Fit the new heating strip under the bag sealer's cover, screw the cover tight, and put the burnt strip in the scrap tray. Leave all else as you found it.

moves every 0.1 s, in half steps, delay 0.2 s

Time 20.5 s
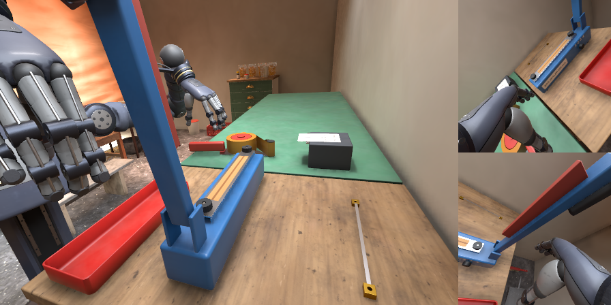C521 R458518298500600500580500440096t515488623i521606624m504606625r487607622l472604602e373506282 L476541414500600500420500559096t515512623i521394624m504394625r487393622l472396602e439538492

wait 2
Ri501500500r500489501l500498501
Ri502500500m501500500r500458494l502476507
Ri502500500m502500500r502437467l506446496
Rm502500500r503449447l507439468
Rr502477457l505461455
Rl501489465
Rr500500496l500501484
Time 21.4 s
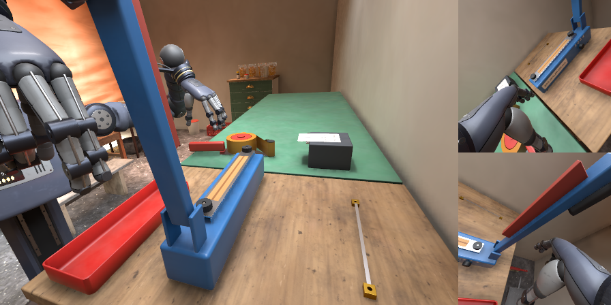C521 R458518298500600500580500441096t515488623i523605624m506606625r489543591l477550598e373506282 L476541414500600500420500559096t515512623i521394624m504394625r487393622l472396602e439538492

Rr500500498l500501494
Rr500501495l501500497
Rr500501496 Li501500500r500511501l500502501
Rr500500498 Li502500500m501500500r500542494l502524507
Rr500500499 Li502500500m502500500r502563467l506554496
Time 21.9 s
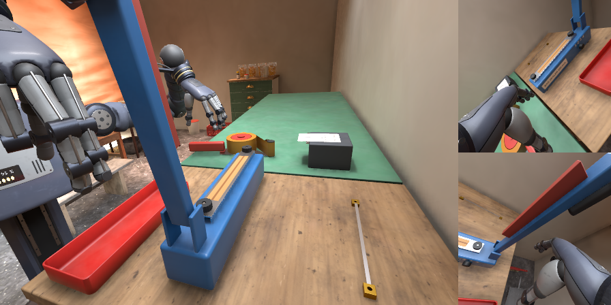C521 R458518298500600500580500441096t515488623i523606624m506606625r490540569l478539561e373506282 L476541414500600500420500559096t515512623i521394624m504394625r487393622l472396602e439538492

Lr503551448l507561468
Ll505539455
Ll501511465
Ll500499484
Rt500501500i501498501m500499500 Lt500499500i501502501m500501500r500499495l500499494
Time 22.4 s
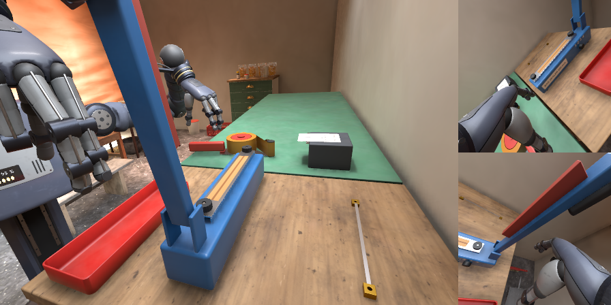C521 R458518298500600500580500441096t515488623i523606624m506606625r490540566l479539560e373506282 L476541414500600500420500559096t515512623i523394624m506394625r490460575l479462577e439538492

R497508514500504500500t500509501i500488501m500491500 Lt500491501i501512501m500509500l501500497
R490520536500510500500t500512501i500486501m500488500 Lt500489501i500514501m500512500
R486532558500518500500t500514501i500488500m500488500e504488509 Lt500485501i500512500m500512500
R482538574500522500500t500510500i500490499m500488500e502470518 Lt500488500i500510499m500512500
R481542580500524500500t500507500i500489500m500488500e506464527 Lt500487500i500511500m500512500
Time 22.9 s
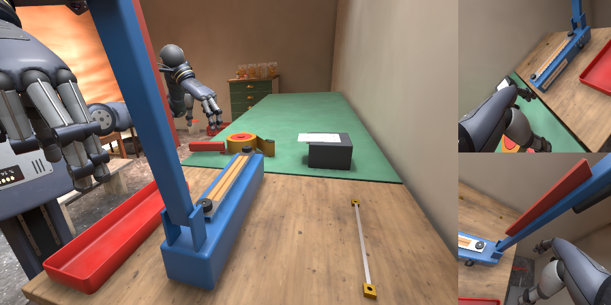C521 R458520301500600500578500438086t515495624i523594626m506598625r490540566l479539560e373506282 L476541414500600500420500559086t515505624i524406626m506402625r490460567l479461560e439538492

R479544579500524500500t500507500i500488500m500488500e513466534 Lt500486500i500512500m500512500
R480544578500524500500t500511500i500495500m500488500e515464540 Lt500489500i500505500m500512500
R480544578501524502500t500511500i500495500m500495500e521470546 Lt500497500i500505500m500505500
R481540573501522502500t500499500i500499500e522474548 Lt500498500i500503500m501504500
R485534563500520500500t501512498i500491499m500493498r500500499l500501499e518474548 Lt500497500r500500499l500500499
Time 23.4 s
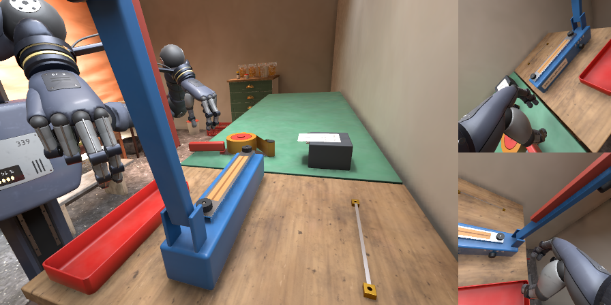C521 R453532321501600500563499423054t515510624i523579625m506580625r490540566l479539560e375498290 L476541414500600500420500559049t515484624i524421625m506420625r490460566l479461560e439538492

R489522541500514500500t500503500i500498500m500497500r501500500e512484533 Lt501483497i499508499m500508498r500500497l500500498
R495510518t501513498i500494499m500494499r500500499e507496514 Lt500496500i500503500m500503500r500500499l500499500
Rt500498501i500503501m500502501r500500501l500500501 Lt500503500i500499500m500499500r500500501l500500501
Ll500500501
Rt499495501
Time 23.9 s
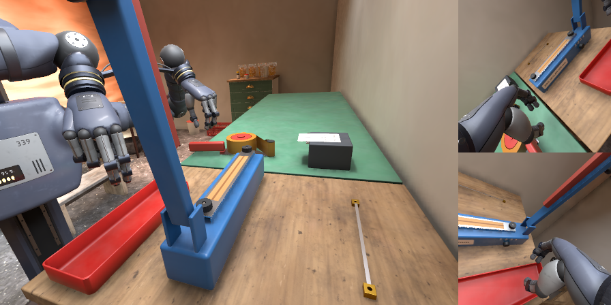C521 R449539335500600499551499414037t515521624i523573625m506574625r490540566l479540559e379493299 L476541414500600500420500559030t516474623i523428625m506428624r490460565l479461559e439538492

R500494500i500501500 L500496500
R500484500e500486500 L500484500e500486500
R499470498r500500499e500470500 L499470498e500472500
R500458500e500458500 L497458499e500458500
R498450501e498454501 L498448501e498448501
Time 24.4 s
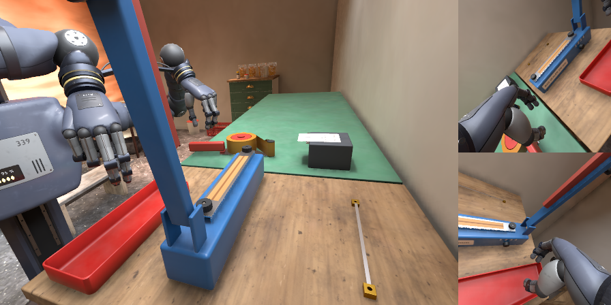C521 R449539335500600500551500414042t515518625i523576626m506575625r490540567l478539560e379492299 L476540414500600500420500559042t515481624i524425625m507424625r490460566l479461560e439537492

R500448500e498454501 L500448500e498448501
R500456500e500458500 L500456500e500454500
R500458500e500458500 L500458500e500456500
R500458500e500458500 L500458500e500458500
R499458498e499458498 L500458500e500460500
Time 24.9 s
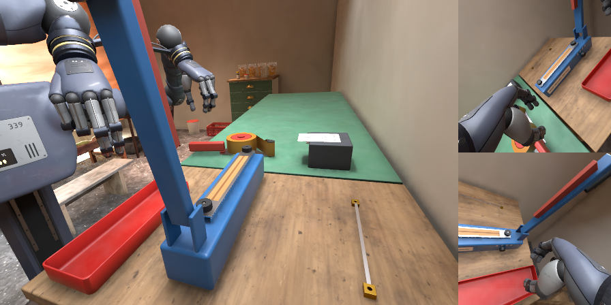C521 R449525335500600500551500414042t515518625i523576626m506575625r490540566l478539560e379480299 L476527414500600500420500559042t515482624i524425625m507424625r490460566l479461560e439524493

R497458499e499458498 L500458500e500460500
R500460500e500460500 L499460498e500460500
R500460500e500460500 L499460498e500460500
R500462500e500460500 L500460500e500462500
R500466500e501462497 L500466500e502468499
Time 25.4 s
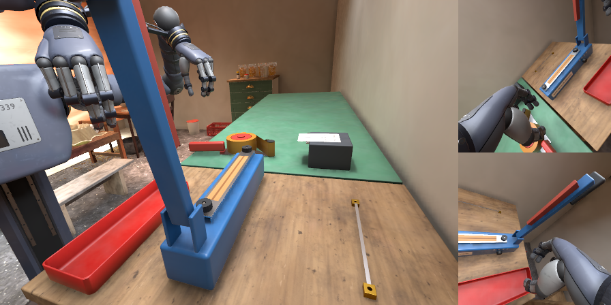C521 R449514335500600500551500414042t515518625i523576626m506575625r490540566l478539560e379469299 L476515414500600500420500559042t515482624i524425625m507424625r490460566l479461560e439513493

R500478500e502472496 L500480500e502484499
Re501486497
L500498500
hold
hold
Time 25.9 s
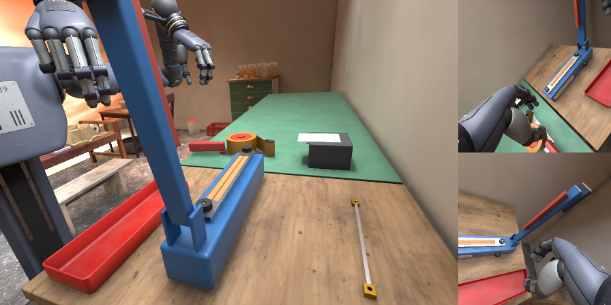C521 R449507335500600500551500414042t515518625i523576626m506575625r490540566l478539560e379461299 L476509414500600500420500559042t515482624i524425625m507424625r490460566l479461560e439506492

hold
B500500501
L500500500 B500500506
B500500514
B500500523
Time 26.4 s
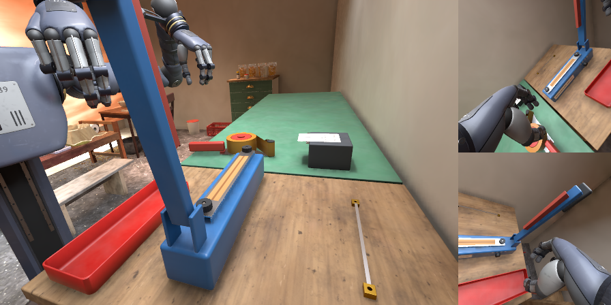C521 R449507335500600500551500414042t515518625i523576626m506575625r490540566l478539560e379461299 L476508414500600500419500559042t515482624i524425625m507424625r490460566l479461560e439506492

L499500503 B500500531
R499500503 B500500539
B500500546
L498498501 B500500552
B500500558
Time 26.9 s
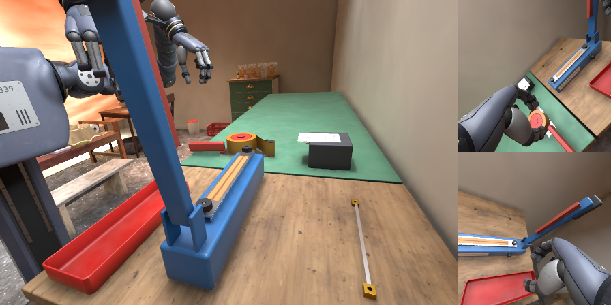C521 R455507347500600500560500420042t515518625i523576626m506575625r490540566l478539560e388461303 L473509429500600500414500550042t515482624i524425625m507424625r490460566l479461560e430506501

B500500564
R499498503 L498500501 B500500570
B500500574
B500500578
L498498501 B500500581
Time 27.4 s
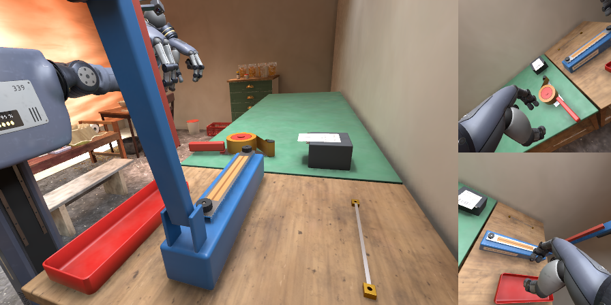C521 R463507376500600500577500436042t515518625i523576626m506575625r490540566l478539560e407461317 L461509459500600500404500529042t515482624i524425625m507424625r490460566l479461560e404507519

L498498501 B500500583
B500500584
B500500584
B500500584
B500500583
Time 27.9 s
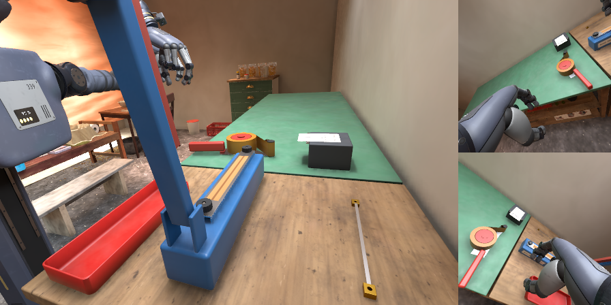C521 R463507414500600500593500463042t515518625i523576626m506575625r490540566l478539560e427461341 L435509493500600500400500499042t515482624i524425625m507424625r490460566l479461560e364507532

B500500582
B500500579
B500500575
B500500570
B500500565
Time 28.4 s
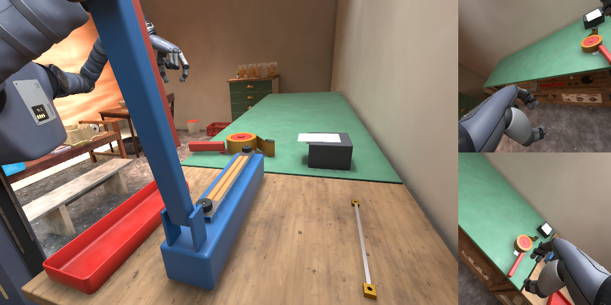C521 R451507451500600500600500492042t515518625i523576626m506575625r490540566l478539560e439461370 L401509518500600500405500469042t515482624i524425625m507424625r490460566l479461560e321507533

B500500559
L502500499 B500500553
R502500499 B500500546
B500500539
B500500531
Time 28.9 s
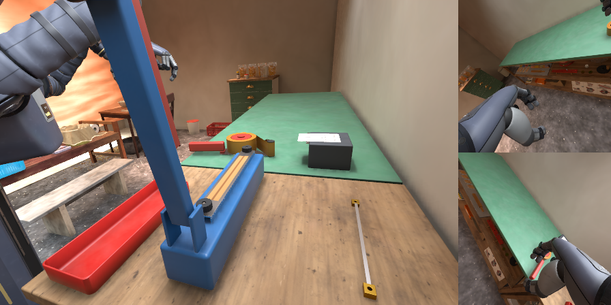C521 R435507474500600500599500515042t515518625i523576626m506575625r490540566l478539560e442461394 L372509529500600500414500448042t515482624i524425625m507424625r490460566l479461560e289507525

R502500496 L503500498 B500500523
B500500515
L503498498 B500500507
B506500502
R502500499 B518500499
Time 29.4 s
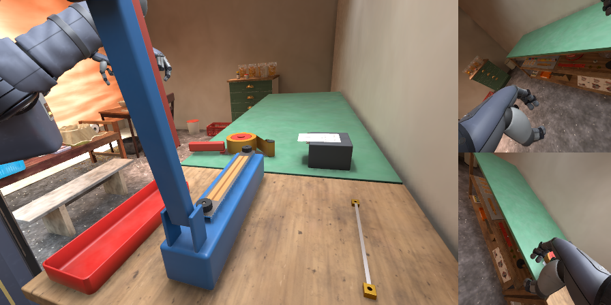C521 R428507482500600500597500524042t515518625i523576626m506575625r490540566l478539560e442461405 L360509531500600500420500440042t515482624i524425625m507424625r490460566l479461560e275507519

L504502502 B533500499
B546500499
B555500499
B559500499
B558500499
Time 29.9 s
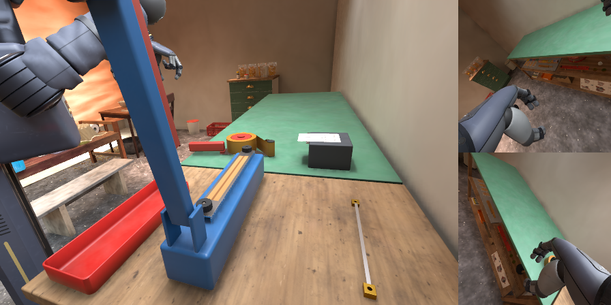C521 R440507491500600500597500524042t515518625i523576626m506575625r490540566l478539560e452461412 L372508540500600500420500441042t515482624i524425625m507424625r490460566l479461560e284506526

B552500499
B543500499
B530500500
B515500500
B504500498
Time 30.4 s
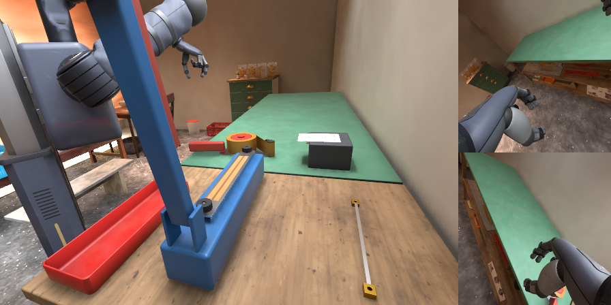C521 R462508507500600500597500523042t515518625i523576626m506575625r490540566l478539560e475461429 L394509556500600500419500441042t515482624i524425625m507424625r490460566l479461560e308506544

B499500492
B499500484
B500500475
R507502500 B500500468
L504500499 B500500461
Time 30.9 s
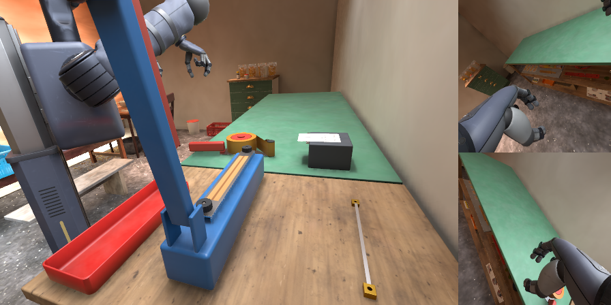C521 R466507506500600500598500520042t515518625i523576626m506575625r490540566l478539560e478461429 L400508557500600500418500443042t515482624i524425625m507424625r490460566l479461560e314506547

B500500454
B500500448
R502500499 L502500499 B500500442
B500500437
B500500431
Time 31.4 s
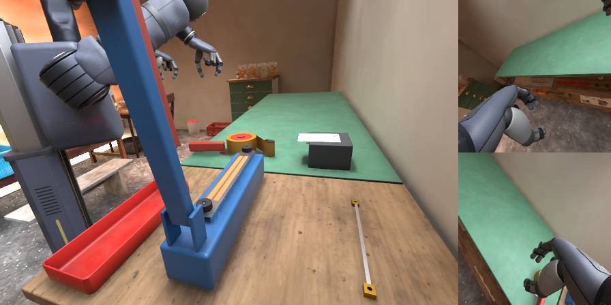C521 R480507489500600500600500504042t515518625i523576626m506575625r490540566l478539560e478461413 L423508551500600500409500458042t515482624i524425625m507424625r490460566l479461560e334506555

L501498497 B500500427
B500500423
R501500497 B500500421
B500500418
B500500416
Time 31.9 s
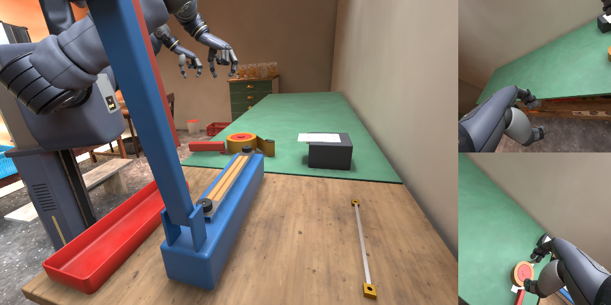C521 R494507459500600500597500477042t515518625i523576626m506575625r490540566l478539560e473461387 L456508533500600500401500483042t515482624i524425625m507424625r490460566l479461560e369505561

B500500415
B500500415
B500500416
B500500417
L499500498 B500500418
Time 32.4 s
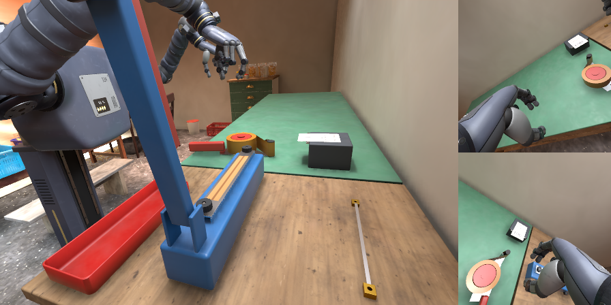C521 R500507420500600500586500448042t515518625i523576626m506575625r490540566l478539560e457461358 L487508503500600500401500515042t515482624i524425625m507424625r490460566l479461560e413505556

B500500421
B500500425
B500500429
B500500433
B500500438
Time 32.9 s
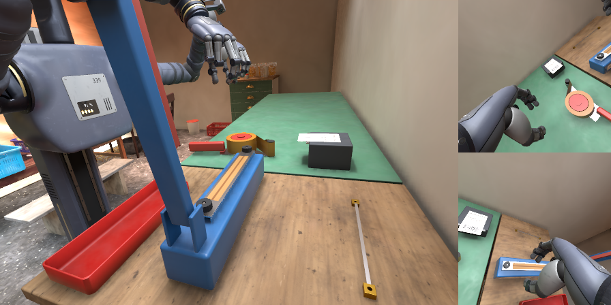C521 R495507383500600500567500426042t515518625i523576626m506575625r490540566l478539560e435461336 L505509466500600500410500543042t515482624i524425625m507424625r490460566l479461560e451505539

B500500444
L499500503 B500500451
R499500503 B500500457
B500500464
B500500471
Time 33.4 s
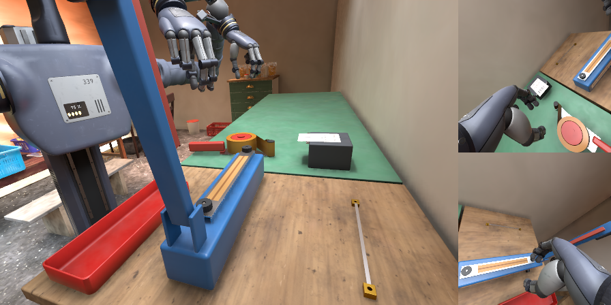C521 R484507359500600500550500413042t515518625i523576626m506575625r490540566l478539560e415461325 L512509438500600500421500561042t515482624i524425625m507424625r490460566l479461560e475505519

B500500479
R501498502 B500500487
L499500503 B500500494
hold
hold
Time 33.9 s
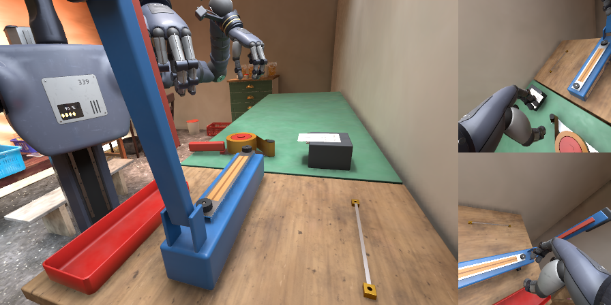C521 R479507350500600500542500409042t515518625i523576626m506575625r490540566l478539560e405461322 L513509426500600500426500567042t515482624i524425625m507424625r490460566l479461560e485506509

R500500500
hold
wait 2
R504516488499500503500 L497516481500512500500
R508536473498500504500 L493536454500528500500
R513558455497502507500 L490556427500544500500
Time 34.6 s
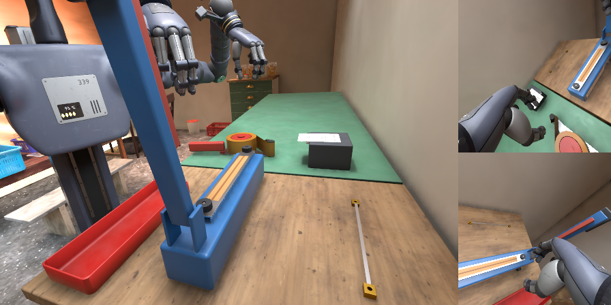C521 R479507350500600500542500409042t515518625i523576626m506575625r490540566l478539560e405461322 L513509426500600500426500567042t515482624i524425625m507424625r490460566l479461560e485506508

R517572446497502509500 L488570410500554500500
R519580439495502511500 L486578404500560500500e503378479
R518584437495502511500 L485578402497560499500e518376447
R518584437495502511500 L485578402497560499500e536404418
R519578439495502511500 L488578402497560499500e549440400
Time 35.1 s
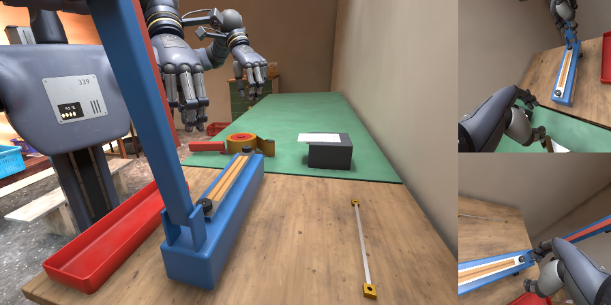C521 R482523339493600497541500409042t515518625i523576626m506575625r490540566l478539560e408470318 L511524408500600501459499591042t515482624i524425625m507424625r490460566l479461560e485488507

R515564451496500508500 L489566416498550501500
R511546466496500505500 L492548438498536501500
R505524482 L492524467496522501500
R499508496498500501500 L495508489
R498498501
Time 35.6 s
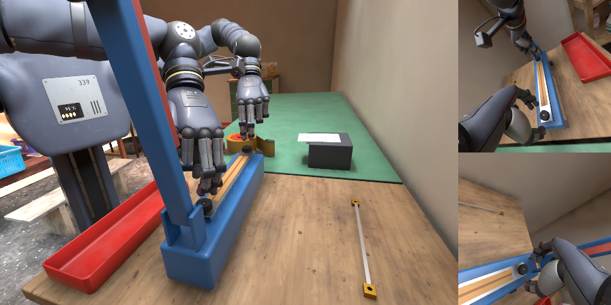C521 R486541324484599493540500408042t515518625i523576626m506575625r490540566l478539560e411480317 L508542385500600502504498600042t515482624i524425625m507424625r490460566l479461560e495472484

hold
hold
hold
hold
hold
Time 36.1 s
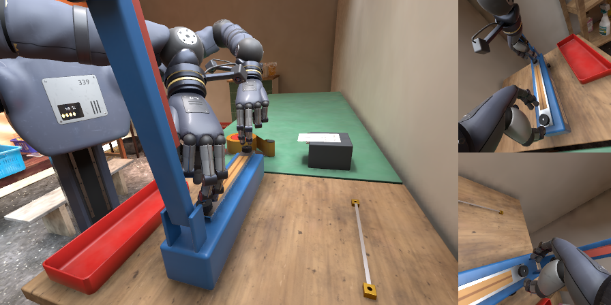C521 R486542324484598493540500408042t515518625i523576626m506575625r490540566l478539560e411481317 L507543384500600500508500600042t515482624i524425625m507424625r490460566l479461560e496473483

R498514501t500502500i500499500m500499500e501498502 L499514503t500499500
R498528501t501510498i500494499m500495499r500500499l500500499 L499528503502500499500t500490499i500504499m500504499r500500499l500500499
R498532501t500504500i500496500m500497500r500500501 L499532503t500497500i500503500m500503500r499500500l501500500
R498526501t500509498i500495499m500495499r500500499 L499526503t500492499i500504500m500504500r500500499l500500499
R498516501t501518495i499490498m500491497r500500497l501500498 L498516501t501482496i499510499m499509498r500500497l500499498
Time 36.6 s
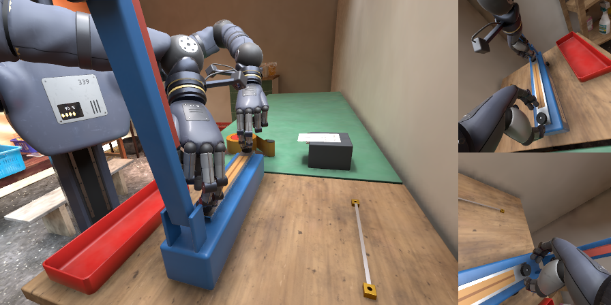C521 R486546324484598493540500408033t515524624i523572625m506572625r490540565l478539560e412481317 L507546384500600500509500600035t515477624i524427625m507426625r490460566l479461559e497474482

Rt500497500i500501500m500500501r500500501l501500500 L500506500t500498500i500501500m500501500r501500500l500499500
R500502500t500492502m500503501r500500501 Lt500507502r500500501l500500501
Rt500488503r500500502 L501500497t500510502
Rt500495501 Lt500506501
Rt500505500i500496500m500496500 Lt500495500i500503501m500503501
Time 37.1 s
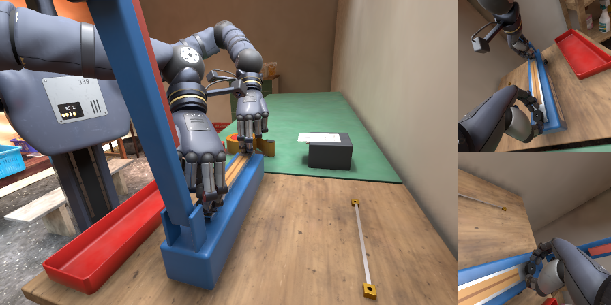C521 R486549324484598493540500408031t515524624i523571625m506570625r490540566l479539559e412483317 L507549385500600500508500600030t515475624i523430625m506429625r490460565l479461559e497475482

Rt500508499 Lt500493500m500504501
Rt500506500i500496500m500496500 Lt500493500i500505500m500505500
Rt500504500i500496500m500496500 Lt500495500i500507500m500506500
Rt500503500i500496500m500496500 Lt500496499i500503499m500502499
Rt500499500i500496500m500496500 Lt501486496i499506498m500505498r500500498l501500498
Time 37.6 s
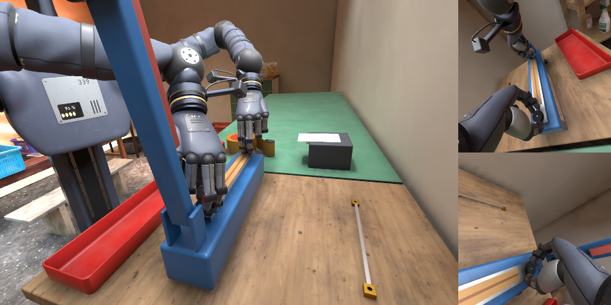C521 R486549324484598493540500408024t515528624i523567625m506567625r490540566l479539559e412484317 L507550384500600500508500600024t515472625i523433626m506433625r490460566l478461559e497475481

Rt500508498i500498499m500498499r500500499 Lt502480493i499508497m499507496r500500497
Rt502520493i499493497m500493496r500500497l500500498 Lt502479492i499510497m499508496l501500497
Rt503531488i498487496m500488494 Lt502476491i499511496m499510496r500500497
Rt504530487i498487495m500487494r500500497l500500497 Lt502475490i498513496m500510496r500500497l501500498
Rt504531487i498485495m499486494r500500497 Lt503474490m500511496r500500497l500500498
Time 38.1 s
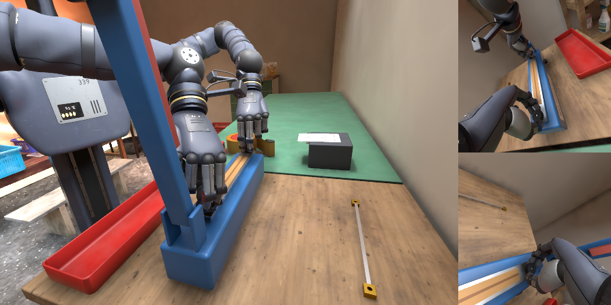C521 R486549324484598493540500408017t515531624i523563624m506563624r490540564l479539558e412484317 L507550385500600500508500600018t515469624i524436625m506436624r490460563l479461557e497475482

Rt504529488m499485493r500500497l501501498 Lt503475490m500510496r500500497l500500498
Rt504523491i498487496m499487495r500500497l501501498 Lt503476490i498512496l500500498
Rt504521491i498489496m500489495l500500498 Lt502479492i498510497m500508497r500499497l500499498
Rt504513495i499494498m500493497r499500500l501500500 Lt502481493i498509497m500507497l500499498
Rt502498500i500502500m500502499r500500502l500500502 Ll500499498
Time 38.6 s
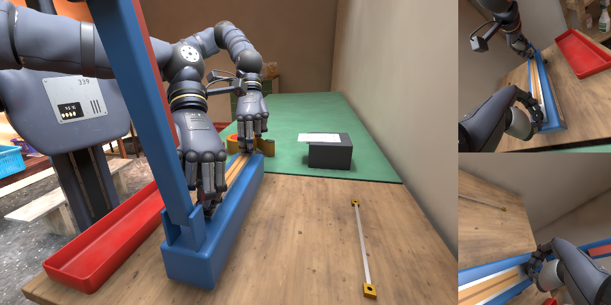C521 R486548324484598493540500408009t513537622i524562624m506562624r490540560l479540555e412483317 L507550385500600500508500600017t515469624i524437625m506437624r490460559l479461554e497475482

Rt502487502i500508501m500508501r500501505l500499502 Lt502482494r499499499
Rt502485502i500509501m500509501l501498503 Ll500499499
Rt502483503r500501503l500499503 Lt502481494r499499499
Rt502483502i500503500r500500502l500500502
Rt501493501
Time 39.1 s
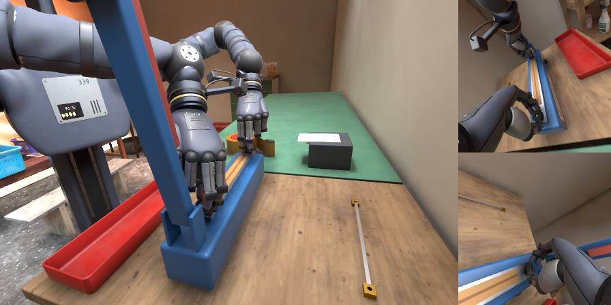C521 R486548324484598493540500408025t514530623i524570625m506570625r490541564l479539557e412483317 L507550385500600500508500600018t515470624i523437625m506437624r490459557l478459551e497475481

Rt500501500l500500501 Lt502479493r500498499
R499500498t499504500
R499502498t499506500i500496500m500496500
Rt499506500i500495500m500495500
Rt500505500i500495500m500495500
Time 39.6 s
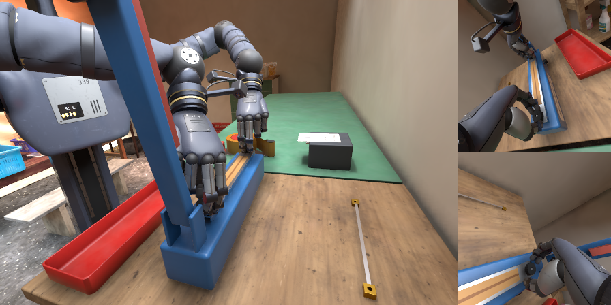C521 R486549324484598493540500408035t515521625i524571625m506571625r490541566l479539559e412484317 L507550385500600500508500600018t515469624i523437625m506437624r490457556l478459551e497475482

Rt500505500i500495500m500495500
Rt500505500i500496500m500496500
Rt500503499i500498499m500499499
Rt501513496i499494498m500495498r500500498l500501499
Rt502523491i498489496m500490495r500500497l501500497
Rt503529488i498486495m500487494l501501497
Rt503529488i498486495m499487494r500500497
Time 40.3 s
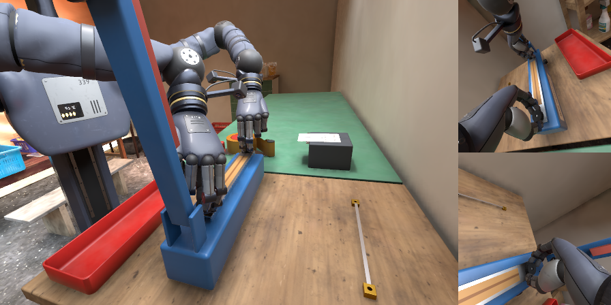C521 R486549324484598493540500408020t515529624i524564625m506564625r490541565l479539559e412484316 L507550385500600500508500600018t515469624i523437625m506437624r490457556l478459551e497475482

Rt504529488i498485495m499486494r500500497l501500498
Rt503528489i498486496m499487495l500500498
Rt503527490i498487496r499500497l500500498
Rt503523492i498490497m500491497l500500498 L499498498500498500500
R499500498500494500500t502520493i498492497m501493497r500501497l500501498 L502500499500492500500
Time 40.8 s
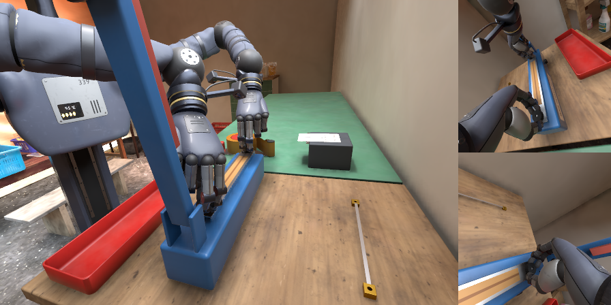C521 R486549324484598493540500408016t515530624i524562625m505562624r491540560l479540555e412484316 L507550385500600500508500600018t515469624i523437625m506437624r490457556l478459551e497475482

R497500499500484500500t502516495i498493498m501494498l500501498 L502500499500484500500
R498500501502472499500t501514496i498494498m500495498r500501498 L502500499500472500500
R500500500502464499500t500512496m500495498r499501499l500501499 L502500499500462500500
R500500500500460500500t500513496r499501499l500501499 L502500499499458498500e474420462
R498500501500460500500t500516495i499491497m500494497r500501499 L502500499499460498500
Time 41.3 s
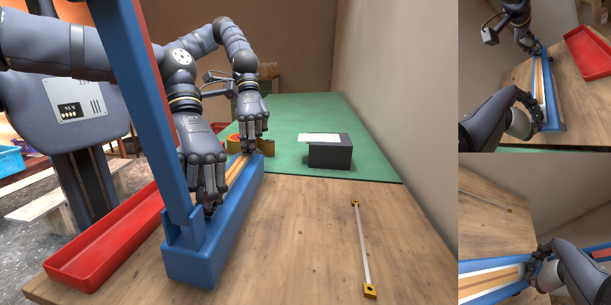C521 R486549324485598490553500415018t516530624i523563625m506563625r490541557l479541552e410483314 L507550385500600500493500600018t515469624i523437625m506437624r490457556l478459551e496471481

R498500501501460502500t500519494i499490497m500492497r500501499 L502500499502460499500e473432453
R500500500501456502500t500520493i499489496e469494475 L500502500503456501500e493482483
R498500501500444500500 L500502500501444502500e517536515
R498500501500434500500 L503500501500432500500e532562519
R498500501502422499500i498490497 L503500501499418498500
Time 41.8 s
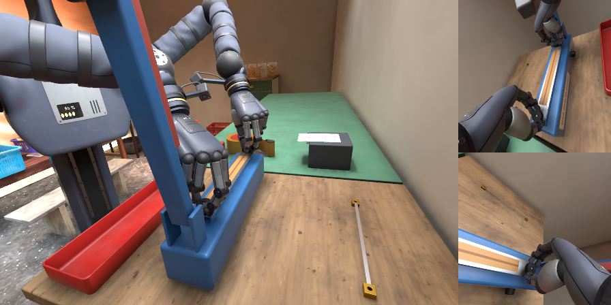C521 R486549324489598485582500443017t516530624i524563625m506563625r490543556l478542551e403482307 L507550385500600501456499590018t514469624i523437625m506436624r490457556l478459551e491456472

R497500499503410501500e442516457 L504500499499406498500
R494500499502406499500e449508467 L503500498501406497500i499510497m500507498
R497500499500416500500 L504500499502416499500e509490417
R500500500500426500500t500515496i499491497m500493497 L503500501500426500500t502483494i499508497m500505498e512508432
R500500500502440499500t500506499i500497499m500497499 L503500501500440500500t501493498i499503499m500502499
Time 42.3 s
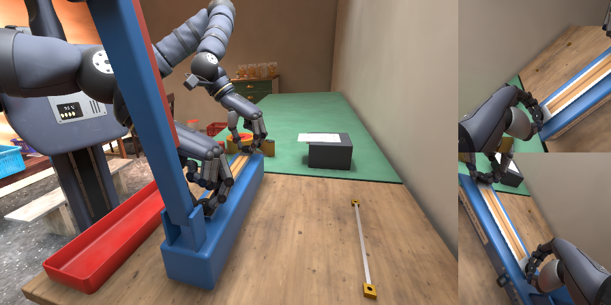C521 R485549324503598482599500515017t516531623i524564625m506563625r490543556l478542551e390484297 L507550384500600500406500533018t514469624i524437625m506437624r490457556l478459551e496461464

R500500500502458499500t500499500i500501500m500501500 L503500501502458499500t501500500i499499500m500499500
R500500500500502500500t500499499i500503500m500503500 L503500501502500499500t501502500i500497500m500498500
R501502502498544501500t500498499i500504500m500504500 L502500503501544502500t501502500i500496500m500497500
R501500504498566501500e514484510 L502500506501568502500
R503500505498580501500e526524509 L501502504500580500500i500499501m500499500
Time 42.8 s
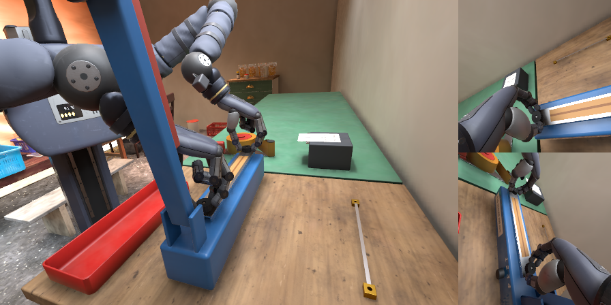C521 R485549324508598484591499542022t516529624i524566625m506565625r490543556l478542551e386490294 L507550384500600500400500506023t514473624i523435625m506435624r490457556l478459551e498461453

R504502499500592500500m500501500r500499502l500499501e541554514 L500502500500592500500
R505500497500594500500t500499501r500500503l500498504 L499500498500592500500t500501500r500501502l500501502e489524584
R503498501500582500500r500499503l500499503 L500500500500580500500i500499500m500499501r500502506l501503503
R501498502499570498500 L501500502500568500500r500502506
R502500499500564500500t500499500r500500502l501500502 L501500502500562500500l501502503
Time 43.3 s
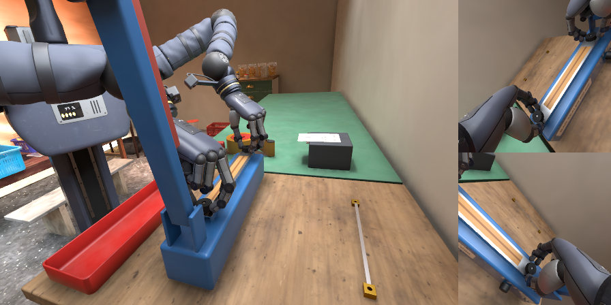C521 R486549324494598484595500467026t516527624i524568625m506568625r490542558l478540553e394493298 L507550384500600501432500574026t515474624i524434626m506433624r490457557l478459552e497467474

R502500496498560501500t499504500i500496500m500496500r500499507l501499506 L500500500500560500500t500495500i500505500m500505500r500501506l500500506
R501500497498558501500l501499505 L500500500500558500500e504522517
R500500500500556500500i500496500m500496500 L502500499500556500500
R503500501500556500500t501503499i499500500m500500499 L501500502500556500500t501493498i500503499m500502499r501500500l501499500e517558515
Rt502515496i498494498m500495498r500500498l500500498 L500500500500536500500t502483495i499508497m500506497r500500497l501499498
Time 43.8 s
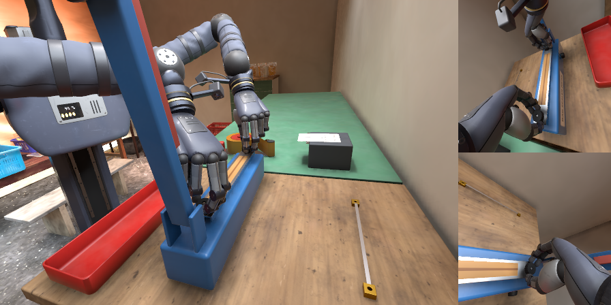C521 R486549324487598489562500421021t514528624i524565625m506564625r490540565l479539559e406493307 L507550385500600501481499598021t515472625i524435626m506436626r490460566l478461559e495469481

R500500500499488503500t504526490i498488496m500489495r500500497 L498500501500492500500t502477491i498512495m499509495
R497498499500454500500t505532487i498486495m499486494l501500497 L497498499500456500500t501479493r500500497l501500497e489468498
R497498499502442499500r500500497 L496498498500444500500t501484495i498512497m500506498r500500497e489466495
R497500499500440500500t503531487i498485495m499486494r500500497l501501497 L497498499500442500500t503483495i498512497m500507498r500500497l500500498e497486495
R498500501500440500500t502529488m500487495 L499498498500442500500t505480493i498512496m500508497r500500497l500500498e504504495
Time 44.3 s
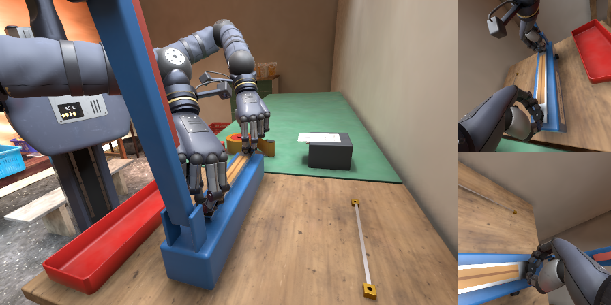C521 R486549324486598489562500422016t516531624i523563625m506563624r490540563l479539557e408494309 L507550385500600501481499598017t513469624i524436625m505438624r490460563l479461557e496474482

R498500501500438500500t501527489i498486495m501489495r500500497l500500498 L499498498499440498500i498513496m500509496r500500497l500500498
R497500499502428499500t501524491i498488496m501490496l500500498e448502462 L499498498499428498500l500499498
R497500499502416499500t500522492i498490497m501491497r500501497l500500498 L499498498500416500500t505484495i498511497m500506498r500499497l500499498
R497500499500412500500t500519493i499491497m500492497l500501498 L501498497500410500500t505483495l500499498
R497502499500410500500t500518494m500493497r500501498e456512474 L501498497500410500500
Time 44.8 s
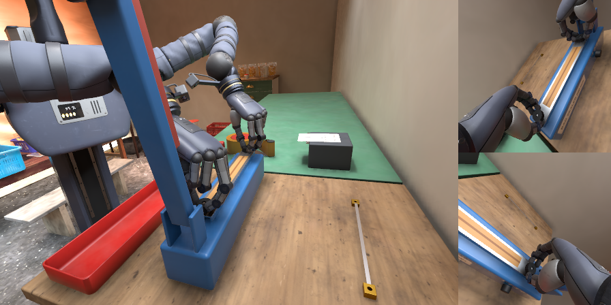C521 R486549324494598483596500471017t516531624i524563625m506562624r490540559l479540553e396494300 L507550385500600500429500571017t513469624i524436625m506438624r490460559l479460553e497471478

R497502499502412499500t500510497i499495498m500496498r500500499e466508482 L501498497502414499500t503490498i499506499m500503499e506474405
R497500499502418499500t501501500i499500500m500499500r500499501l500499501 L501500497502418499500t500498500i501500500m500500499r500500501l500500501
R499500498502450499500t501499500i500502500m500501500 L501500497500448500500t500500499i500498500m500498500
R500500500500508500500t501498500i500503500m500502500r500500501 L502500499500506500500t501501499i500496500m500497500
R502502503498556501500t500497500i500503500m500503500e512484507 L501500502501556502500t502502500i500495500m500496500
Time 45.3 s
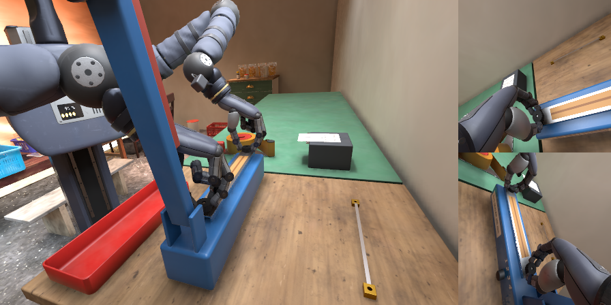C521 R485549324508598484589500545019t515529624i524564625m506564625r490540558l478540552e386497293 L507550385501600500400501502019t511472624i524437626m506438624r491459558l478459552e499464456

R503500505498580501500e518502509 L501500504501580502500t502501500
R504498502500588500500m500502500 L499500503500588500500
R503498498500586500500t500498500m500501500r500500502l501500501 L500500500500586500500t501500500r500501502l500500501e491524583
R503500498497582499500r500500503l500500503 L500500500500580500500
R502500499497580499500t499499500r500499504l500500503 L498500501500578500500t502501501m500499501r500500504l500500502
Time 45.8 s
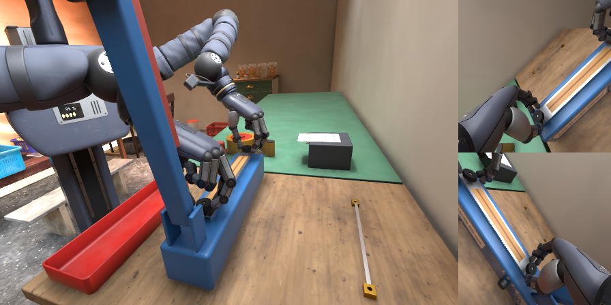C521 R485549325499599483600500498026t516526624i524567625m506567625r490541558l478540553e390497295 L507550385500600500413500549026t513474624i524432626m506433625r491459558l478459553e499468470

R503500501500572500500r500500504l500500503 L498500501500572500500i499500500r500500504l501502503
R502498499500564500500m500501500r500500504l501500504 L500498500498564501500r499500504l501502503
R501500497500560500500r500500502l501499503 L502500499500560500500t501500500r499500503l501501503
R502500499500558500500t500504500i500496500m500496500r499500502l500500502 L502498499500560500500t501494500i500506500m500505500r500500503l500500503
R502500499498558501500l500500501e542500542 L500500500500560500500
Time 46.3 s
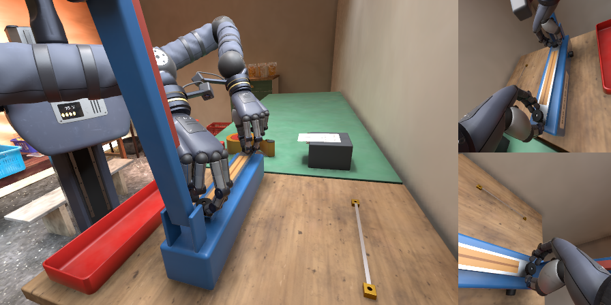C521 R486549324489598487576500435027t515525624i524568625m506568625r491540564l479539557e403496304 L507550385500600500463500593028t514475625i524431626m506432625r490460563l479461556e496471482

R502500499499550503500t500504500r500500501 L500500500498552501500t500497500i500503500m500502500r500500501
R500500500500528500500t500502500i499500500m500499500 L500500500498530501500t500493498i500502499m500501499r500500499
R500500500500508500500t501513497i499494499m500495498r500500499l500500498 Lt500488496i499505498m500504498r500500497l500500498
Rt503522493i499490497m499490496r500500497 Lt500486495i499507497m500506497l501500497
Rt503522492i499489497m499489496l501500497 Lt501483494i499509497m500507497r500500497
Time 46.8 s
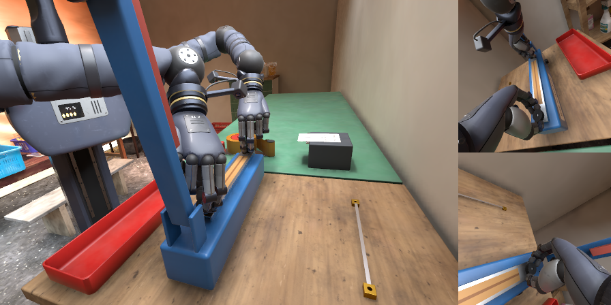C521 R486549324484598493540500408021t515528624i523565625m506565625r490540566l479539560e412497313 L508550385499600500508500600020t516471625i524435626m506436625r490460565l479461559e498478483

R500500500500500500500i498489497m500489496r500500497 Lt502478492i499510496m500508496r500500497l501499497
Rt502519494r500500497l501501498 Lt502475490i498512496m500510496r500500497
Rt502518494i499490497m500491496l501500498 Lt502474490i498513496r500500497l500500498
Rt502517495i499491497m499492497r500500497l500500498 Lt502473489i498514496m499511495r500500497l500500498
Rt501515496i499493498l500500498 Ll500500498
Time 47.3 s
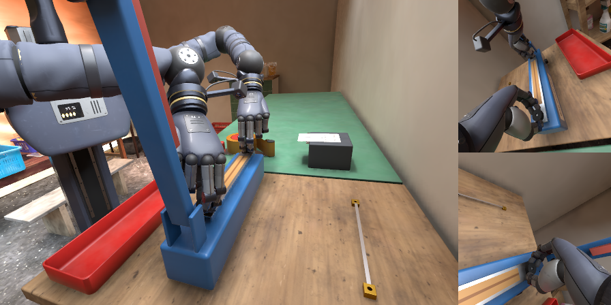C521 R486549324484598493540500408017t515530624i523563625m506563625r490540561l479540556e412497313 L508550385500600500508500600017t516469624i524436625m506437624r490460561l479460555e498479483

Rt501513496m500494498r500501497l500500498 L499496498502500499500t502475490i497512496r500499498l500499498
Ri499494498l500501498 Lt502477492i497511497m500509497
R497500499500498500500t501511497i499495498m500495498l500501498 Lt502481493i498509497m500507497r499499499l500499499
R498500501500480500500t501510498r499501499 L499498498499480498500t502483495i499508498m500506498r499499499l500499499
R498500501500458500500t501509498m500495499r499501499l500501499 L499498498499456498500t501486496i499507498m500505498e486452493
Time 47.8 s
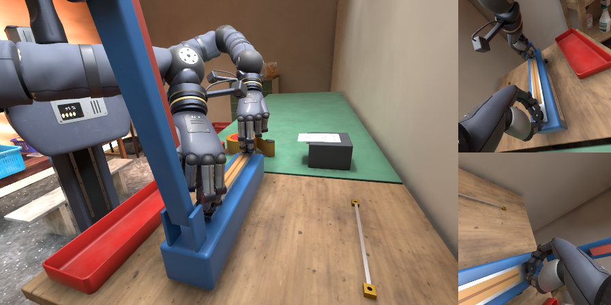C521 R486549324484598493540500408018t515530624i524563625m506563625r490541558l479540552e412497313 L507550385500600501508499600017t515469624i523436625m506438624r491459558l479459552e498478483

R498500501500444500500 L499498498500444500500t501488496i499506498m500504498r500499499
R498500501500442500500t501510497i499495499r500501499l500501499 L499498498500444500500t501488497m500503499r500498499e486446478
R498500501502444499500t500509497 L499498498500444500500t502488497i499505499e496484491
R498500501502446499500 L500498500500444500500t503484495i499506498m500505498e508516497
R498500501500442500500t499508498m500496498r500501499 L500498500500440500500t504484495
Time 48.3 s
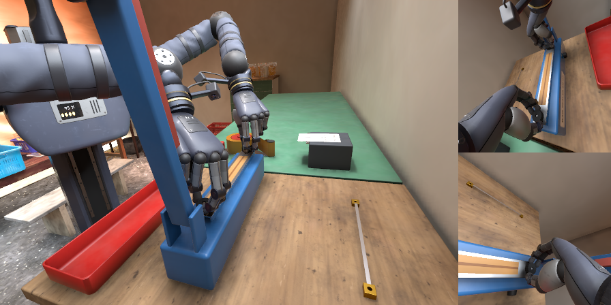C521 R486549324488598486574500432018t516530624i523564625m506563625r490542556l478542551e405496306 L507550385500600500468500595018t514470624i524437625m506437625r490458556l478458551e495468480

R498500501500428500500e449502464 L502498499500426500500i499507498m500507498
R496500501502416499500t500510498 L501498497500414500500i499508498e512482439
R494502499502410499500 L501498497499408498500t503483495
R497502499500408500500e457508476 L501498497500408500500t503484496e510484407
R497500499500414500500t500504499i500498499m500498499 L501498497500412500500t501493498i499503499m500502499
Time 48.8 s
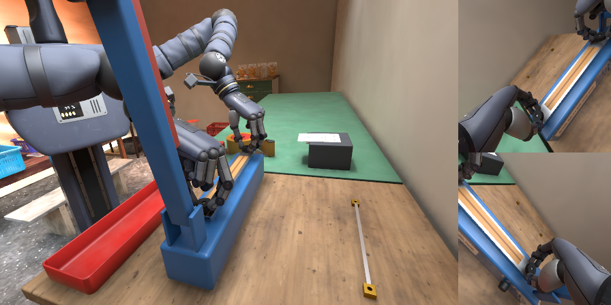C521 R486549324499598482600500491018t515530624i523563625m506563625r490543556l478542551e393497297 L507550385500600500417500555018t514470624i524437625m506438625r490457556l478458551e497467473

R499500498500422500500t500499500i500501500m500500501 L502500499500420500500t501500500i500499500m500499500
R499500498500468500500t500498500i500502500m500502500 L500500500502466499500t501501500i500497500m500498500
R500502500500530500500t500497500i500503500m500503500e503508501 L500498500503530501500t501502500i500496500m500497500
R502500503500568500500i500503500m500503500 L501500504501568502500m500497500
R503500505500586500500m500502500 L501500504499584503500
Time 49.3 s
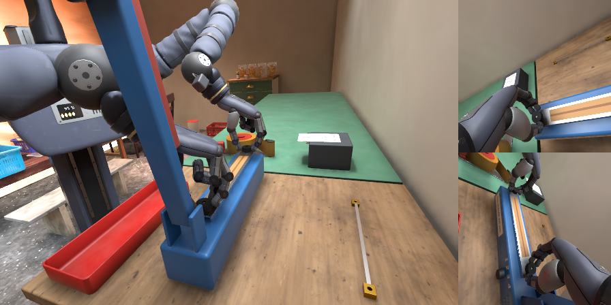C521 R485549324508598484591500542022t515528624i524565625m506565625r490543556l478542551e386500293 L507550384501600500400501505022t513473624i524436625m506436625r490457556l478458551e499463454

R504500502500596500500r500499502l500499501e547520527 L499502503501594502500t500501499
R504498499500594500500m500501500r500499504l500498504 L500500500500594500500m500499500r500501502l500501501
R503500498500580500500r500498507l501498506 L500500500500580500500t501501500i500499500m500499500r500503504l500501503
R503498498497568499500l500500504 L500500500498568501500r500502506l501503504
R502500499498564501500t500501500m500499500r500499506l501499505 L498502501498564501500m500501500r500501508l501501505
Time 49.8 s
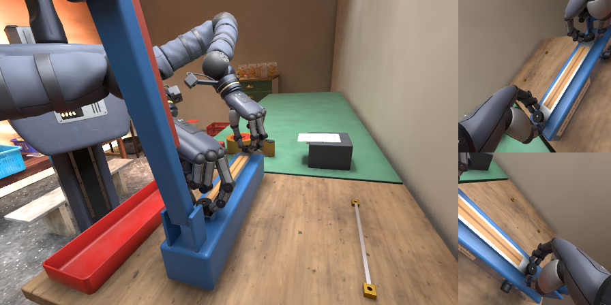C521 R486549324494599484594500465027t515526624i524568625m506568625r490542558l478540553e394503298 L507550384500600501434499575027t514475624i524433625m506433625r490458557l478459552e498469476

R502500499498562501500t500505500i500495500m500495500 L501500502500562500500t500496500i500504500m500505500l501501506
R502500499498560501500r500500503l501499503e544494538 L503500501500560500500t500495500i500504500e503524515
R500500500500558500500t500502500i500499500m500499500 L502500499500560500500
R502498499500556500500t502509498i500498499m500497498r500500499l500500499 L500500500500556500500t500496499i499500500m500502499e514550510
R500500500501518502500t503518494i499494497m500493496r500500497l500500497 L498500501500520500500t501487496i499505498m500505497r500500498l500499498
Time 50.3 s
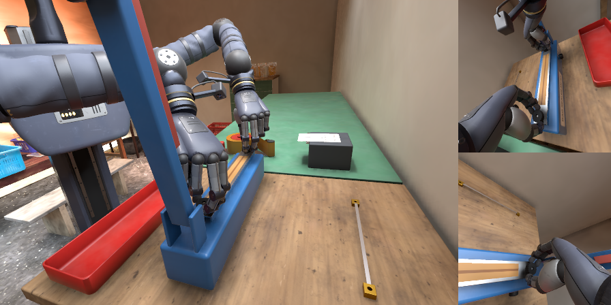C521 R486549324486598489560500420021t514528625i524564626m506564626r490540566l479539559e407503307 L507550384500600501484499599022t515473624i524435625m506437625r490460566l479461559e496473482

R498500501500470500500t503521493i499491497m500490496l501500497 L498500501500472500500t502478493i498510497m500509496r500500497l500500497
R497498499500444500500t503521492m500490496r500500497l501501497 L497498499501446497500t501480493
R497498499500438500500t503521492i498491497r500500497 L497498499499440498500t500486496i499509498m500508498r500500497l501500497e491468489
R500498500500438500500i498490497l500500498 L499500498500440500500t501484495m500508497r500500497e499486491
R500498500500438500500t501521492r500500497l500500498e454494461 L499500498500438500500t503481494i499510497m500510496l501499498
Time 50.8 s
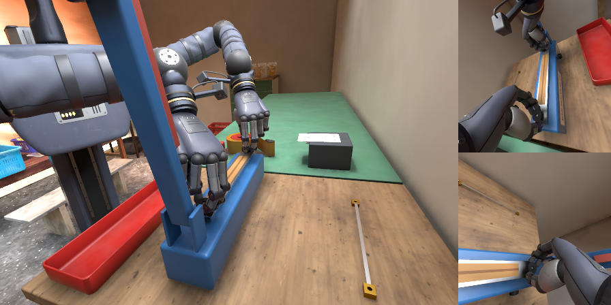C521 R486549324486598488567500425017t516531624i524564625m506564625r490540562l479539556e407503308 L507550385500600501476499597018t515469624i523436625m506437625r490460563l479461557e497474483

R498498501502430499500l500500498 L499500498500430500500i498509497r500500497l500500498
R498498501502418499500 L499498498500418500500t503484495i498508498m499508497l500500498
R498500501502410499500t501521493i499491497r500501497l500501498 L499498498500410500500t503483495r500499497l500500498
R497500499501408497500e449506471 L501500497499408498500t502484495l500499498
R497500499501408497500t501514496i499494499m500494498r500500499 L501500497502410499500t502489497i499505498m500505498r500500499l500500499
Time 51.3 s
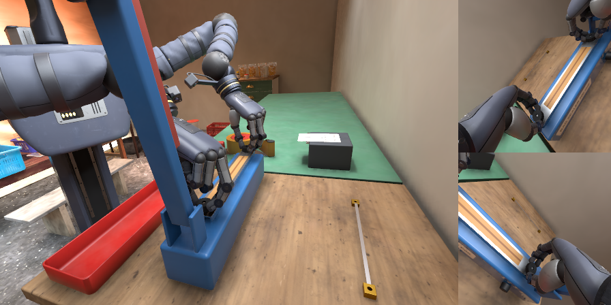C521 R486549324496598482598501482017t516531624i523563625m506563625r490540559l479540553e394503298 L507550385500600500422500562018t515470624i524436625m506438625r490460559l479460553e498470476

R497498499500414500500t500503499i499499500m500499500r500499501l500499501 L502498499502414499500t501497500i500501500m500501500r500501501l500500501e503480404
R500500500500440500500t500499500i500501500m500501500 L502500499500440500500t500501500i500498500m501499500
R501500502500502500500t500498500i500502500m500502500r500500502e504512502 L500500500500502500500t501501500i500497500m500497500
R502500503500558500500t500498500i500502500m500503500r500500501 L500500500501556502500t502502500i500496500m500496500
R502500503500586500500 L499500503501584502500i500498500
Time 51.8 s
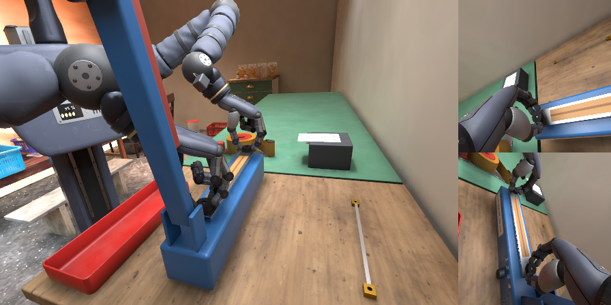C521 R486549324508598484589500546021t516529624i524565625m506564625r490540558l478540553e386506293 L507550384500600500400501501022t513473624i523436625m506437625r490460559l479460553e499464455

R504498502498596501500 L499500503500596500500t500501499
R504500499498596501500t500499500i500499500r500500501l501500501 L499500503500596500500e487524588
R504498499497584499500i500501500r500500502l501499502 L501500502500584500500i500499500m500499500r500500502l500500502
R501500497499572498500t500499500m500501500l501499503 L500500500500572500500t500500501r500500503l500501504
R501500497500566500500t500499500r500500502l500500502 L499500498500564500500r500500504
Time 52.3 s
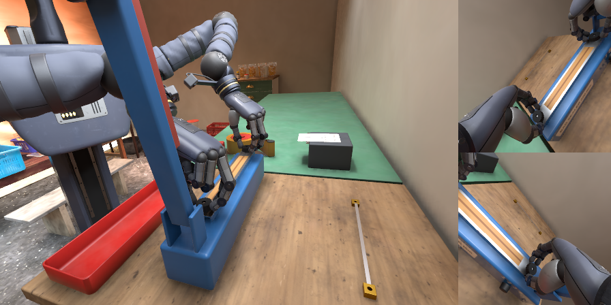C521 R486549325494598484595500470024t515527624i523566625m506567625r491540560l479539553e394504297 L507550385500600501430500572026t514474624i523433625m506433625r490460559l479460553e498469475

R501500497498564501500t500504500i500496500m500496500r499500505l500500505 L500500500500562500500t501497501i500504500m500505500r500500505l501500505
R502500499498560501500i500496500e546492539 L501500502500560500500t501495500e502522518
R503500501500558500500m500496500 L501500502500560500500
R502500499500558500500t501505499m500498499l500501500 L500500500500560500500t500494498i500500499m500501499e515554512
R500500500499532503500t502515495i499494498m500494497r500501498l500501498 L500500500500534500500t500486496i499505498m500505497r500499498l500500498
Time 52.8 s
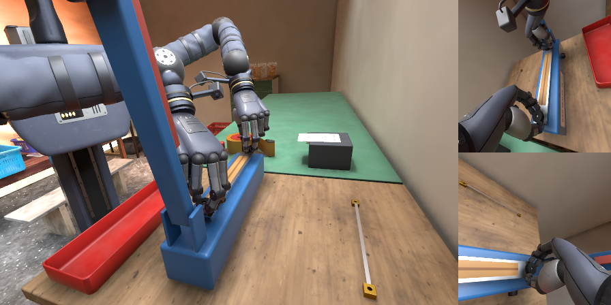C521 R486549324487598489562500422021t515528624i524565625m506565625r490540565l479539559e406503307 L507550384500600501481499598021t516472625i523435625m506436625r490460565l479461560e496472482

R500500500499484503500t503524492i498490497m500489495r500500497l501500497 L500500500500486500500t501477492i499509497m500509496r500500497
R498500501500450500500l501501497 L499498498500452500500t501477492i499511497m500510496l500500497
R497498499501438497500t503523492i499489497m499488495r500500497 L496498498500440500500t501477492i498512497r500500497l501500497e490464492
R497500499500438500500i499488496r500500497l501500498 L499498498500438500500m500510496r500500497e497482492
R497500499500440500500l500500498 L500498500500438500500i498510497l501499498
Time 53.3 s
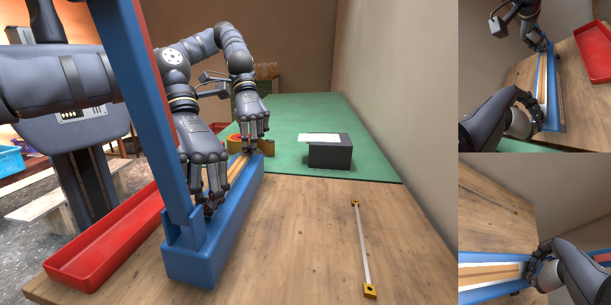C521 R486549325486598489564500423018t516531624i523564625m506564625r490540563l479540556e408503309 L507550385500600501479499598017t515469624i524436624m506437624r491460563l479460557e497475483

R497500499500434500500t501521493i498490497m500490496r500500497l500500498 L500500500499434498500t504479493i499509497m500509496r500500497l500500498
R497500499502422499500t500520493i498491497l500500498 L501500497499422498500t503482494i499508497l500500498
R497500499502414499500t500517495i498493498m501492497r500501497l500501498 L501498497500412500500t503484495i499507498m499508497r499499497l500500498
R497500499500408500500t500518494i499492498m500491497l500501498e448500470 L501498497500408500500t503484495m499507497l500499498
R497500499500408500500t500514495i499493498m500493497 L501500497500408500500t502487496i499505498m500505498
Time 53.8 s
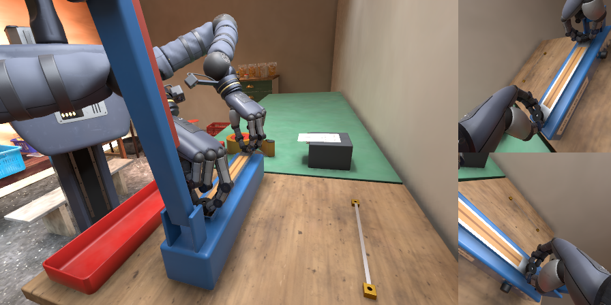C521 R486549325496598483597500477018t516531624i524563625m505564625r490540559l479540553e395505298 L507550385500600500425500566018t514470624i524437625m507437624r491460559l479460554e497470477

R499500498502414499500t500506499i500497499m500497499r500500501l500499500 L502498499500412500500t501495499i499502500m500502500r500500501l501500500
R499500498502424499500t500499500i500501500m500501500r500499501l500499501 L502498499500422500500t500501500i500499500m501499500r501501501l500501501e500484418
R499500498501450497500t500499500i500502500m500502500 L502500499502450499500t500501500i500498500m500498500
Rt500498500i500503500m500503500 Lt501502500i500496500m500497500
Li500498500
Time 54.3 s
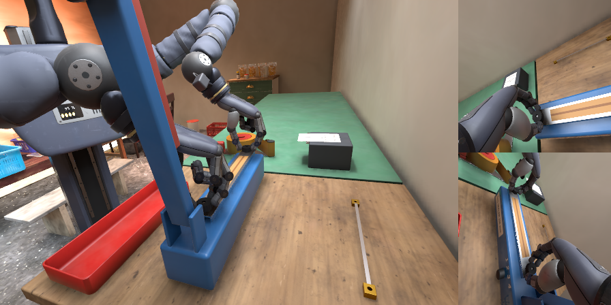C521 R485549324509598485587500550021t517529624i524565625m506565625r490540558l478540553e386507293 L507549384501600500400501496021t513472624i524436625m506436625r491460558l479460553e499463454

Ri500501500 Lm500498500
hold
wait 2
L498502501
hold
R499500498
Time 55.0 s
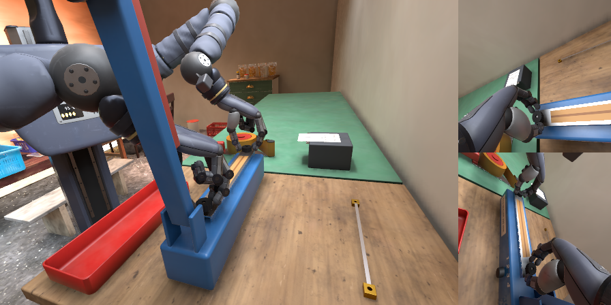C521 R485549324510598485585499553025t516527624i524567625m506567625r490540558l478540553e386508293 L507550384501600500400501492025t514474624i524434625m506433625r491460558l478460553e499463451

Lt501501500i500499500m500499500r499500503l501501502
Rt500499500r500500501l501500501 Lr499500504l501502503
R500500500499512503500t499499500i500501500m500501500r500500503l500500503 L500500500500512500500r500501503l500500505
R501500502499540503500r500500504l500500503 L500500500500540500500i500499500r500499504
R502500503500566500500t499499500r500500502 L501498502498566501500i500499501r500499504l500499503
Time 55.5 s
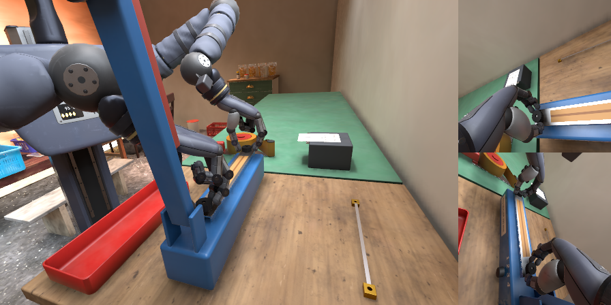C521 R485549324510598485585499553025t516527624i524567625m506567625r490540559l478540553e386508293 L507550384501600500400501493027t515474624i524433625m506432625r490460561l479461555e499463451

R502500503499582498500r500500502l501500502e521490510 L499498503498582501500
R502500503500590500500r500500502 L499500503500590500500
R506498501500590500500i500501500 L501500502500588500500
R504498499500584500500r500500502l500500502 L500500500500584500500e488518568
R502500499500580500500r500500502 L500500500500580500500
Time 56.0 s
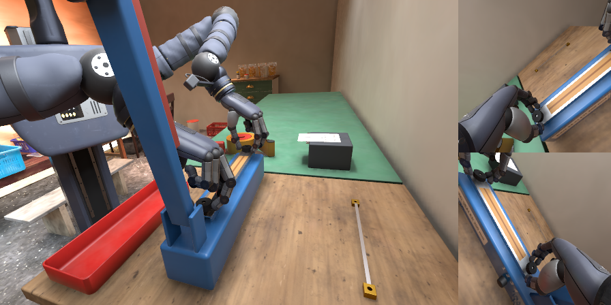C521 R485550324499598482600500497027t516526624i524568625m506568625r490540563l478540557e390505295 L507550385500600500413500550028t515474624i524432626m506432625r490460566l479461559e498468470

R502500499500572500500 L500500500500572500500
R502500499498564501500 L500500500500562500500
R502500499498558501500l501499501 L502498499500558500500
R502500499500558500500t500505500i500496500m501495500r500500501 L502500499500558500500t500495500i500505500m500504500
R501500497500558500500e540496538 L500500500500560500500
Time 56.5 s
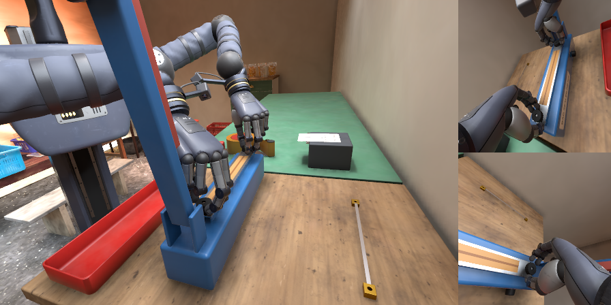C521 R486549324488598487575500433027t515526624i524568625m506568625r490540565l478540559e403504305 L507550385500600501465499594027t515474624i524432626m506432625r490460566l479461559e496470481

R500500500500538500500i500496500 L498500501500540500500m500504500e508526504
R500500500498492501500t500503499i499499500m500499499 L500500500500494500500t500495499i499503499m500501500
R498500501500456500500t502513496i499495498m499495497r500501498l500501498 L499500498499458498500t501487496i498507497m500504498r500500497l500500498e483438482
R496500501500444500500t503522493i498491497m499490496r500500497l500500497 L497498499499446498500t501484495i498509497m500506497l501500497
R497500499500446500500t502523492i499490497m499489496r500500497 L497498499500446500500r500500497e487456480
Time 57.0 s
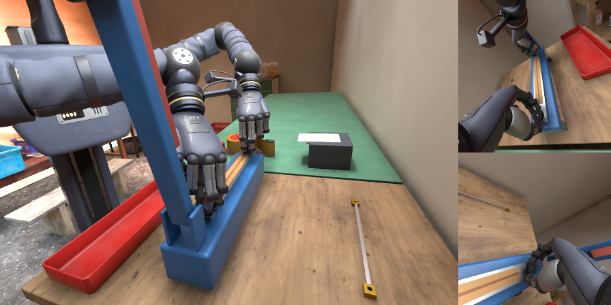C521 R486549324484598491549500413021t514528625i524565625m507564625r490540566l479539560e410504311 L508550385500600501497499600021t515471625i524435626m506436625r490460566l479461559e497474482

R500500500500448500500t501523492i498488497m500489496r500500497l501500497 L499500498501448502500t503480494i499512497m499508497r500500497l501499498e502502496
R500498500500448500500t500523492r500500497 L500498500500448500500t504483494i499511497m499507497l500500498e512528504
R498500501502438499500r500500497l501501498 L500498500500438500500t504481494m499508497r500500497l500500498e518532495
R498500501503422501500t500519494i499491497m500492497r500500497l500500498 L499498498499420498500t503489497i498507498m500504499r500500497l500500498
R497500499500412500500t499512496i500495498m500495498l500500498 L501498497499408498500t503490497l500499498
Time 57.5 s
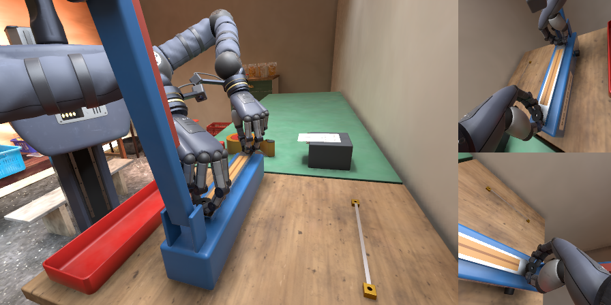C521 R486549324490598484585500447017t516531624i523564625m506563625r490540562l479539556e400504302 L507550385500600501451499587018t514469624i525436625m506437624r490460561l479460556e495467479

R496500501500406500500r500501497l500500498 L501498497499406498500t503489497r500499497l500499498e511476413
R497500499500408500500t499508498i500497499m500497499r500500499 L502498499500408500500t502491498i499505499m500503499r500499499e510486411
R497500499502414499500t500502500i499498500m500498500r500500501l500500501 L502498499500414500500t501497500i500501500m500501500r500500501l500501501
R497500499502436499500t500499500i499500500m500501500 L500498500500436500500t500500499i500499500m500498500l500501501
R500500500500496500500t501498500i499502500m500502500 L500500500500496500500t500501500i500497500m500497500
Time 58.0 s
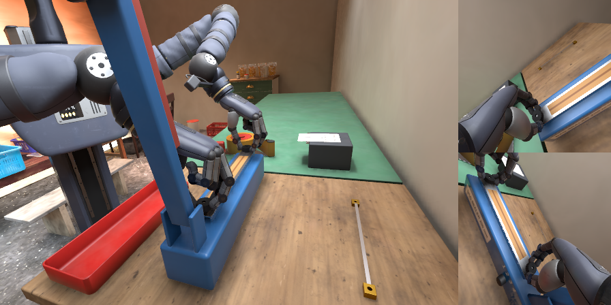C521 R485549324503598482597501522018t515530624i524564625m506564625r491540558l479540553e388506294 L507550385500600500404500526019t514471624i524437625m506437625r491459557l479459552e499466462

R501502502498554501500t500497500i500503500m500503500 L500500500501552502500t501502500i500496500m500496500
R502500503498584501500t500497500m500502500 L501500504501582502500
R504498502500594500500 L501500504501594502500m500499500
R504500499500596500500i500499500 L500502500501596502500i500499500
R504498499499586498500t500499500i500499500m500501500r500500502l500500502 L499500498498586501500m500499500r500500502l500500502
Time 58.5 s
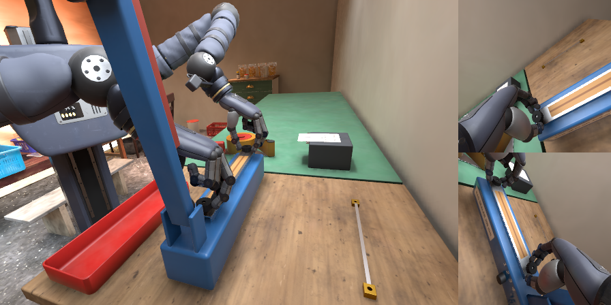C521 R485550324502598482599501514025t516527624i523567625m506567626r491540560l479540554e388506294 L507550384500600500406500534026t514474624i524433626m506433625r491460559l478460553e499466464

R503498498499574498500i500501500r500501503 L500500500498574501500t501501500l500500503
R502500499498568501500i500501500r500500504 L501500502498566501500l500500503
R502500499498566501500t500505500i500496500m500495500r499500505l500499504 L500500500500564500500t501495500i500505500m500504501r499500506l501501504
R502500499500562500500 L500500500500562500500m500504500
R502500499500558500500 L502500499500560500500t500498500i500502500m500502500e509534513
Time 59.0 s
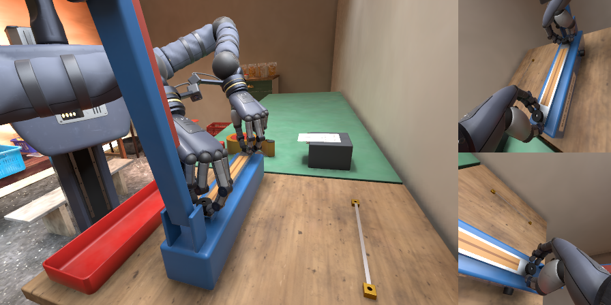C521 R486549324490598486582500442027t515526624i523568625m506568625r491540563l479540556e401505303 L507550385500600501455499589028t515474625i524432626m506432625r491460561l478460556e496472481

R502500499501558502500t501507498i500498499m500498498r500500499e541490540 L502498499500560500500t500495499i499503499m500501499r500500501
R500500500498532501500t502517495i499494498m500494497r500500497l501501498e522478522 L501500502500534500500t500488496i499506498m500504498r500500497l500499498
R498500501498484501500t503522493i499491497m499491496 L498500501500486500500t501481494i499510497m500507497l501500497e499502506
R497498499500450500500t504522492i499491497m499490496r500500497l501501497e468486466 L497498499499450498500t501482494i498511496m500507497r500500497l501500497
R497498499502438499500i498490497r500500497 L496500498500440500500t501488496i498509497m500504498r500500497l501499498
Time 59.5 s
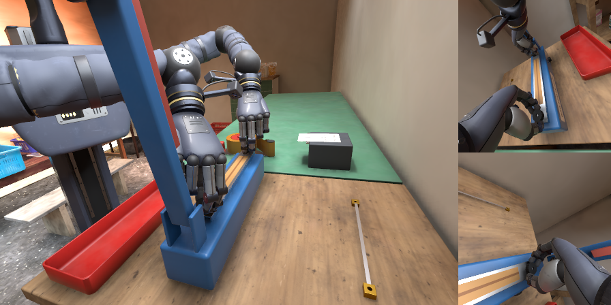C521 R486550324484598492545500411019t514530624i524564625m506564625r490540565l478539559e411503312 L508550385500600501501499600020t516470624i524435626m506436625r490460565l479461559e498478483

R498498501500438500500t502522492i498488497m500489496l501500498 L499500498500440500500t503487496i498509497m500505498l501500498e497478488
R500500500500438500500m500490496r500500497l500500498 L499498498500440500500t504484495i499510497m500506498r500500497l500500498
R498498501500434500500t500520493i499488496l500500498 L499498498500434500500t505479492i498512496m500507497l500500498
R498500501502422499500t500518494i499490497m500492497r500501497l500500498 L499498498500422500500t505478492m500508497r500499497l500500498
R497500499502412499500t500515495i499492497m500493497r500501497l500501498 L499498498499412498500t505478493l500499498e513476433
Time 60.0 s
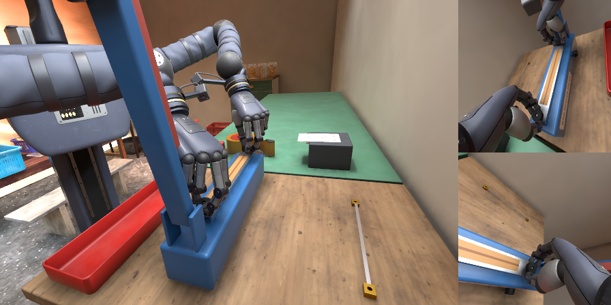C521 R486550324490598485583500444017t516531624i524564625m506562625r490540561l479540555e401502302 L507550385500600500453499588018t513470624i524436625m506437624r490460561l479461555e497474482

R496500501502408499500t501514496i499494498m501494498l500501498 L501498497501408497500i498513496r500499498
R497500499500408500500t501511497i499495498m500496498 L501498497502408499500t505483495i499510497m500506498
R497500499500414500500t500504499i499498499m500498499r500500501l500499500 L501498497502412499500t502493498i499503499m500502499
R497500499500428500500t500499500i500500501m499500500l500499501 L501498497500426500500t500500499i500499500m500499500r500500501l500501501
R500500500500478500500t500498500i500501500m500501500 L501498497500476500500t500501500i500497500m500497500
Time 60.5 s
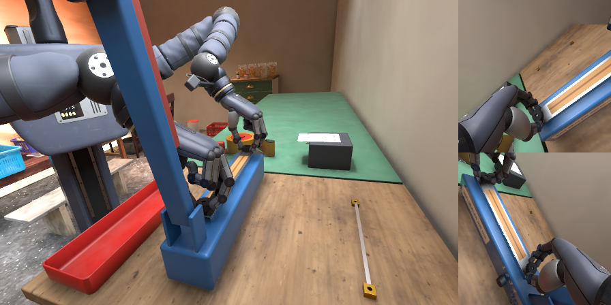C521 R485549324503598482598500519018t515530624i524564625m506563625r490541557l478541552e388505294 L507550385500600500405500530017t513470624i524437625m506438624r490459558l479460552e499466464

R501500502500534500500t500497500i500502500m500503500 L500500500502534499500t501501500i500496500m500497500
R501500504500572500500i500503500e513492506 L499500503500572500500i500497500e502524578
R502500503500588500500t500498500 L501500504501586502500
R504500499500590500500i500501500 L501500502501590502500
R504498499500586500500 L500500500500588500500
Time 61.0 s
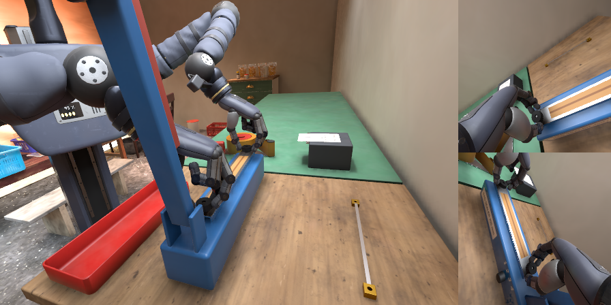C521 R485549324504598483598500522024t515527624i524566625m506566625r490541558l478540553e387506294 L507550384500600500404500527024t513473624i524433625m506435624r490459559l478461553e499466462

R503498498498584501500m500501500r500500502l501500502 L500500500500582500500
R502500499498578501500r500498503l501499504 L499500503500576500500
R502500499498568501500i500501500m501501500r500499506l500500503e552490538 L501500502498568501500t501501500r500501502l501500501
R502500499498560501500l500500502 L502500499498562501500m500499500r500500502l501500502
R502498499498558501500t500503500i500496500m501496500r500501504l500500504 L502500499500558500500t501496500i500503500m500502501r500500507l501500506
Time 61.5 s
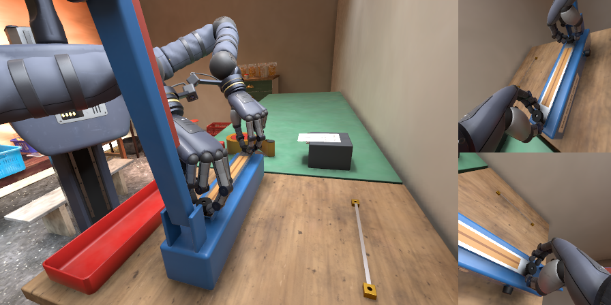C521 R486549324491599486585500447026t515526624i524567625m506567625r490540560l479539555e400505302 L507550385500600501450499586024t513473624i524433625m506434624r490459559l478461553e497472481

R502498499500560500500t500504500m500495500 L500498500499560498500m500503501
R502500499500556500500i500495500 L500500500500558500500i500504501l500500504
R500502500498534501500t500503499i499499499m500499499l501500500 L500500500500536500500t501496499i499500500m500500499
R500502500498512501500t501513496i499495498m500495497r500500498l501500498 L499500498500514500500t501487496i499505498m500504497r500500498l500500498
R497500499500502500500t503521493i498491497m499490496r500500497l501500497 Lt502478492i498510496m500508496r500500497
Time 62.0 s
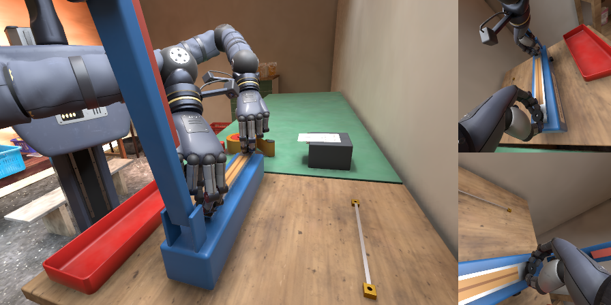C521 R486549324485598492549500413022t515528624i524565625m507564625r490540566l478539560e411504312 L507550385500600500497500600021t515471624i524435625m506436625r490460565l479461559e498478483

Rt503523492i498489497m499489496 Lt501478492l501500497
R499500498500496500500m499488496r500500497l501500497 L497498499500496500500t502478492i499510497m500508497r500500497l501499497
R499500498500474500500i498488496r500500497 L497500499500476500500t502477492i499512496m500509497r500500497e492468496
R497500499500452500500t502522492l500500498 L499500498500454500500t502481494i499510497m500508498l500500498
R497500499500444500500t502522493i499489497m500490496r500500497l500500498 L497498499502442499500t502485496i498508498m499506499r500500497l500500498e482436481
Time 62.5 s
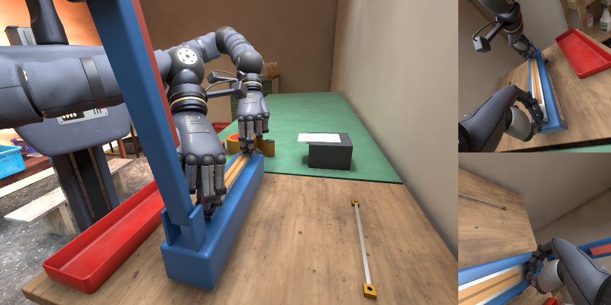C521 R486550324484598493540500408017t515531623i523563625m506563625r490540563l479539557e412505313 L508550385500600500507500600018t515469623i524435625m506437624r490460563l479461556e498479483

R497500499500444500500t501520493i499490497m500491496l500500498 L497500499502442499500i498507498m499506498l500500498e489460483
R498500501500444500500t500518494m500492496r500501497l500501498 L499500498500444500500r500499497l500499498e501496494
R498500501500442500500t500516495i499491497m500493497l500501498 L500500500500444500500t503485495l500499498e511520498
R497500499500436500500t499515495i499492497 L502500499500434500500
R497500499503424501500i499493498r499501499l500501499 L502500499500422500500t504484495r499499499l500499499
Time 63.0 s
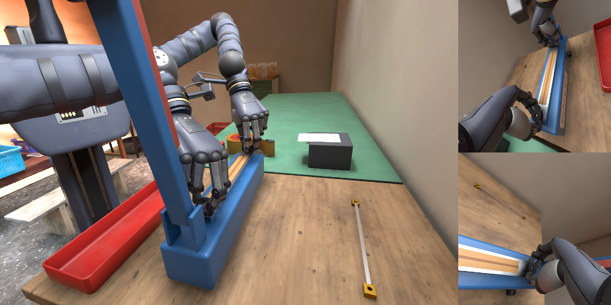C521 R486549324489598486578500437017t516531624i524563625m505563625r491540559l479540553e403504304 L507550385500600501461499592018t513469624i524436625m506437625r491459558l479460553e495469480

R497500499503414501500t500514496e442502464 L501500497499412498500
R496500498502408499500t500515496i498492498r499501499l500501499 L501500497499408498500t503481493i498509497m500508497r499499499
R496500498500408500500t500512497i499494498m500494498r500501499 L502498499500408500500t502485495i499507498m500506498r500499499e512482410
R496500498500414500500t500504499i500498499m500498499r501500500 L503500498500412500500t501495499i500502500m500502500r501500500
R499500498502432499500t500499500i501500500m500501500r500499501l500499501 L502500499500430500500t500501500i500499500m500499500r500501500
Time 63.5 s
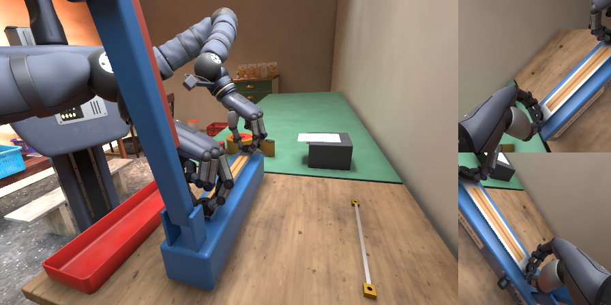C521 R485549324500598482600500504018t515531624i524564625m505563625r490541557l478541551e389505295 L507550385500600500410500544018t514470624i524436625m506437624r490458557l478458551e498466468

R500500500502490499500t500498500i500502500m500502500e497512499 L502498499500488500500t501501500i500497500m500497500
R501502502500550500500t500497500i500503500m500503500 L502500499501548502500t501501500i500496500m500497500
R503500505498580501500m500502500 L502500503501582502500t501501500i500498500
R505498504500592500500 L501500504501594502500m500499500
R504500499500598500500r500500501l501500501 L499502503500598500500e490528596
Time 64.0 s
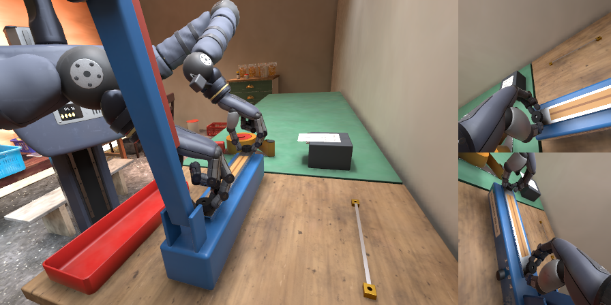C521 R485550324506598483595500531023t516528624i524567625m505566625r490541557l478540552e387507294 L507550384500600500401500517024t514473624i524434625m506435625r490459557l478458551e499465459

R503500498500590500500t500499500m500501500r500500502 L500502500498588501500
R503498498500576500500m501501500r500501504l501499505 L500500500498574501500
R502500499500566500500t500499500r500500504 L500500500498566501500t500501500m500499500r500500503l500501501
R502500499500564500500t500504500i499496500m501495500r500499507l500499506 L499498498500564500500t501496500i500503500m500503500r500501510l501503508
R500500500498562501500m500495500r500499505 L500498500500562500500i500503501r500501509e500516514
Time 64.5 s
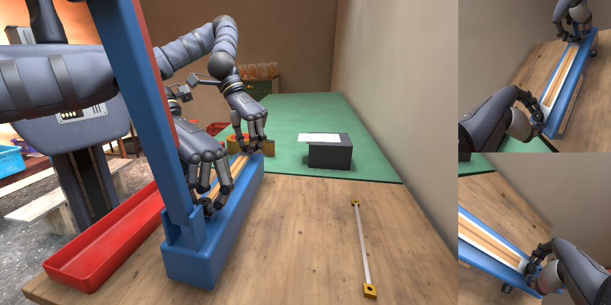C521 R486549324492598485589500453026t515527624i524568625m506568625r490541560l479540554e398505300 L507550385500600501443500582025t514473624i524433625m506434625r490459557l478458551e497471479

R502500499498560501500i500496500 L502498499500560500500
R502500499498558501500t500504499i500498499m500498499e541496540 L500500500500560500500t500495499i499501500r500500501e514550510
R501500502500536500500t502514496i499494498m500494497r500500497l501500498e527480525 L500500500500538500500t501485496i499506498m500505498r500500498l500499499
R501500502500490500500t503518494i498493497m500493496 L500500500498490501500t501477492i498510496m500509496r500500497l501500497
R498498501500452500500t504520493i498492497m499492496r500500497l501501497e469484468 L497500499500454500500r500500497l501500497e492478503
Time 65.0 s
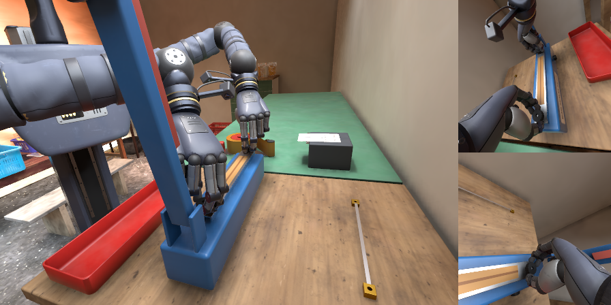C521 R486549324485598491549500413021t514528624i524564625m506564625r490540566l478539560e410505311 L507550384500600501496499600021t516472624i524435626m506436625r490460566l479461559e497477483

R498498501500436500500t505521493i499490497m499491496r500500497l501500497 L497500499499440498500i498512496m500510496r500500497l501500497
R501498502500436500500t503518494i499490497m500492497r500500497l501500497 L499500498500438500500t501483494i499510497m500509497r500500497e498478489
R501498502502436499500t502515496i499491498m500494498r500500497l500500498e454514463 L500498500500438500500t502480493i499510497r500500497l500500498e502490489
R499498503502432499500t502519493i498490497m500493497r500500497l500500498 L500500500500432500500m499510496r500500497l500500498
R498498504502422499500t503522492i498489497m500492496l500500498 L501500497500420500500t503482495i498508498m499509497l500500498
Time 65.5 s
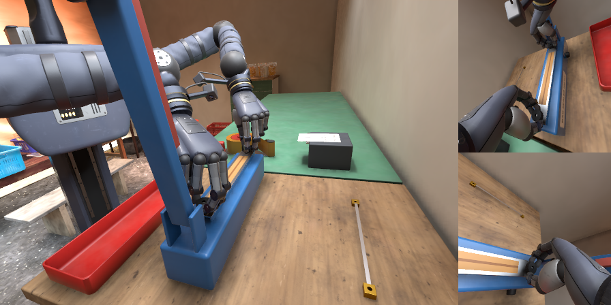C521 R485550324488598486576500435018t515531623i524564625m506562624r490540561l479539556e403501304 L507550385500600500463500593018t514469624i524436625m507437624r490460561l479461555e497474483

R497500502500412500500t503519493i499490497m500493497r500501497l500501498 L501498497500412500500t502487497i499506499m499507498r500499497l500499498
R497500502500408500500t502514496i499492498m500495498l500501498e446506469 L502498499499408498500t503485496i499506498
R497500502502408499500t502511497i499494498m500496498r500501499 L502500499502408499500t502487496i499505498m500505498
R498500501502414499500t501504499i499497499m500498499r500500501l500499500 L500500500502412499500t501495498i499502499m500502499r500500501
R498500501500426500500t500499500i500501500m500500499r500499501l500499501 L500500500500426500500t500500499i500499500m500499500r500501501l500501501e500486421
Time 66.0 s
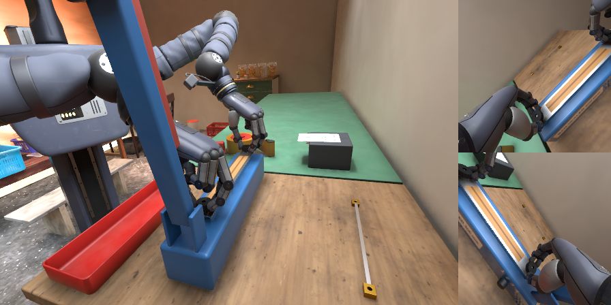C521 R485550324500598482600500502018t515531623i524565625m506563625r490540557l479540552e389505295 L507550385500600500411500545018t514471624i524437625m506438625r490459557l479460552e499468469

R499500503500482500500t500498500i500502500m500502500r500499501 L500500500500482500500t500501500i500498500m500498500r500501501
R501500504500544500500t500498500i500502500m500502500e507496503 L501500502501544502500t501502500i500496500m500497500
R501498504498580501500 L501498504501580502500t501502500i500497500m500497500
R502498503500594500500 L501500504500592500500
R504500499500598500500i500499500 L501502502500598500500e489526594
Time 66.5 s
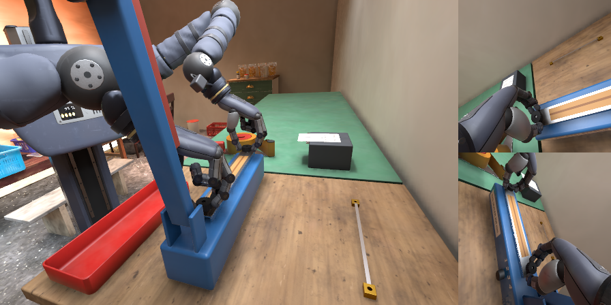C521 R485550324506598483594500533023t515528624i523567625m506565624r491540558l478539553e386506293 L507550384500600500401500515023t513473624i524435625m506435625r490460558l478461553e499465459

R505500497500590500500 L498502501500588500500t501501500m500499500r500500503l501500502
R502498496497576499500 L498500501498576501500i500499500r500500504
R501500497498568501500 L500500500499568503500m501499500r500501503l500500504
R502500499498566501500t500503501i501497501m501497501r500501508l501500507 L500498500500564500500t501496500i500503500m501504500r500499505l500500505
R502500499500564500500 L502498499500562500500e500516514
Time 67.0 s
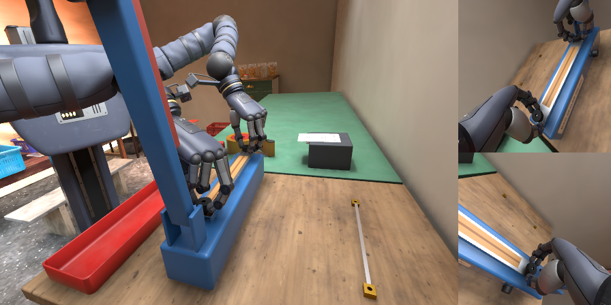C521 R486549324492599485589500455023t515528624i523567625m506566625r491540558l478539553e398504300 L507550385500600501442500582027t514475624i524433625m506433625r491460561l479461554e497471480

R502500499500560500500t500501500i500499500m500500501 L502500499500562500500
R502500499498560501500t501508497i499497498m500497498r499500500l500500501 L500500500500562500500t500501500i500498500m499500500e514550510
R502500499498538501500t503516494i498493497m499493496r499500497l500500497 L498500501500538500500t500491498i499503500m499503499r499500499l500500499
R500500500500490500500t503519494i499491497m500492496 L498500501500492500500t501481494i499508498m499508497r499500497l500500497
R498498501500452500500t504522493i499490497m500491496r500500497e468490466 L497500499500454500500t502476492i499512497m500511495l501500497e493478500
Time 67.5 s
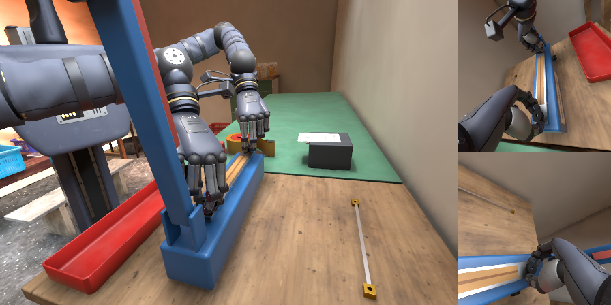C521 R486549324485598491550500413021t514529624i524565625m506565625r490540566l479539560e410505311 L507550384500600501496499600022t515473624i524435625m506436625r491460566l479461559e497477483

R497498499500436500500r500500497l501501498 L496498498499440498500t502479492r500500497
R498498501500436500500t503523492i498489497m499490496l501501498 L497498499499438498500t504478492i498512496m500511495r500500497l501499498
R498498501500436500500t502523492r500500497l501501498 L499498498500438500500t506478492l501499498
R498500501502432499500r500501497l500500498 L499498498500432500500t506479493m499511496r500500497l500500498
R498500501502422499500 L499498498499420498500t506480494i498510497m500509497r500499497l500500498
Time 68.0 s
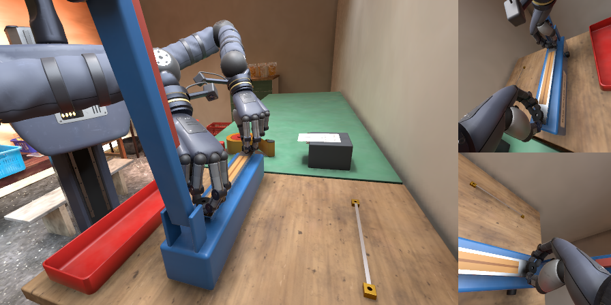C521 R486550324488598486576500435017t516531624i524564625m506563624r490540561l479540555e403504304 L507550385500600500464500593017t513469623i524436625m506438624r490460562l479461556e496473483

R498500501500412500500t501521493m500491497r500501497l500500498e442504464 L499498498499412498500t505481494l500500498
R497500499500408500500t501519493i499490497m501492497l500501498 L499498496500408500500t505482494i499509497m500507497r500499498l500499498
R497500499502408499500t501515495i499492498m500494498 L499498496502408499500t504486496i499507498m500505498e508476401
R497500499502414499500t500506498i500497499m500497499r500500501l500500501 L501498497501412497500t502495499i499502499m500502499l500500501
R498500501502424499500t500499500i500501500m499500500 L501498497501422497500t500501500i500499500m500499500r500500501
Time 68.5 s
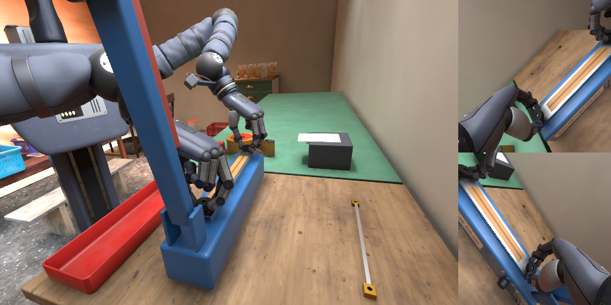C521 R485549324500598482600501503017t515531624i524564625m506563625r490541557l478541552e390505295 L507550385499600500411499545017t514470624i524436625m506439625r490459558l479460553e498466468

R498500501499452498500t500498500i500502500m500502500 L501498497502452499500t500501500i500497500m500498500
R500500500499480498500t500498500i500503500m500503499 L501500497500480500500t501502500i500496501m500497500
hold
Rt500499500i500501500 Li500499500m500498500
R500500500501504502500e503490501 L500500500502504499500i500501500
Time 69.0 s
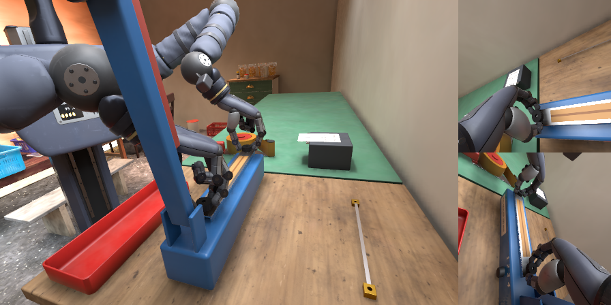C521 R485549324510598485585499553022t515528624i524566625m505565625r490541558l478541553e386509293 L507550384500600500400500492023t513473624i524434625m506436625r490459558l478460553e499463452

R500500500501526502500 L500500500502526499500
R501500502500554500500 L500500500500554500500t501500499i500501500e504516560
R501500504498578501500t500499500m500501501r500500502l500500502e517494508 L499500503498578501500
R502498503498590501500r500498503 L501500504500590500500
R506498501500592500500 L501498502500592500500m500499500r500501501l500500501
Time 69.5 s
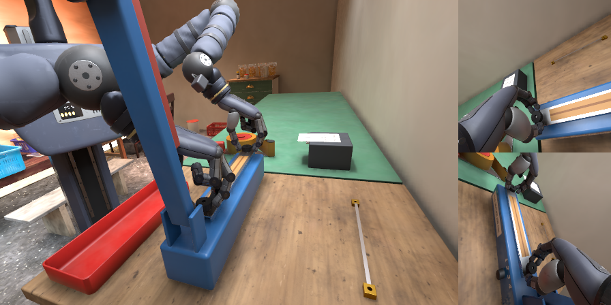C521 R485550324506598484593500536024t515527624i524567625m505567624r490541558l478541553e386507293 L507550384500600500401500511025t514474624i524433625m506434625r490459559l478460553e499464457

R504500499499588498500t500499500i500501500m501500500r500499503l500500502 L500500500500588500500t500501501i500499500m500498500r500500502l500500502e486520577
R502500499500584500500m501501500 L500500500500584500500r500501504l501501503
R502498499500576500500r500500502 L498500501500576500500r500500504
R502498499500568500500r500500502l500500502e548490535 L500498500498566501500i500499500r500500504l501501503
R502500499498562501500r500500502 L502498499498560501500r500500502
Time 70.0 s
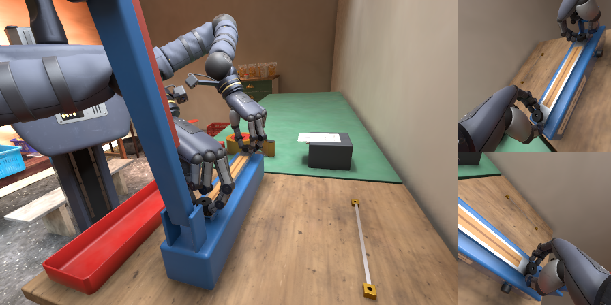C521 R486550324493598484591500458026t515526624i524568625m506568625r490539562l478540556e397505300 L507550385500600501440499580027t514475624i524433625m506432625r490459561l478460555e497470479

R502500499498558501500t500503500i500496500m500495500r500501503l501499503 L502498499500560500500t501495500i500505500m500504500r500500503l500500503
R502502499500558500500 L500500500500560500500i500505500
R502502499500548500500i500496500m500495500l501499501e532488534 L500500500500550500500m500504500e509526503
R500500500501506502500t500499500i500501500m500501500e505474504 L500500500500508500500t500495499i500502499m500501499
R498498501500464500500t501509498i499496499m500496498r500500498l500500499e476480475 L498500501502464499500t500485496i499507498m500505498r500500497l500500498e489458491
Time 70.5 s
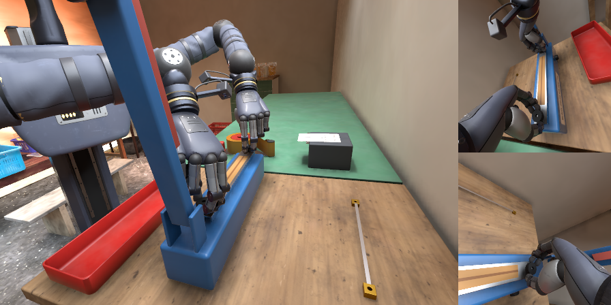C521 R486549324485598491553500415022t515528624i524565625m506565625r490540566l478540559e409505310 L507550384500600500493500600022t515472624i524435625m506435625r490460566l479461560e497475483

R496498501500444500500t502517495i499493497m500492496r500500497l500500497 L496500501502446499500t501477492i498511496m500509496l501500497
R496500501500442500500t502520494i499490497m500490496l501500497 L497500499499444498500t503478492i498512496r500500497e489466488
R498500501500444500500t501519494m499490496r500500497e459512465 L499500498500444500500t505477492i498513496m499511496r500500497l501499497e502500496
R498500501500446500500t500521493i498490497m499489496r500500497l501501498 L499498498498444501500t505479492r500500497e511520498
R497500499500438500500t500518494m499490496l500500498 L499498498500436500500t505480493i498512496m499510496r500500497l500500498
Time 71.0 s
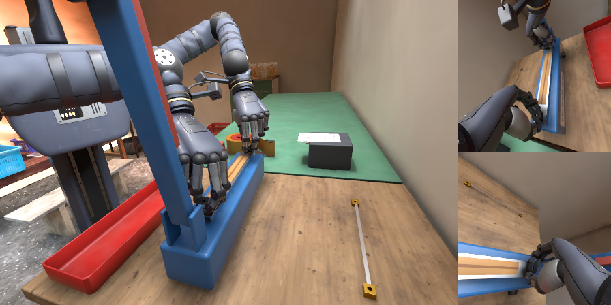C521 R486550324488598487572500430018t516531623i524564625m507564625r490540564l479539557e404501305 L507550385500600501470499595017t513469624i524436625m506437624r490460563l479461557e495468480

R497500499500424500500t500514496i499492498m500492497r500500497l500500498 L502498499500422500500t505481494i498510497m500508497r500500497l500500498
R496500498502414499500t500516495i499492498l500500498 L501498497499414498500t504483495m500507497l500500498
R496500498502408499500t500518494i499491498m500491497r500501497l500501498 L501498497499408498500t504484496i498509498m500506498r500499497l500499498e511476416
R497500499502408499500t500515495i499492498m500492497r500500498l500500499 L501500497500408500500t503488497i498506499m500504499r500499498e511484408
R497500499502414499500t500505499i500497499m500497499r500500501 L501500497500414500500t501496499i500502500m500501500r500500501l500500501
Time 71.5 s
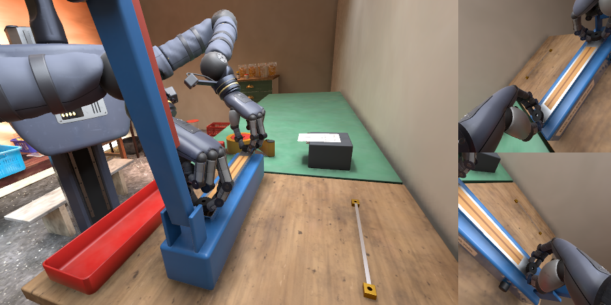C521 R485549324497598482599500487018t516531624i524563625m506563625r490540560l479540554e392504296 L507550385500600500419500558017t514470624i524437625m506438624r490460559l479460554e498467472

R499500498502432499500t500499500i500501500m500501500l500499501 L502500499500430500500t500500499i500499500m500499500
R500500500500490500500t500498500i500503500m500502500 L502500499500488500500t501501500i501497500m500498500
R501500502498548501500t500498500i500503500m500503500 L500500500501548502500t502502500i500496500m500497500
R502500503498580501500t500498500 L501500504501580502500m500497500e502528590
R504500502500594500500 L501500504501592502500
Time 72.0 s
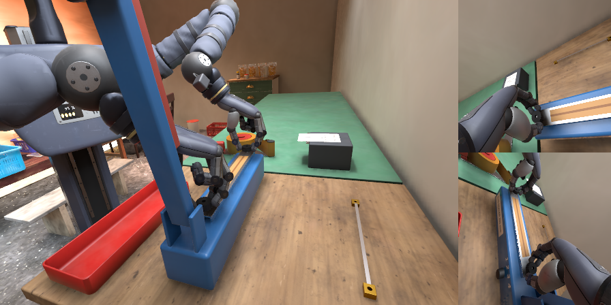C521 R485549324508598484590499543021t516529624i524565625m506565625r491540560l478539554e386507293 L507550384501600500400501504022t513473624i524436625m506437625r491460559l479460554e499464455

R504500499500598500500r500500502l501500502 L500502500500598500500e489526594
R504498499500588500500t500499500 L499500498500588500500t500501500i500499500m500499500r500500502l500500502
R503498498500576500500t500499500i499501500m500501500r500500503l500500502 L498500501498574501500r500500503
R502500499500568500500t499498500r499500503l500500502 L499500503499568503500m501499500r500500504
R502500499498564501500t499503500i500496500m501496500r499500504l500500504 L501500502500564500500t501495500i499505500m501504500r499500505l501501504
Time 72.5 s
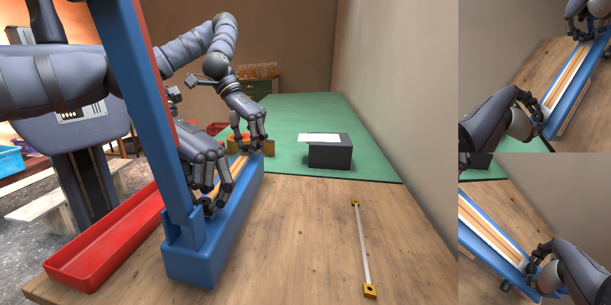C521 R486550324495598483596500473025t516527624i524567625m506567625r491540561l479539555e396504299 L507550384501600501428500570026t514474624i524433626m506434625r491460559l478460554e497469477

R502500499498562501500i500496500 L502498499499562498500t501494499i499504499m500502500e501518516
R502500499500560500500i500496500r500500502 L502500499500560500500t500499500i500502500m500500501e510538515
R500500500500558500500t501501500i499500500 L500500500500560500500t500497499i500503499m500501499l500500501
R500500500500536500500t503510498i499496499m499495498r500500498l500500498 L500500500500538500500t501487497i499508498m500506498r500500498l500499499e511542509
R498500501498490501500t504519494i499492497m499491496r500500497 L500500500500490500500t502478493i498512496m499510496r500500497l500500497
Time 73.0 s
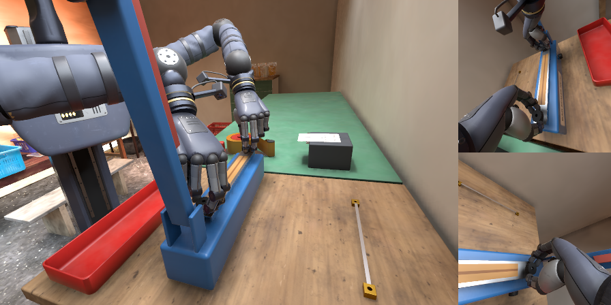C521 R486549324486598490558500419021t514528624i524565625m507564625r490540566l479539560e408504308 L507550385500600501485499599022t515472624i524435625m506435625r490460566l479461559e497474483

R498500501498452501500t502516495m499492497l501500497 L498500501500454500500t501483495i498510497m500507498l501500497
R497500499500438500500t501516495i499492498m500491497r500500497l501501497 L497498499500440500500i498511497m500506498r500500497l501499497
R498500501500438500500i499491498r500500497 L497500499500440500500t501485495i499510497r500500497e495476489
R498500501500440500500t500518494i498490497m500491496r500500497l501500498 L499500498500440500500l500500498
R498500501502434499500t501522492i498489496m500489495r500500497l500500498e451498463 L500500500500434500500r500500497l500500498e504492485
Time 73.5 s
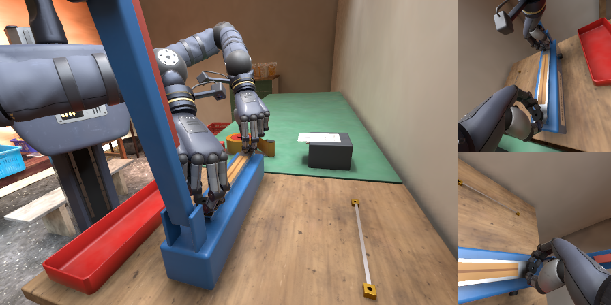C521 R486549324487598488568500427018t516530624i524564625m506563625r490540563l479540557e406504306 L507550385500600501474499597018t514469624i524436625m506437624r490460563l479461556e496474483

R496500501502424499500t501521493i498490497m500490496l500500498 L499498498500422500500t503485495l500500498
R496500501500414500500t502520493r500501497l500500498 L499498498500412500500r500499497l500499498
R496500501500410500500t501519494m499490496l500501498 L501498497499408498500t503484495l500499498
R496500501503408501500t501516496i499492498m499492497 L501498497499408498500t503485496i498508498
R497500499502412499500t500507498i500497499m500496498r500500501l501500500e471508486 L502498499500412500500t501493498i499503499m500502499r500501500l501500500e506474402
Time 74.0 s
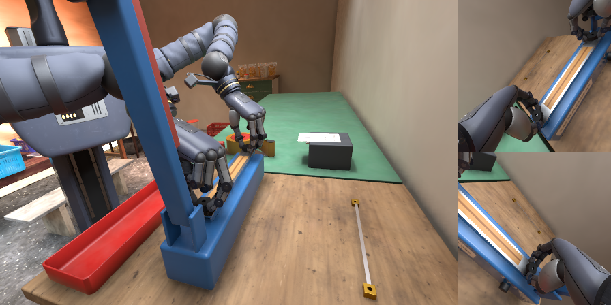C521 R486549324497598482599500484018t515530624i523563625m507563625r490540559l479540553e392505297 L507550385500600500420499561018t514470624i525437625m506437624r490460559l478460553e498470474

R497500499500424500500t500499500i500501500m501500500l500499501 L502498499500422500500t500500499i500499500m500499500r500501501l500501501
R500500500500472500500t500498500i500502500m501502500r500499501 L500500500500470500500t500501500i500497500m500498500
R501500502500530500500t500497500i500503500m500503500 L500500500501530502500t501502500i500496500m500497500r500500501
R499500503498570501500e511494505 L501498502501570502500m500497500
R502500503498588501500 L501500504501588502500
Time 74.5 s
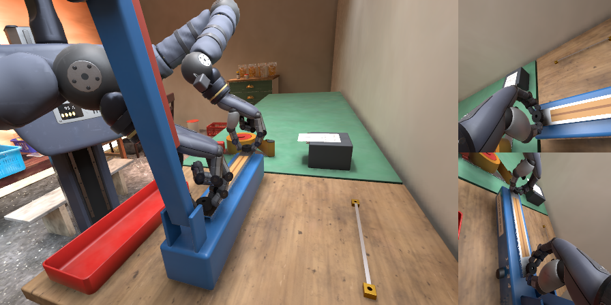C521 R486549324508598485589500546021t515528624i524565625m507565625r490540559l478540553e386507293 L507550384501600500400501501021t512472624i524436625m506436625r490460558l478460553e499464454

R506500501500594500500 L499502503500594500500
R504498499499590498500 L500500500498588501500r500500501l501500501
R503500498499584498500m500501500r500500502l501500502 L500500500498582501500t501500500i500499500m500499500r500500503
R502500499500576500500t500499500r500500503 L500500500500576500500t501501500r500500504l500500502
R502500499500568500500r500500503e552490538 L500500500500568500500r500500504l500501505
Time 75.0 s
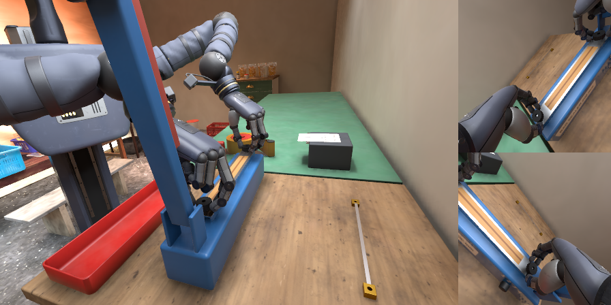C521 R486550324495598483596500473025t515527624i524567625m506567625r490540559l478540553e394506298 L507550385500600501427500569026t514474624i524433625m506433625r490460559l478460553e498470476

R502500499498562501500i500501500l500500502 L500498500500562500500t501501501m500499501r500499503
R502498499498558501500t500503501i500496500m500495500r500501505l500499505 L502498499498560501500t501497501i499503501m500503501r500500503l501501504
R502498499501558502500 L502498499500560500500t500496500i499504500m500504500
R502500499501556502500t500504500i500496500e537490538 L500500500500556500500t500495500i499505500m500505500
R500502500500536500500t501507498i499497499m500497498 L497500499500536500500t500493498i500503499m500503499
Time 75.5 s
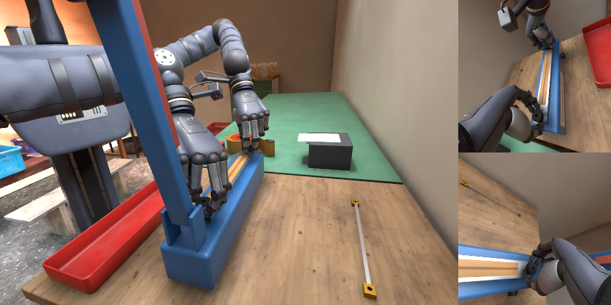C521 R486549324487598488567500425027t515526624i524568625m506568626r490540562l479540556e407505308 L507549385500600501476499597028t515475624i524432625m506432625r490460564l478461558e496474483

Rt502516495i499494498m500493497r500500497l500500498 L498500501498514501500t501484496i499507498m500506498r500499498l500499498
Rt503520493i498491497m499490496l501500497 Lt502476491i498512496m499510495r500500497l501500497
Rt503520493m499490496 Lt502478492m499509496r500500497l501500497
Ri498490497r500500497l501501497 Lt502479493m499510496r500500497l501500497
R499498498 Lt502480494m500509497r500500497
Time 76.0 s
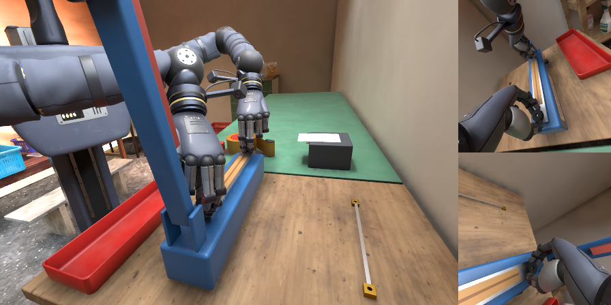C521 R486550324484598493540500408018t514530624i524564625m506564625r490540564l479539558e412504313 L507550385500600500508500600018t515469624i523435625m506437625r490460564l479461558e498479483

R499496498t503518494r500500497l500500498 Lt502481494m500508497r500500497l500500498
Ri499491497r500500497l500500498 Lt502482494i499511497m500507497r500500497l500500498
R499496498 L497498499t501487496i499508498m500505498l500500498
Rt502517495i499492498m500492497r500501497l500501498 Lt501488497i499507498m500504498r500499497l500499498
R499496498t502516495l500501498 Lt501489497
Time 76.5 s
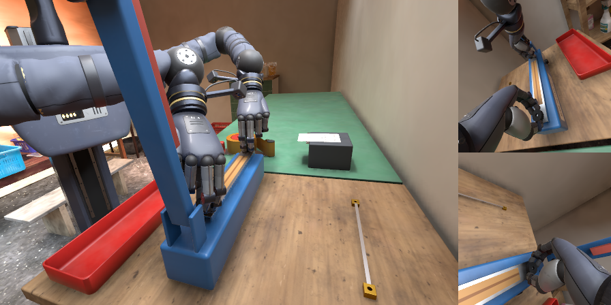C521 R486550324484598493540500408018t515531624i523563625m506563625r491540560l479539554e412504313 L508550385500600500507500600018t515469624i523436625m506438625r490460560l479461554e498479483

Rm500493497 Lt501490497i499506498l500499499
R499496498500488500500t502515495i499493498r499501499l500501499 L499500498502488499500m501503499r499499499l500499499
R499496498500464500500t501514496i499494498m500494498r499501499l500501499 L499500498502464499500t501489497e490456492
R497496499500446500500t501513496 L497498499501446497500t501486496i499508498m500505498r499499499l500499499
R497498499500442500500m500495498r500501499 L497498499500442500500t502486496i499507498r500498499e483442482
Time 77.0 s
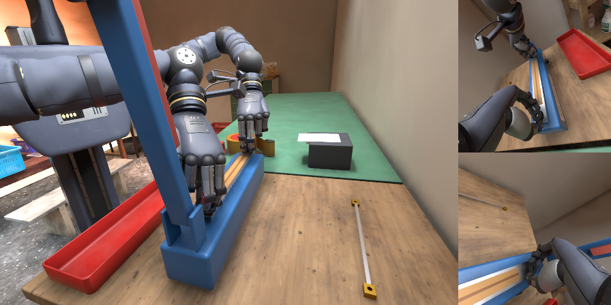C521 R486549324484598493543500410018t515530624i524563625m506563625r490541557l479541552e411503312 L508550385500600500504500600019t515470624i523436625m506437625r490459557l479460552e498478483

R498498501500442500500t500513496i499494498 L497500499500444500500t503487496l500499500e495480489
R498496501499444498500 L498500501500444500500t504485496i499507498m500506498e506512498
R498498501499442498500t499513496 L500498500500440500500t505484496i499508498m500507498e512516492
R497498499500430500500 L499498498500428500500t505482494i499509497m500508497
R497498499502416499500 L499498498499416498500t504483495
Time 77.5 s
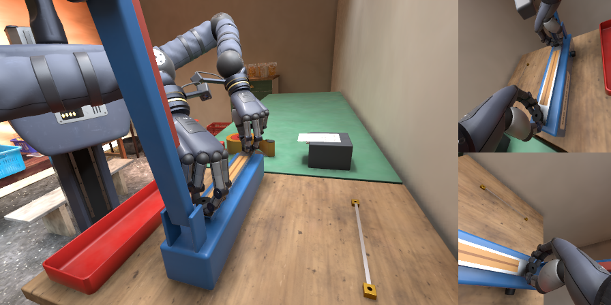C521 R486549324489598485581500442018t516530624i524564625m506563625r490543556l478542551e401503303 L507550385500600501456499590018t513470624i523436625m506437625r490457556l478458551e496469480

R496498501502410499500 L499498498499410498500t504484495m500506497
R494498499502406499500e453506473 L501498497500406500500t504485496i499508498m500505498e511478408
R497498499502410499500t500507498i499496499m500497499 L501498497500410500500t502493498i499504499m500503499
R497498499502418499500t500499500i500499500m500499500 L501498497500416500500t500499500i500499500m500500501
R499498498502458499500t500498500i500501500m500501500 L501498497500456500500t500501500i500498500m500498500
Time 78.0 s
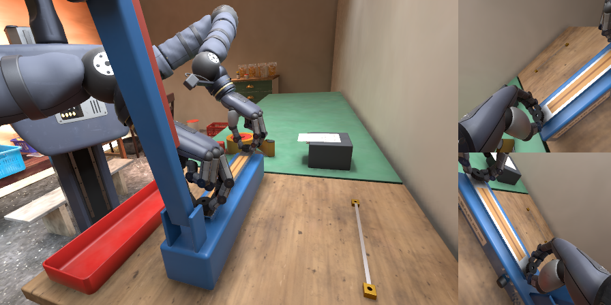C521 R485549324502598482599500513018t515531624i524564625m506564625r490543556l478542551e388505294 L507549385500600500407500536018t514470624i524436625m506438625r490457556l478458551e498466465

R500498500500522500500t500497500i500502500m500502500e503502501 L499500498500522500500t501501500i500496500m500497500e504510524
R501498504498568501500t500497500i500502499m500503499 L499500503501568502500t502502499m500497499
R503498505500588500500 L501500504501588502500
R504500502500596500500 L501500502500596500500
R504502499500594500500t500499500m500501500r500498503l501498502 L500500500500594500500t501501500m500499500r500502503l501502502
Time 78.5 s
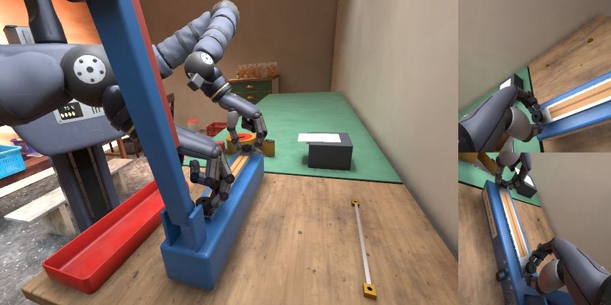C521 R485549324504598482597500524024t515527624i524567625m506566625r490543556l478542551e387506294 L507549384500600500403500525024t513473624i524433625m506434625r490457556l478458551e499465462

R504500499500582500500i500501501r500498506l500498505 L500500500500580500500m500499501r500503504l500501503
R503498501500570500500r500498506l501498505e548490533 L500500500498568501500m500499501r500502506l501502506
R500500500500566500500t500500501m500499501r500499507l500499506 L500500500498566501500t501500501m500501501r500501508l501501507
R501500497498564501500t500504500i500495500m500496500r500500505 L500498500500564500500t501497501i500504500m500505500
R502502499498562501500l500500503 L500500500500562500500t501496501
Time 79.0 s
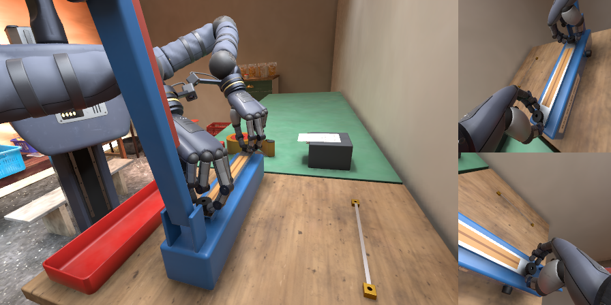C521 R486549324491598485586500448027t515526624i524568625m506568625r490540561l478539555e399504301 L507550384500600501448500586027t514475624i524432625m506432625r490460560l478460554e497472480

R503500501500560500500t500502500i499499500m500499500 L503500501500560500500t500495500i500504500e511540509
R502500499500550500500t501509498i499497499m500497499r500500499l501500499 L501500502500552500500t500494499i500501500m500503499
R500500500500510500500t502519494i498493497m500493497r500500497l501500497 L498500501500512500500t500485495i499505498m500506497r500500497l500500498e504520507
R498500501500464500500t503525491i499489496m500489495 L497500499500466500500t501480493i498509497m500510496
R497500499500440500500i499490497r500500497l501500497e460490462 L497500499500442500500t500484494i498508497m500509496r500500497l501500497e493482500
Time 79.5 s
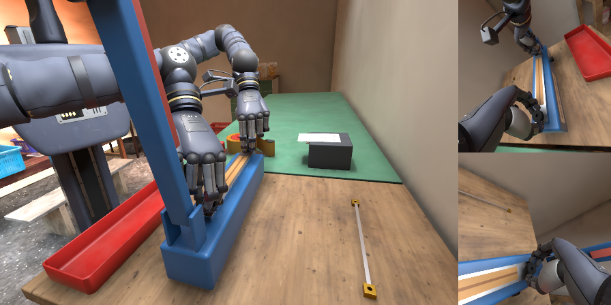C521 R486549324485598492546500411022t515528624i523565625m506564625r490540566l479539559e410504311 L507549385500600500500500600020t516471625i524435625m506437626r490460566l479461560e498478484

R497500499500436500500t503523492i499489497m499489496r500500497 L499498498500438500500t501483495i499509498m499510497r500500497
R498498501500438500500m499490496l501501498 L500498500500438500500t502483495m499510496r500500497l501500498
R500500500500434500500r500500497l500500498 L500500500502436499500t503480494i499510498m499511496r500500497l500500498
R497500499500426500500t502522492i498490497l500500498 L499498498502426499500t503482494i498509497m500510496r500500497l500500498
R497500499500416500500t502521493i498491497m500491497r500501497l500500498e443504461 L499498498499416498500t503485496i498507498m500508497l500500498e512478442
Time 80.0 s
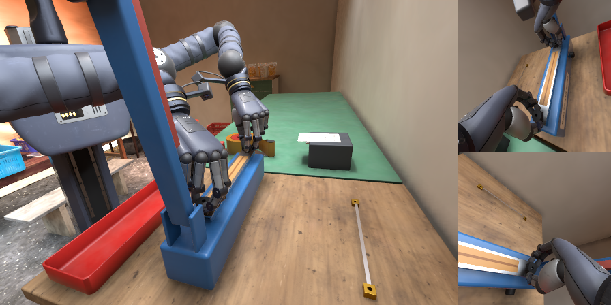C521 R486549324489598486580500440017t515530624i524564625m506563624r490540561l480539555e402504303 L507549385500600500457500590018t514469624i524437625m506437625r490460562l480461556e497474483

R497500499502410499500t502520493m500492497l500501498 L501500497499410498500t502488496i499505498m500507497r500499497l500500498
R497500499502408499500t501519494 L502498499500406500500t502489497i499504499m500506498l500499498
R496500498502410499500t501510497i499495499m500496498 L501498497500410500500t501494499i500502500m500503499r500500499l500500499
R496500498500418500500t501500500i501500500m500499500r500499501l500499501 L499500498500416500500t500499500i500500501m500499500r500501502l500500501
R497500499500458500500t500498500i500501500m500501500 L500500500500456500500t500501500i500498500m500498500
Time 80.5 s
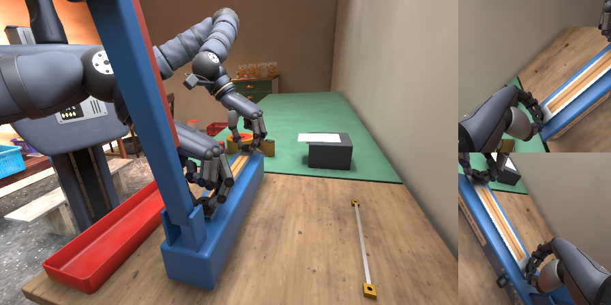C521 R485549324502598482599500513018t515530624i523564625m506563625r491541558l479540552e388506294 L507549385500600500407500536018t515471624i524437625m506438625r490459558l479460553e499467465

R501500502500522500500t500497500i500502500m500502500 L500500500500522500500t501502500i500497500m500497500r500500501
R502500503500568500500 L499500503499568503500t501503500i500496500m500497500e505524579
R503500505500588500500e529492514 L501500504501588502500
R504500502500596500500 L501500502500596500500m500498500r500500501l500500501e491528598
R504500499500594500500t500499500m500501500 L500500500500594500500m500498500r500500503l500500503
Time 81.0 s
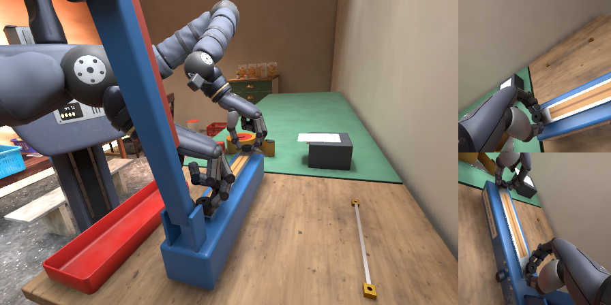C521 R485549324504598483597500524024t516527624i524567625m506566625r491540559l479539553e387506294 L507549384500600500403500524025t514474625i524434626m506434625r491460559l479460554e499466462

R503498498498582501500 L499498498498582501500r500500504
R502498499498572501500m500501500r500500502l500500502 L498500501498570501500r500500504l500500503
R502500499498566501500t500500501i500499500m500499500r500500506l500500505 L501500502500566500500t501497500i500503500m500502500r499500504l501501504
R502500499498564501500t500503501i500496500m500496500r499500507l500500506e547492538 L500500500500564500500i500502499l501501503
R502500499500562500500t500504500 L502498499500562500500t501489498i499506499m500505499r500499500l501500500e504524514
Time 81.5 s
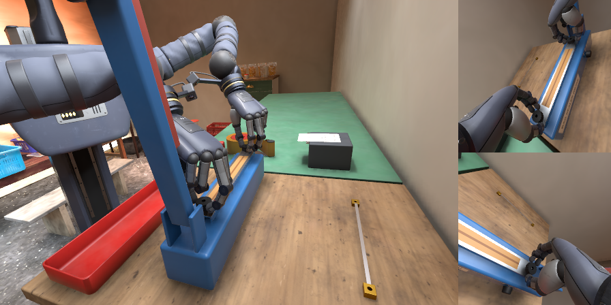C521 R486549324491598485586500448025t515526624i524567625m506567625r491540559l479539553e399505301 L507549385500600500448500586028t514475625i524432626m506432626r491460563l478460557e496471480

R502498499500560500500t500504499i500498500m500499500 L503500501500560500500t500496500i500503500m500504500r500500501l500500501e512546511
R500500500500550500500t501513496i499494498m500496498r500501498l501501499e535490534 L500500500500552500500t500491497i499504499m500504498r500500499l500500499e510532508
R500500500498510501500t503520494i499491497m500492497r500500497l501501497e507476507 L500500500500512500500t500482494i499509497m500507497r500500497l500500498e505522504
R497500499498464501500i498490497m500491496 L499500498500466500500t501478492i498512496m499509496r500500497
R497498499500442500500t504522493i498490497m500490496r500500497l501500498 L497500499500442500500r500500497l501499497
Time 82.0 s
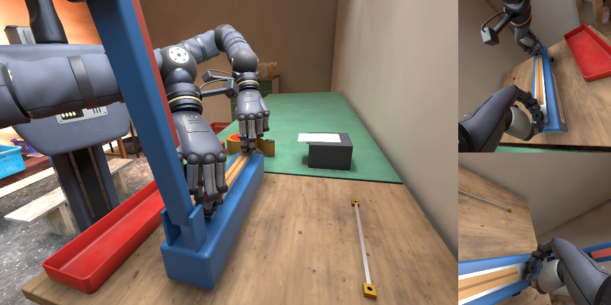C521 R486549324485598492546500411020t514529624i524564625m506564625r490540565l478539559e410504311 L507549385500600500500500600020t516471624i524435626m506436625r490460566l479461559e498478483

R498500501502436499500t503522492i498489496r500500497l500500498 L497500499500438500500t502478492i498512496r500500497e494472492
R498500501502436499500t501520493m500492496l500500498 L499498498500438500500t503477492i498513496m500510496l501499498
R498500501500436500500t500517494i499490497m500493497r500500497l500500498 L500498500500436500500t503478492m500509496r500500497l500500498e504488478
R498500501500426500500i499491497l500501498 L501498497500426500500t503479493i498512497m500509497l500500498
R498500501500416500500m500494497r500501497l500501498 L501500497499414498500t503480493m500508497r500499497l500500498
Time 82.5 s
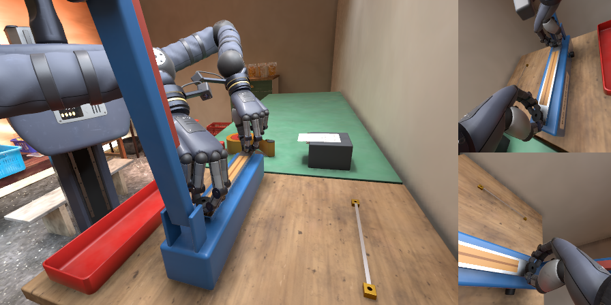C521 R485549324490598486580500441017t517531624i524564625m506562624r490540561l479540555e401502303 L507549385500600500457499590018t515469624i524436625m505437624r490460561l479460555e497474482

R497500499502410499500t500516495l500501498 L501498497499410498500t502481494i498511497l500499498
R496500501502408499500r500501498l500501498 L502500499500408500500t502483495i499509497m500506498l500499498
R497500499500412500500t500508498i499495499m500496499r500500499l500500499 L502500499500410500500t501491498i499505499m500503499l500500499e505472403
R497500499500418500500t501500500i500499500m500499500r500499501l500499501 L500498500502416499500t500499500i500499500m499500500r500501501l500501501
R497500499500438500500t501498500i500501500m500501500l500500501 L500500500503438501500t501501500i500498500m500498500
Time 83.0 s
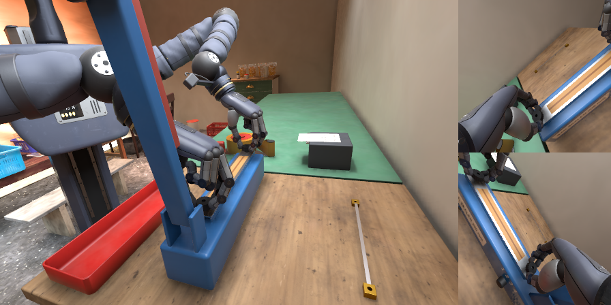C521 R485549324502598483599500513018t515531624i524564625m506563624r490541557l478541552e388505294 L507549384500600500407500536018t514470624i524437625m506437624r490459557l478459552e499467466

R498500501499470498500t500497500i500502500m500502500l500500501 L500500500501470502500t501502500i500497500m500497500
R499500503500492500500i500502500m500502500 Lt501502500i500496500m500497500
L499500503500498500500t501501499i500497500
R500500500t500499500
Rm500501500r500500501l501500501 Li500499500r500500502l501500502
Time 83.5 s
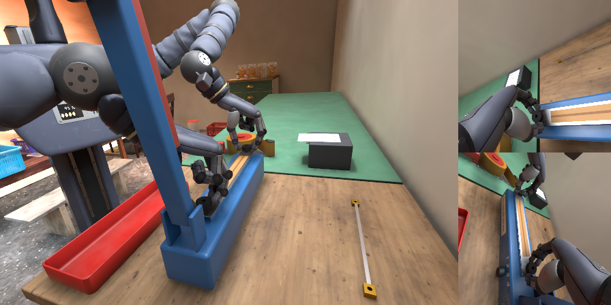C521 R485549324510598485584500554023t516528624i524567625m506566625r490540558l478541553e386508293 L507549384500600500400500493025t514474625i524434626m506434625r490460558l478460553e499464452

Rt500499500r500500503l501499502
Rm500502500r500500504l501499504 Lt500501501m501499500l501501502
R500502500t499499500r500499503l500499504 L501500502r500500502l500501502
R500502500i500501500r500500502l500499504 Ll500501503
Rr500500502 Lt501500500r500500502l500500502
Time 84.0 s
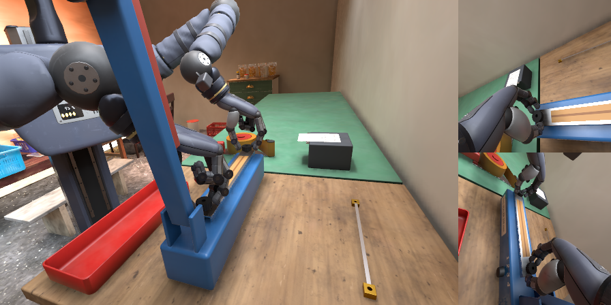C521 R485549324510598485585500553025t516526624i524567625m506567625r490540561l479540555e386508293 L507549384500600500400500492027t514474624i524432625m505433625r491460560l479460555e499464452

Rr500500502 L500500500r500500502l500500502
Rr500500502l501500501 Lr500500502l500500502
R500500500500504500500 L500500500500504500500r500500502
R501500502500528500500r500501501 L500500500500528500500r500500502
R501500502500556500500r500501501 L500500500500556500500
R502498503500578500500 L499500503500578500500r499499501
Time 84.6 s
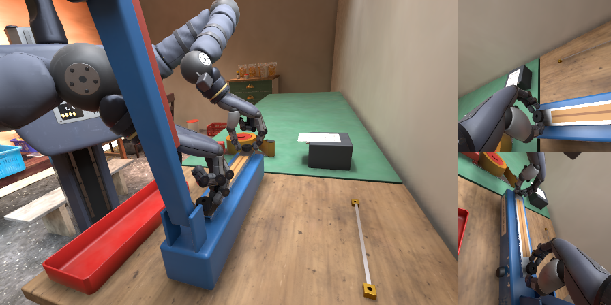C521 R485549324510598485585500552027t515526624i524568625m506568625r490539565l479539559e386508293 L507549385500600500400500493028t515475624i524432625m506432625r491460564l478461559e499464452

R503498505500588500500 L499500503500588500500e500536601
R504500502500590500500 L501500502498590501500
R504498499500588500500 L500500500498588501500e486524579
R503500498500586500500 L500500500500584500500
R502500499500578500500 L500498500500578500500
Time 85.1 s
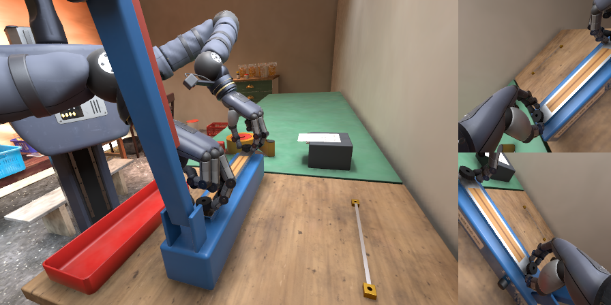C521 R485549324498598483599500487027t515526624i524568625m506568625r490540566l479539559e392504296 L507549385500600500418500558028t515475624i524432625m506432625r490460566l478461559e499470473

R502500499498568501500 L500500500500568500500
R502500499498562501500 L500500500500562500500e501518519
R502500499500560500500t500503500i499495500m500496500 L500500500500560500500t500495500i500505500m500504500
R502500499501560502500 L503500501500562500500
R500500500501542502500t500503500m500496500 L500500500500544500500i500505500m500504500
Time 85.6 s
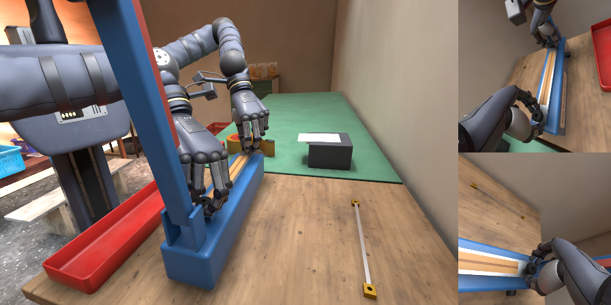C521 R486549324487598488569500427027t515526624i524568625m506568625r490540566l479539559e405503306 L507549385500600501473499596028t515475624i524432625m506432625r490460566l478461559e496473483

R498500501498496501500t500501500m500499500 L500500500500498500500t500495499i499503499m500502499e496484498
R497500502498458501500t501509497i500495498m500496498r500500498l500500499 L498500501500458500500t501486496i499508498m500505498r500500498l501499498
R496500501500444500500t502517495i499491497m500493497r500500497l500500497 L496498501500444500500t502478492i498512496m500509496r500500497e484448484
R498500501502442499500t502519494i499490497m500491496 L496498501500444500500t503480493m500508497l501499497e493474490
R498500501500442500500t501520493i498489496m500491496r500500497l501500497 L497498499500444500500i498512496m499509497r500500497e504504495
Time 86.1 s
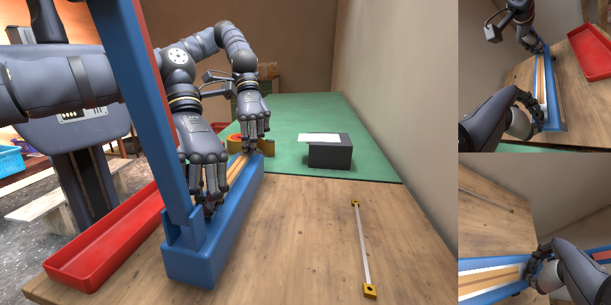C521 R486549324485598489557500418020t515529624i524564625m506564625r490540565l479539559e408504309 L508550385500600501487499599019t514470624i524435626m506437624r490460565l479461559e496473482

R498500501500442500500t501521493i498489496r500500497l501501498 L499498498499442498500t505482494m499508497r500500497l500500498e509516492
R497500502502432499500l501501498 L499498498499432498500t505483495i498511497l500500498
R496500501502420499500r500500497l500500498 L499498498502418499500t505484495i498510497m500506498r500499497l500500498
R496500501502412499500e443502466 L498498497502410499500t504487496i499509497m500504498l500499498
R496500501500408500500r500501497l500500498 L501498497499408498500t504488497i499508498m500503499r500499497l500499498e511472408
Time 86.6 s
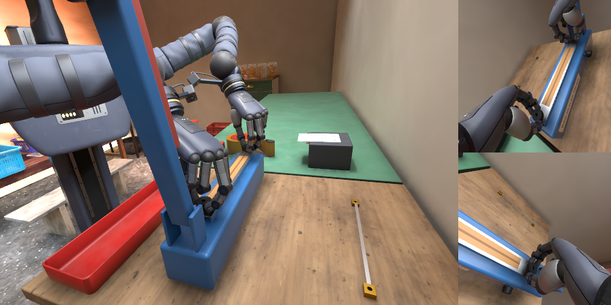C521 R486549324493598483592500461017t515530623i523563625m506563624r490540561l479540555e397505300 L507550385500600500437500578017t514469624i524436625m506438624r490460561l479460555e497471479

R497500499500410500500t501512496i499494498m500494498r500500499 L501498497499410498500t502492498i499505499m500502499r500500499l500500499e511486408
R497500499502416499500t500502500i500499500m500499500r500500501l500500501 L501498497500416500500t501498500i499500500m500501500r500501501l500501501
R499500498502446499500t500499500i500501500m500501500 L501498497500446500500t501500500i500498500m500499500
R500500500500510500500t500498500i500502500m500502500e501512502 L500498500500508500500t501501500i500496500m500497500
R501500502498562501500t500498500i500502500m500502500e511498505 L500500500501560502500t502502500i500495500m500496500
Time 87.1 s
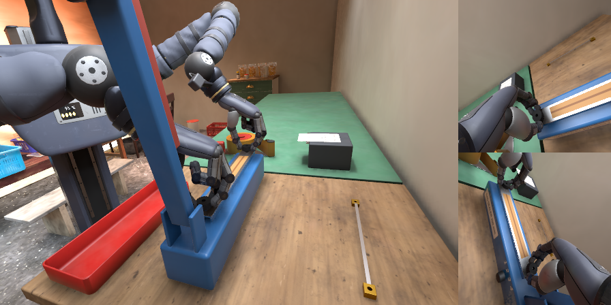C521 R485549324507598484592500540019t515530623i524563625m506564625r491540558l479540553e386507293 L507549385500600500400500508019t513471624i524436626m506438624r490459558l478460553e499465457

R502500503498588501500 L501500502501586502500t501501499i500497500
R504500499500598500500t500499500 L501500502500598500500
R504498499500598500500 L498500501500598500500t500501500r500500502l501500501e485520589
R503498501500584500500r500500501l501500501 L498500501500584500500e480496557
R502498499499568498500r500500502 L500500500498568501500m500499500l500500502
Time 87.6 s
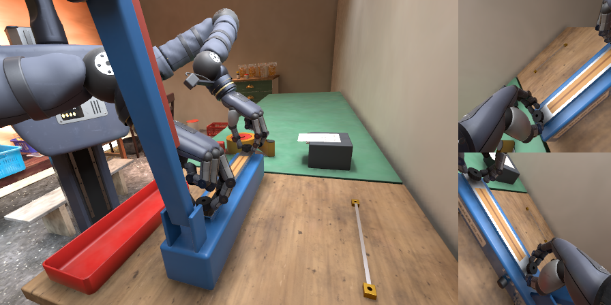C521 R485549324498598483600500492024t515527624i524566625m506567625r491540560l479540554e391506296 L507549385500600500416500554026t514474624i524431625m506434625r490460559l478460554e498469472

R501500497498562501500t500499500i500501500m500501500l500500502 L500500500498562501500t501500500r500500502l500501503
R502500499498562501500t500503501i500497501m500496501r499500506l500499505 L500500500500560500500t501495500i500505500m501504501r500500505l500501504
R503500501500560500500e544494538 L503498501500560500500m501504501e503520512
R502500499500558500500i500496500m500497500l500500503 L501500502500558500500t501498500i500503500m500501500l501500502
R502500499498556501500t501506498i499496498m500497498r500501500l500501500 L500500500500558500500t501494499i499503499m500502499e516554513
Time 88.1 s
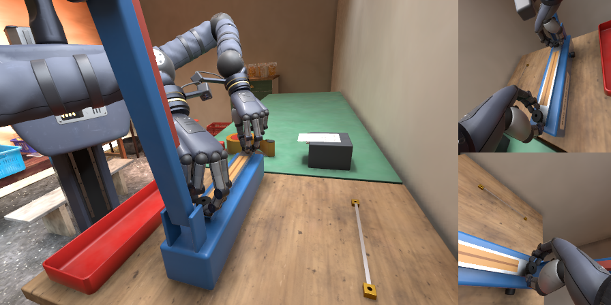C521 R486549324488598487573500432024t515527624i524566625m506566625r490540563l479539557e404505305 L507549385500600500466500594026t514474624i524432626m506434625r490460563l478461558e495469481

R500500500498530501500t503515495i499493497m499494496r500500497l501500498e521480520 L500500500500532500500t501485496i499508498m500506497r500500497l501499498
R500500500500482500500m499494497l501500497 L500500500500486500500t501477492i498511496m500510496e499502503
R498498501500450500500t503516495i499493498m500493497r500500497 L497500499499452498500t500480493i499510497m499508497r500500497l501500497
R497498499500440500500t503521493i498490497m500491497r500500497l501500497 L497500499499440498500i498511496m499508496r500500497l501500498e489464491
R498500501500440500500t502519494i498491497m500492497r500500497 L500498500500440500500t502482494i499509497r500500497l500500498e494474487
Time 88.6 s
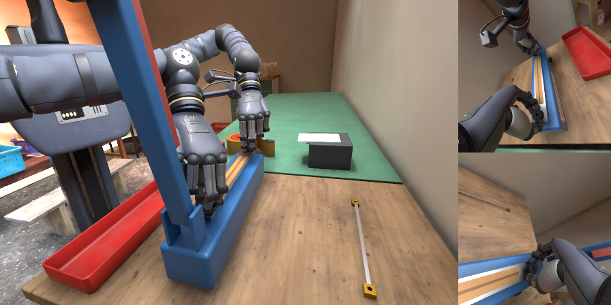C521 R486550324485598491551500414018t514530624i524563625m506563624r490540564l479539558e409502310 L508549385500600501495499600018t516469624i524435625m507437625r490460564l479460558e497476483

R498498501502440499500t501516495m500493498r500500497l500500498 L500498500500440500500t503483494m500508497r500500497l500500498
R498498501502436499500r500501497l500500498 L500498500500436500500m500507497r500500497l500500498
R498500501500424500500t500513496i499493498m500495498l500500498 L501498497500424500500
R497500502500414500500i499494498r500501497l500501498 L501498497500414500500r500499497l500499498
R496500501500410500500 L502498499499408498500e512476417
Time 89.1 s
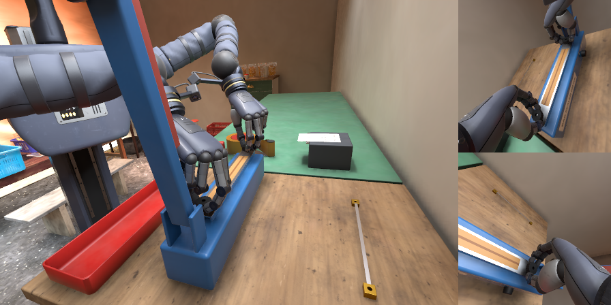C521 R486549324492598484589500454018t516530624i523564625m506563625r490540560l479539554e398503300 L507549385500600500443500582018t514469624i524436625m506437625r490460560l479461554e496470480

R497500499500408500500t501511497i499494499m500495498 L502498499499406498500t503484495i498507498e512484410
R497500499502412499500t500504499i500497499m500498499r500500501 L502498499500412500500t501493498i499503499m500503499r500500501
R497498499502424499500t500499500i500500499m500501500l500499501 L502498499500422500500t501500500i500499500m500499500r500501501l500501501
R500500500500472500500t500498500i500502500m500502500 L502498499500470500500t500501500i501498500m500498500r500501501
R501500502500530500500t500497500i500503500m500503500 L501498502501528502500t501501500i501496500m500497500
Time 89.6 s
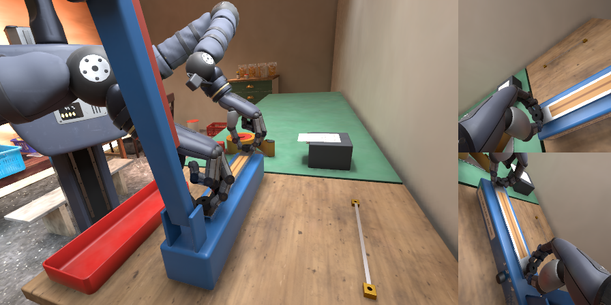C521 R485549324506598483594500533019t515530624i524564625m506564625r490541557l479540552e386506293 L507549385500600500401500516018t514470624i524436625m506437624r490459557l479460552e499464459

R501500504498570501500m500502500e511490505 L501500504501570502500i500498500
R503498505498586501500 L501500504500586500500
R504500502500590500500m500501500r500500501l501500501 L499502503500590500500
R504500499500586500500r500500502 L500502500501586502500
R503500498500582500500t500499500m500501500r500499504l500500502 L500500500501582502500
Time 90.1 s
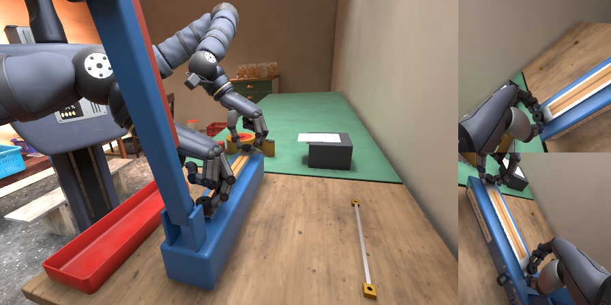C521 R485549324501598482600500507025t515527624i524568625m506567625r490541558l478539553e389505295 L507549385501600500408500540024t515473624i524433625m506434624r491460558l478461553e499466466

R503498498498576501500r500499504l500500502 L500500500498576501500
R502500499498568501500r500500504e552492538 L500500500498568501500t500501500r500500501l500500501
R502500499498562501500r500501503l500500502 L501500502500562500500i500499500m500499500r500500502l500500503
R502500499500558500500t500501500i500499500m500498500r500500503l500500504 L500498500500560500500t500498501i500500501m500501501r500500508l501500506
R502500499500558500500t500503500i500496500m500495500 L500500500500560500500t500496501i500503501m500503501
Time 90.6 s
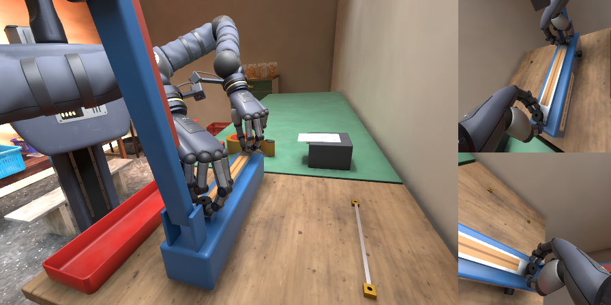C521 R486549324489598486579500439027t515526624i524568625m506568625r490540563l479539556e402504303 L507549385500600501458499591024t515473624i524434625m506434624r491460559l478461553e496471481

R500500500498558501500 L500500500500558500500t500496500
R500500500498540501500t500503500i500496500 L500500500497542499500t501495498i499502499m500501499r499499501l500500501
R500500500500516500500t501503500i499500500 Lt500498499i499503499m500502499
Rt502512497i499496499m500494498r500501498l501500498 L497500499500504500500m500502500
Rt503521493i498491497m500490495r500500497 Lt500495499m500502500
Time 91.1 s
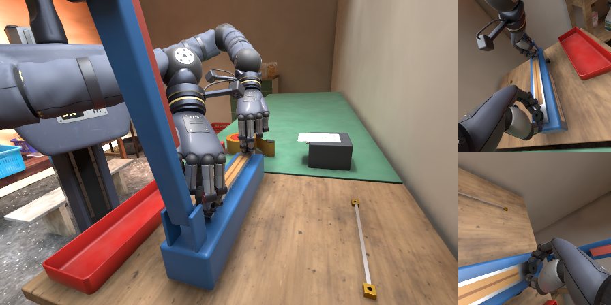C521 R486549324484598493541500409021t514528624i524564625m506564625r490540566l478539559e412505313 L508549385500600500506500600020t515471625i524435626m506436625r490460566l479461559e498477483

Rl501501497 L500500500500498500500t501485496i499507498m500505498r500500497l500500498
R500500500500482500500t501512496i499494498m500494497r500500497e488488486 L500500500500482500500t502481494i499508498m500507497l501500497
R500498500500460500500r500500497l501500498 L498500501502460499500t501486496i499507498m500505498r500500497
R498498501500446500500t501511497l500500498 L497498499502448499500r500500497l501499497e484442487
R498498501500444500500r500500497l500500498 L499498498500446500500t501488497r500500497
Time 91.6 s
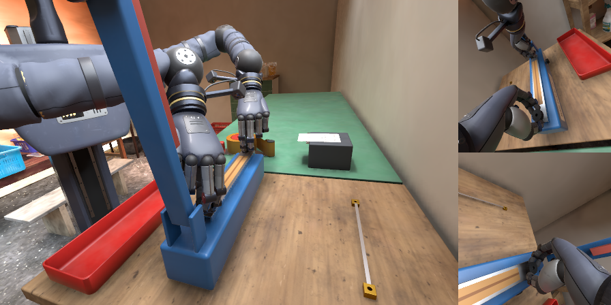C521 R486549324484598492544500410018t515530623i523564625m506563625r491540563l479540557e411504312 L507549385500600500503500600018t516469624i524436625m506437625r490460564l479461558e497477483

R498500501500446500500m500495498l500500498 L500500500500446500500l500500498e493468486
R498500501500444500500t501512496r499500497l500501498 L498500501500442500500r500499497l500500498e507510496
R498500501500432500500t500511497i499495499r499501497l500501498 L500498500500430500500l500500498e519536492
R496500501502418499500 L502498499500416500500r500499497l500499498e522522468
R496498501502412499500t501514496i499494498m499493498l500501498 L502496499500408500500
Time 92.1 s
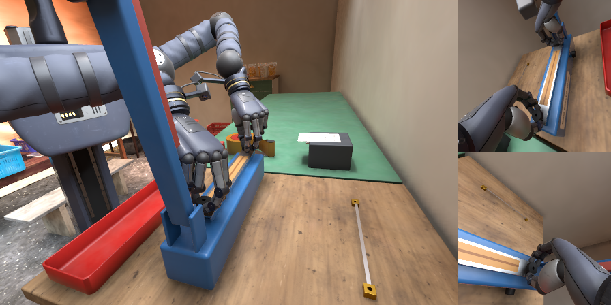C521 R486549324490598485582500443018t515530623i523564625m506563624r490540559l479540553e401503303 L507549385500600501455499589018t514469624i524436625m506436625r490460560l479460554e495469480

R496498498502408499500t502516495i499493497m499492497r500502499 L501496497499406498500t502489497i499506499r500499498l500499498e515478418
R497498499500410500500t502517495i499492498e458498477 L502496499499408498500t502489497
R497498499500420500500t502518494i499490497m500490496 L502496499500418500500t502490497i499504499m500504499r500499499l500499499
R499496498500434500500 L502494499500432500500t502491498m500503499r500499499
R499498498502454499500 L502494499500454500500t502492498i499503499m500502499
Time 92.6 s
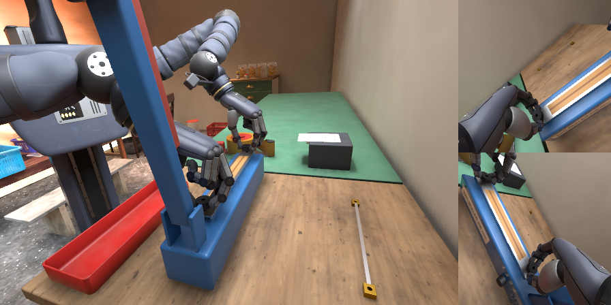C521 R485549324503598482598500519018t514531623i523564625m506563625r490542556l478542551e388504294 L507549385500600500404500529019t515470624i524436626m506437625r490458557l478459551e500469465

R500498500502474499500 L500496500500474500500t502493498i500502499r500499500l501500501
R498500501500488500500t502515496i499493498m500492497 L501500502500488500500m500501499r500500501l501501501
Rt502512497i499494499m500493498r500501499 L501500502t501492498m500502499r500500502
Lt501489497i499504499m500503499r499500501
Lt501484495i499507498m500505498
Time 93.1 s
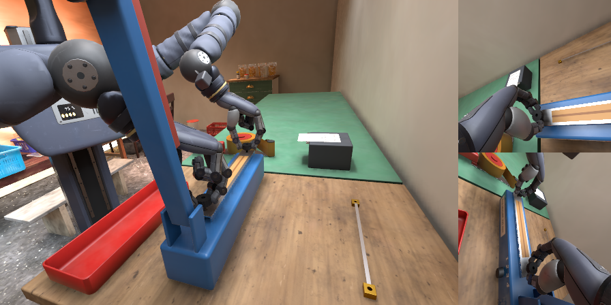C521 R485548324510598485585499553017t514531623i524563625m506563625r490543556l478542551e386507293 L507548385501600500400501492019t516471624i524436625m506437625r490457556l478458552e500465453

Rt501511497i499494498m500494498 Lt502482495i499508498m500507498r500499499
Rt501510497i499495498m500495498 Ll500499499
Rt501509497 Lt502483495
Rt501508498i499496499 Lt502484495m499506497r500500499
R500498500t501510498i499495499 L502496499t501488496i498505498m499504498
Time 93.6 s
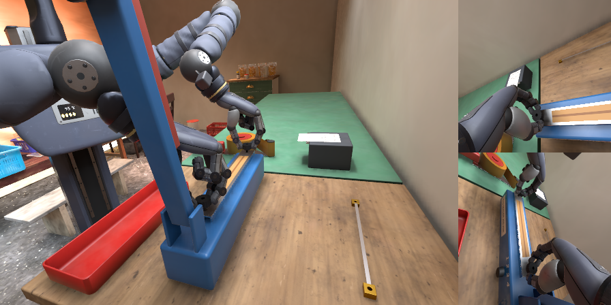C521 R485548324510598485584500554018t514530624i524563625m506563625r490543556l478542551e386507293 L507548385501600500400501492018t516470624i524436625m506437625r490457557l478459552e499465453

R500486500t501512497m499494498 L502486499t501490497i499504499m500503499
R500474500t501513496i499494498 L502474499m500502499
R500468500i499493498m500493498 L500468500t501487497i499505499m500504499
R497470502500504500500t501512497 L500470500500506500500t501486496i499507498m500506498
R487476506500518500500 L504478495500520500500t501486496i499508498
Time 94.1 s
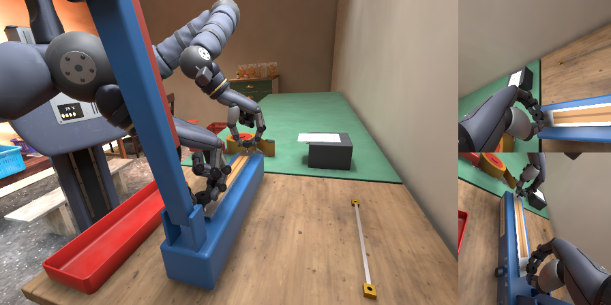C521 R485546324510598485584500554018t514530624i524564625m506563625r490543556l478542551e386506293 L507546384501600500400501492019t516470624i524436625m506437625r490457556l478458551e499464454

R475486509500536500500 L509486489500536500500t501487496
R462496516500552500500t501511498i499495499m500494498e476470490 L514496486501554502500t501488497i498507498
R452500518500564500500t501512497 L519502482500568500500t500489497m500505498e508532559
R448502520500572500500 L521504481500574500500t500490497i499506498e508538562
R449504517501576502500t501511497 L523506480500576500500t500490497m500504498
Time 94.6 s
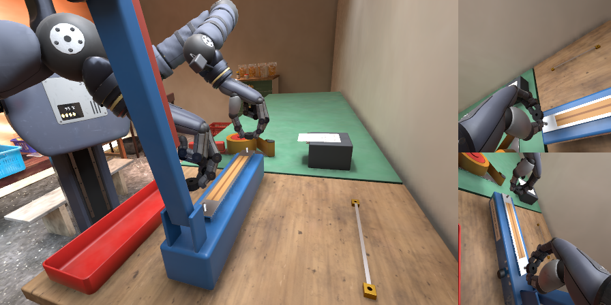C521 R480541326506598483595500532018t514530624i524563625m506563626r490543556l478542551e383500292 L509541382500600501402500517018t516469624i524435626m506437625r490457556l478458551e498464461

R456504506501576502500t501508498i499496499m499495498 L523506480498576501500t500491498i499505499
R459506489500574500500t501506498i499497499m499496498 L522506478498576501500t501490498
R467506472500572500500t501505498r500499501l500500501 L520504479498572501500t501488496i499506498m500505498
R473506460501568502500t501505499i500498499m500497499r500499502 L519504482500568500500t501488496i499506498e502510503
R479506451501566502500t501509498i500497499m500496499l501500502 L519504482499566498500t501490497m500504498e507514496
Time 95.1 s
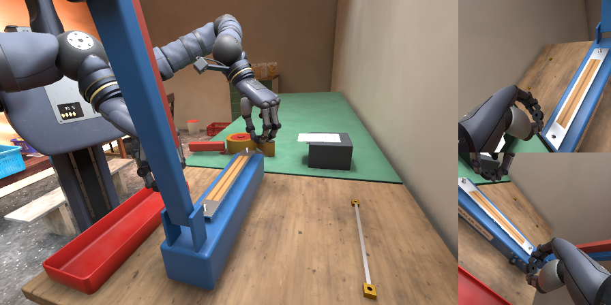C521 R467542328495598483594499466019t514529624i524563625m506563626r490543556l478542551e384496292 L515542377500600501435499576019t516470624i524436626m506437625r490457556l478458551e499472474

R480506446499564503500t501514496i499494498m500494498l501500501 L520504479497566499500t501489497m500505498e514530488
R482512445499562503500t501516495i499493498m500492497r500500499 L519512482498564501500t501484496i499509498m500507498e518536481
R483526446501560502500t501515496m500493497l500500499e511498505 L517526486500562500500t501483495e518528466
R485550452500552500500t501509498i499495499m500494498r499501498e508498504 L513550487499552498500m500508497e515518458
R489584466500534500500e509522503 L507580488499534498500t501486496i498508498m499507497e513516455
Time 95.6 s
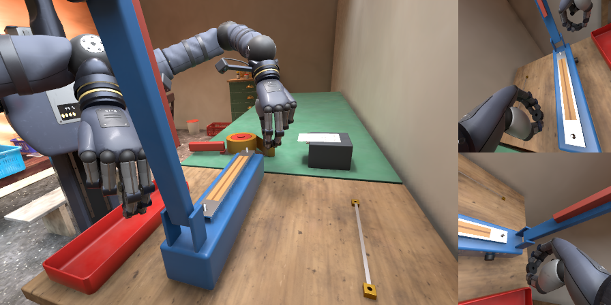C521 R461544315486598490558500418018t515530624i524563625m506563626r490542557l479542552e387497294 L520544372500600500490500600018t516469624i524436625m506437625r490457556l478458551e502478471

R494598484500516500500m500495498 L504596495500518500500t501489497i498506498m499505498e512520461
R498590497498506501500t500508498i499496499 L502590499t501492498i499505499m500504499e509518467
R500568500m500496498 L500570500t501493498m500503499e504504473
R498542501500500500500t500507498i499497499 L498544501t500493498i499504499e502498477
R498524501t500504499i500498499m500498499 L498524501t500496499i499502499m500502499e500496486
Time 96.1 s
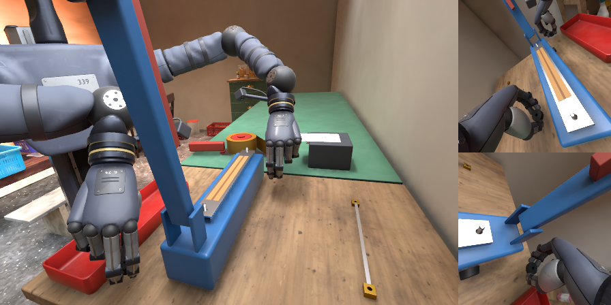C521 R458564308483598494533500406018t515529624i524563625m506563626r489543556l478542551e389503295 L523564370500600501518499598018t516469624i524435626m506437625r490457556l478458551e505483461

R500514500t500501500i500499500m500499500 L498514501t500499500i499500500m500501500e499494491
Rt500499500i500501500m500501500 L500506500t500501500i500499500m500499500
Rt500498500i500503500m500503500 Lt500502500i500497500m500497500
Rt501497500i500505500m500504500 L500498500t500503500i500496500m500496500
Rt501493500i500509500m500508500r500499502l500500502 Lt500507500i500493500m500493500r500501502l500501501
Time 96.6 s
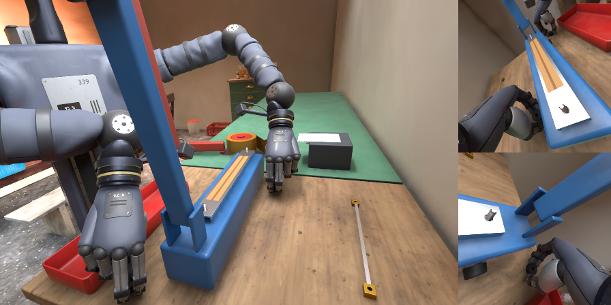C521 R458571308483598494533500406020t514528624i524563625m506563626r489543556l478542551e389507295 L522571370500600500518500598021t516471625i524434626m506436625r490457556l478458551e506482457

Ri500511501m500508500r500498504 Lt500507500m500493500l501502503
Ri500510501r501497505l501498505 L500500500r500502506l501502506
Ri500508501m500502500r500499506l500499503 Lt499503500r500501504l500500504
Ri500505500l501497504 Ll500501503
R499492498t500493500i500511499m500506500r500500504l501499503 L500490500r500500502l500500502
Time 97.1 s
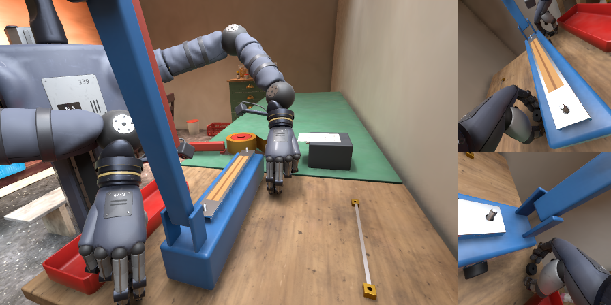C521 R458571308483598494533500406037t515521624i524573625m506573625r490541560l478541554e389507295 L522571370500600500518500598036t516478625i524427626m506428625r490459559l479460554e506482457

R499472498i500511499m500507500 L500470500
R500448500i500504500r500500502l500500502 L500452500r500500502l500500502
R499426503i500497501 L498442501r500500502
R501420516502494499500l500500501 L498450501
R506424542502480496500i500497500e502456503 L500474500r500500502l501500501
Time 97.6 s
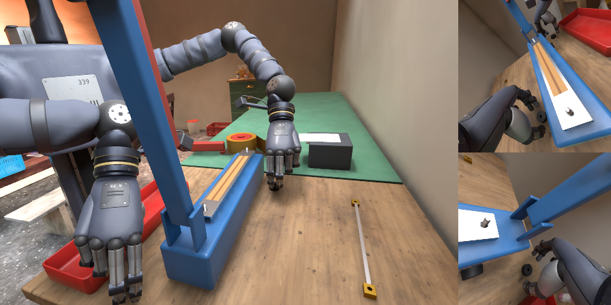C521 R458565308483598494533500406053t515514624i524585625m506580626r490540565l479539559e389504295 L523565370500600500518500598038t515480625i524427626m506427625r490459563l478460558e505479458

R510442561501472494500 Lr500501501
R511464567501470494500
R512480564504470495500
R515488562504470495500 L499500498
R528488570504466495500
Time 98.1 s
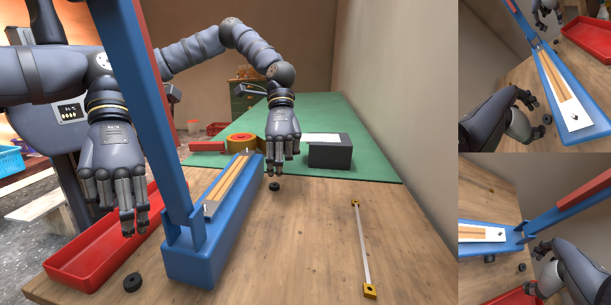C521 R460548319488599493549499413052t515514624i524580625m506580626r490540566l478539559e389495295 L523559370500600500518500598038t515480625i524427626m506427625r490460566l479461559e504476460

R550484582506456494500e532492519
R572482586508452494500e542494527
R592482576508452494500e551498536
R601486565508456494500e549504537
R602490555508458494500
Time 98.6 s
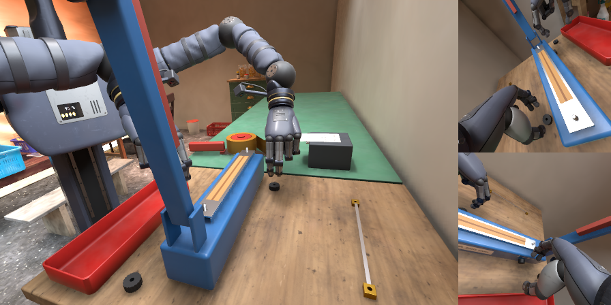C521 R471544339495600494576500436052t515514624i524580625m506580626r490540566l478539559e397494300 L522559370500600500518500598038t515480625i524427626m506427625r490460566l479461559e504476459

R588500545507466496500
R562514531505476497500
R536520517502486496500
hold
R502504499
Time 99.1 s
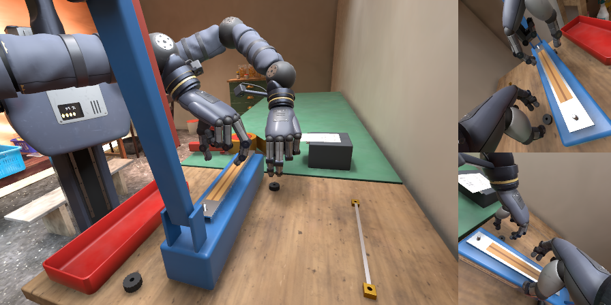C521 R494543354499600499594501465052t515514624i524580625m506580626r490540566l478539559e409497310 L523559370500600500518500598038t515480625i524427626m506427625r490460566l479461559e504476459

R499500498502502499500
hold
hold
hold
hold
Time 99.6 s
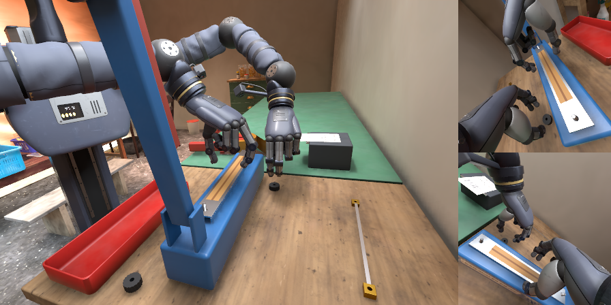C521 R496545354500600500594500467052t515514624i524580625m506580626r490540566l478539559e410498311 L522559370500600500518500598038t515480625i524427626m506427625r490460566l479461559e504476459

R500518500t500502500i500499500m500499500
R502536499t501509499i500495500m500495499r500500499l500500499
R502540499t500504500i500498500m500498500r500499500l501500500
R502532499t501514498i499493499m500493498r500500498l501501498
R500520500t500497500i500501500m500500501r500500501l500500501
R498508501i500501500m500501500l500500501
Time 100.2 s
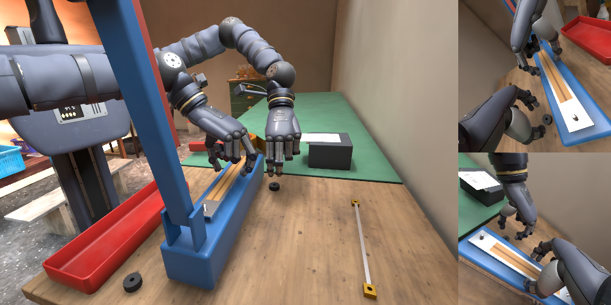C521 R497551354500600500594500467043t515519624i524577625m506577625r490540566l478539559e410502311 L522559370500600500518500598038t515480625i524427626m506427625r490460566l479461559e504476459

R500502500t499492501m500503501r500500501
Rt500497501e499490498
hold
Rt500505500i500496500m500496500
Rt500512500i500489500m500488500
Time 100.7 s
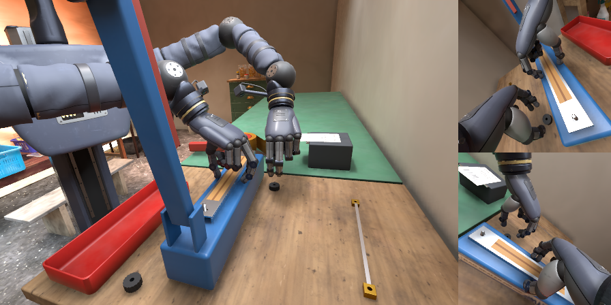C521 R497554354500600500594500467046t515516624i523577625m506577625r490540566l479539560e410503311 L522559370500600500518500598038t515480625i524427626m506427625r490460566l479461559e504476459

Ri500489500
Rt501511498i500496500m500496499r500500499l500500499
Rt502521494i499493498m500493496r500500497l501500497
Rt503529490i499489497m500489495
Rt502526491i499488496r500500497l501501497
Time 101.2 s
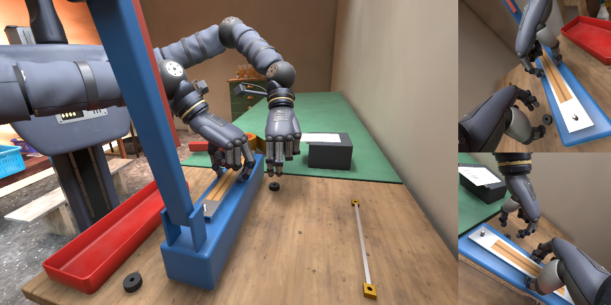C521 R497554354500600500594500467031t515523625i524569626m506569626r490540566l479539559e410502311 L522559370500600500518500598038t515480625i524427626m506427625r490460566l479460559e504476459

Rt502527491i498485496m499485495r500500497l501500497
Rl500500498
Ri498486496r500500497l500500498
Rt503528490l500500498
R500496500m500486495r500501497l500501498
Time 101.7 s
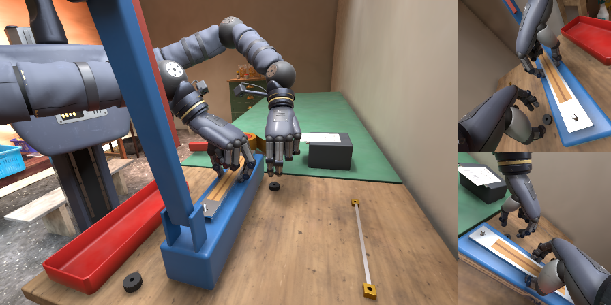C521 R497554354500600500594500467029t515525624i523569625m506569625r490540561l479539555e410502311 L522559370500600500518500598038t515480625i524427626m506427625r490460566l479461559e504476459

R500484500
R500472500
R500464500r500501498l500501499
R500462500
R498464501
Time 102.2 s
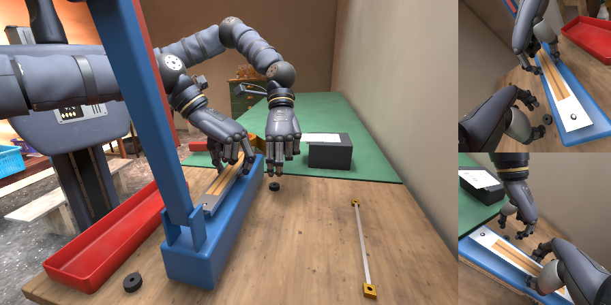C521 R497550354500600500594500467029t515525624i523569625m507569625r490541558l479540552e410501311 L522559370500600500518500598038t515480625i524427626m506427625r490460566l479461559e504476459

R495468503500496500500r499501499l500501499
R483476521500486500500
R468486538500474500500
R451494559500458500500
R439500574500448500500e481500482
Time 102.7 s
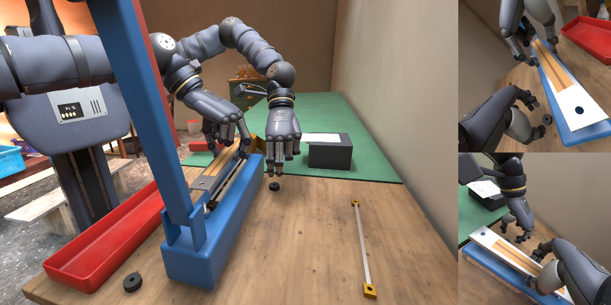C521 R494542357500600500596500473029t515525624i523570625m507570625r490542556l478542551e409497310 L523559370500600500518500598038t515480625i524427626m506427625r490460566l479461559e504476459

R434504581500444500500
R432506582501444502500
R432508582501444502500
R432514579500444500500
R439530574500448500500e506522501
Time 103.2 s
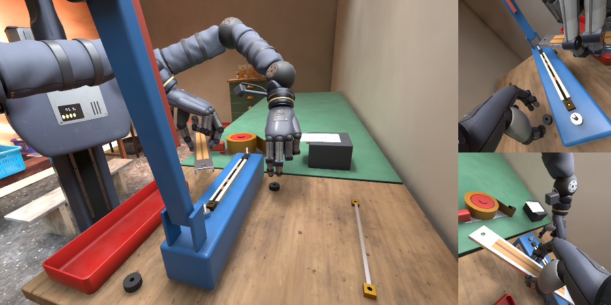C521 R478543377500600500598500521029t515525624i523570625m507570625r489542556l478542551e405498306 L522559370500600500518500598038t515480625i524427626m506427625r490460566l479461559e504477459

R449552563501456502500e506532506
R467576541501472502500e504546507
R483592518501488502500e499556503
R493586504e497552502
R498568501502500499500e495544503
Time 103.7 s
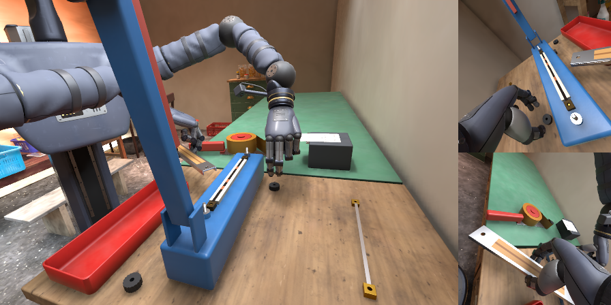C521 R465556392500600500583500556029t515525624i523570625m507570625r489542556l478542551e406506307 L522559370500600500518500598038t515480625i524427626m506427625r490460566l479460559e504476459

R500546500e497526502
R500530500t501521494i499490498m499489497r500501500e498516501
R502516499t500507498i500496499m500496499r500501500e498512501
R500508500t500499500i500501500m500501500r500499500
Rt500498500i500502500m500502500r500499500
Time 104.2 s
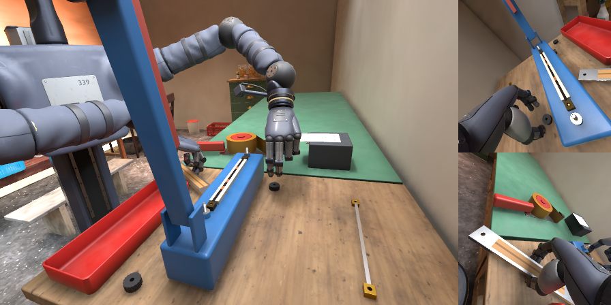C521 R464571393500600500583500556029t515525624i523570625m506570625r490543556l478542551e406516308 L522559370500600500518500598038t515480625i524427626m506427625r490460566l479461559e504476459

R499498498t500497500i500503500m500503500
Rt500496500i500504500m500504500
Rt500492500i500507500m500508500r500500503l501498504
Ri500505500m500505500r500499504l500499503
Rt500496500r500499507l501498506
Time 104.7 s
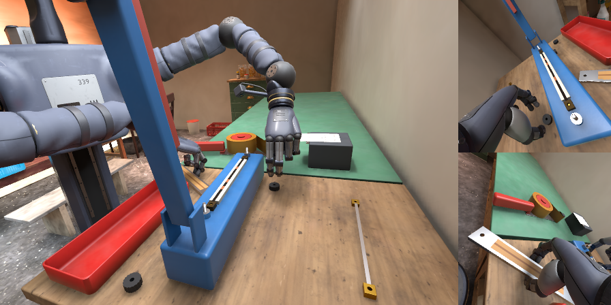C521 R464571393500600500583500556038t515521624i524574625m507574625r490542556l478542551e405517308 L522559370500600500518500598038t515480625i524427626m506427625r490460566l479461559e504476459

Rl500499503
Rr500499505l500500503
Rr500500502l500500502 Lt500501500i500498500
Rr500500502 Lt500508501i499490501m500510495
Lt500519501i496479501m499525477
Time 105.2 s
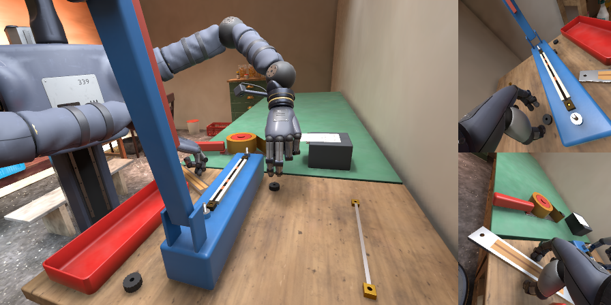C521 R464571393500600500583500556048t515515624i524578625m507578625r490540564l478540557e405517308 L522559370500600500518500598038t515480625i524427626m506427625r490460566l479460559e504476459

Rl501500501 Lt500527499i495473498m500526462
Lt500524497i494479496m502517459
Li495488497m501506476
Lm500501488
Lm500500495
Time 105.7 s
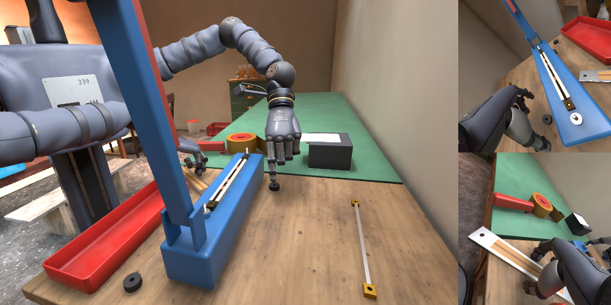C521 R464571393500600500583500556048t515515624i524578625m507578625r490540566l479539559e405517308 L522559370500600500518500598067t515508624i518397624m506456582r490460566l479461559e504476459

hold
hold
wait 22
R500480500 Lt500492502i499503501
R500458500 Lt500484501i499512502
R500436500 Lt500483497
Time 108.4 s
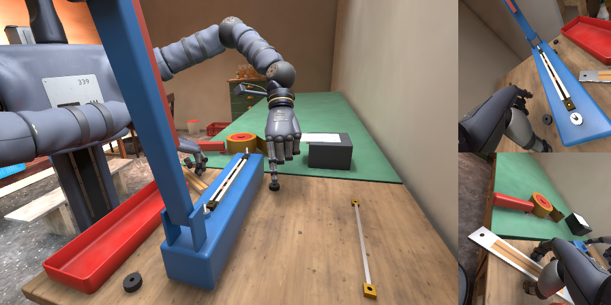C521 R464571393500600500583500556048t515515624i524578625m507578625r490540566l479540559e405517308 L522559370500600500518500598072t515512623i515394624m506456575r490460566l479461559e504476459

R502426496 L498496501t500488493i500512499
R514422478498508501500 L498476501t501489486i501510492
R529428457500516500500 L498454501500496500500t501491486i500511486
R545444431500526500500e484460484 L495436503499484498500t501488489i501511484
R558458413500532500500 L487432506501472497500t501488495i501510490e472444523
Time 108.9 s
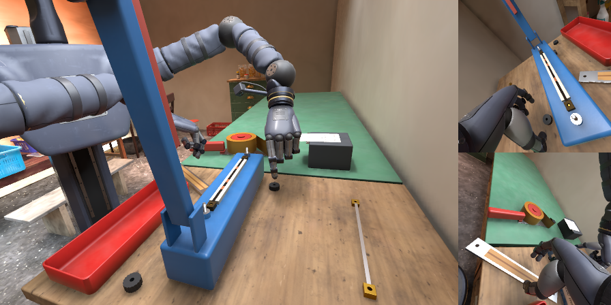C521 R466555391500600500584500554048t515515624i524578625m507578625r490540566l479540559e406507307 L522557370500600500518500598042t515491617i515412623m506456575r490460566l479460559e503475460

R564466404500536500500 L481450511501458497500t501492498i502511495e465432516
R563472407500534500500 L477478513501448497500i501510499e457420497
R552480427500526500500 L481494511501454497500t500501500i501505500e458424480
R533486449500518500500 L484500506501466497500t500501500i501504500e459434465
R525490462499516498500 L489502505501472497500i500502500e459442457
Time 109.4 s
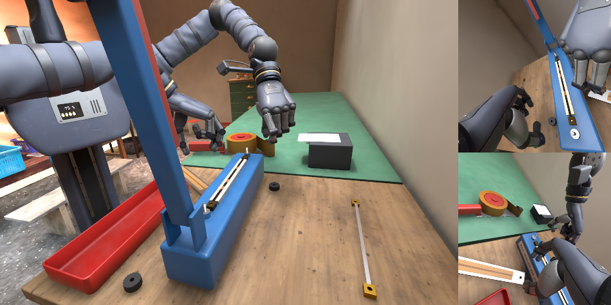C521 R481543369500600500596500528048t515515624i524578625m507578625r490540566l479540559e402499303 L519544372502600500488500599018t517476606i517430608m506456575r490460566l479460559e495459463

R524490464499514498500 L488502508502472499500t500497500e465456466
R526490463500514500500 L488502508502472499500t500499500e480476485
R529486461500516500500 L488504508502470499500t500496499i501504499m500500498r500500499l500500499e492490496
R533486456499518498500 L488504508502468499500t500498500i500501500m500500499r500500501l500501500e498498501
R534486451499518498500 L486504507501466497500t501496499i501504499m500500499r500500499l500500499e507508510
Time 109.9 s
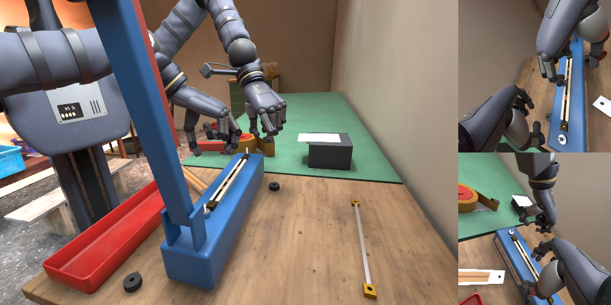C521 R489540357500600501599500514048t515515624i524578625m507578625r490540566l479540559e402498303 L515544374504600502461500592016t517475606i517433608m506456575r490460566l479460559e487446456

R534486446500518500500 L484502508501462497500t500499500i499498500m500500501r500500501l500500501e516520516
R546480433500524500500 L481504511501450497500e525530512
R560476417498532501500 L476506514502440496500e529536497
R564474409498536501500 L476510514502436496500e531538482
R560474409499534498500 L476514514503440498500e530540470
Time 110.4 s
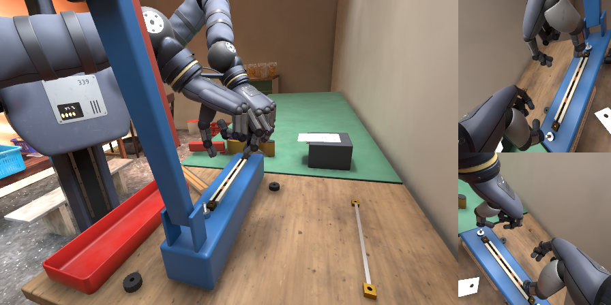C521 R499536343500600501600500495048t515515624i524578625m507578625r490540566l479540559e404495305 L511545377505600505432500573012t517472606i517434607m506456574r490460566l479461560e489450458

R548478424499526498500 L481522511504454499500e528542467
R535484445499520498500 L486530507503470501500e524536474
R520492472499512498500 L493522504502486499500e515526483
hold
R500498500 L500500500500500500500
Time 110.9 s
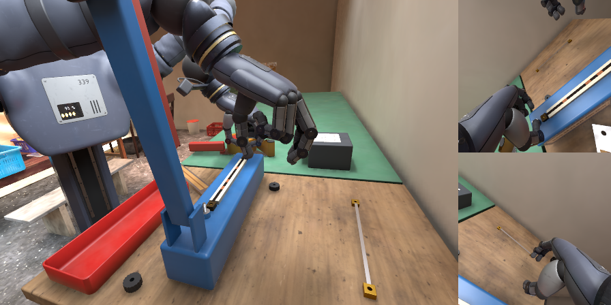C521 R513530322500600501595501469048t515515624i524578625m507578625r490540566l479540559e411492313 L506550380503600509406500535013t517473606i517433607m506456574r490460566l479461560e497460452

hold
L500500500
hold
hold
hold
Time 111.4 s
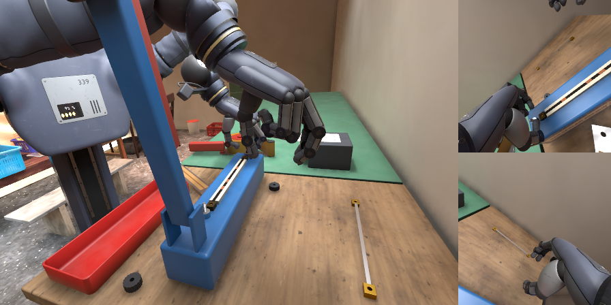C521 R514530321500600500594500467048t515515624i524578625m507578625r490540566l479540559e412492314 L506551380504599509406500533013t517473606i517433607m506456574r490460566l479461560e498461451

L499516498
L500532500
L500536500
L500528500
L498518501
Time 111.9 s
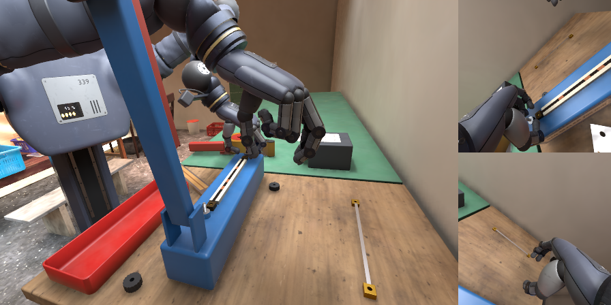C521 R514529321500600500594500467048t515515624i524578625m507578625r490540566l479540559e412492314 L506554380504600509406500533013t517473606i517433607m506456574r490460566l479461560e499463450

hold
L500502500
L500502500t500496501i500503501
Li500504501
Lt500496500i500504501
Li501505501
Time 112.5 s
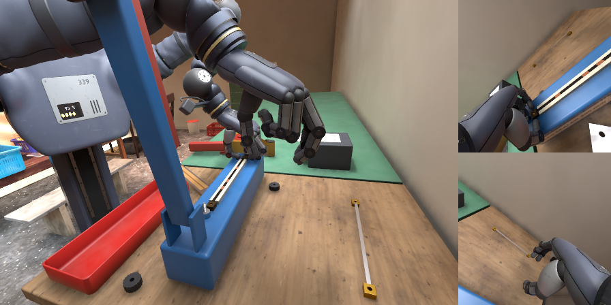C521 R514530321500600500594500467048t515515624i524578625m507578625r490540566l479540559e412492314 L506558380504600509406501533012t517472606i517434607m506456574r490460566l479461560e500465448

Lt501498500i501505501
Li500505500
Lt500497500i500505500
Lt500496497i500504497r500500499l500500499
Lt502485491i503514491m500500497r500500497l500500497
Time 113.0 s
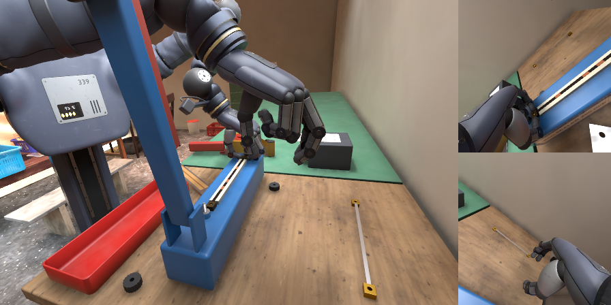C521 R514530321500600500594500467048t515515624i524578625m507578625r490540566l479540559e412492314 L506558380504600509406501533004t518468607i518441608m506456574r490460566l479461560e500465448

Lt503476484i505522484
Lt504474482i506524482m500500497r500500497l501500497
Lt504473481i506525481m500500497r500500497l501499498
Lm500500497l501499498
Lt504473480m500500497r500500497l500500498
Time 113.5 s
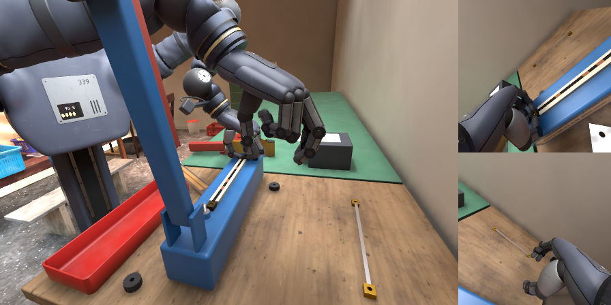C521 R514530321500600500594500467048t515515624i524578625m507578625r490540566l479540559e412492314 L506558380504600509406501533002t518466606i519442607m506456571r491460563l479461557e500465448

Li506526480m500500497r500500497l500500498
hold
Rt500497501i499504501m499496498 Lm500500497r499499498l500499498
Rt500489502i497513502m498480487
Rt500480500i494522500m499471472
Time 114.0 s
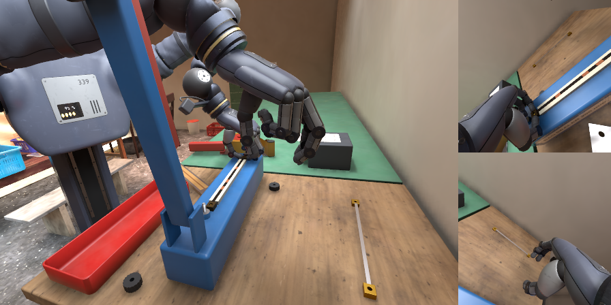C521 R514529321500600500594500467048t515515624i524578625m507578625r490540566l479540559e412492314 L506558380504600509406501534002t518466607i519441608m506456567r491460559l479460554e499465448

Rt500477498i494522497m500473459 Lm500499498r500499498l500499498
Ri495513496m502485467
Rt500491498i497505498
Rm500498493 Lr500498499
Rm500500495
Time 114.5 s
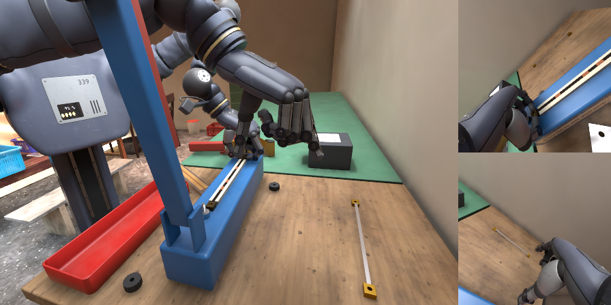C521 R514530321500600500594500467068t515490624i517602625m506545584r490540566l479540559e412492314 L506558380504600509406501534002t518466607i519441608m506455563r490459556l478458551e499465448

Rt500503501i500495501
Rt500511501i500488501 L501500502
Rt500511501i500488500m500500499 L501498502498498501500
Rt500512500i500492498 L501494502497498502500
Rt500509496i500494493 L500488500495500503500
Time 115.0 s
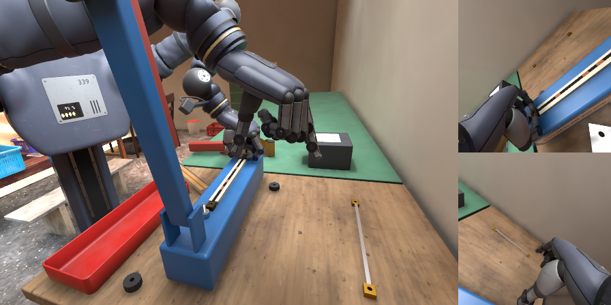C521 R514530321500600500594500467063t515492624i515597626m506544575r490540566l479540559e412492314 L506558380504600509406501534002t518466607i519441608m506455563r490457556l478458551e499465448

Rt500506497i500495493 L500482500494500502500
Rt500505493 L500480500492500503500
Rt500506501i500496501m500500499 L499478498491500504500
Rt500499500i500500499m501500500 L499476498489500502500
Rt500501498i500499500m501500500 L499470498488500503500
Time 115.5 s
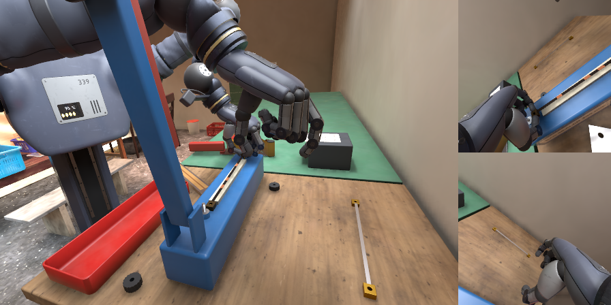C521 R514530321500600500594500467042t515507621i515585618m506544574r490540566l479540559e412492314 L506555380502600504406500533002t518465606i519441608m506455563r490457556l478458551e499464453

Rt499499496i500502498m500500501 L498466497486500504500
Rt500500496m499500500 L498464494484500506500
L498466494486500507500
L497472495489500505500
L499478498492500503500
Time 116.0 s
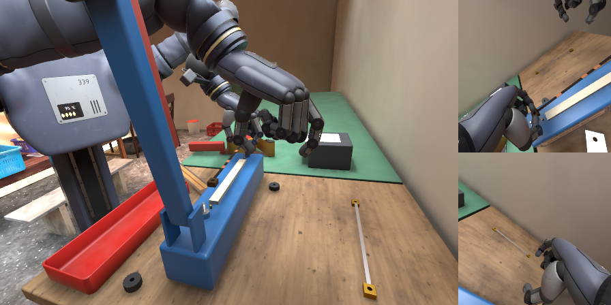C521 R514530321500600500594500467040t515509617i515585618m506544574r490540566l479540559e412492314 L505547379498600493406501533002t519465606i518441608m506455563r490457556l478458551e498464462

L499488498494500502500
Lt502474481i506527478
L500500500
hold
hold
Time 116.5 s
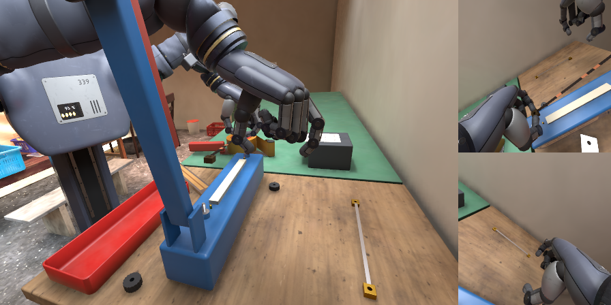C521 R514530321500600500594500467041t516508617i515585618m506544574r490540566l479540559e412492314 L505542378495599486406500533002t518465606i518441608m506455563r490457556l478458551e497464467

hold
hold
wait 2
R502500499
hold
R501500502
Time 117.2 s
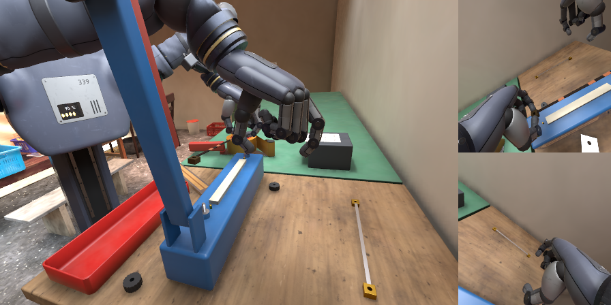C521 R514530321500600500594500467041t516508617i515585618m506544574r490540566l479540559e412492314 L505542378495599486406500533002t517465606i519441609m506455563r490457556l478458551e497464467

hold
hold
Rt500503497i500496494 L493488522503506498500
Rt501512490i501488490 L488476547506512498500
R498498501t501512490i501489491 L483464572508518497500
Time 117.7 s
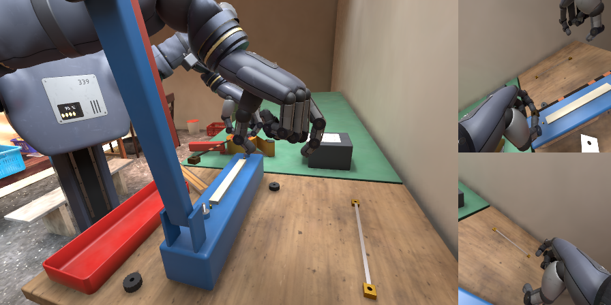C521 R514530321500600500594500467041t516508616i515585618m506544574r490540566l479540559e412492314 L505542378495599486406500534002t517465606i519441609m506455563r490457556l478458551e497464467

Rt501510493i501490495 L481460583509522496500e473534607
Ri501494499 L480466574509520496500e474542594
Ri500495500 L485474556508516497500e479542572
Ri500496500 L491486530
Rt500501500 L497494509
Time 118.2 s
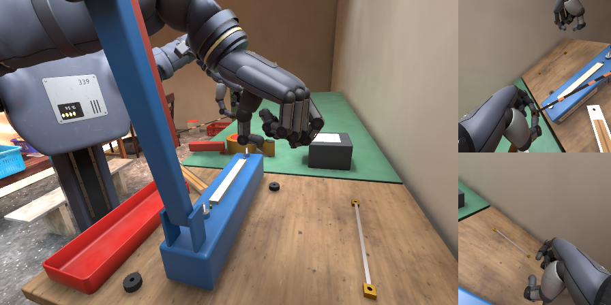C521 R514529321500600500594500467019t517522606i517570607m506544574r490540566l479540559e412492314 L500534397497600494413500549002t517465606i519441609m506455563r490457556l478458551e492470489

Rt500503500 L500498500502500499500
Ri500499500
Rt501503499i501495498m500500499r500500499 Lt504475482i506527477
Rt500501500i500499500m501500500r500499500 L502500503
Rt501505499i501495498m500500498r500500498l500500499 L509498511500498500500
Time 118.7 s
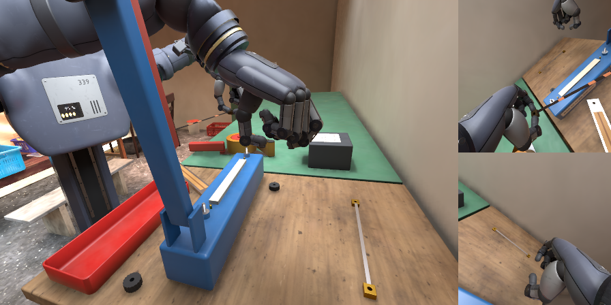C521 R514530321500600500594500467014t517526606i517567608m506543574r490540566l479540559e412492314 L499532399498600496414500551002t517465606i519441609m506455563r490457556l478458551e490473494

Rt500501501i499502501m500500501r500500501l500500501 L517496522501494497500
Rr500500501 L524494532501492497500e487522531
L527494540499492496500e482530538
Rt500499500 L526496543501492497500e483540540
L523502542501492497500e485552539
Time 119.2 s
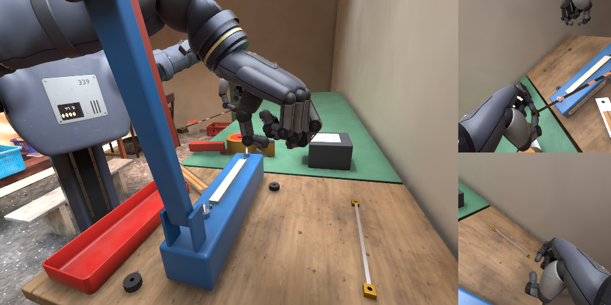C521 R514530321500600500594500467011t517528606i517566608m506543574r490540566l478539560e412492314 L504531404499600496412501547002t517465606i519441609m506455563r490457556l478458551e488477498

L519506540500494500500e486562533
L514510532e491568526
L506512520501500502500e498566516
L499516510499504503500
L496514501499508503500e505564497
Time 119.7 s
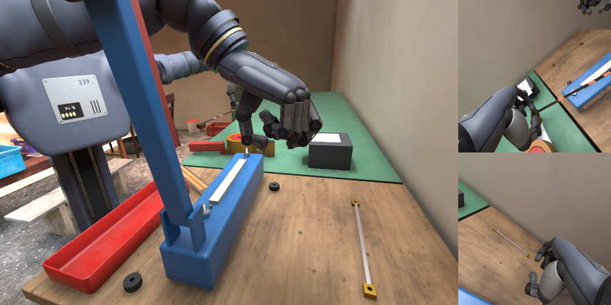C521 R514530321500600500594500467012t517528606i517566608m506543574r490540566l478539560e412492314 L509533414500600495410502543002t517465606i519441609m506455563r490457556l478458551e485492508

L494512494501508502500e509552489
L493508490501508502500e510540486
L492508488501508502500e510536486
L493506490500506500500
L496502493500504500500
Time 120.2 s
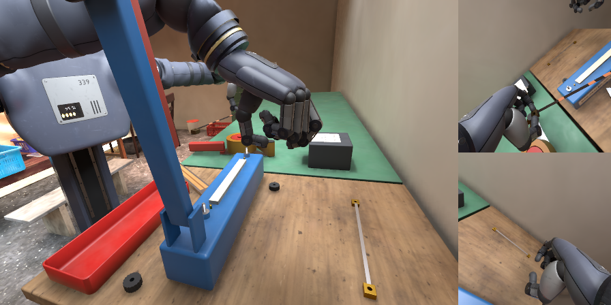C521 R514529321500600500594500467012t517528606i517566608m506543574r490540566l478539560e412492314 L508536413498600496413500549002t517465606i519441609m506455563r490457556l478458551e486508507

hold
hold
L484502487501498502500
L467506472502496503500e534558439
L449510452505494504500e549566404
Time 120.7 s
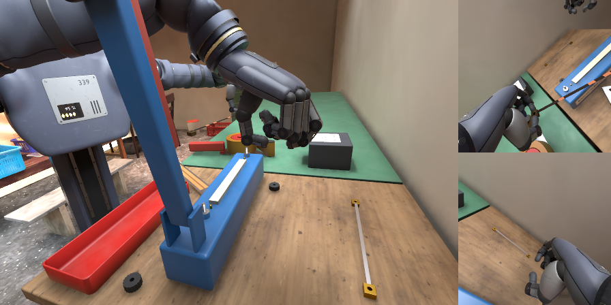C521 R514530321500600500594500467012t517528606i517566608m506543574r490540566l478539560e412492314 L507537412497600496414500551002t517465606i519441609m506455563r490457556l478458551e487512505

L436512440508494504500e557550380
L426510432509494503500e557524363
L424510433508492504500t505475483i507527476e549494368
L424512433508492504500e544458382
L422514434509492506500e535432380
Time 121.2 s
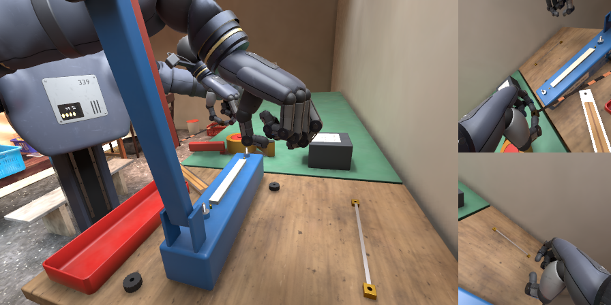C521 R514530321500600500594500467012t517528606i517566608m506543574r490540566l478539560e412492314 L491540398494600502411494546002t517465606i519441609m506455563r490457556l478458551e500525479

L425514435509492506500e525428382
L425514435507492507500e508436379
L425514435506492506500e494448376
L425516435506494506500e485454380
L427526438507494507500e478452392
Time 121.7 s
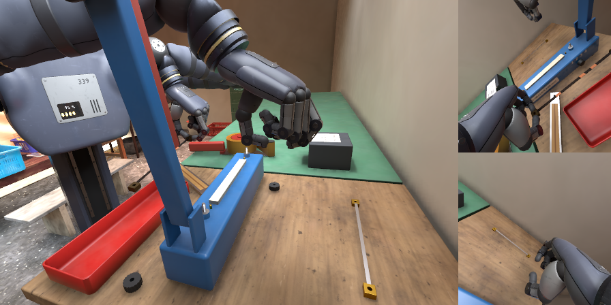C521 R514530321500600500594500467012t517528606i517566608m506543574r490540566l478539560e412491314 L470543380489599508408486538002t519465607i518441608m506455563r490457556l478458551e508510446

L435540442506494508500e469452407
L454548461503496505500e479466440
L478550481501498502500e485482467
L491534494e494490487
hold
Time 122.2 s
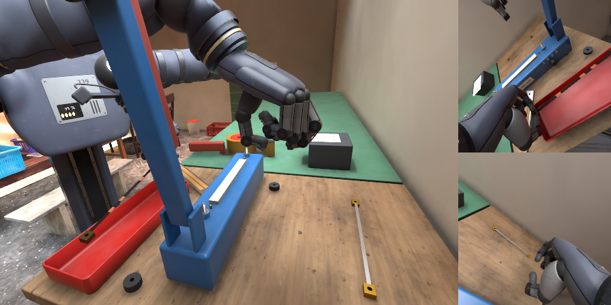C521 R514529321500600500594500467012t517528606i517566608m506543574r490540566l478539560e412492314 L454553367484598513407480533002t519465607i518441608m506455563r490457556l478458551e502498419

L500500500
hold
hold
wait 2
L502518503500504500500e504494507
L504538507500508500500t502474482e502492506
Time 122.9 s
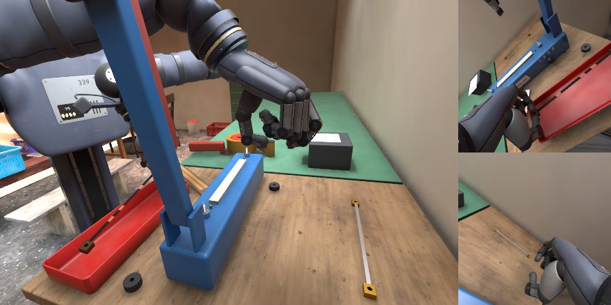C521 R514530321500600500594500467012t517528606i517566608m506543574r490540566l478539560e412492314 L454556366484598513407480533002t519465607i518441608m506455563r490457556l478458551e501497418

L503550505e501504502
L501550502
L500542500
R500498500 L500528500t501480487i505522483
L498518501t500493496i502509495
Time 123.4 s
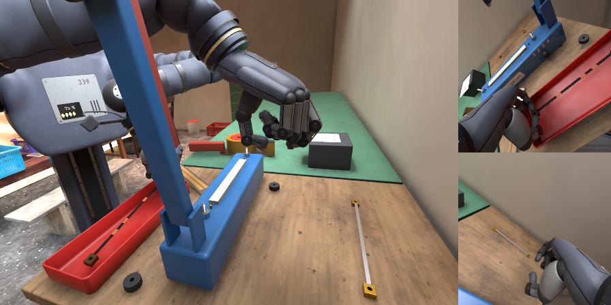C521 R514530321500600500594500467012t517528606i517566608m506543574r490540566l478539560e412492314 L455564367484598514409480536002t519465607i518441608m506455563r490457556l478458551e502498418

L498510501t500501500i500499500
Lt500502500i499497500
Lt500503500i499496500
Lt500504501i499495500
Lt500504500i500495500m500501505r500502504l500502504
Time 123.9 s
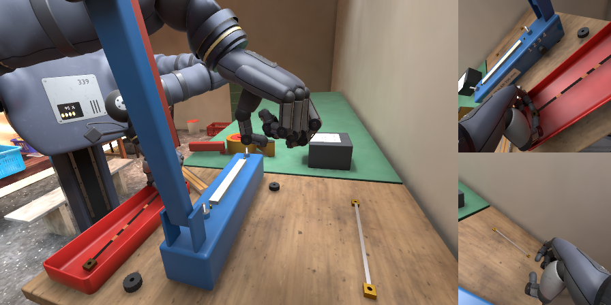C521 R514529321500600500594500467012t517528606i517566608m506543574r490540566l478539560e412492314 L454570367485598513409481536004t519467607i518440608m506455563r490457556l478458551e501501418

Lt499502500m500502507r500501503l500501503
Lt499500499i500497499m500502508r500502507l501502506
R502502499 L502498499t499502499i499495499m500500506r500501504l500501503
R508508494 L502480499m500499504l500500502
R518516491 L500460500t499503500r500500502l500500502
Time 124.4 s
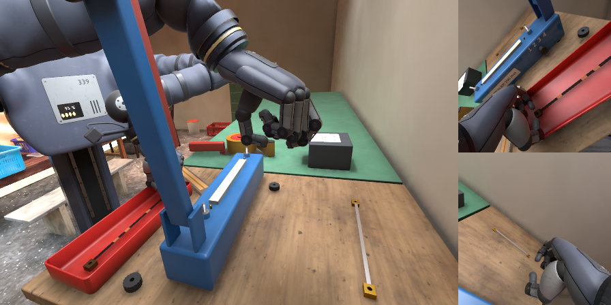C521 R514529321500600500594500467012t517528606i517566608m506543574r490540566l478539560e412492314 L454570367485598513409481536010t518471607i518435608m506457570r490459560l478460554e501501418

R524520489 L498446501t500501501i500501501
R522520490 L500436500i500502501m500500501r500500502
R513512494 L500416500t500499500r500500502l500500502e498428511
R503504498498500501500 L501402502e491406516
L509410499i500501500l501500501e494426523
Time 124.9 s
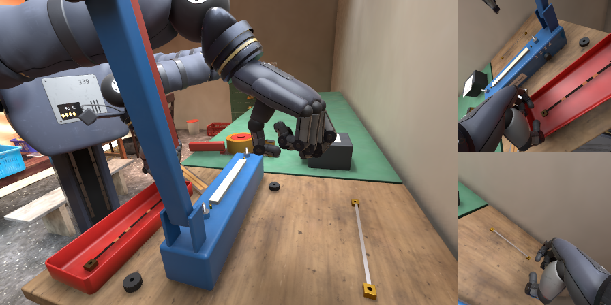C521 R519533319500600500594500467012t517528606i517566608m506543574r490540566l478539560e416494318 L455560367484598513409481536014t517473607i517432608m506456574r490460564l478461558e502496419

L524434496r500500501e500460529
L555468489499500498500
L586498481
L605518478498500497500
L617524477497500495500
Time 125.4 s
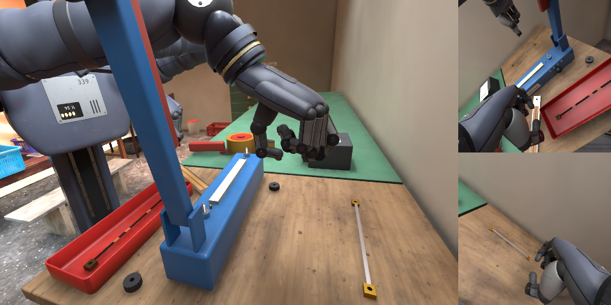C521 R519534319500600500594500467012t517528606i517566608m506543574r490540566l478539560e416494319 L460540366485598513409481536012t517472606i517433608m506457574r490460566l479461560e502480426

L621524476494500494500
L623524475
L623526475497500495500
L623526475496500493500
L623526475496500493500
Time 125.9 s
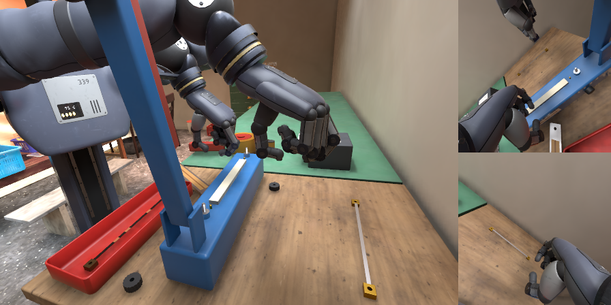C521 R519534319500600500594500467012t517528606i517566608m506543574r490540566l478539560e416494319 L491546360487599510408484536012t517472606i517433608m506457574r490460566l479461560e506488439

L623526475496500493500
L623532478493500493500e502520499
L620536482492500491500e501520494
L621540486492500491500e501526487
L619542488494500492500
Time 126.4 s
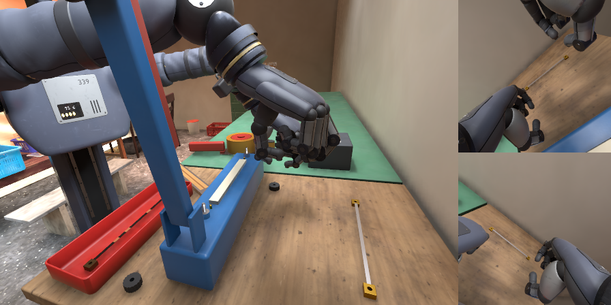C521 R519534318500600500594500467012t517528606i517566608m506543574r490540566l478539560e416494319 L524553354492599507408490537012t517472606i517433608m506457574r490460566l479461560e507494441

L615542488494502492500
L605542488493502493500
L575544490493500493500
L543544493
L518530495
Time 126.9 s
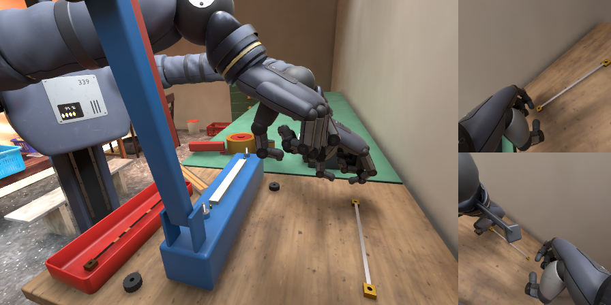C521 R519534319500600500594500467012t517528606i517566608m506543574r490540566l478539560e416494319 L556563351498600502408497538012t517472606i517433608m506457574r490460566l479461560e507502435

hold
hold
hold
hold
hold
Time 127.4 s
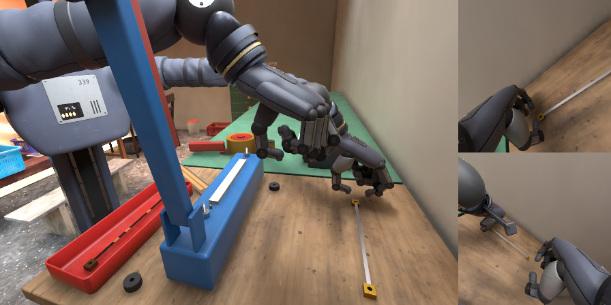C521 R519534319500600500594500467012t517528606i517566608m506543574r490540566l478539560e416494319 L562570350500600500407500538012t517472606i517433608m506457574r490460566l479461560e506507432

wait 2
L497514499
L497526499
L498532501
L500526500e498508494
L499516498e498500494
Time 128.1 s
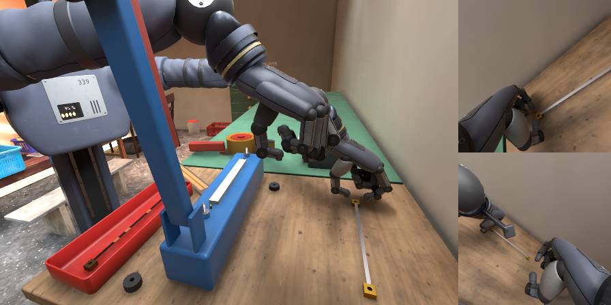C521 R519534319500600500594500467012t517528606i517566608m506543574r490540566l478539560e416494319 L561572350500600500407500538012t517472606i517433608m506457574r490460566l479461560e506508432

L499506498
hold
hold
Lt500496500i500504500
L498502501i500505500
hold
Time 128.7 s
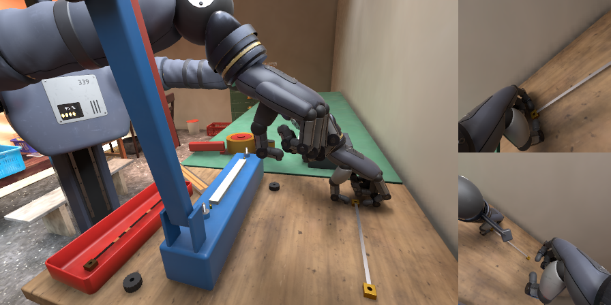C521 R519534319500600500594500467012t517528606i517566608m506543574r490540566l478539560e416494319 L562576350500600500407500538012t517472606i517434607m506457574r490460566l479461560e506509431

Lt500498500i500504501
Lt500498500i500504501
Li500504500
Lt501497500i501505500
Lt501496498i501505498r500500499
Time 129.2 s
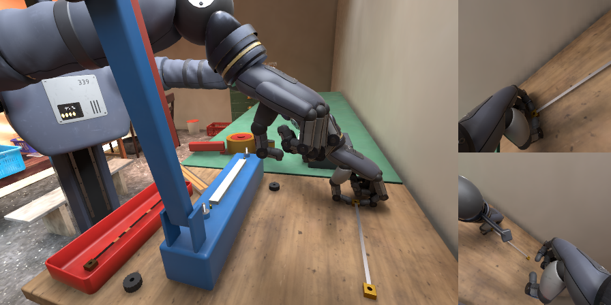C521 R519534319500600500594500467012t517528606i517566608m506543574r490540566l478539560e416494319 L561576350500600500407500538005t517468606i518440608m506457574r490460566l479461560e506509431

Lt502485491i503514491m500500497r500500497l500500498
Lt503476484i505522483
Lt504474482i506524481m500500497r500500497l500500497
Lt504473481i506526480m500500497r500500497
Lm500500497l501499498
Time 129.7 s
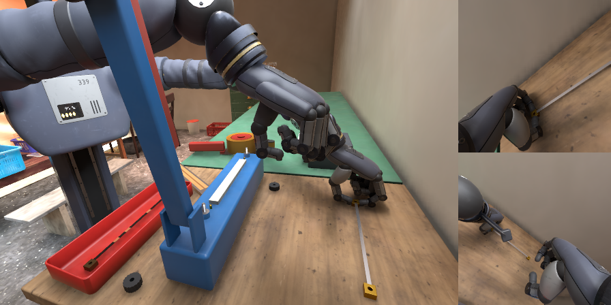C521 R519534319500600500594500467012t517528606i517566608m506543574r490540566l478539560e416494319 L561576350500600500407500538002t518466606i519441608m506456572r490460564l479461558e506509431

Lt503473480m500500497r500500497l501499498
Lm500500497l500499498
L499502503m500500497r500500497l500500498
L492500510
R500504500 L483496521m500500497r499499498l500500498
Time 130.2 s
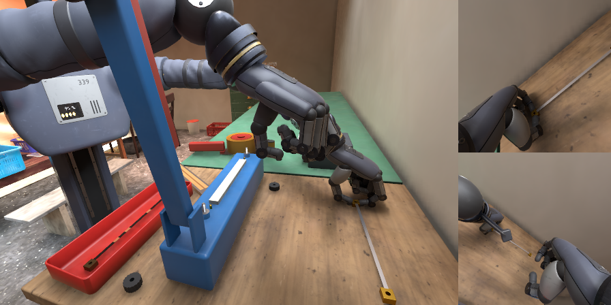C521 R519534319500600500594500467012t517528606i517566608m506543574r490540566l478539560e416494319 L561576350500600500407500538002t519465607i518441608m507456567r491460560l479459554e506509431

R502522503 L470496537500498500500
R503548508 L460496551500496500500
R506578513 L452498558m500499499r500499499l500499499
R508600516 L451498559500498500500
R509610518e508552512 L452500558500496500500e500490565
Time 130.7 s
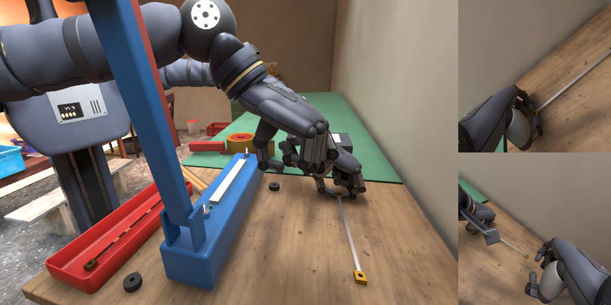C521 R520541320500600500594500467012t517528606i517566608m506543574r490540566l478539560e417497319 L554575359500600500407500536002t519465607i518441608m507456564r490459557l478459552e508507441

R508606519e508548516 L453500556501496502500t502474480r500499499e498488559
R506586516e507542517 L457500551501496502500e498492552
R504564509e502534513 L462500544t502479486i505521485e493496543
R502534506 L479502526t500492496i501508496
L493506507t500501500i500499500r500501500
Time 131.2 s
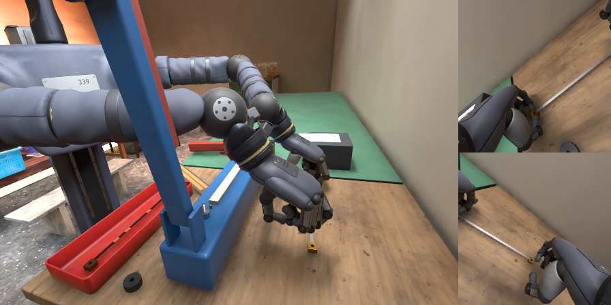C521 R522567324499600500595500467012t517528606i517566608m506543574r490540566l478539560e419510322 L542575373501600500406501533002t519465607i518441608m507455563r490458556l478458551e508505458

Lt500502500i500498500
L499502498t501504500i500496500
Lt500504500i499495500
Lt499507500i499493500m500501505r500501502l500501501
Lt499505500i499493500m500502507r500501506l501502505
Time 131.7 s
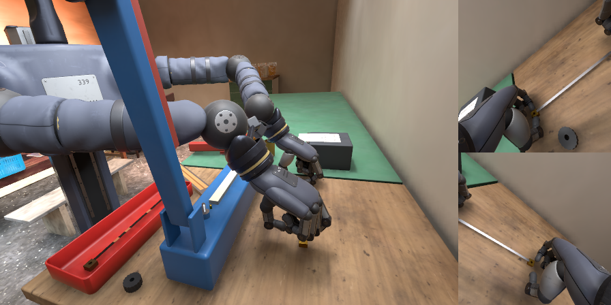C521 R522570324500600500594500467012t517528606i517566608m506543574r490540566l478539560e419513324 L540576376500600500406500533006t519468607i518439608m507455563r490459556l478458551e508505462

Lt499503500i499494500m500502507r500501505l500501504
Lt499501500m500500506l500501503
Lt499499500i500499500m500499505r500500505l500501504
Lt500496499i501504499m500499502r500500504
Lt500492497i501508497m500500498r500499500l501500500
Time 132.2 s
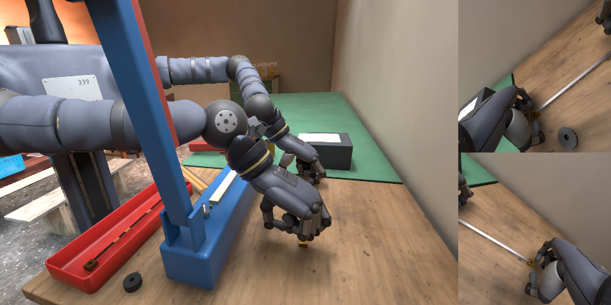C521 R522570324500600500594500467012t517528606i517566608m506543574r490540566l478539560e419513324 L540576375500600500406500533015t517474606i517431607m507457572r490460562l478460556e508505462

L500500500500498500500t501488496i502512496r500500497l501499497
L500498500500490500500t501491497i501508497m500500497r500500497
L499498498500484500500t500506502i499495503m500500502r500500502l500500502
L499500498t500509502i499493503r500500502l500500502
L500502500500496500500t500510502i499492503
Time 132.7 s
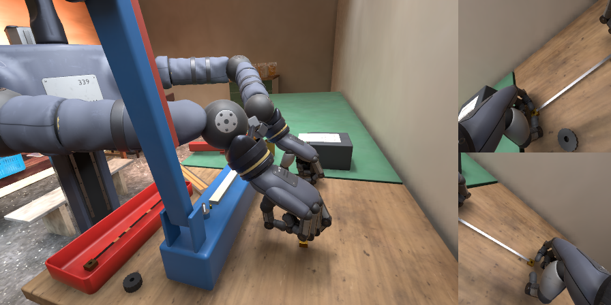C521 R522570324500600500594500467012t517528606i517566608m506543574r490540566l478539560e419513323 L540576376500600500404500528003t518466605i518439605m507457571r490460562l479460556e508505461

Lt500503501i500497501m500499502r500500502l500500502
hold
R506504498499496498500 L499500496i499499501
R521512491497488492500 L498500487500498500500t500499500i499500501
R527522489497484488500 L499500484
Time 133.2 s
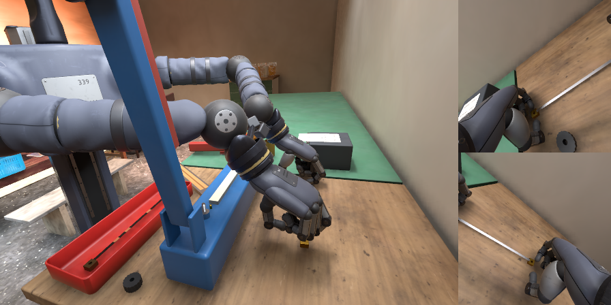C521 R522570324500600499595500468012t517528606i517566608m506543574r490540566l478539560e419513323 L540576375500600500403500525014t518473607i518433607m507456574r490460566l479461560e508506460

R519530492499488491500 L499502491
R508528497499496496500
R502516499
R500508500 L499504498
hold
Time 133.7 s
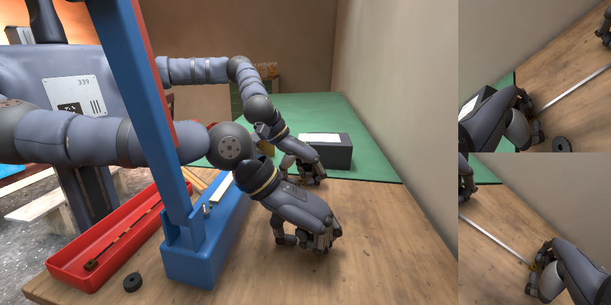C521 R526576322506600498597493476012t517528606i517566608m506543574r490540566l478539560e420517327 L540576373500600499403500524013t518473607i517433608m507456574r490460566l479461560e508506458

hold
Rt500502501i500498500 Lt500498500i500502501
Rt500504501i500495500 Lt500495500i501505500
hold
Rt501504500i501495500 Li501505500
Ri501495500 Li500505500
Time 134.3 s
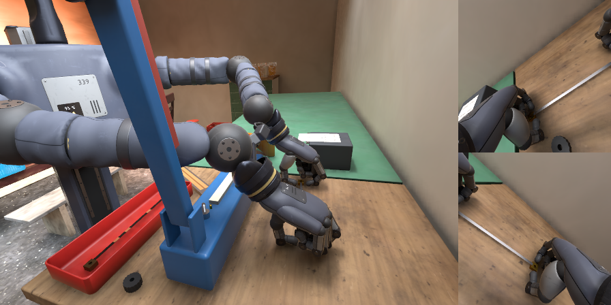C521 R526576322506600498597493476008t517530606i518563608m506543574r490540566l478539560e420518327 L540576373500600499403500524009t518470607i518436608m507456574r490460566l479461560e508506457

Rt500502500i500495500 Lt500499500
Rt500502500i500497500 Lt500498500i500505501
Rt500501499i500497498m500500499r500500499l500500499 Lt500500499i500501500
Rt500505497i501494496m500500497r500500497l500500497 Lt501496498i501504498m500500498r500500498l500500498
Rt501509495i502490494l501500497 Lt501492495i502507495m500500497r500500497
Ri502491495m500500497r500500497 Lt501490495i502509495m500500497l501500497
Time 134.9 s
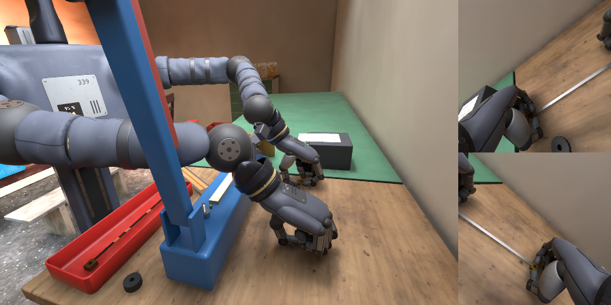C521 R526576322506600498597493476003t518533606i518558608m506543574r490540566l478540559e420518327 L540576373500600499403500524004t517468606i518442608m507456574r490460566l479461560e508506457

Rt501510496i502489495m500500497r500500497l501501498 Lt501490495i502510495m500500497r500500497
Ri502489494m500500497l501500498 Lm500500497r500500497l501499498
Rm500500497r500500497l500500498 Lm500500497l501500498
Rt501510495m500500497r500500497l500500498 Lm500500497r500500497l500500498
Lt500492496i500509496l500500498
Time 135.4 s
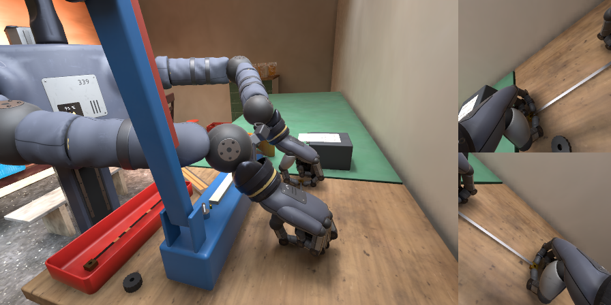C521 R526576322506600498597493476002t518534606i518558608m506543569r490540562l479540556e420518327 L540576373500600499403500524003t519466606i520442607m507456570r491460562l479460556e508506457

Rm500500497r500501497l500501498 L500500500t500496498i500504498m499500500r500500499l500499500
Lt500501500i500499500m500500502r500500502l500500501
L502500503t500502500i500498500r500500502
Rm500501498r500501499l500501498 L503500508t500504501i500497500
L502500511t500505501i500496500
L502500511t499505500i499493500m500500502r500500502l500500502
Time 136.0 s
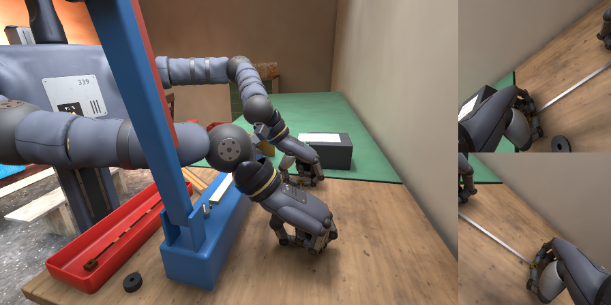C521 R526576322506600498597493476002t518534606i518558608m506543564r490541557l478541552e420518327 L539576373500600500403500524004t519467606i520441607m506456569r491460561l479460555e508506458

Rm500501499r499501499 L503502508i499495500m500500503l500501502
Lt499503499i499497500m500500504r499500503l500501502
Lt499501500i499499500l500500502
L500502500t500498501i499502501r500500503l500500502
Lt500496501i499504501m500500501r500500502
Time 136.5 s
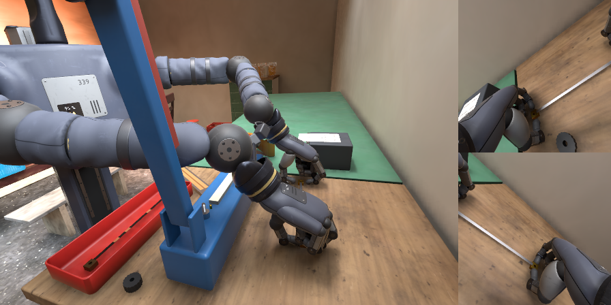C521 R526576322506600498597493476003t518534606i518558608m506545562r490542556l478542551e420518327 L540576375500600499403500524014t518474606i519434607m507456572r491460563l479461557e508506460

Lt500495500
Li500505500
Lt500497500i500505500
Lt500498500
Lt500498500i500505500
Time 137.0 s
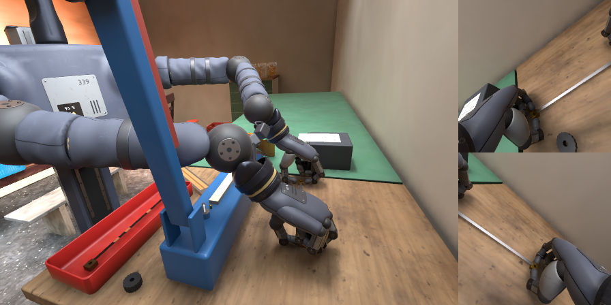C521 R526576322506600498597493476003t518534606i518558608m506545562r490542556l478542551e420518327 L540576375500600499403500524008t517470606i518438608m507456574r490460566l478461559e508506460

Lt500500499i500501500
Lt501497498i501504498m500500499r500500499l501500499
Lt501492496i501507496m500500497r500500497l501500497
Lt501490495i502509495
Lm500500497r500500497
Lt501490495i502511495m500500497r500500497l501499498
Lm500500497l501499498
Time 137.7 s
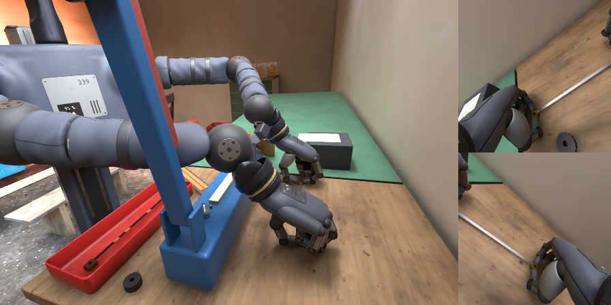C521 R526576322506600498597493476003t518534606i518558608m506545562r490542556l478542551e420518327 L540576375500600499403500524003t518467606i518442607m507456572r490460563l479461557e508506460

Lm500500497r500500497l500499498
Lm500500497r500500497l500500498
R500492500 L500494500
R500480500 L500482500m500500497r500499498l500499498
R497458499 L499460498
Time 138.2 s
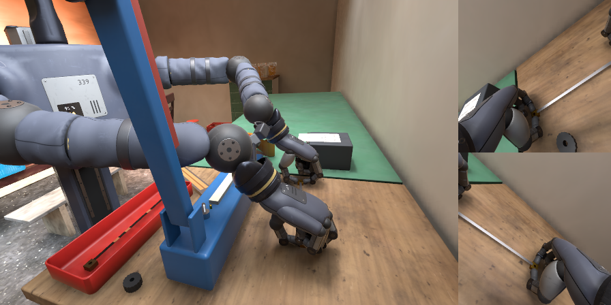C521 R526576322506600498597493476003t518534606i518558608m506545562r490542556l478542551e420518327 L540576375500600499403500524003t518467606i518442608m507456567r490460559l479460554e508506460

R493442500 L493440500
R472430504 L472430502500502500500m500499498r500499499l500499499
R443428509500502500500e450454425 L450428507500504500500e496466519
R421432512500504500500e434450416 L431430508501506502500
R411436514500506500500 L420434510501506502500i502511494r499499499
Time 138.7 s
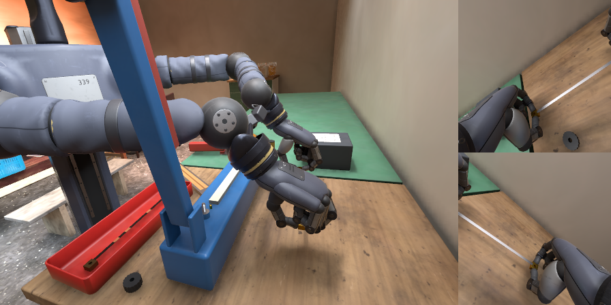C521 R524565323506600498597493476003t517534606i518558608m506545562r490542556l478542551e417512321 L538565376500600500403500525003t518467606i518442608m507456564r490459557l478459552e508502462

R406440515501506502500 L418440511500506500500
R407442516501506502500 L418444511500506500500
R411456514501506502500 L420458510501506502500
R415474513501504502500e444478463 L425474510501504502500e499480496
R439504510 L447502507501502502500
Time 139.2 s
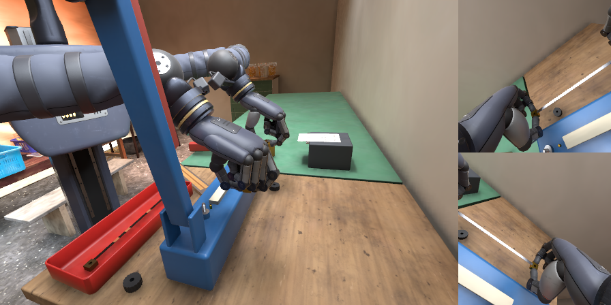C521 R501548326507600497595493471003t518534606i518558608m506545562r490542556l478542551e400501302 L518548378501600499405501530003t518467606i518442608m507455563r490458556l478458551e507495466

R467530505501502502500 L471530503501502502500
R489534502 L488534501
R498516501
hold
hold
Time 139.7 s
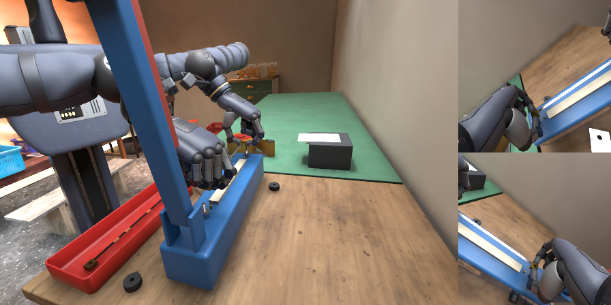C521 R488549328506600497594493468003t518534606i518558608m506545562r490542556l478542551e391501296 L506549380500600500405500533003t518467606i518442608m507455563r490458556l478458551e507495465

hold
L500500500
hold
hold
R500514500 L500514500
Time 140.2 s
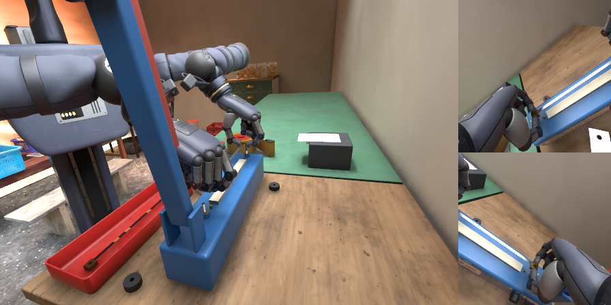C521 R488549328506600497595494468003t518534606i518558608m506545562r490542556l478542551e391501296 L506549380500600500405500533003t518467606i518442608m507455563r490458556l478458551e507495465

R500530500 L499528498
R500536500 L500532500
R500528500 L500526500
R500522500 L500520500
R499518498 L499518498
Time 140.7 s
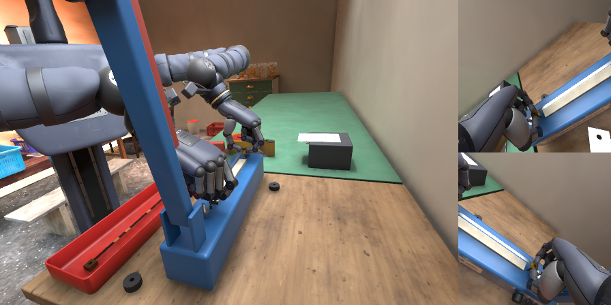C521 R488554328506600497595494468003t518534606i518558608m506545562r490542556l478542551e391504296 L506554380500600500405500533003t518467606i518442608m507455563r490458556l478458551e507497465

R499510498
hold
Ri502488494r500501500
hold
hold
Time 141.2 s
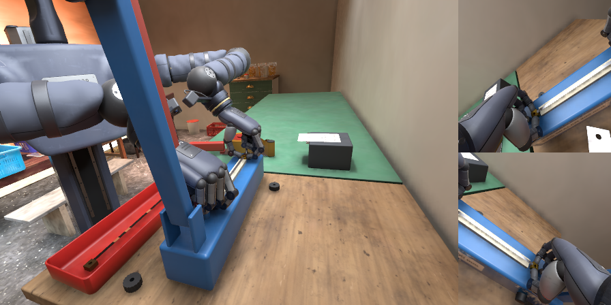C521 R488558328506600497595494468002t518534606i518558608m506545562r490542556l478542551e391506296 L506558380500600500405500533003t518467606i518442608m507455563r490458556l478458551e507499465

L500500500
R500500500
hold
Lt501491496i503512493r500499499
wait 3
Rt501507497i502491495 L497502499t500492496i496510493
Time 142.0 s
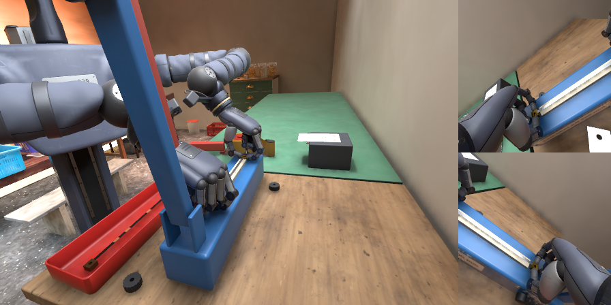C521 R488558328506600497595494468002t518534606i518557608m506545562r490543556l478542551e391506296 L506558380500600500405500532004t518467607i524442609m507455563r490457556l478458551e507499465

R500502500t500503499i500497499 L497506499t500497499i498504498
R500504500t500499500i500501500 L499508498t500501500i500499500
R500504500t500498500i500502500 Lt501503500i502498500
Rt500496501i500503500 Lt500504500i502496500
Rt500495501i500504500 Lt500505500i502495500
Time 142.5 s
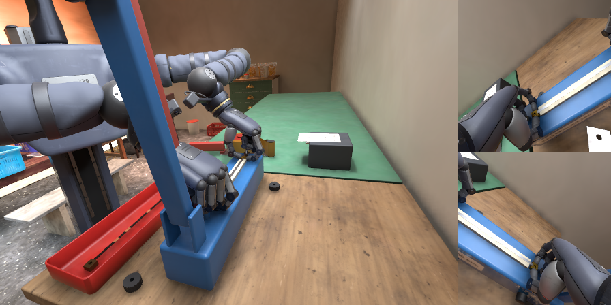C521 R488558328506600497595493468003t518533607i518558609m506545562r490543556l478542551e391506296 L506558380500600500405500532004t518468607i524442608m507455563r490457556l478458551e507499465

Rt500492501i499509499m500499505r500499502l500498504 Lt499506500i498490501m500501505r500502504l501502502
Rt499492501i499506499m500498507r500498506l500499503 Lt499506500i494490500m500501506r500501503l501503503
Rt499493500m500499508r500499504l501498506 Li492492500m500500506r500502507l500502505
R500500500m500500506l501500503 L501500502t499501500i493496500m499500506r500501504l500501504
R499484498m500500503r500500502l500500503e499484498 L501484502t500498499i497501499m499501506r500501506l500500505
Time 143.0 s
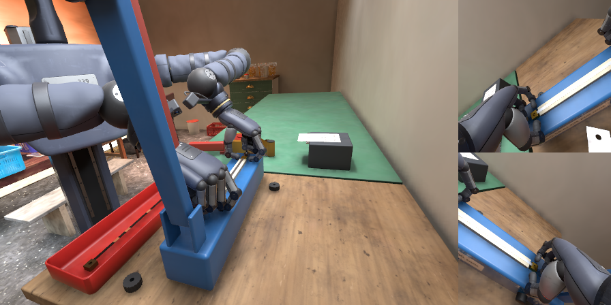C521 R488558328506600497595494468014t517526606i518567608m506544566r490541559l478540553e391506296 L506558379500600500405500533015t518475607i523434608m507456567r490459558l479460553e507499464

R499466496t500501500m500500503l500500502 L501464502t500493498i500507498m500501502r500500502l501500502
R499448496t500505500m500500503r500500502 L501448504t501489497i502511496m500500497r500499498l501499498e496476505
R498446497r500500502 L500446507t501490497i502510497m500500497r500500497l501499497e496472512
R498464497r500500502l501500501 L501464504t500503501i499497502m500500503r500500503l500500502
Rr500500502 Lm500501503r500501503l500501503
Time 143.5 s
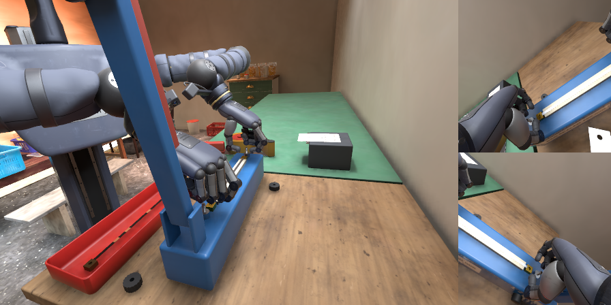C521 R488552327506600497595494468016t517524606i517567608m506543573r490541563l478540558e391502296 L506552380500600500405500532009t517470605i518437605m506457572r490460564l479461557e507496466

Rl501500501 Lm500500502r500500502
Rr500499501 Lt500502501m500499501r500500501l500500501
Rr500499501
hold
hold
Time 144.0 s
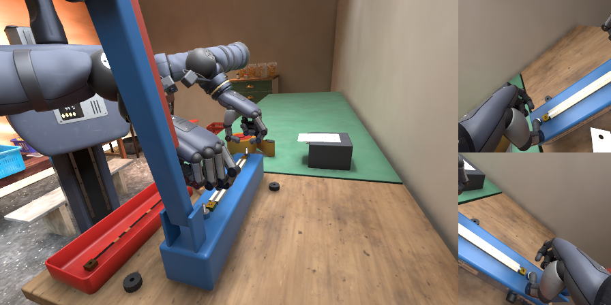C521 R487548327506600497595494468013t517527606i517567608m506543574r490541565l479540559e391500296 L506548381500600500405500533012t517473606i517434607m506457573r490460565l479461559e506494466

hold
Rt501499501i500501502
Rt501494509i499508511m499501512
Rt502480517i500523517m498512533
Rt501469516i504532514m499541547
Rt498469507i504526505m501555536
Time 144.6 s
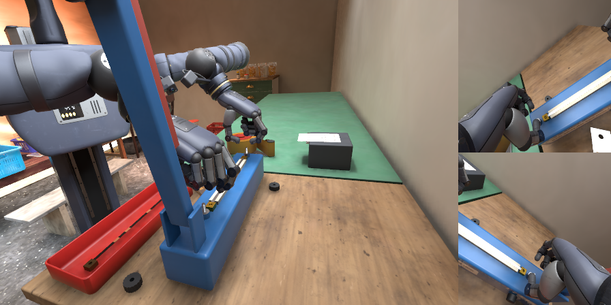C521 R487548327506600497595494468019t518524612i516573616m506543582r490540566l479540559e391500296 L506548381500600500405500533013t518472606i517433607m506456574r490460566l478461559e506494466

Rt497481500i506511499m502545517
Rt497491498i504505498m502528502
hold
hold
Rt500499500
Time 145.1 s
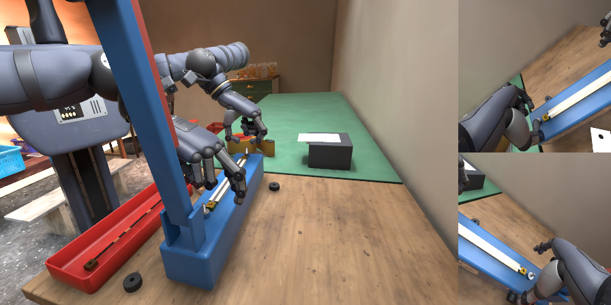C521 R487548327506600497595494468096t515489623i523601626m507603626r490540566l479540559e391500296 L506548381500600500405500533013t518472606i517433607m506456574r490460566l478461559e506494466

hold
hold
Lt500501501i500499502m500500501
Lt500506508i499492510m499501509
Lt501518516i501479517m498488533
Lt500530516i504468514m499459547
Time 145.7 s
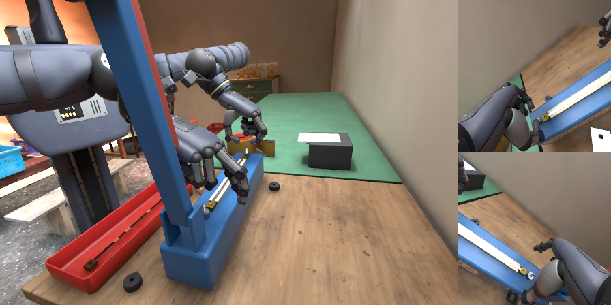C521 R487548327506600497595494468096t515488623i523601626m507606625r490540566l479540559e391500296 L506548381500600500405500533014t518473607i517433609m506456575r490460566l478461559e506494466

Lt499529509i506474506m500445538
Lt499522501i505486500m502454517
Lt498511499i503496500m502473503
Lt498505499i502497500m501488500
Li501497500m500494500
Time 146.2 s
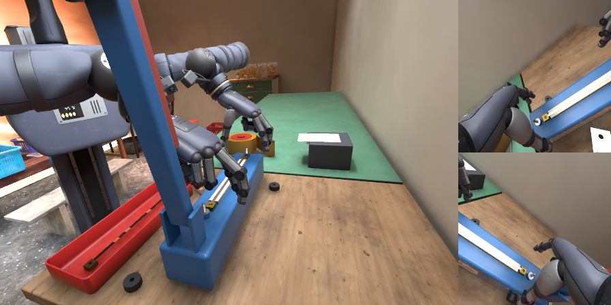C521 R487548327506600497595494468096t515488623i523601626m507606625r490540566l479540559e391500296 L506548381500600500405500533094t517509624i522398625m506402625r490460566l478461559e506494466

hold
hold
Li500499500
hold
hold
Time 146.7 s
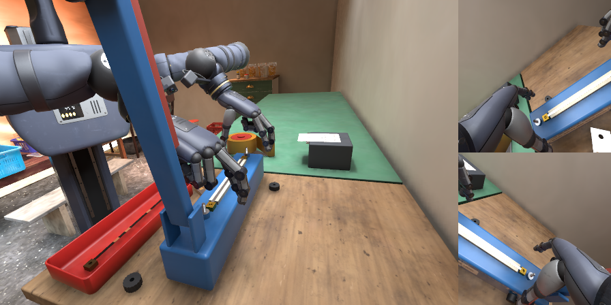C521 R487548327506600497595494468096t515488623i523601626m507606625r490540566l479540559e391500296 L506548381500600500405500533096t515512623i524394624m506394625r490460566l478461559e506494466

hold
R499478506500498500500t500505501i501497499m500493500 L502486499500508500500t500489501i500506501m500506500
R496460515500494500500t500511501i501491499m500487500 L508472497500520500500t500483501i500512501m500512500
R485462539500484500500t500511501i500490500m500487500 L515474497500536500500t500485501i500513501m500512500
R477478566501474502500t500513500i500489500m500487500 L519484497500550500500t500487500i500511500m500512500
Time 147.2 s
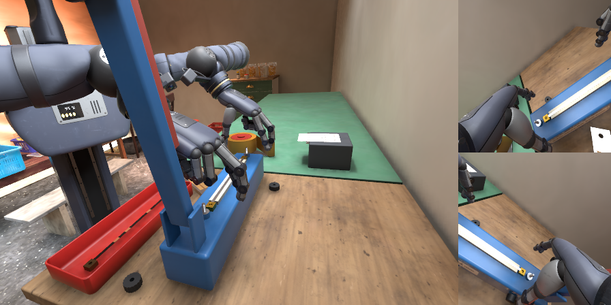C521 R487545328506600498595493469095t515491624i524599626m507602625r490540566l479540559e391499296 L506546380500600500407500537093t515506624i524398625m506397625r490460566l478461559e506494467

R471498589501464502500t500512500i500487500m500487500e505492504 L524490496500560500500t500486500i500511500m500512500
R465518603501458504500t500512500m500489500 L527494494499566498500t500488500i500511500m500512500
R461528608501456504500t500505500i500499500m500498500 L527494494499570498500t500494500i500511500m500512500
R461528608501456504500t500511500i500497500m500496500r500500498l500500499 L527496494500570500500t500497500i500504500m500505500e492504527
R463528607501456504500t499500500i500499500m500499500r500500501l500499500 L527496494500570500500i500505500m500505500e496502512
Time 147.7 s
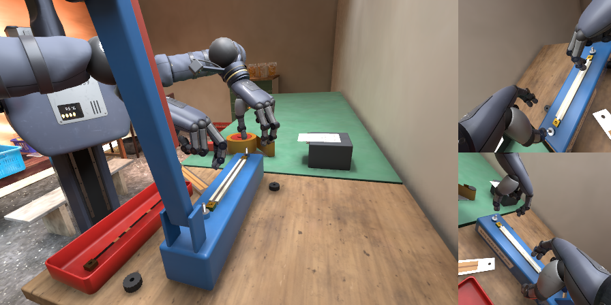C521 R481543346505600499600495494059t515508624i524582625m507583625r490540566l479540559e391497296 L511542379500600501432500573055t515485624i524416626m506415625r490460566l478461559e503495478

R464528608499456503500t500507500i500494500m500495500r500500499l500500499 L526498492500570500500i500502500m500502500e502504496
R462532609499456503500t500498500i500499500m500499500r500500501l500500501 L526504492498566501500t500492499i500506499m500505499r500499498l501500498e506510487
R463532607501458504500t500499500i500501500 L524514493497562499500t500498500i500502500m500502500r500499500l501500500e509510474
R467542594501462504500i500502500 L519540497499552498500t500491499i500505499m500505499r500500499l500500499
R471554579499468503500 L512562497500538500500t500503500i500499500m500499500r500500501l500500501
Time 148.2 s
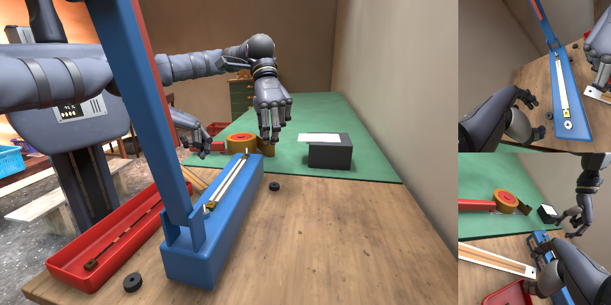C521 R470551378501600499593499538049t515515625i524579625m507579625r490540565l479539559e399501301 L519542377499600500494500600039t515479624i524425625m506425625r490460565l479461558e503497479

R481558551500478500500 L506568498500522500500
R492550524500490500500 L503556498r500500501
R497530507 L500532500
hold
hold
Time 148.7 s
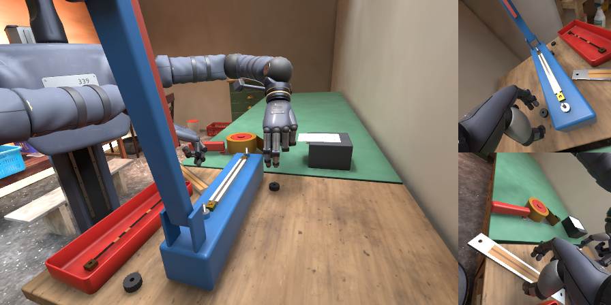C521 R465563393500600499583501556052t515513625i524580625m507580625r490540566l478539560e407509308 L522556377500600500518500598041t515480624i524425625m506425625r490460566l479461559e505502475

hold
hold
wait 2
R500516500t500504500i500498500m500499500
R500530500t501513498i499494499m500495499r500500498l500500498
R500532500t500505500i500498500m500498500r500501500l501500500
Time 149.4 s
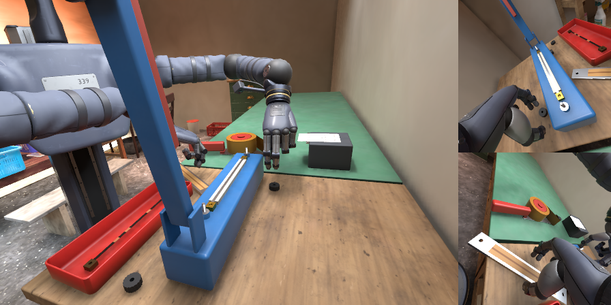C521 R464565393500600499583501556052t515513625i524580625m507580625r490540566l478539560e407510308 L522557377500600500518500598042t515481624i524425625m506424625r490460566l479461559e505503475

R500526500t501513498i500493499m500493499r500500498l501500498
R500516500t500495501i500501501m500501501r500500501l500500501
R500506500
R500502500500498500500t499491501i500504501
R500504500t500504500i500495500m500491500
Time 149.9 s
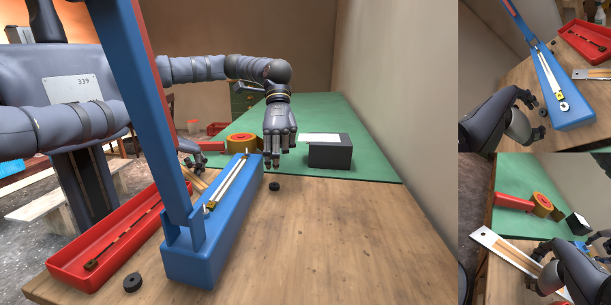C521 R464571393500600499583501556035t516524624i524574625m507574625r490540565l479539558e406514308 L522557377500600500518500598042t515481624i524425625m506424625r490460566l479461559e505503475

Rt500506500m500488500
Rm500493500
Rt500505500i500494500m500502500
Rt500501500i500499500m500499500
Rt501511498i500496499m499493498r500500499l501500499
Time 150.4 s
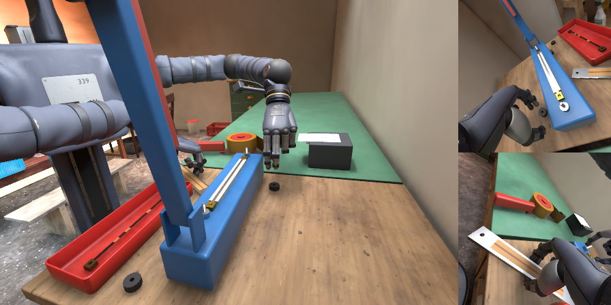C521 R465571393500600500582500557034t515520625i523571625m507569626r490540566l478539560e406514308 L522557377500600500518500598042t515481624i524425625m506424625r490460566l479461559e505503475

Rt502522494i499490497m499487496r500500497l501500497
Rt503530491i499487496m499486495
Rr500500497l501500497
Rt502529491i498487497m500486495r500500497l501500498 L500500500
Rl500500498
Rr500500497l500500498
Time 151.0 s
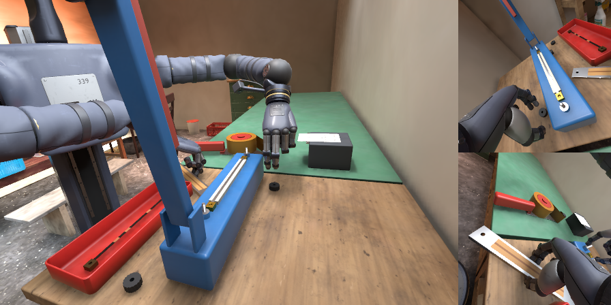C521 R464571393500600499582501557029t515523624i524567625m506567625r490540563l479539557e406514309 L522557377500600500518500598042t515481624i524425625m506424625r490460566l479461559e505503475

hold
R500496500i499487496r500501497l500501498
R500484500
R500460500e502470496
R500438500t503528491i499488496r500501498l500501498e504452495
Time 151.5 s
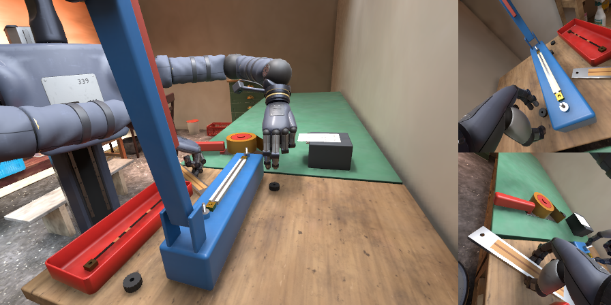C521 R464571393500600499582501557029t515523624i523567625m507567625r490540559l479540553e406514309 L522557377500600500518500598042t515481624i524425625m506424625r490460566l479461559e505503475

R503424493500506500500 Le502494499
R509420482500516500500
R520432462500530500500r499502499
R529456439500548500500
R540470423500560500500
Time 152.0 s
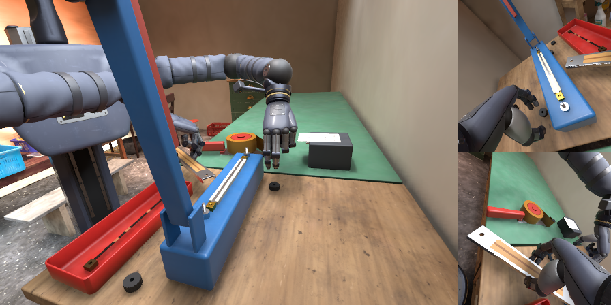C521 R466555391500600499585500552029t515523624i524567625m507567625r490541556l478541551e407503307 L522557377500600500518500598042t515481624i524425625m506424625r490460566l479461559e505502475

R544474418500562500500
R544476418500564500500
R543476421500564500500
R537476429499558498500
R529480442497546499500e504476507
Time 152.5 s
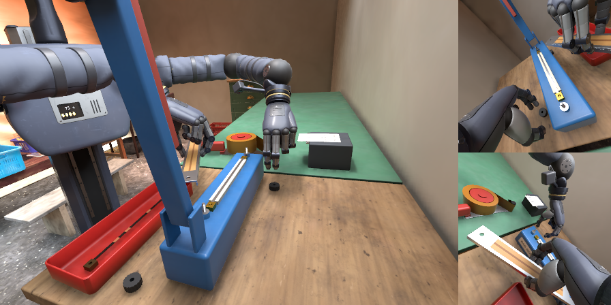C521 R476546372499600500600501503029t515523624i524567625m507567625r490543556l478541551e404498305 L522557377500600500518500598042t515481624i524425625m506424625r490460566l479461559e505502475

R519488461497530499500
R511494483500514500500
hold
R498500501
hold
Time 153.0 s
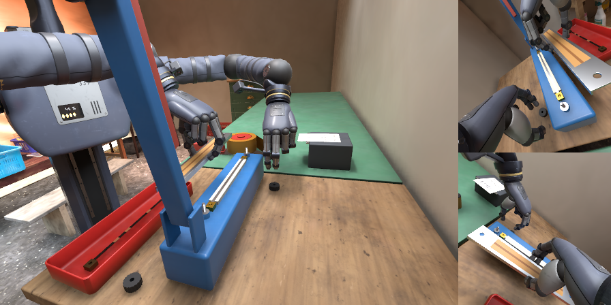C521 R483542359500600500594500467029t515523624i524567625m507567625r490543556l478541551e405494306 L522557377500600500518500598042t515481624i524425625m506424625r490460566l479461559e505503475

hold
hold
hold
R525504491497500499500
R552510480
R567514477498500501500
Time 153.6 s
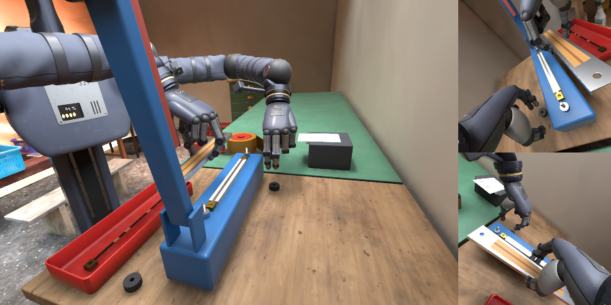C521 R483542359500600500594500467029t515523624i524567625m507567625r490543556l478541551e405494306 L522557377500600500518500598042t515481624i524425625m506424625r490460566l479461559e505503475

R564518477498500501500
R540522485
R513528494
R500528500t503529491i498487496m499485494
R498524501
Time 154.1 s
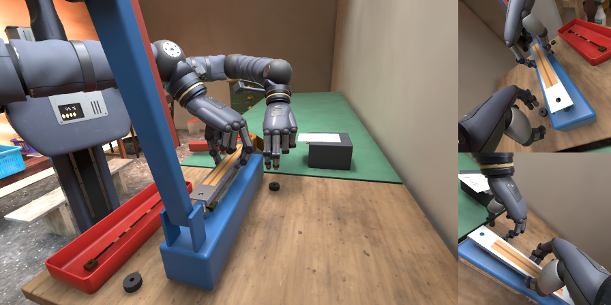C521 R497546354499600498594501467029t515523624i524567625m507567626r490543556l478541551e410497311 L522557377500600500518500598042t515481624i524425625m506424625r490460566l479461559e505503475

R500514500
hold
hold
hold
Rt503528491m499486494
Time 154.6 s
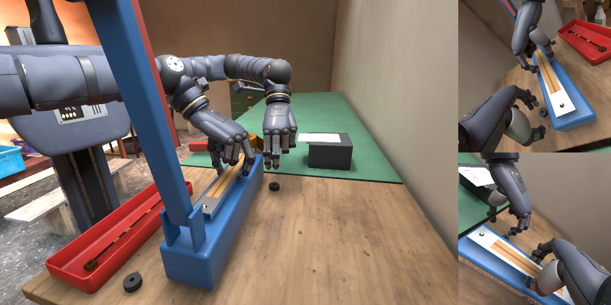C521 R497552354499600498594500467029t515523624i524567625m507567625r490543556l478541551e410500311 L522557377500600500518500598042t515481624i524425625m506424625r490460566l479461559e505503475

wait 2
R498502501e500496500
R500506500t502522494i498490498m499489496e500498500
R500508500t501508499i499497500m500496499
R500508500t500499500i500501500m500501500
Rt500498500i501502500m500502500
Rt500497500i501503500m500503500
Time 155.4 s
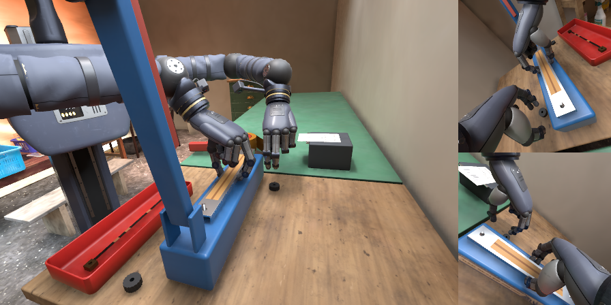C521 R497553354499600498594500467030t515523625i523568625m506568626r490543556l478541551e410500311 L522557377500600500518500598042t515481624i524425625m506424625r490460566l479461559e505502475

Rt500497500i500504500m500504500
Rt500493500i500508500m500509500r500498504l500500503
Rt500495500r500499504l500499503
Rt500497500r500498507l501498506
Rr500500504l500499504
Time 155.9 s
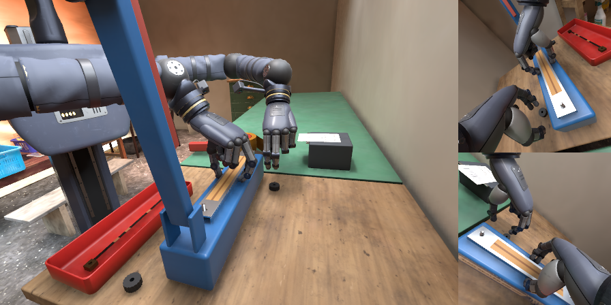C521 R497553354499600498594500467041t515517625i524573625m507573626r490542557l478541551e410501311 L522557377500600500518500598042t515481624i524425625m506424625r490460566l479461559e505502475

R500496500t500504500i499499500m500499500r500499506l501499505 L499502498
R500480500t500509499i499497500m500496499r500499503 L501514487
R497458499t500503500i500498500m500497500r500499503 L502526474
R496446498t500508499i500495500m500495499r501500500l501500500 L502530467
R488444493498504501500t500498500i501500500m499500500r500500501e492466496 L500530468
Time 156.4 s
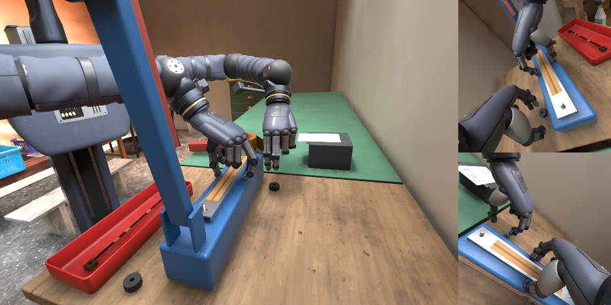C521 R497553354499600498594500467046t515516625i524577625m507578626r490541565l478539558e410500311 L522558376500600500518500598042t515481624i524425625m506424625r490460566l479461559e505503474

R462460480497514502500i500501500m500501500e479468483 L499518481
R433484465497526502500i500502500l500500501e466476470
R408506453495536503500e454486461
R394520443493542504500e447492456
R396528430492546506500
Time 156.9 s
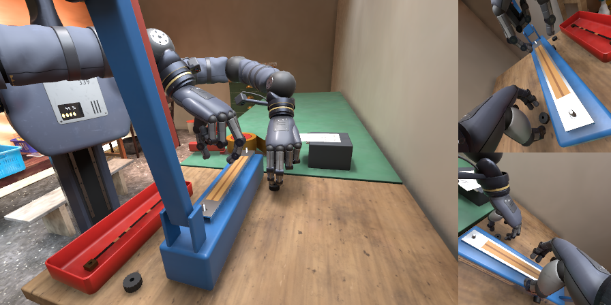C521 R491541351499600497592500461040t515520624i524575625m506575625r490540566l479539559e406493308 L523564370500600500518500598042t515481624i524425625m506424625r490460566l479461559e507505468

R407532418493550507500
R430530414494550509500
R453528416494546509500
R474524428494536506500
R485524438496528505500e488504493
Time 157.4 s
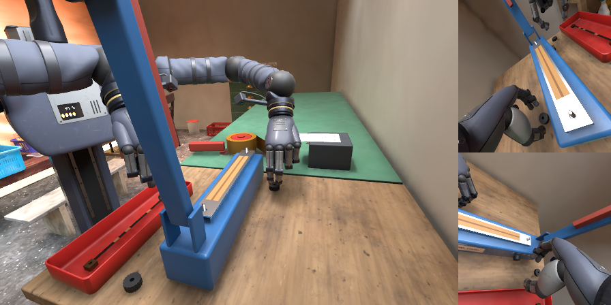C521 R464547330492599493565500424042t515518624i524575625m507576625r490540567l479539560e393493297 L522564370500600500518500598042t515481624i524425625m506424625r490460566l479461559e506505468

R487536434497530507500
R488548428497534507500
R490558446498526504500
R496556472498514501500
R499536491
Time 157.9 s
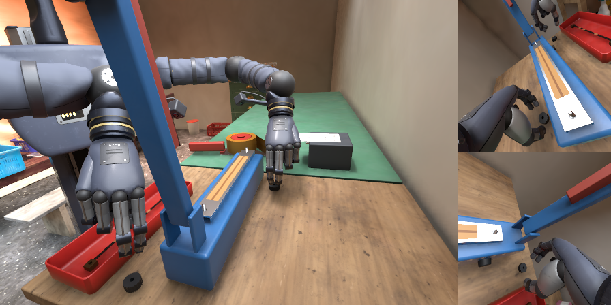C521 R459556312484598494539500408042t515518624i524575625m507576625r490540567l479539560e389497295 L522564370500600500518500598042t515481624i524425625m506424625r490460566l479461559e506505468

R499512498
hold
hold
hold
hold
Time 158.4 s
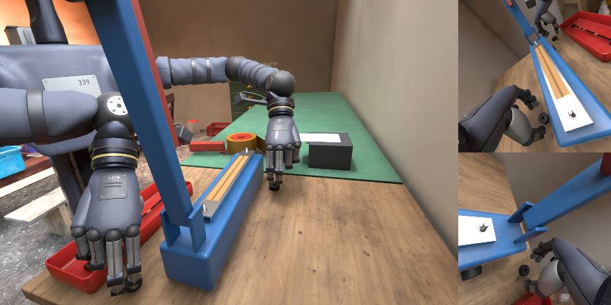C521 R458564308483598494533500406042t515518624i524575625m507576625r490540567l479539560e389502295 L522564370500600500518500598042t515481624i524425625m506424625r490460566l479461559e506505468

hold
R500514500t500503500i500499500m500499500r500500499 L499514498t500499500
R499528498t501511498i499495499m500495499r500500498l500500498 L499530498t500492500i500503500m500503500r500500499l500500499
R499534498t500503500i500498500m500499500r500500499l500500499 L500534500t500497500r499500500l500500501
R499528498t501511498i500494499m500494499r500500498l500500498 L500526500500502500500t500495500r499500500l501500500
R498516501t499497501i500499500m500499500r500500501l500500501e504502502 L498516501t501486497i499507499m500507498r500500498l500500498
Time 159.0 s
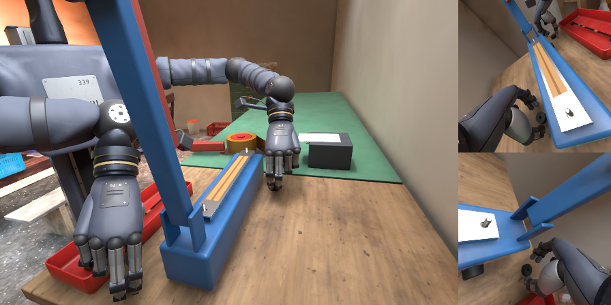C521 R458568308483598494533500406033t515524623i523573625m507573625r490540565l479539559e389504295 L522568370500600500518500598036t515477624i524426625m506426625r490460565l479461559e507506467

R498508501t500505499i500497499m500496499r500501500l501500500 L500506500t500498500i500501500m500501500r501500500l501500500
Rt499494501i500501501m500501501r500500501l501500501 L500502500t499505501m500500501l500500501
Lt499510502
Rt500500501i500499501m500498501l500500501 Lt500499501i500503501m500503501
Rt500504500i500496500m500495500 Lt500495500i500504500m500505500
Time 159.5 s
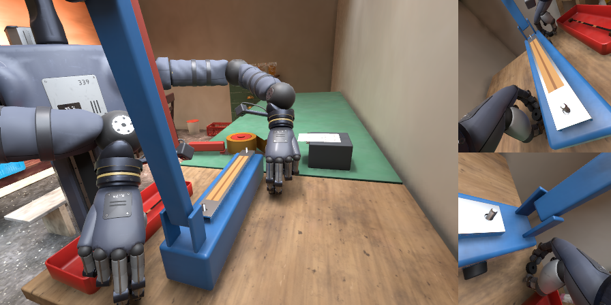C521 R458571308483598494533500406029t515526624i523569625m507570625r490540566l479539559e390505295 L522571370500600500519500598031t515475624i523429625m506429625r491460565l479461559e507508467

Rt500505500i500495500m500495500 Lt500494500i500505500m500506500
Rt500504500i500495500m500495500 Lt500498500m500503500
Rt500501500i500498500m500499500 Lt501493498i500504499m500503498l500500499
Rt501506499i500496499m500496499l500500499 Lt501484495i499508498m500507497r499500497l500500497
Rt502516495i499492497m499492496r500500497l500500497 Lt502476491i499512496m500511495l501500497
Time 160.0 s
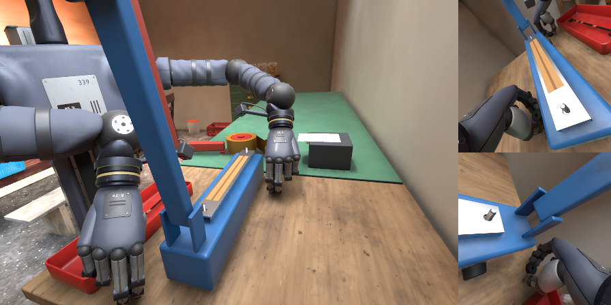C521 R458571308483598494533500406022t515528624i524566626m507565626r490540566l479539560e389505295 L522571370500600500519500598022t515472625i523434625m506434626r491460566l479461560e507508467

Rt502524491i498488496m499488495l501500497 Lt502477492i498513497m500511496r500500497
Rr500500497 Li498512496r500500497l501499497
Rt501515496i499491498m500493498r500500497l501501497 Lm499511496
R500500500t501514496 Lt502479492r500500497
Rr500500497 Lt502480493i498510497m499509497r500499497l500500498
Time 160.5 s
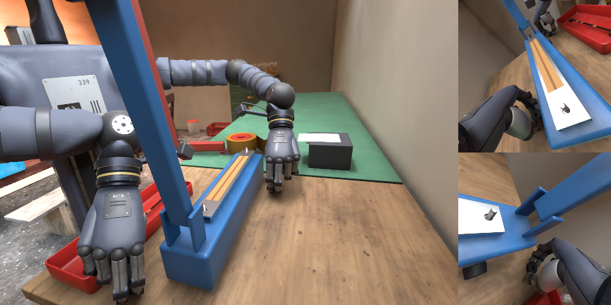C521 R458571308483598494533500406017t515532623i523564625m506563625r490540563l479539557e390505295 L522571370500600500519500598017t515468624i524436625m507436624r490460561l479460555e507508467

Rt501516495m500492497r500501497l500500498 Ll500500498
R500498500t501512497i499494498m500495498l500500498 L500498500t502481494i499510497r500499497l500500498
R500486500t501511497r500501497l500500498 L500484500t502482494l500499498
R500470500t501510497l500501498 L500468500i499510497m500508497r500499498
R500446500m500496498r500501498 L500442500t502483494i498509497e501472504
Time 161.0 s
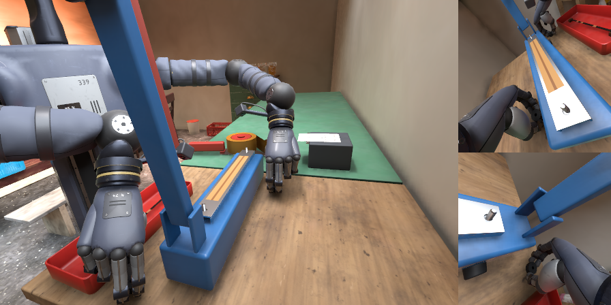C521 R458571308483598494533500406018t515530624i524564625m506563625r490541558l479540553e390505295 L522571370500600500519500598017t515468624i524436625m506436625r490459557l479460552e507508467

R501424502500498500500i499495499 L498422501500498500500t502484495m500507497r499499499l500499499
R501408509500490500500 L495408503500490500500r499499499
R506404520500480500500t501513496i499494498m500495498r499502499l500501499 L492408506500480500500
R511426538500462500500i499493498m500494498e490454499 L489428509500462500500
R517456554500444500500i499492498m500493498 L484458516500446500500
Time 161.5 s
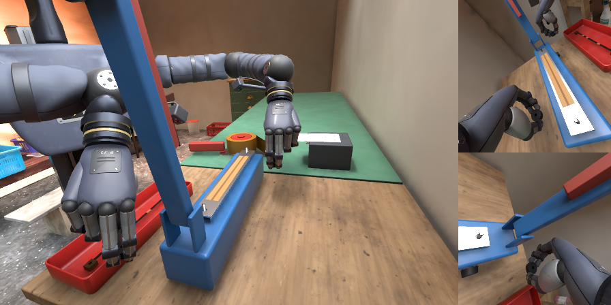C521 R459552309484598493538500407018t515530624i524564625m506564625r490542556l478541551e388497294 L522552370500600500514500599018t515468624i523436625m506436625r490458556l478458551e506502469

R520482562500432500500t501514496 L480482521500434500500t501483494
R521492563500428500500 L477492520501428502500e491480523
R522496558501428502500 L476496518501424502500e495480511
R528496549500428500500t502516496i498491498m499492497 L479496519500424500500t502482494i499510497m500508497
R534496530502426499500t502517495i498491497e483506492 L480496521500424500500
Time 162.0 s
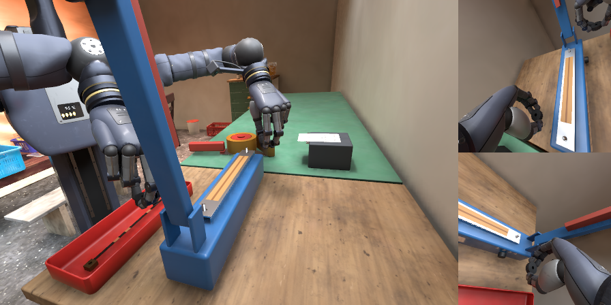C521 R464544323489598485581500442018t515531624i524564625m507563625r490543555l478542550e386491294 L517544375500600500460500592018t515468624i523436625m506436625r490457555l478458551e504495477

R541498514502426499500e478510488 L479496519500424500500
R545496496502428499500t501514495i499492497m500493497e482510491 L479494519500424500500
R549498484503428501500t501513497i499493498m500494498 L476496518500424500500
R550496478502428499500t501512497 L477498520501426502500
R550496478502432499500t501514496i499492498 L481498518503430501500e509482438
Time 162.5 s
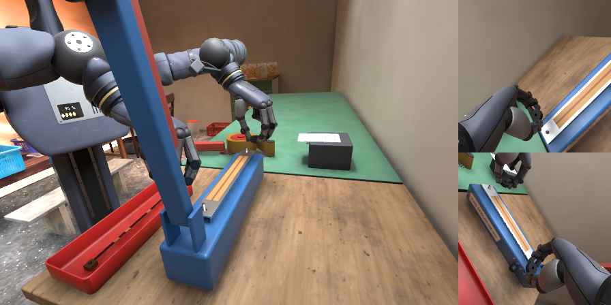C521 R474543328500598481600501506018t515531624i523564625m506563625r490543555l478542550e382492292 L511542380500600499410501544017t515468624i524436625m506436625r490457555l478458551e505492473

R541498482502446499500t501513496i499493498 L484498516503442501500
R528498488501460497500t501512496 L486498512501458502500
R514500496499478498500t501511497i499494498m500495498 L493500507501476502500
R504500499t501510497
Rt501509497
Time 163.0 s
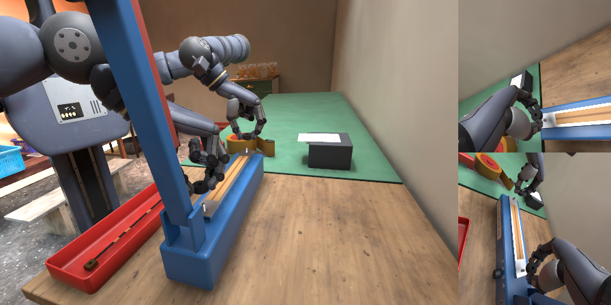C521 R485542324510598485585500552018t515530624i524564625m506563625r490543555l478542550e386498293 L507542384500600499400500495017t515468624i524436625m506436625r490457555l478458551e507489460

Rt501508498i499495499m500496499
Rt501510498
Rt501512497i499494499m500495498
Rt501511497
Rt501510497i499494498m500495498
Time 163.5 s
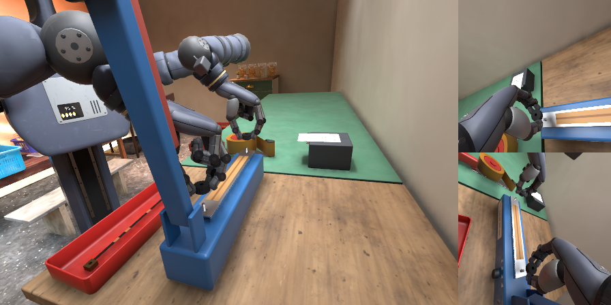C521 R485542324510598485585500553018t515530624i523564625m506563626r490543555l478542550e386498293 L507542384500600500400500493017t515468624i524436625m506436625r490457555l478458551e507489459

Rt501508497i499495498m500496498
Rt501508498
R500502500m500497499 L497502499
R499516498t501512497i499494498m500495498 L497514499
R496528498t502515496i499493498m500494498 L496528501
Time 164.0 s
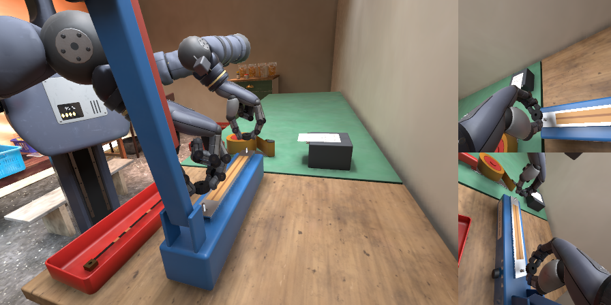C521 R485542324510598485585500553019t515530624i523564625m506563625r490543555l478542550e386498293 L507542384500600500400500493017t515468624i524436625m506436625r490457555l478458551e507489459

R496530498 L497530499
R499522498 L500522500
R500512500t501513496 L500512500
hold
hold
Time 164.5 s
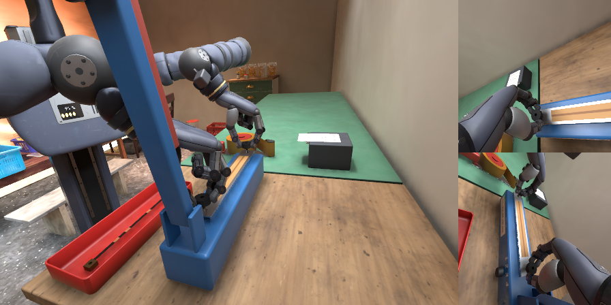C521 R485548324510598485585500553018t515530624i523564625m506563625r490543555l478542550e386501293 L506548384500600500400500493017t515468624i524436625m506436625r490457555l478458551e507491458

Rt501512497i499494498m500495498
hold
hold
R500502500 L501502502
R500506500 L503506501
R500508500 L502506499
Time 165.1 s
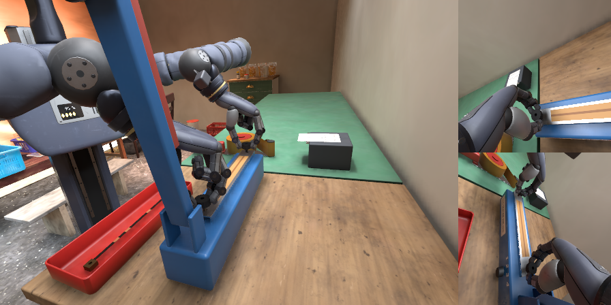C521 R485548324510598485585500553018t515530624i523564625m506563625r490543555l478542550e386502293 L506548384500600500400500493017t515468624i524436625m506436625r490457555l478458551e507492458

R500506500500504500500 L500504500500506500500
R501502502500530500500 L500504500500530500500
R501502502500560500500i499493499m500494498 L500502500500560500500e491502559
R504502502500580500500t502515496i499492498m500493497e517502508 L501500502500580500500
R503502501500590500500t503517495i499491498m500492497e534522515 L502500499498590501500
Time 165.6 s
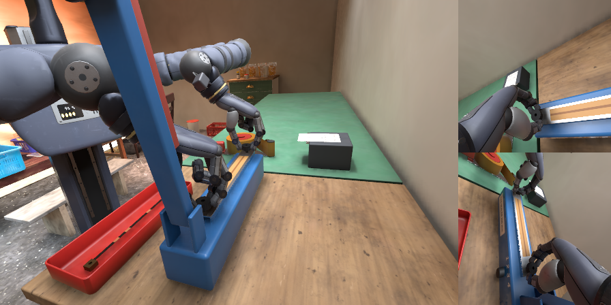C521 R485549324508598484589500546018t514530624i523564625m506563625r490543555l478542550e386501293 L506549384500600500400500502017t515468624i524436625m506436625r490457555l478458551e507492461

R504502499500594500500 L502500499498592501500
R504502499500594500500t503515495i499493498 L502498499498594501500e473510578
R503502498500594500500t503513496m500494498 L502500499500592500500t502483494m501506497
R503502498500590500500t503512496i499495498 L499500498500588500500
R503502498499584503500t502510498i499496499m500496499e563490551 L499500498498584501500t501486496i499507498m500505498e491506518
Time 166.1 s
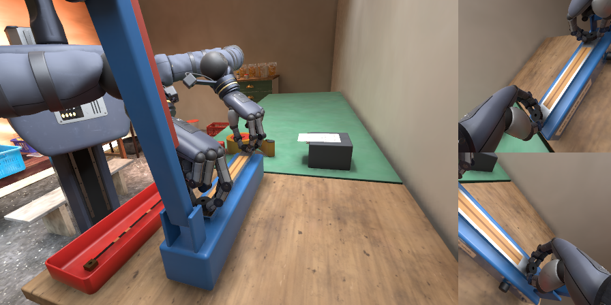C521 R485549324494598483595500468018t514530624i524563625m506563625r490543555l478542550e395501298 L507550384500600501432499573017t515469624i524437625m506437625r490457555l478458551e502495482

R502502496499580503500t501504499i500499499m500498499 L501498497497580499500t501495499i499503500m499502500
R501500497498570501500t500501500i500501500m500501500 L501498497497570499500t501500500i500499500m499500500
R500502500500518500500t500499500i500502500m500502500 L499498498500520500500t500502500i500498500m500498500
R498502501500460500500t500498500i500504501m500503500e472494473 L499500498500460500500t499502500i500497500m500496500
R496500501500428500500t501498500m500503500 L497500499502428499500m500497500e498490504
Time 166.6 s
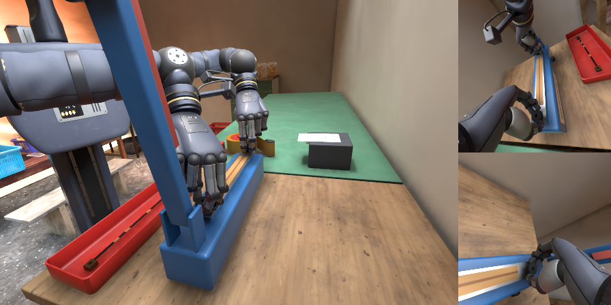C521 R486549324484598491548500412020t513529624i524564625m507564625r490543555l478542550e410501311 L507549384500600500499500600020t516471624i523436625m505436625r490457555l478458551e500496487

R496498501500420500500t500498500 L496500498502420499500i500499500
R497498499501416502500i500501500r500499501l500499501 L499498498499418498500t500501500r500500501l500500501e512514475
R497500499501414502500t501499500m500501500r500499502l501497503 L500502500500414500500e520534458
R497500502502408499500r500498506l500499504e437504460 L500502500500408500500r500501502e527532436
R496500501502404499500t501502500i500498500m500498500r500498510l501498508e442494467 L499500498500402500500t500498500m501500501r500502509l501502506
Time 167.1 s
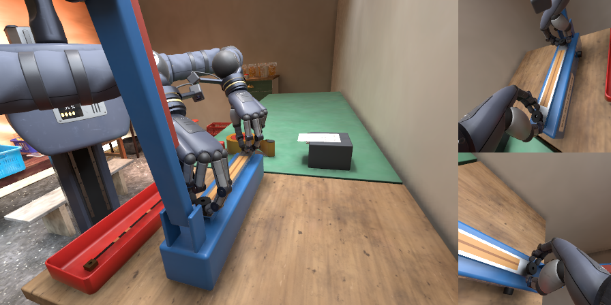C521 R485549324491598484588500452027t513526624i524567626m507567625r490543556l478542551e399500301 L507549384500600500446500584025t515473624i524433625m505433625r490457556l478458551e501496485

R496500498502406499500t501503500m500499500r500499508e456488477 L499498498500406500500t500496500i500504501m501503501r500502509l501503508
R498498497502414499500t501510498i499495499m499496499r500500503l501499503 L502498499502414499500i500504500m501504500r500501507
R499498498502426499500t500504500i500496500m500496500r500500501l500500501 L500500500502424499500t500496499i500501500m500502499
R500498500502478499500t501507499i499495499m500496499 L500502500502476499500t502486496i499503498m500504498r500500499l501500499
R503498501500536500500t501515495i499491497m500493497r500500497l501501498 L500500500503536501500t503478492i499507497m499508496r500500497l501500497
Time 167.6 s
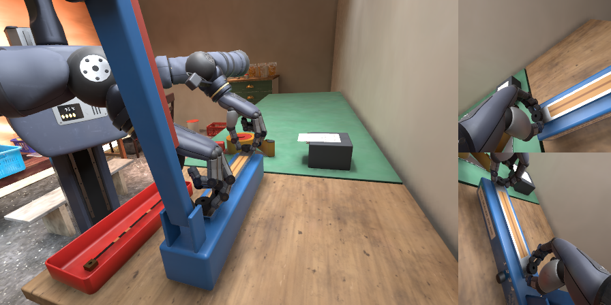C521 R485550324506598482594501533022t515529624i524566626m506566625r490540566l479539559e386500293 L507549384500600499401500516022t515472625i524436626m506435626r490460565l478461559e507501466

R502500503498574501500t502523492i498487496m499491496e517492508 L501500504501574502500t503477492i499509497m499510496e486496579
R504500502500588500500t502520493i498488496l501501497 L502500503500590500500t502477492r500500497l501500497
R504498499502594499500t502521493i498488496m500490496r500500497l501500498 L501500502500596500500t500477492i498510497m500511496r500500497
R504498499500598500500t502520493l500500498 L501498502500598500500m500510496l501499498
R504498499498598501500t502519494i498489497m500491497r500500497l500500498 L503500501498598501500r500500497l500500498
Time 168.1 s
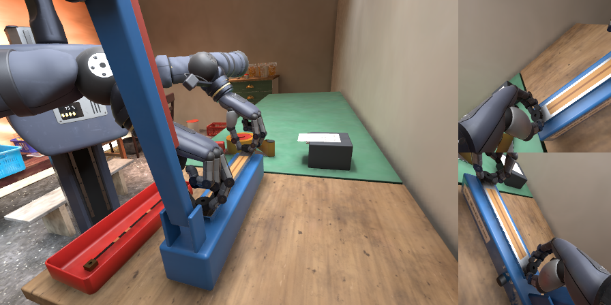C521 R485550324500598482600500504018t515531624i524564625m506564625r490540563l479540557e389500295 L506550384500600500410500544017t517469624i524437624m505436624r490460563l479461556e505501474

R503498498497592499500t502518494m499492497r500501497l500500498 L503500501498594501500t499479492i499509497m500510496l500500498
R503498498497586499500t501514496i499492498m500494498r500500498e563494551 L503498501498588501500t499484495i499506498m500507497l500500499e492502520
R503500498500582500500t500505499i500497499m500498499r500500501l500500501 L503498498498582501500t499495498i500502499m500502499r500500501
R502500496500568500500t500499500i500501500m501501500 L503498498497568499500t500501500i500499500m500499500l500500501e504498495
R502500499500516500500t500499500i500503500m500502500 L501498497497518499500t500502500i500498500m500498500
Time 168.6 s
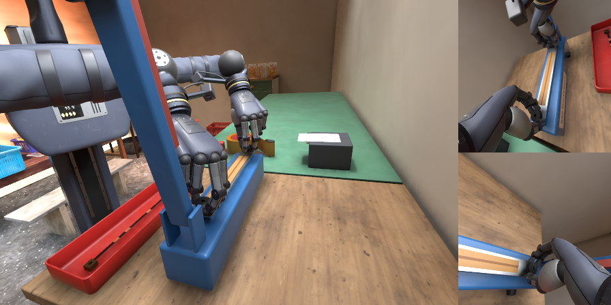C521 R485550324487598488569500427018t515530624i524564625m506563625r490541559l479540553e405499306 L506550385500600501474499597017t517469624i524437624m506436624r490460559l479461553e500502488

R498500501500460500500t501498500i500504500m500503500 L501498497497464499500t500502500i500497500m500497500
R496498501500428500500e454488456 L499500498500430500500m500498500
R496500501500420500500i500501500 L499500498500420500500
R496500501501414502500 L499498498500414500500t499501500i500501500r500500501l501500501
R498500501501406502500 L499498498500406500500t498502500i500500501r500500503l501500502
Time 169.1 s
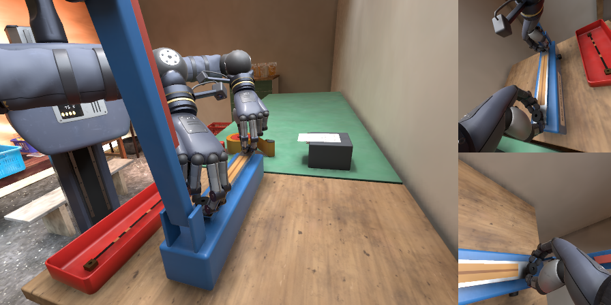C521 R486549324487598487569500427025t515527624i524567625m506567625r490541560l478540555e405498306 L507550384500600500474500597024t518473624i524434625m506433624r490460560l478461554e499502488

R496500501502402499500t500499500r500500502l500500502e436510459 L499500498500400500500i500499501m501499501r500499504l500500502e529494432
R494502499502404499500i500501500m500501500 L501500497499404498500
R496500498502410499500r500500502 L501500497500410500500i500499500r500500502l500500502
R499500498502420499500t501502500i499499500m499500500r500500504l501499503e472504487 L500502500501418502500t499496500i500504500m500505500r500500502l500500504e521498413
R500500500502430499500t501508498i499496499m500496499r500500503l501499502 L500500500502428499500
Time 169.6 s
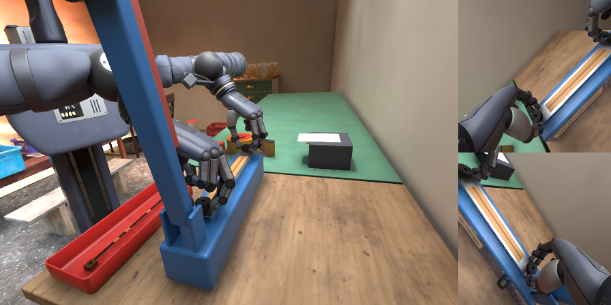C521 R485549324500598481600501503026t515526624i524567625m506567625r490541562l478540556e389500295 L507549384500600499411500545027t516474624i524433625m506432625r490460564l478461556e505501475

R500498500502450499500t500503500i500497500m500497500r500500503l501500502 L500500500502450499500i500504500
R498500501502476499500t500499500l500500501 L498500501503476501500t500496499i500502499m500502499l501500500
R499500503500492500500t500509498i500496499m500498499r500500499l500500499 Lt502487496i499505498m500506497r500500498l501500498
Rt502519494i499492497m500493497r500500497l500500497 Lt503479493i498510497m499511495r500500497
R500500500t502525491i498489496m499491496l501500497 L500500500t502485496i499507498m499508497l501500497
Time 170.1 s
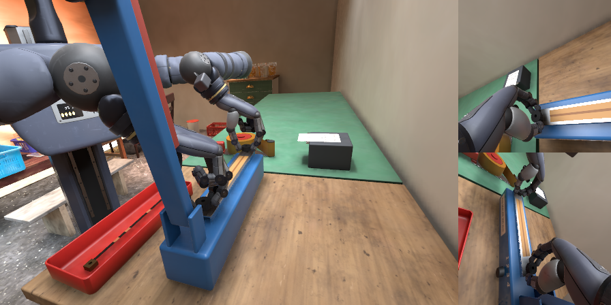C521 R485549324510598485585500553022t515528624i524566625m506565625r490540566l479539559e386503293 L507549384501600500400501493021t514472624i524436625m506435626r490460566l479461560e508502459

Rt503523492r500500497l501501497 Lt502485496i499508498m500509497r500500497
R501498502500518500500t503523492i498489497m500490496r500500497 L501500502500516500500r500500497l500500497
R503498501500546500500l501501498 L501500502500546500500t502486496m500508497r500500497
R504500502500572500500r500500497l500500498 L500500500498572501500t502487496i499506498r500500497l500500498
R504500502500586500500l500500498 L500500500498586501500t501488497m499506498r500499497l500499498
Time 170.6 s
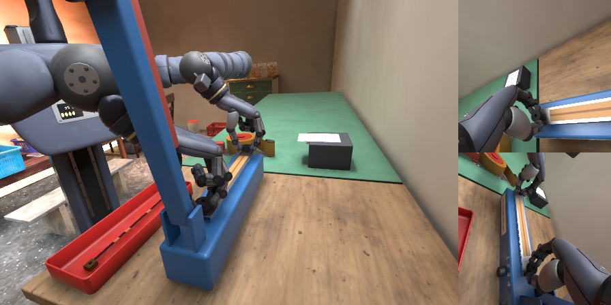C521 R485550324509598484587500550018t515531624i524564624m506564624r490540562l479540555e386502293 L507549384500600501400500497018t515470624i524437625m506436625r490460562l479461556e508502460

R506500501500592500500 L500500500500592500500t500489497i499505498m500505498l500499498e476498590
R506500501500596500500i498490497m499491497r500501497l500501498 L498500501500596500500r500499498l500499498
R504500499500598500500t503522492m499492497 L500500500500598500500t500488497l500499498
R504500499498594501500 L500500500498594501500t501486496i499507498m500507497r499499499
R505500497498590501500t502519493i499492497m500493497 L500500500498588501500t501484495i499508498m500508497
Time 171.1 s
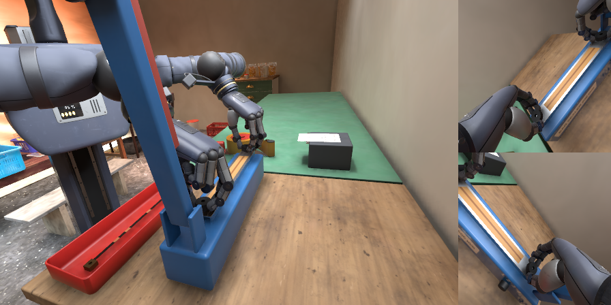C521 R485549324495598483597500476018t515531624i524564625m506563624r490541558l479540553e394497298 L507549384500600501426499568018t516470624i524437625m506436625r490459558l479460553e503502481

R504500495498584501500t501510498i500496499m500497499 L500500500498584501500t500493498i499504499m500504499
R502498496500580500500t500501500i500501500m500501500 L502500499500578500500t500501500i500499500m500499500r501501500l500500501
R501498497500536500500t501499500i500502500m500502500 L501500497499536498500t500502500i500498500m500498500
R500500500498472501500t501498499i500504500m500503500e482494483 L499500498500472500500t499503500i500497500m500497500e499492506
R496500501498430501500i500503500 L497500499500430500500m500497500
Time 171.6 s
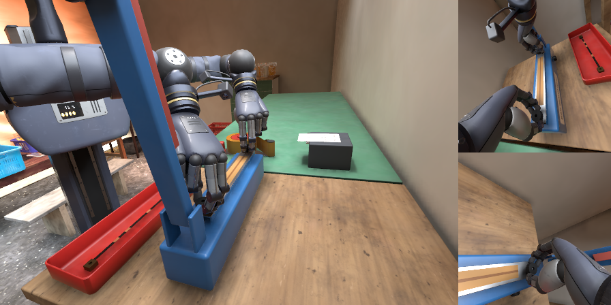C521 R486549324485598491550500414020t514529624i524564625m506564624r490541557l479541551e409498310 L507549384500600501497499600020t516471624i524436625m506436625r490459557l478459551e500503487

R494500502501414502500i500501500m500501500e442492450 L497498499500414500500
R496500501501410502500 L497500499500412500500t500501500r500500502l500501501
R497502499501410502500t500499500r500500502l500499501 L499500498499410498500m500499500r499500504
R496502501503408501500e436510459 L502500499500406500500i500499500r499501504l501502505e524534431
R494502499502404499500t500499501i500501501m500500501r500499506l500499505e441500465 L501500497500404500500t500499500i500501500m500501500r499500507l501501507
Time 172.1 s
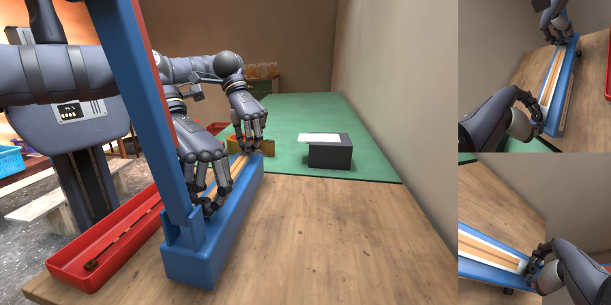C521 R486549324490598484584500445025t515527623i524567625m506566624r490541557l479541551e399497301 L507549384500600500453500588025t515473624i524433625m506433625r491459557l478459552e501502486

R496500498502408499500t500502501i500498501m500497501r500499508l501499507e452492475 L499502498500406500500t500496500i500504500m500504500
R498500497502414499500t500503501i500497501 L500500500502414499500
R499498498502426499500t500505500i500496500m500497500 L498500501503426501500t499500500i500499500m500499500e514496421
R500500500502478499500t500505499i500497499m500498499l500500501 L498502501503476501500t500494499i499501500m500502499l500500499e505480472
R501500502501536502500t501512496i499493497m500495497r499500498l500500498 L500500500503536501500t502485495i499506498m500506497r500500497l500500497
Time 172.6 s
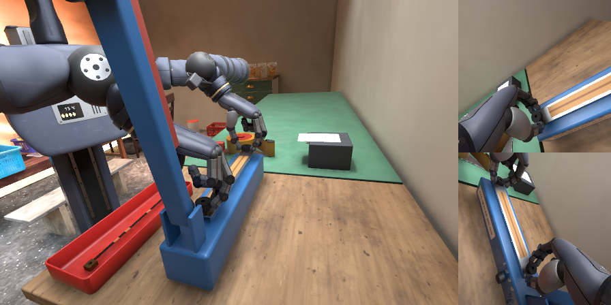C521 R485549324506598482594501533023t515527624i524566626m506565625r491540565l479539558e386498293 L507549384500600499401500516022t515472624i524436625m506435625r490460566l479461560e507507466

R501500504501574502500t502519493i498490496m500491496r500500497e514500507 L499500506501574502500t502480493i499509497m500510496
R503500505500588500500t503519494i498489497l501500497e532524515 L501500504500590500500t501484495i499506498m500508497r500500497l501500497
R505498504499596498500t504521493i498488497m500491497r500500497l501501497 L501498502500596500500t499483495i499508498m499509497r500500497l501499498
R504498502497600499500t505521492m500491496r500500497 L501498502500600500500t498481493i499508497l501499498
R506498501497600499500i498488496r500500497l500500498 L501500502498600501500t498480492i499509497m500510496r500500497l500500498
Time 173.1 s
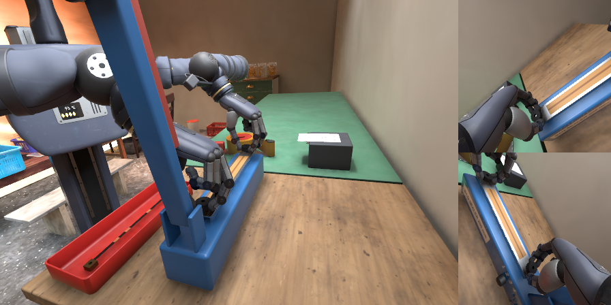C521 R485550324500598483600501504017t513531623i524564625m506562624r490540563l479539557e389500295 L506550384500600500410500544018t518469623i524437625m506436624r490460563l479461557e505504474

R506498501498596501500t505520494i499489497m499492497r500500497l500500498 L503498501497596499500t498478492i498511497m500512496l500500498
R504498499500592500500t503513496i499493498m500495498r500500499e568494555 L503498501497590499500t498486495i499507498m500508497e490502521
R504498499500584500500t501504499i500499500m500499500r500500501l500500501 L504498499498584501500t500497499i500501499m500502499r500500501l500500501
R503498501498558501500t500499500i500502500m501501500 L503498498498560501500t500501500i500498500m500499500
R503498501498498501500t500499500i500503500m500503500 L502498499498498501500t500502500i500497500m500497500
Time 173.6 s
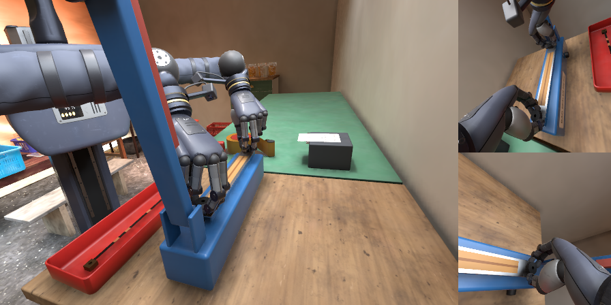C521 R485550324487598489567500425017t513530624i524563625m506561624r491540559l479540553e405500306 L506550384501600501476499597017t517469623i524438625m506436625r490460559l479460554e500504488

R501498502500444500500t501498500i500504500m500503500 L500500500498444501500
R497498502500418500500e445492450 L499500498500418500500
R496500501500412500500 L499498498500412500500m499500500
R496500501500410500500t501500500m500501500r500500501l501500501 L501498497500410500500m500501500
R496502501501408502500m500502500r500500502l500500502 L501500497500408500500
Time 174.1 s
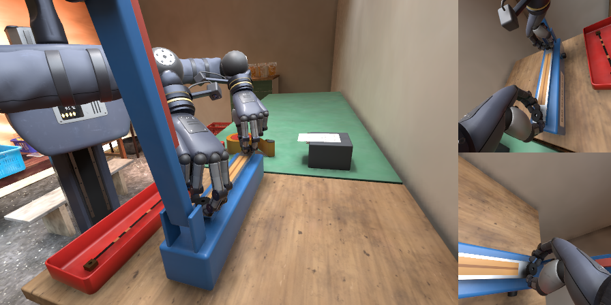C521 R486549324488598486575500433025t513527624i524568625m506565625r491540561l479540555e404499305 L507550385500600501466499594023t518471624i524434625m506433625r490460561l478460555e500505488

R496502501501406502500t501500500 L499500498500404500500
R496500498502406499500t502504501i500495500m500497501r499500504l500499504 L499498498499406498500t497503501i500503501m501504501r500500505l501501505
R498500497502412499500 L499500498502412499500
R498500497502416499500t501501500i500498500m500499500e477486491 L500502500503416501500t498500500i500499500m501500500e518502411
Rt501506498i499498499m500499498r500501500 L500502500t500488497i499502498m500504497r500499500l500500499e509480446
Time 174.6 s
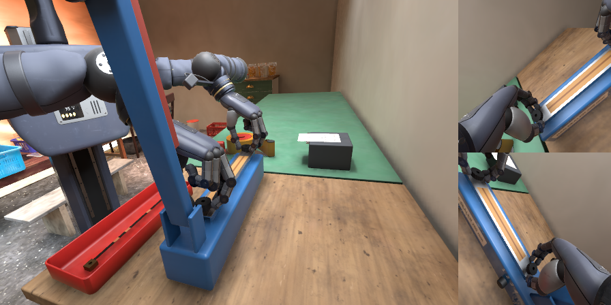C521 R485549324501598481599501512025t514527624i524567625m506567625r490540564l479539557e389502294 L507549384500600499407500537023t517472624i524435625m506434625r490460562l479460556e505507472

R502498499502516499500t501514495i499495498m500495497r500500497l500500498 L498500501502514499500t502479494i498507497m499508496r500500497l500500497e499476513
R501500504500564500500t501519494i498492497m500493497l501500497e511494505 L499500503500564500500t502479493i499508497m499509496
R503498505500584500500t501514496i499492498r500500497 L499500503501586502500t502481494i499507498r500500497l501499497
R504498502500592500500t502516495i499491497m499493497r500500497l501501497 L501498502501594502500t501480493i499508498m500510496r500500497
R506498501500598500500t504519494i499490497m499491497r500500497 L500498500500598500500t499480493i499509498l501499498
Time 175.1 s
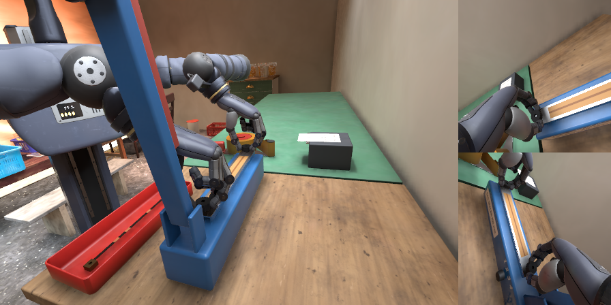C521 R485550324504598482596501527018t515531623i524565625m506564624r490540564l479539558e387499294 L506550384500600500403500522018t516469624i523437624m506436625r490460563l479461557e507504467

R506498501497602499500t504523492i498489496m499490496r500500497l500500498 L501500502498600501500t499478492i499510497m500511496r500500497l500500498
R504496499497598499500i498489497r500501497l500500498 L500500500498596501500l500500498
R503496498498592501500t504521493i498490497m500491497r500500498 L502498499498590501500t500480493i498509497m500510496
R503498498500584500500t502510498i499496499m500496499r500500499 L502498499498584501500t500491497i499504499m500505498
R503498498498578501500t500499500i500501500m500501500r500500502l500500501e556502554 L502498499498578501500t501500500i500499500m500499500r500500501l500500501
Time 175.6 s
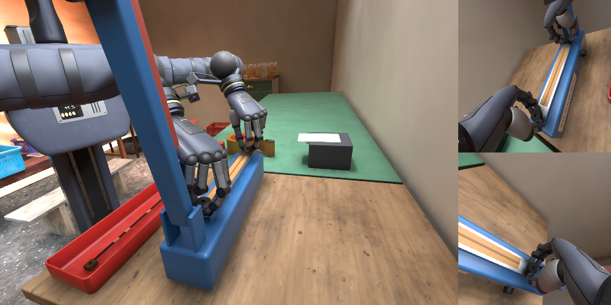C521 R485550324490598486582500443017t513531624i524563624m505563624r490540560l479539554e401498302 L506550384500600501455499589017t516469624i524437624m506436625r490460559l479460554e500504486

R502498499498554501500t500499500i500502500m500502500r500500502 L502498499498554501500t500501500i500498500m500498500
R500498500498524501500t501498500i500503500m500503500 L501500497498524501500t499502500i500497500m500497500
L499500498i500498500
Ri500501500
Li500501500
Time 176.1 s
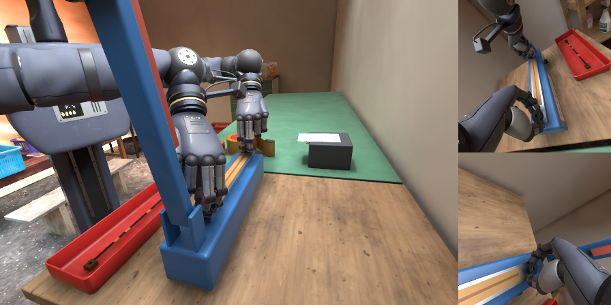C521 R486550324484598493540500408022t513528624i524565625m506565625r490540560l478539554e412499313 L507550384500600500509500600022t518472624i524435624m506434625r490460560l479460554e500504486

R500500500500480500500i500499500 L501500502500480500500i500501500
R500500500500452500500 L500500500500452500500t499499499
R497500499500430500500t500499500i501500500r500500501l501500501e453488455 L497500499500430500500
R496500501500420500500i500501500 L497498499500418500500
R496500501500414500500 L497498499500412500500t501499500
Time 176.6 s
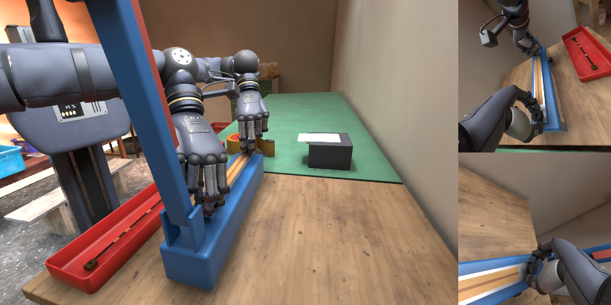C521 R486549324485598490554500416024t514527624i524566625m506566624r490540561l478539555e409499310 L507550384500600500492500600024t516473624i524435625m506433625r490460560l479460554e500504488

R496498501503404501500m500501500r500500501l500500501 L501498497500404500500
R496500501503398501500t501500500i500501500r500500502l500500502e427510452 L501500497500398500500
R497500499502402499500t501499500m501502501r500500503 L501500497500400500500e529504413
R497500499502408499500i500501501l500500502 L500500500502408499500
R499498498502418499500t501505500i500497501m501496501r500500503l500500503 L500500500502416499500t499498501i500502501m500504501r500500506l500501506
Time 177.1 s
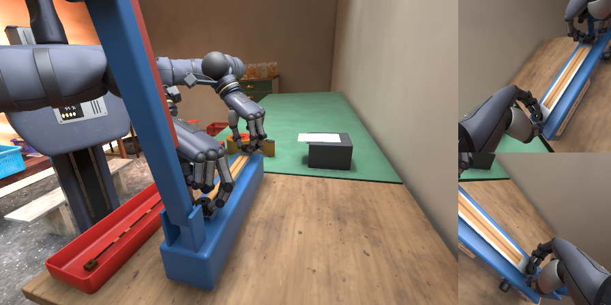C521 R485549324496598482599501484025t514526624i524567625m506567624r490540562l479539556e393499297 L507550384500600500421500562023t516472623i524435625m506433625r490460560l479460554e503506480

R499502498502428499500m500495500e484516491 L500502500502428499500t499503501e514504421
Rt500502500i500498500m500499500 Lt499499500i500499500m500501500e507482457
R500500500500516500500t500508497i499496498m500497498r500501499l500500499 L500500500503516501500t500490497i499503498m500504497r500500499l501500499
R499500503500562500500t501516495i498492497m499494497r500500497l501500497e511488505 L499500503501560502500t501482495i499506498m500507496r500500497
R502498503500584500500 L498500504499584503500t500490497i499503499m500504498l501499497
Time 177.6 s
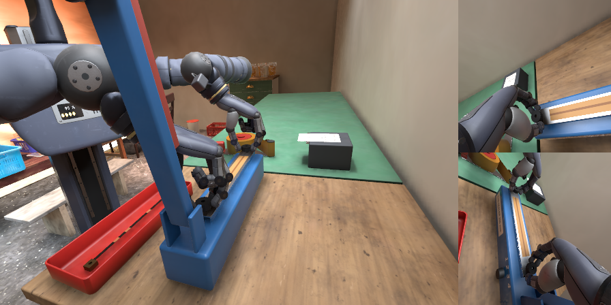C521 R485550324508598484588500547021t515528625i524565626m506564626r490540566l478539560e386501293 L507550384501600500400501501023t516473624i524436625m506435626r490460565l478461560e508505461

R504498502500592500500t503515495i499491497m499492497r500500497l501501497 L499500503500592500500t500490497i500503499m500504498r500500497l501500497
R506498501498598501500t503518494i499490497m500491496r500500497 L501500502500598500500t499488497i499505499m500506498r500500497
R506498501497602499500t504522492i498488496m500490496r500500497l500500498 L501500502500602500500t500485495i499507498m500508497l500500498
R504496499497598499500r500500497l500500498e569490550 L501500502498598501500t500482495i499508498m500509497r500500497l500500498
R506496498497590499500t503521493i498489497m500491497 L502500499498592501500t500481493i499509497
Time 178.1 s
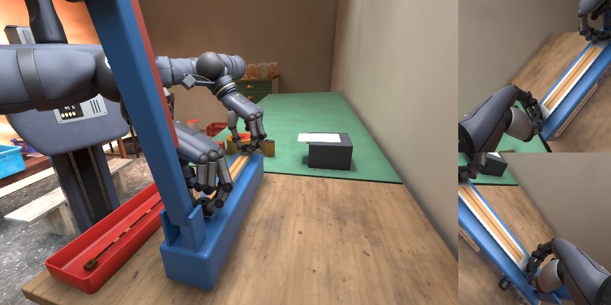C521 R485550324495598483597501477018t514531623i524564625m506563624r490540562l479540556e393498297 L506550384500600501425499566019t517470623i523436624m506435624r490460561l479461556e503504480

R505496497498584501500t501510497i499495499m500496498r500500499e564494556 L502500499498584501500t500491498i499504499m500504499r500500499
R503496498500580500500t500501500i500501500m500501500r500500502l500500501 L502500499498578501500t500501500i500499500m500499500r500500502l500500501
R502498499497536499500t500499500i500502500m500502500r500500502 L502500499498536501500t500502500i500498500m500498500r500500502
R500498500498472501500t501498500i500503500m500503500 L501500497498472501500i500498500
R497498499500430500500 L497500499500428500500e499488506
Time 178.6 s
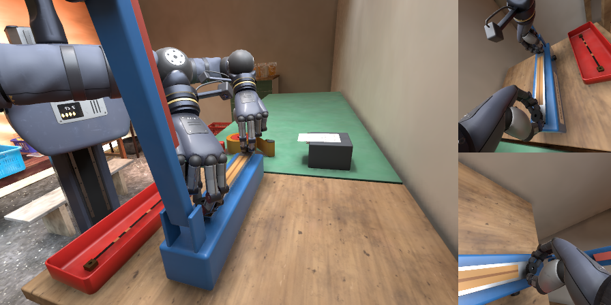C521 R486550324485598492550500414019t513529624i524564625m506563625r491540560l479540554e409497310 L507550385501600501497499600019t517470624i523436625m506435625r491460559l479461554e500505487

R496498501500414500500i500501500e437494446 L497498499500414500500
R496500501500410500500 L499498498499412498500
R496500501501410502500t500501499 L501500497499410498500e518536454
R496502501501408502500 L502500499500406500500
R497502499502404499500t500500501r499500505l500499505e444500467 L500502500499402503500t499502501i500499501m500500501r499500504l500500504e528520419
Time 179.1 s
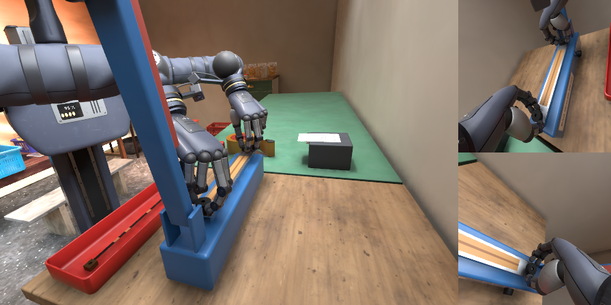C521 R486549324491598484588500452024t515527624i524567625m506566625r491540561l479540555e399497301 L506550384500600501446500584023t517472624i523434625m506433625r491460561l479461555e501503486

R496500498502408499500t500502501i500497501m501496501e456488477 L499498498500408500500i500503501m500504501r499500505l500500505
R498498497502414499500t500497501 L499498498502414499500e522496411
R499498498502424499500t501502500i500499500m501500500 L499500498502426499500t500493499i500503499m500503499l500500501e516484420
R500500500502476499500t501509498i499497498m500498498r500501499l501500499 L500502500503476501500t501483495i499506497m500507496r500499498l500500498
R499500503500536500500t502518495i499493497m499494497r500500497l501500497 L498500501503536501500t502475491i499510496m499511494r500500497l501500497
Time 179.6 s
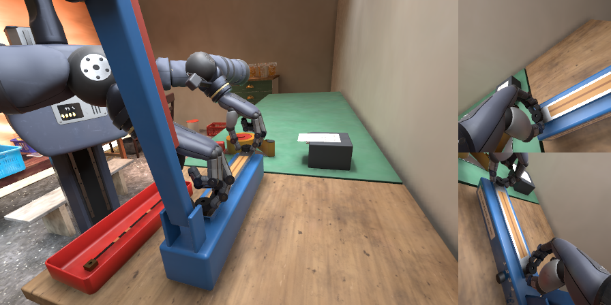C521 R485549324505598482594501533022t515528624i524565626m507564626r490540566l478539560e387497294 L507549384500600499401500516024t516474625i524435626m506435626r490460565l479461559e507508466

R501498504498574501500t502520494i499491497m499492497e514496507 L498498504500574500500
R503498505500586500500t502516495r500500497l501500497e528524513 L501498504500586500500t501478492m499512495r500500497l501499497
R505498504499592498500t504518494i498490497m500492497r500500497l501500497 L501498502500592500500i498509497r500500497
R504496502499598498500t505521493i498489497 L501498502500598500500t498479492l501499498
R506496501497602499500t505522492m500492496r500500497l500500498 L502498503498600501500r500499497l500500498
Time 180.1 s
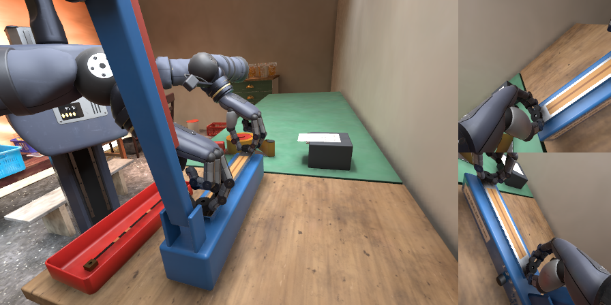C521 R485550324500598482600501505018t513531624i524565625m506563624r490540563l479539557e389500295 L506550384500600500410500543017t518469623i524438624m505436624r490460562l479461556e505505473

R506496501498598501500t505521493r500501497l500500498 L501498502498596501500
R504496499498592501500t503515495i499493498m500494498r500500498e568494555 L503498501498592501500t498485495i499506498m501508497r500500499l500500499e490502521
R504496499497584499500t501505499i500498500m500499500r500500501l501500500 L503498501498584501500t499496499i500502499m500502499r500501501l500500501
R504496499497564499500t500499500i500501500m500501500l500500502 L504498499496564501500t500501500i500499500m500499500
R503496501500512500500t501498500i500503500m500502500r500500502 L502498499497512499500t500502500i500498500m499498500r500500501
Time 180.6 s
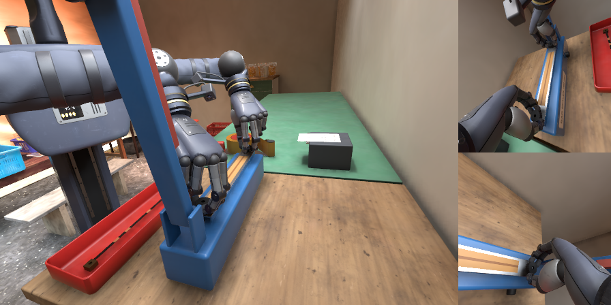C521 R485550324486598489568501426017t513531624i523564625m506562624r490540559l479539553e405500306 L506550384500600501476499597016t518469623i523438624m505436624r490459559l478460553e500505487

R501498502500458500500t502498500i500504500m500503500l500500501e472494473 L502498499500458500500t499502500i500498500m500498500
R497498499500426500500i500502500 L499498498500426500500m500498500
R496500501500416500500i500499500 L499500498500416500500m500499500
R496502501500410500500i500499500e435500450 L499500498500410500500
R497500499500402500500 L501500497500402500500
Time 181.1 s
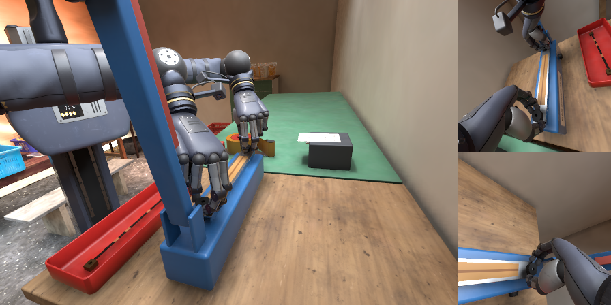C521 R486549324487598487570500429025t514527624i524568625m506566625r490540561l479539555e405499306 L507550385500600501472500596023t519472624i524435624m505434625r490460560l478460554e499505488

R496498501501400502500t500499500r500500502l501500501 L501500497500398500500
R494500499503404501500 L499498498499402498500
R496502498502410499500t501502500i500498500m500498500r500501505l500500504e459502479 L499498498499410498500t497500501i500499501m501501501r500500506l501501505e524500414
R498500497502422499500t501503500i500499500m500499500 L500500500500422500500t497502501i500502501m502503501
R501498497502436499500t502510498i499496499m500496499r500501501l500500501 L500500500501434502500m501504500e512488432
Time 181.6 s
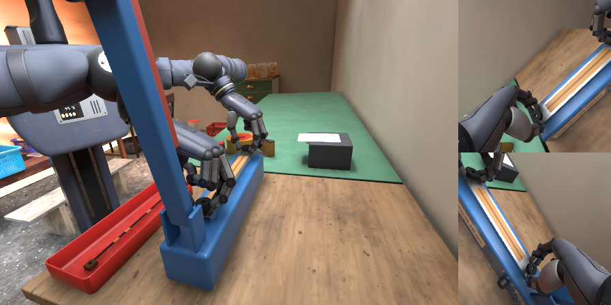C521 R485549324500598482600501508025t514526624i524567625m506567625r490540562l479539556e389501295 L507550384500600500409500541023t518472624i524434624m505433625r490460560l478460555e505508473

R500500500502458499500t501501500i500499500m500499500r500500501l500500501 L500502500503458501500t499496499i500501500m500502499
Rt501509498i500496499m500496499r500500499l500500499 L500500500502482499500t501485496i499504498m500506497r500500499l500500499
Rt500518494i499492498m499493497r500500497l500500498 Lt502477493i499508497m500509496r500500497l500500497
Rt501525491i498489497m499490496l501500497 Lt502480494m500510496l501500497
Rr500500497l501501497 L501500502501502502500t501482494r500500497
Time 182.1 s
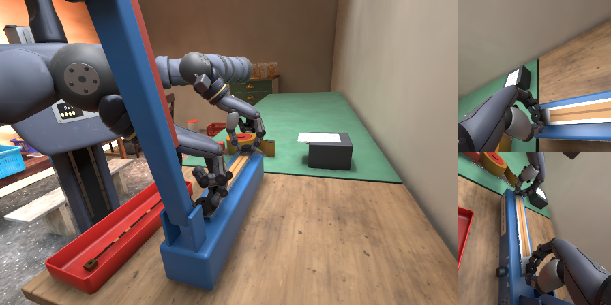C521 R485549324510598485585500553021t516529624i524565625m506564625r490540566l478539559e386503293 L507550384501600500400501493020t515471624i524436625m506435625r490460566l479461559e508506459

R501500502500524500500i499489496m500490496r500500497 L501500502501526502500t501479493i498509498m499511496r500500497l501499497
R503500501500554500500i499488496l501501498 L501500502500554500500t500485495i499506498m499509496e494486559
R504500502500578500500r500500497l500500498e514482507 L499498503500576500500t500484495r500500497l500500498
R504500502500588500500t502522492i498490497l500500498 L501500502500588500500t500482494i499507498r500499497l500500498
R504500499500594500500r499501497l500500498 L501500502498596501500t500480493i498509497m500510496l500500498
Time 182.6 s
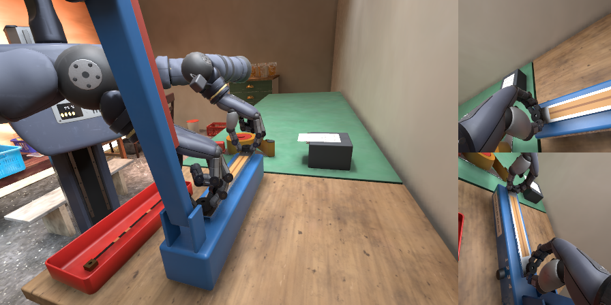C521 R485550324507598483593500537017t515531624i524563625m506563624r490541561l479540555e386501293 L506550384500600500401500512018t516469624i523437625m506436625r490460561l479460555e507505464

R504500499500600500500t503521493i498491498m500491497l500501498 L501498502498600501500t500478492i498510497m500511496r500499498l500499498
R506500498498602501500t503520494m500492497 L500500500500600500500r499499498
R505500497498594501500t503519494i499492498r500501499l500501499 L500500500498596501500l500499499
R502500496500588500500t502514496i499495498m500494498e564492553 L502500499498588501500t499484495i499508498m500508497r500499499
R502500496500582500500t501505499i500499500m500498500 L502498499498582501500t500494499i500503500m500503499r501500500e497500507
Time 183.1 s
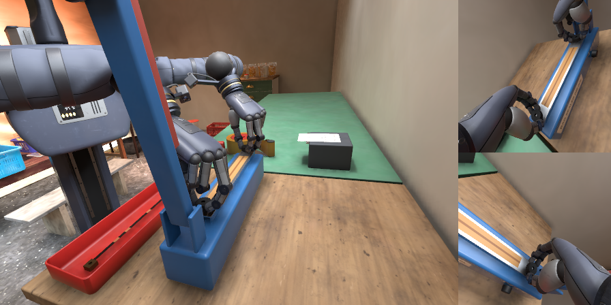C521 R485549324493598484592500461017t514531624i524563625m506563624r490541557l479541552e398498301 L506550385500600501437499578018t517469624i523436625m506436625r490459557l479460552e501504485

R502500496498568501500t501500500i500501500m500501500r500499500l500499500 L501498497498568501500t500501500i500499500m500499500r501501501l500501501
R500500500498510501500t500499500i500503500m500502500 L499500498497510499500t500502500i500498500m500498500
R498500501500450500500t501498500i500504500m500504500 L499500498499450498500t499502500i500497500m500497500
R496500501500420500500t501498499 L497498499502420499500i500498500
R494500499501412502500m500501500 L497498499500414500500
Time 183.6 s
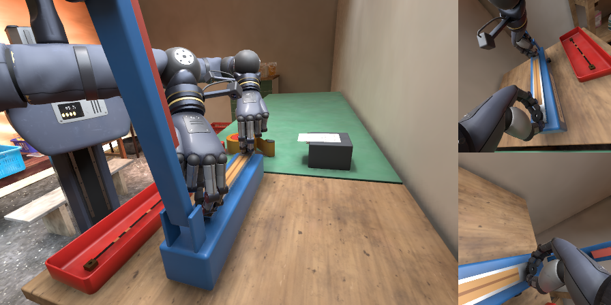C521 R486550324484598491550500413021t513528624i524564625m507565625r490541557l478541552e410498311 L507550385500600500497500600021t517471624i523435625m506435625r491459557l478460552e500504488

R496502501501410502500r500500501l501500501e463506467 L499500498500412500500i500501500e515520466
R497500502503408501500t500499500r500500504l500500503 L502502499500408500500r500500501
R496500501502404499500t501499501i500501500m500501500r500499504l500499503e437502460 L502500499500404500500t499501500i500499500m500499500r499500503l500500503
R494498499502404499500t501503501i500496500m500496500r500500508l501499507e446492469 L499498498500404500500t498497500i500504500m500504500r499500508l501501507
R494500499502410499500r500500506e459494479 L496500498502410499500t499495499i500501500m500502500
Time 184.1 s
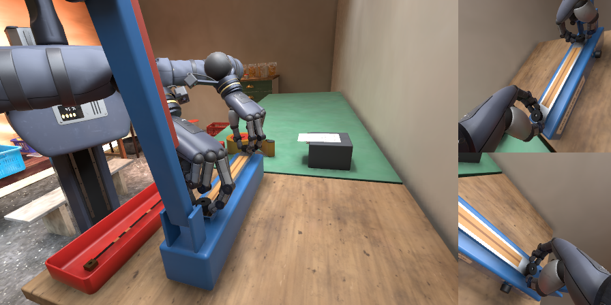C521 R486550324494598482596501474026t514526623i524567625m507567625r490541558l478540553e395499298 L507550385500600500428500569024t517472624i524434625m506433625r491459558l478460552e502507482

R499500498503416498500t500505500 L500502500502416499500t501487497i499505499m500505498r500500503l501500502e519500410
R500500500502444499500t501504499i499499499m500499499r500500501l500500501 L500502500502442499500t503479493i499509497m500509496r500500497l500499498e512488439
R500500500502502499500t501512496i499495498m499496498r500500498l500500498 L500500500503502501500t503476491i499511496m500511495r500500497l501500497
R501500502501554502500t502521492i498491497m499492496r500500497e508488504 L501500502503554501500i499510497r500500497l501500498
R502498503500582500500t502522492i498489497m499490496r500500497l501500497e522494512 L501500502501582502500t504477491i498510497r500500497l501499498
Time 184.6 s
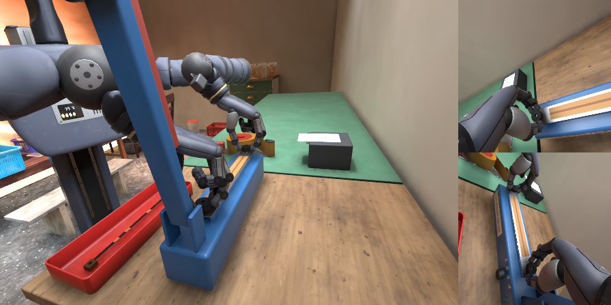C521 R485549324508598483589500546021t515528625i524565625m507564625r490540566l479539559e386500293 L506550384501600499400501501019t514469624i523436625m506436624r490460564l479461558e508507461

R505498504500592500500i498487497m500489496r500500497 L501500502501592502500t504477492l500500498
R506498501500598500500t503521493r500500497l501501498 L500500500500598500500i498511497r500500497l500500498
R506498498499602498500i499488496r500500497l500500498 L500500500498602501500r500499497l500500498
R504498499497600499500t502521493i499490497m500491497r500500497l500500498 L500500500498600501500t503478492i499510497m499509497l500499498
R504498499498594501500t502519494i499491497m500493497l500500498e571494556 L502500499498594501500t502480493
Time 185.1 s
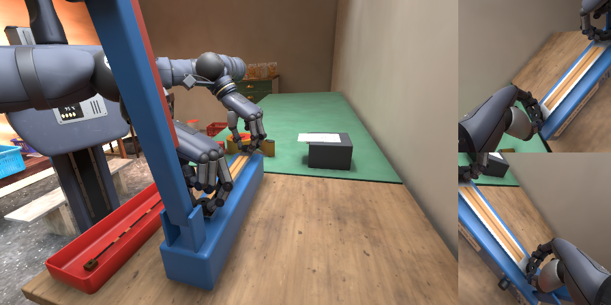C521 R485550324496598483598501479017t515531624i523564625m506563624r490540562l479540556e393497297 L506550385500600501424500565017t515468624i523436625m506436624r490460559l479460554e503506480

R503498498498588501500t501509498i499496499m500496499r500500499l500501500 L501500497498588501500t501490498i499505499m500504499
R502498496498580501500t501500500i500501500m500500499r500500502l500500501 L501500497499580498500t499500500i499500500m501500500r500501501l500501501
R502498499500536500500t501499500i499502500m500501500r500500502 L499500498499536498500t500501500i500498500m501498500
R500498500500472500500t501498499i500504500m500503499e481494482 L497500499500472500500t500502499i500497500m500496500
R496498501500430500500m500503500 L497500499500430500500i500497500
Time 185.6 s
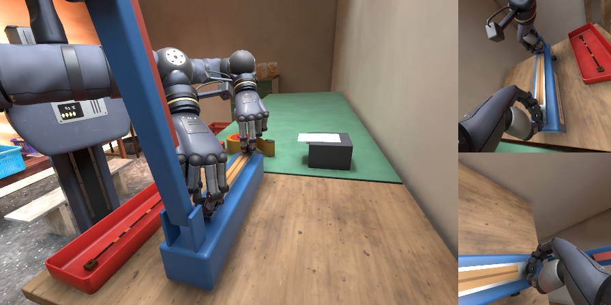C521 R486550324484598491550500414019t513529624i524563625m507563625r490540560l479540554e410497310 L507550385500600500497500600019t515470624i524436625m506436624r490459557l479460552e500506487

R494500502500414500500t501499500e442492450 L497500499500414500500m500498500
R497502502500410500500i500501500m500501500 L499500498500410500500i500501500m500501500
R498500501500410500500l501500501 L501498497500410500500t500502500i500501500m500501500r500500502l501500502
R497500499501408502500m500501500r500500502l500500502e439512459 L502498499500406500500i501500500l500500503
R494500499503404501500t501501500i500499500m500500501r500500505l500499505e441500465 L500500500502404499500t500501501i500501500m500500501r500500506l500500506
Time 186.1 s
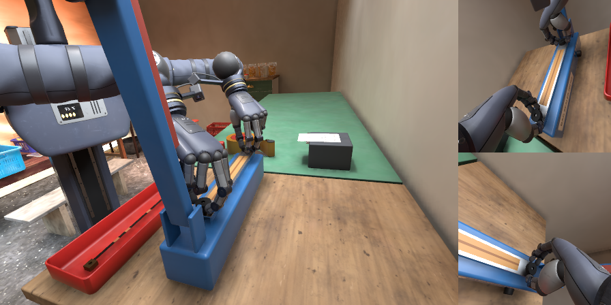C521 R486549324491598484588500452026t514526624i524567625m507567625r490540561l479540555e399496301 L506550385500600500446500584025t515472624i523433625m506433624r490460558l478460553e500506486

R494500499502408499500t501505500i500496500m500497501e452492475 L499500498502408499500t500497501i500504500m500503501r500500506
R498500497502414499500 L500500500502414499500
R499498498502426499500t500501500i499500500m500499500 L500498500502424499500t500499500i500499500m501500500e515494418
R500500500502478499500t500507498i499497499m500497498r500500499l500501499 L500500500502476499500t501494498i499502499m500502498l501500500e505482472
R501500502500536500500t501517495i499493498m499493497r500500497l501500497 L498500501502538499500t502485495i499506498m500507497r500500497l501500497
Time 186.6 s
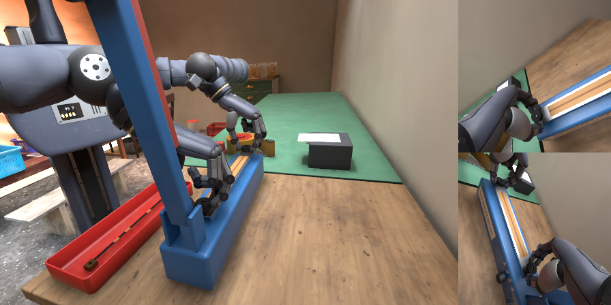C521 R485549324505598482594501533021t515529624i524565625m506565626r490540566l479539560e387497294 L507550384500600499401500516022t515472625i524436625m506435626r491460565l478461559e507508466

R501500504498572501500t502524491i499488496m499490495l501500497e518494509 L499500506501574502500t502482495i499508498m499509497
R503498505500586500500t502522492m499491496r500500497l501500497e532522515 L501500504501586502500t500486496i499506499m500507498
R506498501500592500500t503522492i498488496m500489496r500500497l501500497 L501500502500592500500t498485495i499508498m500508497r500500497l500500498
R506498501499598498500t504522492 L501500502500598500500t497483494i499509497m500509496l500500498
R506498498497600499500m500490497r500500497l500500498 L501500502498600501500t498480493i499509497m500510496r499500497l500500498
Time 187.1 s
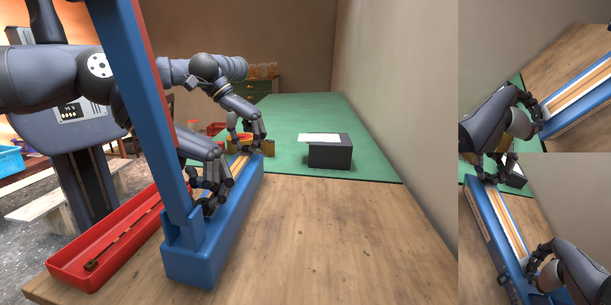C521 R485550324502598482599501513017t514531623i524564625m506564624r491540563l479539557e389499295 L506550384500600500407500536018t518469624i524436625m506436625r491460563l479461557e505505473

R506498498498596501500i498489497r499500497l500500498 L501500502498596501500r499500497l500499498
R503498498498588501500t503517495i499492498m500493498r500500498e566494555 L503498501498588501500t499485495i499506498m500508497r500500498
R503498498498582501500t501506498i500498499m500498499r500500501l501500500 L503500501498582501500t500495498i500502499m500503499r500500501l501500500
R502498496498574501500t500499500i500501500m500501500l500500501 L503498501498574501500t500501500i500499500m500499500r501500502l500501501
R502498499498546501500t500499500i500503500m500502500 L502498499498546501500t500502500i500498500m500498500
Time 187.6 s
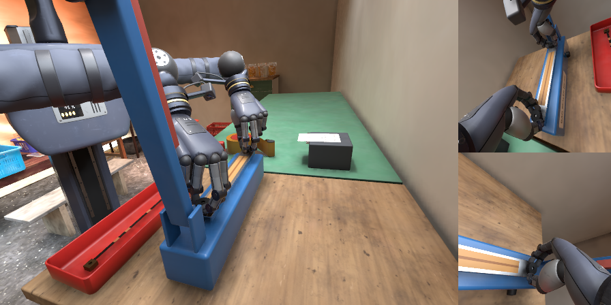C521 R485550324487598488569500427017t513530624i524563625m506563625r490540559l479539553e405499306 L506550384500600501474499597017t517469624i524438625m506436625r490460559l478460554e500505488

Rt501499500i500504500m500503500r500500501l500500501 Lt499502500i500498500m500497500l500500501
Ri500502500 Lt499501500m500498500
Ri500499500
R500502500500496500500i500499500 L500500500500496500500
R500502500500472500500 L500500500500472500500
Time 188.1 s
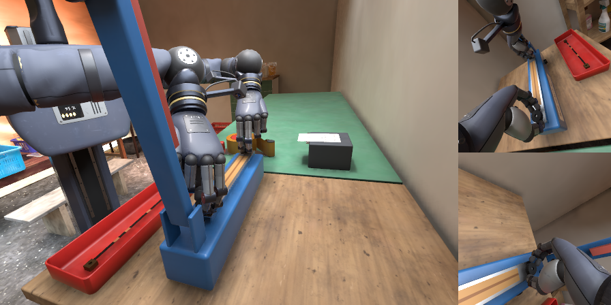C521 R486549324484598493540500408024t513528624i524567624m506566625r491540560l479539555e412500313 L507550384500600500509500600024t517472624i524435625m506433625r491460561l479460555e500506487

R497500499500444500500 L498500501500444500500
R496498501500426500500e448490451 L497500499500426500500e498490501
R496498501500418500500 L497498499500418500500
R496500501501410502500 L499500498500410500500
R497502499501402502500 L501502497500402500500t499501500i500499500r499500502l500500501
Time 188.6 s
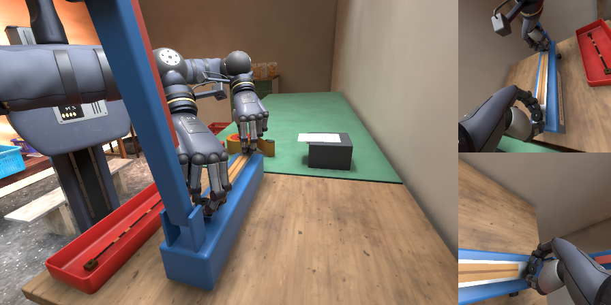C521 R486549324487598487569500427024t514527624i524565625m506567625r491540561l479539555e405499306 L507550385500600500474500597024t517472624i524434625m506432625r491460561l479460555e499505488

R497502499502398499500t500499500i500501500m500501500r500500502l500500502 L501500497500398500500i499499500
R497500499502402499500 L501498497499402498500
R496498498502410499500t501501500i499501501m500499500r499501505l500500504 L499498498499410498500t498500501i499500501m500501501r500500504l500501504
R497498499502422499500t501504500i499498501m500496500e476496485 L500500500500420500500t499497501i500503501m500504501
R499500498502434499500i500497500 L500500500503432501500t499496500m500505500
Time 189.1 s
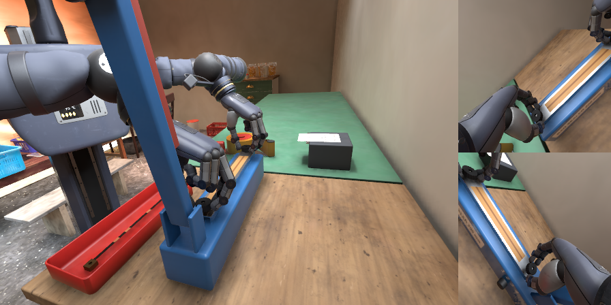C521 R485550324500598481600501506025t514527624i524566625m506567625r491540562l479539556e389502295 L506550384500600500409500542025t516473624i524433625m506432625r490460563l478460556e505506474

R502498499502476499500t501502500i500499500m500499500 L500502500503476501500t500495499i500502499m500503499e507480474
R501500502500532500500t501511497i499496498m500496498r500500499l500500499 L500502500503532501500t501489497i499505499m500505498r500499498l501499498
R501500504498570501500t502521493i499491497m500492496r500500497l501500497 L499500503501570502500t502484495i499507498m499507497r500500497
R502498503500588500500t502516495i499492498m500493497 L499500503498588501500t502480493i499509497m499509496l501500497
R504498502500594500500t503517494i499491498m500492497r500500497l501501497 L501500502498596501500r500500497l501500497
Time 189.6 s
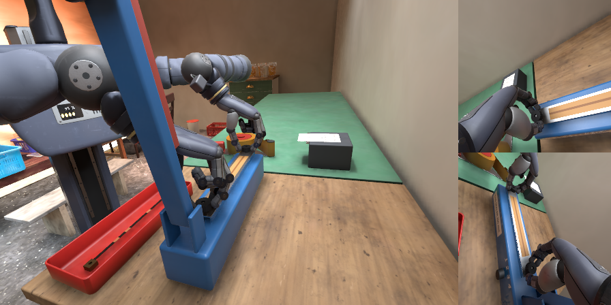C521 R485550324506598483593500538020t515530624i524565625m506564625r490540566l479539559e386501293 L506550384500600500401500511020t515471624i523436625m506435625r490460566l479461559e507504464

R506498501499598498500t504519493i498491497m499491496r500500497l501500498 L500500500500600500500t500482494r500500497
R506498501497600499500t504522492i498489497m499490496l500500498 L500500500500600500500t500481494i499509498m500509497r500500497l500500498
R506498498497596499500i498490497r500500497l500500498 L500498500498594501500t500480493i498510497r500500497l500500498
R505498497498590501500t503518494i499492497m500493497e564494553 L502498499498588501500t500484495i499508498m500508497
R503498498500582500500t501507498i500497499m500498499r500501500l501500500 L502500499497582499500t500494498i499503499m500503499r500499500l501500500
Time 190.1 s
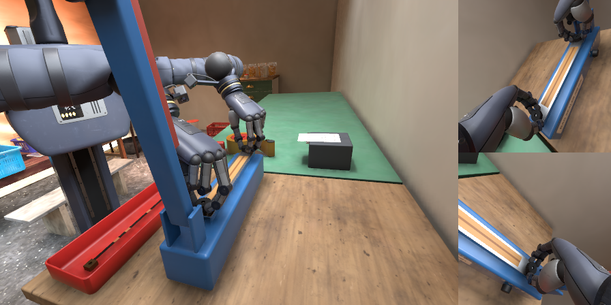C521 R485550324492598484589500455017t514531623i524564625m506563624r490540561l479539555e398498300 L506550385500600501444499583018t516469624i524436625m505436625r491460561l479460555e501504485

R503498498498572501500t501500500i500501500m500501500r500500502l501500501 L501500497497570499500t500501500i500499500m500499500r500500502l500500501
R502498499498518501500t501498500i500503500m500502500 L499500498500516500500t500502500i500498500m500498500
R500498500498456501500t501499500m500502500l500500501 L500500500500456500500t499502500i500497500m500496500l500500501
R496498501500422500500e444492449 L497500499502424499500m500497500
R494498502500412500500 L496498498502414499500m500499500
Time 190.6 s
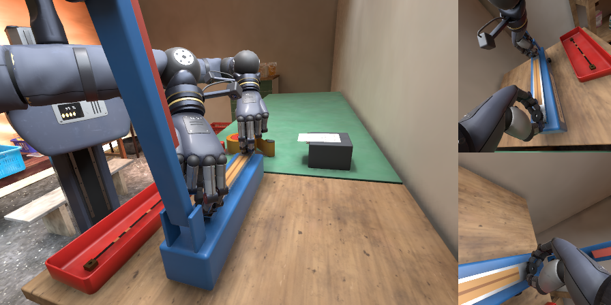C521 R486550324484598491549500413021t513528624i524565625m506565624r490540561l479540555e410498311 L507550384500600500498500600021t517472624i524435625m505436625r491460561l479460555e500505487

R496500501500410500500 L499498498500410500500t500501500r500500501l500500501e514520467
R497502499501408502500 L502500499499408498500t499502500m501499500r500500502l500500502
R497502499503406501500e441502462 L500502500500406500500i500499500r499500503l500501502
R496500498502404499500t501500501i500498501m501498501r500500505l500500505e446494469 L499500498500404500500t499496500i500503500m501503500r499500504l500501503
R496498498502410499500m501497501e459494479 L499500498502410499500i500504500l500500503
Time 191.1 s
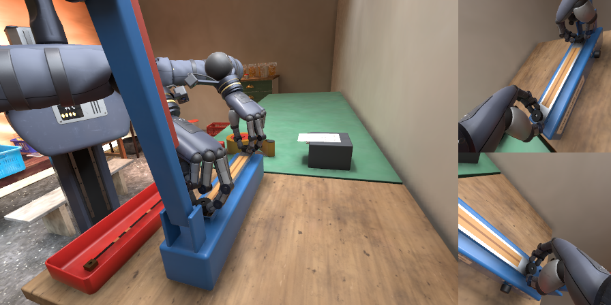C521 R485549324494598482596501472023t514528624i524567625m506566624r490540561l479540555e395499298 L507550385500600500429500570025t516473624i523433625m505433625r491460562l479460556e502508482

R498500497502416499500i500497501 L500500500502416499500i500504500m500504500e519502410
R499500498502438499500t501507498i499498499m500498499l501500500 L500500500503438501500t501494498i500502499m500502499r500499500l501500500e513484433
R500500500502496499500t501517495i499494498m499494497r500500497l500500497 L498500501503494501500t502484495i499505498m499506497r500500497l501500497
R499500503500550500500t501518494i499493497l501500497 L499500503502550499500t504476491i499509497m499510495
R502498506498580501500t501513496i499493498r500500497e521510510 L501500504500580500500r500500497
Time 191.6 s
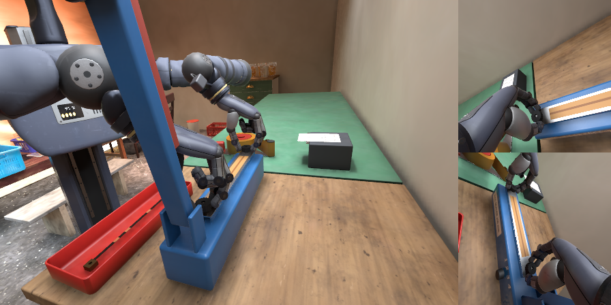C521 R485549324508598484589500546021t515528625i524565626m506564625r490540566l479539560e386499293 L507550384500600499400500502021t514471624i524436625m506435625r490460566l479461560e507508461

R505498504500592500500t503516495i498491497m500493497r500500497l501501498e539526519 L501498502500592500500t503477492i499511497m500511496r500500497l501500497
R506498501500598500500t505519494i498490497m500491496r500500497l500500498 L500498500500598500500t501478492
R506498501499600498500t505522492i498489497m500490496r500500497l500500498 L500498500498600501500r500500497
R506498501497600499500m500491496r500500497l500500498 L501500502498598501500i498510497m500510496r500499497l500500498
R504496499498596501500l500501498 L500498500498594501500t502479493i498509497l500500498
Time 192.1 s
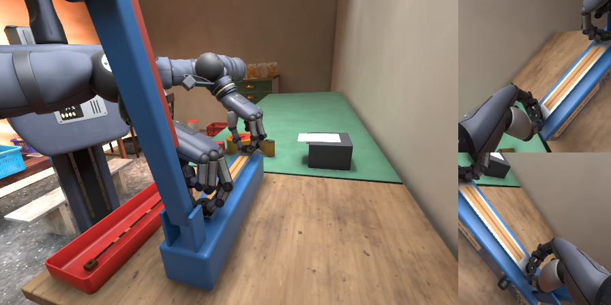C521 R485550324496598483598501481018t513531624i523565625m506563624r490540561l479540556e393501297 L506550384500600501423500564017t516469624i524437625m506436624r490460561l479461555e503506480

R504496499498588501500t503511497i499495499m500496499r500500499l500500499e567494556 L502498499500588500500t501489497i499505498m500505498r500500499l500500499e494500516
R504498499497582499500t500499500i500500499m499500500r500500501l500500501 L502500499500582500500t500500499i501500500m500501500r500501502l500500501
Rt500499500i500502500m500501500r500500502 L499498498497546499500t500501500i500499500m500498500
R502498499500488500500t501498500i500503500m500503500 L499498498498488501500t499502500i500497500m500497500
R498496501500442500500 L498500501500442500500t499501500m500497500
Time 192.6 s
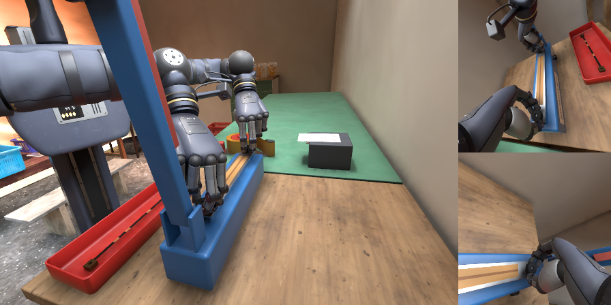C521 R485550324485598491552500414019t513529624i523564625m505563625r491540559l479540554e409500310 L507550385500600501496499600019t516470624i524436625m506436624r490460559l479461553e500506487

R496498501500420500500i500501500e445492450 L497500499502420499500m500499500
R496500501500414500500i500499500 L497500499502414499500
R497500499501408502500t500499500i500499500l500499501 L499500498500406500500t500501500m500499500r500500502l501500502
R496502501501400502500 L500500500500398500500t500502500i500499500
R496500498502400499500e437510460 L499500498500400500500r500499504l500500503
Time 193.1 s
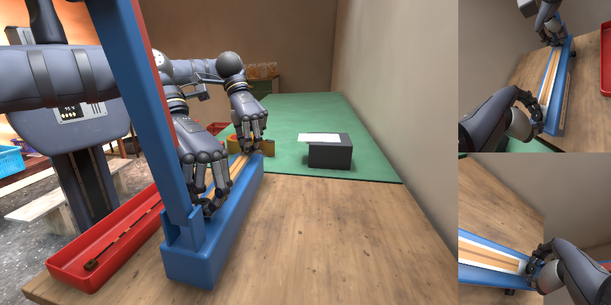C521 R486549324490598484584500446024t514527624i523567625m505566625r491540561l479540555e400500302 L506550385500600500452500588024t516472624i524433625m506433625r490461561l479461554e500506487

R496500498502406499500i500501500m500501500r500500501l501500501 L499500498502406499500l500500503
R496500498502414499500t501504500i500497500m501497500r499500505l501500504e469502482 L500500500502414499500t500496501i499503501m501503501r500499503l500500503
R497502499502426499500t502505499i500499500m501499500 L500502500502426499500t500497501e516502420
R501498497502442499500t502513497i500495499m500495499r500501501l500500501 L500502500503442501500t500496500i500504500m500504500e511488437
R500498500502468499500t502520493i499491497m500492496r500500497l500500497 L500500500503468501500t500496499i500502499m500502499
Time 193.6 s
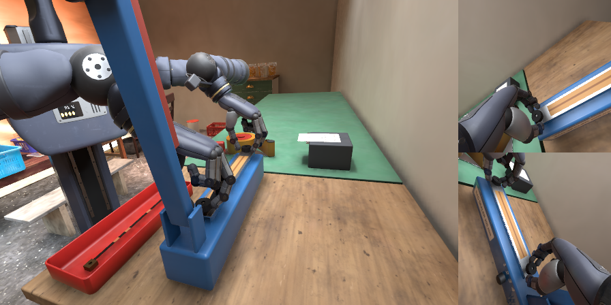C521 R485550324505598482596501529024t514527624i523566625m506566625r490540562l479539557e387502294 L507550384500600499402500520026t515474624i524433625m506433625r490460565l479461559e506508467

Rt501523492i499489497m500490496r500500497l501500497 Lt501487496i499505498m500506497r500500498l500500498
Rt501523492i498489497m500490496r500500497l501501497 Lt502479493i498509497m500509496r500500497
Rr500500497l501501498 Lt503477492i498510497m499511496l501500497
Rl500500498 Li499510497m499511496r500500497
Rt501522492r500501497l500500498 Lt502481494m499509497r500500497l501499497
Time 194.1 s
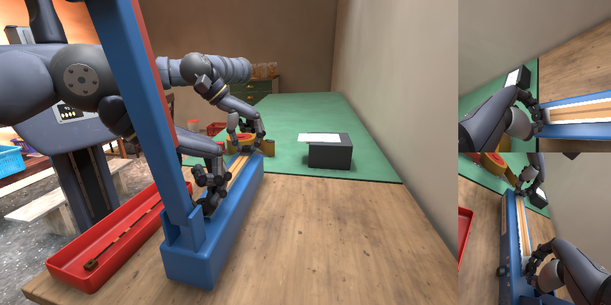C521 R485550324510598485584500553018t515531624i524564625m506563624r490540562l479539556e386504293 L507550384500600500400500493019t515469624i523436625m507436625r490460564l479461558e508507459

L502498503t501485495i499507498m500507497
Rt501521493r500501498l500501498 Lt501486496r499500497l500500498
Lt501484495l500500498
Rt501520493i499491497m499491497r500501498 Lt501483495i499508498m500507497r500499497l500500498
Rl500501499 Lt501481494m500508497l500499498
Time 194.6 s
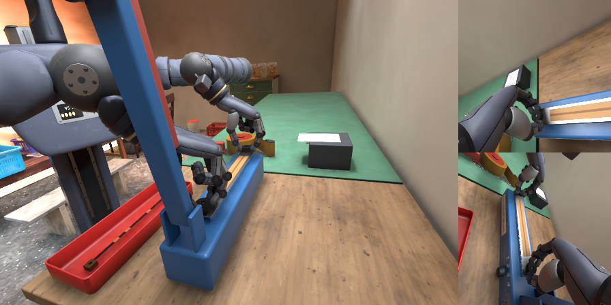C521 R485550324510598485585500553018t515531624i523564625m506563624r490541558l479540552e386504293 L507550384500600500400500494018t515470624i524437625m506436625r490460560l479460554e508507459

Rt500519494m500492497r499501499 Lt501482494m500507497r500499498
R503500501500522500500i499492498r499502499 L501498502500522500500t501484495i498507498r499499498l500499499
R503500501500552500500t500518494m500493497 L501498502500552500500m500506498l500499499
R504498502498574501500i499493498e513482506 L501498502500574500500t501485495i499506498r500499499e489488580
R506500501498588501500t502517495m500493497 L501498502500588500500r500498499
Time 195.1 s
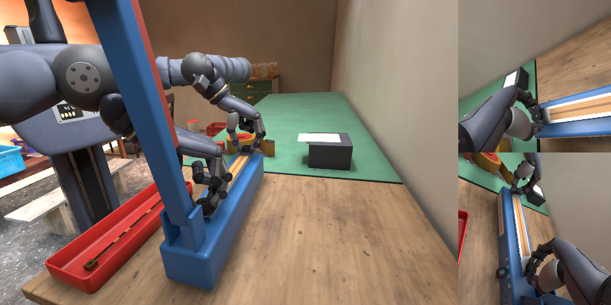C521 R485550324508598484590500544018t514530624i524563625m506563625r490543556l478542551e386503293 L507550384500600501400500505018t516470624i524437625m506436625r490458556l478459551e508507460

R504500499500594500500t502516495i499494498 L501498502498596501500t500486496
R504498499500598500500m500494497 L501500502498600501500
R506498498500600500500t503516495 L501498502498600501500t500485495
R505500497498596501500e567490549 L501498502497596499500
R503498498498590501500t503514496i499496499m500495498 L500498500497588499500t500488497i499506499m500506498
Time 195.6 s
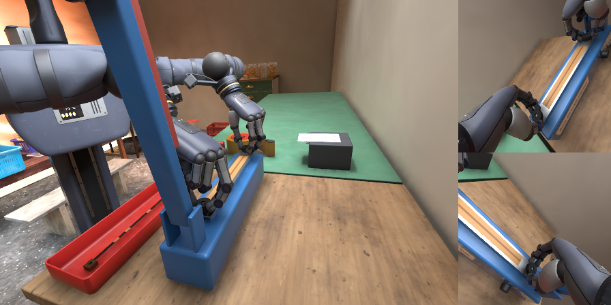C521 R486550324493598484593500464018t513530624i524563625m506563624r490543556l478542551e394500298 L507550385500600501436499577018t516469624i524436625m507436625r490457556l478458551e502505482

R502498496498584501500t501506499i500499500m500498500 L502498499498582501500t500496499i499502499m500502499
R502498496498572501500t500499500i500501500m500501500 L502498499498572501500t500501500i500499500m500499500
R501498497498518501500t500498500i500502500m500502500 L500498500498518501500t500502500i500498500m500498500
R498500501498456501500t501498500i500504500m500503500e472490473 L499498498500456500500t499503500i500497500m500497500
R494500502500422500500i500503500 L496498498500422500500
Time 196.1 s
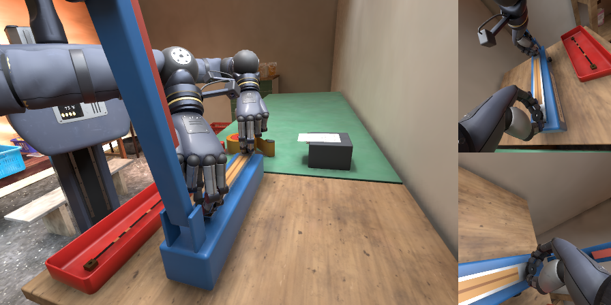C521 R486549324484598492546500411021t512528624i524563625m506564625r490543556l478542551e410500311 L507550385500600500502500600021t517471624i524435625m507435625r490457556l478458551e500505487

R493500500501412502500 L496498498499414498500
R496502501501410502500 L499500498500410500500t499501500m500499500r500501502l500501501e514518467
R496502501500408500500i500501500r500498504l501498502 L502502499500408500500t499501500r500502506l501502505
R496502501500406500500t501499500m500501500r500499503l501498503e438500462 L500502500500406500500r500502504l500501504
R494502499501404502500t502505500i500498501m500497501r500498510l501498508e447490471 L499498498500404500500t499496500i500504500m500504500r500502508l501501507e528510412
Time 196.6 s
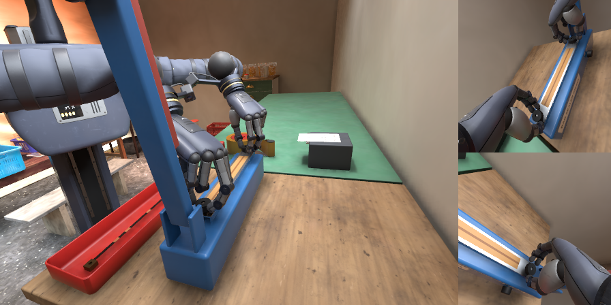C521 R486549324493598483593500464025t513526624i524566625m506567625r490543556l478542551e398499300 L507550385500600500435500576026t516473624i524432625m507432625r490457557l478459551e501506485

R496498498503410501500m500496501e459494479 L499498498500408500500m500505500
R498498497502416499500i500496500m500496500 L499500498502416499500t500496500i500504500e520494412
R499500498502438499500t500506498i499498499m500498498r500500501l500500501 L500502500503438501500t501494499m500501499r500500501e513484433
R500502500502496499500t501515496i498494498m499495497r500500497l500500498 L500500500503496501500t503485495i499505498m499506497r500499498l500500498
R501500502500550500500t501517495i498493498m499494497l501500497 L500502500503550501500t504477492i498509497m499509496r500500497
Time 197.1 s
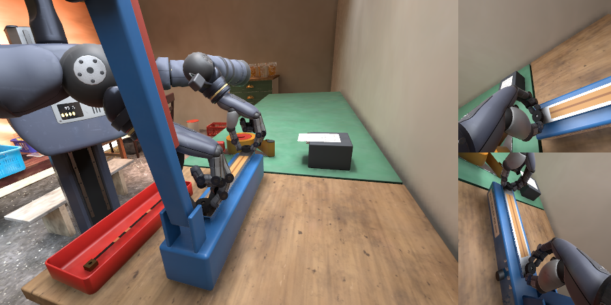C521 R485549324507598483590501543021t515529625i524565626m506564626r490541566l479539559e386499293 L507550384501600499400501506021t514472625i524436625m507435626r490460566l479461559e507509465

R503498505500580500500t500514496i499492498r500500497e518492509 L499500503500580500500t504479493i498508497r500500497l501500497
R505500504500590500500t501515495i499491497m500493497r500500497l501501497 L501500502500592500500t502479492i498509497m500509496r500500497
R506500501500596500500t502517494i499491497m500492497 L502500499501598502500r500500497l501499498
R506498498498602501500t503519493r500500497l500500498 L502500499501602502500t500479493r500500497l500500498
R506498498497600499500t504520493i498491497m500492497r500501497l500500498 L501500502498600501500r500500497l500500498
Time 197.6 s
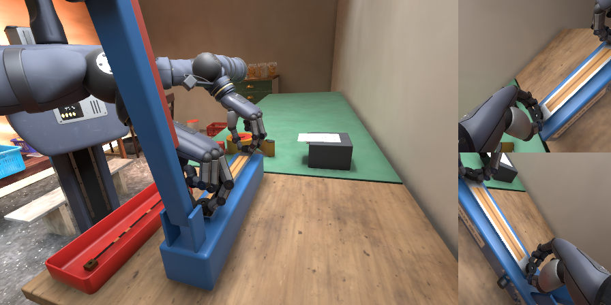C521 R485550324498598483600501490018t513531624i524564625m506564624r490540562l479540556e390499295 L507550385500600501417500556017t516469624i523436625m506437624r490460562l479461556e504506475

R506498498497594499500t504522492l500500498e571490556 L500500500498594501500
R503498498499588498500t502511497i499496499m500496499r500500499l500500499 L502500499498588501500t500490497i500505499m500504499r500500499
R503498498498582501500t500501500i501500500m500501500r500499502l500500501 L502500499498582501500t500501500i500501500m500501500r500500501l500500501
R503498498498542501500t500499500i501502500m500502500 L502500499497540499500t500502500i500499500m500499500
R500498500498476501500t501498500i500503500m500503500 L499500498500476500500t500503500i499498500m500497500e499488506
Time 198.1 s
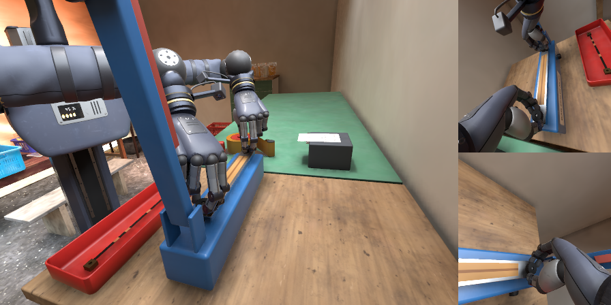C521 R486550324487598489563500423018t513530624i523564625m506563624r490541559l479540553e406497307 L507550385500600501482499598018t516469624i523436625m506437624r490460559l479460554e499506488

R497498499500430500500 L497500499502430499500
R494500499501414502500i500501500e441494448 L497498499502412499500
R496502501501410502500 L499500498500410500500e511510473
R497502502501408502500i500499500 L502500499499410498500
R496502501503406501500 L500500500500406500500t500501500r500500502l501500501
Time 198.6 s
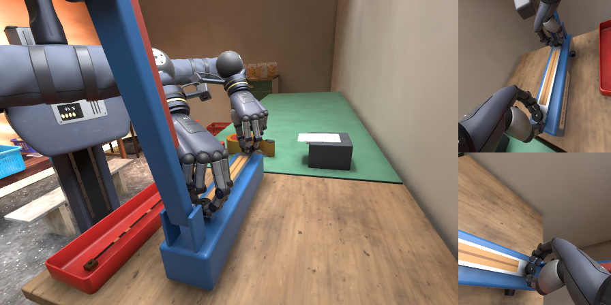C521 R486549324490598485583500445025t514527624i524567625m506566625r490540561l478540554e402497304 L507550385500600501453499588024t516473624i523433625m506433625r490460560l479460555e500505487

R494500499502404499500t501502500i500501501m501500501r500500505l501499505e443504466 L499498498500404500500t499499500i501500500r500500506l500501505
R496500498502408499500t501504501i500497501m501496501e456488477 L499500498500408500500t499498500
R498500497502414499500t501500500 L500500500502414499500t500488498i500505499m500504499r500499502l500500502
R499500498502426499500t501506499i499497499m500497499 L500500500502424499500t502479494i499509498m500509497r500500497l501499498e516502420
R502498499502478499500t501513496i499495498m499495497r500501498l500501498 L502498499502476499500t502476492i499511497m500510496e505482472
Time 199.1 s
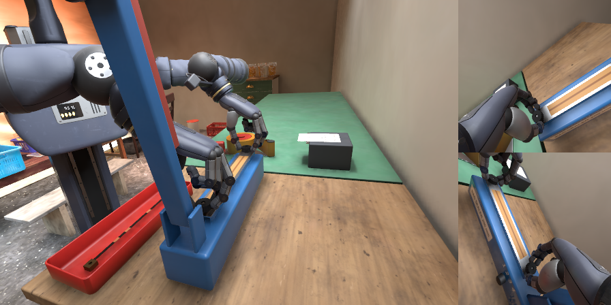C521 R485550324504598482597501526021t515529625i524566626m507565626r490540565l479539559e388497294 L507550384500600499403500524024t515472624i523434625m506433625r490460565l478461559e506507471

R501500502500536500500t501518495i499493498m499494497r500500497 L502500499503536501500r500500497l501499497
R503498505500574500500l501500497e514500507 L501500502501574502500t505476491i499510497m500509497r500500497
R505498504500588500500t501514496i499493498r500500497l501500498e532526515 L501500502501590502500l500500498
R506498501500596500500t502515495r500500497l501500498 L502500499500598500500r499500497l500500498
R506498498499600498500t503515495l500500498 L500500500498602501500l500500498
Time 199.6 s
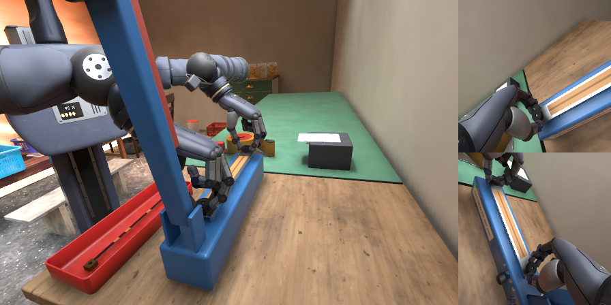C521 R485550324502598482599501513018t514531624i524564625m506564625r490540563l479539556e387498294 L507550385500600500407500536018t515469624i524436625m506437624r491460561l479460555e506506469

R506498498497600499500r500500497l500500498 L500500500498600501500t503478492m500508497r500499497l500499498
R506498498498596501500 L502500499498596501500t503480493i498509497r500499498l500499498
R505498497498592501500t502510498i499497499m500497499e568494555 L501500497498590501500t502487496i499506498m500505498l500500499e492500517
R502498496497584499500t501502500i500499500m500499500r500500501l500500501 L499500498500584500500t500497500i500501500m500501500r500501501l500501501
R502498496497570499500t500499500i500501500m500501500 L499498498499570498500t500501500i500499500m500499500
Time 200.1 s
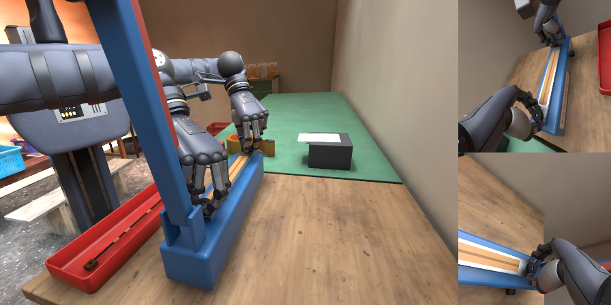C521 R486550324487598488573501431018t513530624i524563625m506563625r490540559l479540554e402500303 L507550385500600500469500595018t515469624i524436625m506437624r490459557l478459552e500505487

R501498497500540500500t500498500i500503500m500503500 L499500498500540500500t500502500i500498500m500497500
Rt501498500i500504500m500504500 Lt500501499i500497500m500497500
Ri500503500
Ri500501500 Li500499500
Rr500500502l500500501
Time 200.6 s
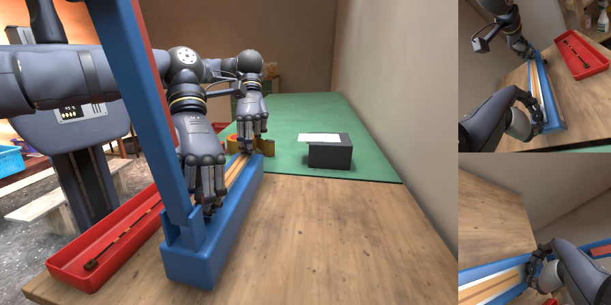C521 R486549324484598493540500408025t513526624i524567625m506567625r490540560l479540554e412501312 L507550384500600500509500600024t515473624i524433625m506434624r490460558l478460553e500506486

Rt501499500i500501500r500500503l500500502
Rr500501503l501499503
Rt501499500r500500503
Rt501500500m501501500l500500502
Rt501500500r499500502 L500502500
Rl500500501
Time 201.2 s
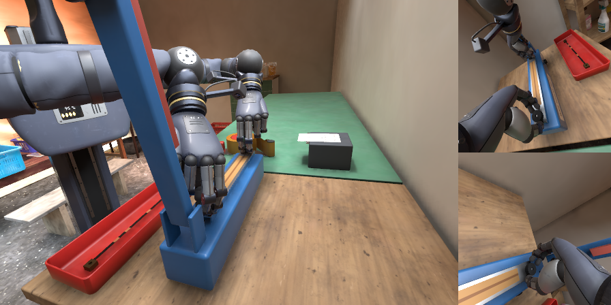C521 R486549324484598493540500408027t514525624i524568625m506568625r491540564l479539558e412501313 L507550384500600500509500600025t515473624i524433625m506433624r490460558l478460553e500506486

Rr500500501l500500501
R500500500500480500500 L500498500500480500500
R498500501500452500500e469488468 L498498501500450500500
R497498502500430500500 L497500499500430500500
R497498502500420500500 L497500499500420500500t500501500r500500503l501500502
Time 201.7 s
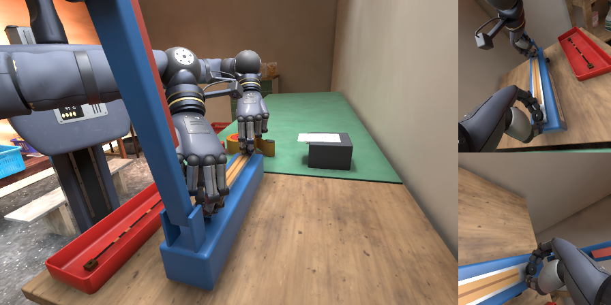C521 R486550324484598491549500413028t515525624i524568625m507569625r490540566l478539559e411501312 L507550385500600500499500600025t515472624i524433625m506433624r490460558l478460553e500506487

R496500501500414500500 L499498498500412500500t500502500m500499500r500500504l500500503
R496502501501406502500 L499498498500404500500t500502501r500500503l500500503
R496500501503398501500e431508455 L501498497499398498500m500499501r500500502
R497500499502402499500 L501500497499400498500i500499501r500500502l500500502
R496500498502408499500 L499500498502408499500i500499500r500500502
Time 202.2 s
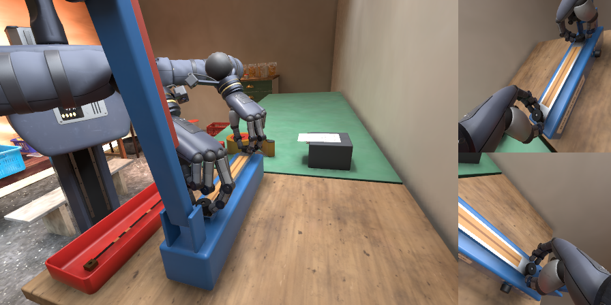C521 R486550324494598482597501474028t515525624i524568625m507569625r490540566l478539559e396501299 L507550385499600500428499569027t515474624i524433625m506433625r490460562l478460556e501506484

R499502498502418499500t500505500i500496500m500495500e472506483 L500500500503416501500t500495500i500505500m500505500r500499503l501501503
R501498497502428499500 L500500500500428500500t500494499i499503499m500503499l501501501e515496425
Rm500495500 Lt500498500i500502500m500503500l501500501e507480457
R501500502500516500500t500504499i499500500m500499499 L500500500503516501500t501495499i500502500m500502499e499480513
R502500503500562500500t501513496i499495499m499495498r500500498l501500499e511484505 L501500502503560501500t502486496i499507498m500507497r500500498l500500498
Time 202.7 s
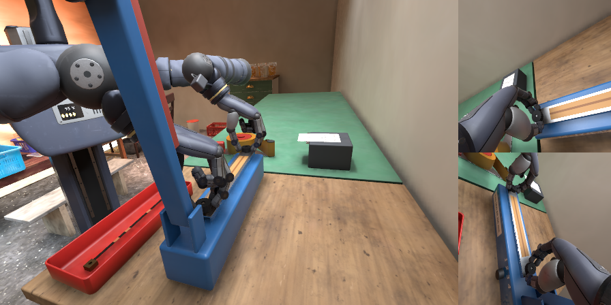C521 R485549324508598484588500547021t515528625i524565625m507564625r490540566l478539559e386502293 L507550384500600499400501502022t515472624i523435625m506435625r490460565l479461559e507508463

R502500503500584500500t502521493i498490497m499491496r500500497l501500497 L499500503500584500500t502478493i499510497m500510496r500500497
R502500503500592500500t504523492i499489497m499490496 L499500503500592500500t501476492i498510497m500511496l501500497
R504498502500598500500t505523492i499488496m500489496r500500497l501500497 L501500502500598500500t500477492i498510497r500500497l501499497
R506498501499602498500t505521493i499489497m500491497r500500497l501501498 L501500502500602500500t500478492r500500497
R506498501497598499500t505520493i498490497m500492497l501501498 L501500502498598501500t499479493i499509497m499510496l500500498
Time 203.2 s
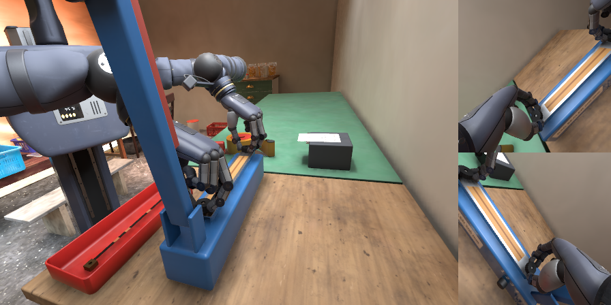C521 R485550324497598483599501486017t513531624i524564625m506562624r490540563l479539557e390500295 L506550384500600501419500559018t517469624i524437625m506436625r491459563l479461557e504505476

R506498501498590501500t504518494i498492497m499494497r500500498l500500498e570494554 L503500501498590501500t499482494i499508497m499509496r499500498l500500498
R506498501498584501500t502509498i499496499m500497499r500500499l500500499 L503500501498584501500t499491498i500504499m500505499r500500499l500500499
R504498499498580501500t500501500i501500500m501500500r500500501l500499501 L503500501498578501500t501500500i499500500m501500500r500500501l500500501
R504498499498536501500t501499500i501502500m501502500 L502498499498536501500t500501500i500498500m501498500
R501498502498472501500t501498500i500503500m500503500l500500501e482490483 L500500500498472501500t500502500i499497500m500497500
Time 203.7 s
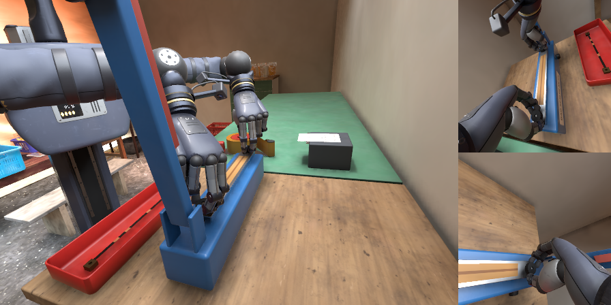C521 R485550324486598489562500422018t513530624i523564625m506562625r491540560l479540554e407499307 L507550384501600501483499599018t517470624i524437625m506436625r490460560l479460554e499504488

R498498501500428500500t502498499i500504500 L498500501500430500500t499502500i500498500m500497500
R496498501500414500500i500501500 L497498499500416500500
R496498501500412500500m500501500 L499498498500412500500
R496502501500410500500e434508452 L501500497500408500500
R497502499503406501500t501499501i500500501m500502500r500500502l500500502 L501502497500406500500
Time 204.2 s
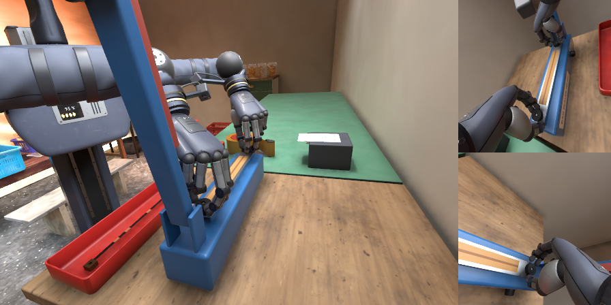C521 R486549324490598484584500445025t513526624i524567625m506565625r491540561l479539555e402498304 L507550385500600500453500588025t517473624i523433625m507432625r491460561l479460555e500505488

R497500499503404501500t502500501m500499501r499500505l500500505e446498469 L501500497500404500500t498498500i500501500m500501500r500500505l500501504
R496500498502408499500t502504500i499496500m500497500e456488477 L499500498500408500500t498497500
R498498497502416499500t501505500m500496500 L500498500500414500500t499490498i500504499m500504499r499500502l500500502
R499498498502426499500t501506499m500498499l501500500 L500500500502424499500t501482494i499508498m499508497r499500498l500499498e515496418
R500500500502478499500t501513497i499493498m500495498r500500497l500500498 L500502500502476499500t503475491i499511497m499511496r500500497l501499497e505482472
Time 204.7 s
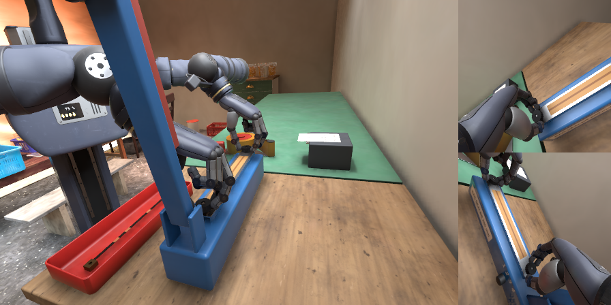C521 R485549324504598482596501526022t515527624i524565625m506565625r490540566l479539560e388498294 L507550384500600499403500524023t515472625i523434625m507433625r491460565l479461559e506507470

R500502500500536500500t502522493i499489497m499491496l501500497 L502500499503536501500r500500497
R502500503498574501500t501523492i498488496m499490496e514496507 L501500502501574502500t504476491i499510497m500510496r500500497l501499498
R505500504500588500500i498486496m499488495r500500497l501501497 L503500501501590502500r500500497l500500498
R506500501500596500500t503520493i498488496m500489496 L502500499501598502500i498511497m500509497l500500498
R504500499498600501500t504519494i498490497m500491497r500500497l500500498 L502500499498602501500t502477492i498510497m500508497r500499497l500500498
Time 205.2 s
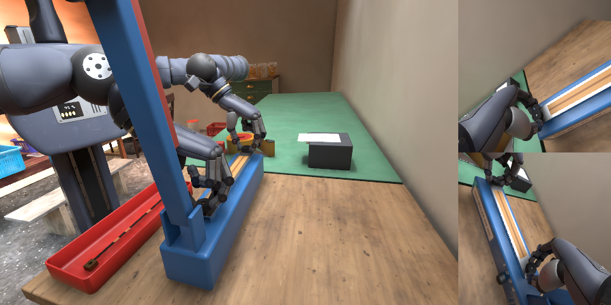C521 R485550324502598482599501513017t514531624i524563625m506563625r490540563l479539557e387499294 L506550385500600500407500536017t515468624i524436625m506437624r490460561l479460555e506505469

R506500498497600499500t503515496i498492498m500493498r500501497l500500498e571488549 L500500500498600501500t502479492i498509497l500499498
R503500498497594499500t503513496i499493498m500495498l500500498 L502500499498594501500t502480493m500507497r500499498l500499498
R502500496498588501500t502509498i499496499m500497499r500500499 L501500497498588501500t501487496i499506498m500505498
R502500496500582500500t501503499i500499499m500499499r500499501l500500501 L501500497498582501500t500496499i500502500m500501500r500500501l500500501
R502500499498566501500t500500499i500501500m500501500e544500545 L499500498499564498500t500501500i500499500m500499500
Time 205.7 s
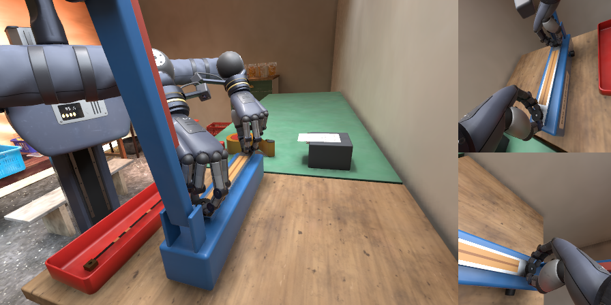C521 R486549324489598486579500438018t514530624i524562625m506563625r490541559l479540554e402497304 L507550385500600501461499592017t515469624i523436625m506436624r490459558l478459552e500505487

R500500500498512501500t500499500i500503500m500502500 L499500498499510498500t500502500i500498500m500498500
R498500501500456500500t501498500i500504500m500504500 L497500499500456500500t500502500i500497500m500496500l500501500
R496500501500426500500t501498500 L497500499500426500500m500497500
R494498499501418502500e443496451 L499498498502418499500m500499500
R497500499501410502500m500501500r500500501 L500500500500410500500i500501500m500501500
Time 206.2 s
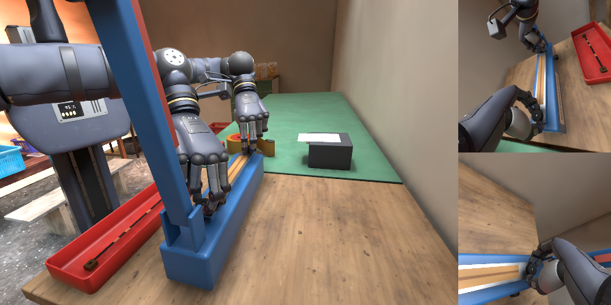C521 R486549324486598488565500424024t514527624i524566625m506566625r490540560l478540555e408497309 L507550385500600500480500598024t515472624i524433625m506434624r490459559l478460553e499505488

R498500501500402500500i500501500m500501500r500500502l501499502 L500500500500402500500t500502500i500501500m500501500r500500502l501500502
R496502501502398499500t501500500l501499504e436510459 L499500498500398500500i500500501m500499501r500502503l501501504
R494500499502404499500r500500502 L499498498500402500500i500499500r500502503
R496500498502412499500t501502500i500499500m500498500r500501504l500500503 L500500500502410499500t500498500i500502500m500501501r500500506l500501505
R497500499503422501500t501504500i500496500m500495500 L501502502502422499500m500501500
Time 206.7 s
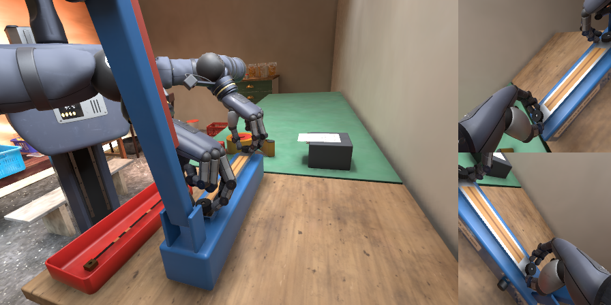C521 R486549324499598481600501500027t514526624i524568625m506568625r490540562l479539557e392498296 L507550384500600499413500549026t515474624i524433626m506433625r490460561l479461556e504506478

R499498498502434499500e488508496 L500502500503434501500t501490498i499505499m500504498r500499502l500500501e512498425
R500500500502458499500t500504500i500496500r500500501 L500500500503456501500t500496500i500503500m500504500r500500501l500500501
R500500500500482500500t500506499i499499500m500498499 Lt501492498i500503499m500504499r500500499l501499499
R500500500t501516495i499494498m500494497r500500497l501500497 Lt503483495i499507498m500507498r500500497l501499498
Rt502523491i498490496m500490495 Lt504476491i498511496m500510495
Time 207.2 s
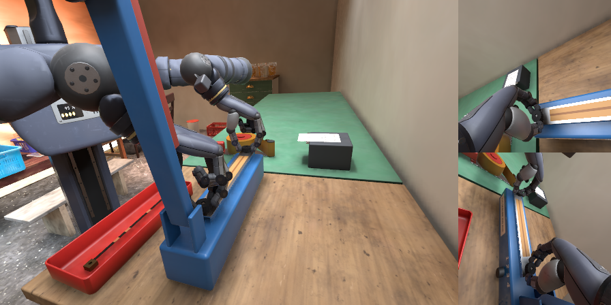C521 R485549324510598485585500553020t515528624i524564625m506564625r490540566l479539559e386501293 L507550384500600500400500494021t514471624i524436625m506436625r490460566l478461559e508507459

R500500500500502500500t502522492r500500497 L500500500500502500500t504478492r500500497l501500497
R501500502500526500500t501523492i498488497m499489496r500500497l501500498 L500500500500524500500t503477492i498512497m500510496r500500497e498492526
R501500502500556500500l501500498 L501498502500554500500l500500498
R502500503500576500500r500500497l500500498e517502508 L501498502500578500500t503478492r500500497l500500498
R504500502500588500500t502521493i499490497m500490497r500500497l500500498e531530513 L500500500500588500500t502482494i499509497m499508497l500500498
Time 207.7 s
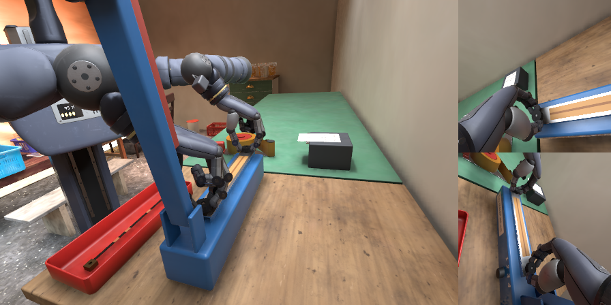C521 R485549324507598483591500542017t515531624i523564625m506563624r490540562l479539556e386500293 L507550384500600500400500506018t515469624i523437625m506437624r491460561l479460556e508506461

R504500499500594500500t502518494i499491497m500492497l500500498 L500500500500594500500t501483494i499508497m499507497r500499497l500499498
R504500499500596500500t502515495i499493497m501493497r500501497l500501498 L500500500499598503500t501485496m500506498l500499498e471494582
R504500499500598500500t502513496i499495498m500494497l500501498 L500500500499596503500t501486496i499507498m500505498l500499498
R503500498500594500500t502512497i499496499m500495498 L500500500498592501500r499499498
R503500498498588501500t501510497i499497499m500496498e564488553 L500500500497588499500t501489497i499506498m500505498r499499499e488500522
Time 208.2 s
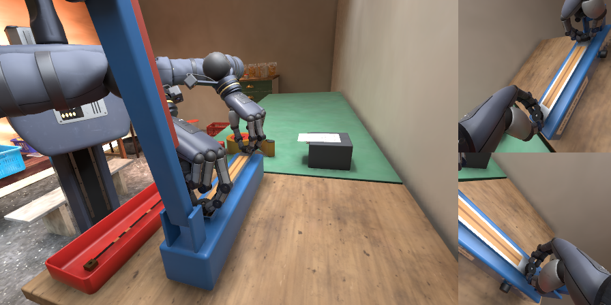C521 R486549324493598484593500463018t514530624i524563625m506563625r491541558l479540553e395502298 L507550385500600501437499578018t515470624i524436625m506437625r491459558l479459552e502505482

R502500496498582501500t501504499i500499500m500499500 L500500500497582499500t500496499i500502499m500502499r500499500
R501500497498572501500t500499500i500501500m500501500r500500501l500500501 L499500498500570500500t500501500i500499500m500499500r501501501l500500501
R500500500499518503500t500499500i500502500m500502500 L499500498500518500500t500502500i500498500m500498500
R498500501501456502500t501498500i500503500m500503500e472490473 L497500499500456500500t500503500i500497500m500497500
R496498501500422500500 L496498501500422500500
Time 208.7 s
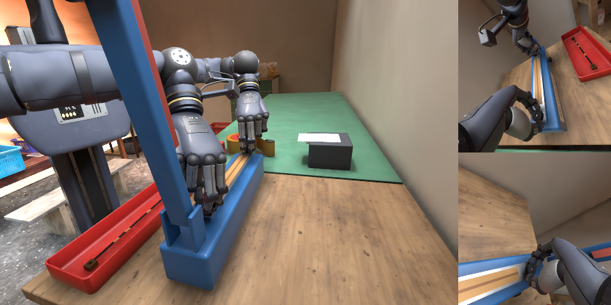C521 R486549324484598491546500411021t514528624i524564625m506564625r491541557l479540552e410501311 L507550384500600500501500600021t516471624i524435625m506436625r491459557l478459552e500505487

R493498500500412500500i500501500 L497498499502414499500
R496502501501410502500 L499500498502412499500e515518468
R497502499501408502500t500499500i500501500m500502500r500500502l500500502e437504456 L501500497499408498500
R496500501503406501500r500499504e439498464 L502500499499404498500t500501500m500499500r499500503l501501502e525524430
R496498501502404499500t501504500i500497500m500496500r499499508l501499507e446494469 L500498500500404500500t499496500i500503500m501503500r499500509l501502507e527514415
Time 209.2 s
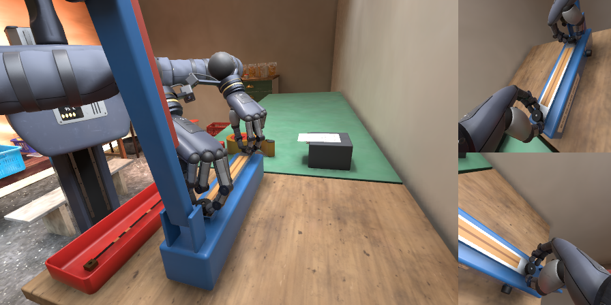C521 R486550324493598483593501464025t515526624i524566625m506566625r491541558l478540553e398500300 L507550385500600500436500576026t516474624i524432625m506433625r491459558l478459552e501506485

R494500499502410499500m500496500e459498479 L497500499501410502500i500504500e525504411
R498500497502416499500m500496500 L500500500502416499500i500504500m500504500r500500505
R499500498502438499500t500505499m500498499r500501500 L500502500502438499500t501497499i500501500m499500500e512490432
R500500500502496499500t500514496i499494498m500494497r500500497l500500498 L500502500503494501500t503486496i499504499m499504498r500500498l500499499
R501502502500550500500t501523492i498490497m500491496 L500500500503550501500t504477492i498508497m500508496r500500497l500500497e493480548
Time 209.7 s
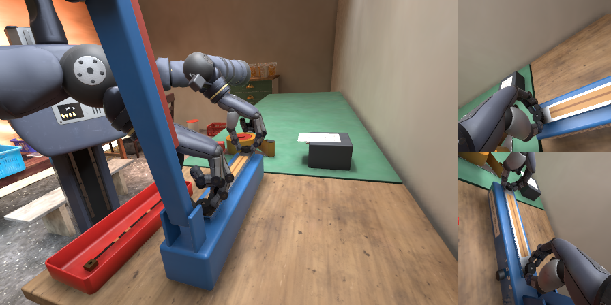C521 R485549324507598483590501543021t516528624i524565625m506564625r490540566l479539560e386500293 L507550384501600499400501506021t514472625i524436625m506436625r490460566l479461559e507509465

R502500503500580500500t501518494i498491497m500493497r500500497l501500497e521496510 L499500503501580502500t504476492i498510497m500510496
R506500501500592500500t502514496i499493498m500494498r500500497l501500497 L501500502500592500500t502476491i499511496m500511496r500500497l501500497e476502593
R504500499500598500500t503516495i499492498m500492497r500500497 L501500502500598500500t501477492r500500497
R504498499498600501500t504519493i498491497r500500497l500500498 L501500502500602500500l501499498
R506500498498600501500t504521492i498490497m499490496r500501497l500500498 L500500500498600501500t500478492m500510496r500500497l500500498
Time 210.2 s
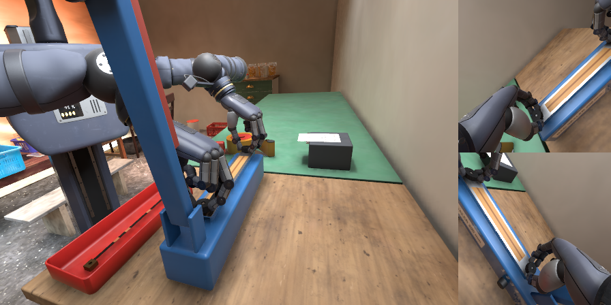C521 R485550324498598483599500490018t514531624i524564625m506564624r490540562l479539556e390500295 L507550384500600501417500556017t516469624i524436625m506437624r490460562l479461556e504506475

R505500497497596499500i498491497m499491496l500500498e570492554 L500500500498596501500e485498532
R502500496497588499500t502511497i499496499m500496498r500500499l500500499 L502500499498588501500t499489497i499505499m500505499r500500499
R502498496498582501500t501500500i500501500m501500500r500499502l500500501 L501498497498582501500t499500500i500500501m500501500r500500502l500500501
R501498497500542500500t502499500i500502500m501502500 L499498498498542501500t498502500i500499500m500498500r500500502
R499500498500478500500t503498500i500504500m500503500 L497500499500478500500t498503500i500498500m500496500
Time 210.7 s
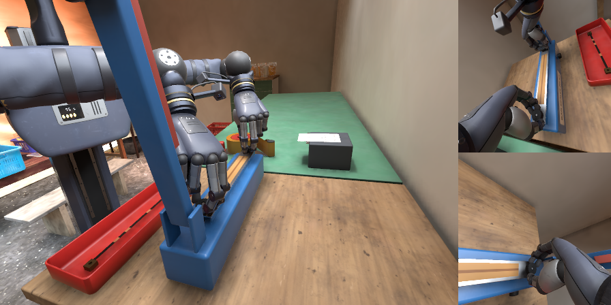C521 R486550324486598489558500418018t512530623i524563624m506564624r490540559l479539553e406499307 L507550385500600500488500599018t519469624i524435625m506437625r490460559l479461553e499506488

R496500501500432500500e454490456 L496500501502432499500i500498499
R496500501501416502500i500501500 L497498499500416500500t499501500
R496500501501412502500 L501498497499412498500
R498500501500408500500 L501500497500410500500i500501500
R497500499500406500500e439506459 L501500497500406500500t499502500i500500501r500500501l501500501
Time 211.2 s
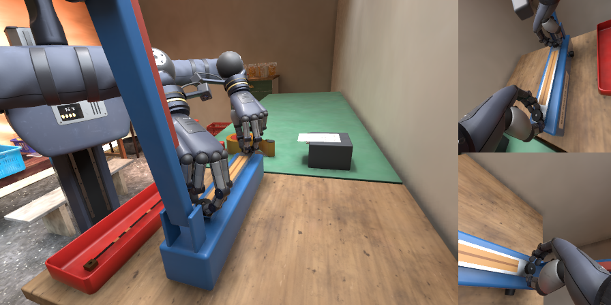C521 R485549324489598485582500443024t514527624i524566624m506567624r490539561l478539555e403498304 L507550385500600500454500589024t517472624i524433625m506433625r491460561l479461555e500506488

R496500501502404499500t501498501i500502501m500501501r500500502l501500502e444494467 L499500498500404500500t498500500i499498501m501500501r500500504l500500504
R496500501502406499500i500498501m500497501r500501505l500500505e454492475 L499500498499408498500t498497500i499504500m501504500r499500505l500500505
R497500499502414499500m500496501r500501505 L500500500502414499500t499496500m501504500
R499498498502422499500t500502500i499500500m500499500l500500503 L502500499503422501500t500496499i500503499m500502499r500500501l500500501
R499502498502470499500t501511498i499497499m500497498r500501500l501500500e496504498 L500502500503470501500t502486496i499505498m499504498r500500498l500500498e508486468
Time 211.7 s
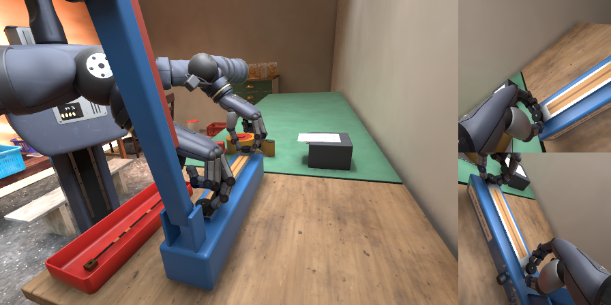C521 R485549324504598482597501525025t515525624i524566625m506566625r490540564l479539558e388498294 L507550384500600499403501525022t515472624i524435625m506435625r490460565l479461559e506507471

R501500502502532499500t502519495i499493498m499493497r500500497l501500497 L498500501502532499500t504477492i499509497m499509496r500500497
R501498504500572500500t502525491i499488496m499489495e514494507 L499498503500572500500t504475491i499510497m500510496r500500497l501500497
R503498505500588500500t503523492i499487496r500500497 L501500504501588502500m500510496r500500497
R506498501500596500500t505523492i498487496m500489496r500500497l500500498 L501500502501596502500t500477492i498511497r500500497l501499498
R504496499498600501500t508523492i498489497m500489496l500500498 L499500498500602500500r500500497l501499498
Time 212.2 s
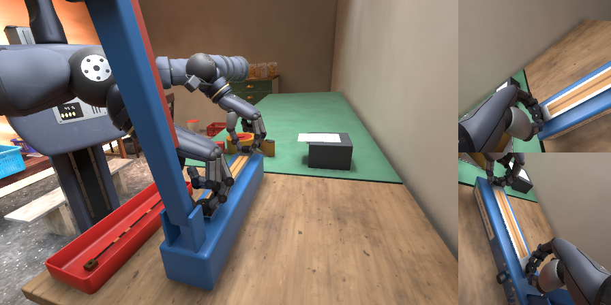C521 R485550324502598482599501514017t512531623i524564625m506564624r490540563l479539557e387499294 L507550385500600500406500534017t518469624i524436625m506437624r490460563l479461557e506505469

R505496497497600499500t510521493i498492498m500490497r500500497l501501498 L499500498498602501500t495478492m500508497r500500497l500500498
R505496497497596499500t511519494i498493498m499491497r500500497l501501498e568490551 L499498498498594501500t494480492m500507497l500500498
R502498496497590499500t509514497i499496499m499494498r500500498l500500499 L498498497498588501500t494486495i499510497m501505498
R501498497500582500500t504505499i500499499m500499499r500500501 L498500497500584500500t498495499i500504499m501501499r500500501l501500500
R502500499500572500500t501499500i500501500m501503501l500499501 L496500498499576498500t499501500i500499500m500498500l501500501
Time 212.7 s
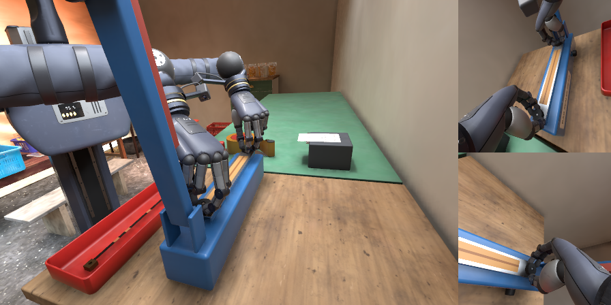C521 R486549324488598487574500433016t508531623i524562625m506562624r491540559l479540554e402497303 L507550385500600501466499594016t522468623i523435625m505439624r490460559l479460553e500505487

R501500502500546500500t502497500i500502500m501505501 L493498497498548501500t497502500i500498500m500496500
Rt503496500i500503500m500506501l500500501 Lt496503500i500498500m500495501l500500501
Ri500503500 L497498499500504500500i500499500
Ri500501500m500501500 L500500500
Rt503498501i500502501r500500502l500500502
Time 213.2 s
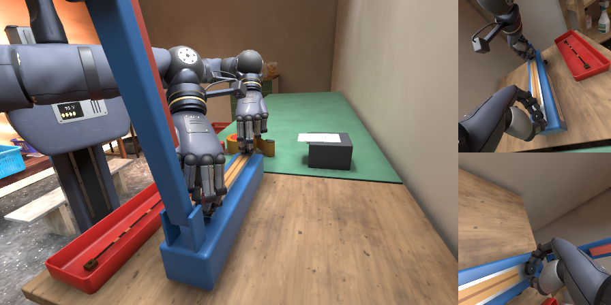C521 R486549324484598493540500408023t508528623i524565625m507567625r491540560l479539555e412498313 L507550384500600500509500600023t522471624i524432625m505435624r490460560l479460554e500505487

Rt504498501m500501500r500501503l501499502
Rt505499501i499502500m500501500r500500504l501499503
R500492500t503492500i499509500m500509500r500500502l500500502 L498492501t498509501i500492500m501491501r500500502l500500502
R500476500t502484500i499517500m500516500r499500502 L498476501t496518501i500484500m501482501l500501502
R492462506500496500500i500515500r499500502l500500501e491472494 L492464510502494499500t495517501i500485500m501483501r500500502l500501504
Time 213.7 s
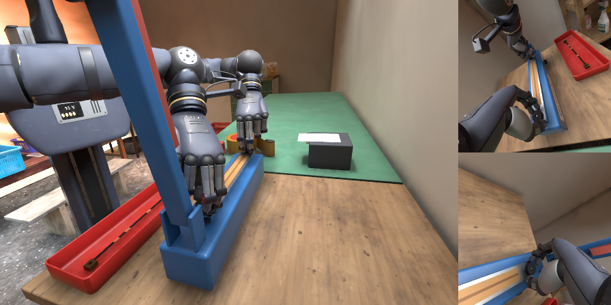C521 R486549324483598493540500408028t513525624i524568625m507569625r491540564l479539558e412498313 L507550384500600500509500600023t522472624i523432625m505435624r490460560l479460555e500505487

R480460516500488500500t501491500l500500501 L481460522500488500500t496511500r500500502
R462456530500478500500r500500501 L467456541500478500500t497504500r500500502
R445450544500468500500e462448472 L454450560500468500500r500500502
R440450547500466500500e459442475 L448452566500466500500r500500502
R448458542500472500500 L456458556500472500500l500500501
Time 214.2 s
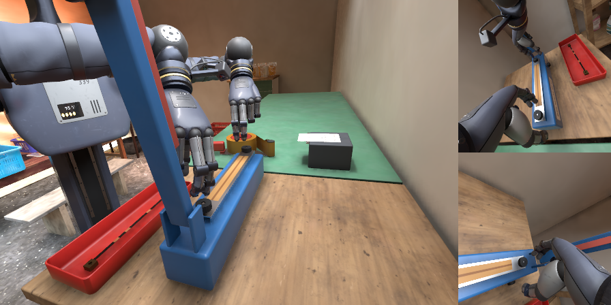C521 R480539328484598491550500414059t515510624i524584625m507584625r490540566l478539559e409493310 L502540391500600500497500600059t516490625i524416625m506416625r490460564l478461559e497503492

R469474526501482502500 L473474535501482502500
R488490508 L492490513501492502500
L500500500
hold
R500500500500500500500
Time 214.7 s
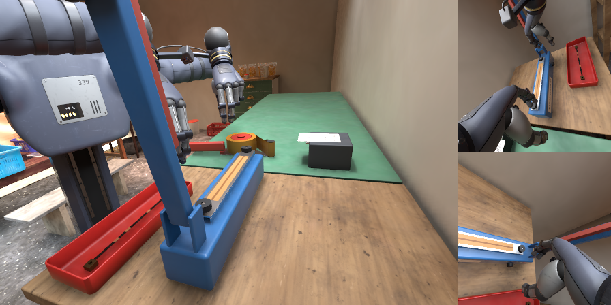C521 R471532336486598488565500424060t515509624i524584625m507584625r490540566l478539559e401484306 L494533401500600500479500598059t515490625i524416625m506416625r490460566l478461560e489501503

hold
hold
L499498498
hold
hold
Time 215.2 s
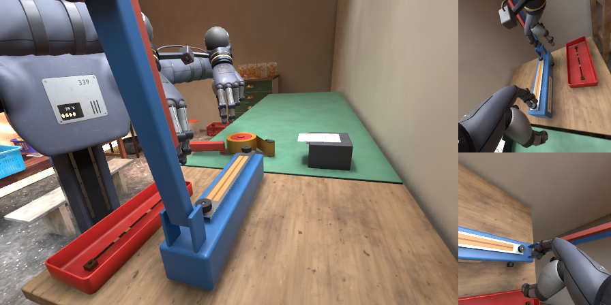C521 R471532335486598488565500424060t515509624i524584625m507584625r490540566l478539559e401484306 L494533401500600500479500598059t515490625i524416625m506416625r490460566l478461560e490501503

hold
hold
hold
hold
hold
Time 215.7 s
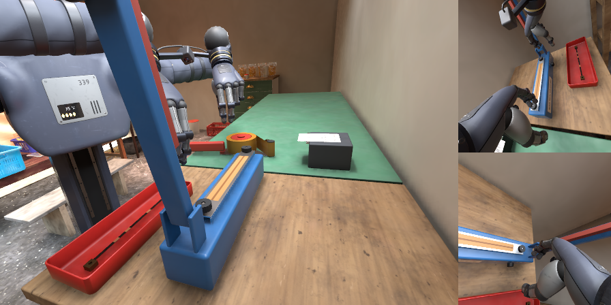C521 R471532335486598488565500424060t515509624i524584625m507584625r490540566l478539559e402484306 L494532401500600500479500598059t515490625i524416625m506416625r490460566l478461560e490501503

hold
hold
hold
hold
hold
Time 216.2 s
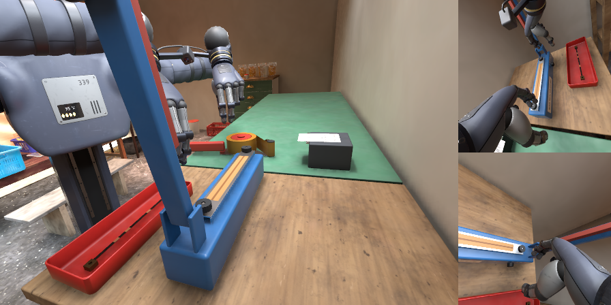C521 R471532336486598488565500424060t515509624i524584625m507584625r490540566l478539559e402484306 L494532401500600500479500598059t515490625i524416625m506416625r490460566l478461560e490501503

done
